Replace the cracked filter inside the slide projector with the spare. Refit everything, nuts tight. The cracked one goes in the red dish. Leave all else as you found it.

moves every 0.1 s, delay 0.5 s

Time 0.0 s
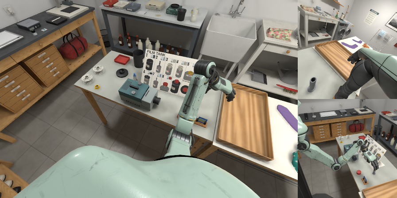C553 R595649366509599514599493487115t519487648i527625649m505626650r484626645e533649296 E543553

hold
Rm500498500
Ri497500500m500477498r500488501
Ri495500500m501448482r500451492
Ri493500499m502436455r502430465
Rm502454450r503441438
Rm502481465r503473445
Rr501495471
Rm500499493r500500491
Rm500500494r500500498
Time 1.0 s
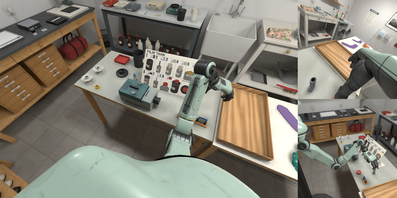C553 R595649366509599514599493487098t519487648i523624649m506584639r483591643e533649296 E543553

R500498500m500500496
R500492500e500492500
R500485500e500484499
R500478500e500479500
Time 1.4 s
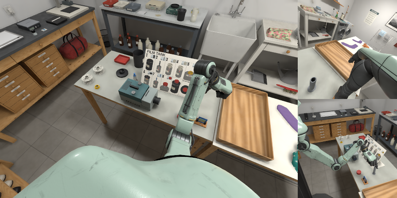C553 R595649366509599514599493487081t520487647i520621650m508553595r486548581e533649296 E543553

R500474499e501478502
R500475500e501478502
R500480500e500479500
R500480500e500479500
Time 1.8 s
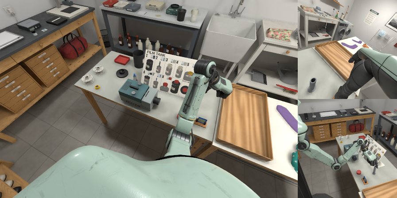C553 R595649366509599514599493487081t520487647i520621650m508553590r486548580e533648296 E543553

R500479500e500479500
R500480500e500480500
R500481500e500481499
R500481500e500481499
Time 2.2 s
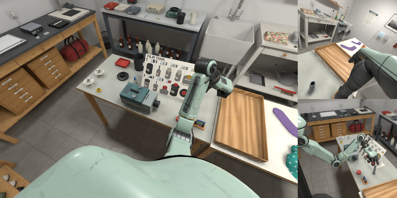C553 R596647366509599514599493487081t520487647i520621650m508553590r486548580e533649296 E543553

R500484500e499482498
R500491500e499488497
hold
hold
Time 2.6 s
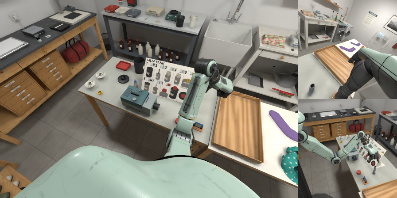C553 R596647366509599514599493487081t520487647i520621650m508553590r486548580e533649296 E543553

R500500500
R500499500
hold
B500500501
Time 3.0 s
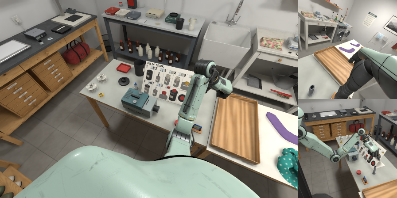C553 R596649366509599514599493487081t520487647i520621650m508553590r486548580e533649296 E543553

B500500505
B500500510
B500500516
B500500521
B500500526
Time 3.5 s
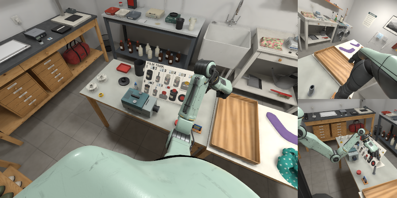C553 R595649366509599514599493487081t520487647i520621650m508553590r486548580e533649296 E543553

R499500500 B500500531
B500500536
R499500501 B500500540
B500500544
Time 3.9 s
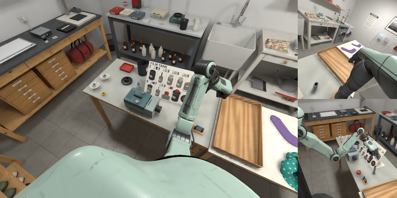C553 R595649366509599514599493487081t520487647i520621650m508553590r486548580e534649295 E543553

B500500548
B500500552
B500500556
R499499500 B500500559
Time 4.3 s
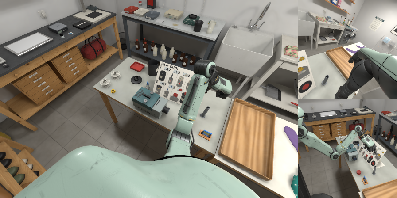C553 R595649366509599514599493487081t520487647i520621650m508553590r486548580e534649295 E543553

B500500561
B500500563
B500500565
B500500567
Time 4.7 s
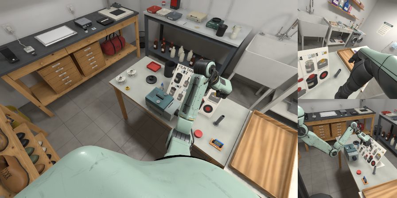C553 R595649366509599514599493487081t520487647i520621650m508553590r486548580e533649296 E543553

B500500569
B500500569
B500500569
B500500570
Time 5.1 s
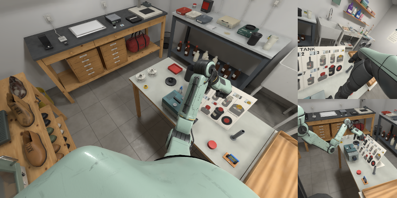C553 R595649366509599514599493487081t520487647i520621650m508553590r486548580e535648295 E543553

B500500569
B500500568
B500500567
B500500565
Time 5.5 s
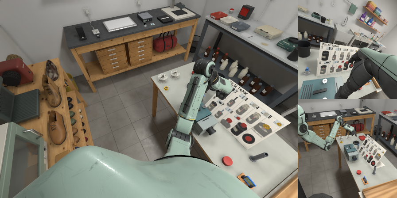C553 R595649366509599514599493487081t520487647i520621650m508553590r486548580e535648295 E543553

B500500563
B500500561
B500500558
B500500554
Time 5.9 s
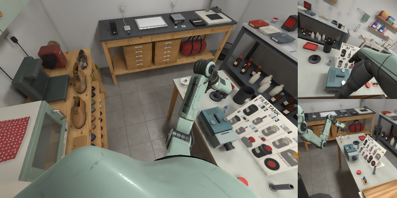C553 R595649366509599514599493487081t520487647i520621650m508553590r486548580e535648295 E543553

B500500551
B500500547
B500500543
R501500499 B500500539
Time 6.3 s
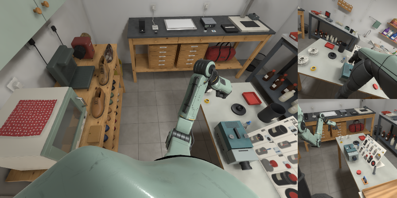C553 R595649366509599514599493487081t520487647i520621650m508553590r486548580e534648295 E543553

B500500535
B500500530
B500500524
B500500519
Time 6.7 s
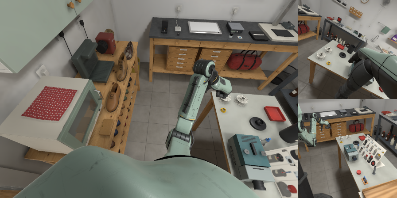C553 R595649366509599514599493487081t520487647i520621650m508553590r486548580e534648295 E543553

B500500514
R501500499 B500500509
hold
B507500501
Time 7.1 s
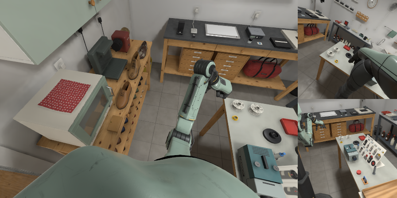C553 R595649366509599514599493487081t520487647i520621650m508553590r486548580e534649295 E543553

B521500500
B534500500
B542500500
B543500500
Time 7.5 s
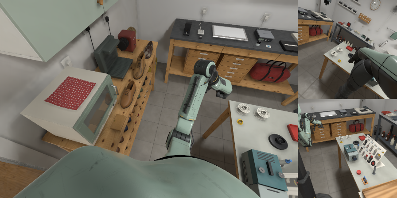C553 R595649366509599514599493487081t520487647i520621650m508553590r486548580e533649296 E543553

B538500500
B527500500
B512500500
hold
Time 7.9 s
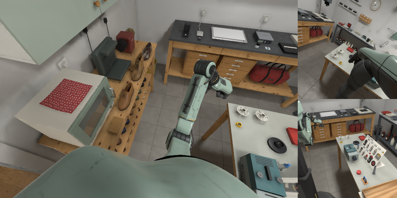C553 R596648366509599514599493487081t520487647i520621650m508553590r486548580e532649295 E543553

hold
hold
hold
hold
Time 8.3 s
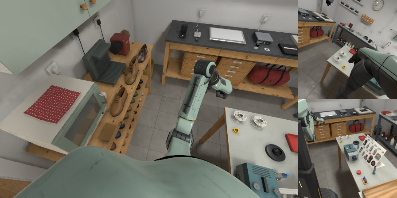C553 R595649365509599513599493487081t520487647i520621650m508553590r486548580e532648294 E543553

hold
hold
E499500
E488500
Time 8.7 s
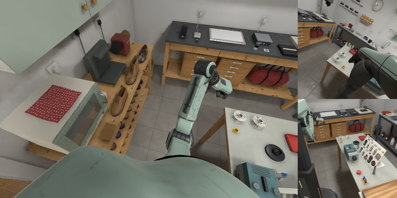C553 R596649366509599514599493487081t520487647i520621650m508553590r486548580e533649296 E543553

E466500
E437500
E407500
E381500
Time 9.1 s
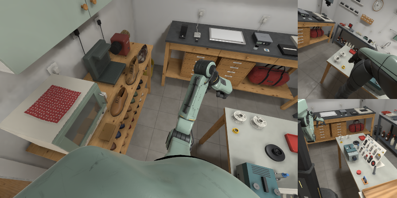C553 R595649366509599514599493487081t520487647i520621650m508553590r486548580e533649296 E543553

E360500
E345500
E339500
E341500
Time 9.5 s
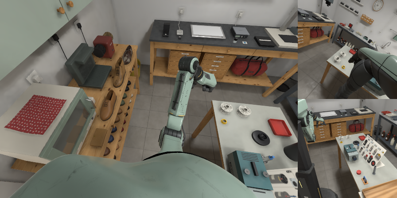C553 R571649380506599515600493504081t520487647i520621650m508553590r486548580e521649300 E533553

E351500
E368500
E392500
E422500
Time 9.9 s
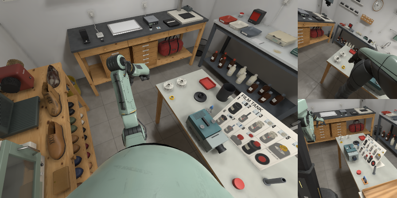C553 R471649393497599516579493561081t520487647i520621650m508553590r486548580e477649299 E498553

E455500
hold
hold
hold
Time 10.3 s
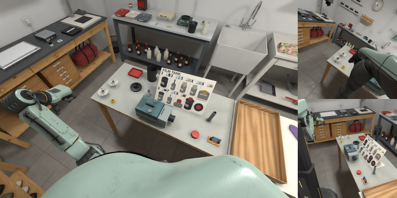C553 R379649343488599511527493596081t520487647i520621650m508553590r486548580e439649271 E461553

hold
hold
hold
R507501502500502501500t500502500i500499500
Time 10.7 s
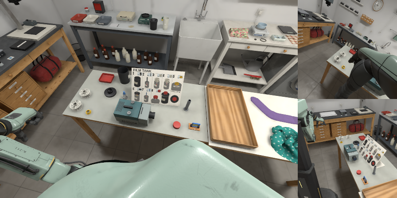C553 R358649316486599508507493600081t520487647i520621650m508553590r486548580e432649258 E449553

R516502505500506502500t500505501i500496500
R530505508501512504500t500508501i500493500
R541509511502517505500t500509501i500494499
R547513513503520506500t500510500
R549517513503523507500t500510500i500495499
R549521513504525508500t500511500i500493500
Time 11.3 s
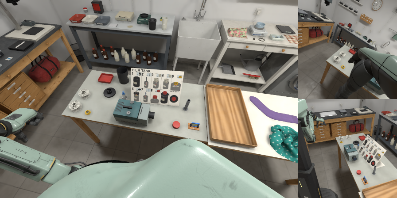C553 R360649316485598508509493599078t520489648i520617651m508553590r486548580e433649258 E449553

R547523513506525508500t500511500i500491500
R546525512507525508500t500511500i500490500
R546526512508525508500t500510500i500489500
R546527512509524508500t500510500i500489500
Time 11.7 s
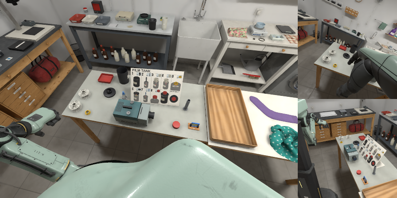C553 R377654321479596516535492593062t520500649i520609650m508553590r486548580e442655257 E449553

R545528511510523508500t500509500i500489500
R544529511511523507500t500509500i500495500
R543530511512522507500t500503500i500495500
R542530511513521507500t500503500
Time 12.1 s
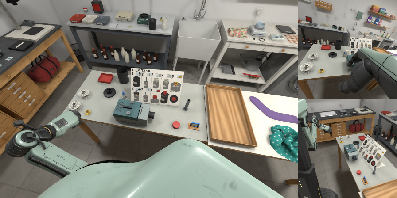C553 R398664327475591533568492573042t520514649i520598650m508553590r486548580e457663253 E449553

R542529511513520507500t500502499i500495499
R540527510512517507500t501515497i502484496m500500497r500501497
R536523509511514505500t500502500i499500500m500499500r500501500
R526517506508510503500t500505499i500496499m500500499r500500499
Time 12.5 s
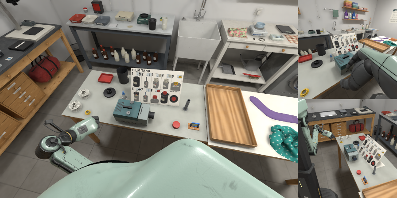C553 R418676333480581555590493543026t520525649i520587650m508553590r486548580e471667248 E449553

R515510504504506502500t499494502i498508502m500500502r500499502
R507504502502503501500i499505501
Rm500500501r500500501
Rt500499500
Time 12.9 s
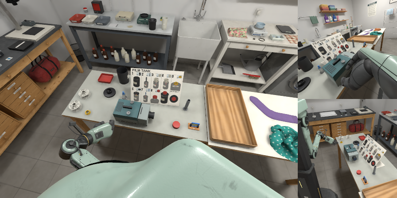C553 R437688339489567573599498516012t520533647i521576648m508553588r486549578e482669243 E449553

hold
R500500500499500500500
R503500505496500499500
R508498511492501497500
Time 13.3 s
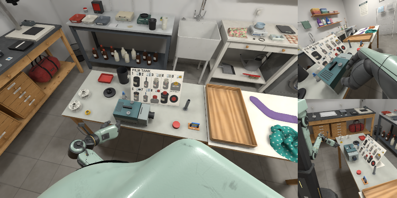C553 R443691341493562578600500508020t519529649i520583650m508552590r486548580e485669241 E449553

R514497520485501494500
R517496527479500492500
R519496529475499492500
R519497529473498494500
R519499528473497496500
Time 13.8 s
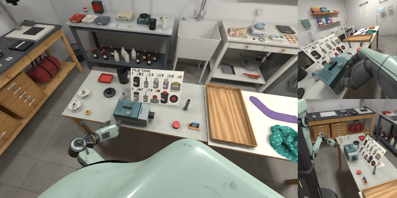C553 R444691342494565575600499508021t519528649i520584650m508552590r486548580e485669242 E449553

R519501528474495498500
R519505527475494500500
R518509525477494501500
R513510519484495501500
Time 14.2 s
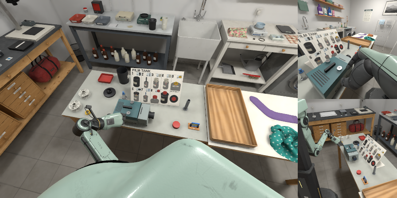C553 R452691352502587550599491511021t519528649i520584650m508552590r486548580e477668252 E449553

R508507511491497501500
R504503504
hold
R500500499
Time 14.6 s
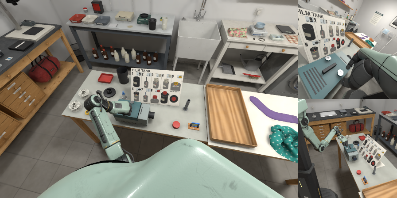C553 R460693363502599512598496521021t519528649i520584650m508552590r486548580e471662271 E449553

hold
hold
hold
R499504500500501500500t500501500i500499500
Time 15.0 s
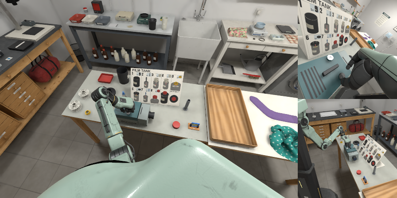C553 R463696367500600500597500525021t519528649i520584650m508552590r486548580e470658279 E449553

R499508499500502500500
R499512499500503500500
R499514499500504500500
R499513500
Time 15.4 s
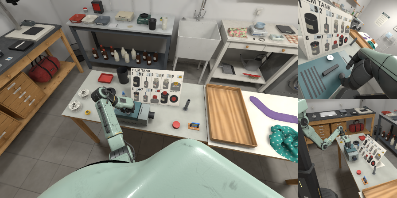C553 R463696367500600500597500525021t519528649i520584650m508552590r486548580e470658279 E449553

R500510500500501501500
R500506500
R500504500500500500500
hold
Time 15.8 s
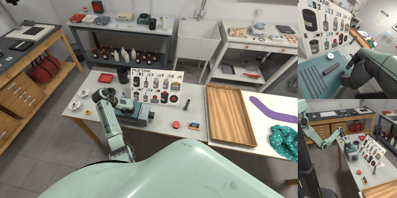C553 R463700367500600500598500521019t519529649i520583650m508552590r486548580e470658279 E449553

hold
Rt500504500i500496500
Rt500505500i501495500
Rt500505500i501494500
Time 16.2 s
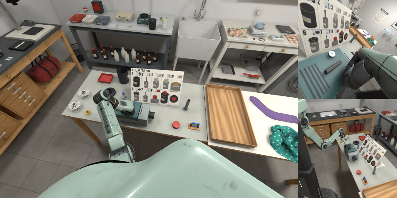C553 R463704367500600500598500520019t519529649i520583650m508552590r486548580e470658279 E449553

Rt500505500i501493500
Rt500499500i501494500
R500502500500497500500t500499500i501493500
R500502500499489500500t500506498i501493498r500500499
R499502499499479501500t501515496i502488496m500500497r500500497
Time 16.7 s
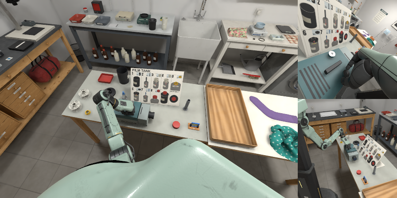C553 R463704367500600500598500520015t520532649i520581650m508552590r486548580e470658280 E449553

R499502500500468501500t501521494i503482493m500499496r500500496
R500502500500461500500t501521494i503481493m500500496
R500502499500460500500i503481494m500500496r500500497
R500501499500462501500m500500496r500500497
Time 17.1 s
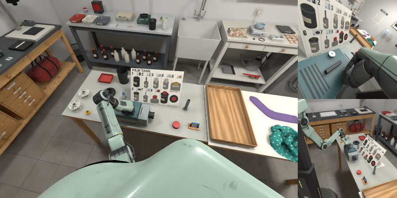C553 R463704367500600500598500521013t520532649i521577651m508552590r486548580e470658279 E449553

R500501499500463501500m500500496r500500497
R500502499501465501500m500500496r500501497
R501502499501467501500m500500496r500501497
R501501499500468501500
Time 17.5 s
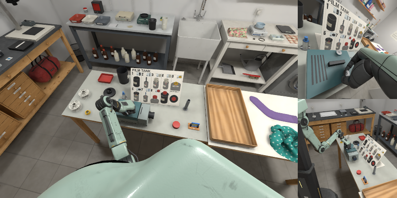C553 R463704367500600499579500561010t520535648i521575650m508552586r486548576e476664269 E449553

R501501499500469500500m500501497r500501497
R501502500500469500500
R501502500500469501500
R501502500500469501500m500501499r500502498
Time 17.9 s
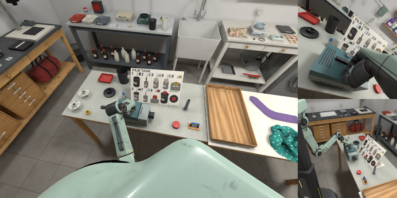C553 R463704367500600500535500594010t520535649i521576650m508552581r486549572e483667258 E449553

R501502500500468500500
R501501500500468500500
R501502500499467500500
R501502500499465500500
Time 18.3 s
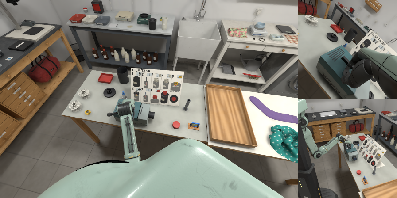C553 R463704367500600500488500599010t520535648i521576650m508553577r486550569e487668256 E449553

R501502500499464500500
R501502500499461500500
R501502501499458500500
R501502501499457500500
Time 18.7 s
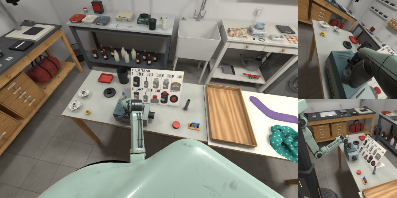C553 R463704367500600501444500583011t520535648i521576650m508554576r486552567e489667261 E449553

R501502501499456500500t499519495
R501502501499459500500
R501501501499467500500
R501501500499478500500
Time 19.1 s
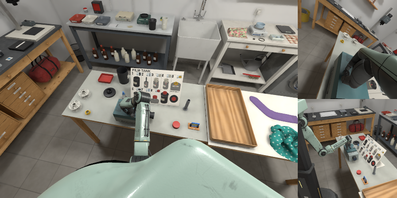C553 R462704367500600501409500541011t521535648i521576650m508554576r486552567e491663274 E449553

R500501501500489500500
R500501501
hold
hold
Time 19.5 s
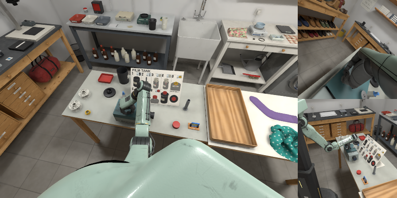C553 R463704367499600500402500478011t521536649i521576650m508554576r486552567e491653293 E449553

Rt500510497i501489497
R500502501500502499500t500501500i500499500
R500501501500511499500t500499500i500501500
R500502501500521500500
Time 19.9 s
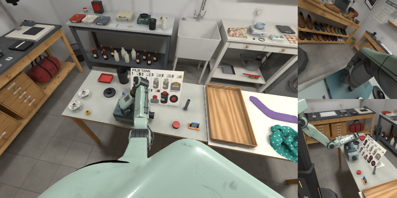C553 R463704367499600500409499459010t520536649i521576650m508554576r486552567e490650298 E449553

R500502500500532500500t500499500i500501500
R500502500500541500500
R500502500501544500500t500496500i499505500
R500502500501543499500t501494500i499507500m500499506r500498505
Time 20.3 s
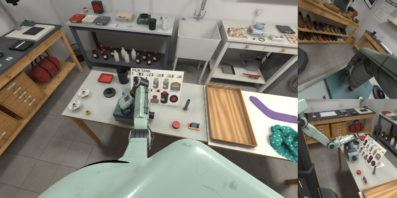C553 R463704367500600500407500462012t520535649i521577651m508554576r486552567e490650298 E449553

R500502500501541499500t500496500i498507500m500500507r500498506
R500502500501539500500i498506500m500500507r500499506
R500502500501537500500t500501500m500500503r500499507
R500501500500535499500m500500503r500499506
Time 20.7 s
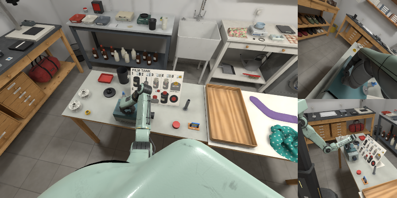C553 R462704367500600499401500513014t519533649i521578650m508554576r486552567e491657286 E449553

R500501500500533499500r500498505
R500502500501532499500m499500503
R500502500501531499500i500499500
R500501499500531499500m500500502
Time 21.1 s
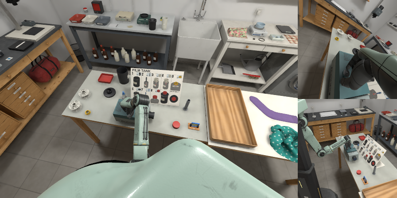C553 R463704367499600499426500568022t519528649i520585650m508554584r486550573e490665268 E449553

R501501500500531500500i500498500m500500502
R500501500500531500500
R500501500500531499500i500498500m500500502
R500501500500531499500
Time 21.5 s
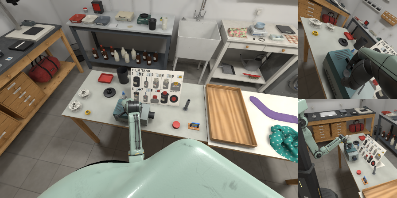C553 R463704367500600500468500595021t520529649i519586650m508553586r486548579e488667258 E449553

R500501500499533499500m500500501
R500501500499535499500i499500500
R500501500499537499500
R500501500499539499500
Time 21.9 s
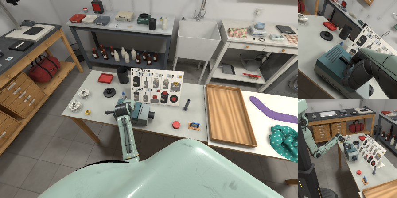C553 R463704366499600500514500599020t520529649i520584650m508553588r486548580e486668255 E449553

R500501501499541500500
R500501500499538500500
R500501501499531499500
R499501500498520499500
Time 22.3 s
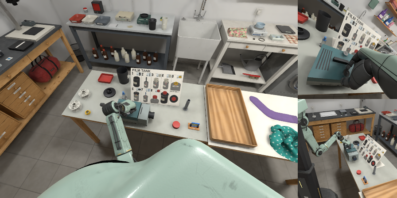C553 R463704367499600500562500579020t520529649i520583650m508553589r486548580e481666261 E449553

R500501500498509500500
R500501500499502500500
hold
hold
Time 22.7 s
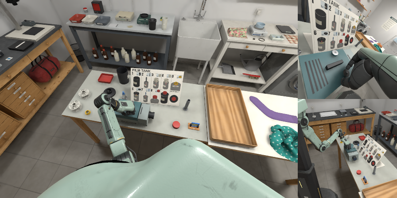C553 R463704367499600501595500532020t519529649i520583650m508553589r486548580e473661274 E449553

Rt500504500i500497500
Rt500506500i500495500
R500502500500499500500i501495500
Rt500505500i501495500
Rt500505500i501495500
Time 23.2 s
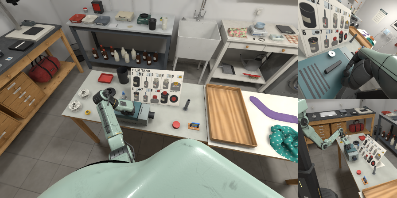C553 R463704367500600500598500519020t519529649i520583650m508553589r486548580e470658280 E449553

R500502500500498500500t500502500i500495500
R500502500500489500500t501507498i501493498m500500499r500500499
R500502500499478500500t501514496i502487496m500500496r500500497
R500502500499468500500t501521494i503482494r500500496
R500502500500461500500t501520494m500500496r500500496
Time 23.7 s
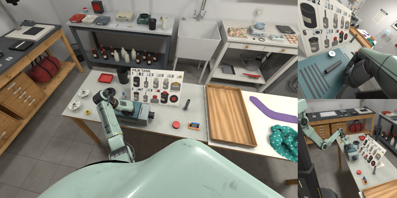C553 R463704367500600500598500520013t519534649i521579650m508553589r486548580e470658279 E449553

R500502500501459501500t501520494i503482494m500500496r500500497
R500502500501461501500m500500496r500500497
R500502500500463500500m500500496r500501497
R500502500500465500500
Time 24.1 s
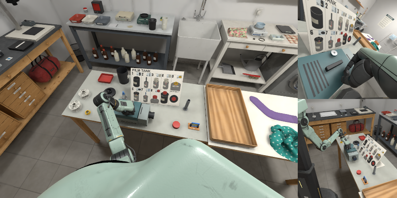C553 R463704367500600500593500536010t520535649i521577650m508553588r486548578e472661275 E449553

R500502500501467501500m500500496r500501497
R500502500501468501500
R500502500500469500500m500500497r500501497
R500502500500469500500m500501497
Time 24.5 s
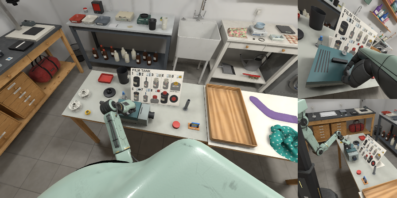C553 R463704367500600500558500581010t520536649i521576650m508553583r486548574e480666262 E449553

R500502500500469501500
R500502500500469501500t500520494r500502499
R500502500500468500500
R500502500500468500500
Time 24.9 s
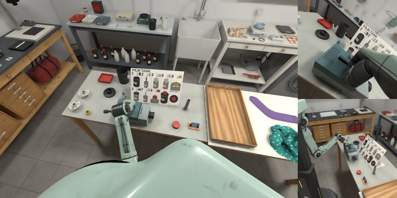C553 R463704367500600500512500599010t520536649i521576650m508553578r486549570e485668256 E449553

R500502500499467501500
R500502500499465501500
R500502500500463500500
R500502500500460500500
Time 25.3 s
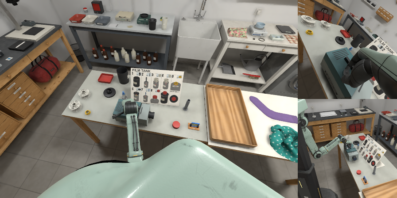C553 R463704367500600500466500594010t520536649i521576650m508554575r486551568e488668257 E449553

R500502500499458500500
R500502501499457500500
R500502501500456501500
R500502500500459501500
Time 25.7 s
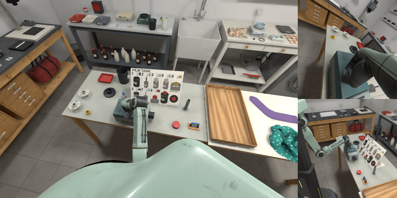C553 R463704367500600500425500566010t519536649i521576650m508554575r486552568e490665267 E449553

R500502500499466500500
R500501500499477500500
hold
R499501500500497500500
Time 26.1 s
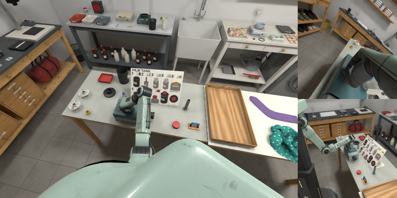C553 R463704367500600500401500510010t519536649i521576650m508554575r486552568e491658284 E449553

hold
hold
hold
Rt501511497i502490497
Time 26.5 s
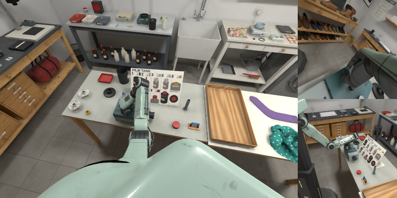C553 R463704366500600500408500461010t519536649i521576650m508554575r486552568e490650297 E449553

R500502500500502500500t500501500i500499500
R500502500500511500500t500499500i500501500
R500502500500521500500
R500502500501532500500t501499500i500501500
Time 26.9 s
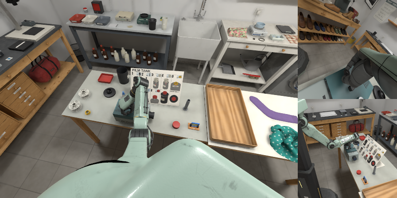C553 R463704366500600500409500459010t519536649i521576650m508554575r486552568e490649298 E449553

R500502500501540500500
R500502500501543500500t502496500i499505500
R500502500501543500500t501494500i498507500m500499506r500498505
R500502500501542500500t501494499i498508500m500497509r500499506
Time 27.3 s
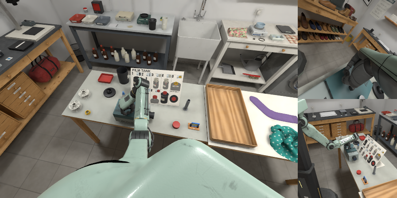C553 R463704366500600499405500470012t518535649i521578650m508554575r486552568e490651296 E449553

R500502500501539500500t501495499i499507500m500499510r500499506
R500502500501537500500t501498500m500498505r500499506
R500501500501535500500t500501501i499504501m500500503r500498505
R500501500501533499500i499502501m500500503r500498504
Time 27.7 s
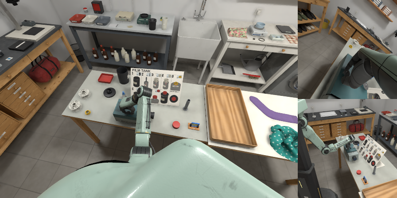C553 R463704367501600499404501529016t519532649i521580650m508554575r486552568e491660281 E449553

R500501501501532499500
R500502501500531499500i499500500r500500501
R500502500500531499500i499499500m499501502r500500501
R500502500500531499500
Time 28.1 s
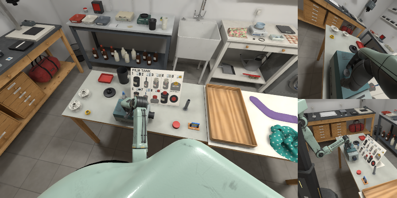C553 R463704366499600499436500577023t520527648i520586649m508551586r486550576e490666265 E449553

R501502500500531499500i500499500m500501501
R501502500500531499500i500499500
R500502501500531499500
R500502501499533499500i499500500
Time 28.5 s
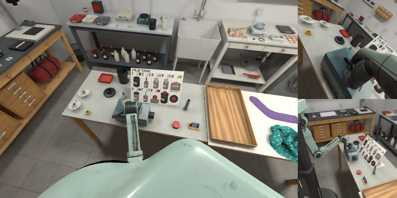C553 R463704367499600499479500598022t520528649i519587650m508552588r486548579e488668257 E449553

R501502500499535500500
R501502500499537500500
R500502500499540499500
R500502500499542499500i499502501
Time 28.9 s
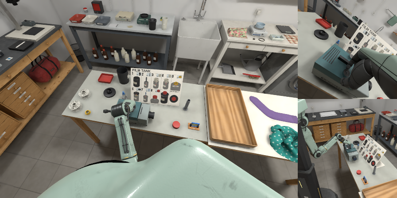C553 R463704367499600500526500597021t520528649i520584650m508552589r486548580e485668256 E449553

R500501500499538499500
R500501501498531500500t503503499
R500501501499521500500t506504499
R501502501499510500500
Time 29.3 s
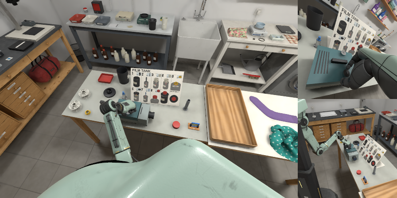C553 R463704367499600501572500569021t520528649i520584650m508553589r486548580e479665264 E449553

hold
Ri499502500
Rt499499501
Rt499501501i500495500
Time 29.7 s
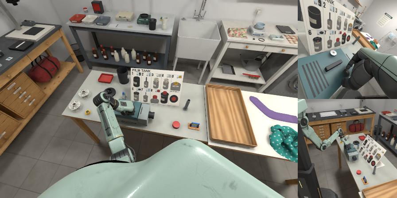C553 R463704367500600501597500524022t518528649i520585651m508553589r486548580e471660277 E449553

R500502500t500504501i501494500
Rt500506500i501493500
Rt500506499i501491499
Rt500506499i501492499
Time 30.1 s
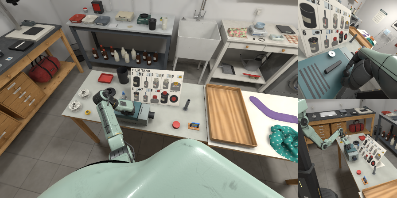C553 R463704367500600500598500519020t520530648i520584650m508553590r486548580e470658280 E449553

Rt500501500i501493500
R500502500500493500500t500504499i501495499
R499502500500483501500t501512497i502488497m500500497r500501497
R499503500499473501500t501519494i503483494m500499496r500500496
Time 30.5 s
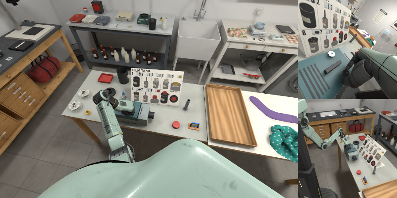C553 R463704367500600500598500519014t520533649i520580651m508553590r486548580e470658280 E449553

R499502500499464501500t501520494i503481493m500500496
R499502500500459501500t501520494i503480493m500500496r500500497
R499502500501460501500m500500496r500500497
R499502500501462501500m500500496r500500497
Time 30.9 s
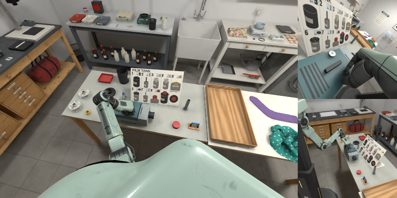C553 R463704366501600500596499526012t520534649i521576651m508553590r486548580e470659278 E449553

R499502500500464501500m500500496r500501497
R499502500500466500500m500500496r500501497
R499502500500467500500
R499502499500468501500m500500497r500501497
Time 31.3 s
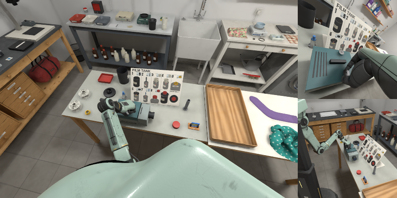C553 R463704367500600499569500572010t520535649i521576650m508553584r486549575e477664267 E449553

R500502499500469501500
R500502499500469501500m500501498r500501498
R499502499500469501500
R500502499500468500500r500501499
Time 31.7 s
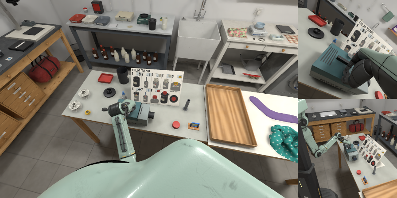C553 R463704367501600500524500597010t520535649i521576650m508553579r486549571e484667258 E449553

R500502499500468500500
R500502499499468500500
R500502499499466500500
R500502499499464501500
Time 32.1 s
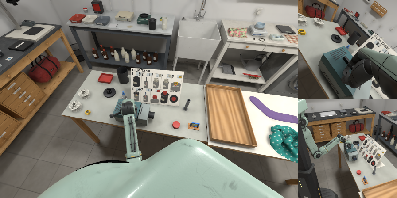C553 R463704367500600500477500597010t520535648i521576650m508553576r486550568e487668256 E449553

R500502499499462501500
R500502499499459500500
R500502499499457500500
R500502499499456500500
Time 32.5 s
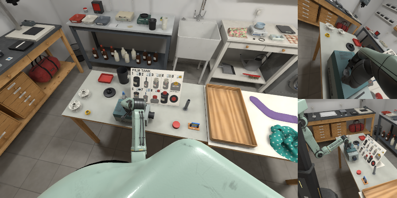C553 R463704367501600500435500576010t520536648i521576650m508554576r486551568e489667262 E449553

R500502500500456500500
R500502499500463500500
R500502499499472499500
R501502500499483499500
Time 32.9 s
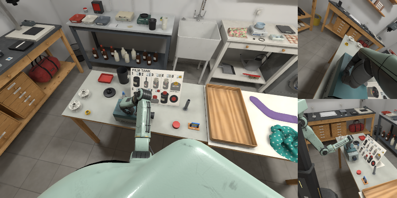C553 R463704367500600500404500526010t520536648i521576650m508554576r486551568e491662276 E449553

hold
hold
Rt501516496i503484495
R500502500500502500500t500506499i501494499
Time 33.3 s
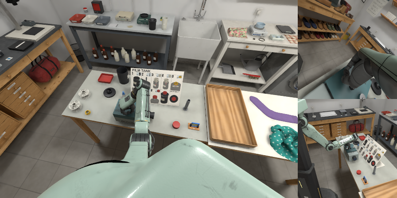C553 R463704367499600501405500468010t520536648i521576650m508554576r486551568e491652294 E449553

R500502500500510500500t500499500i500501500
R500502500501521500500
R500502500501532499500t501500500
R500502500500540500500t501500500i500501500
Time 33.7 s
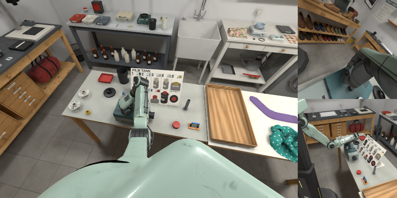C553 R463704367500600500409500459010t520536648i521576650m508554576r486551568e490649298 E449553

R500502500501543500500t501498500i499503500
R500502501501544500500t501495500i499507500m500499503r500499503
R500502501501542500500t500494500i498507500m500500507r500499506
R500502500501539499500i499507500m500500507r500499506
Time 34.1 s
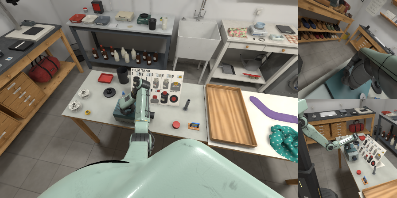C553 R462704367500600499402500481013t519533649i521577650m508554576r486551568e491652294 E449553

R500502500501537499500i499505500m499500507r500499507
R500502500501535499500t500500499m499501504r500499506
R500502500501533499500t500502500m500500503r500499505
R500502500501531499500i499502501m500500503
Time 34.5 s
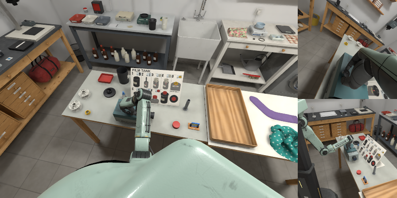C553 R463704367500600499410500544017t520530649i520580650m508553578r486551569e491662277 E449553

R501502500501531499500i499501501
R501502500501531499500m500500502
R500502500500531499500i499500500m500500502
R500502500500531499500i499499500
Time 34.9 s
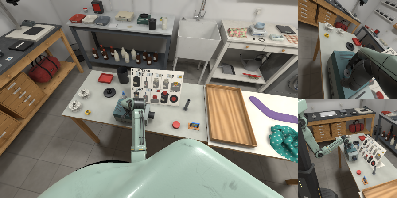C553 R462704367500600499447501585023t520527648i520585649m508553586r486549578e489666263 E449553

R500502501500531499500
R501502500499531499500
R501502500499533499500
R500502500499535500500
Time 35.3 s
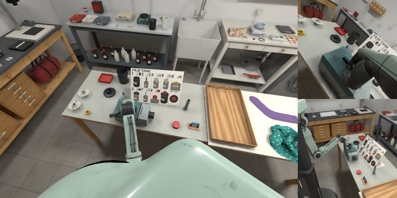C553 R463704367499600500491500600021t520529649i520586650m508553588r486549579e487668256 E449553

R500502500499537500500i499500501
R500502500499540499500
R500502500498541499500
R500502499498538499500i499501500
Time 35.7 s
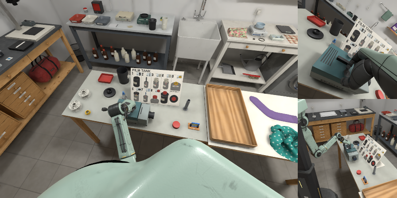C553 R463704367499600500538500593020t520529649i520583650m508553589r486549580e484667257 E449553

R501502499499532500500
R501502499499521500500i499502499
R501502499498509500500
hold
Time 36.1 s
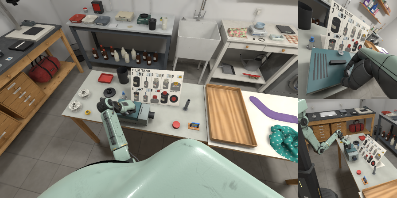C553 R462704367499600501582500557020t520529649i520583651m508553589r486549580e477664267 E449553

Ri499502500
Rt499500500
Rt499504500i500498500
Rt499505500i500496500
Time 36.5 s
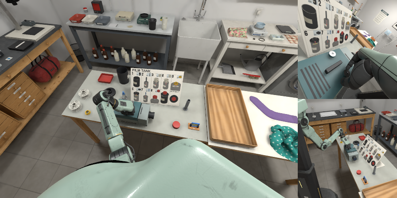C553 R463704367500600501598500520020t520529649i520582650m508553590r486549580e470659278 E449553

R500501500t499505500
R500501500500499500500t500505500i501496500
Rt500505500i500496500
Rt500505499i500496500
R500502500500494500500t500501499i500499500
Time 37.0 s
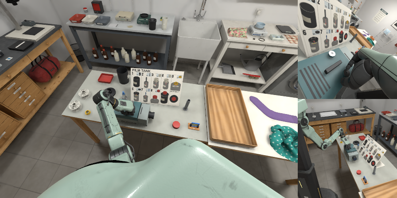C553 R463704367500600500598500519019t520530649i520583650m508553590r486549580e470658280 E449553

R500502500500484500500t501507498i501494498m500500499r500500499
R500502500500473500500t501515496i502487496m500499496r500500496
R500501500500464500500t501520494i503482494
R500501500500459500500i503483495m500500496r500500496
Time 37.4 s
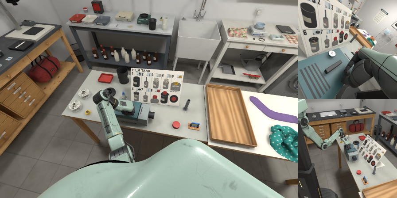C553 R463704367500600500598500520012t519535649i520579650m508553590r486549580e470658279 E449553

R500501500500459500500m500500496r500500497
R500501500501461501500m500500496r500500497
R500501500501464501500m500500496r500501497
R500501500501466501500
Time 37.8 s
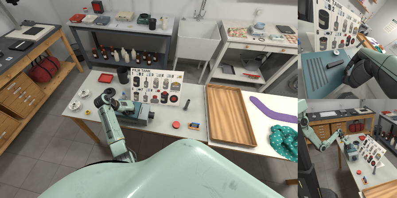C553 R463704367500600500588500548010t520536648i521577649m508552587r486549577e473661274 E449553

R500501501501467501500m500500496r500501497
R500501501500468500500
R500501501500469500500m500500497r500501497
R500501501500469501500m500501498
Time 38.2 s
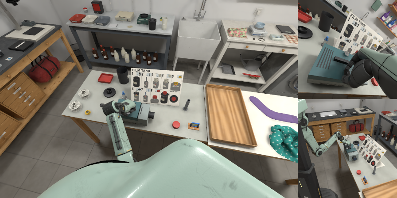C553 R462704367500600499546501589009t520537648i521577649m508552582r486549573e481666261 E449553

R500501500500469501500
R500501501500469501500
R500501501500468501500
R500501501500467500500
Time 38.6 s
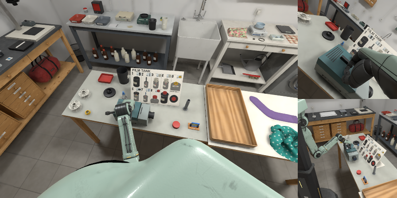C553 R462704367501600499499501600009t519536648i521577649m508552578r486550570e486668256 E449553

R500501501500466500500
R500501501500464501500
R500501501500462501500
R499501501500460500500
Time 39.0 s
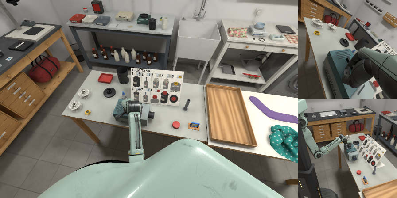C553 R463704367500600500454500589010t519536648i521577649m508553576r486551568e488667258 E449553

R499501501499458500500
R499501501499456500500
R499501501500456500500
R499501500500463500500
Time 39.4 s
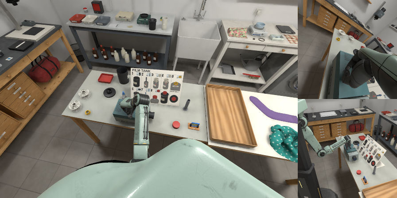C553 R463704367500600500415500553010t520537648i521577649m508553576r486551568e490665269 E449553

R499501500499473500500
R499501500499485500500
hold
hold
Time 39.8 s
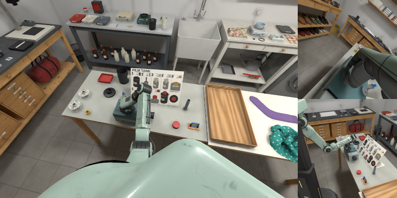C553 R463704367500600500400500492010t520536648i521577649m508553576r486551568e491657287 E449553

Rt501514496i502488496r500501499
R499501500500502500500t500505499i500496499r500501500
R499501500500510500500t500499500i500501500r500499500
R499501500500521500500r500499501
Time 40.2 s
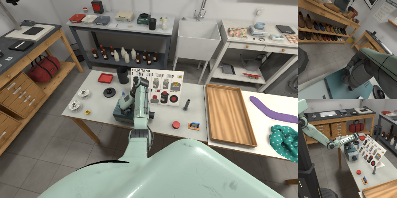C553 R463704366500600500409500459010t520536648i521577649m508553576r486551568e490650298 E449553

R500501500500532500500t501500500i500501500
R500501499500541500500t501500500i500501500
R500501499501544500500t501498500i499503500
R500501499501543500500t501497500i499504500
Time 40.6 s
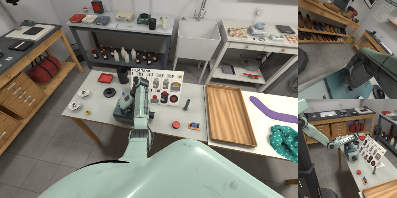C553 R463704367500600500407500462011t520536648i521577649m508553576r486552568e490650298 E449553

R500501500501541500500t501497500
R499501500501539500500i500503500
R499501500501537500500
R500501500501535500500
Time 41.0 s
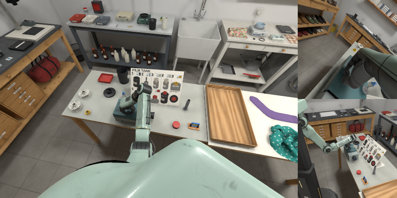C553 R463704367500600499401501513013t519534649i521579649m508553576r486551568e491657286 E449553

R500501500501533500500t501500499
R500501500501532499500t501500500
R500501500501531499500t500501500
R500501500501531499500i500500501
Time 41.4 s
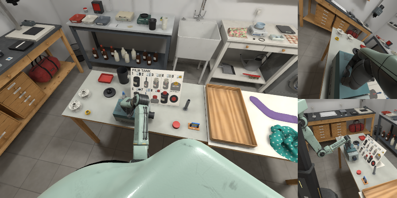C553 R463704367500600499426501568018t520531648i521582649m508553576r486551568e490665268 E449553

R500501500500531499500
R500501500500531499500
R500501500500532499500i499500500
R500501500500532499500
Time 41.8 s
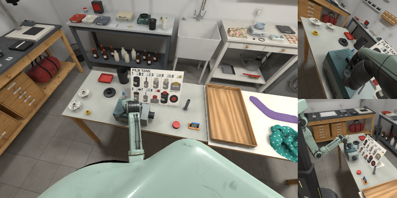C553 R463704367499600499468500595018t520531648i521582649m508553576r486551568e488667258 E449553

R500501500500533499500
R501501501499535500500
R501501500499537500500
R500501500499539499500i500502500
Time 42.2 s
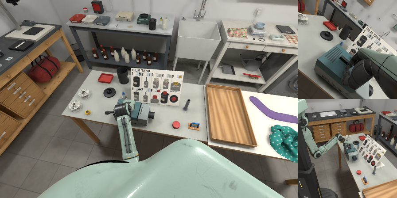C553 R463704367499600500514500599017t520532648i521581650m508553576r486551568e486668256 E449553

R499501500499541499500
R500501500499539499500
R500501500499532499500
R500501500499521500500
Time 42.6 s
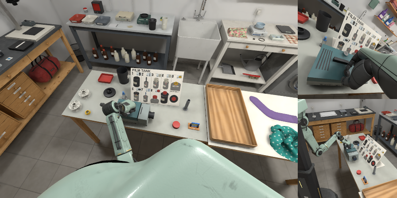C553 R463704367499600500561501579016t520532648i520581649m508553576r486551568e481666261 E449553

hold
hold
Ri500501501
hold
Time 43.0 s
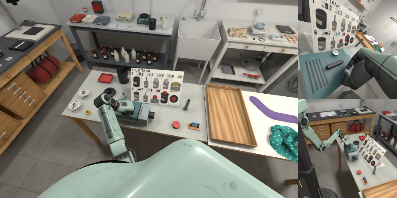C553 R463704367500600501595500532017t519532648i521582649m508553576r486551568e473661274 E449553

R500500500t500502501m500499513r500498511
Rt500504500i500497500
Ri500496500
R500500500t500505500r500500503
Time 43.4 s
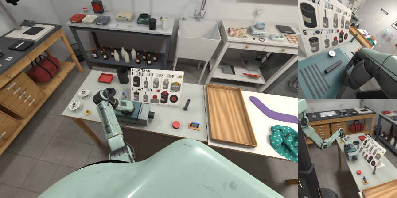C553 R463704367500600500598500520017t520532648i521582649m508553576r486551568e470658279 E449553

Rt499500500i500496500
Ri500498500
R500500500500494500500t500506498i500494498m500500499r500500499
R500500500500484500500t502515496i502487496m500500496r500500496
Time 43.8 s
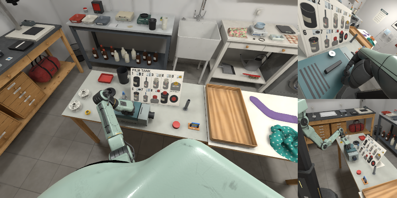C553 R463704366500600500598500520014t520534649i521581650m508552588r486549578e470658279 E449553

R500500500500473500500t502520494i503482494
R500500500500464500500i503483495m500500496r500500496
R500500500501460500500t501518495m500500496r500500497
R500500500501461501500m500500496r500500497
R500500500501462501500m500500496r500501497
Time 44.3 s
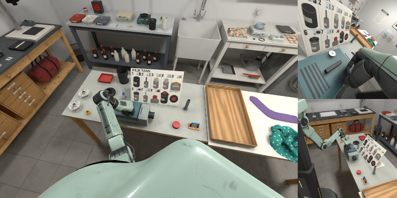C553 R463704366500600500597500523012t519534649i520578650m508552589r486549580e471659278 E449553

R500500501501464501500m500500496r500501497
R500500501501467500500
R500500500501469500500m500500497r500501497
R500500500500469501500
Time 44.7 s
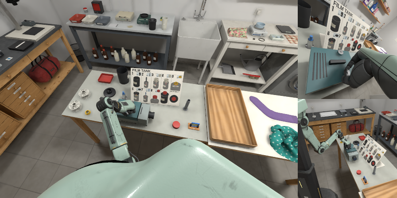C553 R463704367500600499574500568009t520536648i521577649m508553584r486549575e477664267 E449553

R500500501500470501500m500501498r500501497
R500500501500470501500
R500500500500470500500
R500500500500469500500
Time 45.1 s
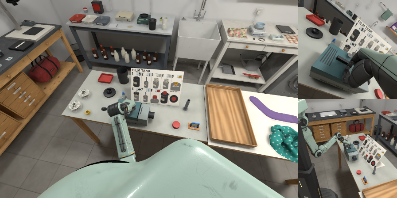C553 R463704367500600500527500596009t520536648i521577649m509553579r486550571e484667257 E449553

R500500500500469501500
R500500501500468501500
R500500500500466500500
R499500500499465500500
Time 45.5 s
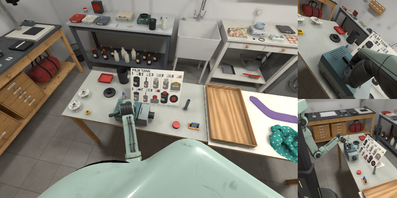C553 R463704367500600500481500598010t520536648i521576649m509554576r486551568e487668256 E449553

R499500501499463500500
R500500500499460500500
R500500500499458500500
R499500500499456500500
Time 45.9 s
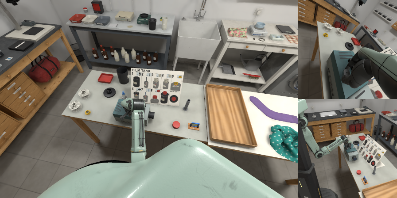C553 R463704367500600500438500578010t520536648i521576649m509554576r486551567e489666262 E449553

R500500500499457500500
R500500500499464499500
R499500500499474499500
R499500500499485499500
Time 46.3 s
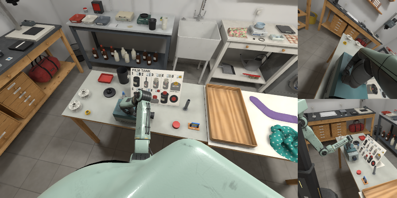C553 R463704367500600501405500532010t520536648i521576649m509554576r486551567e491662277 E449553

hold
hold
Rt500514496i501488496r500501500
R500500500499502500500t500505499i500496499
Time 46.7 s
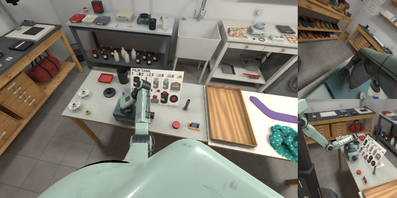C553 R463704367499600501404500471010t521536648i521577650m509554576r486551567e491652294 E449553

R500500500499511500500t500499500i500501500r500499500
R499500500500521499500r500499500
R500501500500532499500t500499500
R500501499500541500500i500501500
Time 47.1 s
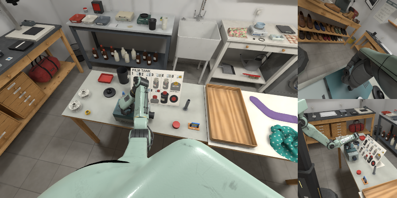C553 R463704367499600501409500459010t521536648i521577650m509554576r486551567e490650298 E449553

R500500498500543501500t501498500i500503500
R500500499501543500500t501496500i500504500
R500501499501541500500i500502500
R499501499501538500500t500497500m500499504r500499504
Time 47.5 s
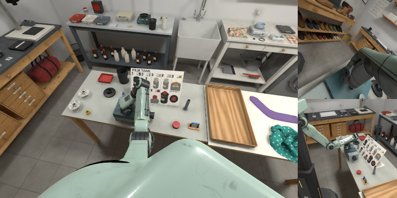C553 R462704367500600500403500475013t521534649i521578650m509554576r486551567e490652294 E449553

R500501500500537500500t498499500i499501500m500499508r500499506
R500500500500535500500m500498509r500499506
R500500499501532499500m499500507r500499507
R500501499501531499500m499500505r500499506
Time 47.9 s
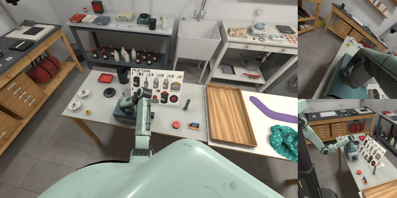C553 R463704367500600499407500537017t521532649i521581650m509554576r486551567e491662276 E449553

R500501500500531499500
R500501500500531499500m500501502r500500502
R499500500501531499500r500500501
R499500500500531499500
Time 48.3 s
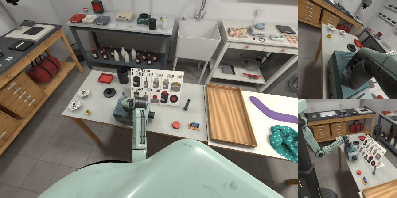C553 R463704367499600499441500581019t520529649i520582650m509552584r486549573e489666262 E449553

R500500500500531499500m500500501
R500501500500531499500
R500501500500532499500
R500500500500534499500
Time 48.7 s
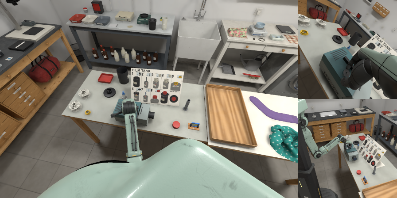C553 R463704367499600499485501599019t520529649i520583650m508552588r487548579e487668256 E449553

R500500500499537500500
R499500500499539500500
R499500500499541499500
R500500500498538499500
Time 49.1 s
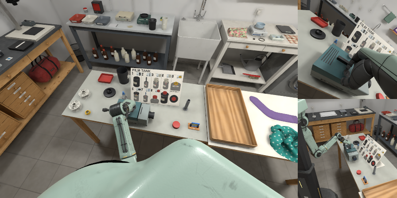C553 R463704367499600500533500595019t520529649i520583650m508552589r487548579e484667257 E449553

R500500500498531499500
R500500500499520499500
R500500499499509500500
R500500499499502500500
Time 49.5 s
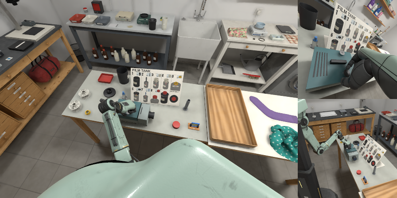C553 R463704367499600501578500563019t520529649i520583650m508552589r487548579e477664267 E449553

hold
hold
R500499500t500504500i500498500
Rt500506500i500496500
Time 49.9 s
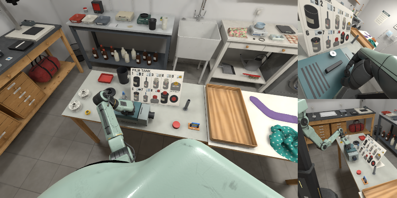C553 R463704367500600501598500521019t519529649i520583650m508552589r487548579e470659278 E449553

hold
R500500500500499500500t500505500i500496500
Rt500499500i500496500
R500500500500498500500i500496500
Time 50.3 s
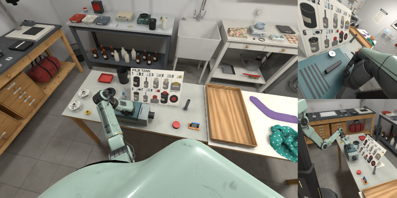C553 R463704367500600500598500519019t519529649i520583650m508552589r487548579e470658279 E449553

R500500500500489500500t500505498
R500500500500479500500t501514497i501490497m500500497r500500497
R500500499500469500500t502520495i503484495m500500496r500500496
R500500499500462500500t501519495i503483494
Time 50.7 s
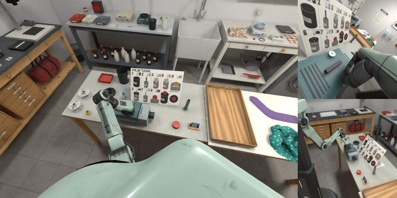C553 R463704367500600500598500520012t519534649i520579650m508552589r487548579e470658279 E449553

R501499500501460501500t501519494i503482494m500500496r500500497
R501499500501461501500m500500496r500500497
R501500500501462500500m500500496r500500497
R501499500501465500500m500500496r500501497
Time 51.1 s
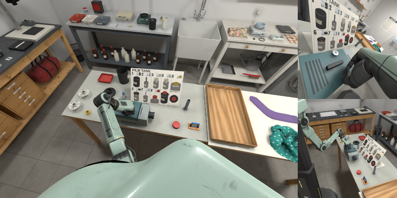C553 R463704367500600499591500542010t520536648i521577650m508552588r487548578e472660275 E449553

R501499500501468501500m500500496r500501497
R501500501501469501500
R501499501501469501500m500501497r500501497
R501499501500469501500
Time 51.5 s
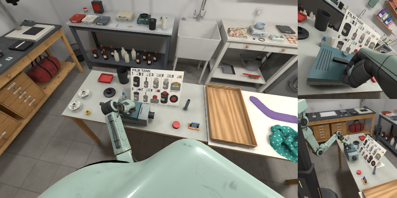C553 R462704367500600499551501586009t520537648i521577650m508553583r487548573e480666262 E449553

R500499501500470501500
R500499501500470501500m500501499r500502499
R501499501500469501500
R501499501500468501500
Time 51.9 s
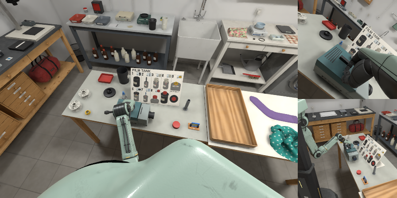C553 R463704367500600500504500600009t520536648i521577650m508553578r487549570e485668256 E449553

R500500501500467500500
R500499502500465500500
R500499501500463501500
R500500502499461501500
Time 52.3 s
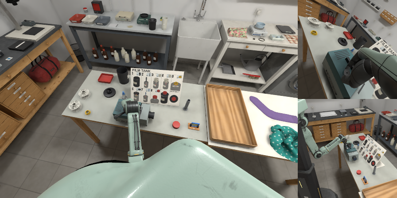C553 R463704366500600499459501591010t520536648i521577650m508554576r486551568e488667258 E449553

R500499502499459501500
R500499501499457501500t499519495
R500498501499455500500
R499497501499459500500
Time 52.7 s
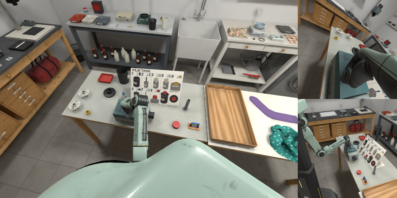C553 R463704367501600500419500559010t521536648i521577650m508554576r486552568e490665267 E449553

R499496501499468500500
R499496501499480500500
hold
R499498501500498500500
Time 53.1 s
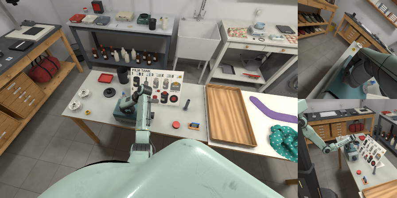C553 R463704366500600500400500499010t521537648i521577650m508554576r486552568e491658284 E449553

hold
hold
R499497501
R500494501
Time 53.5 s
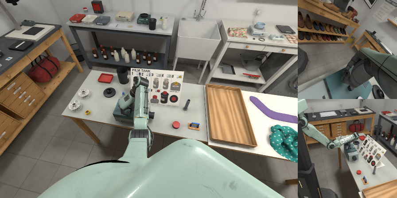C553 R463703366500600500409500460010t520536649i521576649m508554576r486552568e490650298 E449553

R501490500500504500500
R504485499500509500500
R511484497500515500500t501514496i502488497
R520485496500523500500t501512497i501490498
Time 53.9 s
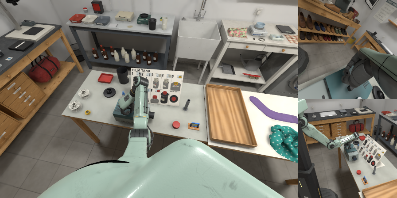C553 R463703367500600500409500459010t520536649i521576649m508554576r486552568e489649298 E449553

R527488495499527501500t502514496i502488497
R532491494499529501500t502515496i502485496
R535494494500529500500t502517495i502483495
R536496495500529499500t503518494i503481494
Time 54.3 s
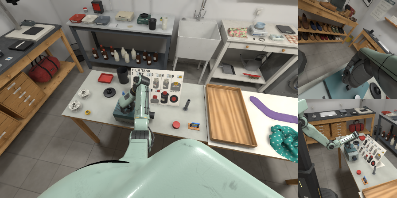C553 R464698366500600500405500468010t518536649i521577650m508554576r486552568e491651296 E449553

R538499495500529500500
R539502495500529500500
R539505494500529499500t502518495
R539508493500528499500
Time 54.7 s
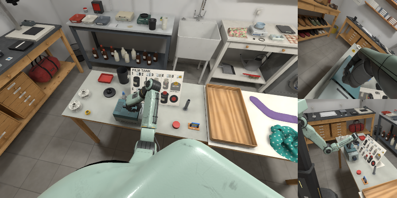C553 R476693364499600500400499509010t518537648i521578650m508554576r486552568e496657286 E449553

R538512492500528499500
R538516491500529499500
R537522491500529499500
R535528491500529499500
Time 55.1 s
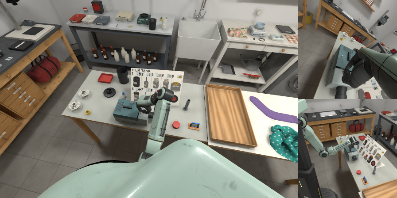C553 R493693362499600500414499552010t519537648i521578650m508554576r486552568e500662274 E449553

R531535492500527499500
R527541493500525498500
R521543495500521498500
R514542497500516498500
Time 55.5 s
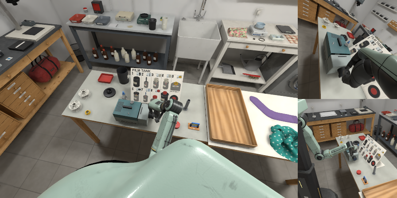C553 R511699359499600500445500583010t519537648i521577650m508554576r486552568e500666262 E449553

R508538498501512499500
R503532499501509499500
R501525499500505499500
R500519500500502499500
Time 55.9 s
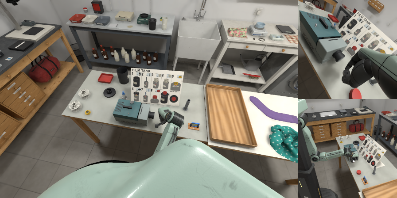C553 R524715355499600499482500598010t519537648i521577650m508554576r486552568e497668251 E449553

R500513501
R500508500t503518494
Rt503513497i501488497
R499503499t503515496i501487496
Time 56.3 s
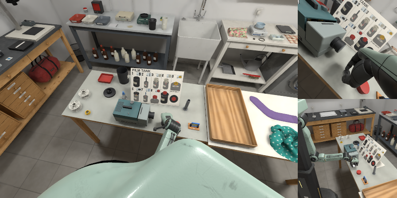C553 R527730355499600500500500600010t519537648i521577650m508554576r486552568e495669247 E449553

Rt503517495i502485495
Rt503519494i503483494
Rt503518495i503483495
Rt501509498i501492498
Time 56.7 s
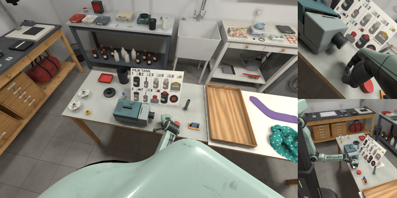C553 R527734355499600500501500600010t519537648i521577650m508554576r486552568e495669248 E449553

Rt499500500i499500500
Rt499499500i499501500
Rt500499500
Rt500498500i500501500
Rt500498500i500501500
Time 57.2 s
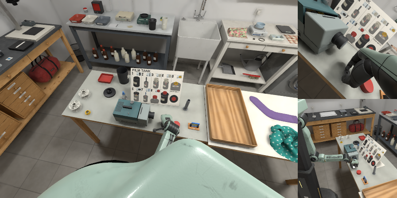C553 R527734355500600500501500600010t520537649i521578650m508554576r486552568e495669248 E449553

Rt500493500i499506500m500500501r500499501
Rt500491500i499508500m500498505r500498505
Rt500490500i499509500m500500507r500497508
Rt500492501m500500507r500497508
R500500500t500494501i499505501m500500507r500499506
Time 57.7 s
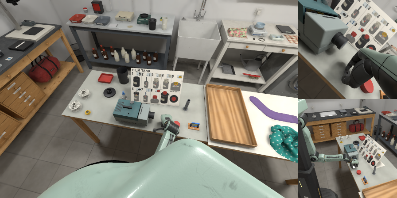C553 R527734355500600500501500600012t519535648i520579650m508554576r486552568e495669248 E449553

R499495500t500499501i500499501m500499507r500500505
R498484501500504500500t501509499i501494500m500499504r500500502
R496471502500508500500t501518496i502486497m500500498r500501497
R492464504500512499500t502521495i503481495m500500496r500500496
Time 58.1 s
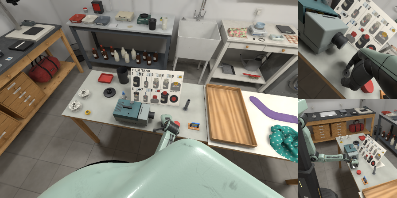C553 R527734355500600500501500600023t519528648i520586649m508554582r487549574e495669248 E449553

R486463507500517500500t499494501i499503501m500500502r500500502
R482464510499520500500m499500503
R479467513499521500500r500500503
R476470515500522500500m500500501
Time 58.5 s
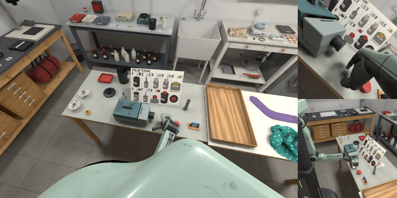C553 R527729355499600500505500600019t520530648i520584650m508552589r487548579e495669247 E449553

R473473516500523500500m500500501
R470474518500524500500
R467476520499525500500
R463478523499528501500
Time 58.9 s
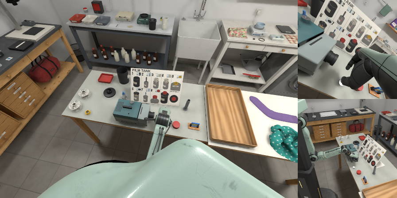C553 R521713359500600500531500595018t519530648i520583650m508553589r487549580e493669246 E449553

R460480525499530501500
R458483526499530500500
R458487526499529500500
R461492523499527500500
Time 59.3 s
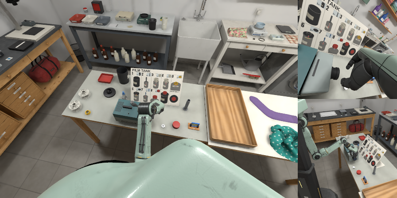C553 R508701366500600501563499578022t519528649i520584650m508553590r487549580e491668255 E449553

R465496521499524500500
R469500518499521501500
R473504516500518501500
R476506514500516500500
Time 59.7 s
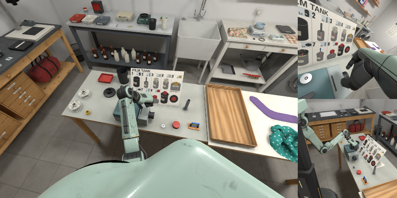C553 R491693376500600501591500542022t519528649i520584650m508553590r487549580e483662276 E449553

R480506512500513500500
R485507508500510501500
R491506505500506501500
hold
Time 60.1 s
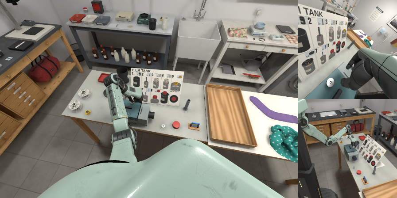C553 R476692385500600500600500507022t519528649i520584650m508553590r487549580e472649296 E449553

hold
hold
R500504500t500501500i500499500
R500509500
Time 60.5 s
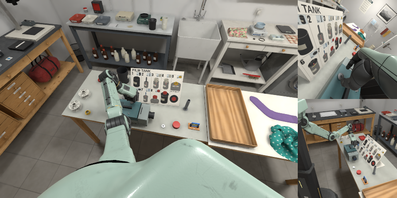C553 R468695390501600500599499489022t519528649i520584650m508553590r487549580e466638307 E449553

R500512500
R500514500
R500513500
R500510499
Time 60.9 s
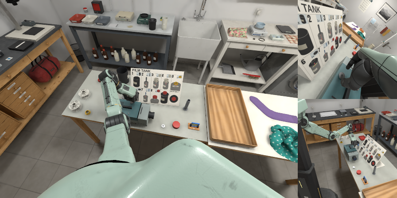C553 R467696390500600500599500488022t519528649i520584650m508553590r487549580e465636309 E449553

R500506500
R500504500
hold
hold
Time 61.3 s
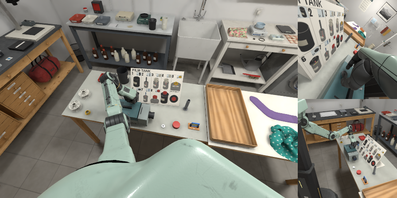C553 R467701390500600500599500488021t519528649i520584650m508553590r487549580e465636309 E449553

hold
Rt500503500i500495500
Rt501505500i501494500
Ri501494500
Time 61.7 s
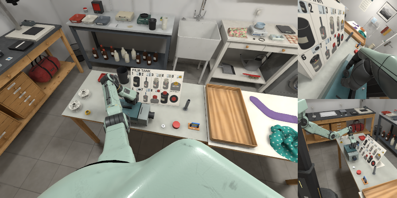C553 R467704390500600500599500488021t519528649i520584650m508553590r487549580e465635309 E449553

Rt500504500i501494500
Rt500504500i501494500
R500500500500498500500t500501500i500497499
R500500500500489500500t501507498i501491497m500500498r500500498
R499500500500479500500t501514496i502485495m500499496r500500496
R499500499500472500500t501519495i503481494
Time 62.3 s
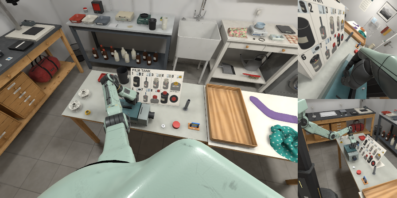C553 R467704390500600500599500488014t520533649i521579650m508553590r487549580e465635309 E449553

R500500500501467500500m500500496r500500496
R500500500501465500500i503480494m500500496r500500497
R500500499500463500500t501518495m500500496r500500497
R500500500500462500500m500500496r500501497
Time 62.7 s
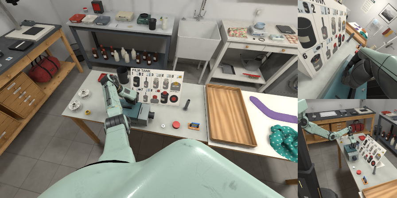C553 R467704390500600500600500495012t520534649i521576650m508553589r487549579e465638307 E449553

R500500499501463501500
R500500499501464501500m500500496r500501497
R500501499501465501500
R500501499500467501500m500501497r500501497
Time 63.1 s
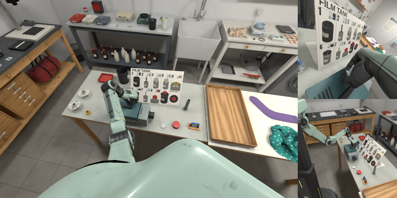C553 R467704390500600500593500536010t520535648i521576650m508552585r487549575e470651293 E449553

R500501499500469501500
R500501500500469501500
R500500499500469501500t500518494m500501499r500501499
R501500499500470501500
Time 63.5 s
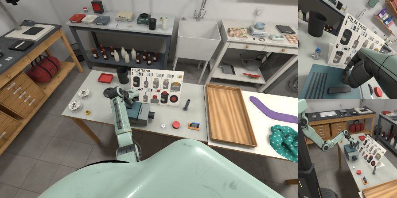C553 R467704390500600499554500584010t521535649i521576650m508552580r487550571e478659281 E449553

R501501500500470501500
R501501500499469501500
R501500500499468501500
R501500500499468501500
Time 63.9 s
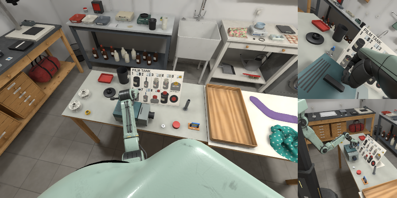C553 R467704390501600500507500600010t521535649i521576650m508553577r487551568e484661276 E449553

R501501500499467501500
R501501500499465501500
R501500500499464501500
R501500500499465500500t499517495
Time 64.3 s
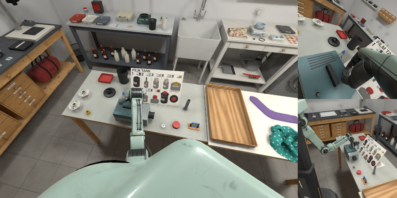C553 R467704390501600500461500592010t521536648i521576650m508554576r487552567e488660279 E449553

R501500500499465500500
R501500500498466500500
R501500500498470500500
R501500500499476500500
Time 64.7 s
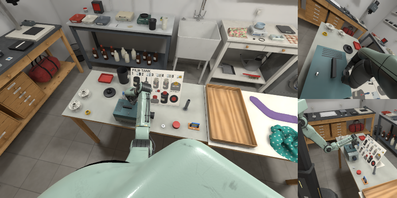C553 R467704390500600501421500561010t521536648i521576650m508554576r487552567e492655290 E449553

R501500500499487500500
hold
hold
Rt499512497i502486496
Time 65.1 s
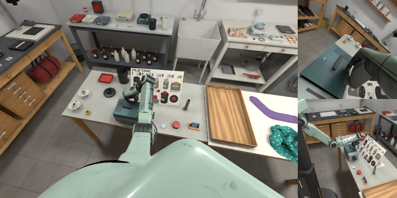C553 R467704390500600501401500512010t520536648i521576650m508554576r487552567e494644305 E449553

R500500501499502500500t500503499i501496499
R500500500499511500500t501500500i500501500
R501500500499521500500t500499500
R501501500500529500500
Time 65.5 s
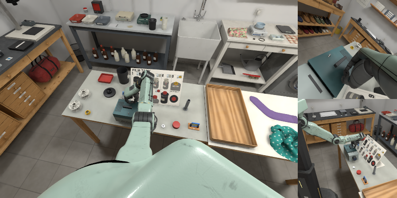C553 R467704390500600501401500489010t520536648i521576650m508554576r487552567e494636313 E449553

R500501500500533500500t500499500i499500500
R500500499499535500500t500497500i499502500
R499500499499536500500t500494500i499506499m500500502r500498504
R499501499500536500500t500495500i499506499m500498508r500497507
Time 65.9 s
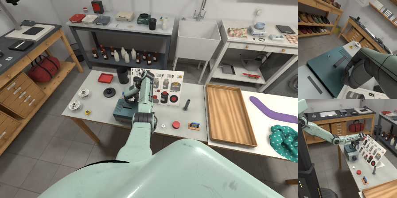C553 R467704390500600500400500496012t520534648i521577651m508554576r487552567e494638311 E449553

R500501499501535500500t500498500i500503499m500499505r500497508
R500500500501533500500m500499508r500499507
R499500500500532500500i500499500m500500506r500500505
R499501500500532499500m500500506
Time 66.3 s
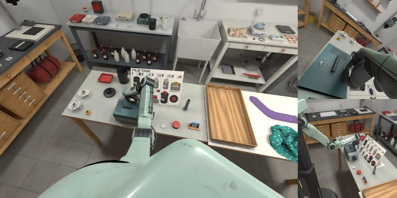C553 R467704390500600500410500543015t520533648i520579651m508554576r487552567e493651297 E449553

R499501500500531499500r500500502
R499500500500530500500i500499500m500500502
R499500500500530500500
R500501500500531499500
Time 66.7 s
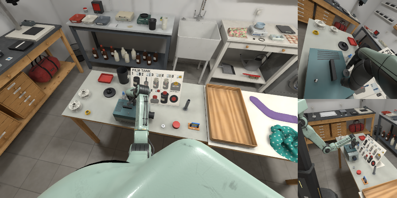C553 R467704390499600500444500583021t520528648i520584650m508553583r487548576e490659283 E449553

R500501500500531499500
R499501500499531499500
R499501500499532499500
R499500500500534499500
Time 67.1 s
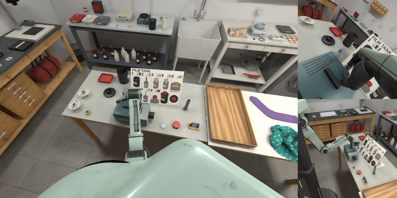C553 R467704390499600500488500599020t520529648i520584650m508552589r487548580e486662277 E449553

R500500500499536499500
R500500500499537499500
R499500501499538499500
R499500500499538499500
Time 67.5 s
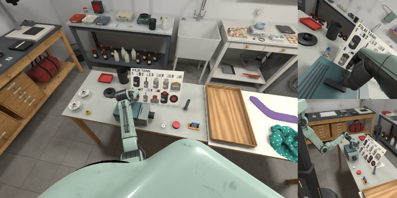C553 R467704390499600500534500594020t520529648i520584650m508552589r487548580e481661277 E449553

R499500500499537500500
R500500500499535500500
R500499499498531499500
R500499499498525500500
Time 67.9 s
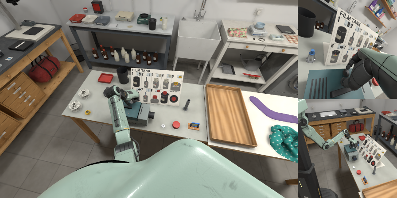C553 R467704390499600501577500563020t520529648i520584650m508552589r487548580e474656286 E449553

R500499500499515500500
hold
hold
hold
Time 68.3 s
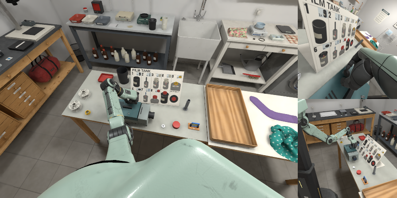C553 R467704390499600501599501512020t520529648i520583650m508552589r487548580e467644301 E449553

Ri500499500
Rt499504500i500496500
hold
Ri500495500
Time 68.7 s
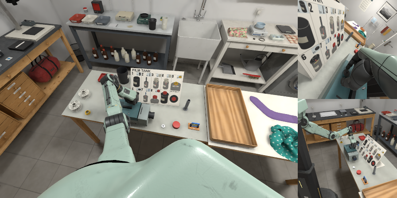C553 R467704390500600500599500488020t520529648i520583650m508552589r487548580e465635309 E449553

Rt500504500i500495500
R500500500500498500500i500495500
R500500500500489500500t500504500i500500499
R500500500500479500500i501495499
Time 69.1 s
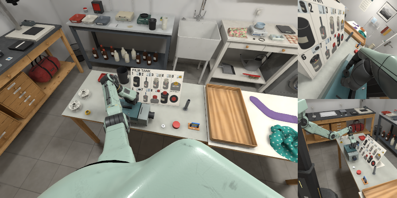C553 R467704390500600500599500488019t520529648i520582650m508552589r487548580e465635309 E449553

R500500499500472500500t501510498i502488497m500500497r500501497
R500500499501467500500t502516495i503481495m500499496r500500496
R500501499501465500500t501517494i503481494m500500496
R500501499500463500500t501518494i503481494m500500496r500500497
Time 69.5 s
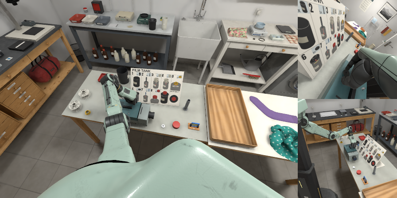C553 R467704390500600500599500489012t519534649i520578650m508552589r487548580e465636309 E449553

R500500500500462500500m500500496r500500497
R500500499501463501500m500500496r500500497
R500500499501464501500m500500496r500501497
R500500499501465501500i503481494m500500496r500501497
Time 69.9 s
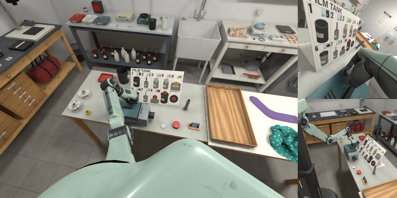C553 R467704390500600500596500529010t520535649i521576650m508552587r487549577e469648296 E449553

R500500499500466501500
R500500499500468500500t500518495m500501497r500501497
R500500500501469501500
R500500500500469501500
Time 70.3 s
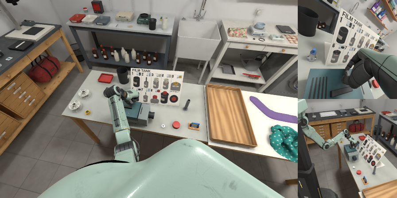C553 R467704390500600499565500576009t520536648i521576650m508552582r487549573e476658283 E449553

R501500499500469501500m500501499r500502498
R501500500500469501500
R501500500500469501500
R501500500499468501500
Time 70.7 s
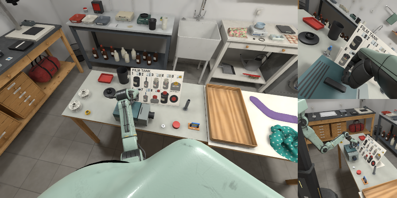C553 R467704390501600499519500598009t520536648i521576650m508553578r487550570e482661277 E449553

R501500500499468501500
R501501500499467501500
R501500500499465501500
R501500500499464501500
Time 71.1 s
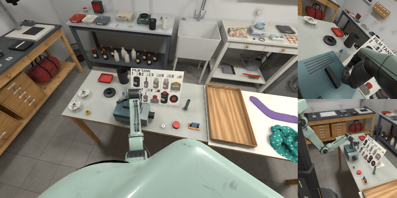C553 R467704390501600500472500596010t520535648i521576650m508554576r486552567e487661278 E449553

R501500500500464500500
R501500500499465500500
R501500500499466500500
R501500500499470501500
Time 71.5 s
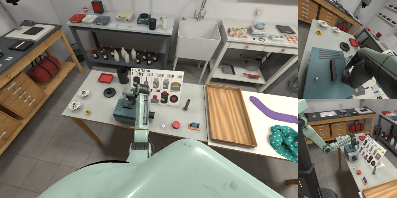C553 R467704390500600500430500571010t520536648i521576650m508554576r486552567e491657287 E449553

R500500500499477500500
R500500500499487500500
hold
hold
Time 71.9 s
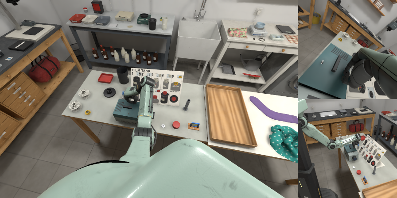C553 R467704390500600501403500525010t520536648i521576650m508554576r486552567e494647302 E449553

Rt501517495i503482494
Rt500508498i501491498
R500500500500502500500t501500500i499500500
R500500500500510500500t500499500i500501500
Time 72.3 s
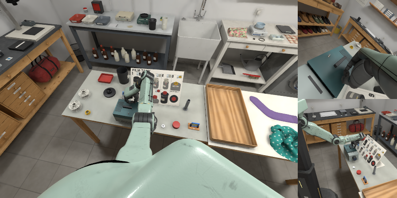C553 R467704390500600500400500490010t520536648i521576650m508554576r486552567e494636313 E449553

R500501500500520499500
R500501500500528500500t500499500i500500499
R500500500500533500500t500499500i500501500
R500500499500535500500t500495500i499505500m500500501r500499501
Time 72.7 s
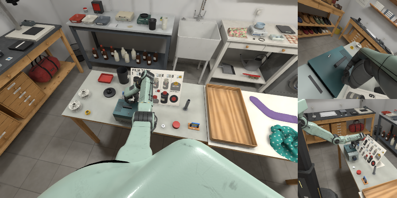C553 R467704390499600500400499491011t520535648i521576650m508554576r486552567e494636313 E449553

R500500499501535500500t500496500i499505500m500499506r500498506
R499501500501536500500m500499507
R499500500500535500500i500501500m499500507r500499506
R499500500500533500500m500500503r500499506
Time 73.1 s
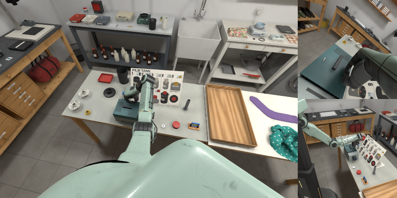C553 R467704390500600500403500524014t520533648i521579650m508554576r486552567e494644304 E449553

R499500500501532499500m500500503r500499506
R500501499501531499500m500500503r500499504
R500500500500530500500r500499502
R499500500500530499500m500500503
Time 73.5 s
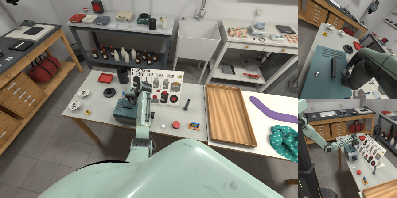C553 R467704390500600499430500571020t519529648i520584650m508553582r487550572e492656289 E449553

R499501500500530499500
R499501500500530499500m500500502
R500500500500530499500m500500502
R500500500500531499500
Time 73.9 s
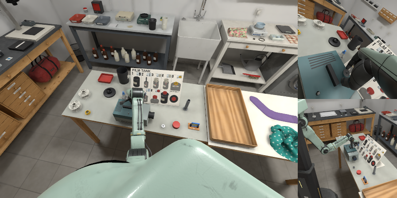C553 R467704390499600500471500596020t519529648i520584650m508553586r487549579e488661279 E449553

R499501500500532499500
R499500500499534499500
R499500500499535499500
R499500500499537499500
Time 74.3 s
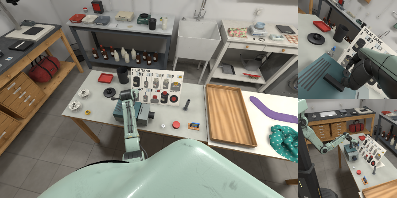C553 R467704390499600500517500599020t519529648i520584650m508553588r487548579e484662276 E449553

R500500500499538499500
R500500501499537499500
R499500500499536499500
R500500499498535499500
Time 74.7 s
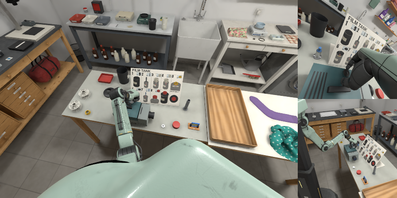C553 R467704390499600500563501578020t519529648i520584650m508553590r487548579e478659281 E449553

R500499500498531500500
R500499500499525500500
R500500500499515500500
hold
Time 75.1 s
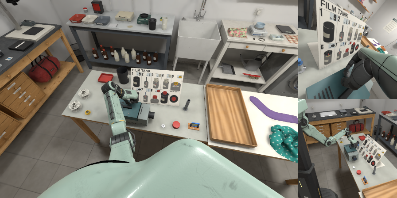C553 R467704390499600501595500532020t519529648i520583650m508553590r487548579e470651293 E449553

R500499499
hold
R500500500
Rt500501500i500499500
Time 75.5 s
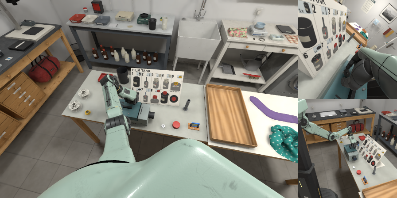C553 R467704390500600500599500490020t519529648i520583650m508553590r487548579e465637307 E449553

Rt500504500i500495500
hold
Rt500504500i500495500
Rt500503500i501495500
R500500500500499500500t500503500i500499500
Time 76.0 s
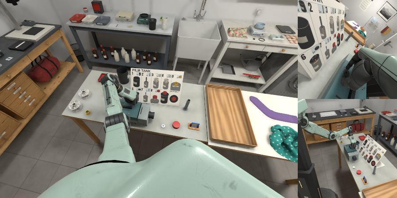C553 R467704390500600500599500488020t519529648i520583650m508553590r487548579e465635309 E449553

R500500500500498500500i501496499
R500500500501490500500t501509498i502489497m500500497r500500498
R500500500501481500500t502516495i503482494m500499496r500500496
R500500499500473500500t502518495i503482494
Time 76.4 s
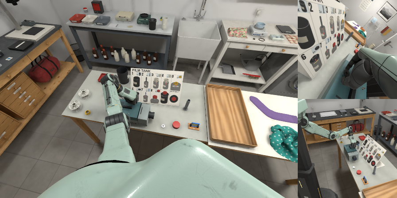C553 R467704390500600499599500488014t520533648i520579650m508553590r487548579e465635309 E449553

R499500500500467500500t501518495i503481495m500500496r500500496
R499500500501465500500m500500496r500500497
R500500500501464500500i502481494m500500496r500500497
R500500500500462500500m500500496r500501497
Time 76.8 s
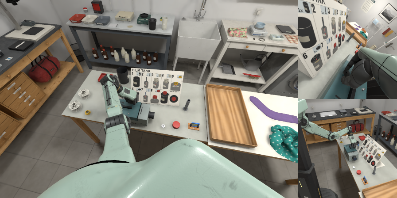C553 R467704390500600500600500495012t520534649i521577650m508553589r487548579e465638307 E449553

R500500499500462500500
R500500499501464501500i503482494m500500496r500501497
R500501499501466501500
R500500499501467501500m500501497r500501498
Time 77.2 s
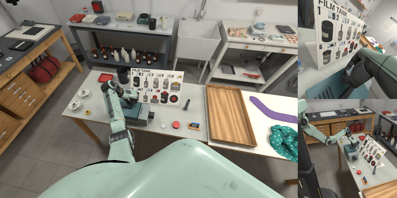C553 R467704390500600499591500541010t520536648i522576650m508552584r487548574e470651293 E449553

R500500499500468501500
R500501499500469501500r500502498
R500501499500469501500
R500500499500469501500
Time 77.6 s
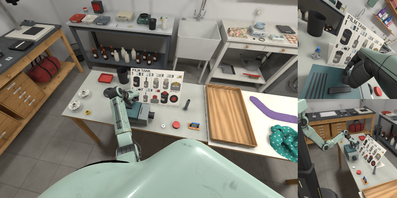C553 R467704390500600499555500584010t521535648i521576650m509552579r487549570e478659281 E449553

R500500500499470501500
R500501500499470501500
R500501499499468501500
R500500500499468501500
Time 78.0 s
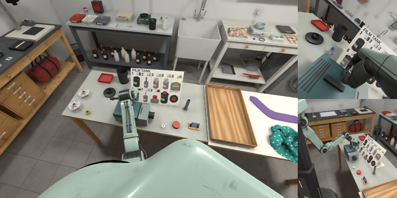C553 R467704390501600500508500600010t521535648i521576650m509553576r487551568e484662276 E449553

R500501500499467501500
R500500500499465501500
R501500500499464501500
R500501500499465500500
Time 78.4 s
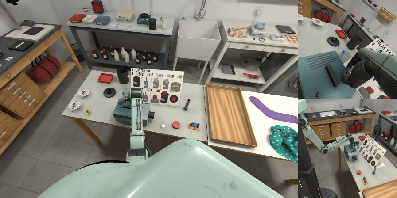C553 R467704390501600500462500593010t521535648i521576650m509553576r487552567e488661279 E449553

R500500500499465500500
R500500500499466501500
R500500500498470500500
R500500499498475500500
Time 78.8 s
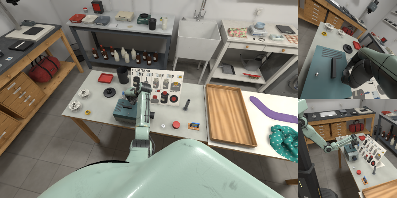C553 R467704390500600501422500562010t521535648i521576650m509553576r487552567e492655290 E449553

R500500499499485500500
hold
Rt499518494m500501499
hold
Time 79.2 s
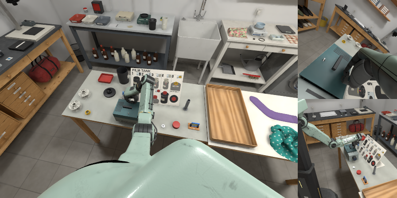C553 R467704390500600501401500514010t521535648i521575650m509553576r487552567e494644305 E449553

Rt499514496i502486496
Rt501505499i501495499m500499501
R500500500500502500500t501500500i500501500
R500500500500511500500t501499500
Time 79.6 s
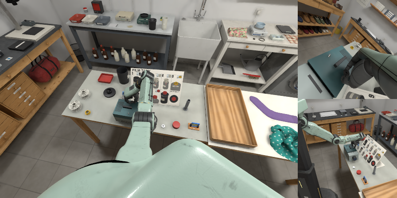C553 R467704390500600501401500489010t521535648i521576650m509553576r487552567e494636313 E449553

R500501500500521500500
R500501500500528500500t501499500i500500499
R500500500500532500500t501497500i500502500
R500500499500535500500t500495500i499506500m500500502r500499504
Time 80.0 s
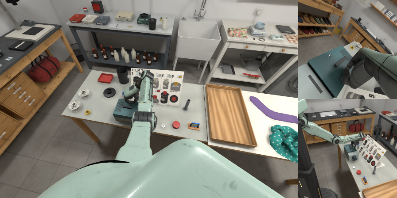C553 R467704390500600500401500490011t520535648i521576650m509554576r487552567e494636313 E449553

R500500499500535500500t499496500i499506500m500500507r500497507
R499500500501535500500i499503500m500498509r500497508
R499500500501535500500t499500500m499499509r500498507
R500501499500533500500i500499500m499500503r500500505
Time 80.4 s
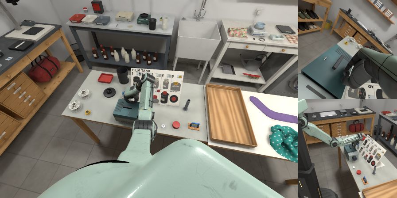C553 R467704390500600500402500518014t521533648i521578650m509553576r487552567e494645304 E449553

R500501500500532499500m500500503
R499500500501531499500m500501503r500500502
R499500500501531499500
R499500500500530499500
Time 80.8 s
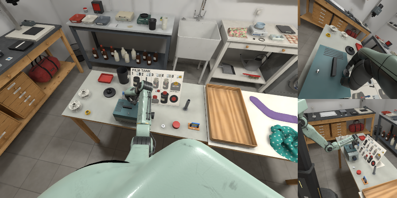C553 R467704390500600499425500566020t521529648i520584650m509552583r487549574e492655289 E449553

R499500500500530499500
R500501500500530499500
R500501500500530499500
R499500500500531499500
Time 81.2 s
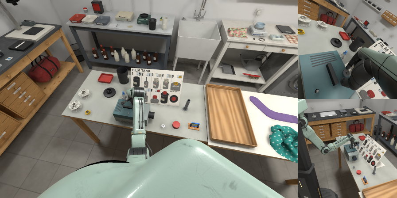C553 R467704390499600500465500594020t520529649i520584650m508552588r487549579e488661279 E449553

R499500500500532499500
R499501500499534499500
R500500500499535499500
R500500501499537499500
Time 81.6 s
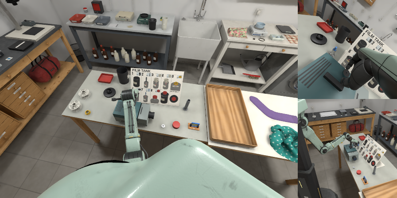C553 R467704390499600500511500599020t520529649i520584650m508553589r487548579e484662276 E449553

R499500500499538499500
R499500500499537499500
R499500500499536499500
R500500500498535499500
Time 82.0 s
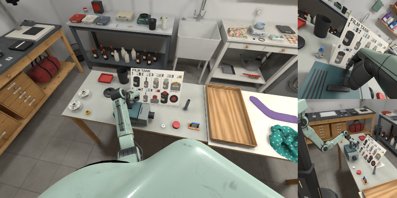C553 R467704390499600500557500582020t520529649i520584650m508553589r487548579e478659281 E449553

R500499500498531500500
R500499500499525500500
R500499499499515500500
hold
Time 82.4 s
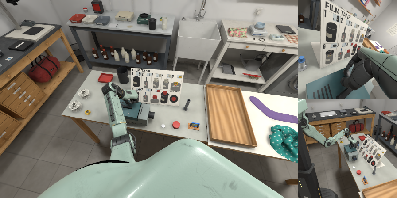C553 R467704390499600501592500538020t520529649i520583650m508553589r487548579e470651293 E449553

hold
R500500500
hold
Rt500501500i500498500
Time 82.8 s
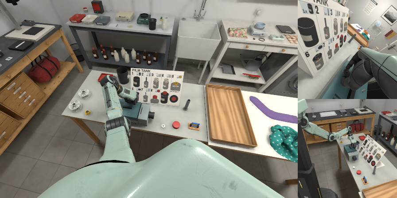C553 R467704390500600500600500492020t520529649i520583650m508553589r487548579e465637307 E449553

Rt500504500i501495500
hold
Rt499504500i500495500
R500500500501499500500t499504500i500495500
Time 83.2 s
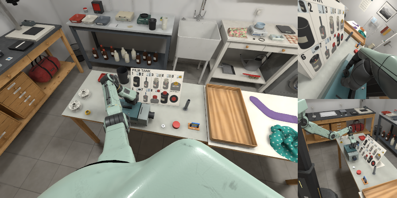C553 R467704390500600500599500488020t520529649i520583650m508553589r487548579e465635310 E449553

R500500500i499500500
R500500500500498500500t500501500i500497499
R500500500500490500500t501508498i502490497m500500498r500500498
R500500500500481500500t502515496i503482495m500499496r500500496
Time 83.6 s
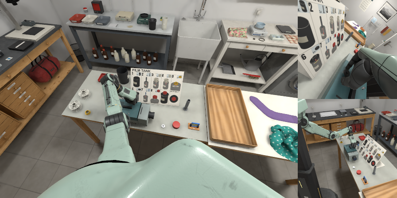C553 R467704390500600499599500488015t520532649i521580650m508553590r487548579e465635309 E449553

R500500499500473500500t502518494i503480494
R500500499500468500500m500500496r500500496
R499500499500465500500t501518494m500500496r500500497
R500500500501463500500t500518495m500500496r500500497
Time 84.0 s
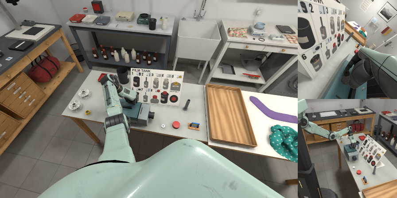C553 R467704390500600500599500490013t519534649i520579650m508553590r487548579e465636308 E449553

R500500500501462500500m500500496r500501497
R500500499501463500500
R500500499501464501500m500500496r500501497
R500500500500465501500
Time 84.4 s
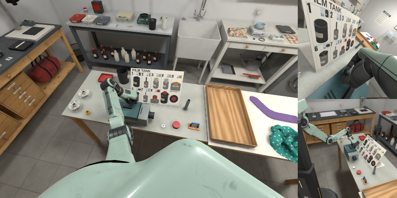C553 R467704390500600499596500528010t521535648i521576650m508552585r487548575e469647297 E449553

R500500500500466501500t499518495m500501497r500501497
R500500499501468501500
R500500499501469501500
R501500500500469501500m500501499r500501499
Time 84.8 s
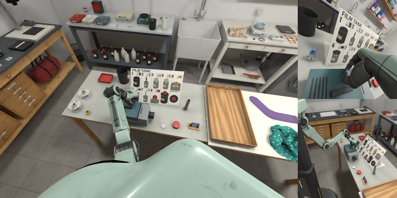C553 R467704390501600500566500575010t521536648i521576650m508553580r487549571e476657283 E449553

R501500500499469501500
R501500500500470501500
R501500500500470501500
R501500500499469501500
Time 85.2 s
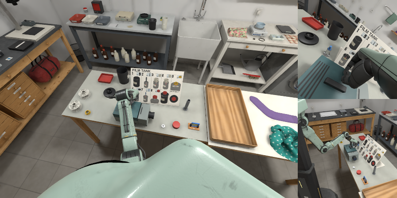C553 R467704390501600500520500598010t520536648i521576650m508553577r487550568e482661276 E449553

R500500500499467501500
R500500500499466501500
R501500501499466501500
R501500501499465501500
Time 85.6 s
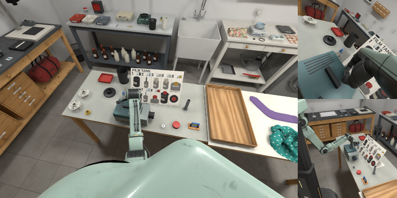C553 R467704390501600500473500596011t520536648i521576650m508554576r487551567e487661278 E449553

R500500500499464501500
R500500500499465500500
R500500501499466500500
R500500501499469501500
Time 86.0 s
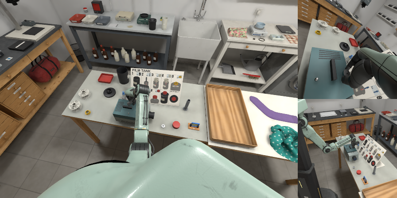C553 R467704390501600500435500576011t520536648i521576650m508554576r487551567e491657286 E449553

R500499500499475501500
R500499500499486500500
hold
hold
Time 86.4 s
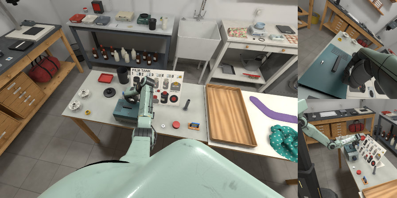C553 R467704390500600501403500526011t520536648i521576650m508554576r487551567e493647301 E449553

hold
R500500500t500513496i502486496
R500500500500502500500t500505499i501495499
R500500500500510500500t500499500i500501500
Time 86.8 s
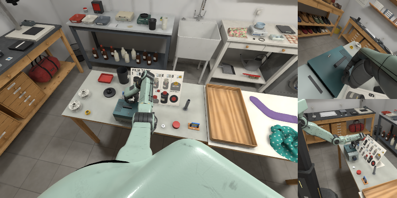C553 R467704390499600500400500490011t520536648i521576650m508554576r487551567e494636313 E449553

R500500500500520500500
R500500500500528500500t500499500
R500501500500533500500i499500500
R500501499500535500500t500497500i499502500
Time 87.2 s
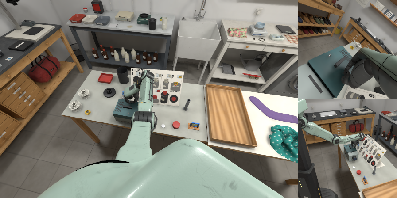C553 R467704390500600500400500490011t520535648i521576650m508554576r487551567e494636313 E449553

R500500499500535500500t500496500i499505500m500499503r500499504
R499500499501536500500i499506499m500499504r500498506
R499501499501535500500i500503500m500499509r500499506
R500501500500533499500t500499500m500499505r500499507
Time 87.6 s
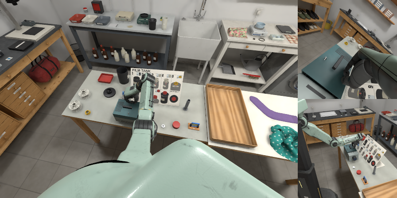C553 R467704390500600500402500518014t520534649i521578650m508554576r487551567e494644304 E449553

R500500500500531499500i500499500m500501505r500499506
R499500500501531499500m500500503r500499505
R499501500501531500500
R500501500500530500500m499500503
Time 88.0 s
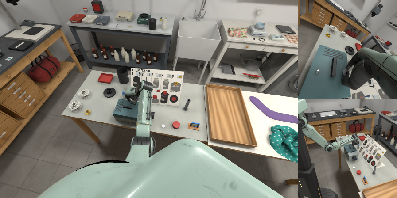C553 R467704390499600500425500566019t520530649i520583650m508553578r487550571e492656289 E449553

R500501499500530499500
R499501500500531499500m500500502
R499500500500531499500m500500502
R499500500499531499500
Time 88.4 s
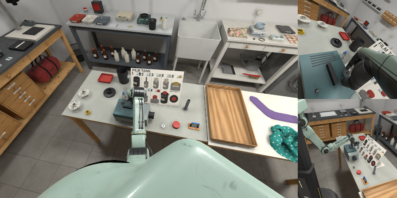C553 R467704390500600500466500594020t520529649i520583650m508553585r487549578e488661279 E449553

R499501500499532499500
R500501500499534499500
R500500500499536499500
R500500500499537499500
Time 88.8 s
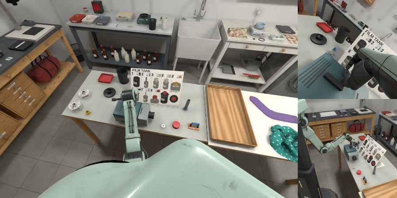C553 R467704390499600500512500599020t520529649i520584650m508553588r487549579e484662276 E449553

R499500500499538499500
R499500500499537499500
R499500500498536499500
R500500500498534499500
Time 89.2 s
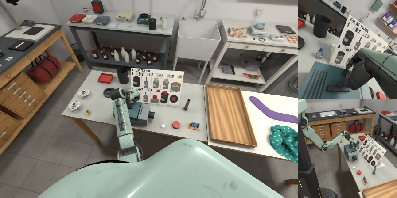C553 R467704390499600500558500581020t520529649i520584650m508553589r487549579e478659281 E449553

R500499499499530500500
R500499499499525500500
R500499500499514500500
R500499500499504500500
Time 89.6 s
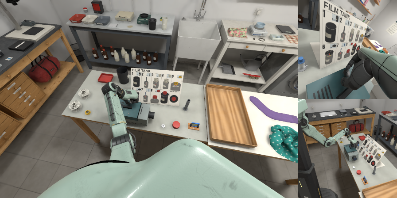C553 R467704390499600501593500537020t520529649i520584650m508553589r487549579e470650293 E449553

hold
hold
Rt500501500i500499500
R500499500t500504500i500496500
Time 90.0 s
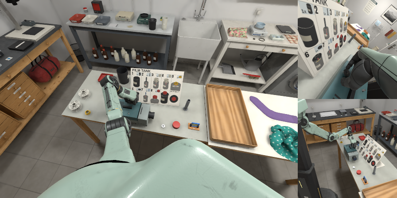C553 R467704390500600501600500492020t520529649i520583650m508553589r487549579e465637307 E449553

hold
Rt500504500i501496500
R500500500500499500500t500504500i501496500
R500500500500497500500i501496500
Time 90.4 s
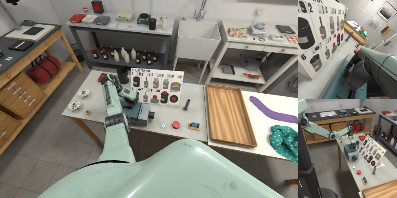C553 R467704390500600500599500488020t520529649i520583650m508553589r487549579e465635309 E449553

R500500500500489500500t500499500i499500500
R500500500500480500500t500506498i500494498m500500499r500500499
R500500499500472500500t501513496i502487496m500500496r500500496
R500500499500468500500t501519495i503482495
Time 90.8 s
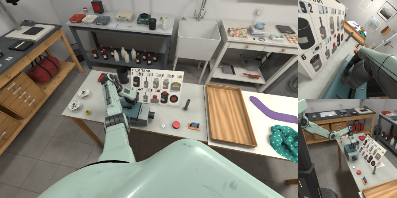C553 R467704390500600500599500488013t520534649i521580650m508553589r487549579e465636309 E449553

R500500499501465500500m500500496r500500496
R501500499501463500500m500500496r500500497
R501500499501462500500m500500496r500500497
R501500500501463500500m500500496r500501497
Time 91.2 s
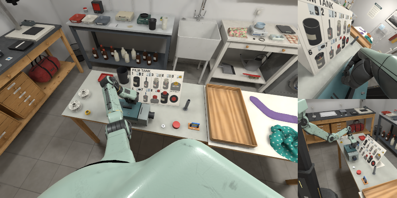C553 R467704390500600500599500510011t520535648i521578650m508553589r487549579e466641304 E449553

R501500500500464501500m500500496r500501497
R501500500500465501500
R501500500501466501500m500500497r500501497
R501500500501468501500m500501497
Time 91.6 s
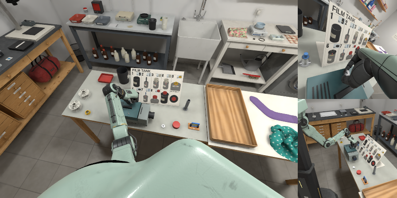C553 R467704390500600499580500561010t521536648i521577650m508553583r487549574e472653289 E449553

R500500500501469501500
R500500500500469501500r500501499
R501500500500469501500
R501500500500470501500
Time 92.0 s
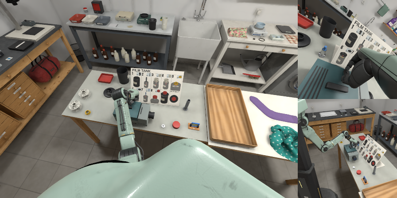C553 R467704390500600499536501593010t521536648i521577650m508553579r487550570e480660279 E449553

R501500500500469501500
R501500500500468501500
R500500501500468501500
R500500501499467501500
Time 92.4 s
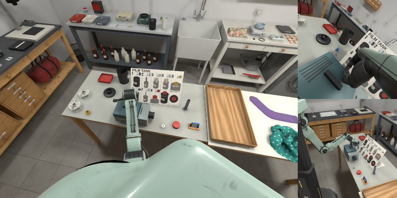C553 R467704390500600500489500599010t521536648i521577650m508554576r487551568e485662276 E449553

R500500501499465500500
R500500501499464500500
R500500500499464501500
R500500500499465501500
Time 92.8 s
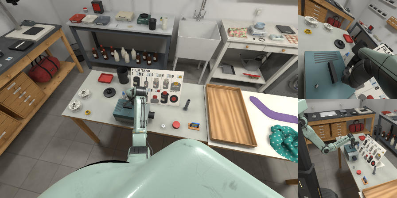C553 R467704390500600501445500583010t521536648i521577650m508554576r487551568e489660281 E449553

R500500501499466501500
R500500500499470500500t499517495
R500500500499476500500
R499500500499487500500
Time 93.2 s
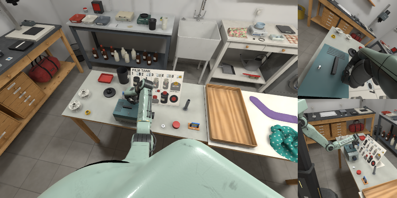C553 R467704390501600501410501544010t521536648i521577650m508554576r487551568e492653294 E449553

hold
hold
Rt499516495
R500500500t500508498i501492498
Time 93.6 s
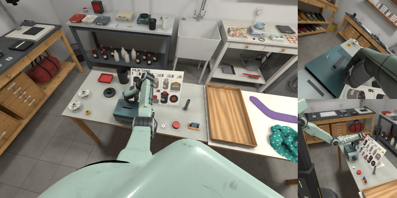C553 R467704390500600501400500497010t521536648i521577650m508554576r487551568e494640309 E449553

R500500500500502500500t501500500i500501500
R500500500500510500500
R500500500500520500500t500499500
R500501500500528500500i500501500
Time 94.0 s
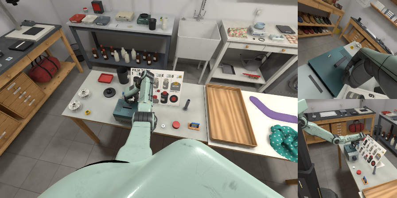C553 R467704390500600500400500490010t520536648i521577650m508554576r487551568e493636313 E449553

R500501499500533500500t500499500
R500500499500535500500t500496500i499504500
R499500500500535500500
R499500500501535500500m500500501r500499501
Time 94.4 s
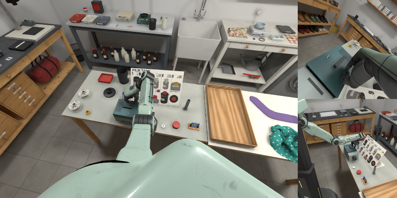C553 R467703390500600500400500501013t521535649i521579650m508554576r487551568e494638311 E449553

R500501500501535500500m500499506r500498506
R500501499501534500500t499499500m500500507r500497508
R499500499500533499500m500500507r500498508
R499500500500532499500m500501505r500500506
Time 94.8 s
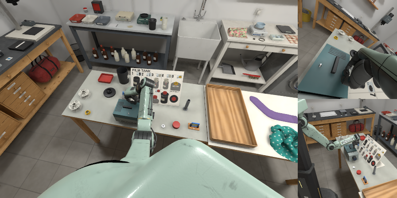C553 R467703390500600499413500549017t520532649i520581650m508554576r487551568e493651296 E449553

R500501501501531499500r500500504
R500501500500530499500m500500503
R500500500500530499500
R499500500500531499500m500500502
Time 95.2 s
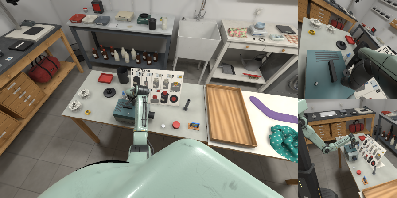C553 R467704390499600500450500587019t520530649i520583650m508553582r487548574e490659283 E449553

R499500500500531499500m500500502
R500501500500531499500m500499502
R500501500500533499500
R499501500499534499500
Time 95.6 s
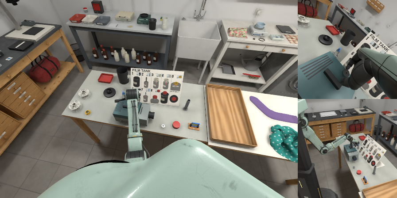C553 R467703390499600500495500600020t520530649i520583650m508554587r487548579e486662277 E449553

R499500500499535499500
R500500500499537499500
R500500500499539499500
R500500500499538499500
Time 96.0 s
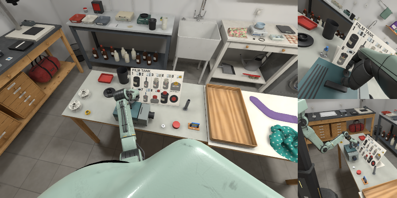C553 R468704390499600500542500591019t520530649i520583650m508553589r487548579e481661277 E449553

R499499500498535499500
R500499500498534499500
R500499500499530500500
R500499500499523500500
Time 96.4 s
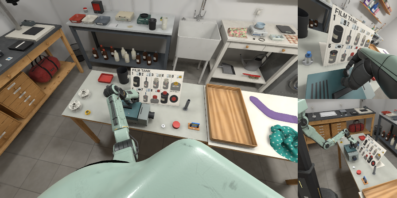C553 R467704390499600501584500555019t520530649i520583650m508552589r487548579e474655286 E449553

R500499499499513500500
R500499499499504500500
hold
hold
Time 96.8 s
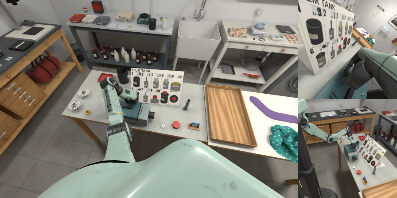C553 R467704390500600501600500504019t520530649i520583650m508552589r487548579e467643301 E449553

R500499501t500502500i500497500
R500499501t500505500i501495500
R500499500i501495500
R500500499500499500500t500504500i501494500
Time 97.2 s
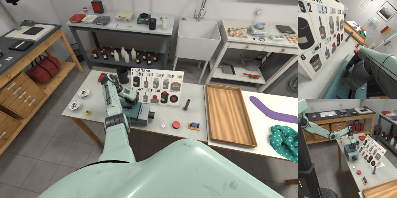C553 R467704390500600500599500488019t520530649i520583650m508552589r487548579e465636309 E449553

Rt500501500i500495500
R500500500500498500500t500502499i500497499
R500500500500490500500t500510497i501491497m500500498r500501498
R500500500500480500500t501517495i502484495m500499496r500500496
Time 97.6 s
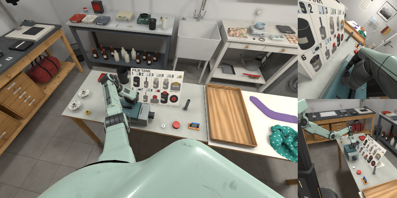C553 R467703390500600500599500488015t520533649i521580650m508552589r487548579e465635309 E449553

R500500499500471500500t501519495i503482495
R500500499500466500500m500500496r500500497
R500499499501464500500i503482494m500500496r500500497
R500500499501462500500m500500496r500500497
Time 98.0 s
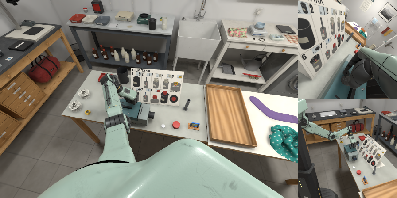C553 R467703390500600500600500492012t520534649i521577650m508552589r487548579e465636308 E449553

R501500499501461500500m500500496r500500497
R501500499501463500500m500500496r500501497
R500500499500465501500
R501500499500465501500m500501497r500501497
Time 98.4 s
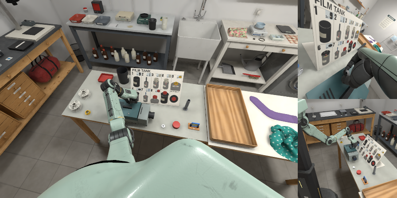C553 R467703390500600499593500536009t520536648i521576650m508552584r487549575e469648297 E449553

R501500499501466501500
R501500499501468501500
R501500499500469501500m500501498r500502499
R501500499500469501500
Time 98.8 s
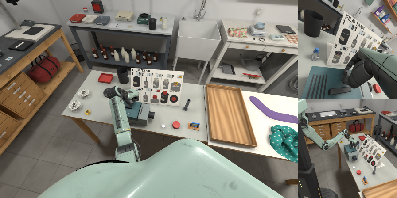C553 R467703390500600500559500581010t521536648i521576650m508552579r487549571e476658283 E449553

R501500500500469501500
R501500500500470501500
R501500500500469501500
R501500500500468501500
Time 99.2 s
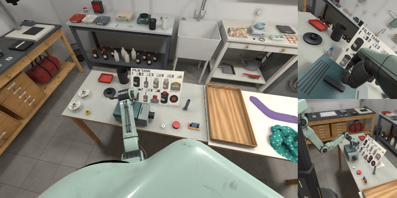C553 R467703390500600500512500599010t521536648i521576650m508553577r487550569e483661276 E449553

R501500500500468501500
R501500500499467501500
R501500500499465500500
R501500500499464500500
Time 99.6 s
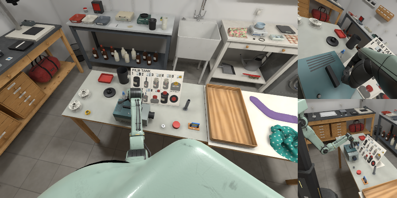C553 R467703390500600500466500594010t521536648i521576650m508554575r487552568e487661278 E449553

R501499500499464501500
R501498501499464501500
R501498501499466501500
R500497500499470500500t499517495
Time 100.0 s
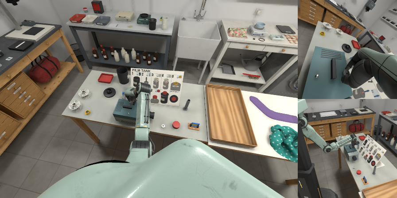C553 R467703390500600500424500565010t521536648i521576650m508554575r487552568e491657287 E449553

R500496500499478500500
R500497500499489500500
R500498500
R500498500500500500500t501516496i502483495r500500499
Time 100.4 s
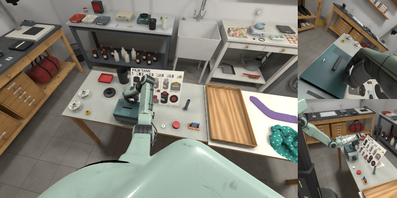C553 R467703390500600500401500516010t521536648i521576650m508554575r487552568e494646302 E449553

Rt501510498i501489497
Rt501507498i501492498
R500499501
R500496501i501492498
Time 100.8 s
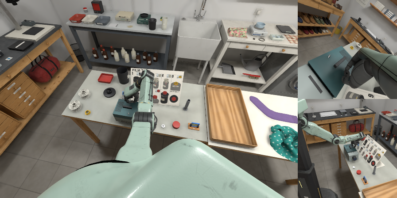C553 R467703390500600500401500490010t519536648i521576650m508554575r487552568e494636313 E449553

R501492500500501500500
R504487499500505500500
R511485497500510500500
R521487495500516500500t501509498
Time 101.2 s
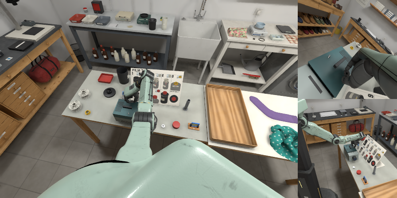C553 R467702390500600500401500490011t519535648i521577650m508554575r487552567e494636313 E449553

R532491494500521500500t502511497i502490497
R542496492499525500500t502513497i502488497
R548501491499526500500t502515496i502486496
R550505491500525500500t501516496i502484495
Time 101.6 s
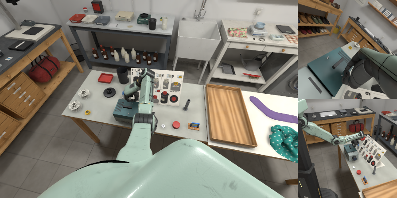C553 R469698390500600500400500495011t519535648i521576650m508554575r487552567e494638311 E449553

R550508491500523500500t502518495i503482494
R550509491500523500500
R550510491500523500500
R550512491500522499500
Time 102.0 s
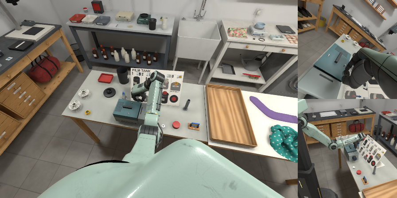C553 R484695387500600500404500529011t519535648i521576650m508554575r487552567e500647301 E449553

R549513491500521499500
R548514491500521499500
R549515491500522499500
R548517491500522499500
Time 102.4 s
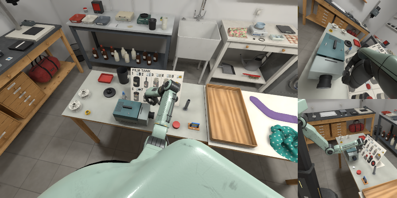C553 R506698383499600500421499561010t519536648i521576650m508554575r487552567e507654290 E449553

R548518492500522499500
R547520492500522499500
R546522492500522499500
R544524492500522499500
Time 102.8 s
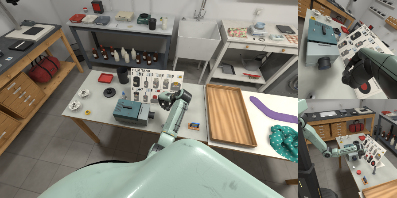C553 R528704379499600500446500584010t519536648i522576650m508554575r487552567e511657281 E449553

R541525492500522498500
R536527493500521498500
R528527495500519499500
R518525497500515499500
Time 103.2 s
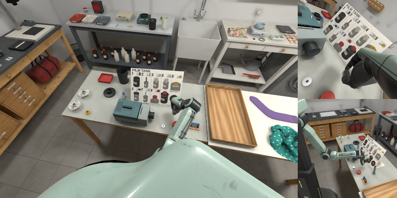C553 R549712376499600500477500597010t519536648i522576650m508554575r487552567e515659276 E449553

R510521499500511498500t504518495
R504517500500506498500
R500513500500502499500
R499508500
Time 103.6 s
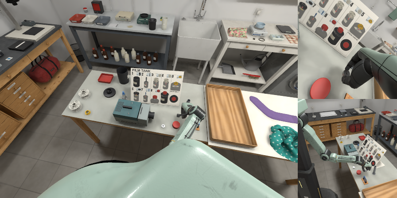C553 R567724373499600500510501600010t519536648i522576650m508554575r487552567e518659274 E449553

R499504500t501513496i501487496
Rt501507498i500493498
R499501500
hold
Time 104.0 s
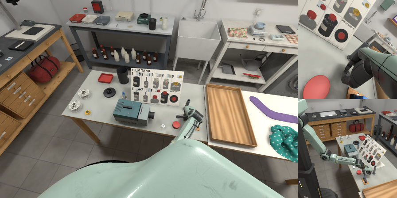C553 R571732372499600499524501597010t520536648i522576650m508554575r487552567e518658274 E449553

hold
Rt500505499i500496499
Rt500501500i500499500
Rt500499500i500501500
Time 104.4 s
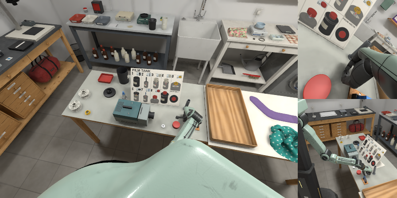C553 R571734372500600500524500597011t520535648i521576650m508554575r487552567e518658274 E449553

hold
Rt500499500i500501500
Rt500499500i500501500
Rt500496500i499504500
Rt500492500i499509500m500499506r500498505
Rt500490500i499514500m500499507r500497508
Rt499489500i499518499m500500507r500497508
Rt500489500i500519499m499500507r500499507
Rt500488500m499500507r500500505
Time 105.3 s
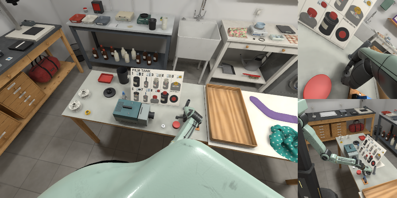C553 R571734372500600500523500597015t520533648i521579650m508554575r487552567e518658275 E449553

Rt500488500i500506500
Rt500489500i500504501
hold
hold
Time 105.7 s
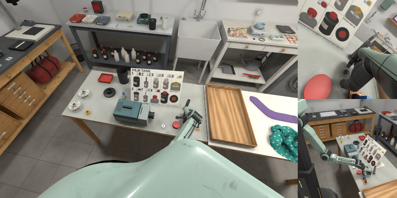C553 R571734372500600500523500597035t520521649i519596649m508553583r487548575e518658274 E449553

Rm500500501
hold
R500498500
R499493500
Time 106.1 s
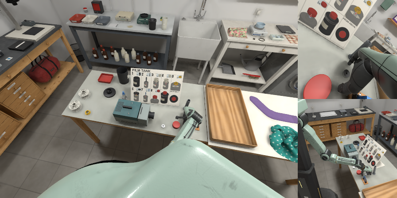C553 R571734372500600500523500597054t520507649i519607650m507553589r487548579e518658274 E449553

R496487500501497498500
R489480500502490495500
R480476500503484493500
R469474500504480491500
R460474500504478490500
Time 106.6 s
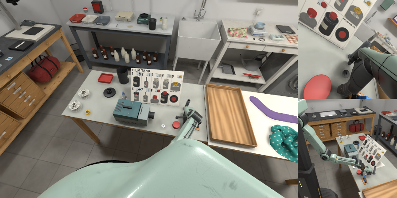C553 R571733372500600500524500597057t520505649i519608650m507553590r487549579e518658274 E449553

R455476500504478490500
R453477500505479490500
R452478500505480490500
R451479500505480491500
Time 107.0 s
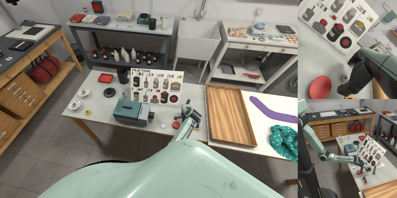C553 R565724372508600504506495600057t520504649i519608650m507553590r487549579e514661271 E449553

R451480501506480491500
R451481500506481491500
R451482500506482492500
R451482500507482492500
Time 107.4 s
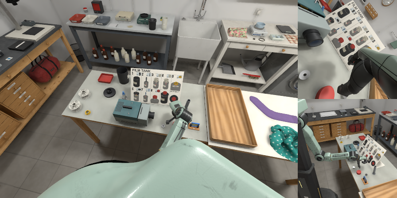C553 R545713373521596516472490596057t520504649i519608650m507553590r487549579e505665262 E449553

R451483500507482492500
R451485500507482492500
R451486501508482492500
R450487500508483492500
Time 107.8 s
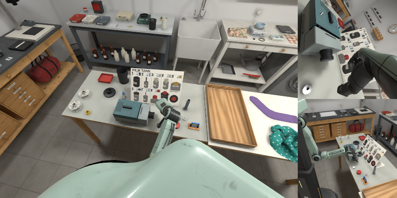C553 R524704373529590532445488583057t520504649i519608650m507553590r487549579e498668255 E449553

R450488500508484492500
R450490500509483492500
R450492500509483493500
R451494501509484493500
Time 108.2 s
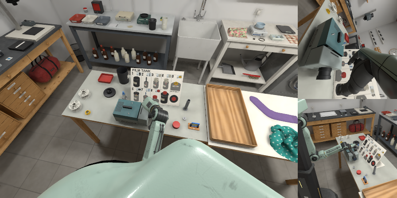C553 R503696374529582549423490563057t520504649i519608650m507553590r487549579e493669249 E449553

R455499501509485494500
R462502500508488495500
R474503500505492497500
R485503500503495498500
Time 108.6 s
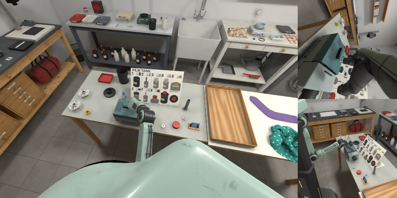C553 R480691375525571566409494541057t520504649i519608650m507553590r487549579e491669245 E449553

R494502501
hold
R500500500500499501500
hold
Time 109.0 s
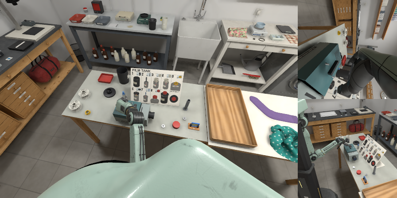C553 R462690375517560578402500522057t520504649i519608650m507553590r487549579e490669243 E449553

hold
R500506501
R500512503
R500520505
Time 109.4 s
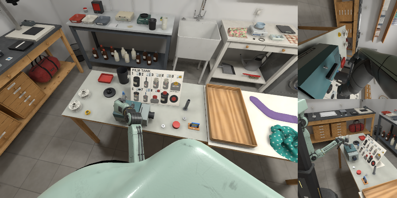C553 R459690375516558580402500519057t520504649i519608650m507553590r487549579e490669243 E449553

R500525506
R500524504
R500519502
R500513500
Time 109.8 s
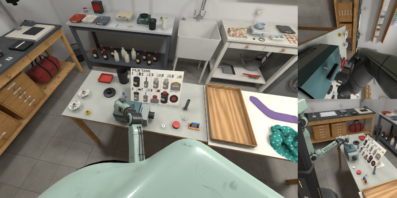C553 R459692376515558580402500519057t520504649i519608650m507553590r487549579e490669243 E449553

R500507500
hold
hold
hold
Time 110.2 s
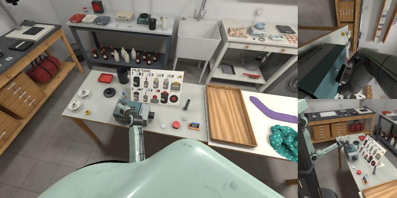C553 R459702378515558580402500519057t520504649i519608650m507553590r487549579e490669244 E449553

Rt500504500i500497500
Rt500506500i500495500
Ri500495500
Rt500505500i500495500
Rt500504500i500495500
Rt500504500i500495500
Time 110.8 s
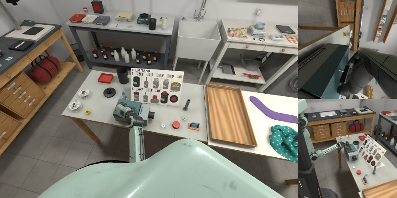C553 R459705378515558580402500519057t520504649i519608650m507553590r487549579e490669244 E449553

Rt500499500i500495500
Ri500499500
Rt500510500i501491500m500500498r500500499
Rt501520498i502482498m501500496r500500496
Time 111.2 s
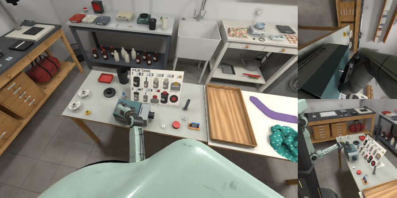C553 R459705378515558580402500519048t520510649i519602650m507553590r487549579e490669244 E449553

Rt501528496i503474496
Rm500500496r500500496
R500497500t501528496i503473495m500500496r500500497
R500493500m500500496r500500497
R500485500m500500496r500501497
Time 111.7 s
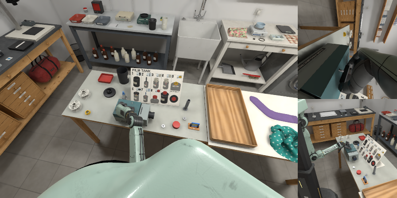C553 R459705378515558580402500519044t520512649i520597650m507553589r487549579e490669244 E449553

R500476500
R499471500500501500500m500500496r500501497
R499470500
R493470501t502528496m500500497r500501497
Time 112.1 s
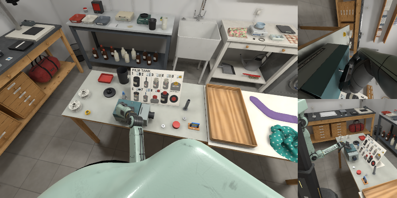C553 R459704378515559580402500519042t520514649i520597650m508553583r487549574e490669244 E449553

R484470504m500501498
R473472507
R462475510r499501499
R454480511
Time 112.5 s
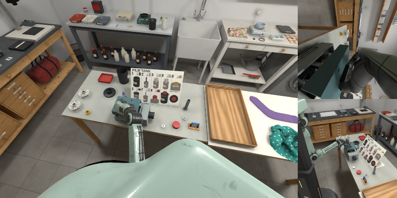C553 R459696378515558580402500519042t520514649i520596650m508553579r487550571e489669245 E449553

R450488512
R449499512
R451510511
R455522510
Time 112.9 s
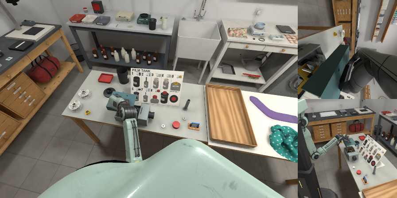C553 R450682380516558580402500519042t520514649i520596650m508554576r487551568e488669250 E449553

R462533509
R470541506
R478547504
R485550503
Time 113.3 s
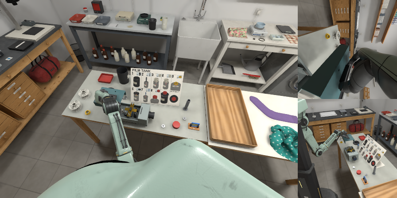C553 R428679386516559579402500520042t520514649i520596650m508554576r486551567e482666260 E449553

R491549502
R495544500
R498538499
R500529499
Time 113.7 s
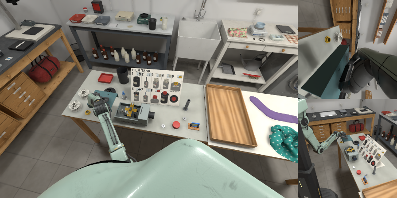C553 R412694390516559579402501520042t520514649i520596650m508554576r486551567e475664266 E449553

R501522499
R502515499
R501509499
R500504500
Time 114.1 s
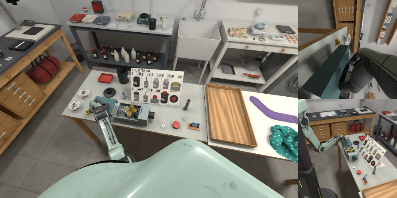C553 R408714391516558580402500520042t520514649i520596650m508554576r486551567e472663268 E449553

R500501500
hold
hold
Rt501514499i501487499
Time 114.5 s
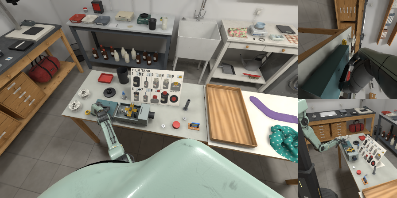C553 R408723390516558580402500519042t520514649i520596650m508554576r486551567e471662270 E449553

Rt501500500i501500500
Rt500499500i500501500
R500501500
Rt500499500i500499500
Ri500501500
Rt500495500i500505500m500500501r500500501
Rt500495500i500506500m500499506r500498506
Ri500504500m500498509r501497508
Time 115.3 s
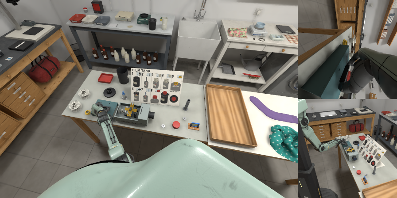C553 R408724391516558580402500519045t520512649i520598650m508554576r486551567e471662271 E449553

Rt500499500i500501500m500498509r501497508
R500498500t500501500m500500507r501499506
R500496500r500500504
R500492500
R500487500t500501500m500500501
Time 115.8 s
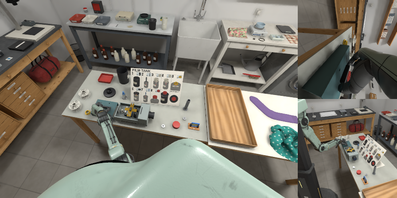C553 R408724391516558580402500519051t520508649i520603650m508554578r486551569e471662271 E449553

R501487500m500500501r500500501
R501490500
R500494500
hold
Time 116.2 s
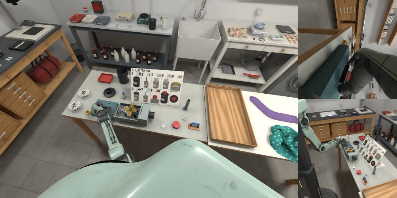C553 R408723391516559580402500519052t520507649i520604650m508552588r487548578e471662271 E449553

hold
hold
R504494499t500504500i500496500
R508487497t500507500i500493500
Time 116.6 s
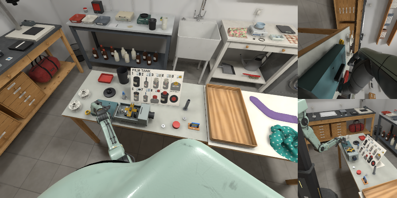C553 R408718391516559580402500519051t520508649i520604650m508553589r487548579e472662270 E449553

R516478495t500510500i500490500
R523470494t500511500i500489500
R530467492500500501500t500510500i500489500
R535467491t500510500i500489500
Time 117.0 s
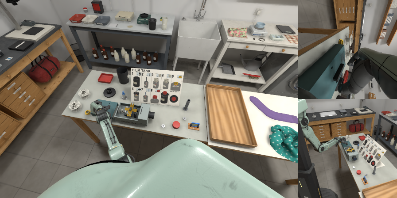C553 R408717391516558580402500519051t520508649i520604650m508553589r487548580e472663269 E449553

R539471490501501501500t500509500i501489500
R541475490501501501500t500509500i500493500
R544481489500501501500t500508500i500495500
R546487488500501502500t500503500i500497500
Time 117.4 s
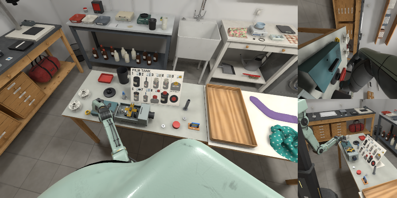C553 R416706388515559580402499519033t520520649i520592650m508553589r487548580e476665264 E449553

R548494488i500499500
R548500488500501501500t500506498i501492498m500500499r500500499
R544507488500501501500t500501500i500499500m499500500r500500501
R537511490501501501500t501505499i501495499m500500499r500500499
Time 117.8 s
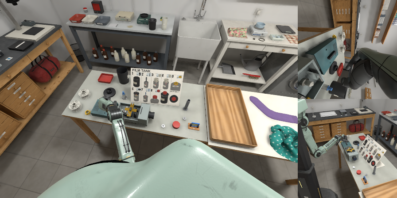C553 R433694384514558580402497519016t519531649i520580650m508553589r487548580e484668256 E449553

R526510494t501512497i502489497m500500497r500500497
R516508496500501500500t500501500i500499500m500500501r500501500
R507505498t499495502i499506502r500500501
Rt499492502r500500502
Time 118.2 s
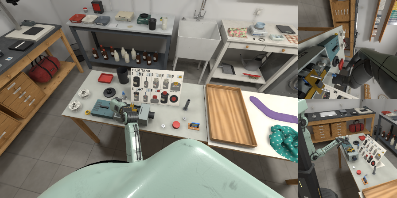C553 R454692378512559580402494519009t520536648i521575649m508553589r487548579e489669246 E449553

hold
R500500500
R501501500
R501505502
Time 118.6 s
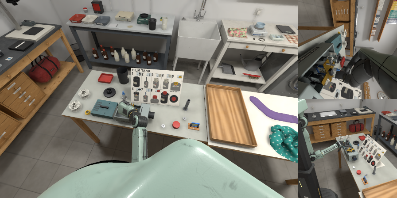C553 R464696375512558581402493520001t520541647i522570649m508552588r487549578e490669241 E449553

R501511503
R500518504
R500523504500499500500
R500522503
R501518502
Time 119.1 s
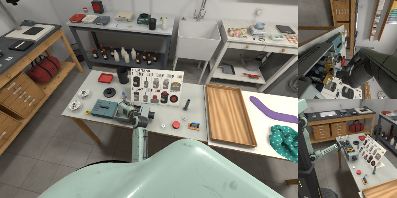C553 R464696375513558580402493520010t519535648i521577650m508553590r487549580e490669241 E449553

R500512500
R500506499
hold
hold
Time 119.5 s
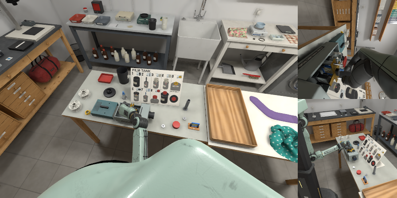C553 R464704377512558580402493520010t519535648i521577650m508553590r487549580e490669242 E449553

hold
hold
Rt500503500i500496500
Rt500505500i500494500
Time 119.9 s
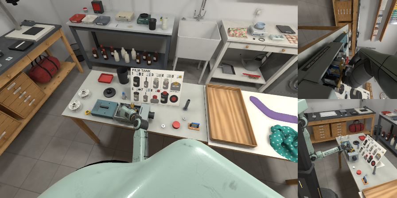C553 R464709377512558580402493519010t519535648i521577650m508553590r487549580e490669243 E449553

Ri500494500
Rt501504500i501494500
Rt501504500i501494500
Rt501501500i501497499
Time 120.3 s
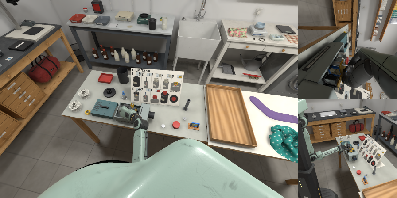C553 R464710377512558580402493519010t519535648i521577650m508553590r487549580e490669243 E449553

Rt501505498i501494497m500500498r500500499
R500501501t501509497i501490496m500499496r500500496
R500499501t501511496i501489496
R500495500m500500496r500500496
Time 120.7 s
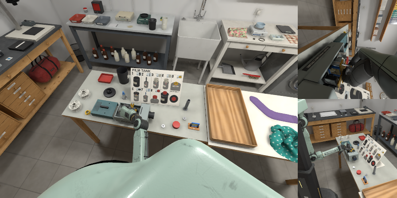C553 R464709377512558580402493519003t519540649i521571651m508553590r487549580e490669243 E449553

R500488500m500500496r500500497
R500483500t501506499i501494498m500500496r500500497
R501480500t501505499i501495499m500500496r500501497
R502479500t501506499i501494499m500500496r500501497
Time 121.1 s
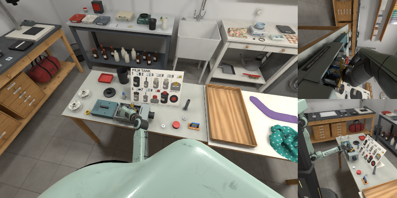C553 R464710377512558580402493519001t519540648i522569650m508552587r487549577e490669243 E449553

R509479500t501508498i501493498m500500496r500501497
R519480501t501509498i501491497m500500497r500501497
R530483502t501510497i501490496m500501497
R540487503t501512497i502489496r500501498
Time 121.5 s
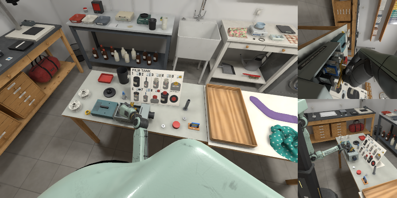C553 R464704377512558580402493519001t519540648i522569650m508552582r487549573e490669243 E449553

R547492503m500501498r500501499
R550496503t501512496i502489496
R551501503
R552505503
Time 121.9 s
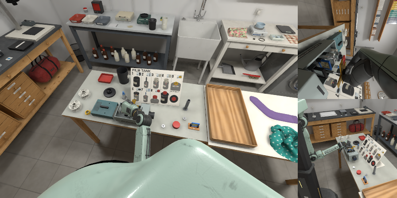C553 R470695378512558580402493519001t519540648i522568650m508553578r487550569e491669243 E449553

R551511503
R549516503
R546522503
R542528502
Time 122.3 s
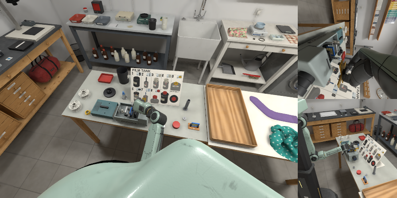C553 R491692379511558581402493519001t519541648i522568650m508554576r487551568e493669247 E449553

R537534501
R531539501
R523541501
R516541501
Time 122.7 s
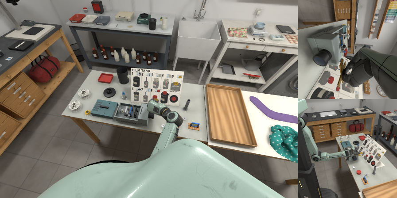C553 R513697380511558581402493519001t519541648i522568650m508554576r487551568e498668254 E449553

R509537500
R505531499
R502524499
R501518499
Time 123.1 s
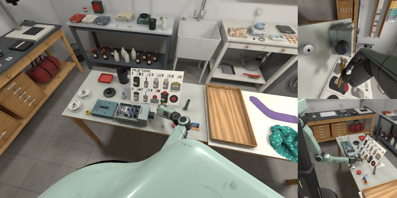C553 R528713381511558581402493519001t519541648i522568650m508554576r487551568e505666260 E449553

R500512500
R500507500
R500504500
hold
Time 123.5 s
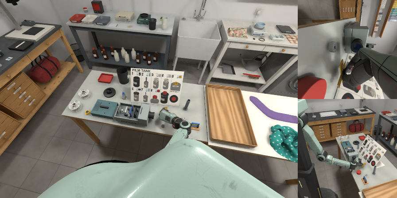C553 R532729381512558581402493519001t519541648i522568650m508554576r487551568e510663266 E449553

hold
Rt502509498i501491498
Rt500503499i500497499
Rt500499500i500500499
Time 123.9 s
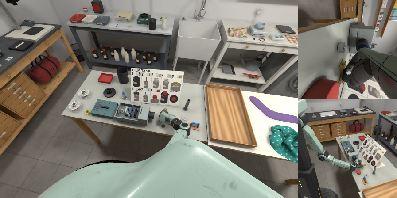C553 R533734381512558581402493519001t519541648i522568650m508554576r487551568e512662268 E449553

Ri500501500
Ri500501500
Rt500499500
hold
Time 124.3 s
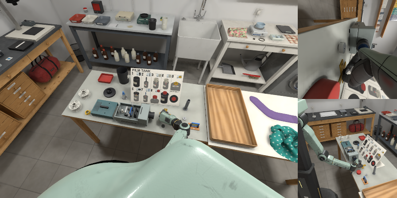C553 R533734381512558580402493519002t519540648i522569650m508554576r487551568e512662269 E449553

R500495500
R499489499
R498479499499500501500t500501500
R496469500498499501500i500502500m500499505r500498504
R492461501496498502500r500499506
R485458500494497503500i499503500m500499509r500499506
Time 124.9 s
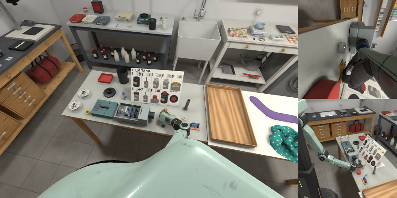C553 R533734381512558580402493519005t519538648i522570650m508554576r487551568e512662269 E449553

R477457500493497503500m500500507r500499507
R469460500492497503500m500501505r500499506
R462466500491497503500m500500503r500499504
R457472500491498503500m500500503
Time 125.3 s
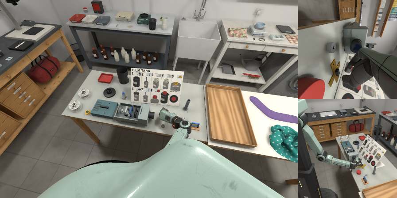C553 R532725381511560580402493519004t519539648i522571650m508553577r487551569e510664265 E449553

R453478500491499503500r500500501
R451483499491500502500m500500502
R449489498491501502500
R449494498492502502500
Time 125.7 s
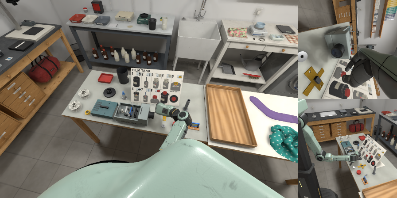C553 R522707380506568573402491516005t519539648i521574650m508553586r487549578e506665264 E449553

R449498499493502502500
R449502499493503502500
R453506499494504502500
R458508498496504502500
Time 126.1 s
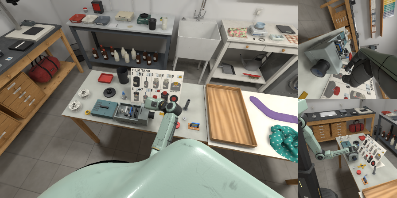C553 R501697380503578562402490516005t519539648i521574650m508552589r487549580e500665264 E449553

R470508498497502502500
R483506499499501502500
R493503500
R499502500500500501500
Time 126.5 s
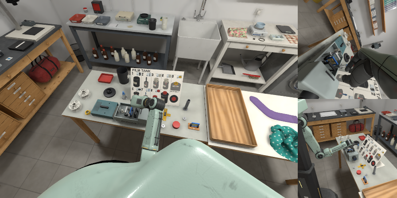C553 R479697379504585552403491522005t519539648i521574650m508552589r487549580e495666264 E449553

hold
hold
R500505500
R500511499
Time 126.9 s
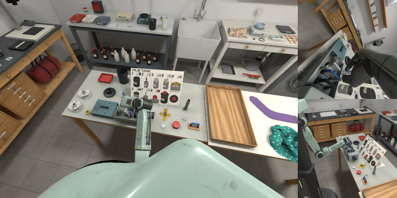C553 R465700378504588547404490527005t519539648i521574650m508552589r487549580e491666263 E449553

R500519499
R500524500500499500500
R500522500
R500517500
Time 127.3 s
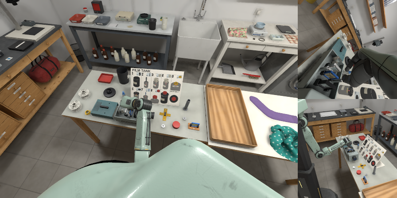C553 R465700378503588547404489527005t519539648i521574650m508552589r487549580e491666263 E449553

R500511500
R500506500
R500502500
hold
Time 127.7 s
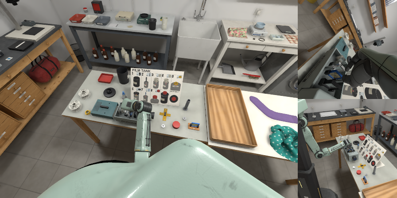C553 R465708378503588547404489526005t519539648i521574650m508552589r487549580e491667262 E449553

hold
Rt500502500i500497500
Rt500504500i500495500
hold
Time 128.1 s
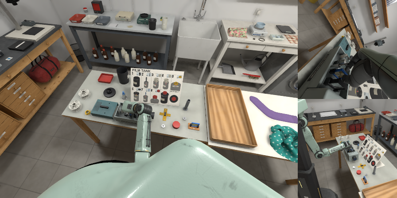C553 R465714378503588547404489526005t519539648i521574650m508552589r487549580e491667262 E449553

Rt500503500i500495500
Rt500503500i500495500
Rt500503500i500495500
Rt501500500i500498499
Rt501504499i501494498m500500499r500500499
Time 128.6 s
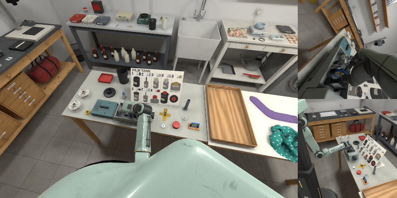C553 R465714378503588547404489526001t519542648i521570650m508552589r487549580e491667261 E449553

Rt501510497i502490496m500500496r500500496
Rt501513496i502488496
R500498500m500500496r500500496
R500494500i502488496m500500496r500500497
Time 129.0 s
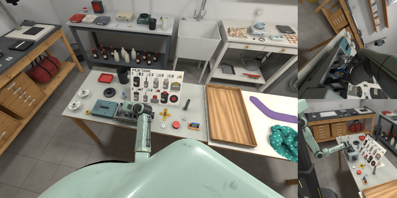C553 R465714378503588547404489526000t519543649i522567651m508552589r487549580e491667261 E449553

R500489500m500500496r500500497
R500484500m500500496r500500497
R500480499m500500496r500501497
R500478500
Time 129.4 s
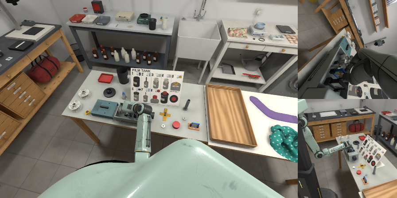C553 R465714378503588547404489526000t519544648i522565650m508552586r487549576e491667261 E449553

R500478500t502512496m500500497r500501497
R500478500
R500476503m500501498r500501498
R499473507
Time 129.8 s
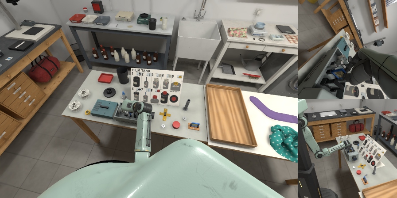C553 R465708378503588547404489526000t519544648i522565650m508553581r487549572e491667262 E449553

R497469512m500501499r500502499
R496466518
R496467524
R495473528
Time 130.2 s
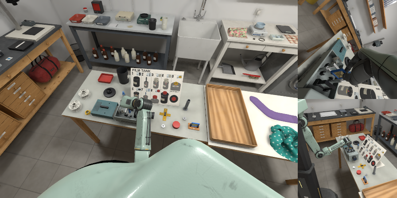C553 R465698378503588547404489526000t520544648i522565650m508553577r487550569e491666263 E449553

R495483526
R497493518
R498498509
hold
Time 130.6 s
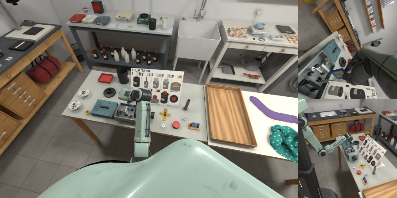C553 R463684384503588547404489526000t520544648i522565650m508554576r487552568e491664271 E449553

hold
hold
hold
B502500500
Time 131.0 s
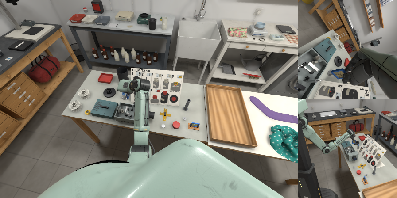C553 R462678394503588547404490526000t520544648i522565650m508554576r487552568e491659282 E449553

B507500500
B513500500
B520500500
B527500500
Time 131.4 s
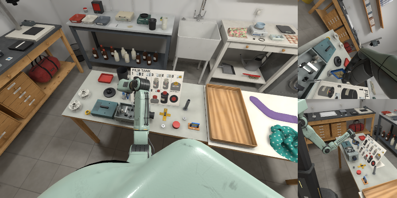C553 R461678394503588547404489526000t520544648i522565650m508554576r487552568e490659283 E449553

B534500499
B540500499
B545500499
B549500500
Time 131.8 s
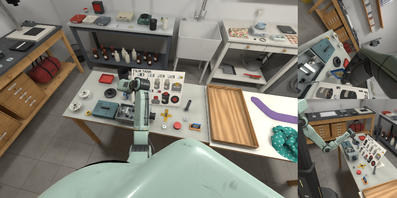C553 R461678394503588547404489526000t520544648i522565650m508554576r487552568e491659283 E449553

B553500500
B557500500
B560500500
B562500500
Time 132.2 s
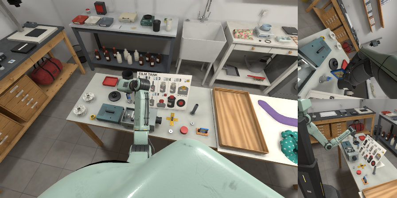C553 R461678394503588547404489526000t520544648i522565650m508554576r487552568e492659282 E449553

B563500500
B564500500
B563500500
B561500500
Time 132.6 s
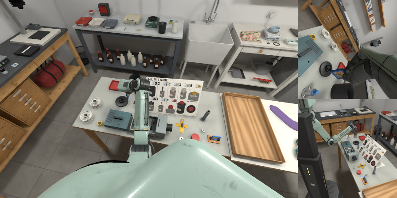C553 R461678394503588547404489526000t520544648i522565650m508554576r487552568e493659281 E449553

B559500500
B557500500
B553500500
B548500500
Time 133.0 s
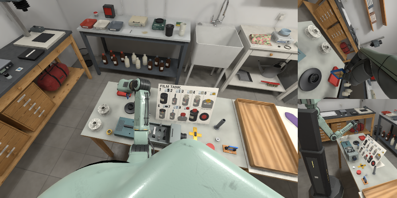C553 R462678394503588547404489526000t520544648i522565650m508554576r487552568e493659281 E449553

B543500500
B538500500
B532500499
B526500499
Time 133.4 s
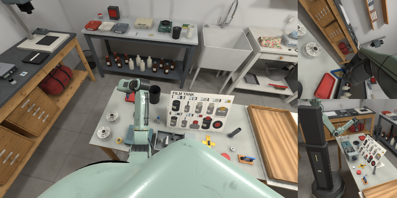C553 R462678394503588547404489526000t520544648i522565650m508554576r487552568e493659281 E449553

B519500500
B512500500
hold
hold
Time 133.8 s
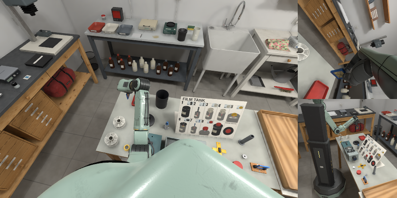C553 R462678394503588547404489526000t520544648i522565650m508554576r487552568e492659282 E449553

hold
hold
hold
R503503503499501497500
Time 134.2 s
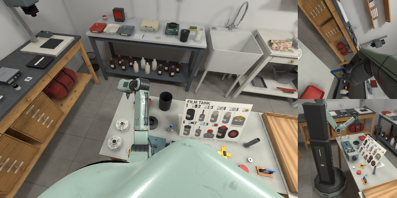C553 R462678394503588547404490526000t520544648i522565650m508554576r487552568e491659283 E449553

R509508506498502493500
R514517509496503487500
R518527512495503482500
R518535514495503478500
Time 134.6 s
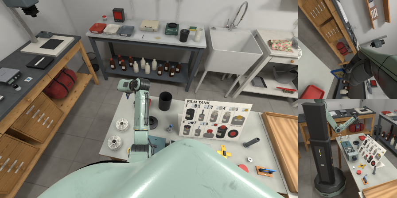C553 R461678394503588547404489526000t520544648i522565650m508554576r487552568e490659283 E449553

R517541513495502477500
R516543511495499476500
R516543510496498476500
R514540510497497478500
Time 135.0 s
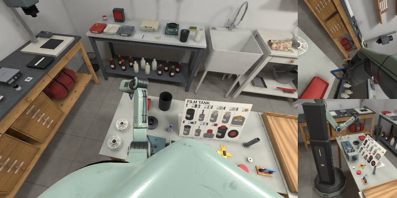C553 R467684397517589543404504529000t520544648i522565650m508554576r487552568e489657286 E449553

R513535508497496481500t503513496
R510525506498496486500
R505515504499497491500
R502506502
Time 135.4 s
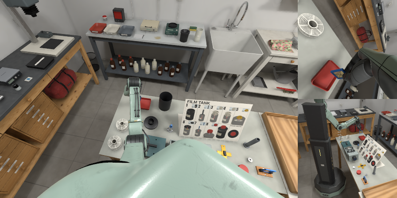C553 R476702403547580536412539528000t520544648i522565650m508554576r487552568e486653292 E449553

hold
hold
hold
R504504500
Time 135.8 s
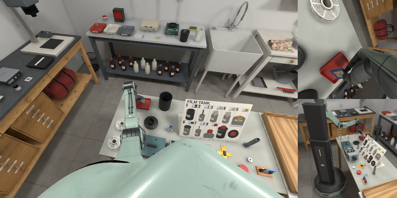C553 R482715406565568535424561522000t520545648i522565650m508554576r487552568e481649298 E449553

R507508501
R509514502
R508518502500499500500
R504518501
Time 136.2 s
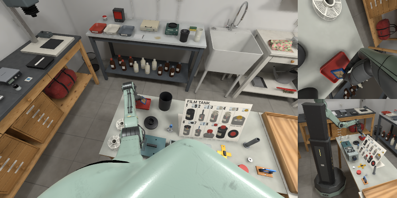C553 R482716406566567536425562522000t520545648i522565650m508554576r487552568e481648300 E449553

R501515501
R500510500
R500506500501500500500
hold
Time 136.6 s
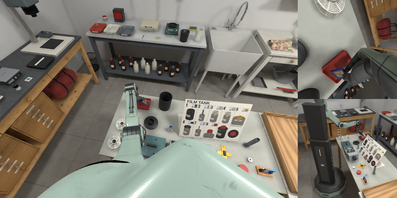C553 R486721407566567536425562522000t520545648i522565650m508554576r487552568e482647300 E449553

hold
hold
Rt501506498i501494498
Rt501500500i500499500
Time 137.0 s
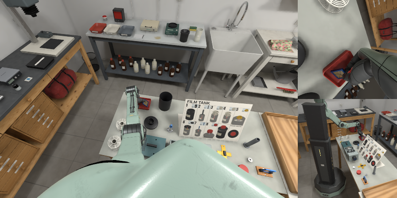C553 R486726407565566536425562521000t520545648i522565650m508554576r487552568e482646302 E449553

Rt500499500i500501500
hold
Rt500499500i500501500
Ri500501500
Rt500495500i499505500m500500501r500500501
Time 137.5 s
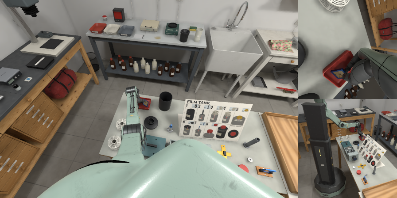C553 R486727407565566537425562522000t520544648i522565650m508554576r487552568e482646302 E449553

Ri499507499m500501504r500498505
Rt500497500i499505500m500500506r500499506
Rm500498509r500499506
R499500500t500501500m500498507r500499506
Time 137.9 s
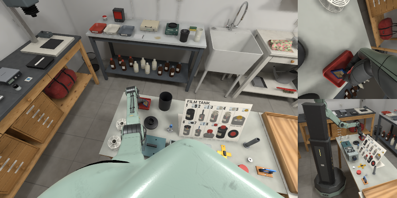C553 R486727407565566537425562522000t520542649i522567651m508554576r487552568e482646302 E449553

R498500500m500501504r500498505
R496499500m500500503r500498504
R493499501
R492497501m500500502
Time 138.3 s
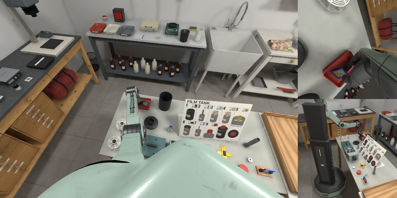C553 R486727407565566537425562522007t520538649i521573650m508554581r487551573e482646302 E449553

R492494501m500500501
R493489501
R495484501
R497483501
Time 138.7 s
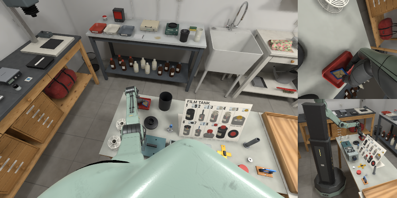C553 R485727407565566537425562522005t520539649i521573651m508553588r487548579e482646302 E449553

R498486500
R499492500
hold
hold
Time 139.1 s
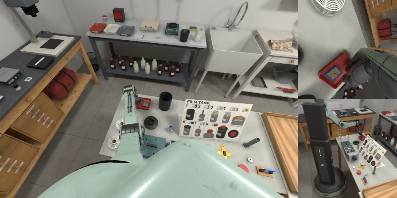C553 R482723408565566537425562522005t520539649i521573651m508553589r487548579e480646302 E449553

hold
R503496494
R507492487500501500500
R512487480500502500500
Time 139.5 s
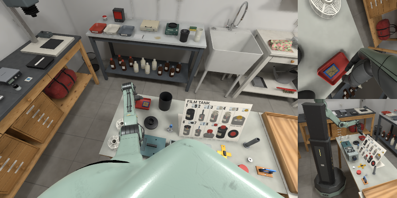C553 R481718408565566537425562522005t520539649i521573651m508553589r487548579e480646301 E449553

R517482475500503500500
R519477472500504499500
R520473469499505499500
R521469468499505499500
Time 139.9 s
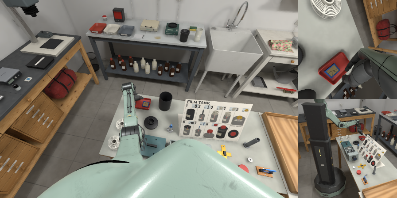C553 R482717406565566536425562522005t520539649i521573651m508553589r487548579e480647300 E449553

R522466466499506499500
R523465465499507499500
R524465465499507499500
R524465465499506499500
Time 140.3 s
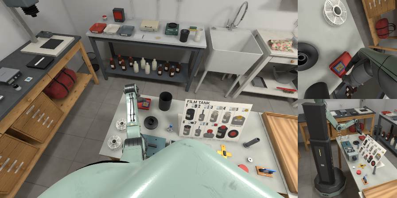C553 R489708395567566534426562525005t520539649i521573651m508553589r487548579e484655289 E449553

R524467464499507499500
R524472463499507499500
R524480464499507499500
R521489468499506499500
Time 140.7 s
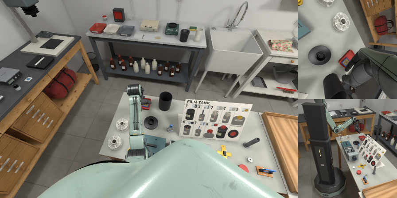C553 R499693380569567529428562531005t520539649i521573651m508553589r487548579e487661279 E449553

R515497478499505499500
R508501488
R503501495
hold
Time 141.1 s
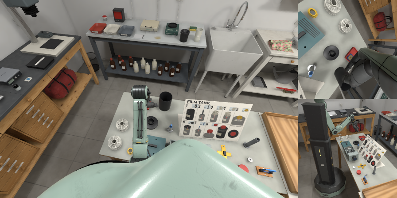C553 R509680363571567523430562537005t520539649i521573651m508553589r487548579e490664271 E449553

R500500500
hold
B499500500
B495500500
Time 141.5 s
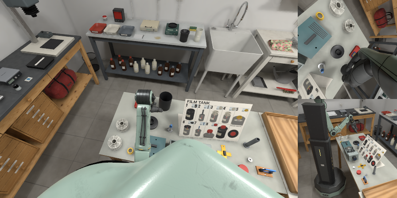C553 R515678355572566519433562540005t520539649i521573651m508553589r487548579e491666265 E449553

B488500500
B481500500
B474500500
B468500500
B462500500
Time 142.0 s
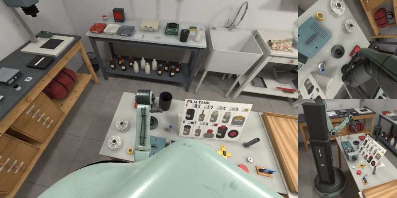C553 R515678354573566518433563540005t520539649i521573651m508553589r487548579e492666265 E449553

B457500500
B452500500
B447500500
B444500500
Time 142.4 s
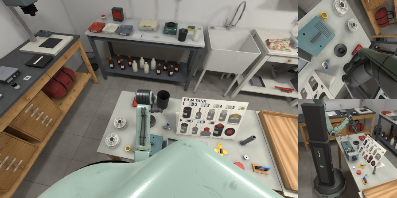C553 R515678354573566518433563540005t520539649i521573651m508553589r487548579e492666264 E449553

B441500500
B439500500
B437500500
B437500500
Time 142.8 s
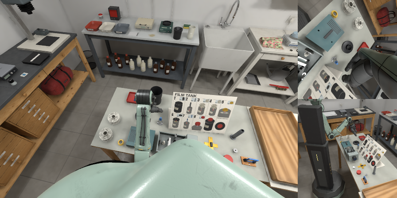C553 R515678354573566518433563540005t520539649i521573651m508553589r487548579e492666264 E449553

B437500500
B438500500
B440500500
B443500500
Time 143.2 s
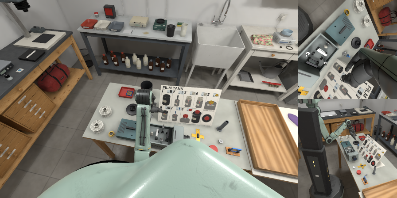C553 R515678355573566518433563540005t520539649i521573651m508553589r487548579e492666265 E449553

B446500500
B450500500
B455500500
B460500500
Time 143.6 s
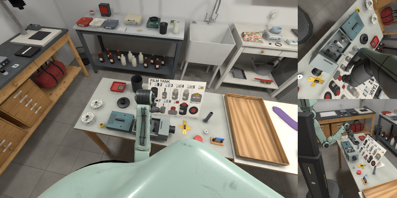C553 R515678355573566518433562540005t520539649i521573651m508553589r487548579e491666265 E449553

B465500500
B472500500
B479500500
B485500500
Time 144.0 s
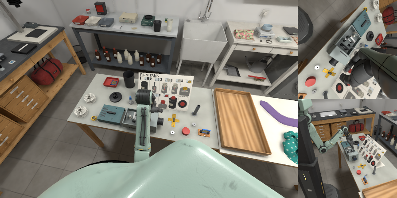C553 R515678355573566518433562540005t520539649i521573651m508553589r487548579e491666265 E449553

B492500500
hold
hold
R505501501501503500500
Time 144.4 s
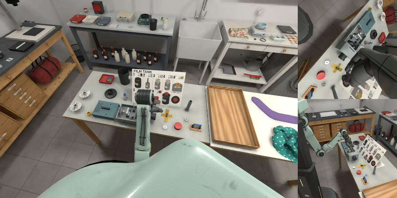C553 R515678355572566518433562540005t520539649i521573651m508553589r487548579e491666265 E449553

R515502501503506501500
R528504501506511503500
R537507501508517504500
R542511502510521505500
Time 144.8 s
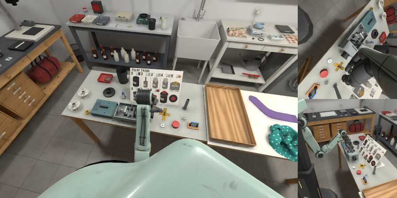C553 R515678355573566518433562540005t520539649i521573651m508553589r487548579e491666265 E449553

R543515503512523505500
R542517502513524506500
R542518501513524506500
R541519501514523505500
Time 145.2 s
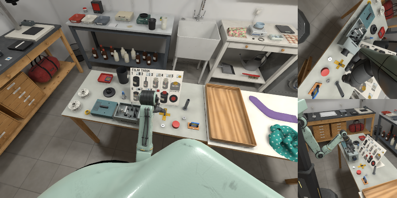C553 R522679355573567514436559549005t520539649i521573651m508553589r487548579e493666264 E449553

R540520502515523505500
R539521501515522506500
R539522501515522506500
R539523500516522506500
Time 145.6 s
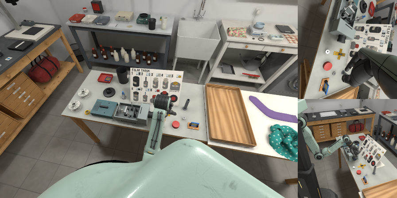C553 R540686355569572501453543577005t520539649i521573651m508553589r487548579e497667261 E449553

R539523500516521505500
R537523500515519505500
R533521500514517504500
R524515500510512502500
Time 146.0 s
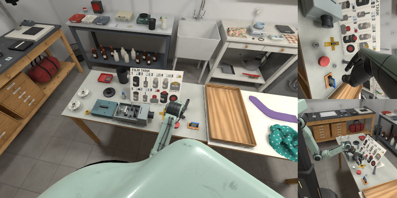C553 R558695356560579493482522596005t520539649i521573651m508553589r487548579e499667258 E449553

R514509500506506501500
R506504500503503500500
hold
hold
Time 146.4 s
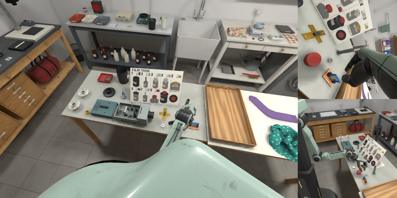C553 R574705356550586494513500599005t520539649i521573651m508553589r487548579e502667257 E449553

R504500500
R508500500
R509499499
R508499499500501500500
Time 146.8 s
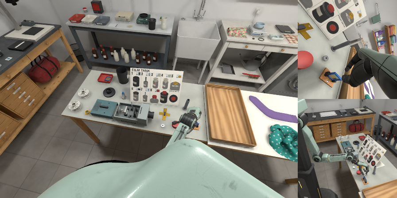C553 R582710356547588497525490596005t520539649i521573651m508553589r487548579e503667257 E449553

R505499500
hold
hold
hold
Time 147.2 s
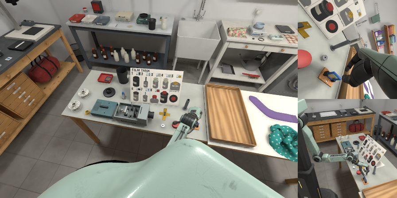C553 R584710356547588497525490596005t520539649i521573651m508553589r487548579e504667257 E449553

R500505499
R500511499
R499518500
R499522500
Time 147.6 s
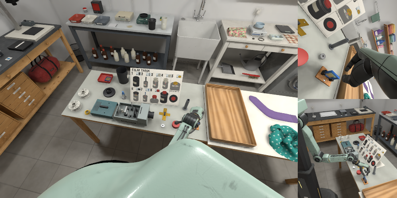C553 R586710356547588496526490596005t520539649i521573651m508553589r487548579e505666258 E449553

R500521500501500500500
R500516500
R500510500
R499506500
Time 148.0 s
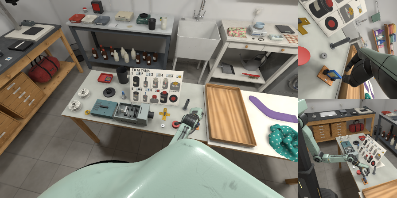C553 R586713356547588496526490596005t520539649i521573651m508553589r487548579e505666258 E449553

hold
hold
hold
Rt500503500i501495500
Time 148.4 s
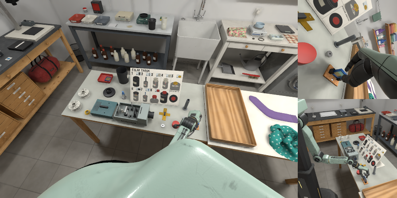C553 R586721356547588497526490596005t520539649i521573651m508553589r487548579e505666258 E449553

Rt500505500i501494500
Ri501493500
Rt500504500i501493500
Rt499504500
Rt500503499i500495498
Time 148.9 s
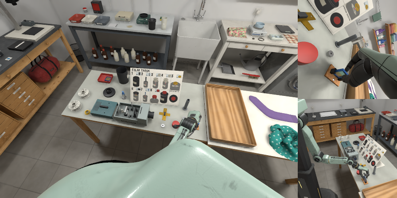C553 R586722356547588497526489596005t520539649i521573651m508553589r487548579e505666258 E449553

Rt501508497i501491496m500500497r500500498
Rt502513495i502487494m500500496r500500496
R500498500i502488495
R500495500i502487496m500500496r500500496
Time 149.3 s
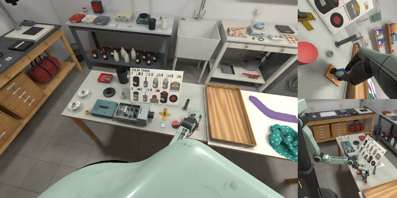C553 R586722356547588497526489596000t520543649i522566651m508553589r487548579e505666258 E449553

R500490499m500500496r500500497
R500485499500499500500m500500496r500500497
R496482500500495500500m500500496r500501497
R489481501500491500500
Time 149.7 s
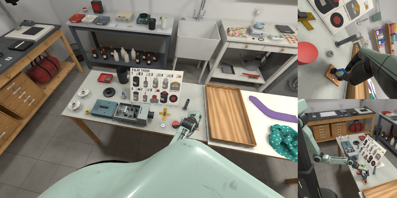C553 R586722356547588497526489596000t520544648i522565650m508553586r487548577e505666258 E449553

R480481503500486500500m500500497r500501497
R470482504500483500500m500501497r500501497
R461483505500481500500
R455483507500480500500
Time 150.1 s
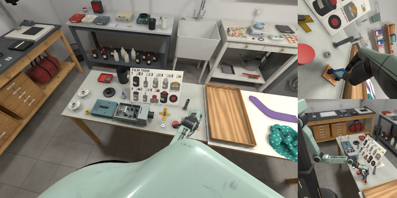C553 R585717356547588498524489596000t520544648i522565651m508553581r487548573e505666257 E449553

R453485507499480501500m500501499r500502499
R452486508500481501500
R451487508500481501500
R451488508500481501500
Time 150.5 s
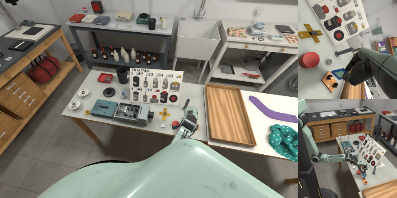C553 R575709358547588508502489599000t520544648i522565651m508553577r487550569e502667254 E449553

R451489508500482501500
R451490508500483501500
R451490508500483501500
R451491508500482501500
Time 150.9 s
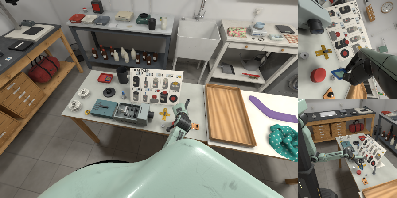C553 R554702362543588522473489596000t520544648i522565651m508555576r487552568e498668249 E449553

R451492509500482501500
R451493509500483501500
R450494509499484501500
R450496509499483501500
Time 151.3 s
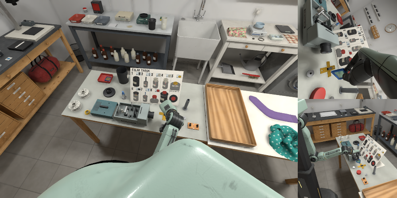C553 R532697365536588532449490585000t520544648i522565651m508555576r487552567e495669248 E449553

R450497509500483501500
R450498509500484501500
R450500509500484501500
R450502509500483501500
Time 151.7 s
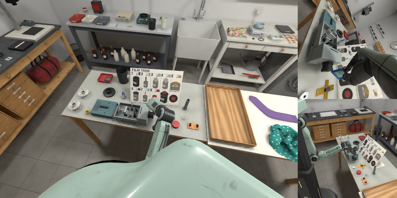C553 R510694369527588540429490569000t520544648i522565651m508555576r487552567e494669249 E449553

R453505508500484501500
R457509508500486501500
R466510506500489501500
R477507504500493501500
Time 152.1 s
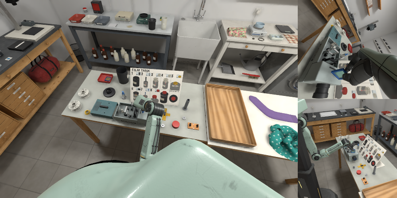C553 R488693373516588545414490550000t520544648i522565651m508555576r487552567e493668254 E449553

R488504503500496501500
R495502501
hold
hold
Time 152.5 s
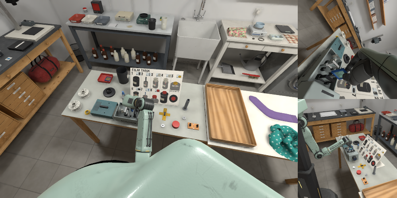C553 R468695377506588547405490529000t520544648i522565651m508555576r487552567e492667261 E449553

hold
R501502500
R502505501
R502509502
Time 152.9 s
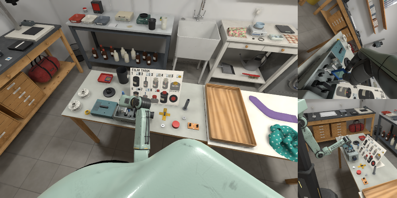C553 R463697378503588548404490525000t520544648i522565651m508555576r487552567e491666263 E449553

R502512502500501500500
R502514501
R501514500
R500512499
R500507500
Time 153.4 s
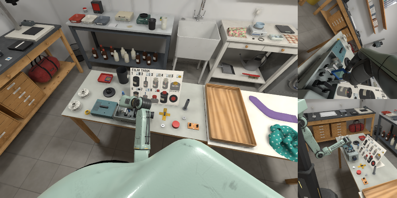C553 R463699378502588548404489525000t520544648i522565651m508555576r487552567e491666263 E449553

R500504500
R500501500
hold
hold
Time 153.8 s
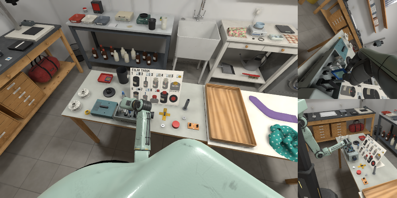C553 R464705378503588547404489526000t520544648i522565651m508555576r487552567e491666263 E449553

hold
R499501500499499500500
R499502501498498501500
R500504501498498501500
R500506501498498501500
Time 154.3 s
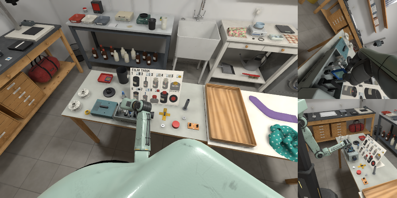C553 R464706378503588547404489525000t520544648i522565651m508555576r487552567e491666263 E449553

R500507501498499500500
R500508500
R500510499
R500511499
R500509500
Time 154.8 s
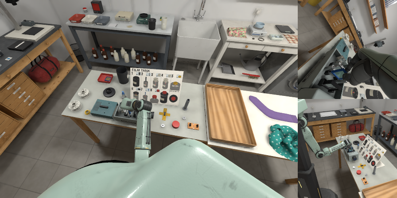C553 R463707378501589546403489524000t520544648i522565651m508555576r487552567e491666264 E449553

R500506500
R500503500
hold
hold
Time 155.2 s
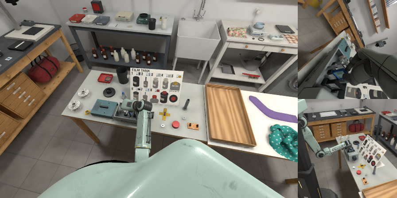C553 R463711379501590544403490523000t520544648i522565651m508555576r487552567e491666265 E449553

Rt502509497i502490496
Rt501503499i501497499
Rt500499500i500501500
hold
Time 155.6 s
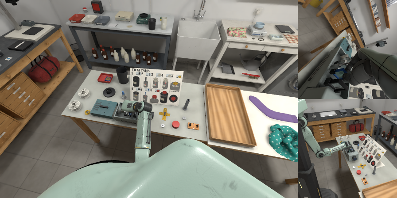C553 R463714379501590544403489523000t520544648i522565651m508555576r487552567e491666265 E449553

Ri500501500
Rt500499500i500501500
Rt500497500i499503500
Rt500496500i499503500
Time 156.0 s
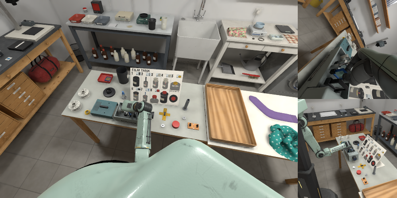C553 R463714379501590544403490523000t520544648i522565650m508555576r487552567e491666265 E449553

Ri499503500m500499502r500499502
Rt500499500i500504500m500501504r500498506
Rt500501500m500500506r500499506
R500495500t500502500i500502499m500498509r500499507
R500489500r500499506
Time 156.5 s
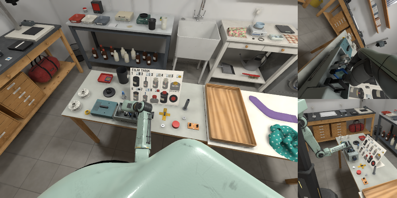C553 R463714379501590544403490523001t520541648i522567651m508555576r487552567e491666265 E449553

R500482500r500498505
R501475500501500500500m499500503
R505472500502499500500
R512473499503498500500m500500502
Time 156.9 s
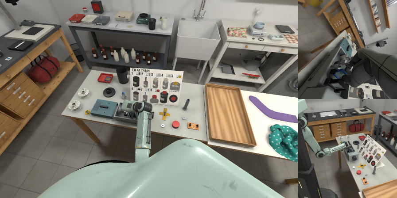C553 R463714379501590544403490523005t519539648i521572651m508555580r487550573e491666265 E449553

R524473500506498499500
R535475500508497499500
R544479500509497499500
R549484500510498498500
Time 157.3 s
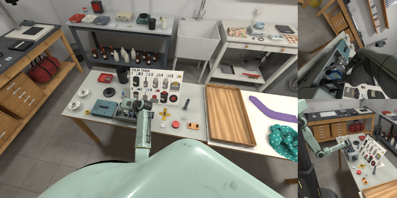C553 R464706379501589545403489523003t520540648i521572650m508552587r487548579e491666265 E449553

R551490500510500498500
R552496501510501497500
R552504501510501497500
R551511501510501497500
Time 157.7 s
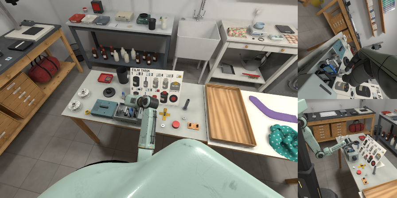C553 R474694379500585552402488518003t520541648i521572650m508552589r487548579e494666264 E449553

R548520501510502496500
R544527500509503496500
R538535500508503497500
R532540500507503497500
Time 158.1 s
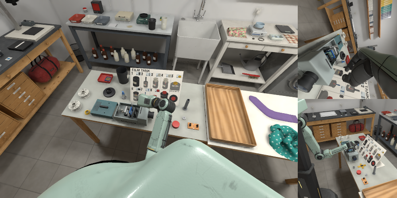C553 R496689379501576565402488515003t520541648i521572650m508552589r487548579e499666263 E449553

R525542500505503497500
R519540500503502497500
R511531500502502498500
R506519499
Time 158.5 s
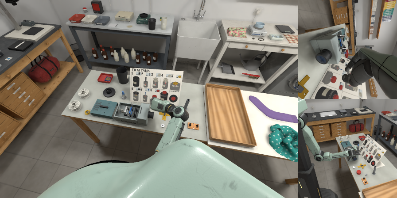C553 R517697380505565576402490516003t519541648i521572650m508552589r487548579e503666261 E449553

R503509499
hold
hold
hold
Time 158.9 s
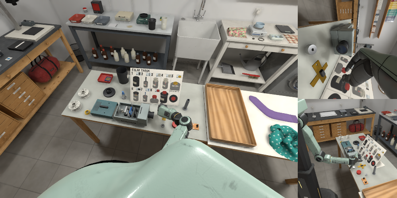C553 R529714381510558581402492518003t519541648i521572650m508552589r487548579e507665262 E449553

R499506501t500496500i499503500
R500512502t500494500i499505500
R501520503t500495500
R501526503
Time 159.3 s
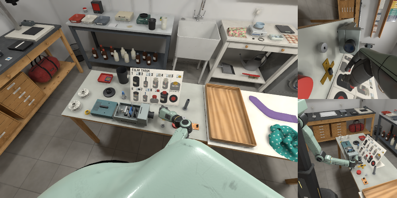C553 R531719381511557581402493519003t519541648i521572650m508552589r487548579e508665263 E449553

R501525502
R500520501
R500512500500500499500
R500506499
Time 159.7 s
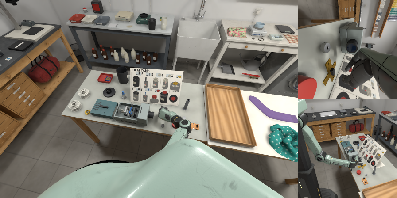C553 R531723381512557581402493519009t519536648i521576650m508552589r487548579e509664264 E449553

R500503499
R500501500
hold
hold
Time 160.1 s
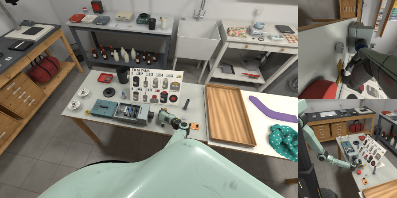C553 R531733382512557581402493519011t519535648i521577650m508552589r487548579e512662268 E449553

Rt501503500i500498500
Rt501504500i501497500
hold
Rt501504500i500497500
Rt501498500i500497500
Rt501498500i500497500
Ri500497500
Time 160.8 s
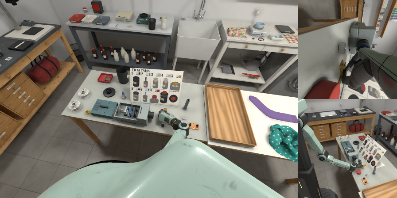C553 R531734382512557581402494519010t519535648i521577650m508552589r487548579e512662269 E449553

Ri500497501
Ri500497501
Ri501495500
Ri501493500
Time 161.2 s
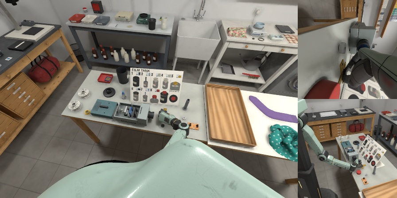C553 R531734382512557581402494519005t519539648i521573650m508552589r487548579e512662269 E449553

Rt501503500i501495499
Rt501506499i501494497m500500497r500501497
Rm500500496r500500496
R500497500t501508499i501493498
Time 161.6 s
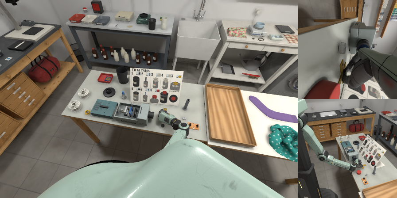C553 R531734382512557581402494519005t519537648i521570651m508552589r487548579e512662269 E449553

R499491500m500500496r500500497
R499481500t501507499m500500496r500500497
R497470500
R494459500t501507498i501492497m500500496r500501497
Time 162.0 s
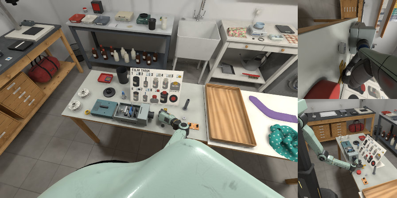C553 R531734382512557581402494519003t519537649i522567651m508552589r487549579e512662269 E449553

R489453499t501509498i501491497r500501497
R482452499t502510497i502490497m500500497r500501497
R474455499t502512497i502489497m500501497r500501497
R467460499t502513497i502488496
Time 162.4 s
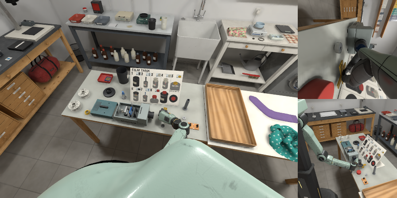C553 R531730382512558581402493519002t519538649i522567651m508552583r487549574e510663267 E449553

R460466498t501514496i502486495m500501498r500501498
R455473497r500501499
R451480497501500501500
R449488497t502514496
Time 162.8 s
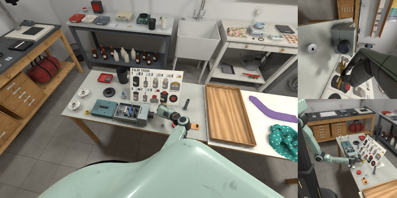C553 R526711382512558581402494519002t519538649i522566651m508552579r487550570e505666260 E449553

R447494497
R447500497
R447505496
R450509496
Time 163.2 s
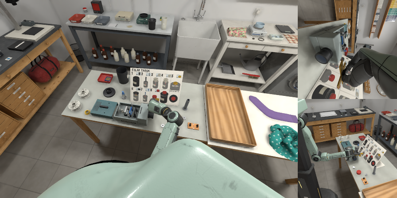C553 R509695380512558581402494519002t519538649i522566651m508554576r487551568e498668254 E449553

R454512497
R463512497
R476510498
R488507499
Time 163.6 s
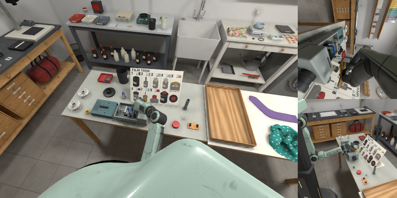C553 R486692379513558581402494520002t519538649i522566651m508554576r487551567e492669247 E449553

hold
hold
hold
hold
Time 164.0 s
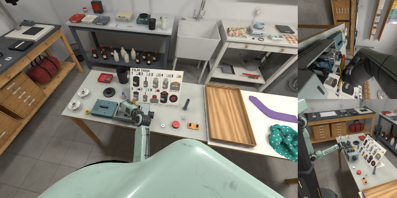C553 R466696378513557581402493520002t519538649i522566651m508554576r487551567e490669243 E449553

R500501500
R500503500500500501500
R500504501500500502500
R500505501500500502500
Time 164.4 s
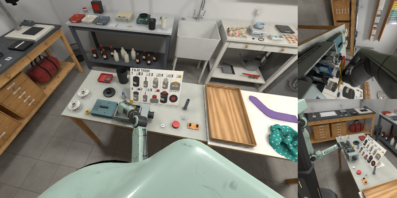C553 R463698378512557581402493520002t519538649i522566651m508554576r487551567e490669242 E449553

R500506500
R500508500
R500511500
R500514500
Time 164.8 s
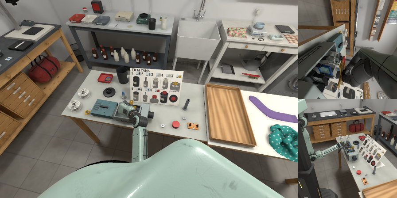C553 R463699378511557581402492519002t519538649i522566651m508554576r487551567e490669242 E449553

R500514500
R500513499
R500509499
R500506499t503514496i502488496
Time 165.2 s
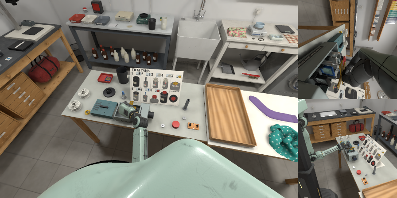C553 R463703378511558581402491519002t519538649i522566651m508554576r487551567e490669243 E449553

hold
hold
R500501500t502511497i501490497
Rt501504499i501497499
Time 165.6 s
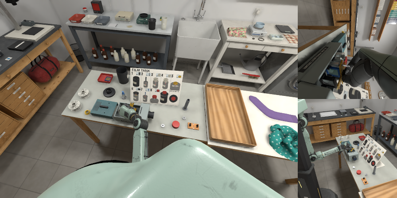C553 R463709378511558581402491519002t519538649i522566651m508554576r487551567e490669243 E449553

Rt500499500i501500500
Ri500500499
Rt500499500i499500500
Rt501499500i500501500
Rt501497500i500503500
Rt501493500i499508499m500499503r500499503
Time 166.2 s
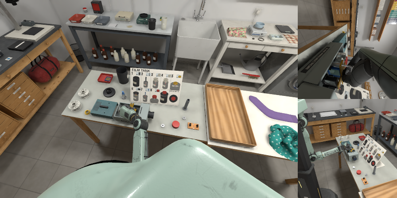C553 R463709378511557581402491519003t518538649i522567651m508554576r487551567e490669243 E449553

Rt502489500i498515498m500497505r500498507
Rt502486499i498516498m500499508r500497508
Rt502484499i498513499m500500505r500498507
Rt503483499i499509501m500500503r500500505
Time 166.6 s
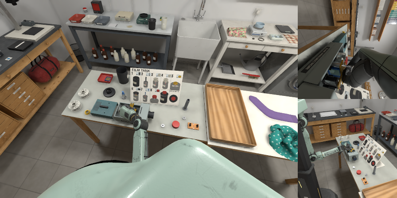C553 R463710378511558581402491519005t518537649i522568651m508554576r487551567e490669243 E449553

Rt503483499i500508501m500500506
Rt503483499i500509501r500500502
Rt503483499i500510500
Rt501488500i500510500
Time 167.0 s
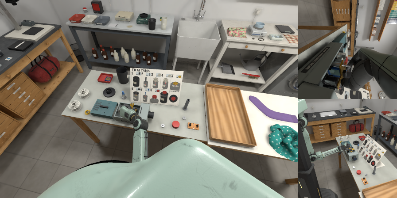C553 R463710378511558581402491519024t518525648i520584649m508552583r487548575e490669243 E449553

Rt502489500i500510500
Rt499501502i500507500
R500499500t500505502i500504500
R500494500t498508501
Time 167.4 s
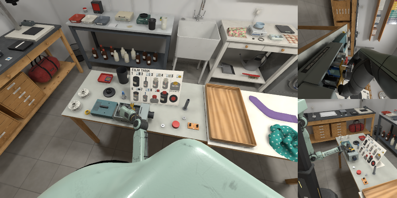C553 R463710378511558581402491519051t520504647i519595650m508552589r487548579e490669243 E449553

R500489500
R497482501t499504500
R492477502499501499500
R480479504497502498500t500502500
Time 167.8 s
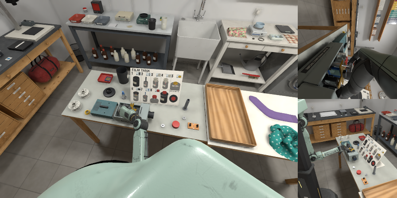C553 R463710378511558581402491519065t521495648i519607650m508552590r487548579e490669243 E449553

R466485507496502497500t500502500
R455493509497502496500
R449500510499501496500
R447505510500500497500
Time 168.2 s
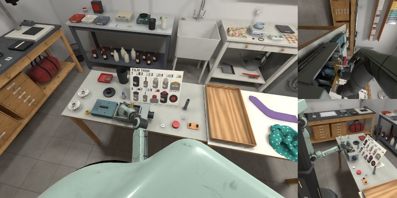C553 R462704378511558581402491520058t520502649i519607650m508552590r487548579e490669243 E449553

R447508509501499498500
R448511509502498498500
R449514509503498499500
R453516508504497500500
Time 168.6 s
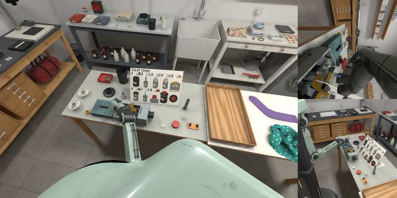C553 R447699381517561578403497523057t520504649i519607650m508552590r487548579e488669248 E449553

R459517507503496500500
R471514504502497500500
R483509502
R493506501501499501500
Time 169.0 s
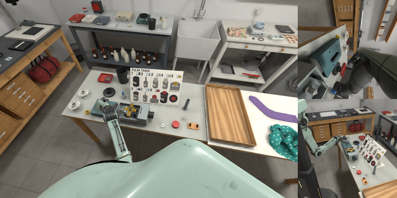C553 R424703386519558579403501523057t520504649i519607650m508552590r487548579e481667258 E449553

hold
hold
hold
hold
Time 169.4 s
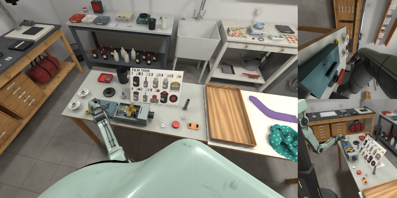C553 R408709388517555582402501520057t520504649i519607650m508552590r487548579e474664265 E449553

hold
R501505501
R501511503
R501519505
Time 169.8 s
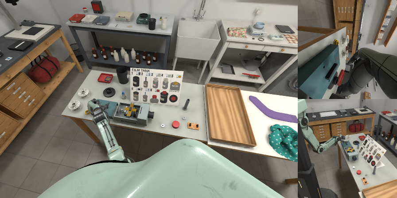C553 R407710389516554582402500519057t520504649i519607650m508552590r487548579e473664266 E449553

R501525505
R501524503
R500519502
R500512500
R500507499
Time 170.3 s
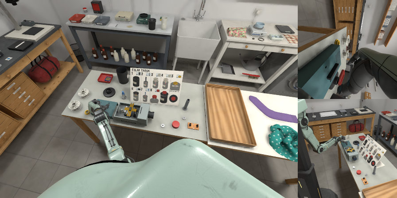C553 R407712390516554582402500519057t520504649i519607650m508552590r487548579e472663267 E449553

hold
hold
hold
hold
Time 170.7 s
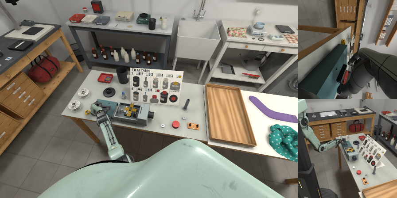C553 R407721391516554582402500519057t520504649i519607650m508552590r487548579e471662270 E449553

Rt500504500i500497500
Rt500505500i500496500
Rt500505500i500496500
Rt500505500i500496500
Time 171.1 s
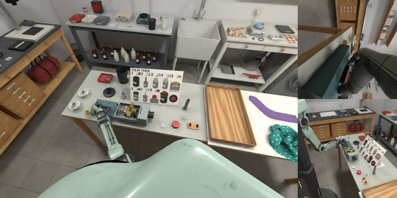C553 R407724391516554582402500519057t520504649i519607650m508552590r487548579e470662271 E449553

Rt500505500i500496500
Rt500504500i500496500
Rt500499500i500496500
Rt500499500i500495500
Ri500500499
Rt500510500i501492500m500500499r500500499
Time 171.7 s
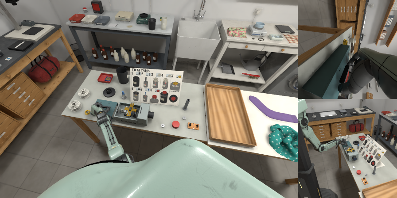C553 R407724391516554582402500519049t520510649i519603650m508552590r487548579e470662271 E449553

Rt501520498i502482498m500500496r500500497
Rt502528497i503475497r500500496
R500497500m500500496
R500492500t501528496i503473496m500500496r500500497
R500481500m500500496r500500497
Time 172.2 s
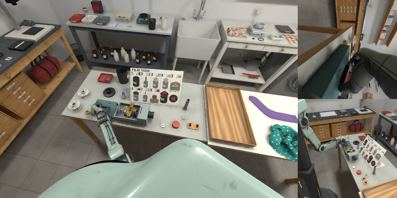C553 R407724391516554582402500519045t520511649i519598650m508552590r487548579e471662271 E449553

R502469500m500500496r500500497
R504459499i502473495m500500496r500501497
R506452499m500500496r500501497
R509450498
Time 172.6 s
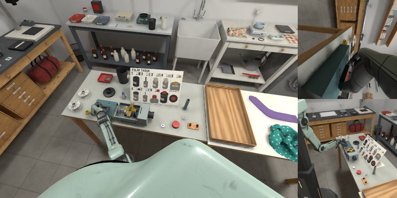C553 R407723391516555582402500519041t520514649i520597650m508552585r487548575e471662270 E449553

R513450497m500501498r500501497
R518451496
R524453495
R530459493m500501499r499502499
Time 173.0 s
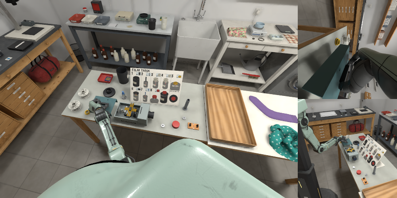C553 R408708391515554582402500519041t520514649i520597650m508552579r487549571e473663267 E449553

R536464492
R542474491
R547483490
R549495488
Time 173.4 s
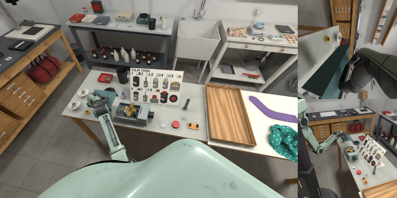C553 R415687389515555582402500518042t520514649i520597650m508553577r487550568e476665264 E449553

R549505488
R545517490
R538527491
R528533493
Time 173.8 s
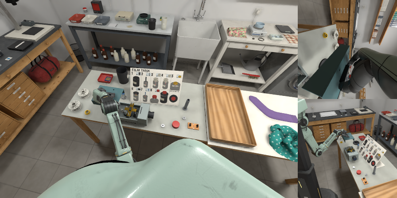C553 R431673385515554583402499518042t520514649i520597650m508554576r486552567e481666260 E449553

R517534496
R509531498
R504529499
R500523499
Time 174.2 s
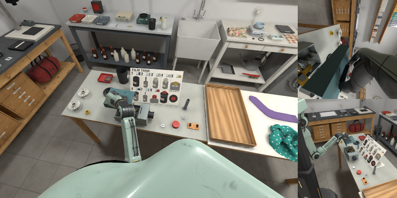C553 R452677380515554583402499518042t520514649i519597650m508554576r486552567e487669251 E449553

R499516499
R500509499
hold
hold
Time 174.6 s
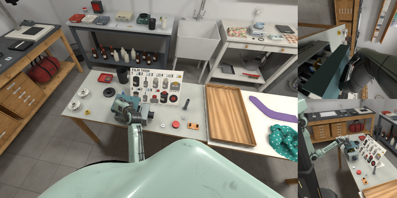C553 R459692379515554583402499519042t520514649i519597650m508554576r486552567e490669244 E449553

hold
hold
R499500500
R499502500499499500500
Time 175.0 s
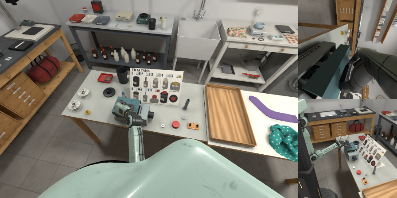C553 R459699379516554582402500519042t520514649i520597650m508554576r486552567e490669243 E449553

R499504500
R499505500
R499505499500500499500
R499505499
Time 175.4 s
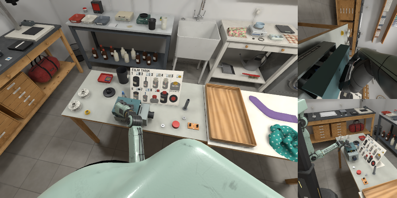C553 R459698379516554582402500519042t520514649i519597650m508554576r486552567e490669243 E449553

R499507499
R500509499
R500507500
R500505500
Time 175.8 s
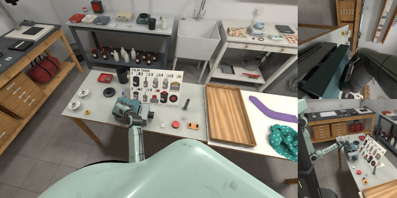C553 R458701379515555582402500518042t520514649i520597650m508554576r486552567e490669244 E449553

hold
hold
hold
Rt501514499i502486499
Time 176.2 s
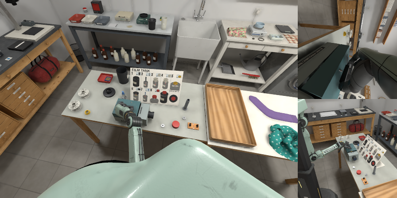C553 R458704379516555582402501518042t520514649i520596650m508554576r486552567e490669244 E449553

Rt500501500i500500501
Rt500499500i500501500
hold
Rt499500500i500500499
Rt500499500i500501500
Rt500496500i500505500m500500501r500500501
R500500500t500495500i500506500m500499506r500498505
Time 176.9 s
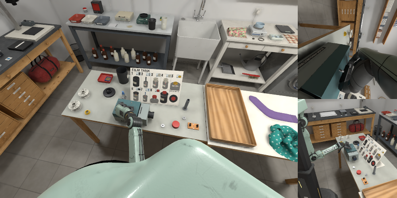C553 R458705379515555582402501518045t520512649i519598650m508554576r486552567e490669244 E449553

Rt500497500i500504500m500498509r500499506
Rt500500499i500501500m500498509r500499506
R500499500t500501500m500500507r501499506
R500496500t500501500r501498505
R500491500r500498504
R500487500m500500501
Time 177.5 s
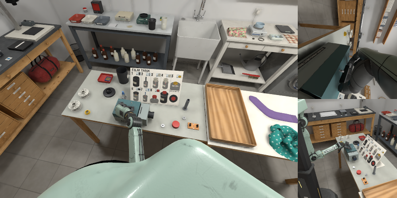C553 R458705379516555582402501518051t520508649i519603650m508554578r486551569e490669244 E449553

R500487500
R500490500r500500501
R500494500
R500498500
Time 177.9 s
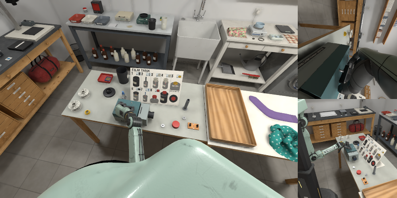C553 R458704379516555582402501518051t520508649i519604650m508552588r487549577e490669244 E449553

hold
hold
R506498500499502501500t500503500i501496500
R515497500497503502500t500507500i501493500
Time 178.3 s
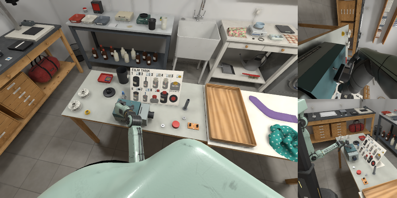C553 R458699379516555582402501518051t520508649i519604650m508552589r486548579e490669244 E449553

R528497499495506503500t500510500i500490500
R540496499494509505500t500511500i500489500
R546497498492511506500t500510500i500489500
R549498499490513507500t500510500i500495500
R550501500490515508500t500502500i500495500
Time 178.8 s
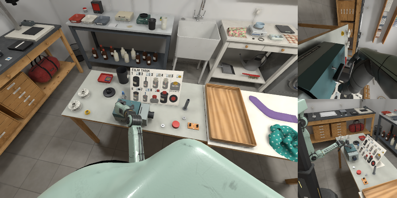C553 R459698379516556581402500519050t520509649i519603650m508552589r486548580e490669244 E449553

R551503500490516508500t500503500i500496500
R551505499489517508500t500501500i500498500
R551506499489518509500t501510498i501491498m500500498r500501498
R550507500489519510500t500502500i500499500m500500501r501500500
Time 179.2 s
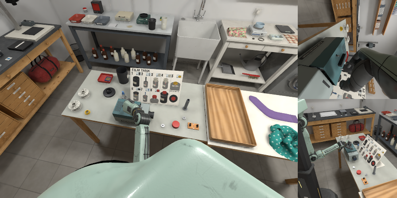C553 R475697378521564574405496531031t520521649i520590650m508552589r486548580e491669244 E449553

R550508500490519510500t500506499i500494499m499500500r500500499
R550510500490519510500t499497501i499504501m499500502r500500501
R550512500490520510500
R550512500491520510500
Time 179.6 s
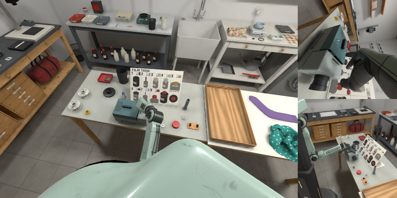C553 R498699377527578557416490553024t520526649i520585650m508552589r486548580e493669248 E449553

R550513500492520510500i500501500
R550515499492520511500
R550516499492520511500
R549518499493520510500
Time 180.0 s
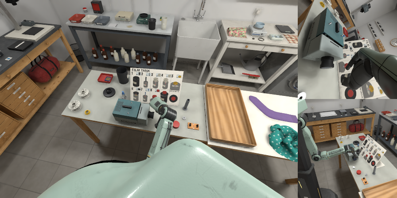C553 R520703376526590536436488576016t520531648i520581649m508552589r486548579e498668256 E449553

R547519499494519509500
R543519499495517508500
R538518499495514507500
R527514499497510504500
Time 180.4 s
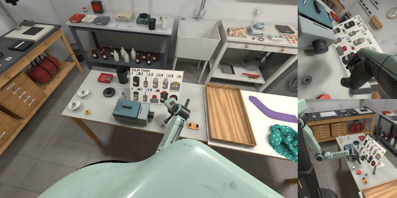C553 R542710375518597517464491593021t519528649i520584650m508552590r486549580e505665264 E449553

R516508500499506502500
R507504500
hold
R499500499500500499500
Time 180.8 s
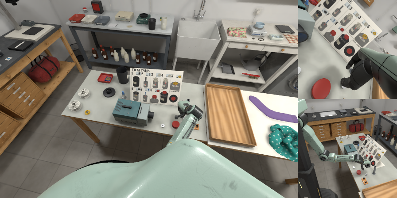C553 R562718374505600503492497600021t519528649i520584650m508552590r486549580e516660272 E449553

hold
R500501500
R500505500
R500509500
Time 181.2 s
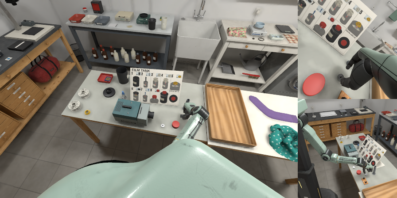C553 R570723373499600500503500600021t519528649i520584650m508552590r486549580e521657276 E449553

R501515500
R501520499
R500518499
R500513500
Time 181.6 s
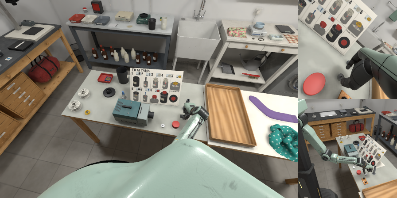C553 R570723373500600500503500600021t519528649i520584650m508552590r486549580e521657276 E449553

R500509500
R500505500
R500502500
hold
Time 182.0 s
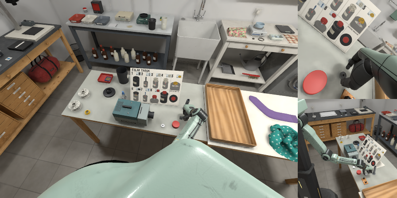C553 R571730373500600500503500600021t519528649i520584650m508552590r486549580e522656277 E449553

hold
Rt500505500i500497500
Rt500506500i500496500
Rt500506500i500496500
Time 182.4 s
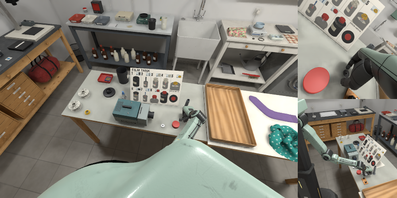C553 R571734373500600500503500600021t519528649i520584650m508552590r486549580e523655278 E449553

Rt500506500i500496500
Ri500496500
Rt500505499i500496500
Rt500502499i500499500
Rt501507498i501494498m500500498r500500499
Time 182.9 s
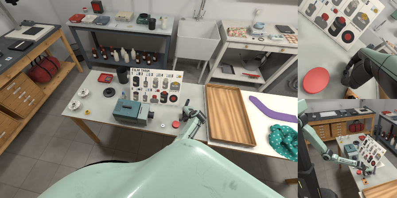C553 R571734373500600500503500600016t519532649i520581650m508552590r486549580e523655278 E449553

Rt501513497i502489497m501499496r500500496
Rt501516496i502485496
R500497500m500500496r500500496
R499492500m500500496r500500497
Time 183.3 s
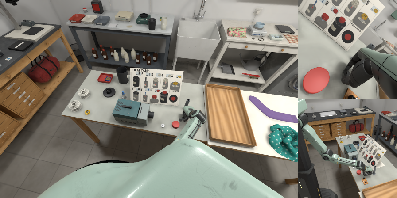C553 R571734373500600500503500600011t519535649i520579650m508552590r486549580e523655278 E449553

R498482500500498500500m500500496r500500497
R497470501500494500500t502515496m500500496r500501497
R493461502500490500500
R487455503500487500500m500500496r500501497
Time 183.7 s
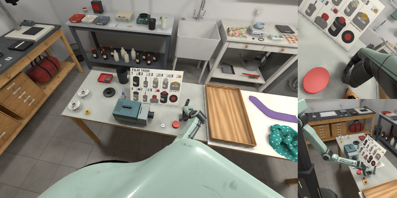C553 R571734373500600500503500600008t519537649i521578650m508551586r486549576e523655278 E449553

R479455504499484500500
R471457505499480501500m500501497r500501497
R464461506499478501500
R459466508500476501500
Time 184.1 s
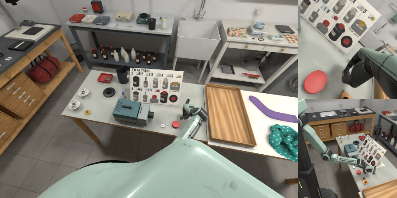C553 R569724373500600500497500600009t519537649i520578650m508552581r486549572e522656276 E449553

R454473509499475501500m500501499r500501499
R451478509499475501500
R450481509500475501500
R448485509499475501500
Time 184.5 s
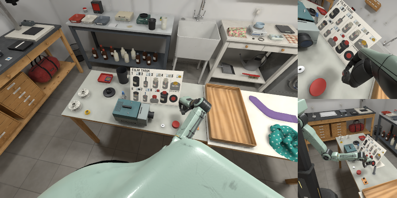C553 R559705375501600500471500596009t519537649i520578650m508552577r486550569e521656278 E449553

R447489510499475501500
R447492510500476501500
R446495509500476501500
R446497509499476501500
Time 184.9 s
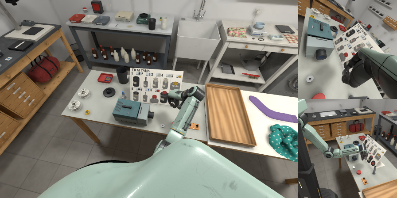C553 R539694378501600500438500579009t519537649i520578650m508554576r486552568e519654284 E449553

R446499509499476501500
R447501510500477501500
R447503510500478501500
R447505509500478501500
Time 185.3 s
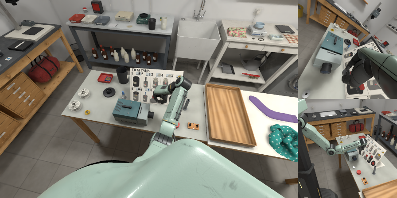C553 R516690382501600500414501551009t519537649i520578650m508554576r486552568e514650292 E449553

R450507508500479501500
R454509508500481501500
R463508507501485500500
R476505504501490500500
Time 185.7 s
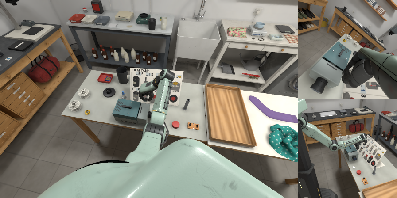C553 R492690386501600500401501517009t519537649i520578650m508554576r486552568e506645302 E449553

R488503502500495501500
R496501500500498501500
hold
hold
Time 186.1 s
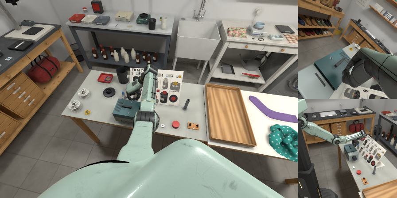C553 R471694390500600499401500486009t519537649i520578650m508554576r486552568e496636313 E449553

R501504500
R502508499
R503511499
R503513500
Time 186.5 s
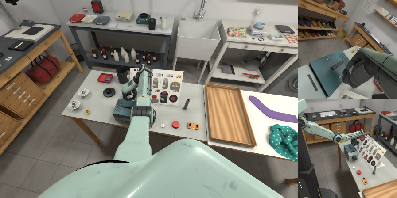C553 R466695391500600499402500479009t519537649i520578650m508554576r486552568e492631317 E449553

R501511500
R500509500
R500507499
R500505500501502500500
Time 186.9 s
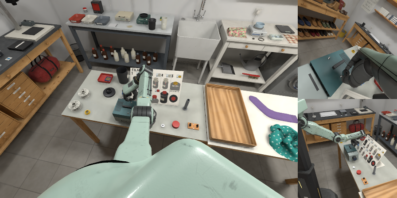C553 R466697391500600499402500479009t519537649i520578650m508554576r486552568e493631317 E449553

R500503500501510500500
R500501499500519500500
R500500499500525500500
R499500499500528500500
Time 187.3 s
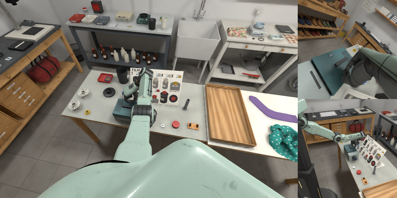C553 R467702391500600499402500479009t519537649i520578650m508554576r486552568e493630318 E449553

R499500499500529500500
R499500499501530500500
R499500499501533500500
R499500498500536500500
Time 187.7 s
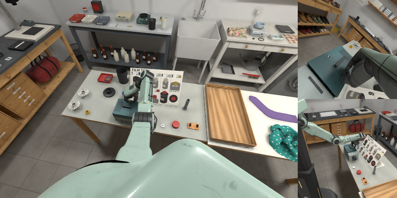C553 R467703391500600500400500499010t519537649i520578650m508554576r486552568e493636313 E449553

R498500499500536500500
R498500499501534499500
R498500499501532499500
R498500499500532500500
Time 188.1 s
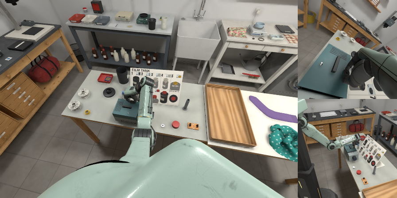C553 R467703390500600500410500543010t519537649i521578650m508554576r486552568e493649298 E449553

R498500499500531500500
R498500499500530499500
R498500499500530499500
R497501500500531499500t505514496
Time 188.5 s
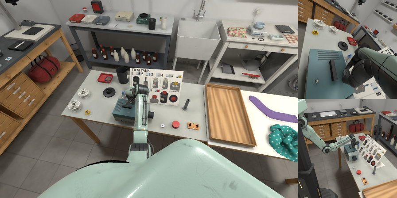C553 R466703390500600500445500583009t518537649i520578650m508554576r486552568e490658284 E449553

R497500500500531499500
R497500500500531499500
R497501500499532499500
R497500500499533499500
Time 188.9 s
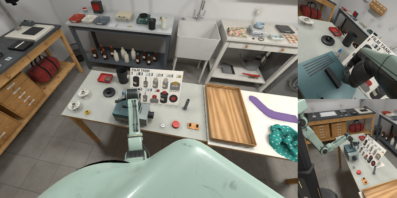C553 R466703390499600500489500599009t518537649i520578650m508554576r486552568e486661277 E449553

R497500501499534499500
R497500501499535499500
R497500501499537499500
R497500501499538499500
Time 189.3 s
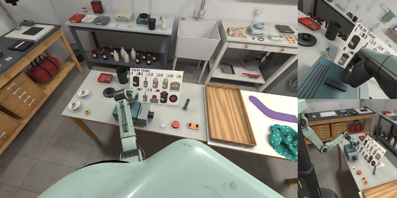C553 R466703390499600501536500593009t518538649i520578650m508554576r486552568e481661277 E449553

R497500502499535500500
R497500502499531500500
R497500502499529500500
R497500502499528500500
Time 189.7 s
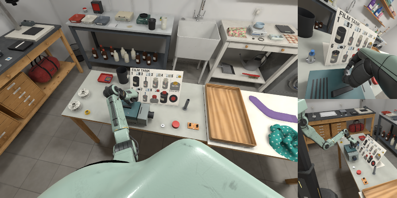C553 R466704391499600501579500562009t519538648i520578650m508554576r486552568e474656286 E449553

R498500502498525500500
R498500502498520500500
R498500501499512500500
hold
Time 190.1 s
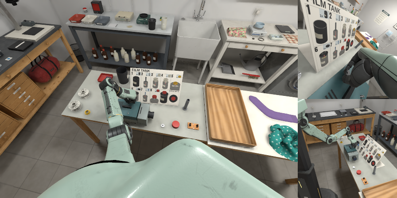C553 R465704391500600501599500515009t518538648i520579650m508554576r486552568e467645300 E449553

hold
hold
R500499500t502506499i501492498
R501499499499497501500t499500500i500499500
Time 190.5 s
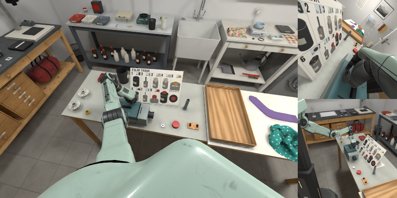C553 R466704391501600501598499480009t518539648i520579650m508554576r486552568e463631313 E449553

R501499499499488501500i500501500
R501500499500479500500t500500499i500501500
R501500499500473500500i500501500
R500500498500470500500t500499500i500501500
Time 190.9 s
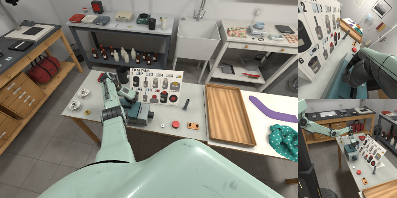C553 R466704391501600500598499479009t519538648i520579650m508554576r486552568e462629314 E449553

R500500499500468500500t499496500i499505500m500500501r500500501
R500500499500466500500t500493500i500503500m500499506r500498505
R500500500501464500500t500494500i500501500m500500507r500497508
R501501500501463500500t501497500m500500507r500497508
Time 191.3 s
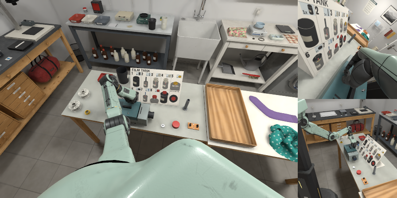C553 R466703391500600500600500501012t519536648i520581650m508554576r486552568e465637307 E449553

R501501499500464500500m500500507r500499506
R500501499500465500500m500498505r500500504
R500500500501466500500m499499504
R500500500501467501500m499500502
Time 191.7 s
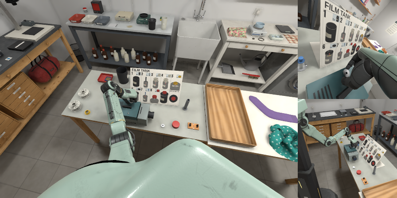C553 R466703391500600499587501549019t519531648i520584650m508553580r486550571e470650293 E449553

R500501500500468501500r500500501
R500501500500469501500m500501501
R500500501500469501500
R500501500500469501500
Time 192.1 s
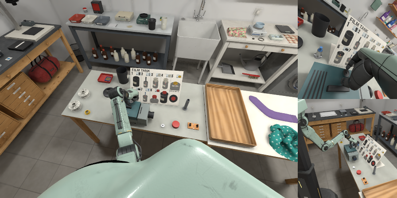C553 R466703391501600499548500587020t519529648i520584650m508552588r486548579e477658282 E449553

R500501500500470501500
R500501500499470501500
R500500500499469501500
R500500501499468501500
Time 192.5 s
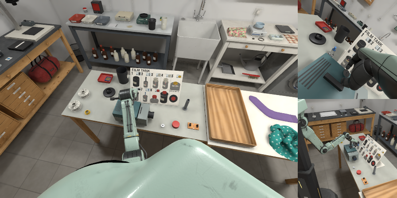C553 R466703391501600500502500600020t519529648i520584650m508552589r486548580e483661277 E449553

R500501501499467501500
R500500500499465501500
R500500500499464501500
R501499500499464501500
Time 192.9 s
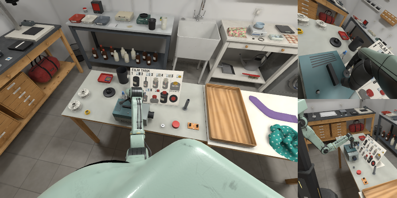C553 R466703391501600500456500590020t519529648i520584650m508552589r486548580e487660280 E449553

R500499500499466501500
R500499500499468501500
R500499500499469500500
R500499500499472500500
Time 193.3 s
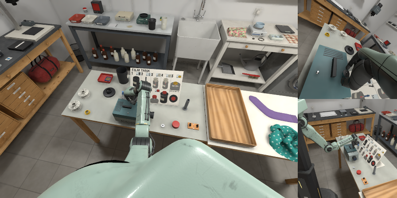C553 R466703391501600501417500556020t519529648i520584650m508552589r486548580e491655290 E449553

R499499500499476500500
R500499499499485500500
hold
hold
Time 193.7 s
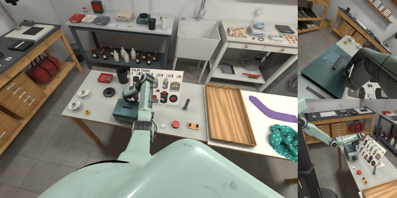C553 R466704391500600501400500508020t519529648i520584650m508552589r486548580e493644305 E449553

hold
hold
Rt500502501i500496500
Rt500504501i500494500
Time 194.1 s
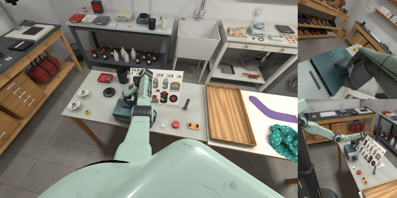C553 R466704390500600500402500479020t519529648i520584650m508552589r486548580e493630317 E449553

Rt500505500i500493500
R500500500t500506500i501493500
R500500500500501500500t500506500i501493500
R500500500500503500500t501504499i501495499
R500501500500511500500t501511496i502488496m500500497r500500497
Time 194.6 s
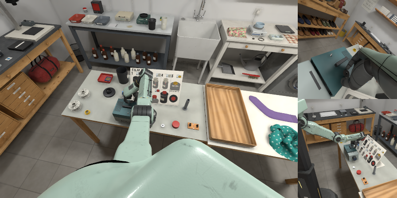C553 R466703391500600500402500479019t519529649i520583650m508552589r486548580e493630318 E449553

R500501500500520500500t502518494i503482493m500500496r500500496
R500500499500526500500t502520494i503481493
R500499499500530500500m500500496r500500497
R500500500501532500500m500500496r500500497
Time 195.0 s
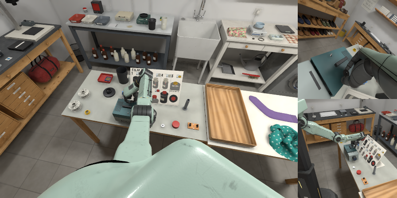C553 R466703391500600500402500480012t519534650i521577651m508552590r486548580e493630318 E449553

R500500500501534500500m500500496r500500497
R500499499500536500500m500500496r500501497
R500500499500536500500t504520495m500500496r500501497
R500500499501535499500
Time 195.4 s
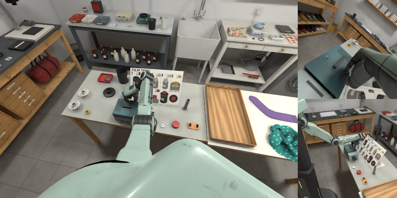C553 R466704391500600499400500507010t519534648i521575650m508553586r486548576e493641308 E449553

R499499499501533499500i502481494m500500497r500501497
R499500499500532500500
R499500500500531500500m500501498r500501498
R499500500501531499500
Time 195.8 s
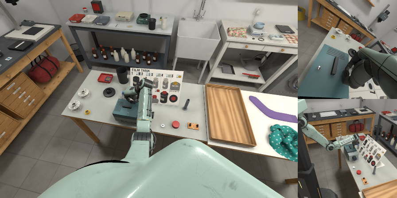C553 R466704391500600499417500555010t518535648i522575650m508553581r486549572e492653293 E449553

R499500500501531499500m500501499r500501499
R499500500500530499500
R499500500500530499500
R499500500500531499500
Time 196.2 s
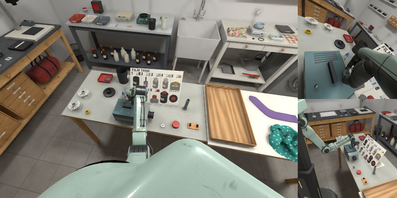C553 R466704391499600499455500589010t519536649i521576650m508553577r486550569e488659281 E449553

R498500500500532499500
R498500500500533499500
R498500500499533499500
R499500500499534499500
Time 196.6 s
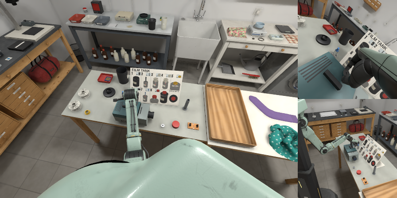C553 R466704391499600500500500600011t519535649i521576650m508554576r486551568e484661277 E449553

R499500500499536499500
R498500500499538499500
R498500500499537499500
R499500500499534499500
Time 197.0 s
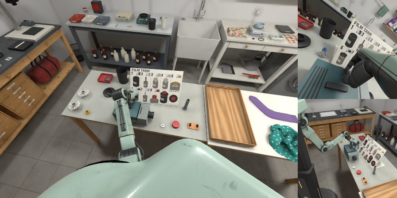C553 R466704391499600501547500588010t519536649i521576650m508554576r486551568e479660280 E449553

R499500501499531500500
R499500501499530500500
R499500501499527500500
R499500501499524500500
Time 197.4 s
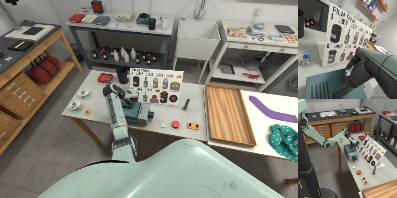C553 R466704391499600501586500550010t520536649i521576650m508554576r486551568e471653290 E449553

R499499500499517500500
hold
hold
Rt504516495i503482494
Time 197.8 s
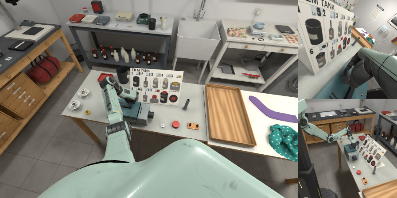C553 R466704391500600501600500503010t519536649i521576650m508554576r486551568e466640305 E449553

R499500501499498500500t501507498i501492498
R499500501500489500500t499500500i500501500
R500500501500480500500t499500500
R500500499500473500500t500499500
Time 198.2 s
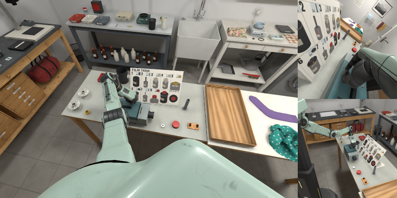C553 R466704391500600501598500479010t519536649i521576650m508554576r486551568e463631313 E449553

R500500498500470500500t500499500i500500499
R500500499500469500500t500498500i500501500
R500500500500467500500t499494500i499505500m500499502r500499502
R500501500501464500500t500494500i499506500m500501505r500498506
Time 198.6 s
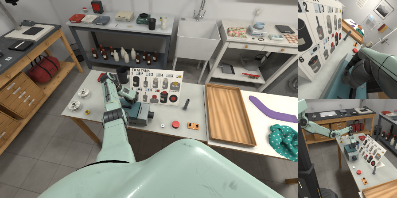C553 R466704391500600500599500486011t520535649i520578651m508554576r486551568e464633311 E449553

R500501499501462500500t500497500i499503500m500500506r500499506
R501500499501464500500m500497507r500499507
R501500499501465501500i500499500m500498507r500499506
R500501500500466501500m500500506r500499505
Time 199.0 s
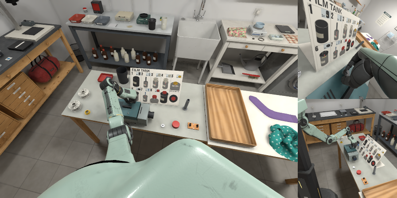C553 R466703391500600499596500529014t520533649i520579650m508554576r486551568e468647298 E449553

R500501500500467501500
R500500500501468501500m500500503
R500501500501469501500m500500502
R500500500500470501500
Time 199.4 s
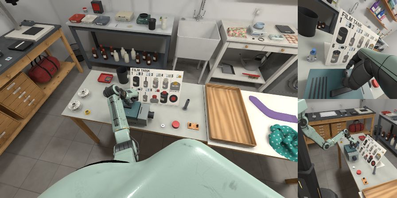C553 R466703391501600500566500575021t519529649i520584651m508553582r486550574e475657284 E449553

R501500500500470501500
R501501500500470501500
R500501500499469501500
R500500500499468501500
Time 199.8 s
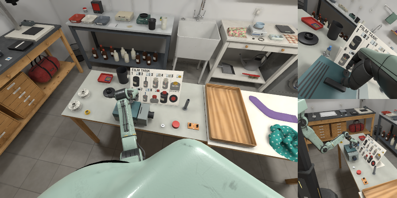C553 R466703391501600500520500598020t519529649i520584650m508552588r486549579e482661277 E449553

R500500500500468501500
R500501500499468501500
R500500500499466501500
R500500500499464501500
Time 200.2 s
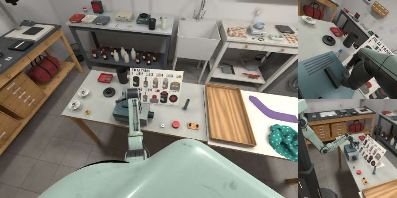C553 R466704391501600500474500597020t519529649i520584650m508552589r486549579e486661278 E449553

R500500500499464501500
R500499500499466500500
R500499500499468500500
R500499500499469500500
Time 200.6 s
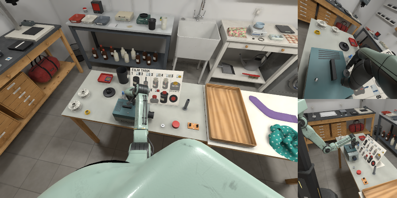C553 R466704391501600501432500573020t519529649i520584650m508552589r486549579e490657287 E449553

R500499499499472500500
R500499499499475500500
R500499500499484500500
hold
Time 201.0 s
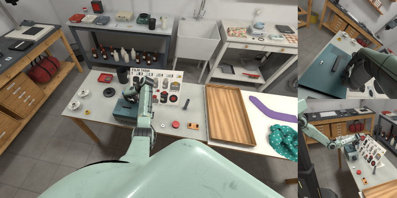C553 R466704391501600501404500527020t519529649i520584650m508552589r486549579e493647301 E449553

hold
hold
R500500499
Rt500501500i500497500
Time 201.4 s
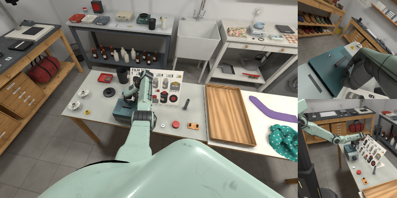C553 R466704391500600501401500484020t519529649i520584650m508552589r486549579e493633315 E449553

Rt500505500i501494500
Rt500505500i501493500
Rt500505500i501493500
Rt500505500i501493500
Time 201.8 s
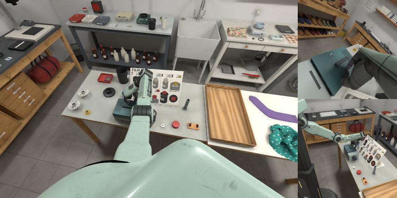C553 R466704391500600500402500479020t519529649i520584650m508552589r486549579e493630318 E449553

Rt501505499i501494498
R500500500500501500500t501512497i502487496m500500497r500500497
R500500500500509500500t502519494i503481493m500499496
R500499500500519500500r500500496
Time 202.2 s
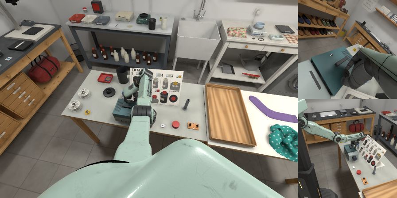C553 R466704391500600500402500479014t519533649i521579651m508552590r486549579e493630318 E449553

R500499500500526500500t502520494i503480493m500500496r500500497
R500500500500530500500i503480494m500500496r500500497
R500500500501532500500m500500496r500500497
R500499500501533500500m500500496r500501497
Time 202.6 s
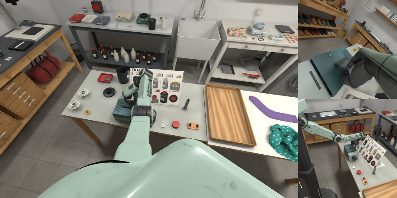C553 R466704391500600500402500480011t519534649i521576650m508553589r486549579e493631317 E449553

R500500499500535500500
R500500500500536500500m500500496r500501497
R500500499501535500500
R500500499501533500500t503520494m500501497r500501497
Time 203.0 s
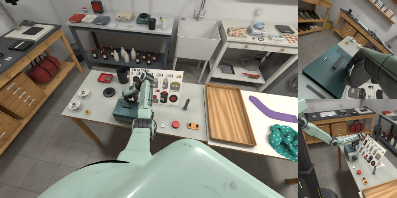C553 R466704391500600499401501517010t519535649i521576650m508552584r486549574e493643305 E449553

R500500500500532500500
R500500500500531499500
R500500500500531499500
R500500499500531499500
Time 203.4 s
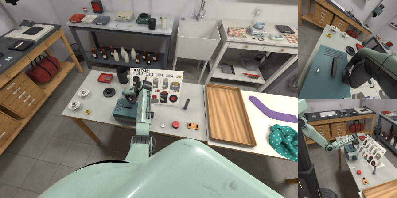C553 R466704391500600499424501564010t519535649i522576651m508552579r486550571e491655290 E449553

R499500499500530499500
R499500500500530499500
R500500500500531499500
R500500499500531499500t504519494m500501499r500501499
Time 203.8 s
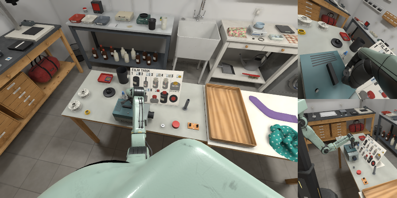C553 R466704391499600500464500593010t519535649i522576651m508553576r486551568e488660280 E449553

R499500500499532500500
R499500500499534500500
R499500500499534499500
R499500500499535499500
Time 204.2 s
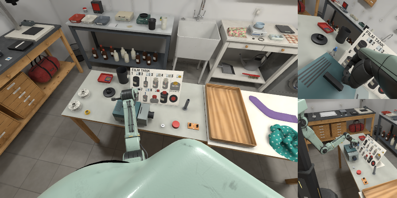C553 R466704391500600500510500600010t519535648i522576651m508553576r486551568e483661277 E449553

R499500500499537499500
R499500500499538500500
R499500500499535500500
R499500500498531500500
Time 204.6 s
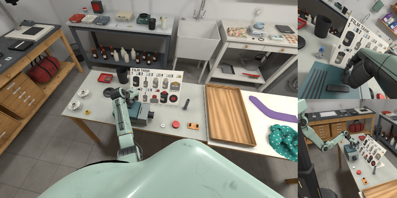C553 R466704391499600501556500583011t520535648i522576651m508554575r486552567e477659281 E449553

R499500500498530500500
R499500500499528500500
R499500500499526500500t505519495
R499499500498519501500
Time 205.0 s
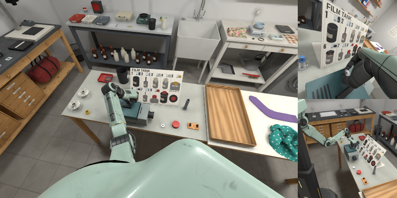C553 R467704391500600501591500540011t519535648i522576651m508554575r486552567e470651293 E449553

R499499499498508501500
hold
hold
R499500500
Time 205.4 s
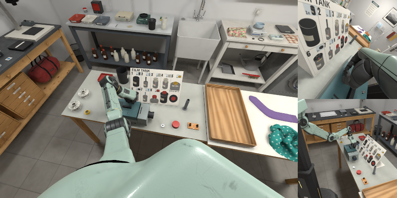C553 R466704391500600501600500496011t519535648i522576651m508554575r486552567e465638307 E449553

hold
hold
Rt502510498i501490497
R500500500500498501500t500499500i500499500
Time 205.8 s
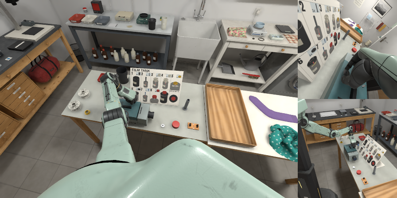C553 R466704391501600501598499479011t520535648i522576651m508554575r486552567e463630313 E449553

R500500500500489501500i500501500
R500500500499480500500
R499500499499474500500t500499500i500500499
R499500499500470500500i500501500
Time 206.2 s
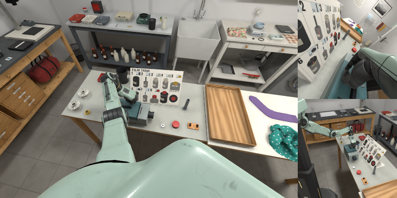C553 R466704391501600500598500479011t520535649i522576651m508554575r486552567e463630313 E449553

R500501499501469500500t500495500i500504500m500500501r500500501
R500501499501467500500i499507500m500499506r500498506
R500501499500464500500t500497500i499505499m500499507
R500501500500463500500t499499500i499502499m500500507r500499506
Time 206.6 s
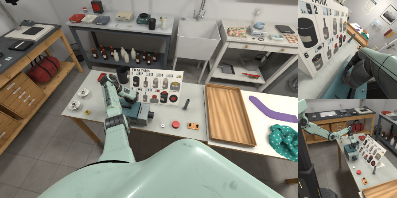C553 R466704391500600500600500500014t521533649i521578651m508554575r486552567e465637308 E449553

R501501500501463500500i499499500m500500507r500499506
R501500500501465501500m499500506r500499506
R500500499500466501500m499499504
R500501500500467501500m500500502
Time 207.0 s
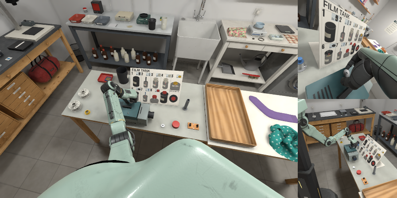C553 R466704391500600500588500548020t520529649i521584651m508553579r486550570e470650294 E449553

R500501500501468501500m500500502r500500501
R500501500500469501500
R500501500500470501500
R501501500500470501500
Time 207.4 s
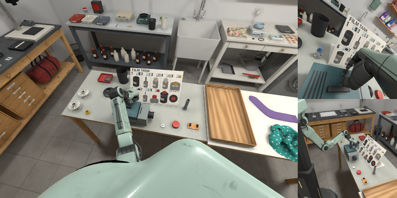C553 R466703391500600500550500587021t520529649i520584650m508553587r486549578e477658282 E449553

R501501500500470501500
R500500500499470501500
R500500500499469501500
R500500501499468501500
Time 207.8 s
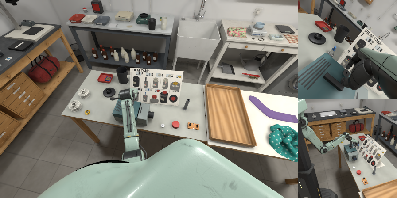C553 R466704391501600500503500600020t520529649i520584650m508552589r486549579e483661277 E449553

R500501500499467501500
R500500500499466501500
R500500500499464501500
R500500500499464501500
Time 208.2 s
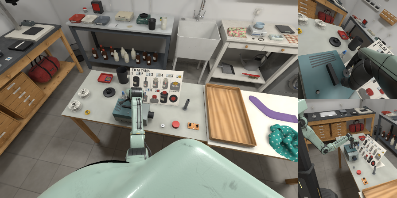C553 R466704391501600500458500591020t520529649i520584650m508552589r486549579e487660280 E449553

R500500500498466501500
R500499500498468501500
R500499500499469501500
R500499500499472500500
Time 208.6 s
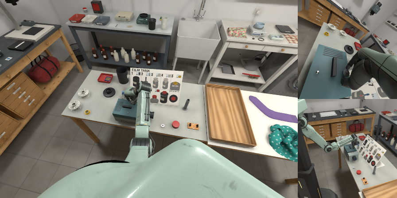C553 R467704391501600501418500558020t520529649i520584650m508552589r486549579e491655289 E449553

R500499500499476500500
R500499499499484500500
hold
R500499499500499500500
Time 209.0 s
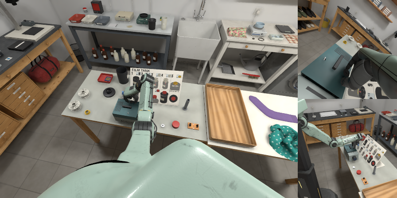C553 R466704391500600501400500510020t520529649i520584650m508552589r486549579e493644305 E449553

hold
Rt500501500i500497500
Rt500504500i501494500
Rt500505500i501493500
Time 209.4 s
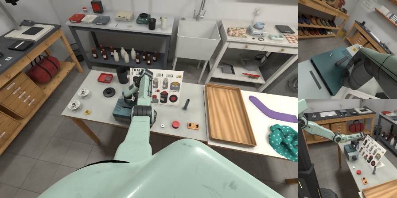C553 R467704391500600500402500479020t520529649i520584650m508552589r486549579e493630317 E449553

Rt500505500i501493500
R500500500500501500500t500504500i500498500
Rt500501500
R500500500t500505499i501491498m500500499
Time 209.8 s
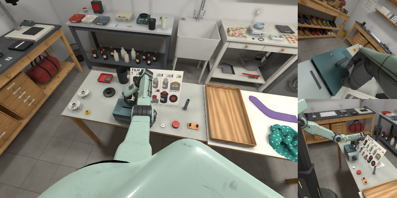C553 R466704391500600500402500479019t520529649i520583651m508552589r486549579e493630318 E449553

R500500500500508500500t501512497i502484496m500500496r500500497
R500500500500518500500t501519495i503478493
R501500500500525500500m500500496r500500496
R501500500500530500500t503520494i504479493m500500496r500500497
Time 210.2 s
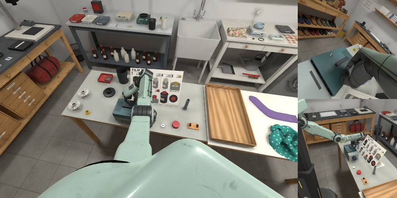C553 R466704391500600500402500480012t520534649i521578651m508553590r486549579e493630318 E449553

R501500500501532500500m500500496r500500497
R500500500501533500500m500500496r500500497
R500500500500535500500m500500496r500501497
R500500500500536499500
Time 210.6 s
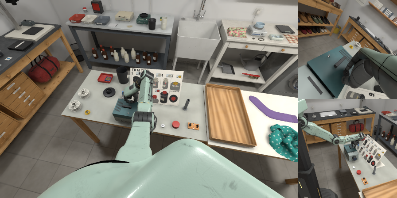C553 R466704391500600500400500498010t518535649i521575650m508553586r486549577e493636313 E449553

R500500500501535499500t505519494i502479493m500500497r500501497
R500500500501534500500m500501497r500501497
R500500500500533500500
R500500500500532499500m500501498r500501498
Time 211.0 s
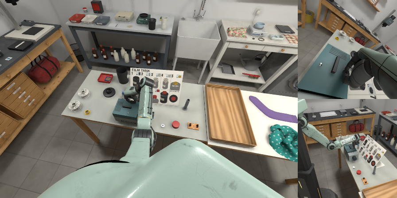C553 R466704391500600500411500546010t518536648i522576651m508553581r486549573e493650298 E449553

R500500499501531499500
R500500499501530499500
R500500499500530499500
R499500499500531499500
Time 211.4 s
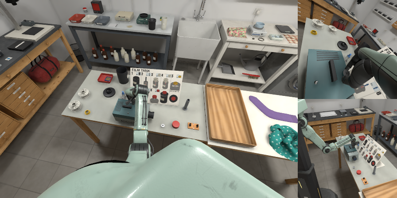C553 R467704391499600499447500585010t519535648i521576651m508554577r486550569e490658284 E449553

R499500500500531499500
R499500500499531499500
R499500499499532499500
R499500500500533499500
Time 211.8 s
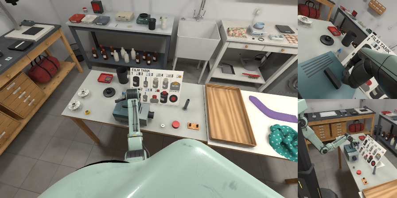C553 R467704391499600500491500600010t519535648i521576651m508554576r486551568e486661277 E449553

R499500500500534499500
R499500500499536499500
R499500500499537499500
R499500500499537499500t505519494
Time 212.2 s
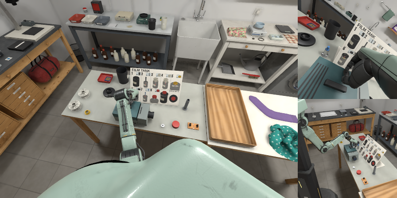C553 R466704391499600500538500592010t519535648i521575650m508554576r486551568e481661278 E449553

R499500500499535500500
R499500500499532500500
R499500500498530500500
R499500501498528500500
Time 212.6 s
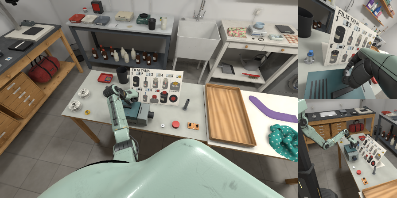C553 R467704391500600501580500560011t519535648i521575650m508554576r486551568e474656286 E449553

R499500501499526500500
R499500500499520500500
hold
R499499500499502501500
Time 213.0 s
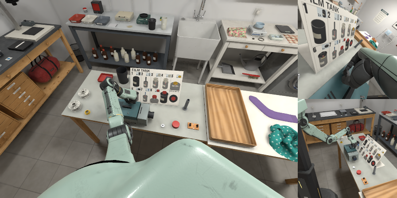C553 R467704391500600501599500513011t519535648i521575650m508554576r486551568e467645300 E449553

hold
hold
Rt502511498i501489497
R500500501500498500500t500501500i500499500
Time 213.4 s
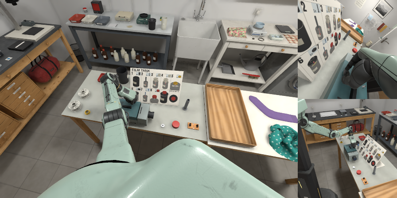C553 R467704391501600501598499479011t519535648i521575650m508554576r486551568e463631312 E449553

R500500501500489500500t500499500i500501500
R499500500500480500500
R500500499500474500500t500499500
R500500499500470500500i500500499
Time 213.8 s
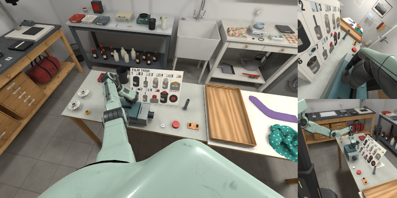C553 R467704391500600500598500479011t520535648i521575650m508554576r486551568e463630313 E449553

R500501499500468500500t500496499i500504499
R500501499500467500500t500494499i499508499m500499506r500498505
R500500499500464500500t500496500i499506500m500499507r500497508
R500500500501462500500t500499501i499502500m500500507r500498509
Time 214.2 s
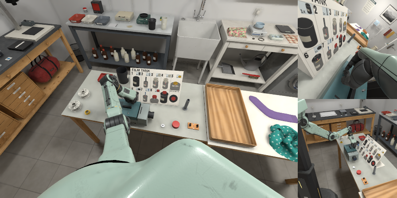C553 R467704391500600500600500499014t520533649i521578651m508554576r486551568e465637308 E449553

R500501500501464500500m500500507r500499506
R500501499501465501500m500499506r500500504
R501500500501466501500i500499500
R501500500500467501500m500500502
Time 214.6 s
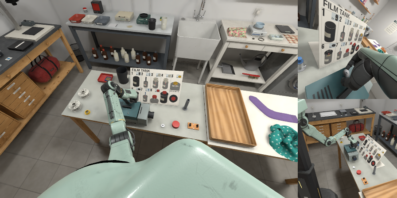C553 R466704391500600499588500548021t519529648i520583650m508553579r486550570e470650294 E449553

R500500500500468501500m500500502r500500501
R500501500500469501500
R500501500500470501500
R500501500500470501500
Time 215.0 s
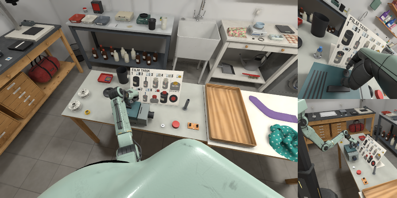C553 R466704391500600500549500587021t519529649i520584650m508552587r486548579e477659282 E449553

R500500500500470501500
R500500500500469501500
R500501500500469501500
R500501500499468501500
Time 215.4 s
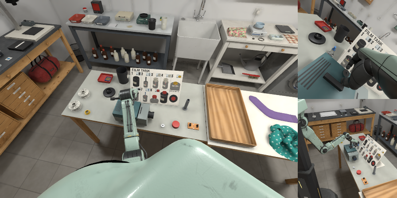C553 R467704391501600500503500600020t519529649i520584650m508552589r486548580e483661277 E449553

R500500500499467501500
R501499501499466501500
R500500500499464501500
R500500500499464501500
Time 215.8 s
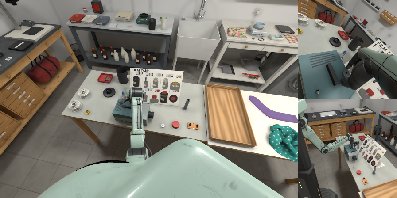C553 R466704391501600501457500590020t519529649i520584650m508552589r486548580e487660280 E449553

R500500500499466501500
R500499500498468500500
R500499499498469500500
R500499500499472500500
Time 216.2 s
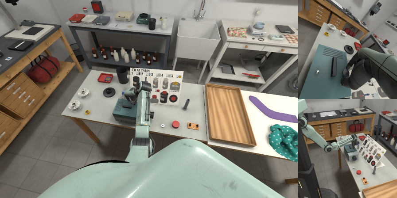C553 R467704391501600501418500558020t519529649i520584650m508552589r486548580e491655290 E449553

R500499500499476500500
R500499499499484500500i500499500
hold
R500499500500499500500
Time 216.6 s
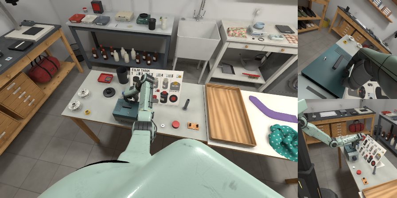C553 R467704391500600501400500510020t520529649i520584650m508552589r486548580e493644305 E449553

hold
Rt500501500
Rt500505500i501496500
hold
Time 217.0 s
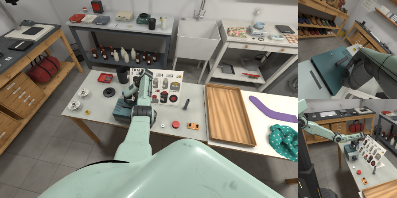C553 R467704391500600500402500479020t520529649i520584650m508552589r486548580e493631317 E449553

Rt499505500i500495500
R500500499500501500500t500505500i500496500
Rt500505500i500495500
R500500500500501500500t500501499i500498499
R500500500500508500500t501508497i501491497m500500498r500500498
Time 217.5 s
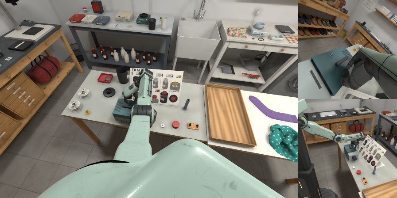C553 R467704391500600500402500479018t520530649i520583650m508552589r486548580e493630318 E449553

R500500500500518500500t502515495i503485495m500499496r500500496
R500499500500525500500t502519495i503482495
R500499499500529500500m500500496r500500496
R500500499501531500500m500500496r500500497
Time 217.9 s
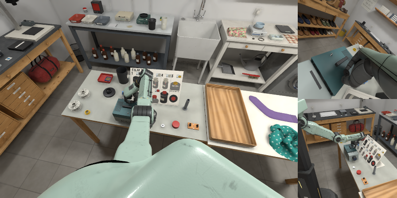C553 R467704391500600500402500480011t519535649i520579650m508552589r486548580e493631318 E449553

R500500500501533500500t503518495m500500496r500500497
R499500500500535500500m500500496r500501497
R499500500500536500500
R500500500501535500500m500500496r500501497
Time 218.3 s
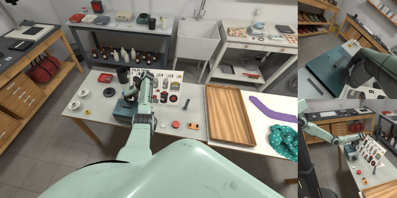C553 R467704391500600499400500504009t519536648i521577649m508551586r486548576e494640309 E449553

R500500500501534500500
R500500500500533499500t503518495m500501497r500501497
R499500500500531499500
R500500500501530500500
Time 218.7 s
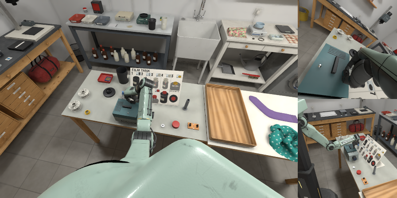C553 R467704391500600499415500552009t519537648i521577650m508552581r486549572e492652294 E449553

R500500500501530500500m500502499r500502499
R499500500500531499500
R499500500500531499500
R500500500500531499500
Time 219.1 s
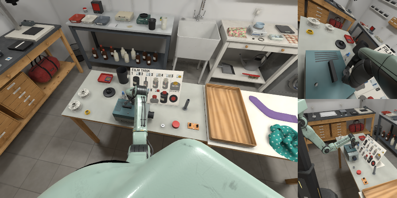C553 R467704391500600499452500588009t519537648i521577650m508552577r486550569e489659282 E449553

R500500500500531500500
R500500500499532500500
R500500501499533499500
R500500501499534499500
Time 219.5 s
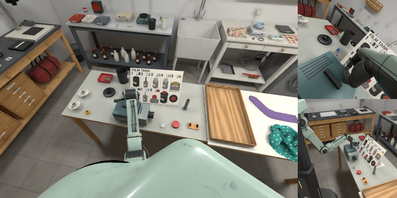C553 R467704391499600500491500600010t519536649i521577650m508554576r486551567e485661277 E449553

R499500500499536499500t504519494i502484495
R500500500499537499500
R500500501499537500500
R500500501499535500500
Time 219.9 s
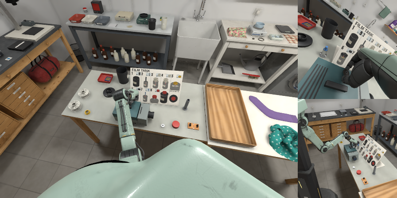C553 R467704391499600500544500590010t519536649i521577650m508554575r486552567e479660279 E449553

R500500500499532499500
R500500500499531500500
R500500501499529500500
R500500501498525500500
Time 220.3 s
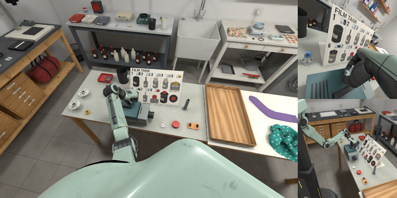C553 R467704391500600501584500554010t519536649i521576650m508554575r486552567e472653289 E449553

R501500500498519501500
R501500500499510501500
hold
hold
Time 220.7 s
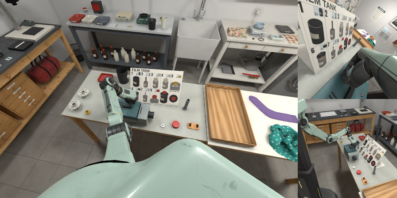C553 R467704391500600501600500507010t519536648i521576650m508554575r486552567e466642303 E449553

hold
Rt502510497i501491497
R500500500499498500500t500501500i500499500
R500500500499489500500t500499500i500501500
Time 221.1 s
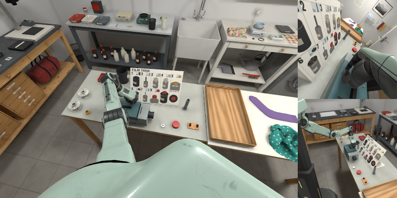C553 R466704391500600501598500479010t519536648i521577650m508554575r486552567e463631313 E449553

R500500500499480501500
R500500499499475500500t500499500i500500499
R500500498500471500500i500501500
R500501499500469500500t500496500i500504500
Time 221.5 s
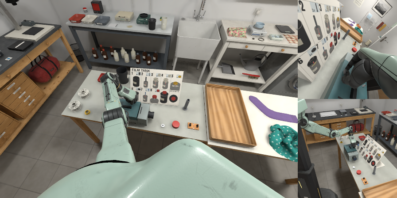C553 R466704391500600501598500479011t519536648i521577650m508554576r486552567e463630313 E449553

R500501499500467500500t500494499i499505500m500499506r500498505
R500501500500464500500t500495500i499503500m500497509r500496508
R501501499501463500500t501498500m500498509r500497508
R501501499501464501500m500500507r500499506
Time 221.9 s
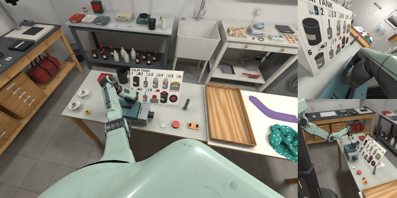C553 R466704391500600500600500510014t519534649i520579650m508554576r486552567e465640305 E449553

R500501499500465501500r500500505
R500500500500465501500t500501500
R500500500501466501500m499500502
R500501500501468501500
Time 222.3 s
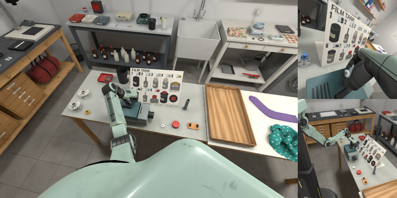C553 R466704391501600499581500559020t519528648i520583650m508552583r486549573e471652291 E449553

R500501500500469501500
R500501500500469501500m500500501
R500501500500470501500
R500501500500470501500
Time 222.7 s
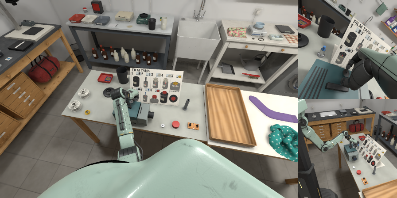C553 R467704391501600499539500592020t520529648i520584650m508553588r486548579e479659280 E449553

R500500500499469501500
R500500500499469501500
R500500500499468501500
R501501500499468501500
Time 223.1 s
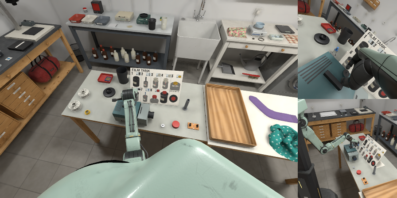C553 R466704391501600500492500600019t520529648i520584650m508552589r486548580e484661277 E449553

R501500501499466501500
R500500500499464501500
R500500500499464501500
R499500500499466501500
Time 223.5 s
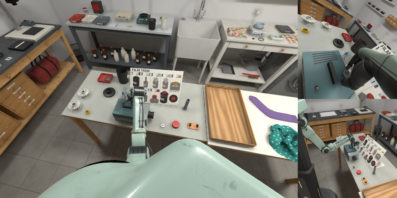C553 R466704391501600500448500585019t520529648i520584650m508552589r486548580e488660281 E449553

R500500500499468501500
R500500499498469500500
R500500499499472500500
R500500500499475500500
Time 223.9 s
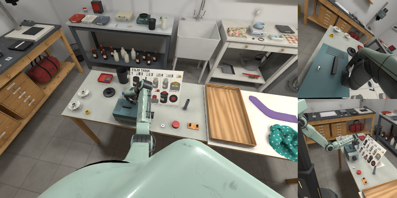C553 R467704391501600501412500547019t520529648i520583650m508552589r486548580e492653293 E449553

R500499500499483500500
R500499500500493500500
hold
R500500499
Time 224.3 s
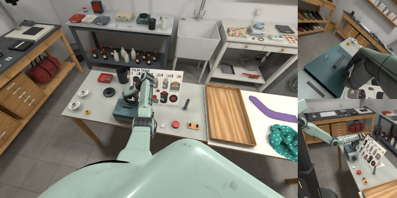C553 R466704391500600500400500500019t520529648i520583650m508552589r486548580e493641309 E449553

hold
hold
Rt500501500i500498500
Rt500504500i501496500
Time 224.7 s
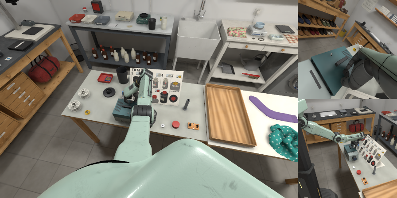C553 R467704391500600500402500479019t520529648i520584650m508552589r486548580e493630318 E449553

R500499500i501496500
Rt500504500i501495500
Rt500503500i500496500
R500500500500502500500t500503500i500496500
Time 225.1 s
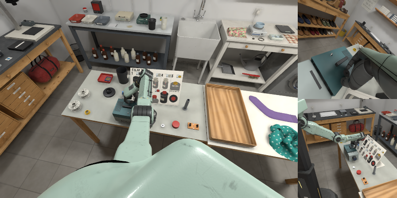C553 R467704391500600500402500480019t520529648i520584650m508552589r486548580e493630318 E449553

R500500500500511500500
R500500500500521500500t501512497i502488497m500500497r500500498
R500500499500527500500t502521493i503479492m500500496r500500496
R500500499500530500500t503524492i504476491
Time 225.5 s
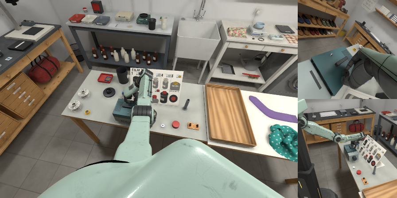C553 R466704391500600500402500480013t520534649i521579650m508552589r486548580e493630318 E449553

R500500499500532500500t504524492i503476491m500500496r500500496
R500500500500534500500m500500496r500500497
R500500500501536500500t506524492m500500496r500500497
R500499500501536500500i504477492m500500496r500501497
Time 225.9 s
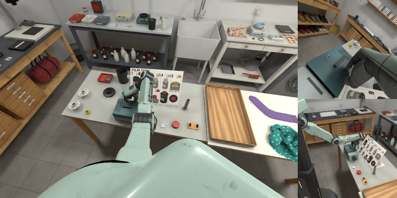C553 R466704391500600500400500501010t519535648i521577650m508552588r486549578e493637312 E449553

R500499500501535500500
R500500500501533499500m500500496r500501497
R500500500500532499500
R499500500500531500500m500501497r500501497
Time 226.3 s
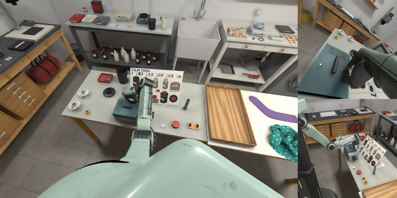C553 R466704391500600499413500549009t518536648i521576649m508552583r487549574e493650297 E449553

R499499500501530500500
R500499500501530499500
R500500500500531499500
R499500500500531499500
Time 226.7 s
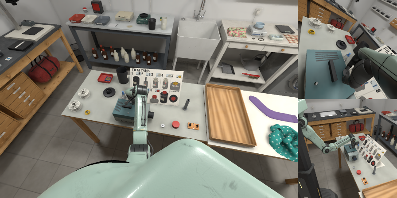C553 R467704391500600500450500587009t518536648i521576650m508552578r486550570e489659283 E449553

R499499500500531499500
R499499500500531499500
R500500500500532499500
R500500500499534500500t507524492m500501500r500501500
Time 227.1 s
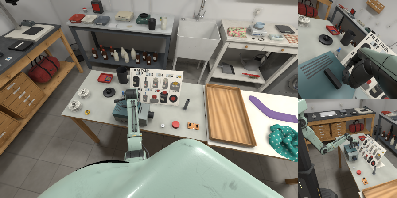C553 R467704391499600500495500600010t518536648i521576650m508553576r486551568e485661277 E449553

R500499500499535500500
R499500500499536499500
R499500501499537499500
R499499500499537499500t509524492
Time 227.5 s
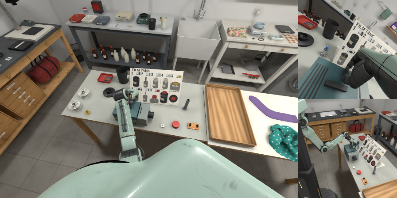C553 R466704391500600501541500591009t517536648i521576650m508553576r486551568e480661278 E449553

R500499500499535500500
R500499500499532500500t512524492
R500500500498530500500
R500500499498528500500t515525492
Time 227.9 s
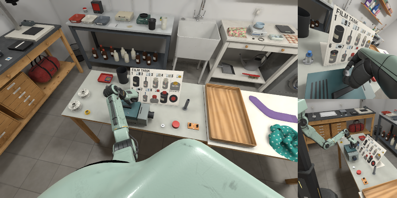C553 R466704391499600501582500557009t516536648i522576650m508554576r486552568e473655287 E449553

R500499499499526500500
R500499501500518500500
R500499503
Rt516525492i502478493
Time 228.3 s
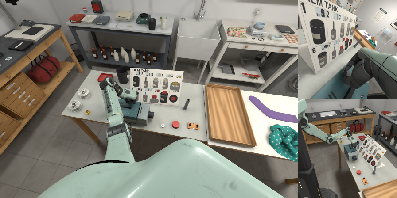C553 R466704391500600501600500510009t513536648i522575650m508554576r486552568e467644300 E449553

hold
R500499502t516522493i503480493
Rt502511497i502490497
Rt494501499i501499499
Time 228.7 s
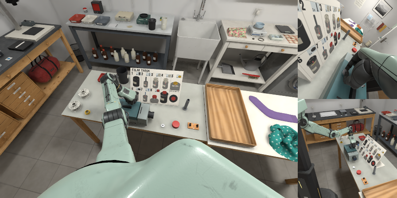C553 R467704390501600500598499479009t514537648i522575649m508554576r486552568e463631313 E449553

Rt494500499i500500499
hold
Rt498500500i499500500
Rt499499500i500501500
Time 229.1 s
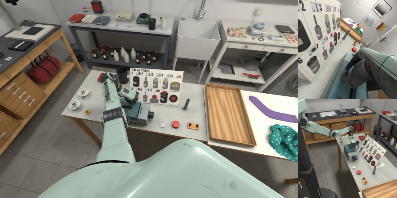C553 R466704391501600500598499479010t520536648i521576650m508554576r486552568e463630313 E449553

Rt500494500i500505500m500499502r500499502
Rt503493500i500507500m500501504r500498506
Rt504495501i499505501m500498509r500499506
Rm500498509r500499507
R500496500t502500500m500499508r500499506
R500491500m500500504
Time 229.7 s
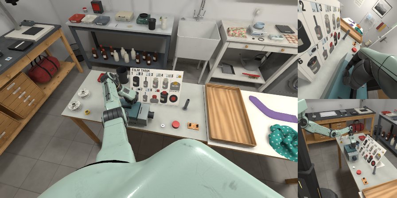C553 R466704391500600500598500479014t514534648i520578650m508554576r486552568e463630313 E449553

R502486499500495500500m500500503r500499503
R505482497500490500500t501500500
R507482495500487500500
R511486493500483500500
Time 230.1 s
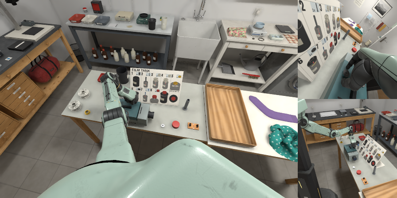C553 R466704391500600500598500479022t518527649i520585650m508552585r486550575e463630313 E449553

R514490491500481500500
R516493490500480500500
R520495488500477500500
R524498486500475499500
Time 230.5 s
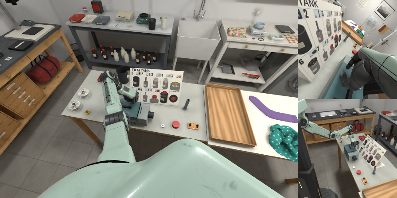C553 R467698390500600500599500486021t519528648i520585650m508552589r487548580e465635309 E449553

R528501483500473499500
R531504481500470500500
R534507480500469500500
R535509479501469500500
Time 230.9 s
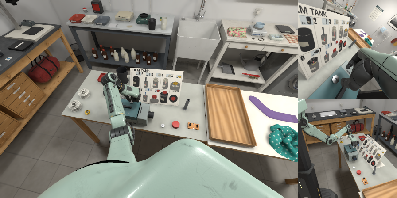C553 R473693387499600500599501514021t519528648i520585650m508552589r487548580e470647297 E449553

R535512479501470500500
R534514480501472500500
R532516481501473500500
R530518482500475500500
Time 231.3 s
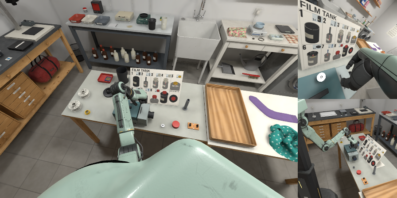C553 R485693380500600499585501553021t519528648i520585650m508552589r487548580e480660280 E449553

R529519482500476500500
R528521483500477500500
R527524484500479499500
R527526485500479499500
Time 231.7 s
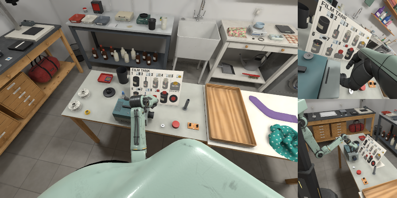C553 R500698371500600500552500585021t519528648i520585650m508552589r487548580e490667261 E449553

R526530485500479500500
R523531486500482500500
R516524490500488500500
R509514495500493500500
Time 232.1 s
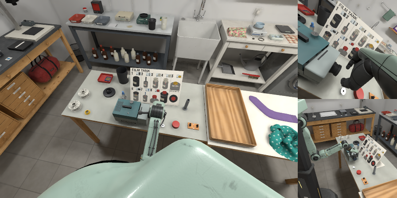C553 R513706363500600500517500599021t519528648i520585650m508552589r487548580e494668251 E449553

R503506498
hold
hold
R500500500
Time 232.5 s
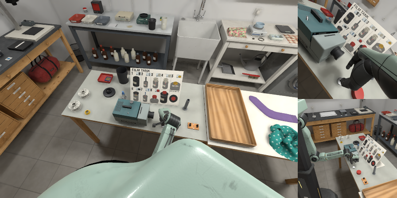C553 R524719357500600500486500599021t519528648i520585650m508552589r487548580e496668250 E449553

R500501500
R500505501
R500511501
R500517502
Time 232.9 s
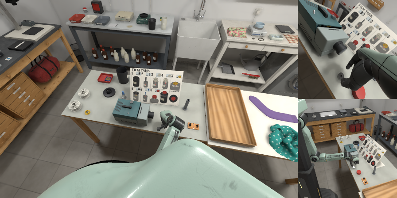C553 R527723355500600500480500598021t519528648i520585650m508552589r487548580e498668251 E449553

R500520502
R500518501
R500513500
R500508500
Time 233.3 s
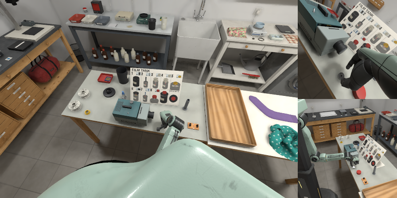C553 R527725356500600500480500598021t519528648i520585650m508552589r487548580e498668251 E449553

R500505500
hold
hold
Rt500501501i500496500
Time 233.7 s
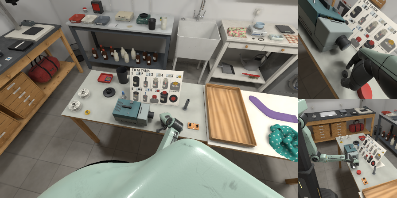C553 R527733356500600499480501598021t519528648i520585650m508552589r487548580e498668252 E449553

Rt500504501i500494500
Rt500504500i500494500
Rt500506500i501492500
Rt500506500i501492500
Rt500505500i501491499
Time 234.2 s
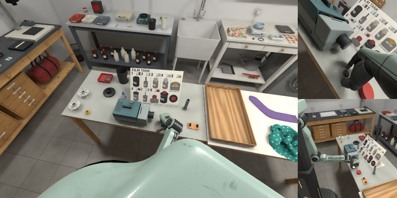C553 R527734357500600500480500598021t519528648i520584650m508552589r487548580e498668252 E449553

Rt500501500i501495499
Rt501506498i502490497m500501499r500500499
Rt501513496i502485495m500500496r500500496
Rt502517495i503482494
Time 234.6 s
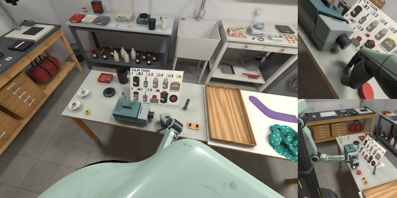C553 R527734357500600500480499598014t519533649i520579651m508552589r487548580e498668252 E449553

R499500498m500500496r500500496
R499495498i503484495m500500496r500500497
R499487500500498500500t502515496m500500496r500500497
R498474501500494500500m500500496r500501497
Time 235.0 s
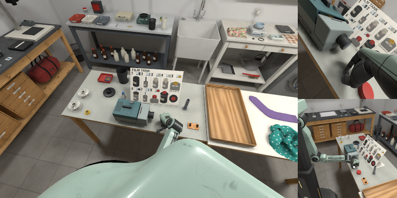C553 R527734357500600500480500598011t519534649i521576651m508552589r487548579e498668252 E449553

R494464501500490500500t502516496m500500496r500501497
R488457502500485500500
R481455504499480500500m500500497r500501497
R474456507499475500500
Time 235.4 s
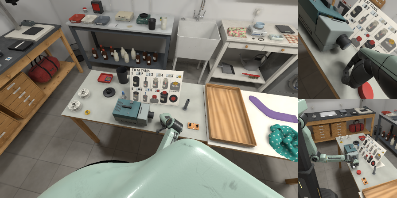C553 R526732356500600500480500598010t519535649i521575650m508552583r487548574e498668252 E449553

R467460509499472501500m500501498r500501498
R462465511499470501500
R459471512499469501500m500501498r500502499
R456477511499469501500
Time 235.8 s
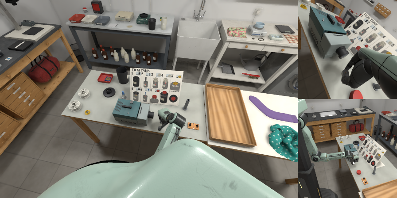C553 R523716357500600501462499593010t519535649i522575650m508552579r487549571e499668254 E449553

R454481509500469501500
R453485508500469501500
R452489506499469501500
R451494505499469501500
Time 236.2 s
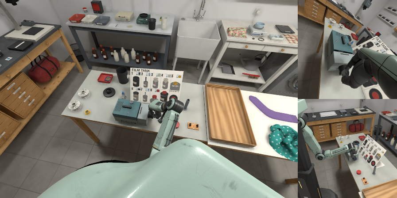C553 R508700361501600500427500569011t519535649i522575650m508553577r487550568e502665264 E449553

R452498505500470501500
R455503506500472501500t503516495
R460506506500476501500
R472506504500484500500
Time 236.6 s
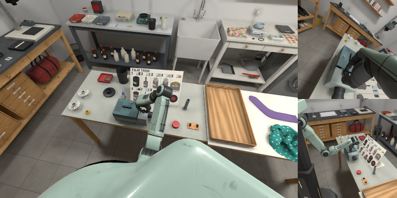C553 R488693365501600501404501528011t519535649i522575650m508554575r486552568e501660279 E449553

R485504502500491500500
R494502500500496501500
hold
hold
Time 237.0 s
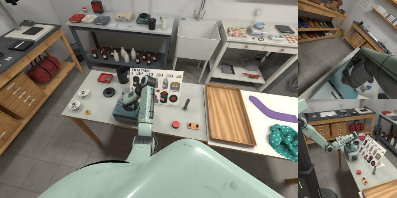C553 R467693367500600500401500484011t520535648i522575650m508554575r486552568e494654291 E449553

hold
R501504500
R502509500
R502512500
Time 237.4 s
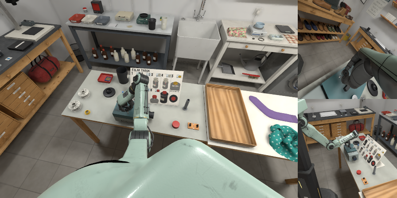C553 R461695368500600500404500472011t520535648i522575650m508554575r486552568e490651296 E449553

R502513500
R501511500
R500509499
R500507499
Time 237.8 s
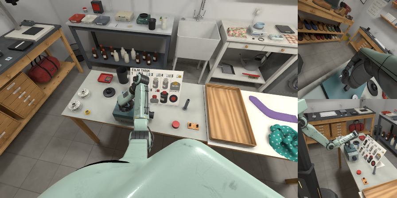C553 R461696368500600500404500472011t520535648i522575650m508554575r486552568e490651296 E449553

R500507500500502500500
R500503500500510500500
R501501499500521500500
R501500499500532500500
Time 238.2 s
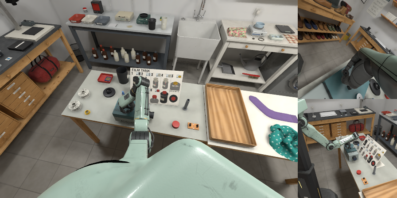C553 R462701368500600500404500472011t520535648i522575650m508554575r486552568e490651296 E449553

R500499499500540500500
R500499498501542500500t504515496
R500499498501541500500
R500499498501540500500
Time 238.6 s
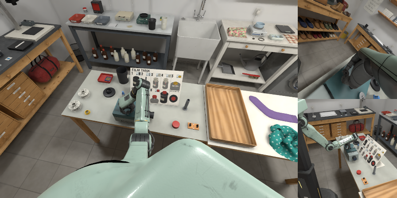C553 R462703367500600500402500483010t520535648i522576650m508554575r486552568e491652293 E449553

R499499498501537500500
R499499498500535499500
R499499498500533499500
R498499498501532500500
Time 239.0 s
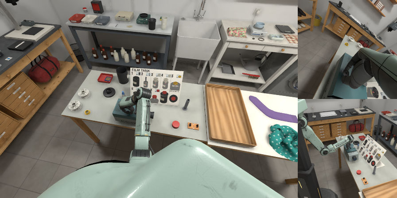C553 R462703367500600500409500541010t519535648i522576650m508554575r486552568e491661278 E449553

R498499498501531500500
R498499498500530499500
R497499499500530499500
R497499499500531500500
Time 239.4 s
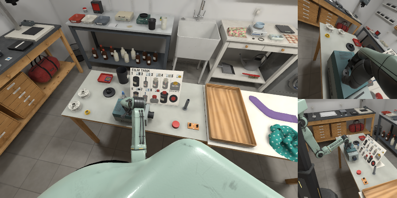C553 R462703367500600499444501583010t520535648i521576650m508554575r486552568e489666263 E449553

R497499499500532500500
R497499499500532499500
R497499499500533499500
R496499500500535499500
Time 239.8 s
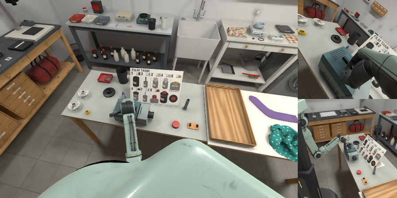C553 R462703367500600500488500599010t519535648i521576650m508554575r486552568e487668256 E449553

R496499500500537500500t506515496i502483495
R496499500499539500500
R496499501499537499500
R496499501499532499500
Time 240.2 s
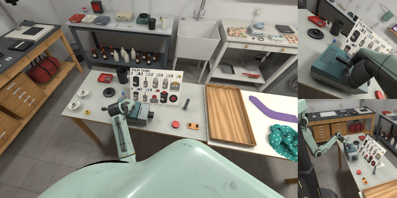C553 R462703367500600500536500593010t519536648i521576650m508554575r486552568e483667257 E449553

R496499501499523500500
R497499501499511500500
R497499501
R497499501500500500500
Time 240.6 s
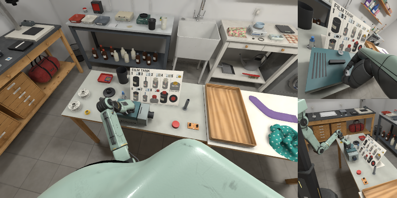C553 R462703367499600501581500559010t520536648i521576651m508554575r486552568e476664267 E449553

hold
Rt502509498i501489497
R498499502t500501500i500498500
R499500502500495500500t500499500i500501500
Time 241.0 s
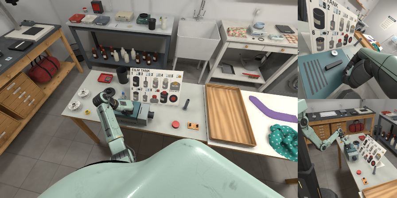C553 R462703367500600500594500534010t521536648i521577651m508554575r486552568e471660276 E449553

R499500501500486500500
R500500500500476500500t501499500
R500500499500467500500i500500499
R500500499500462500500t500496500i499504500
R501500499500462500500t499493500i499507499m500500502r500498505
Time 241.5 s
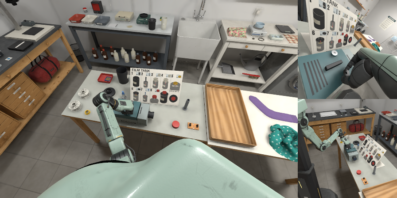C553 R462703367500600500594500535012t520535648i520578651m508554575r486552568e471660276 E449553

R500500500500464501500t499494500i500505500m500498509r500499506
R500500500501465501500t499498500i500501499m500499510r500499506
R500500500501466501500t499501500i500499500m500499509r500499506
R501500500500468500500m499500506r500498505
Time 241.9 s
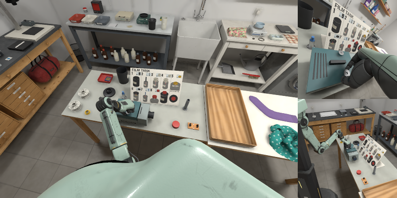C553 R462704367500600500572500570014t521534648i520579650m508554575r486552568e476664268 E449553

R501500500500469500500m499500503r500498504
R500500500500469501500m500501502
R500500500500469501500r500500501
R500500500500469501500r500500501
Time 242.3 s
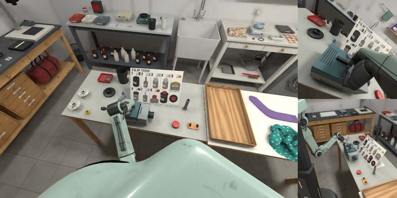C553 R462703367500600500525500597021t520528648i520584650m508552584r487551574e483667258 E449553

R500500500500468501500
R500500500500467501500
R500500500499467501500
R501500500499466500500
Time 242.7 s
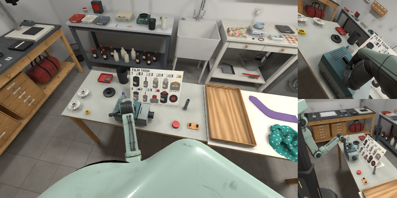C553 R462703367501600500477500597020t520529648i520584650m508552589r487548579e487668257 E449553

R501500500499463500500
R500500500499460500500
R500499501499458500500
R500499500499457500500
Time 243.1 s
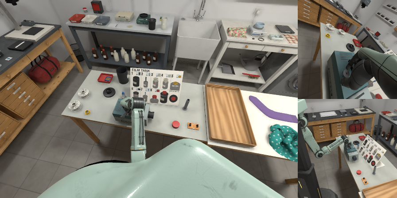C553 R462703367500600501433500575020t520529648i520584650m508553589r487548580e489666263 E449553

R500499500499462500500
R499499500498470500500
R499499499498481500500
R500499499
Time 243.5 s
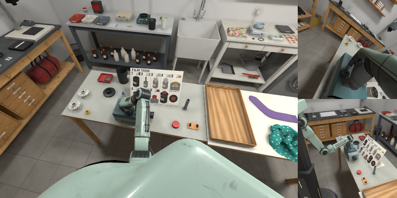C553 R462704367501600501403500526020t520529648i520584650m508553589r487548580e491662277 E449553

hold
hold
Ri500499500
Rt500503500i501496500
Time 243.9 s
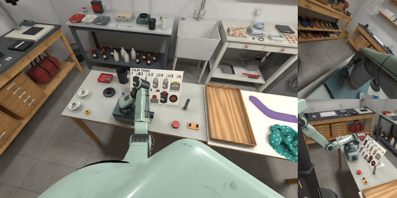C553 R462703367500600500403500474020t520529648i520584650m508553589r487548580e490653293 E449553

Rt500504500i501495500
R500500500t500504500i500495500
R500500500500501500500t500504500i500495500
R500500500500503500500t500503500i500495500
R500500500500511500500t499499500i500497500
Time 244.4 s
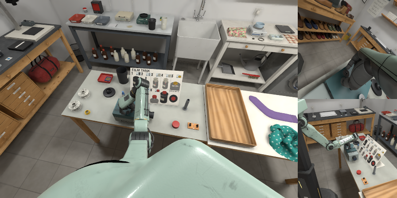C553 R462703367500600500404500472020t520529648i520584650m508553589r487548580e490651295 E449553

R500500500500521500500t500506499i501493498m500500499r500500499
R500500500501532500500t501513497i502487496m500500496r500500496
R501500499501540500500t503519495i503482494
R501500499501542500500m500500496r500500496
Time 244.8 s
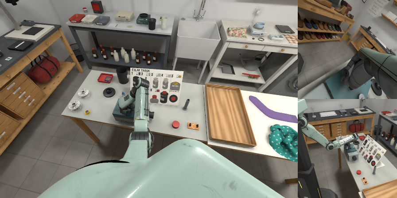C553 R462703367500600500404500472013t520533649i520578650m508553589r487548580e490651295 E449553

R500500499500541500500t503519495i503481494m500500496r500500497
R499500499500539500500m500500496r500500497
R499500499501536500500m500500496r500501497
R499500499501534500500m500500496r500501497
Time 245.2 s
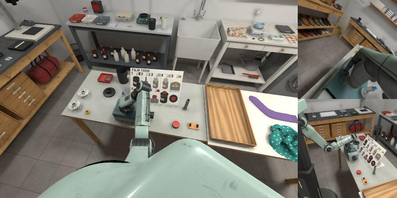C553 R462703367500600500400500503011t519534649i521576650m508553588r487548578e491657287 E449553

R499500499501533500500
R499500499501532499500t504519494m500500497r500501497
R499500500500531499500
R499500500500531499500m500501498r500501498
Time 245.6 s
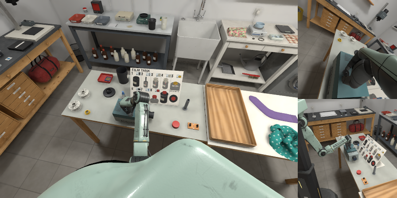C553 R462703367500600499421501561010t518535648i521576650m508553582r487548574e490664270 E449553

R499500500501531499500
R498500500501531499500r500502499
R498500500500531500500
R498500500500533500500
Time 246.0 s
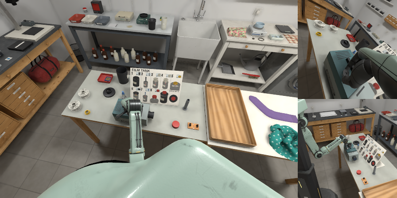C553 R462703367500600500461500592010t518535648i521576650m509553578r487550570e488667259 E449553

R498500500500534499500
R498500501499534499500
R498500501499536499500t505519495
R498500501499539499500
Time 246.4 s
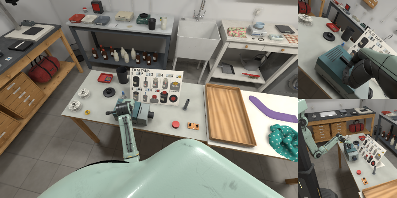C553 R462704367500600500507500600010t519535648i521576650m509554576r487551568e485668256 E449553

R498500501499537499500
R498500501499531499500
R498499501499522499500
R498499501499510500500
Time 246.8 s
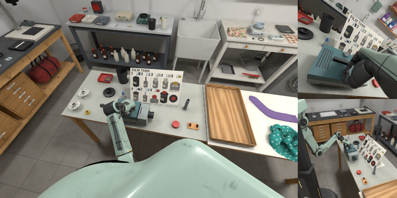C553 R462704367499600500555500583010t518535648i521576650m509554576r487552568e480666262 E449553

hold
hold
R499500501t503510497i501490497
R499500501500498500500t500501500i500499500
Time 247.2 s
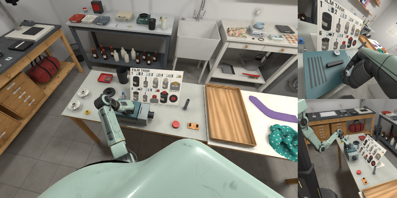C553 R462704367500600501588500547010t519535648i521576650m509554576r487552568e473661273 E449553

R499500501500489500500t500499500i500501500
R499500501499478499500
R500500500499469499500t500499500i500500499
R500500499500463500500i500501500
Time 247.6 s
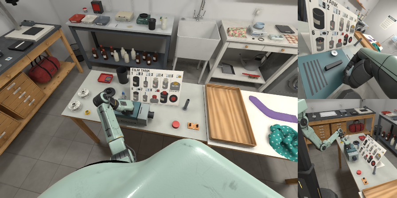C553 R462704367500600500594500534010t519536648i521576650m509554576r487552568e472660276 E449553

R500500499500462501500t500496500i500504500
R500500499501463501500t500494500i499506500m500498504r500498505
R501500500501465500500t500496500i499504500m500498509r500497508
R501500500500466500500t501499500m499499510r500497508
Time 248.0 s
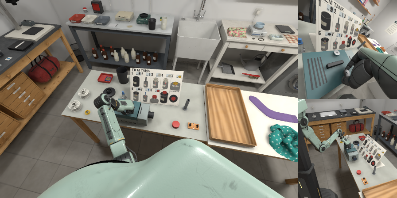C553 R462704367500600500587500550013t519534649i520578650m509554576r487552568e474662272 E449553

R500500500500467501500m500500504r500499506
R500501500501469501500m500500503r500499504
R500500500501469501500m500500503
R501501499500469500500
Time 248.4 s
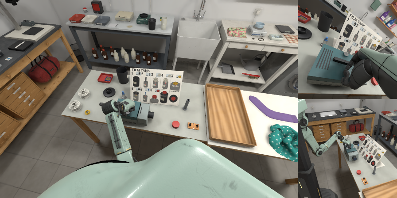C553 R462703367500600499547500588019t519530649i520582650m509553577r487552569e481666261 E449553

R501501500500469500500m499501502r500500501
R500501500499468501500m500501502
R500500500499467501500
R500500500500467500500
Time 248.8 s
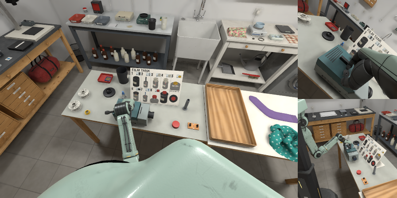C553 R462703367500600500498500600020t519529649i520584650m508552585r487549578e486668256 E449553

R500500500500466500500
R500500500499463500500
R500500500498461500500
R500500501498459500500
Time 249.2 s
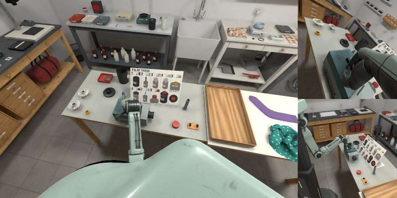C553 R462704367501600500452500588020t519529649i520584650m508552589r487548580e488667260 E449553

R500499501499458500500
R500499500499460501500
R500499499498467500500
R500499499498478500500
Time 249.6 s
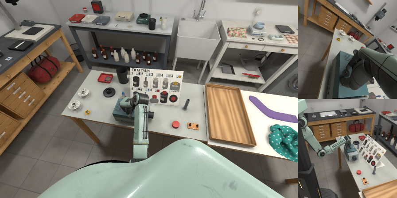C553 R462704367501600501414500551020t519529649i520584650m508552590r487548580e490664271 E449553

R500499499499490500500
hold
hold
hold
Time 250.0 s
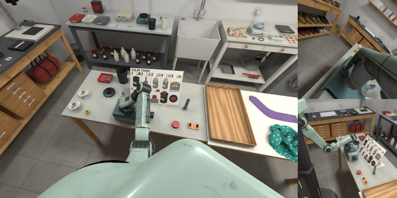C553 R462704367500600501400500492020t519529649i520584650m508552590r487548580e491655289 E449553

hold
Rt500501500i500498500
Rt500505500i501494500
Ri501494500
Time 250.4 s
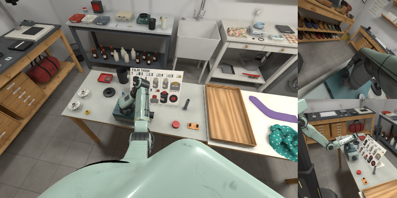C553 R462704367500600500404500472020t519529649i520584650m508552590r487548580e490652295 E449553

Rt500504500i501494500
Rt500504500i501494500
R500500500500502500500t500501500i500499500
R500500500500511500500t500506499i501492498m500500499r500500499
R500500500500522500500t501513496i502486495m500499496r500500497
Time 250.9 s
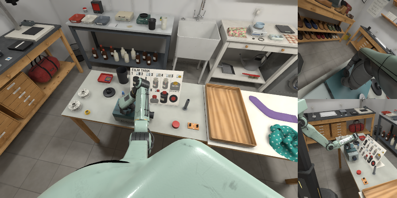C553 R462704367500600500404500472016t520532649i520580650m508553590r487548580e490652295 E449553

R500500500500532500500t502519494i503480493r500500496
R500500500500540500500m500500496r500500496
R500500500501542500500t503519495m500500496r500500497
R500500500501541500500m500500496r500500497
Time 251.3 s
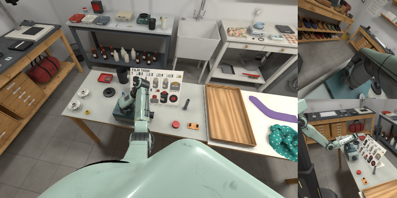C553 R462704367500600500403500475013t520534649i521578651m508553590r487548580e490652295 E449553

R500500500501539500500m500500496r500500497
R500500500501536499500m500500496r500501497
R500500500501534499500m500500496r500501497
R500500500501533500500
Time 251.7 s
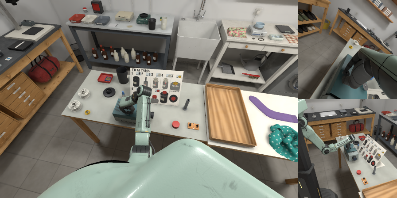C553 R462704367500600499404500527010t519535648i521576650m508552585r487548575e491659282 E449553

R500500500500532500500m500501497r500501497
R500500500500531500500
R500500500501531499500
R500500500501531499500m500501499r500502499
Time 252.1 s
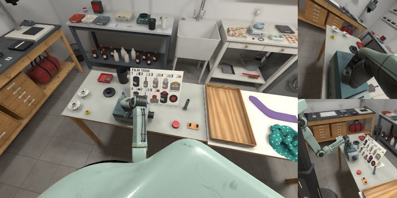C553 R462704367500600499434500576010t519535648i521576650m508552580r487549571e489665266 E449553

R500500500500531500500
R500500500500531500500
R500500500500532500500
R500500500500534499500
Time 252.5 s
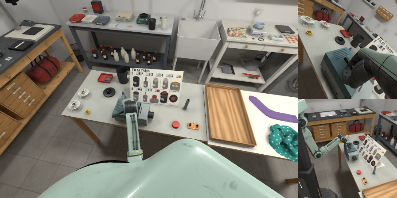C553 R462704367500600500478500598011t519535648i521576650m508553576r487550568e487667257 E449553

R500500500500535499500
R499500500499536500500
R499500500499538500500
R500500500499537500500
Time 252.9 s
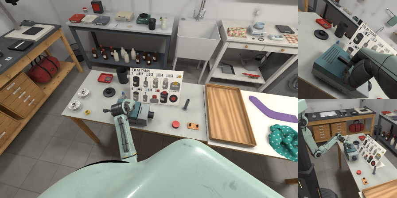C553 R462704367500600500526500597011t519535648i521576650m508554576r487552567e485667257 E449553

R500500500499531499500
R500499500499521499500
R499499500499510500500t504519494
hold
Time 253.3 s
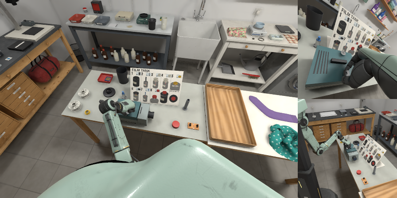C553 R462704367499600500572500569011t519535648i521576650m508554576r487552567e479665264 E449553

R500500499500500500500
hold
hold
hold
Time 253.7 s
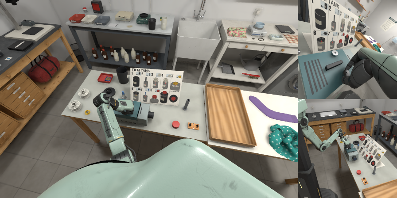C553 R462704367500600500594500535011t519535648i521576650m508554576r487552567e472660275 E449553

R500499500t504515496i502485496
R500499500500498500500t501506499i500494499
R500500500500489500500t499500500i500501500
R500500500500479500500t499499500
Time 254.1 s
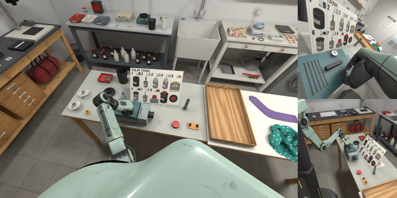C553 R462704367500600500594500534011t519535648i521576650m508554576r487552567e472660276 E449553

R500500500500469500500t500499500
R500500500500463501500i500501500
R501500499500462501500t500497500i500502500
R500500499501463500500t500495500i500504500
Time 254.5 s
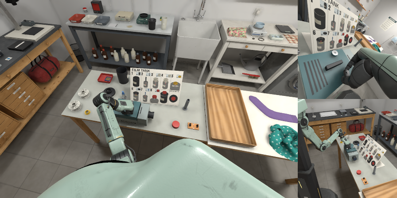C553 R462704367500600500593500538012t520535649i521577650m508554576r487552567e472660276 E449553

R500500500501465500500
R501500500501467501500t500498500i499502500m500499506r500498505
R501500500501468501500i499501500m500499507r500497508
R500500500500468501500m500500507r500497508
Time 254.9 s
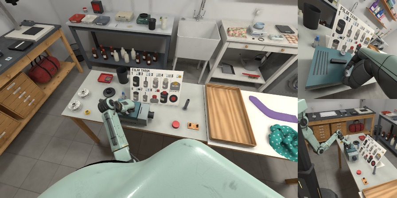C553 R462704367500600499564501577014t520533649i521579650m508554576r487552567e478665266 E449553

R500500500500469501500m499500507r500499506
R501501500500469501500m499499506r500500504
R501501500500469501500r500500503
R500500500500469501500m500500503
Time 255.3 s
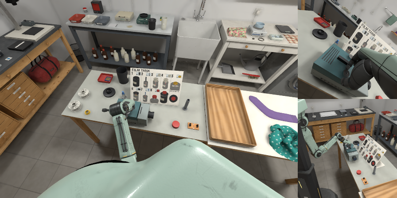C553 R462704367501600500517500599020t519529649i520582650m508553579r487550570e484667257 E449553

R500499500500468500500
R500500500500467500500
R500500501499466501500
R500500500499463501500
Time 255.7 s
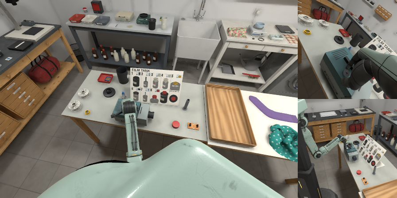C553 R462704367501600500469500595020t519529649i520583650m508552587r487549578e487668257 E449553

R501500500499461500500
R501500500499459500500
R500499500498457500500
R499499500498460500500
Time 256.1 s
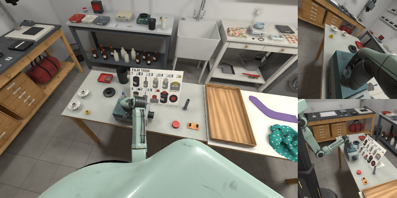C553 R462704367501600501427500568020t519529649i520583650m508552589r487548579e489666264 E449553

R499499500499468500500
R500499500499478500500
R500499500499490500500
hold
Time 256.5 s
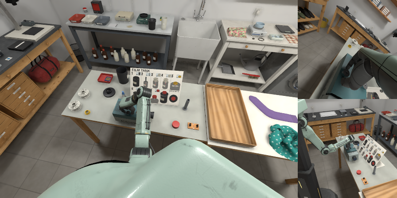C553 R462704367500600501401500514020t519529649i520583650m508552589r487548579e491660280 E449553

hold
hold
Rt500503500i500496500
Rt500505500i500494500
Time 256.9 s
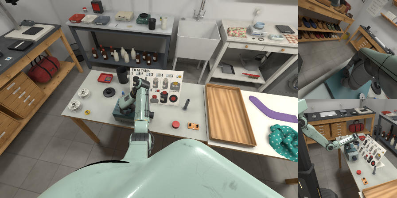C553 R462704367500600501404500472020t519529649i520583650m508552589r487548579e490652294 E449553

Rt500505500i500494500
Rt500504500i501494500
Rt500504500i500499500
R501500500500502500500t500503499i501495498
R501500500500511500500t501510497i502488496m500500497r500500498
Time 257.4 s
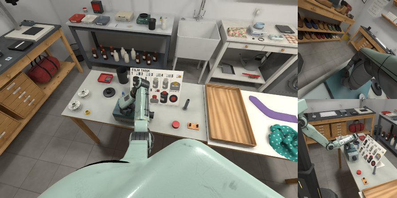C553 R462704367500600500404500472017t519530649i520581650m508552589r487548579e490651295 E449553

R500500499500522500500t501516495i503481494m500499496r500500496
R500499499500533500500t502517495i503480494m500500496
R500499499500540500500m500500496r500500497
R500499500501542500500t504517495m500500496r500500497
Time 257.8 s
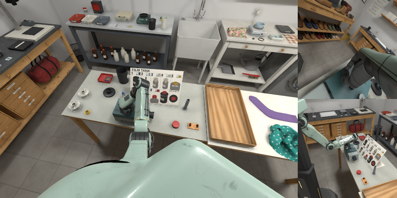C553 R462704367500600500404500472012t520534649i521578651m508552590r487548579e490651295 E449553

R501500500501541500500m500500496r500500497
R500499499501539500500i502482494m500500496r500501497
R500499499501537500500m500500496r500501497
R500500500501534499500
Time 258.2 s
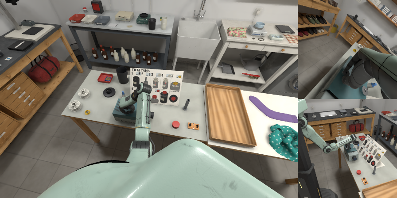C553 R462704367500600499401500511010t518535648i521576650m508552585r487548576e491657286 E449553

R500499499500533499500t504517495m500501497r500501497
R500499499500532500500
R500500500501532500500
R500499499501532499500m500501499r500502499
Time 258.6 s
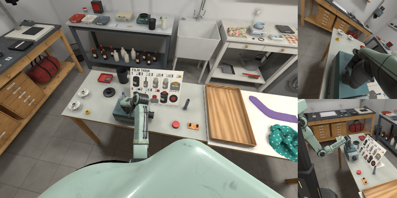C553 R462704367500600499425500566010t518535648i521576650m508553580r487549572e490664269 E449553

R499499499501531499500
R499500500500531499500
R499499500500531499500
R499499500500532499500
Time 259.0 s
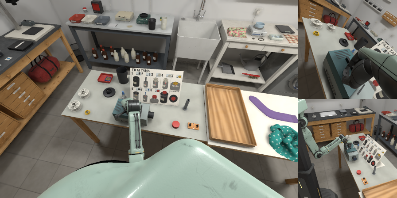C553 R462704367499600499466501594010t519535648i521576650m508553577r487550569e488667259 E449553

R499499500500534500500
R499500500500535500500
R499500500499537499500
R499499500499539499500
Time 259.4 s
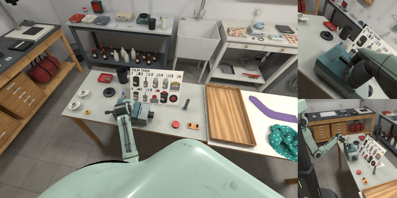C553 R462704367500600500513500599011t519535648i521576650m508554576r487552568e486668256 E449553

R499499501499537499500
R499499501499531499500
R499499501499522499500
Rt506518495
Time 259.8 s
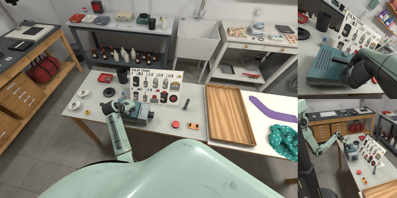C553 R462704367499600501561500579011t519535648i521576650m508554576r487552568e481666261 E449553

R499499500500503500500
hold
R499499501
Rt502510498i501490498
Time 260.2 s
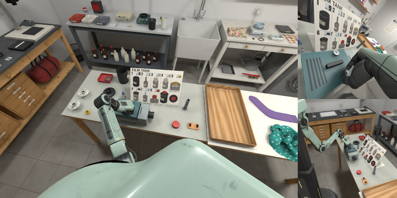C553 R462704367500600500592500539011t518535648i521575650m508554576r487552568e473661273 E449553

R499499501499499500500t500501500i500499500
R500499501499494500500t500499500i500501500
R500500501500485500500
R500500500500475500500t500499500
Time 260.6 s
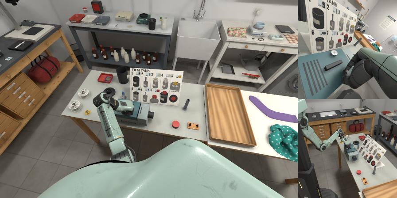C553 R462704367500600501594500534011t520535648i521576650m508554576r487552568e472660276 E449553

R500500499500466500500i500501500
R500500499500462500500t500496500i500504500
R500500499501462500500i499504499
R501500499501464501500t500498500i499503500m500500502r500499502
R501501499500465501500i499502500m500499507r500497507
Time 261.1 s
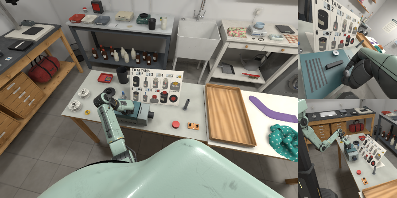C553 R462704367500600500590500544014t519533648i521578650m508554576r487552568e473661273 E449553

R500501500500467501500m500500507r500497508
R500500500501468501500m500498508r500498508
R500500500501469501500t500499500m500499506r500499505
R500500500500469500500m500499505
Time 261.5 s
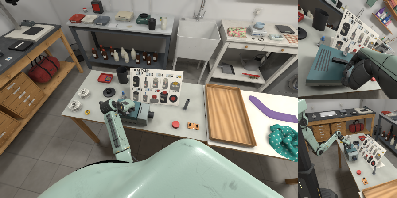C553 R462704367501600499554500584019t519530649i520581650m508554576r487552568e480666262 E449553

R501501500500469500500r500500502
R501500500500470501500m500500502
R500500500500470501500
R500500500500468501500
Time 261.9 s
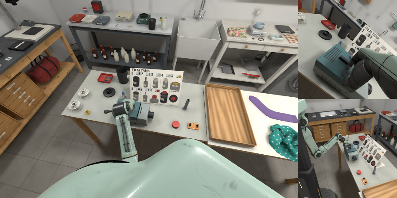C553 R462704367500600500505500600019t519530649i520583650m508553584r487549576e485668256 E449553

R500500500499467500500
R500500500499465500500
R500500500499462501500
R501500500499461500500
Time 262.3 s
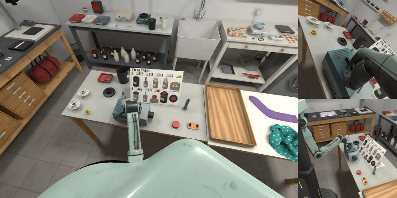C553 R462704367501600500459500591020t519529649i520583650m508552589r487548580e488667259 E449553

R501500500499459500500
R500500500498457500500
R500499500498462500500
R499499500499470500500
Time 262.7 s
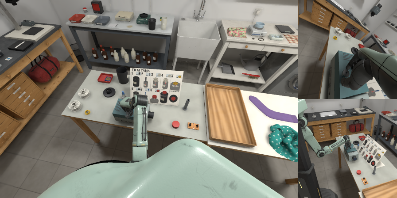C553 R462704367501600501420500560020t519529649i520583650m508552589r487548580e490665269 E449553

R499499499499482500500
R500499499499493500500
hold
hold
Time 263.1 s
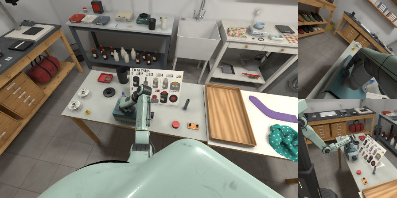C553 R462704367500600501400500501020t519529649i520583650m508552589r487548580e491657286 E449553

hold
Rt500504500i500496500
Rt500505500i501495500
Ri501495500
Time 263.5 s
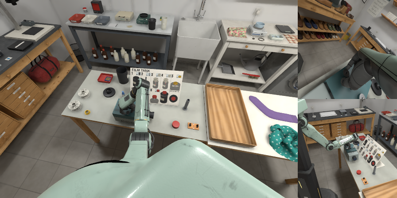C553 R462704367500600500404500471020t519529649i520583650m508552589r487548580e490652295 E449553

Rt500504500i501495500
R500500500500503500500t500504500i500495500
R500500500500511500500i499500500
R500500500500521500500t501505499i501493498m500500499r500500499
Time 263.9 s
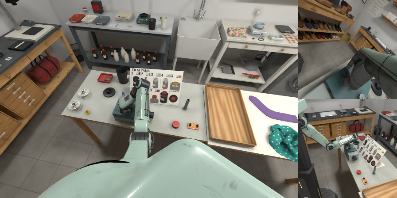C553 R462704367500600500404500472019t519530649i520582650m508552589r487548580e490652295 E449553

R500500500500532500500t501512497i502486496m500500497r500500496
R500500499500540500500t502518494i503480493m500500496
R500500499501542500500i503481494m500500496r500500496
R500500499501541500500t503518495i503480494m500500496r500500497
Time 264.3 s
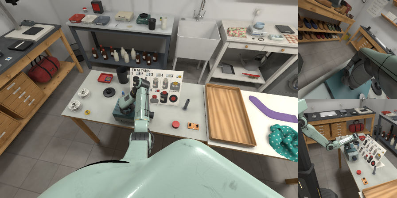C553 R462704367500600500404500473011t520534649i521578651m508552589r487548580e490652295 E449553

R500499499501540500500m500500496r500500497
R500499500501537500500m500500496r500500497
R500500500500534499500m500500496r500501497
R500500499500533499500
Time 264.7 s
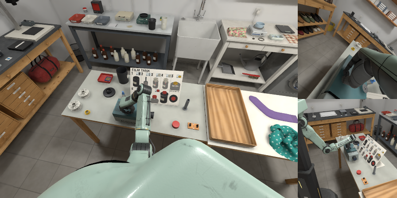C553 R462704367500600499402500518009t519536648i521577650m508552587r487549577e491659282 E449553

R500500499501532499500m500500496r500501497
R500500499501532500500
R500500499501531500500
R500500500500531499500m500502499r500501498
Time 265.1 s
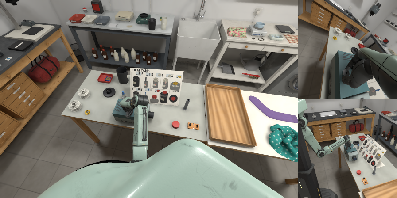C553 R462704367499600500430500571009t519536648i521576650m508552582r487549573e490665266 E449553

R499500500500531499500
R499500500500531499500
R499500500500532499500
R500500500500534499500
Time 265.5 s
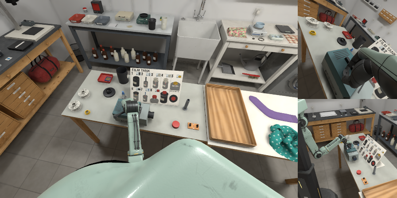C553 R462704367499600500472500596009t519536648i521576650m509552577r487550569e488667257 E449553

R499500500499535499500
R499500500499537499500
R499500500499539499500
R499500500499537499500
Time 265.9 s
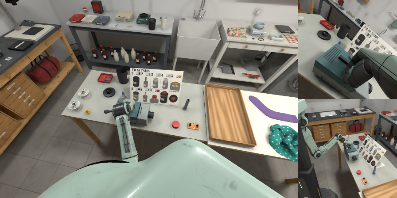C553 R462704367499600500519500598010t519536648i521576650m509554576r487551567e485668256 E449553

R500500501499531499500
R500499501499521499500
R500499500499510500500
Rt504520494i503482494r500501500
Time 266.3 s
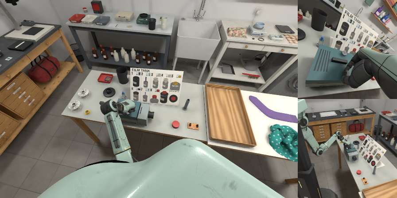C553 R462704367499600500567500574010t519536649i521576650m509554576r487551567e479665264 E449553

hold
hold
Rt502511497i501490497
R500500501500498500500t500501500i500499500
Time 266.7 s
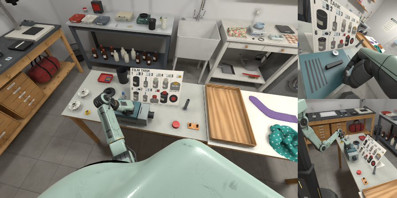C553 R462704367500600501593500537011t518535649i521576650m509554576r487551567e472661275 E449553

R500500500500489500500t500499500i500501500r500499500
R500500500500479500500
R500500500500469500500t500499500
R500500499500463500500i500501500
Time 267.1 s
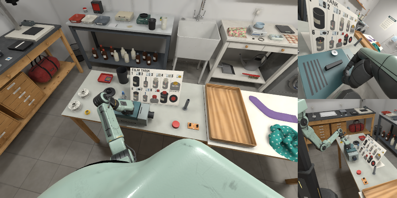C553 R462704367500600500594500535011t519535649i521576650m509554576r487552567e472660276 E449553

R501500499501462500500t499496500i499504500
R500500499501463501500t500494499i499506499m500498504r500499505
R500500500500465501500t500496500m500499504r500497507
R500501500501467500500t501499500i500502500m499498509r500497508
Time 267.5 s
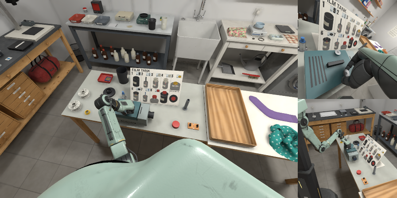C553 R462704367500600499583500555014t519533649i521578650m509554576r487551567e474662272 E449553

R500501500501468501500m499499509r500499507
R501500499500469501500m500500508
R501500500500470501500m500500503r500501503
R500501500500470501500m500501502
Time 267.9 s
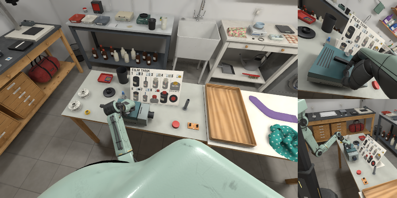C553 R462704367500600499541501591020t518529648i520582650m509553578r487550570e481666261 E449553

R500500500500470501500r500500501
R500500500500470500500
R500500500500469500500
R500500500499467501500
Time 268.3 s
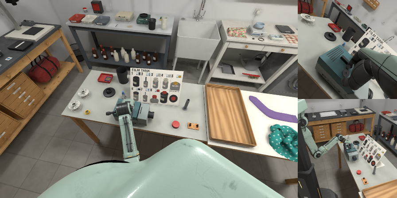C553 R462704367501600500493500600020t519529649i520584650m508552588r487548578e486668256 E449553

R501500500499466501500
R501500500499464500500
R500500500499462500500
R500500500499460501500
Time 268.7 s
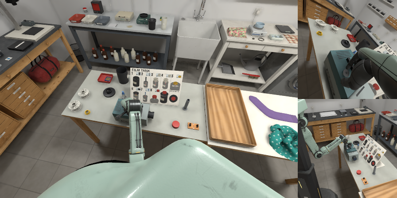C553 R462704367501600500449500586020t519529649i520584650m508552589r487548579e488667259 E449553

R500500500499458500500
R500499500499459500500
R500499500499466500500
R500499500499475500500
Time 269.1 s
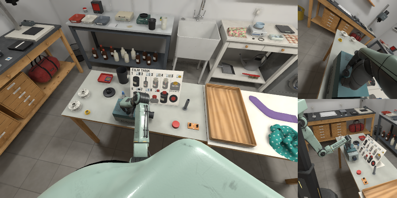C553 R462704367501600501412500547020t519529649i520584650m508552589r487548579e490664271 E449553

R499500499499487499500
hold
R500500499499500500500
hold
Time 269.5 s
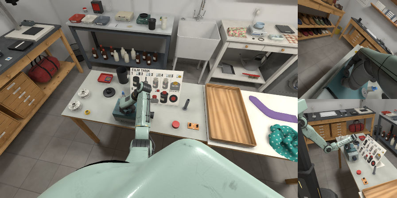C553 R462704367500600501401500488020t519529649i520584650m508552589r487548579e491656288 E449553

hold
Rt500503500i500497500
Rt500505500i500495500
Rt500505500i500494500
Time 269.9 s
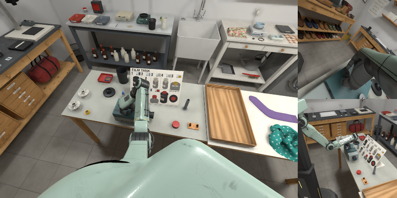C553 R462704367500600501404500471020t519529649i520584650m508552589r487548579e490652295 E449553

R500500500500501500500t500504500i500494500
Rt500504500i501494500
R500500500500502500500t500499500i500498500
R500500500500511500500t500506498i501492497m500500499r500500499
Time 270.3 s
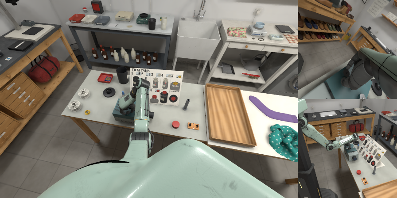C553 R462704367500600500404500471018t519530649i520582650m508552589r487548579e490652295 E449553

R501500500500522500500t501514496i502485495m500500496r500500497
R501500500500532500500t502519495i503480494r500500496
R501500500500539500500i503481494m500500496
R501499500501542500500m500500496r500500497
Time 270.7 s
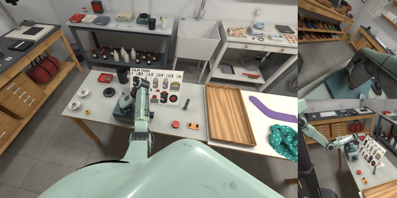C553 R462704367500600500404500473012t519534649i521578651m508553589r487548579e490652295 E449553

R500500500501542500500i503481494m500500496r500500497
R500500500501540500500m500500496r500500497
R500499500501537499500m500500496r500501497
R500500500501534499500t503517495r500501497
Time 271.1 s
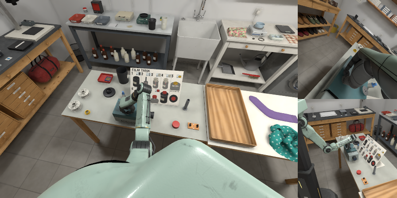C553 R462704367500600499401500510010t519536648i521577650m508553586r487548576e491657287 E449553

R500500500501533500500m500500497r500501497
R500500500501532500500
R500500500500531499500m500501498r500501498
R500500500500531499500
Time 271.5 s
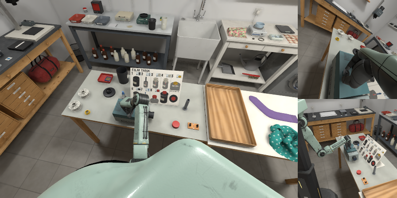C553 R462704367500600499425500566010t519536648i521577650m508553581r487548572e490664269 E449553

R500500500501531500500
R500500500501531500500t501518495r499502499
R500500500500531500500
R500500500499532499500
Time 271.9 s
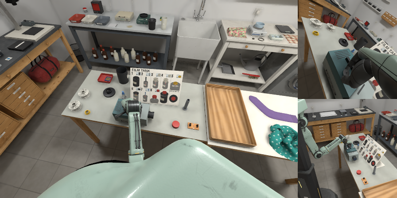C553 R462704367500600500466500594010t520536648i521577650m508553577r487550569e488667259 E449553

R500500500500533499500
R500500500500534500500
R500500500500537500500
R500500500499539500500
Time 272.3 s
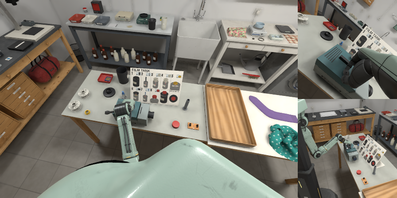C553 R462704367499600500514500599011t520535648i521576650m508554576r486551568e486668256 E449553

R500500501499537499500
R500500501499531499500
R500499500499522500500
R500499500499510500500
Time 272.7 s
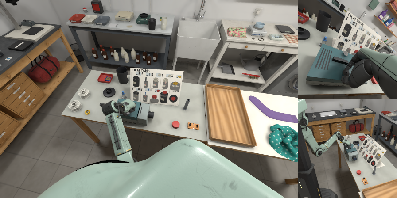C553 R462704367499600501561500579011t520535649i521576650m508554576r486552567e481666261 E449553

hold
hold
Rt501510497i501490497
R500500500500498500500t500501500i500499500
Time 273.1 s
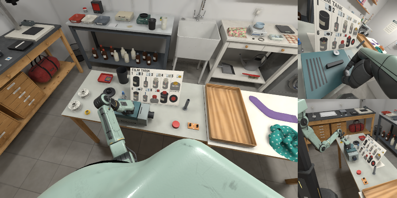C553 R462704367500600501592500539011t519535649i521576650m508554576r486552567e473661273 E449553

R500500500500489500500t500499500i500501500
R500500500500479500500
R501500500500469500500t500499500i500501500
R500500499500463501500
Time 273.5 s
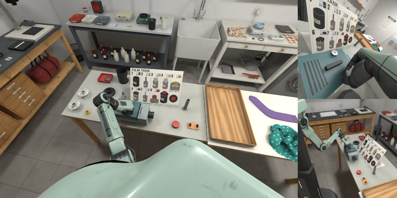C553 R462704367500600500594500535011t519535649i521576650m508554576r486552567e472660276 E449553

R501500499500462501500t500496500i499504500
R500500500501463500500t500495500i499505500m500498504r500498505
R500501500501464500500t500497500m500497506r501497508
R500501499500466501500m500499508r501497508
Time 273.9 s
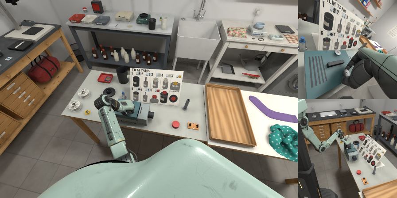C553 R462704367500600500584500555014t519533649i521578650m508554576r486552567e474662272 E449553

R500500499500469501500r500499506
R501500500501470501500m500500504r500499504
R501500500501469501500m500500503r500500503
R500501500500470501500
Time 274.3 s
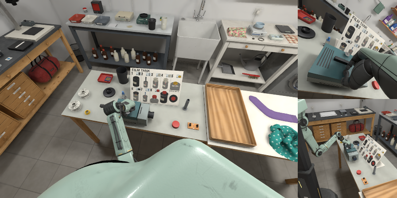C553 R462704367501600500541500591019t519529649i520582650m508552578r486551570e481666261 E449553

R500501500500470501500m500500503r500500501
R500500500500470501500m499501503
R500500500500469500500
R500500500499467500500
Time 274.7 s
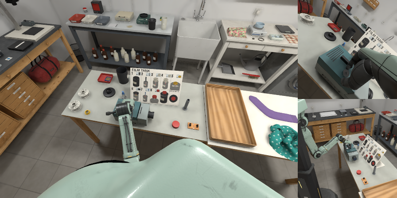C553 R462704367501600500493500600020t519529649i520584650m508551585r486548578e486668256 E449553

R500500500499466501500
R500500500499464501500
R501500500499461500500
R501500500499459500500
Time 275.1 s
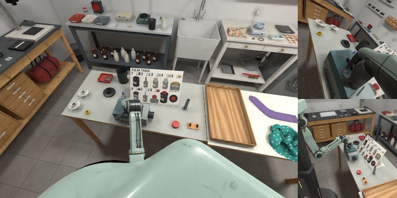C553 R462704367500600501449500586020t519529649i520584650m508552589r487548579e488667259 E449553

R500500500499458500500
R500500500499460500500
R500500500498466500500
R499500500498475500500
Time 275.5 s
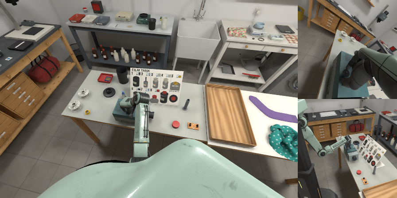C553 R462704367500600501412500547020t519529649i520584650m508552589r487548579e490664271 E449553

R499500500499488499500i500499500
R500500499500497499500
hold
hold
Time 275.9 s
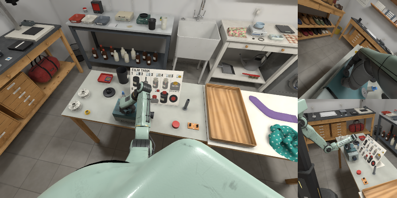C553 R462704367500600501401500488020t519529649i520584650m508552589r487548579e491656288 E449553

Ri500499499
Rt500501500i500498500
Rt500505500i500494500
Rt500506500i500496500
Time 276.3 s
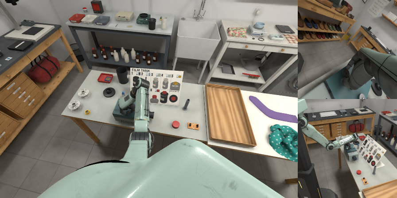C553 R462704367500600500404500471020t519529649i520584650m508552589r487548579e490652295 E449553

Rt500505500i501494500
Rt500505500i501494500
R500500500500501500500t500501499i500498499
Rt501511497i501489497m500500498r500500498
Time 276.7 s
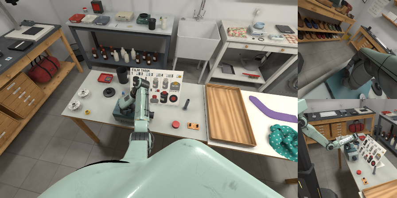C553 R462704367500600500404500471019t519529649i520583650m508552589r487548579e490652295 E449553

R500500500500508500500t502520493i503480493m500500496r500500496
R500500500500518500500t502525492i504476492
R501500500500529500500t503524492m500500496r500500496
R500500500500538500500i504476491m500500496r500500497
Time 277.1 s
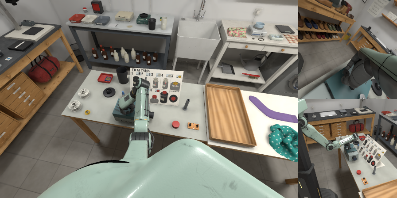C553 R462704367500600500404500472012t519534649i521578651m508552589r487548579e490652295 E449553

R500500500501542500500r500500497
R500500500501542500500m500500496r500501497
R500499500501540500500
R500499500501537499500t505524492i503477492m500500496r500501497
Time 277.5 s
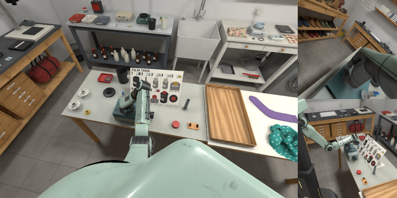C553 R462704367500600500400500491009t518536648i521577650m508553586r487548576e491654291 E449553

R501499500501535499500
R501499500501533500500t506524492m500500497r500501497
R500499500501532500500
R500500500500532499500m500501498r500502499
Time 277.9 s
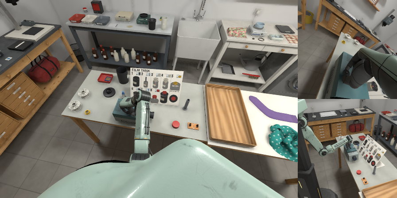C553 R462704367500600499414500551009t518536648i521576650m508553581r487549572e491663274 E449553

R500500500500531499500
R500499500501531499500
R500499500501531500500
R500500500500531500500
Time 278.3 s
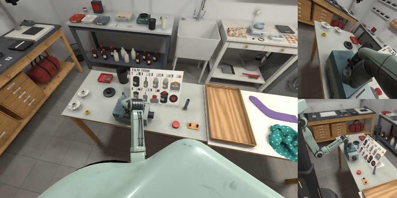C553 R462704367499600500452500588009t519536648i521576650m508553577r486550568e489667261 E449553

R500500500500532500500
R500499500500533499500
R499499501499534499500
R499500501499536500500
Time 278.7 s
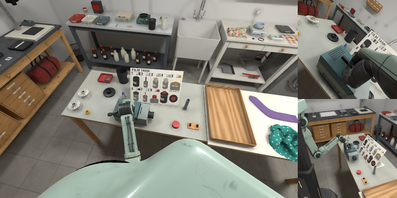C553 R462704367500600500498500600010t519536648i521576650m508554576r486552568e487668256 E449553

R500499500500539500500
R500499500499539500500t510524492r500500499
R500499500499533500500
R500499500499525499500
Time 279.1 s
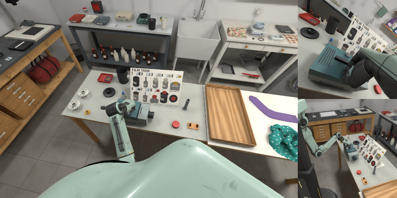C553 R462704367500600500546500589009t517536648i521576650m508554576r486552568e483667258 E449553

R499499502499514500500t513524492
R498499503
hold
Rt515524493i503480493
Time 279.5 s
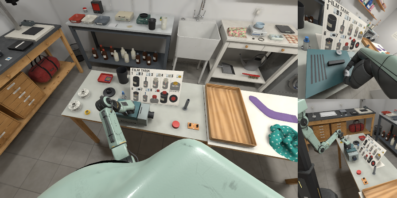C553 R462704367500600500586500550009t514537648i521575649m508554576r486552567e475663269 E449553

Rt511517496i502486496
Rt503505499i500496499
Rt500499500i500501500
hold
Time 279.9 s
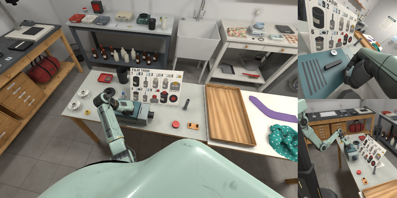C553 R463704367500600500594500534008t513537647i521575649m508554576r486552567e472660275 E449553

Rt502499500
Ri500500499
Rt502497500i500502500
Rt504492500i499507500m500500502r500498504
Rt506488500i499512500m500499509r500498506
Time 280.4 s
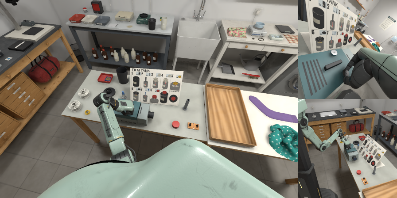C553 R462704367500600500594500534010t512536648i521576650m508554576r486552567e472660276 E449553

Rt504488500i499513500m500499510r500499506
Rt503490501i500512501m500499509r500499507
Rt501490501i500511501m500500505r500499506
Rt501490501i500511500m500500503r500499505
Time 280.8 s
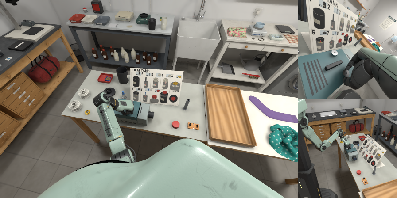C553 R462704367500600500594500534013t513534648i521578649m508554576r486552567e472660276 E449553

Rt501490500i500510500m500500502
Ri500506500
Rt500496500r500500501
R500499500
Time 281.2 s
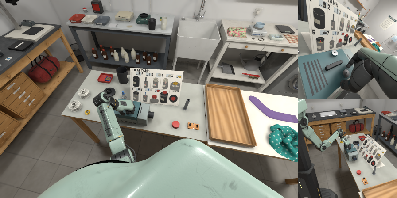C553 R462704367500600500594500535034t518520648i520593650m508552586r487550574e472660276 E449553

R500495500
R500490500502500500500
R500485499506500499500
R501481498512500499500
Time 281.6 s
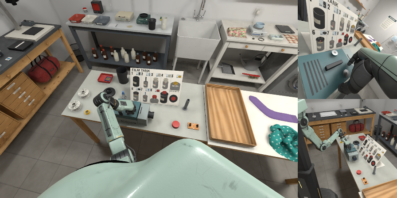C553 R462704367500600500594500535051t520508649i520605650m508552589r487549579e472660276 E449553

R501477498519499499500
R502476496524499499500
R503475496526498500500
R504473498526496501500
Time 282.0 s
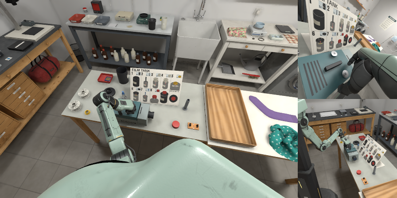C553 R462702367500600501594500535053t519507649i520606650m508552589r487549580e472660276 E449553

R504473499526495502500
R505474499527494502500
R505477499526493503500
R505481499524492503500
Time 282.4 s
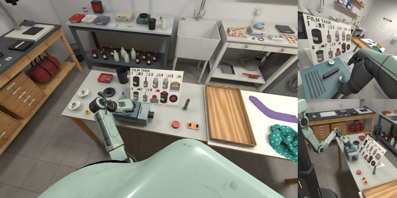C553 R463692367501596527593489534053t519507649i520606650m508552589r487549580e475664265 E449553

R504487499519493503500
R502494499512495502500
R501498500506497501500
hold
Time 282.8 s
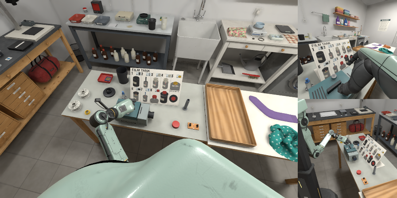C553 R464679368495579562591478534053t519507649i520606650m508552589r487549580e483669249 E449553

hold
hold
hold
hold
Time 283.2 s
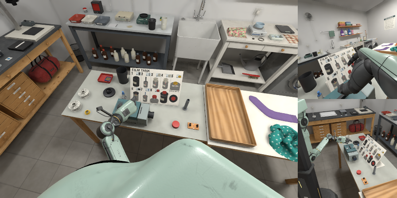C553 R465672369486559579589472537053t519507649i520606650m508552589r487549580e490669238 E449553

hold
hold
hold
hold
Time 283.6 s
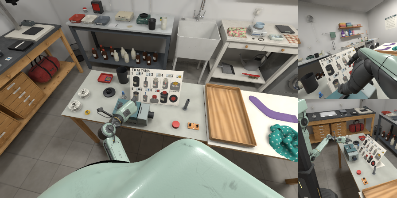C553 R465672369484558580588472537053t519507649i520606650m508552589r487549580e491669236 E449553

hold
hold
hold
hold
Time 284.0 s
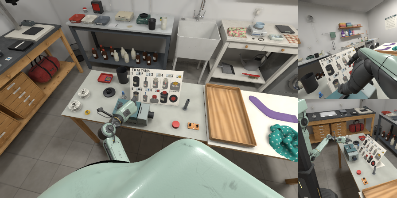C553 R465672369484558580588472537053t519507649i520606650m508552589r487549580e491669236 E449553

hold
hold
hold
hold
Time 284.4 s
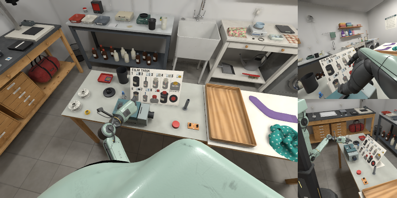C553 R465672369484558580588472537053t519507649i520606650m508552589r487549580e491669236 E449553

done
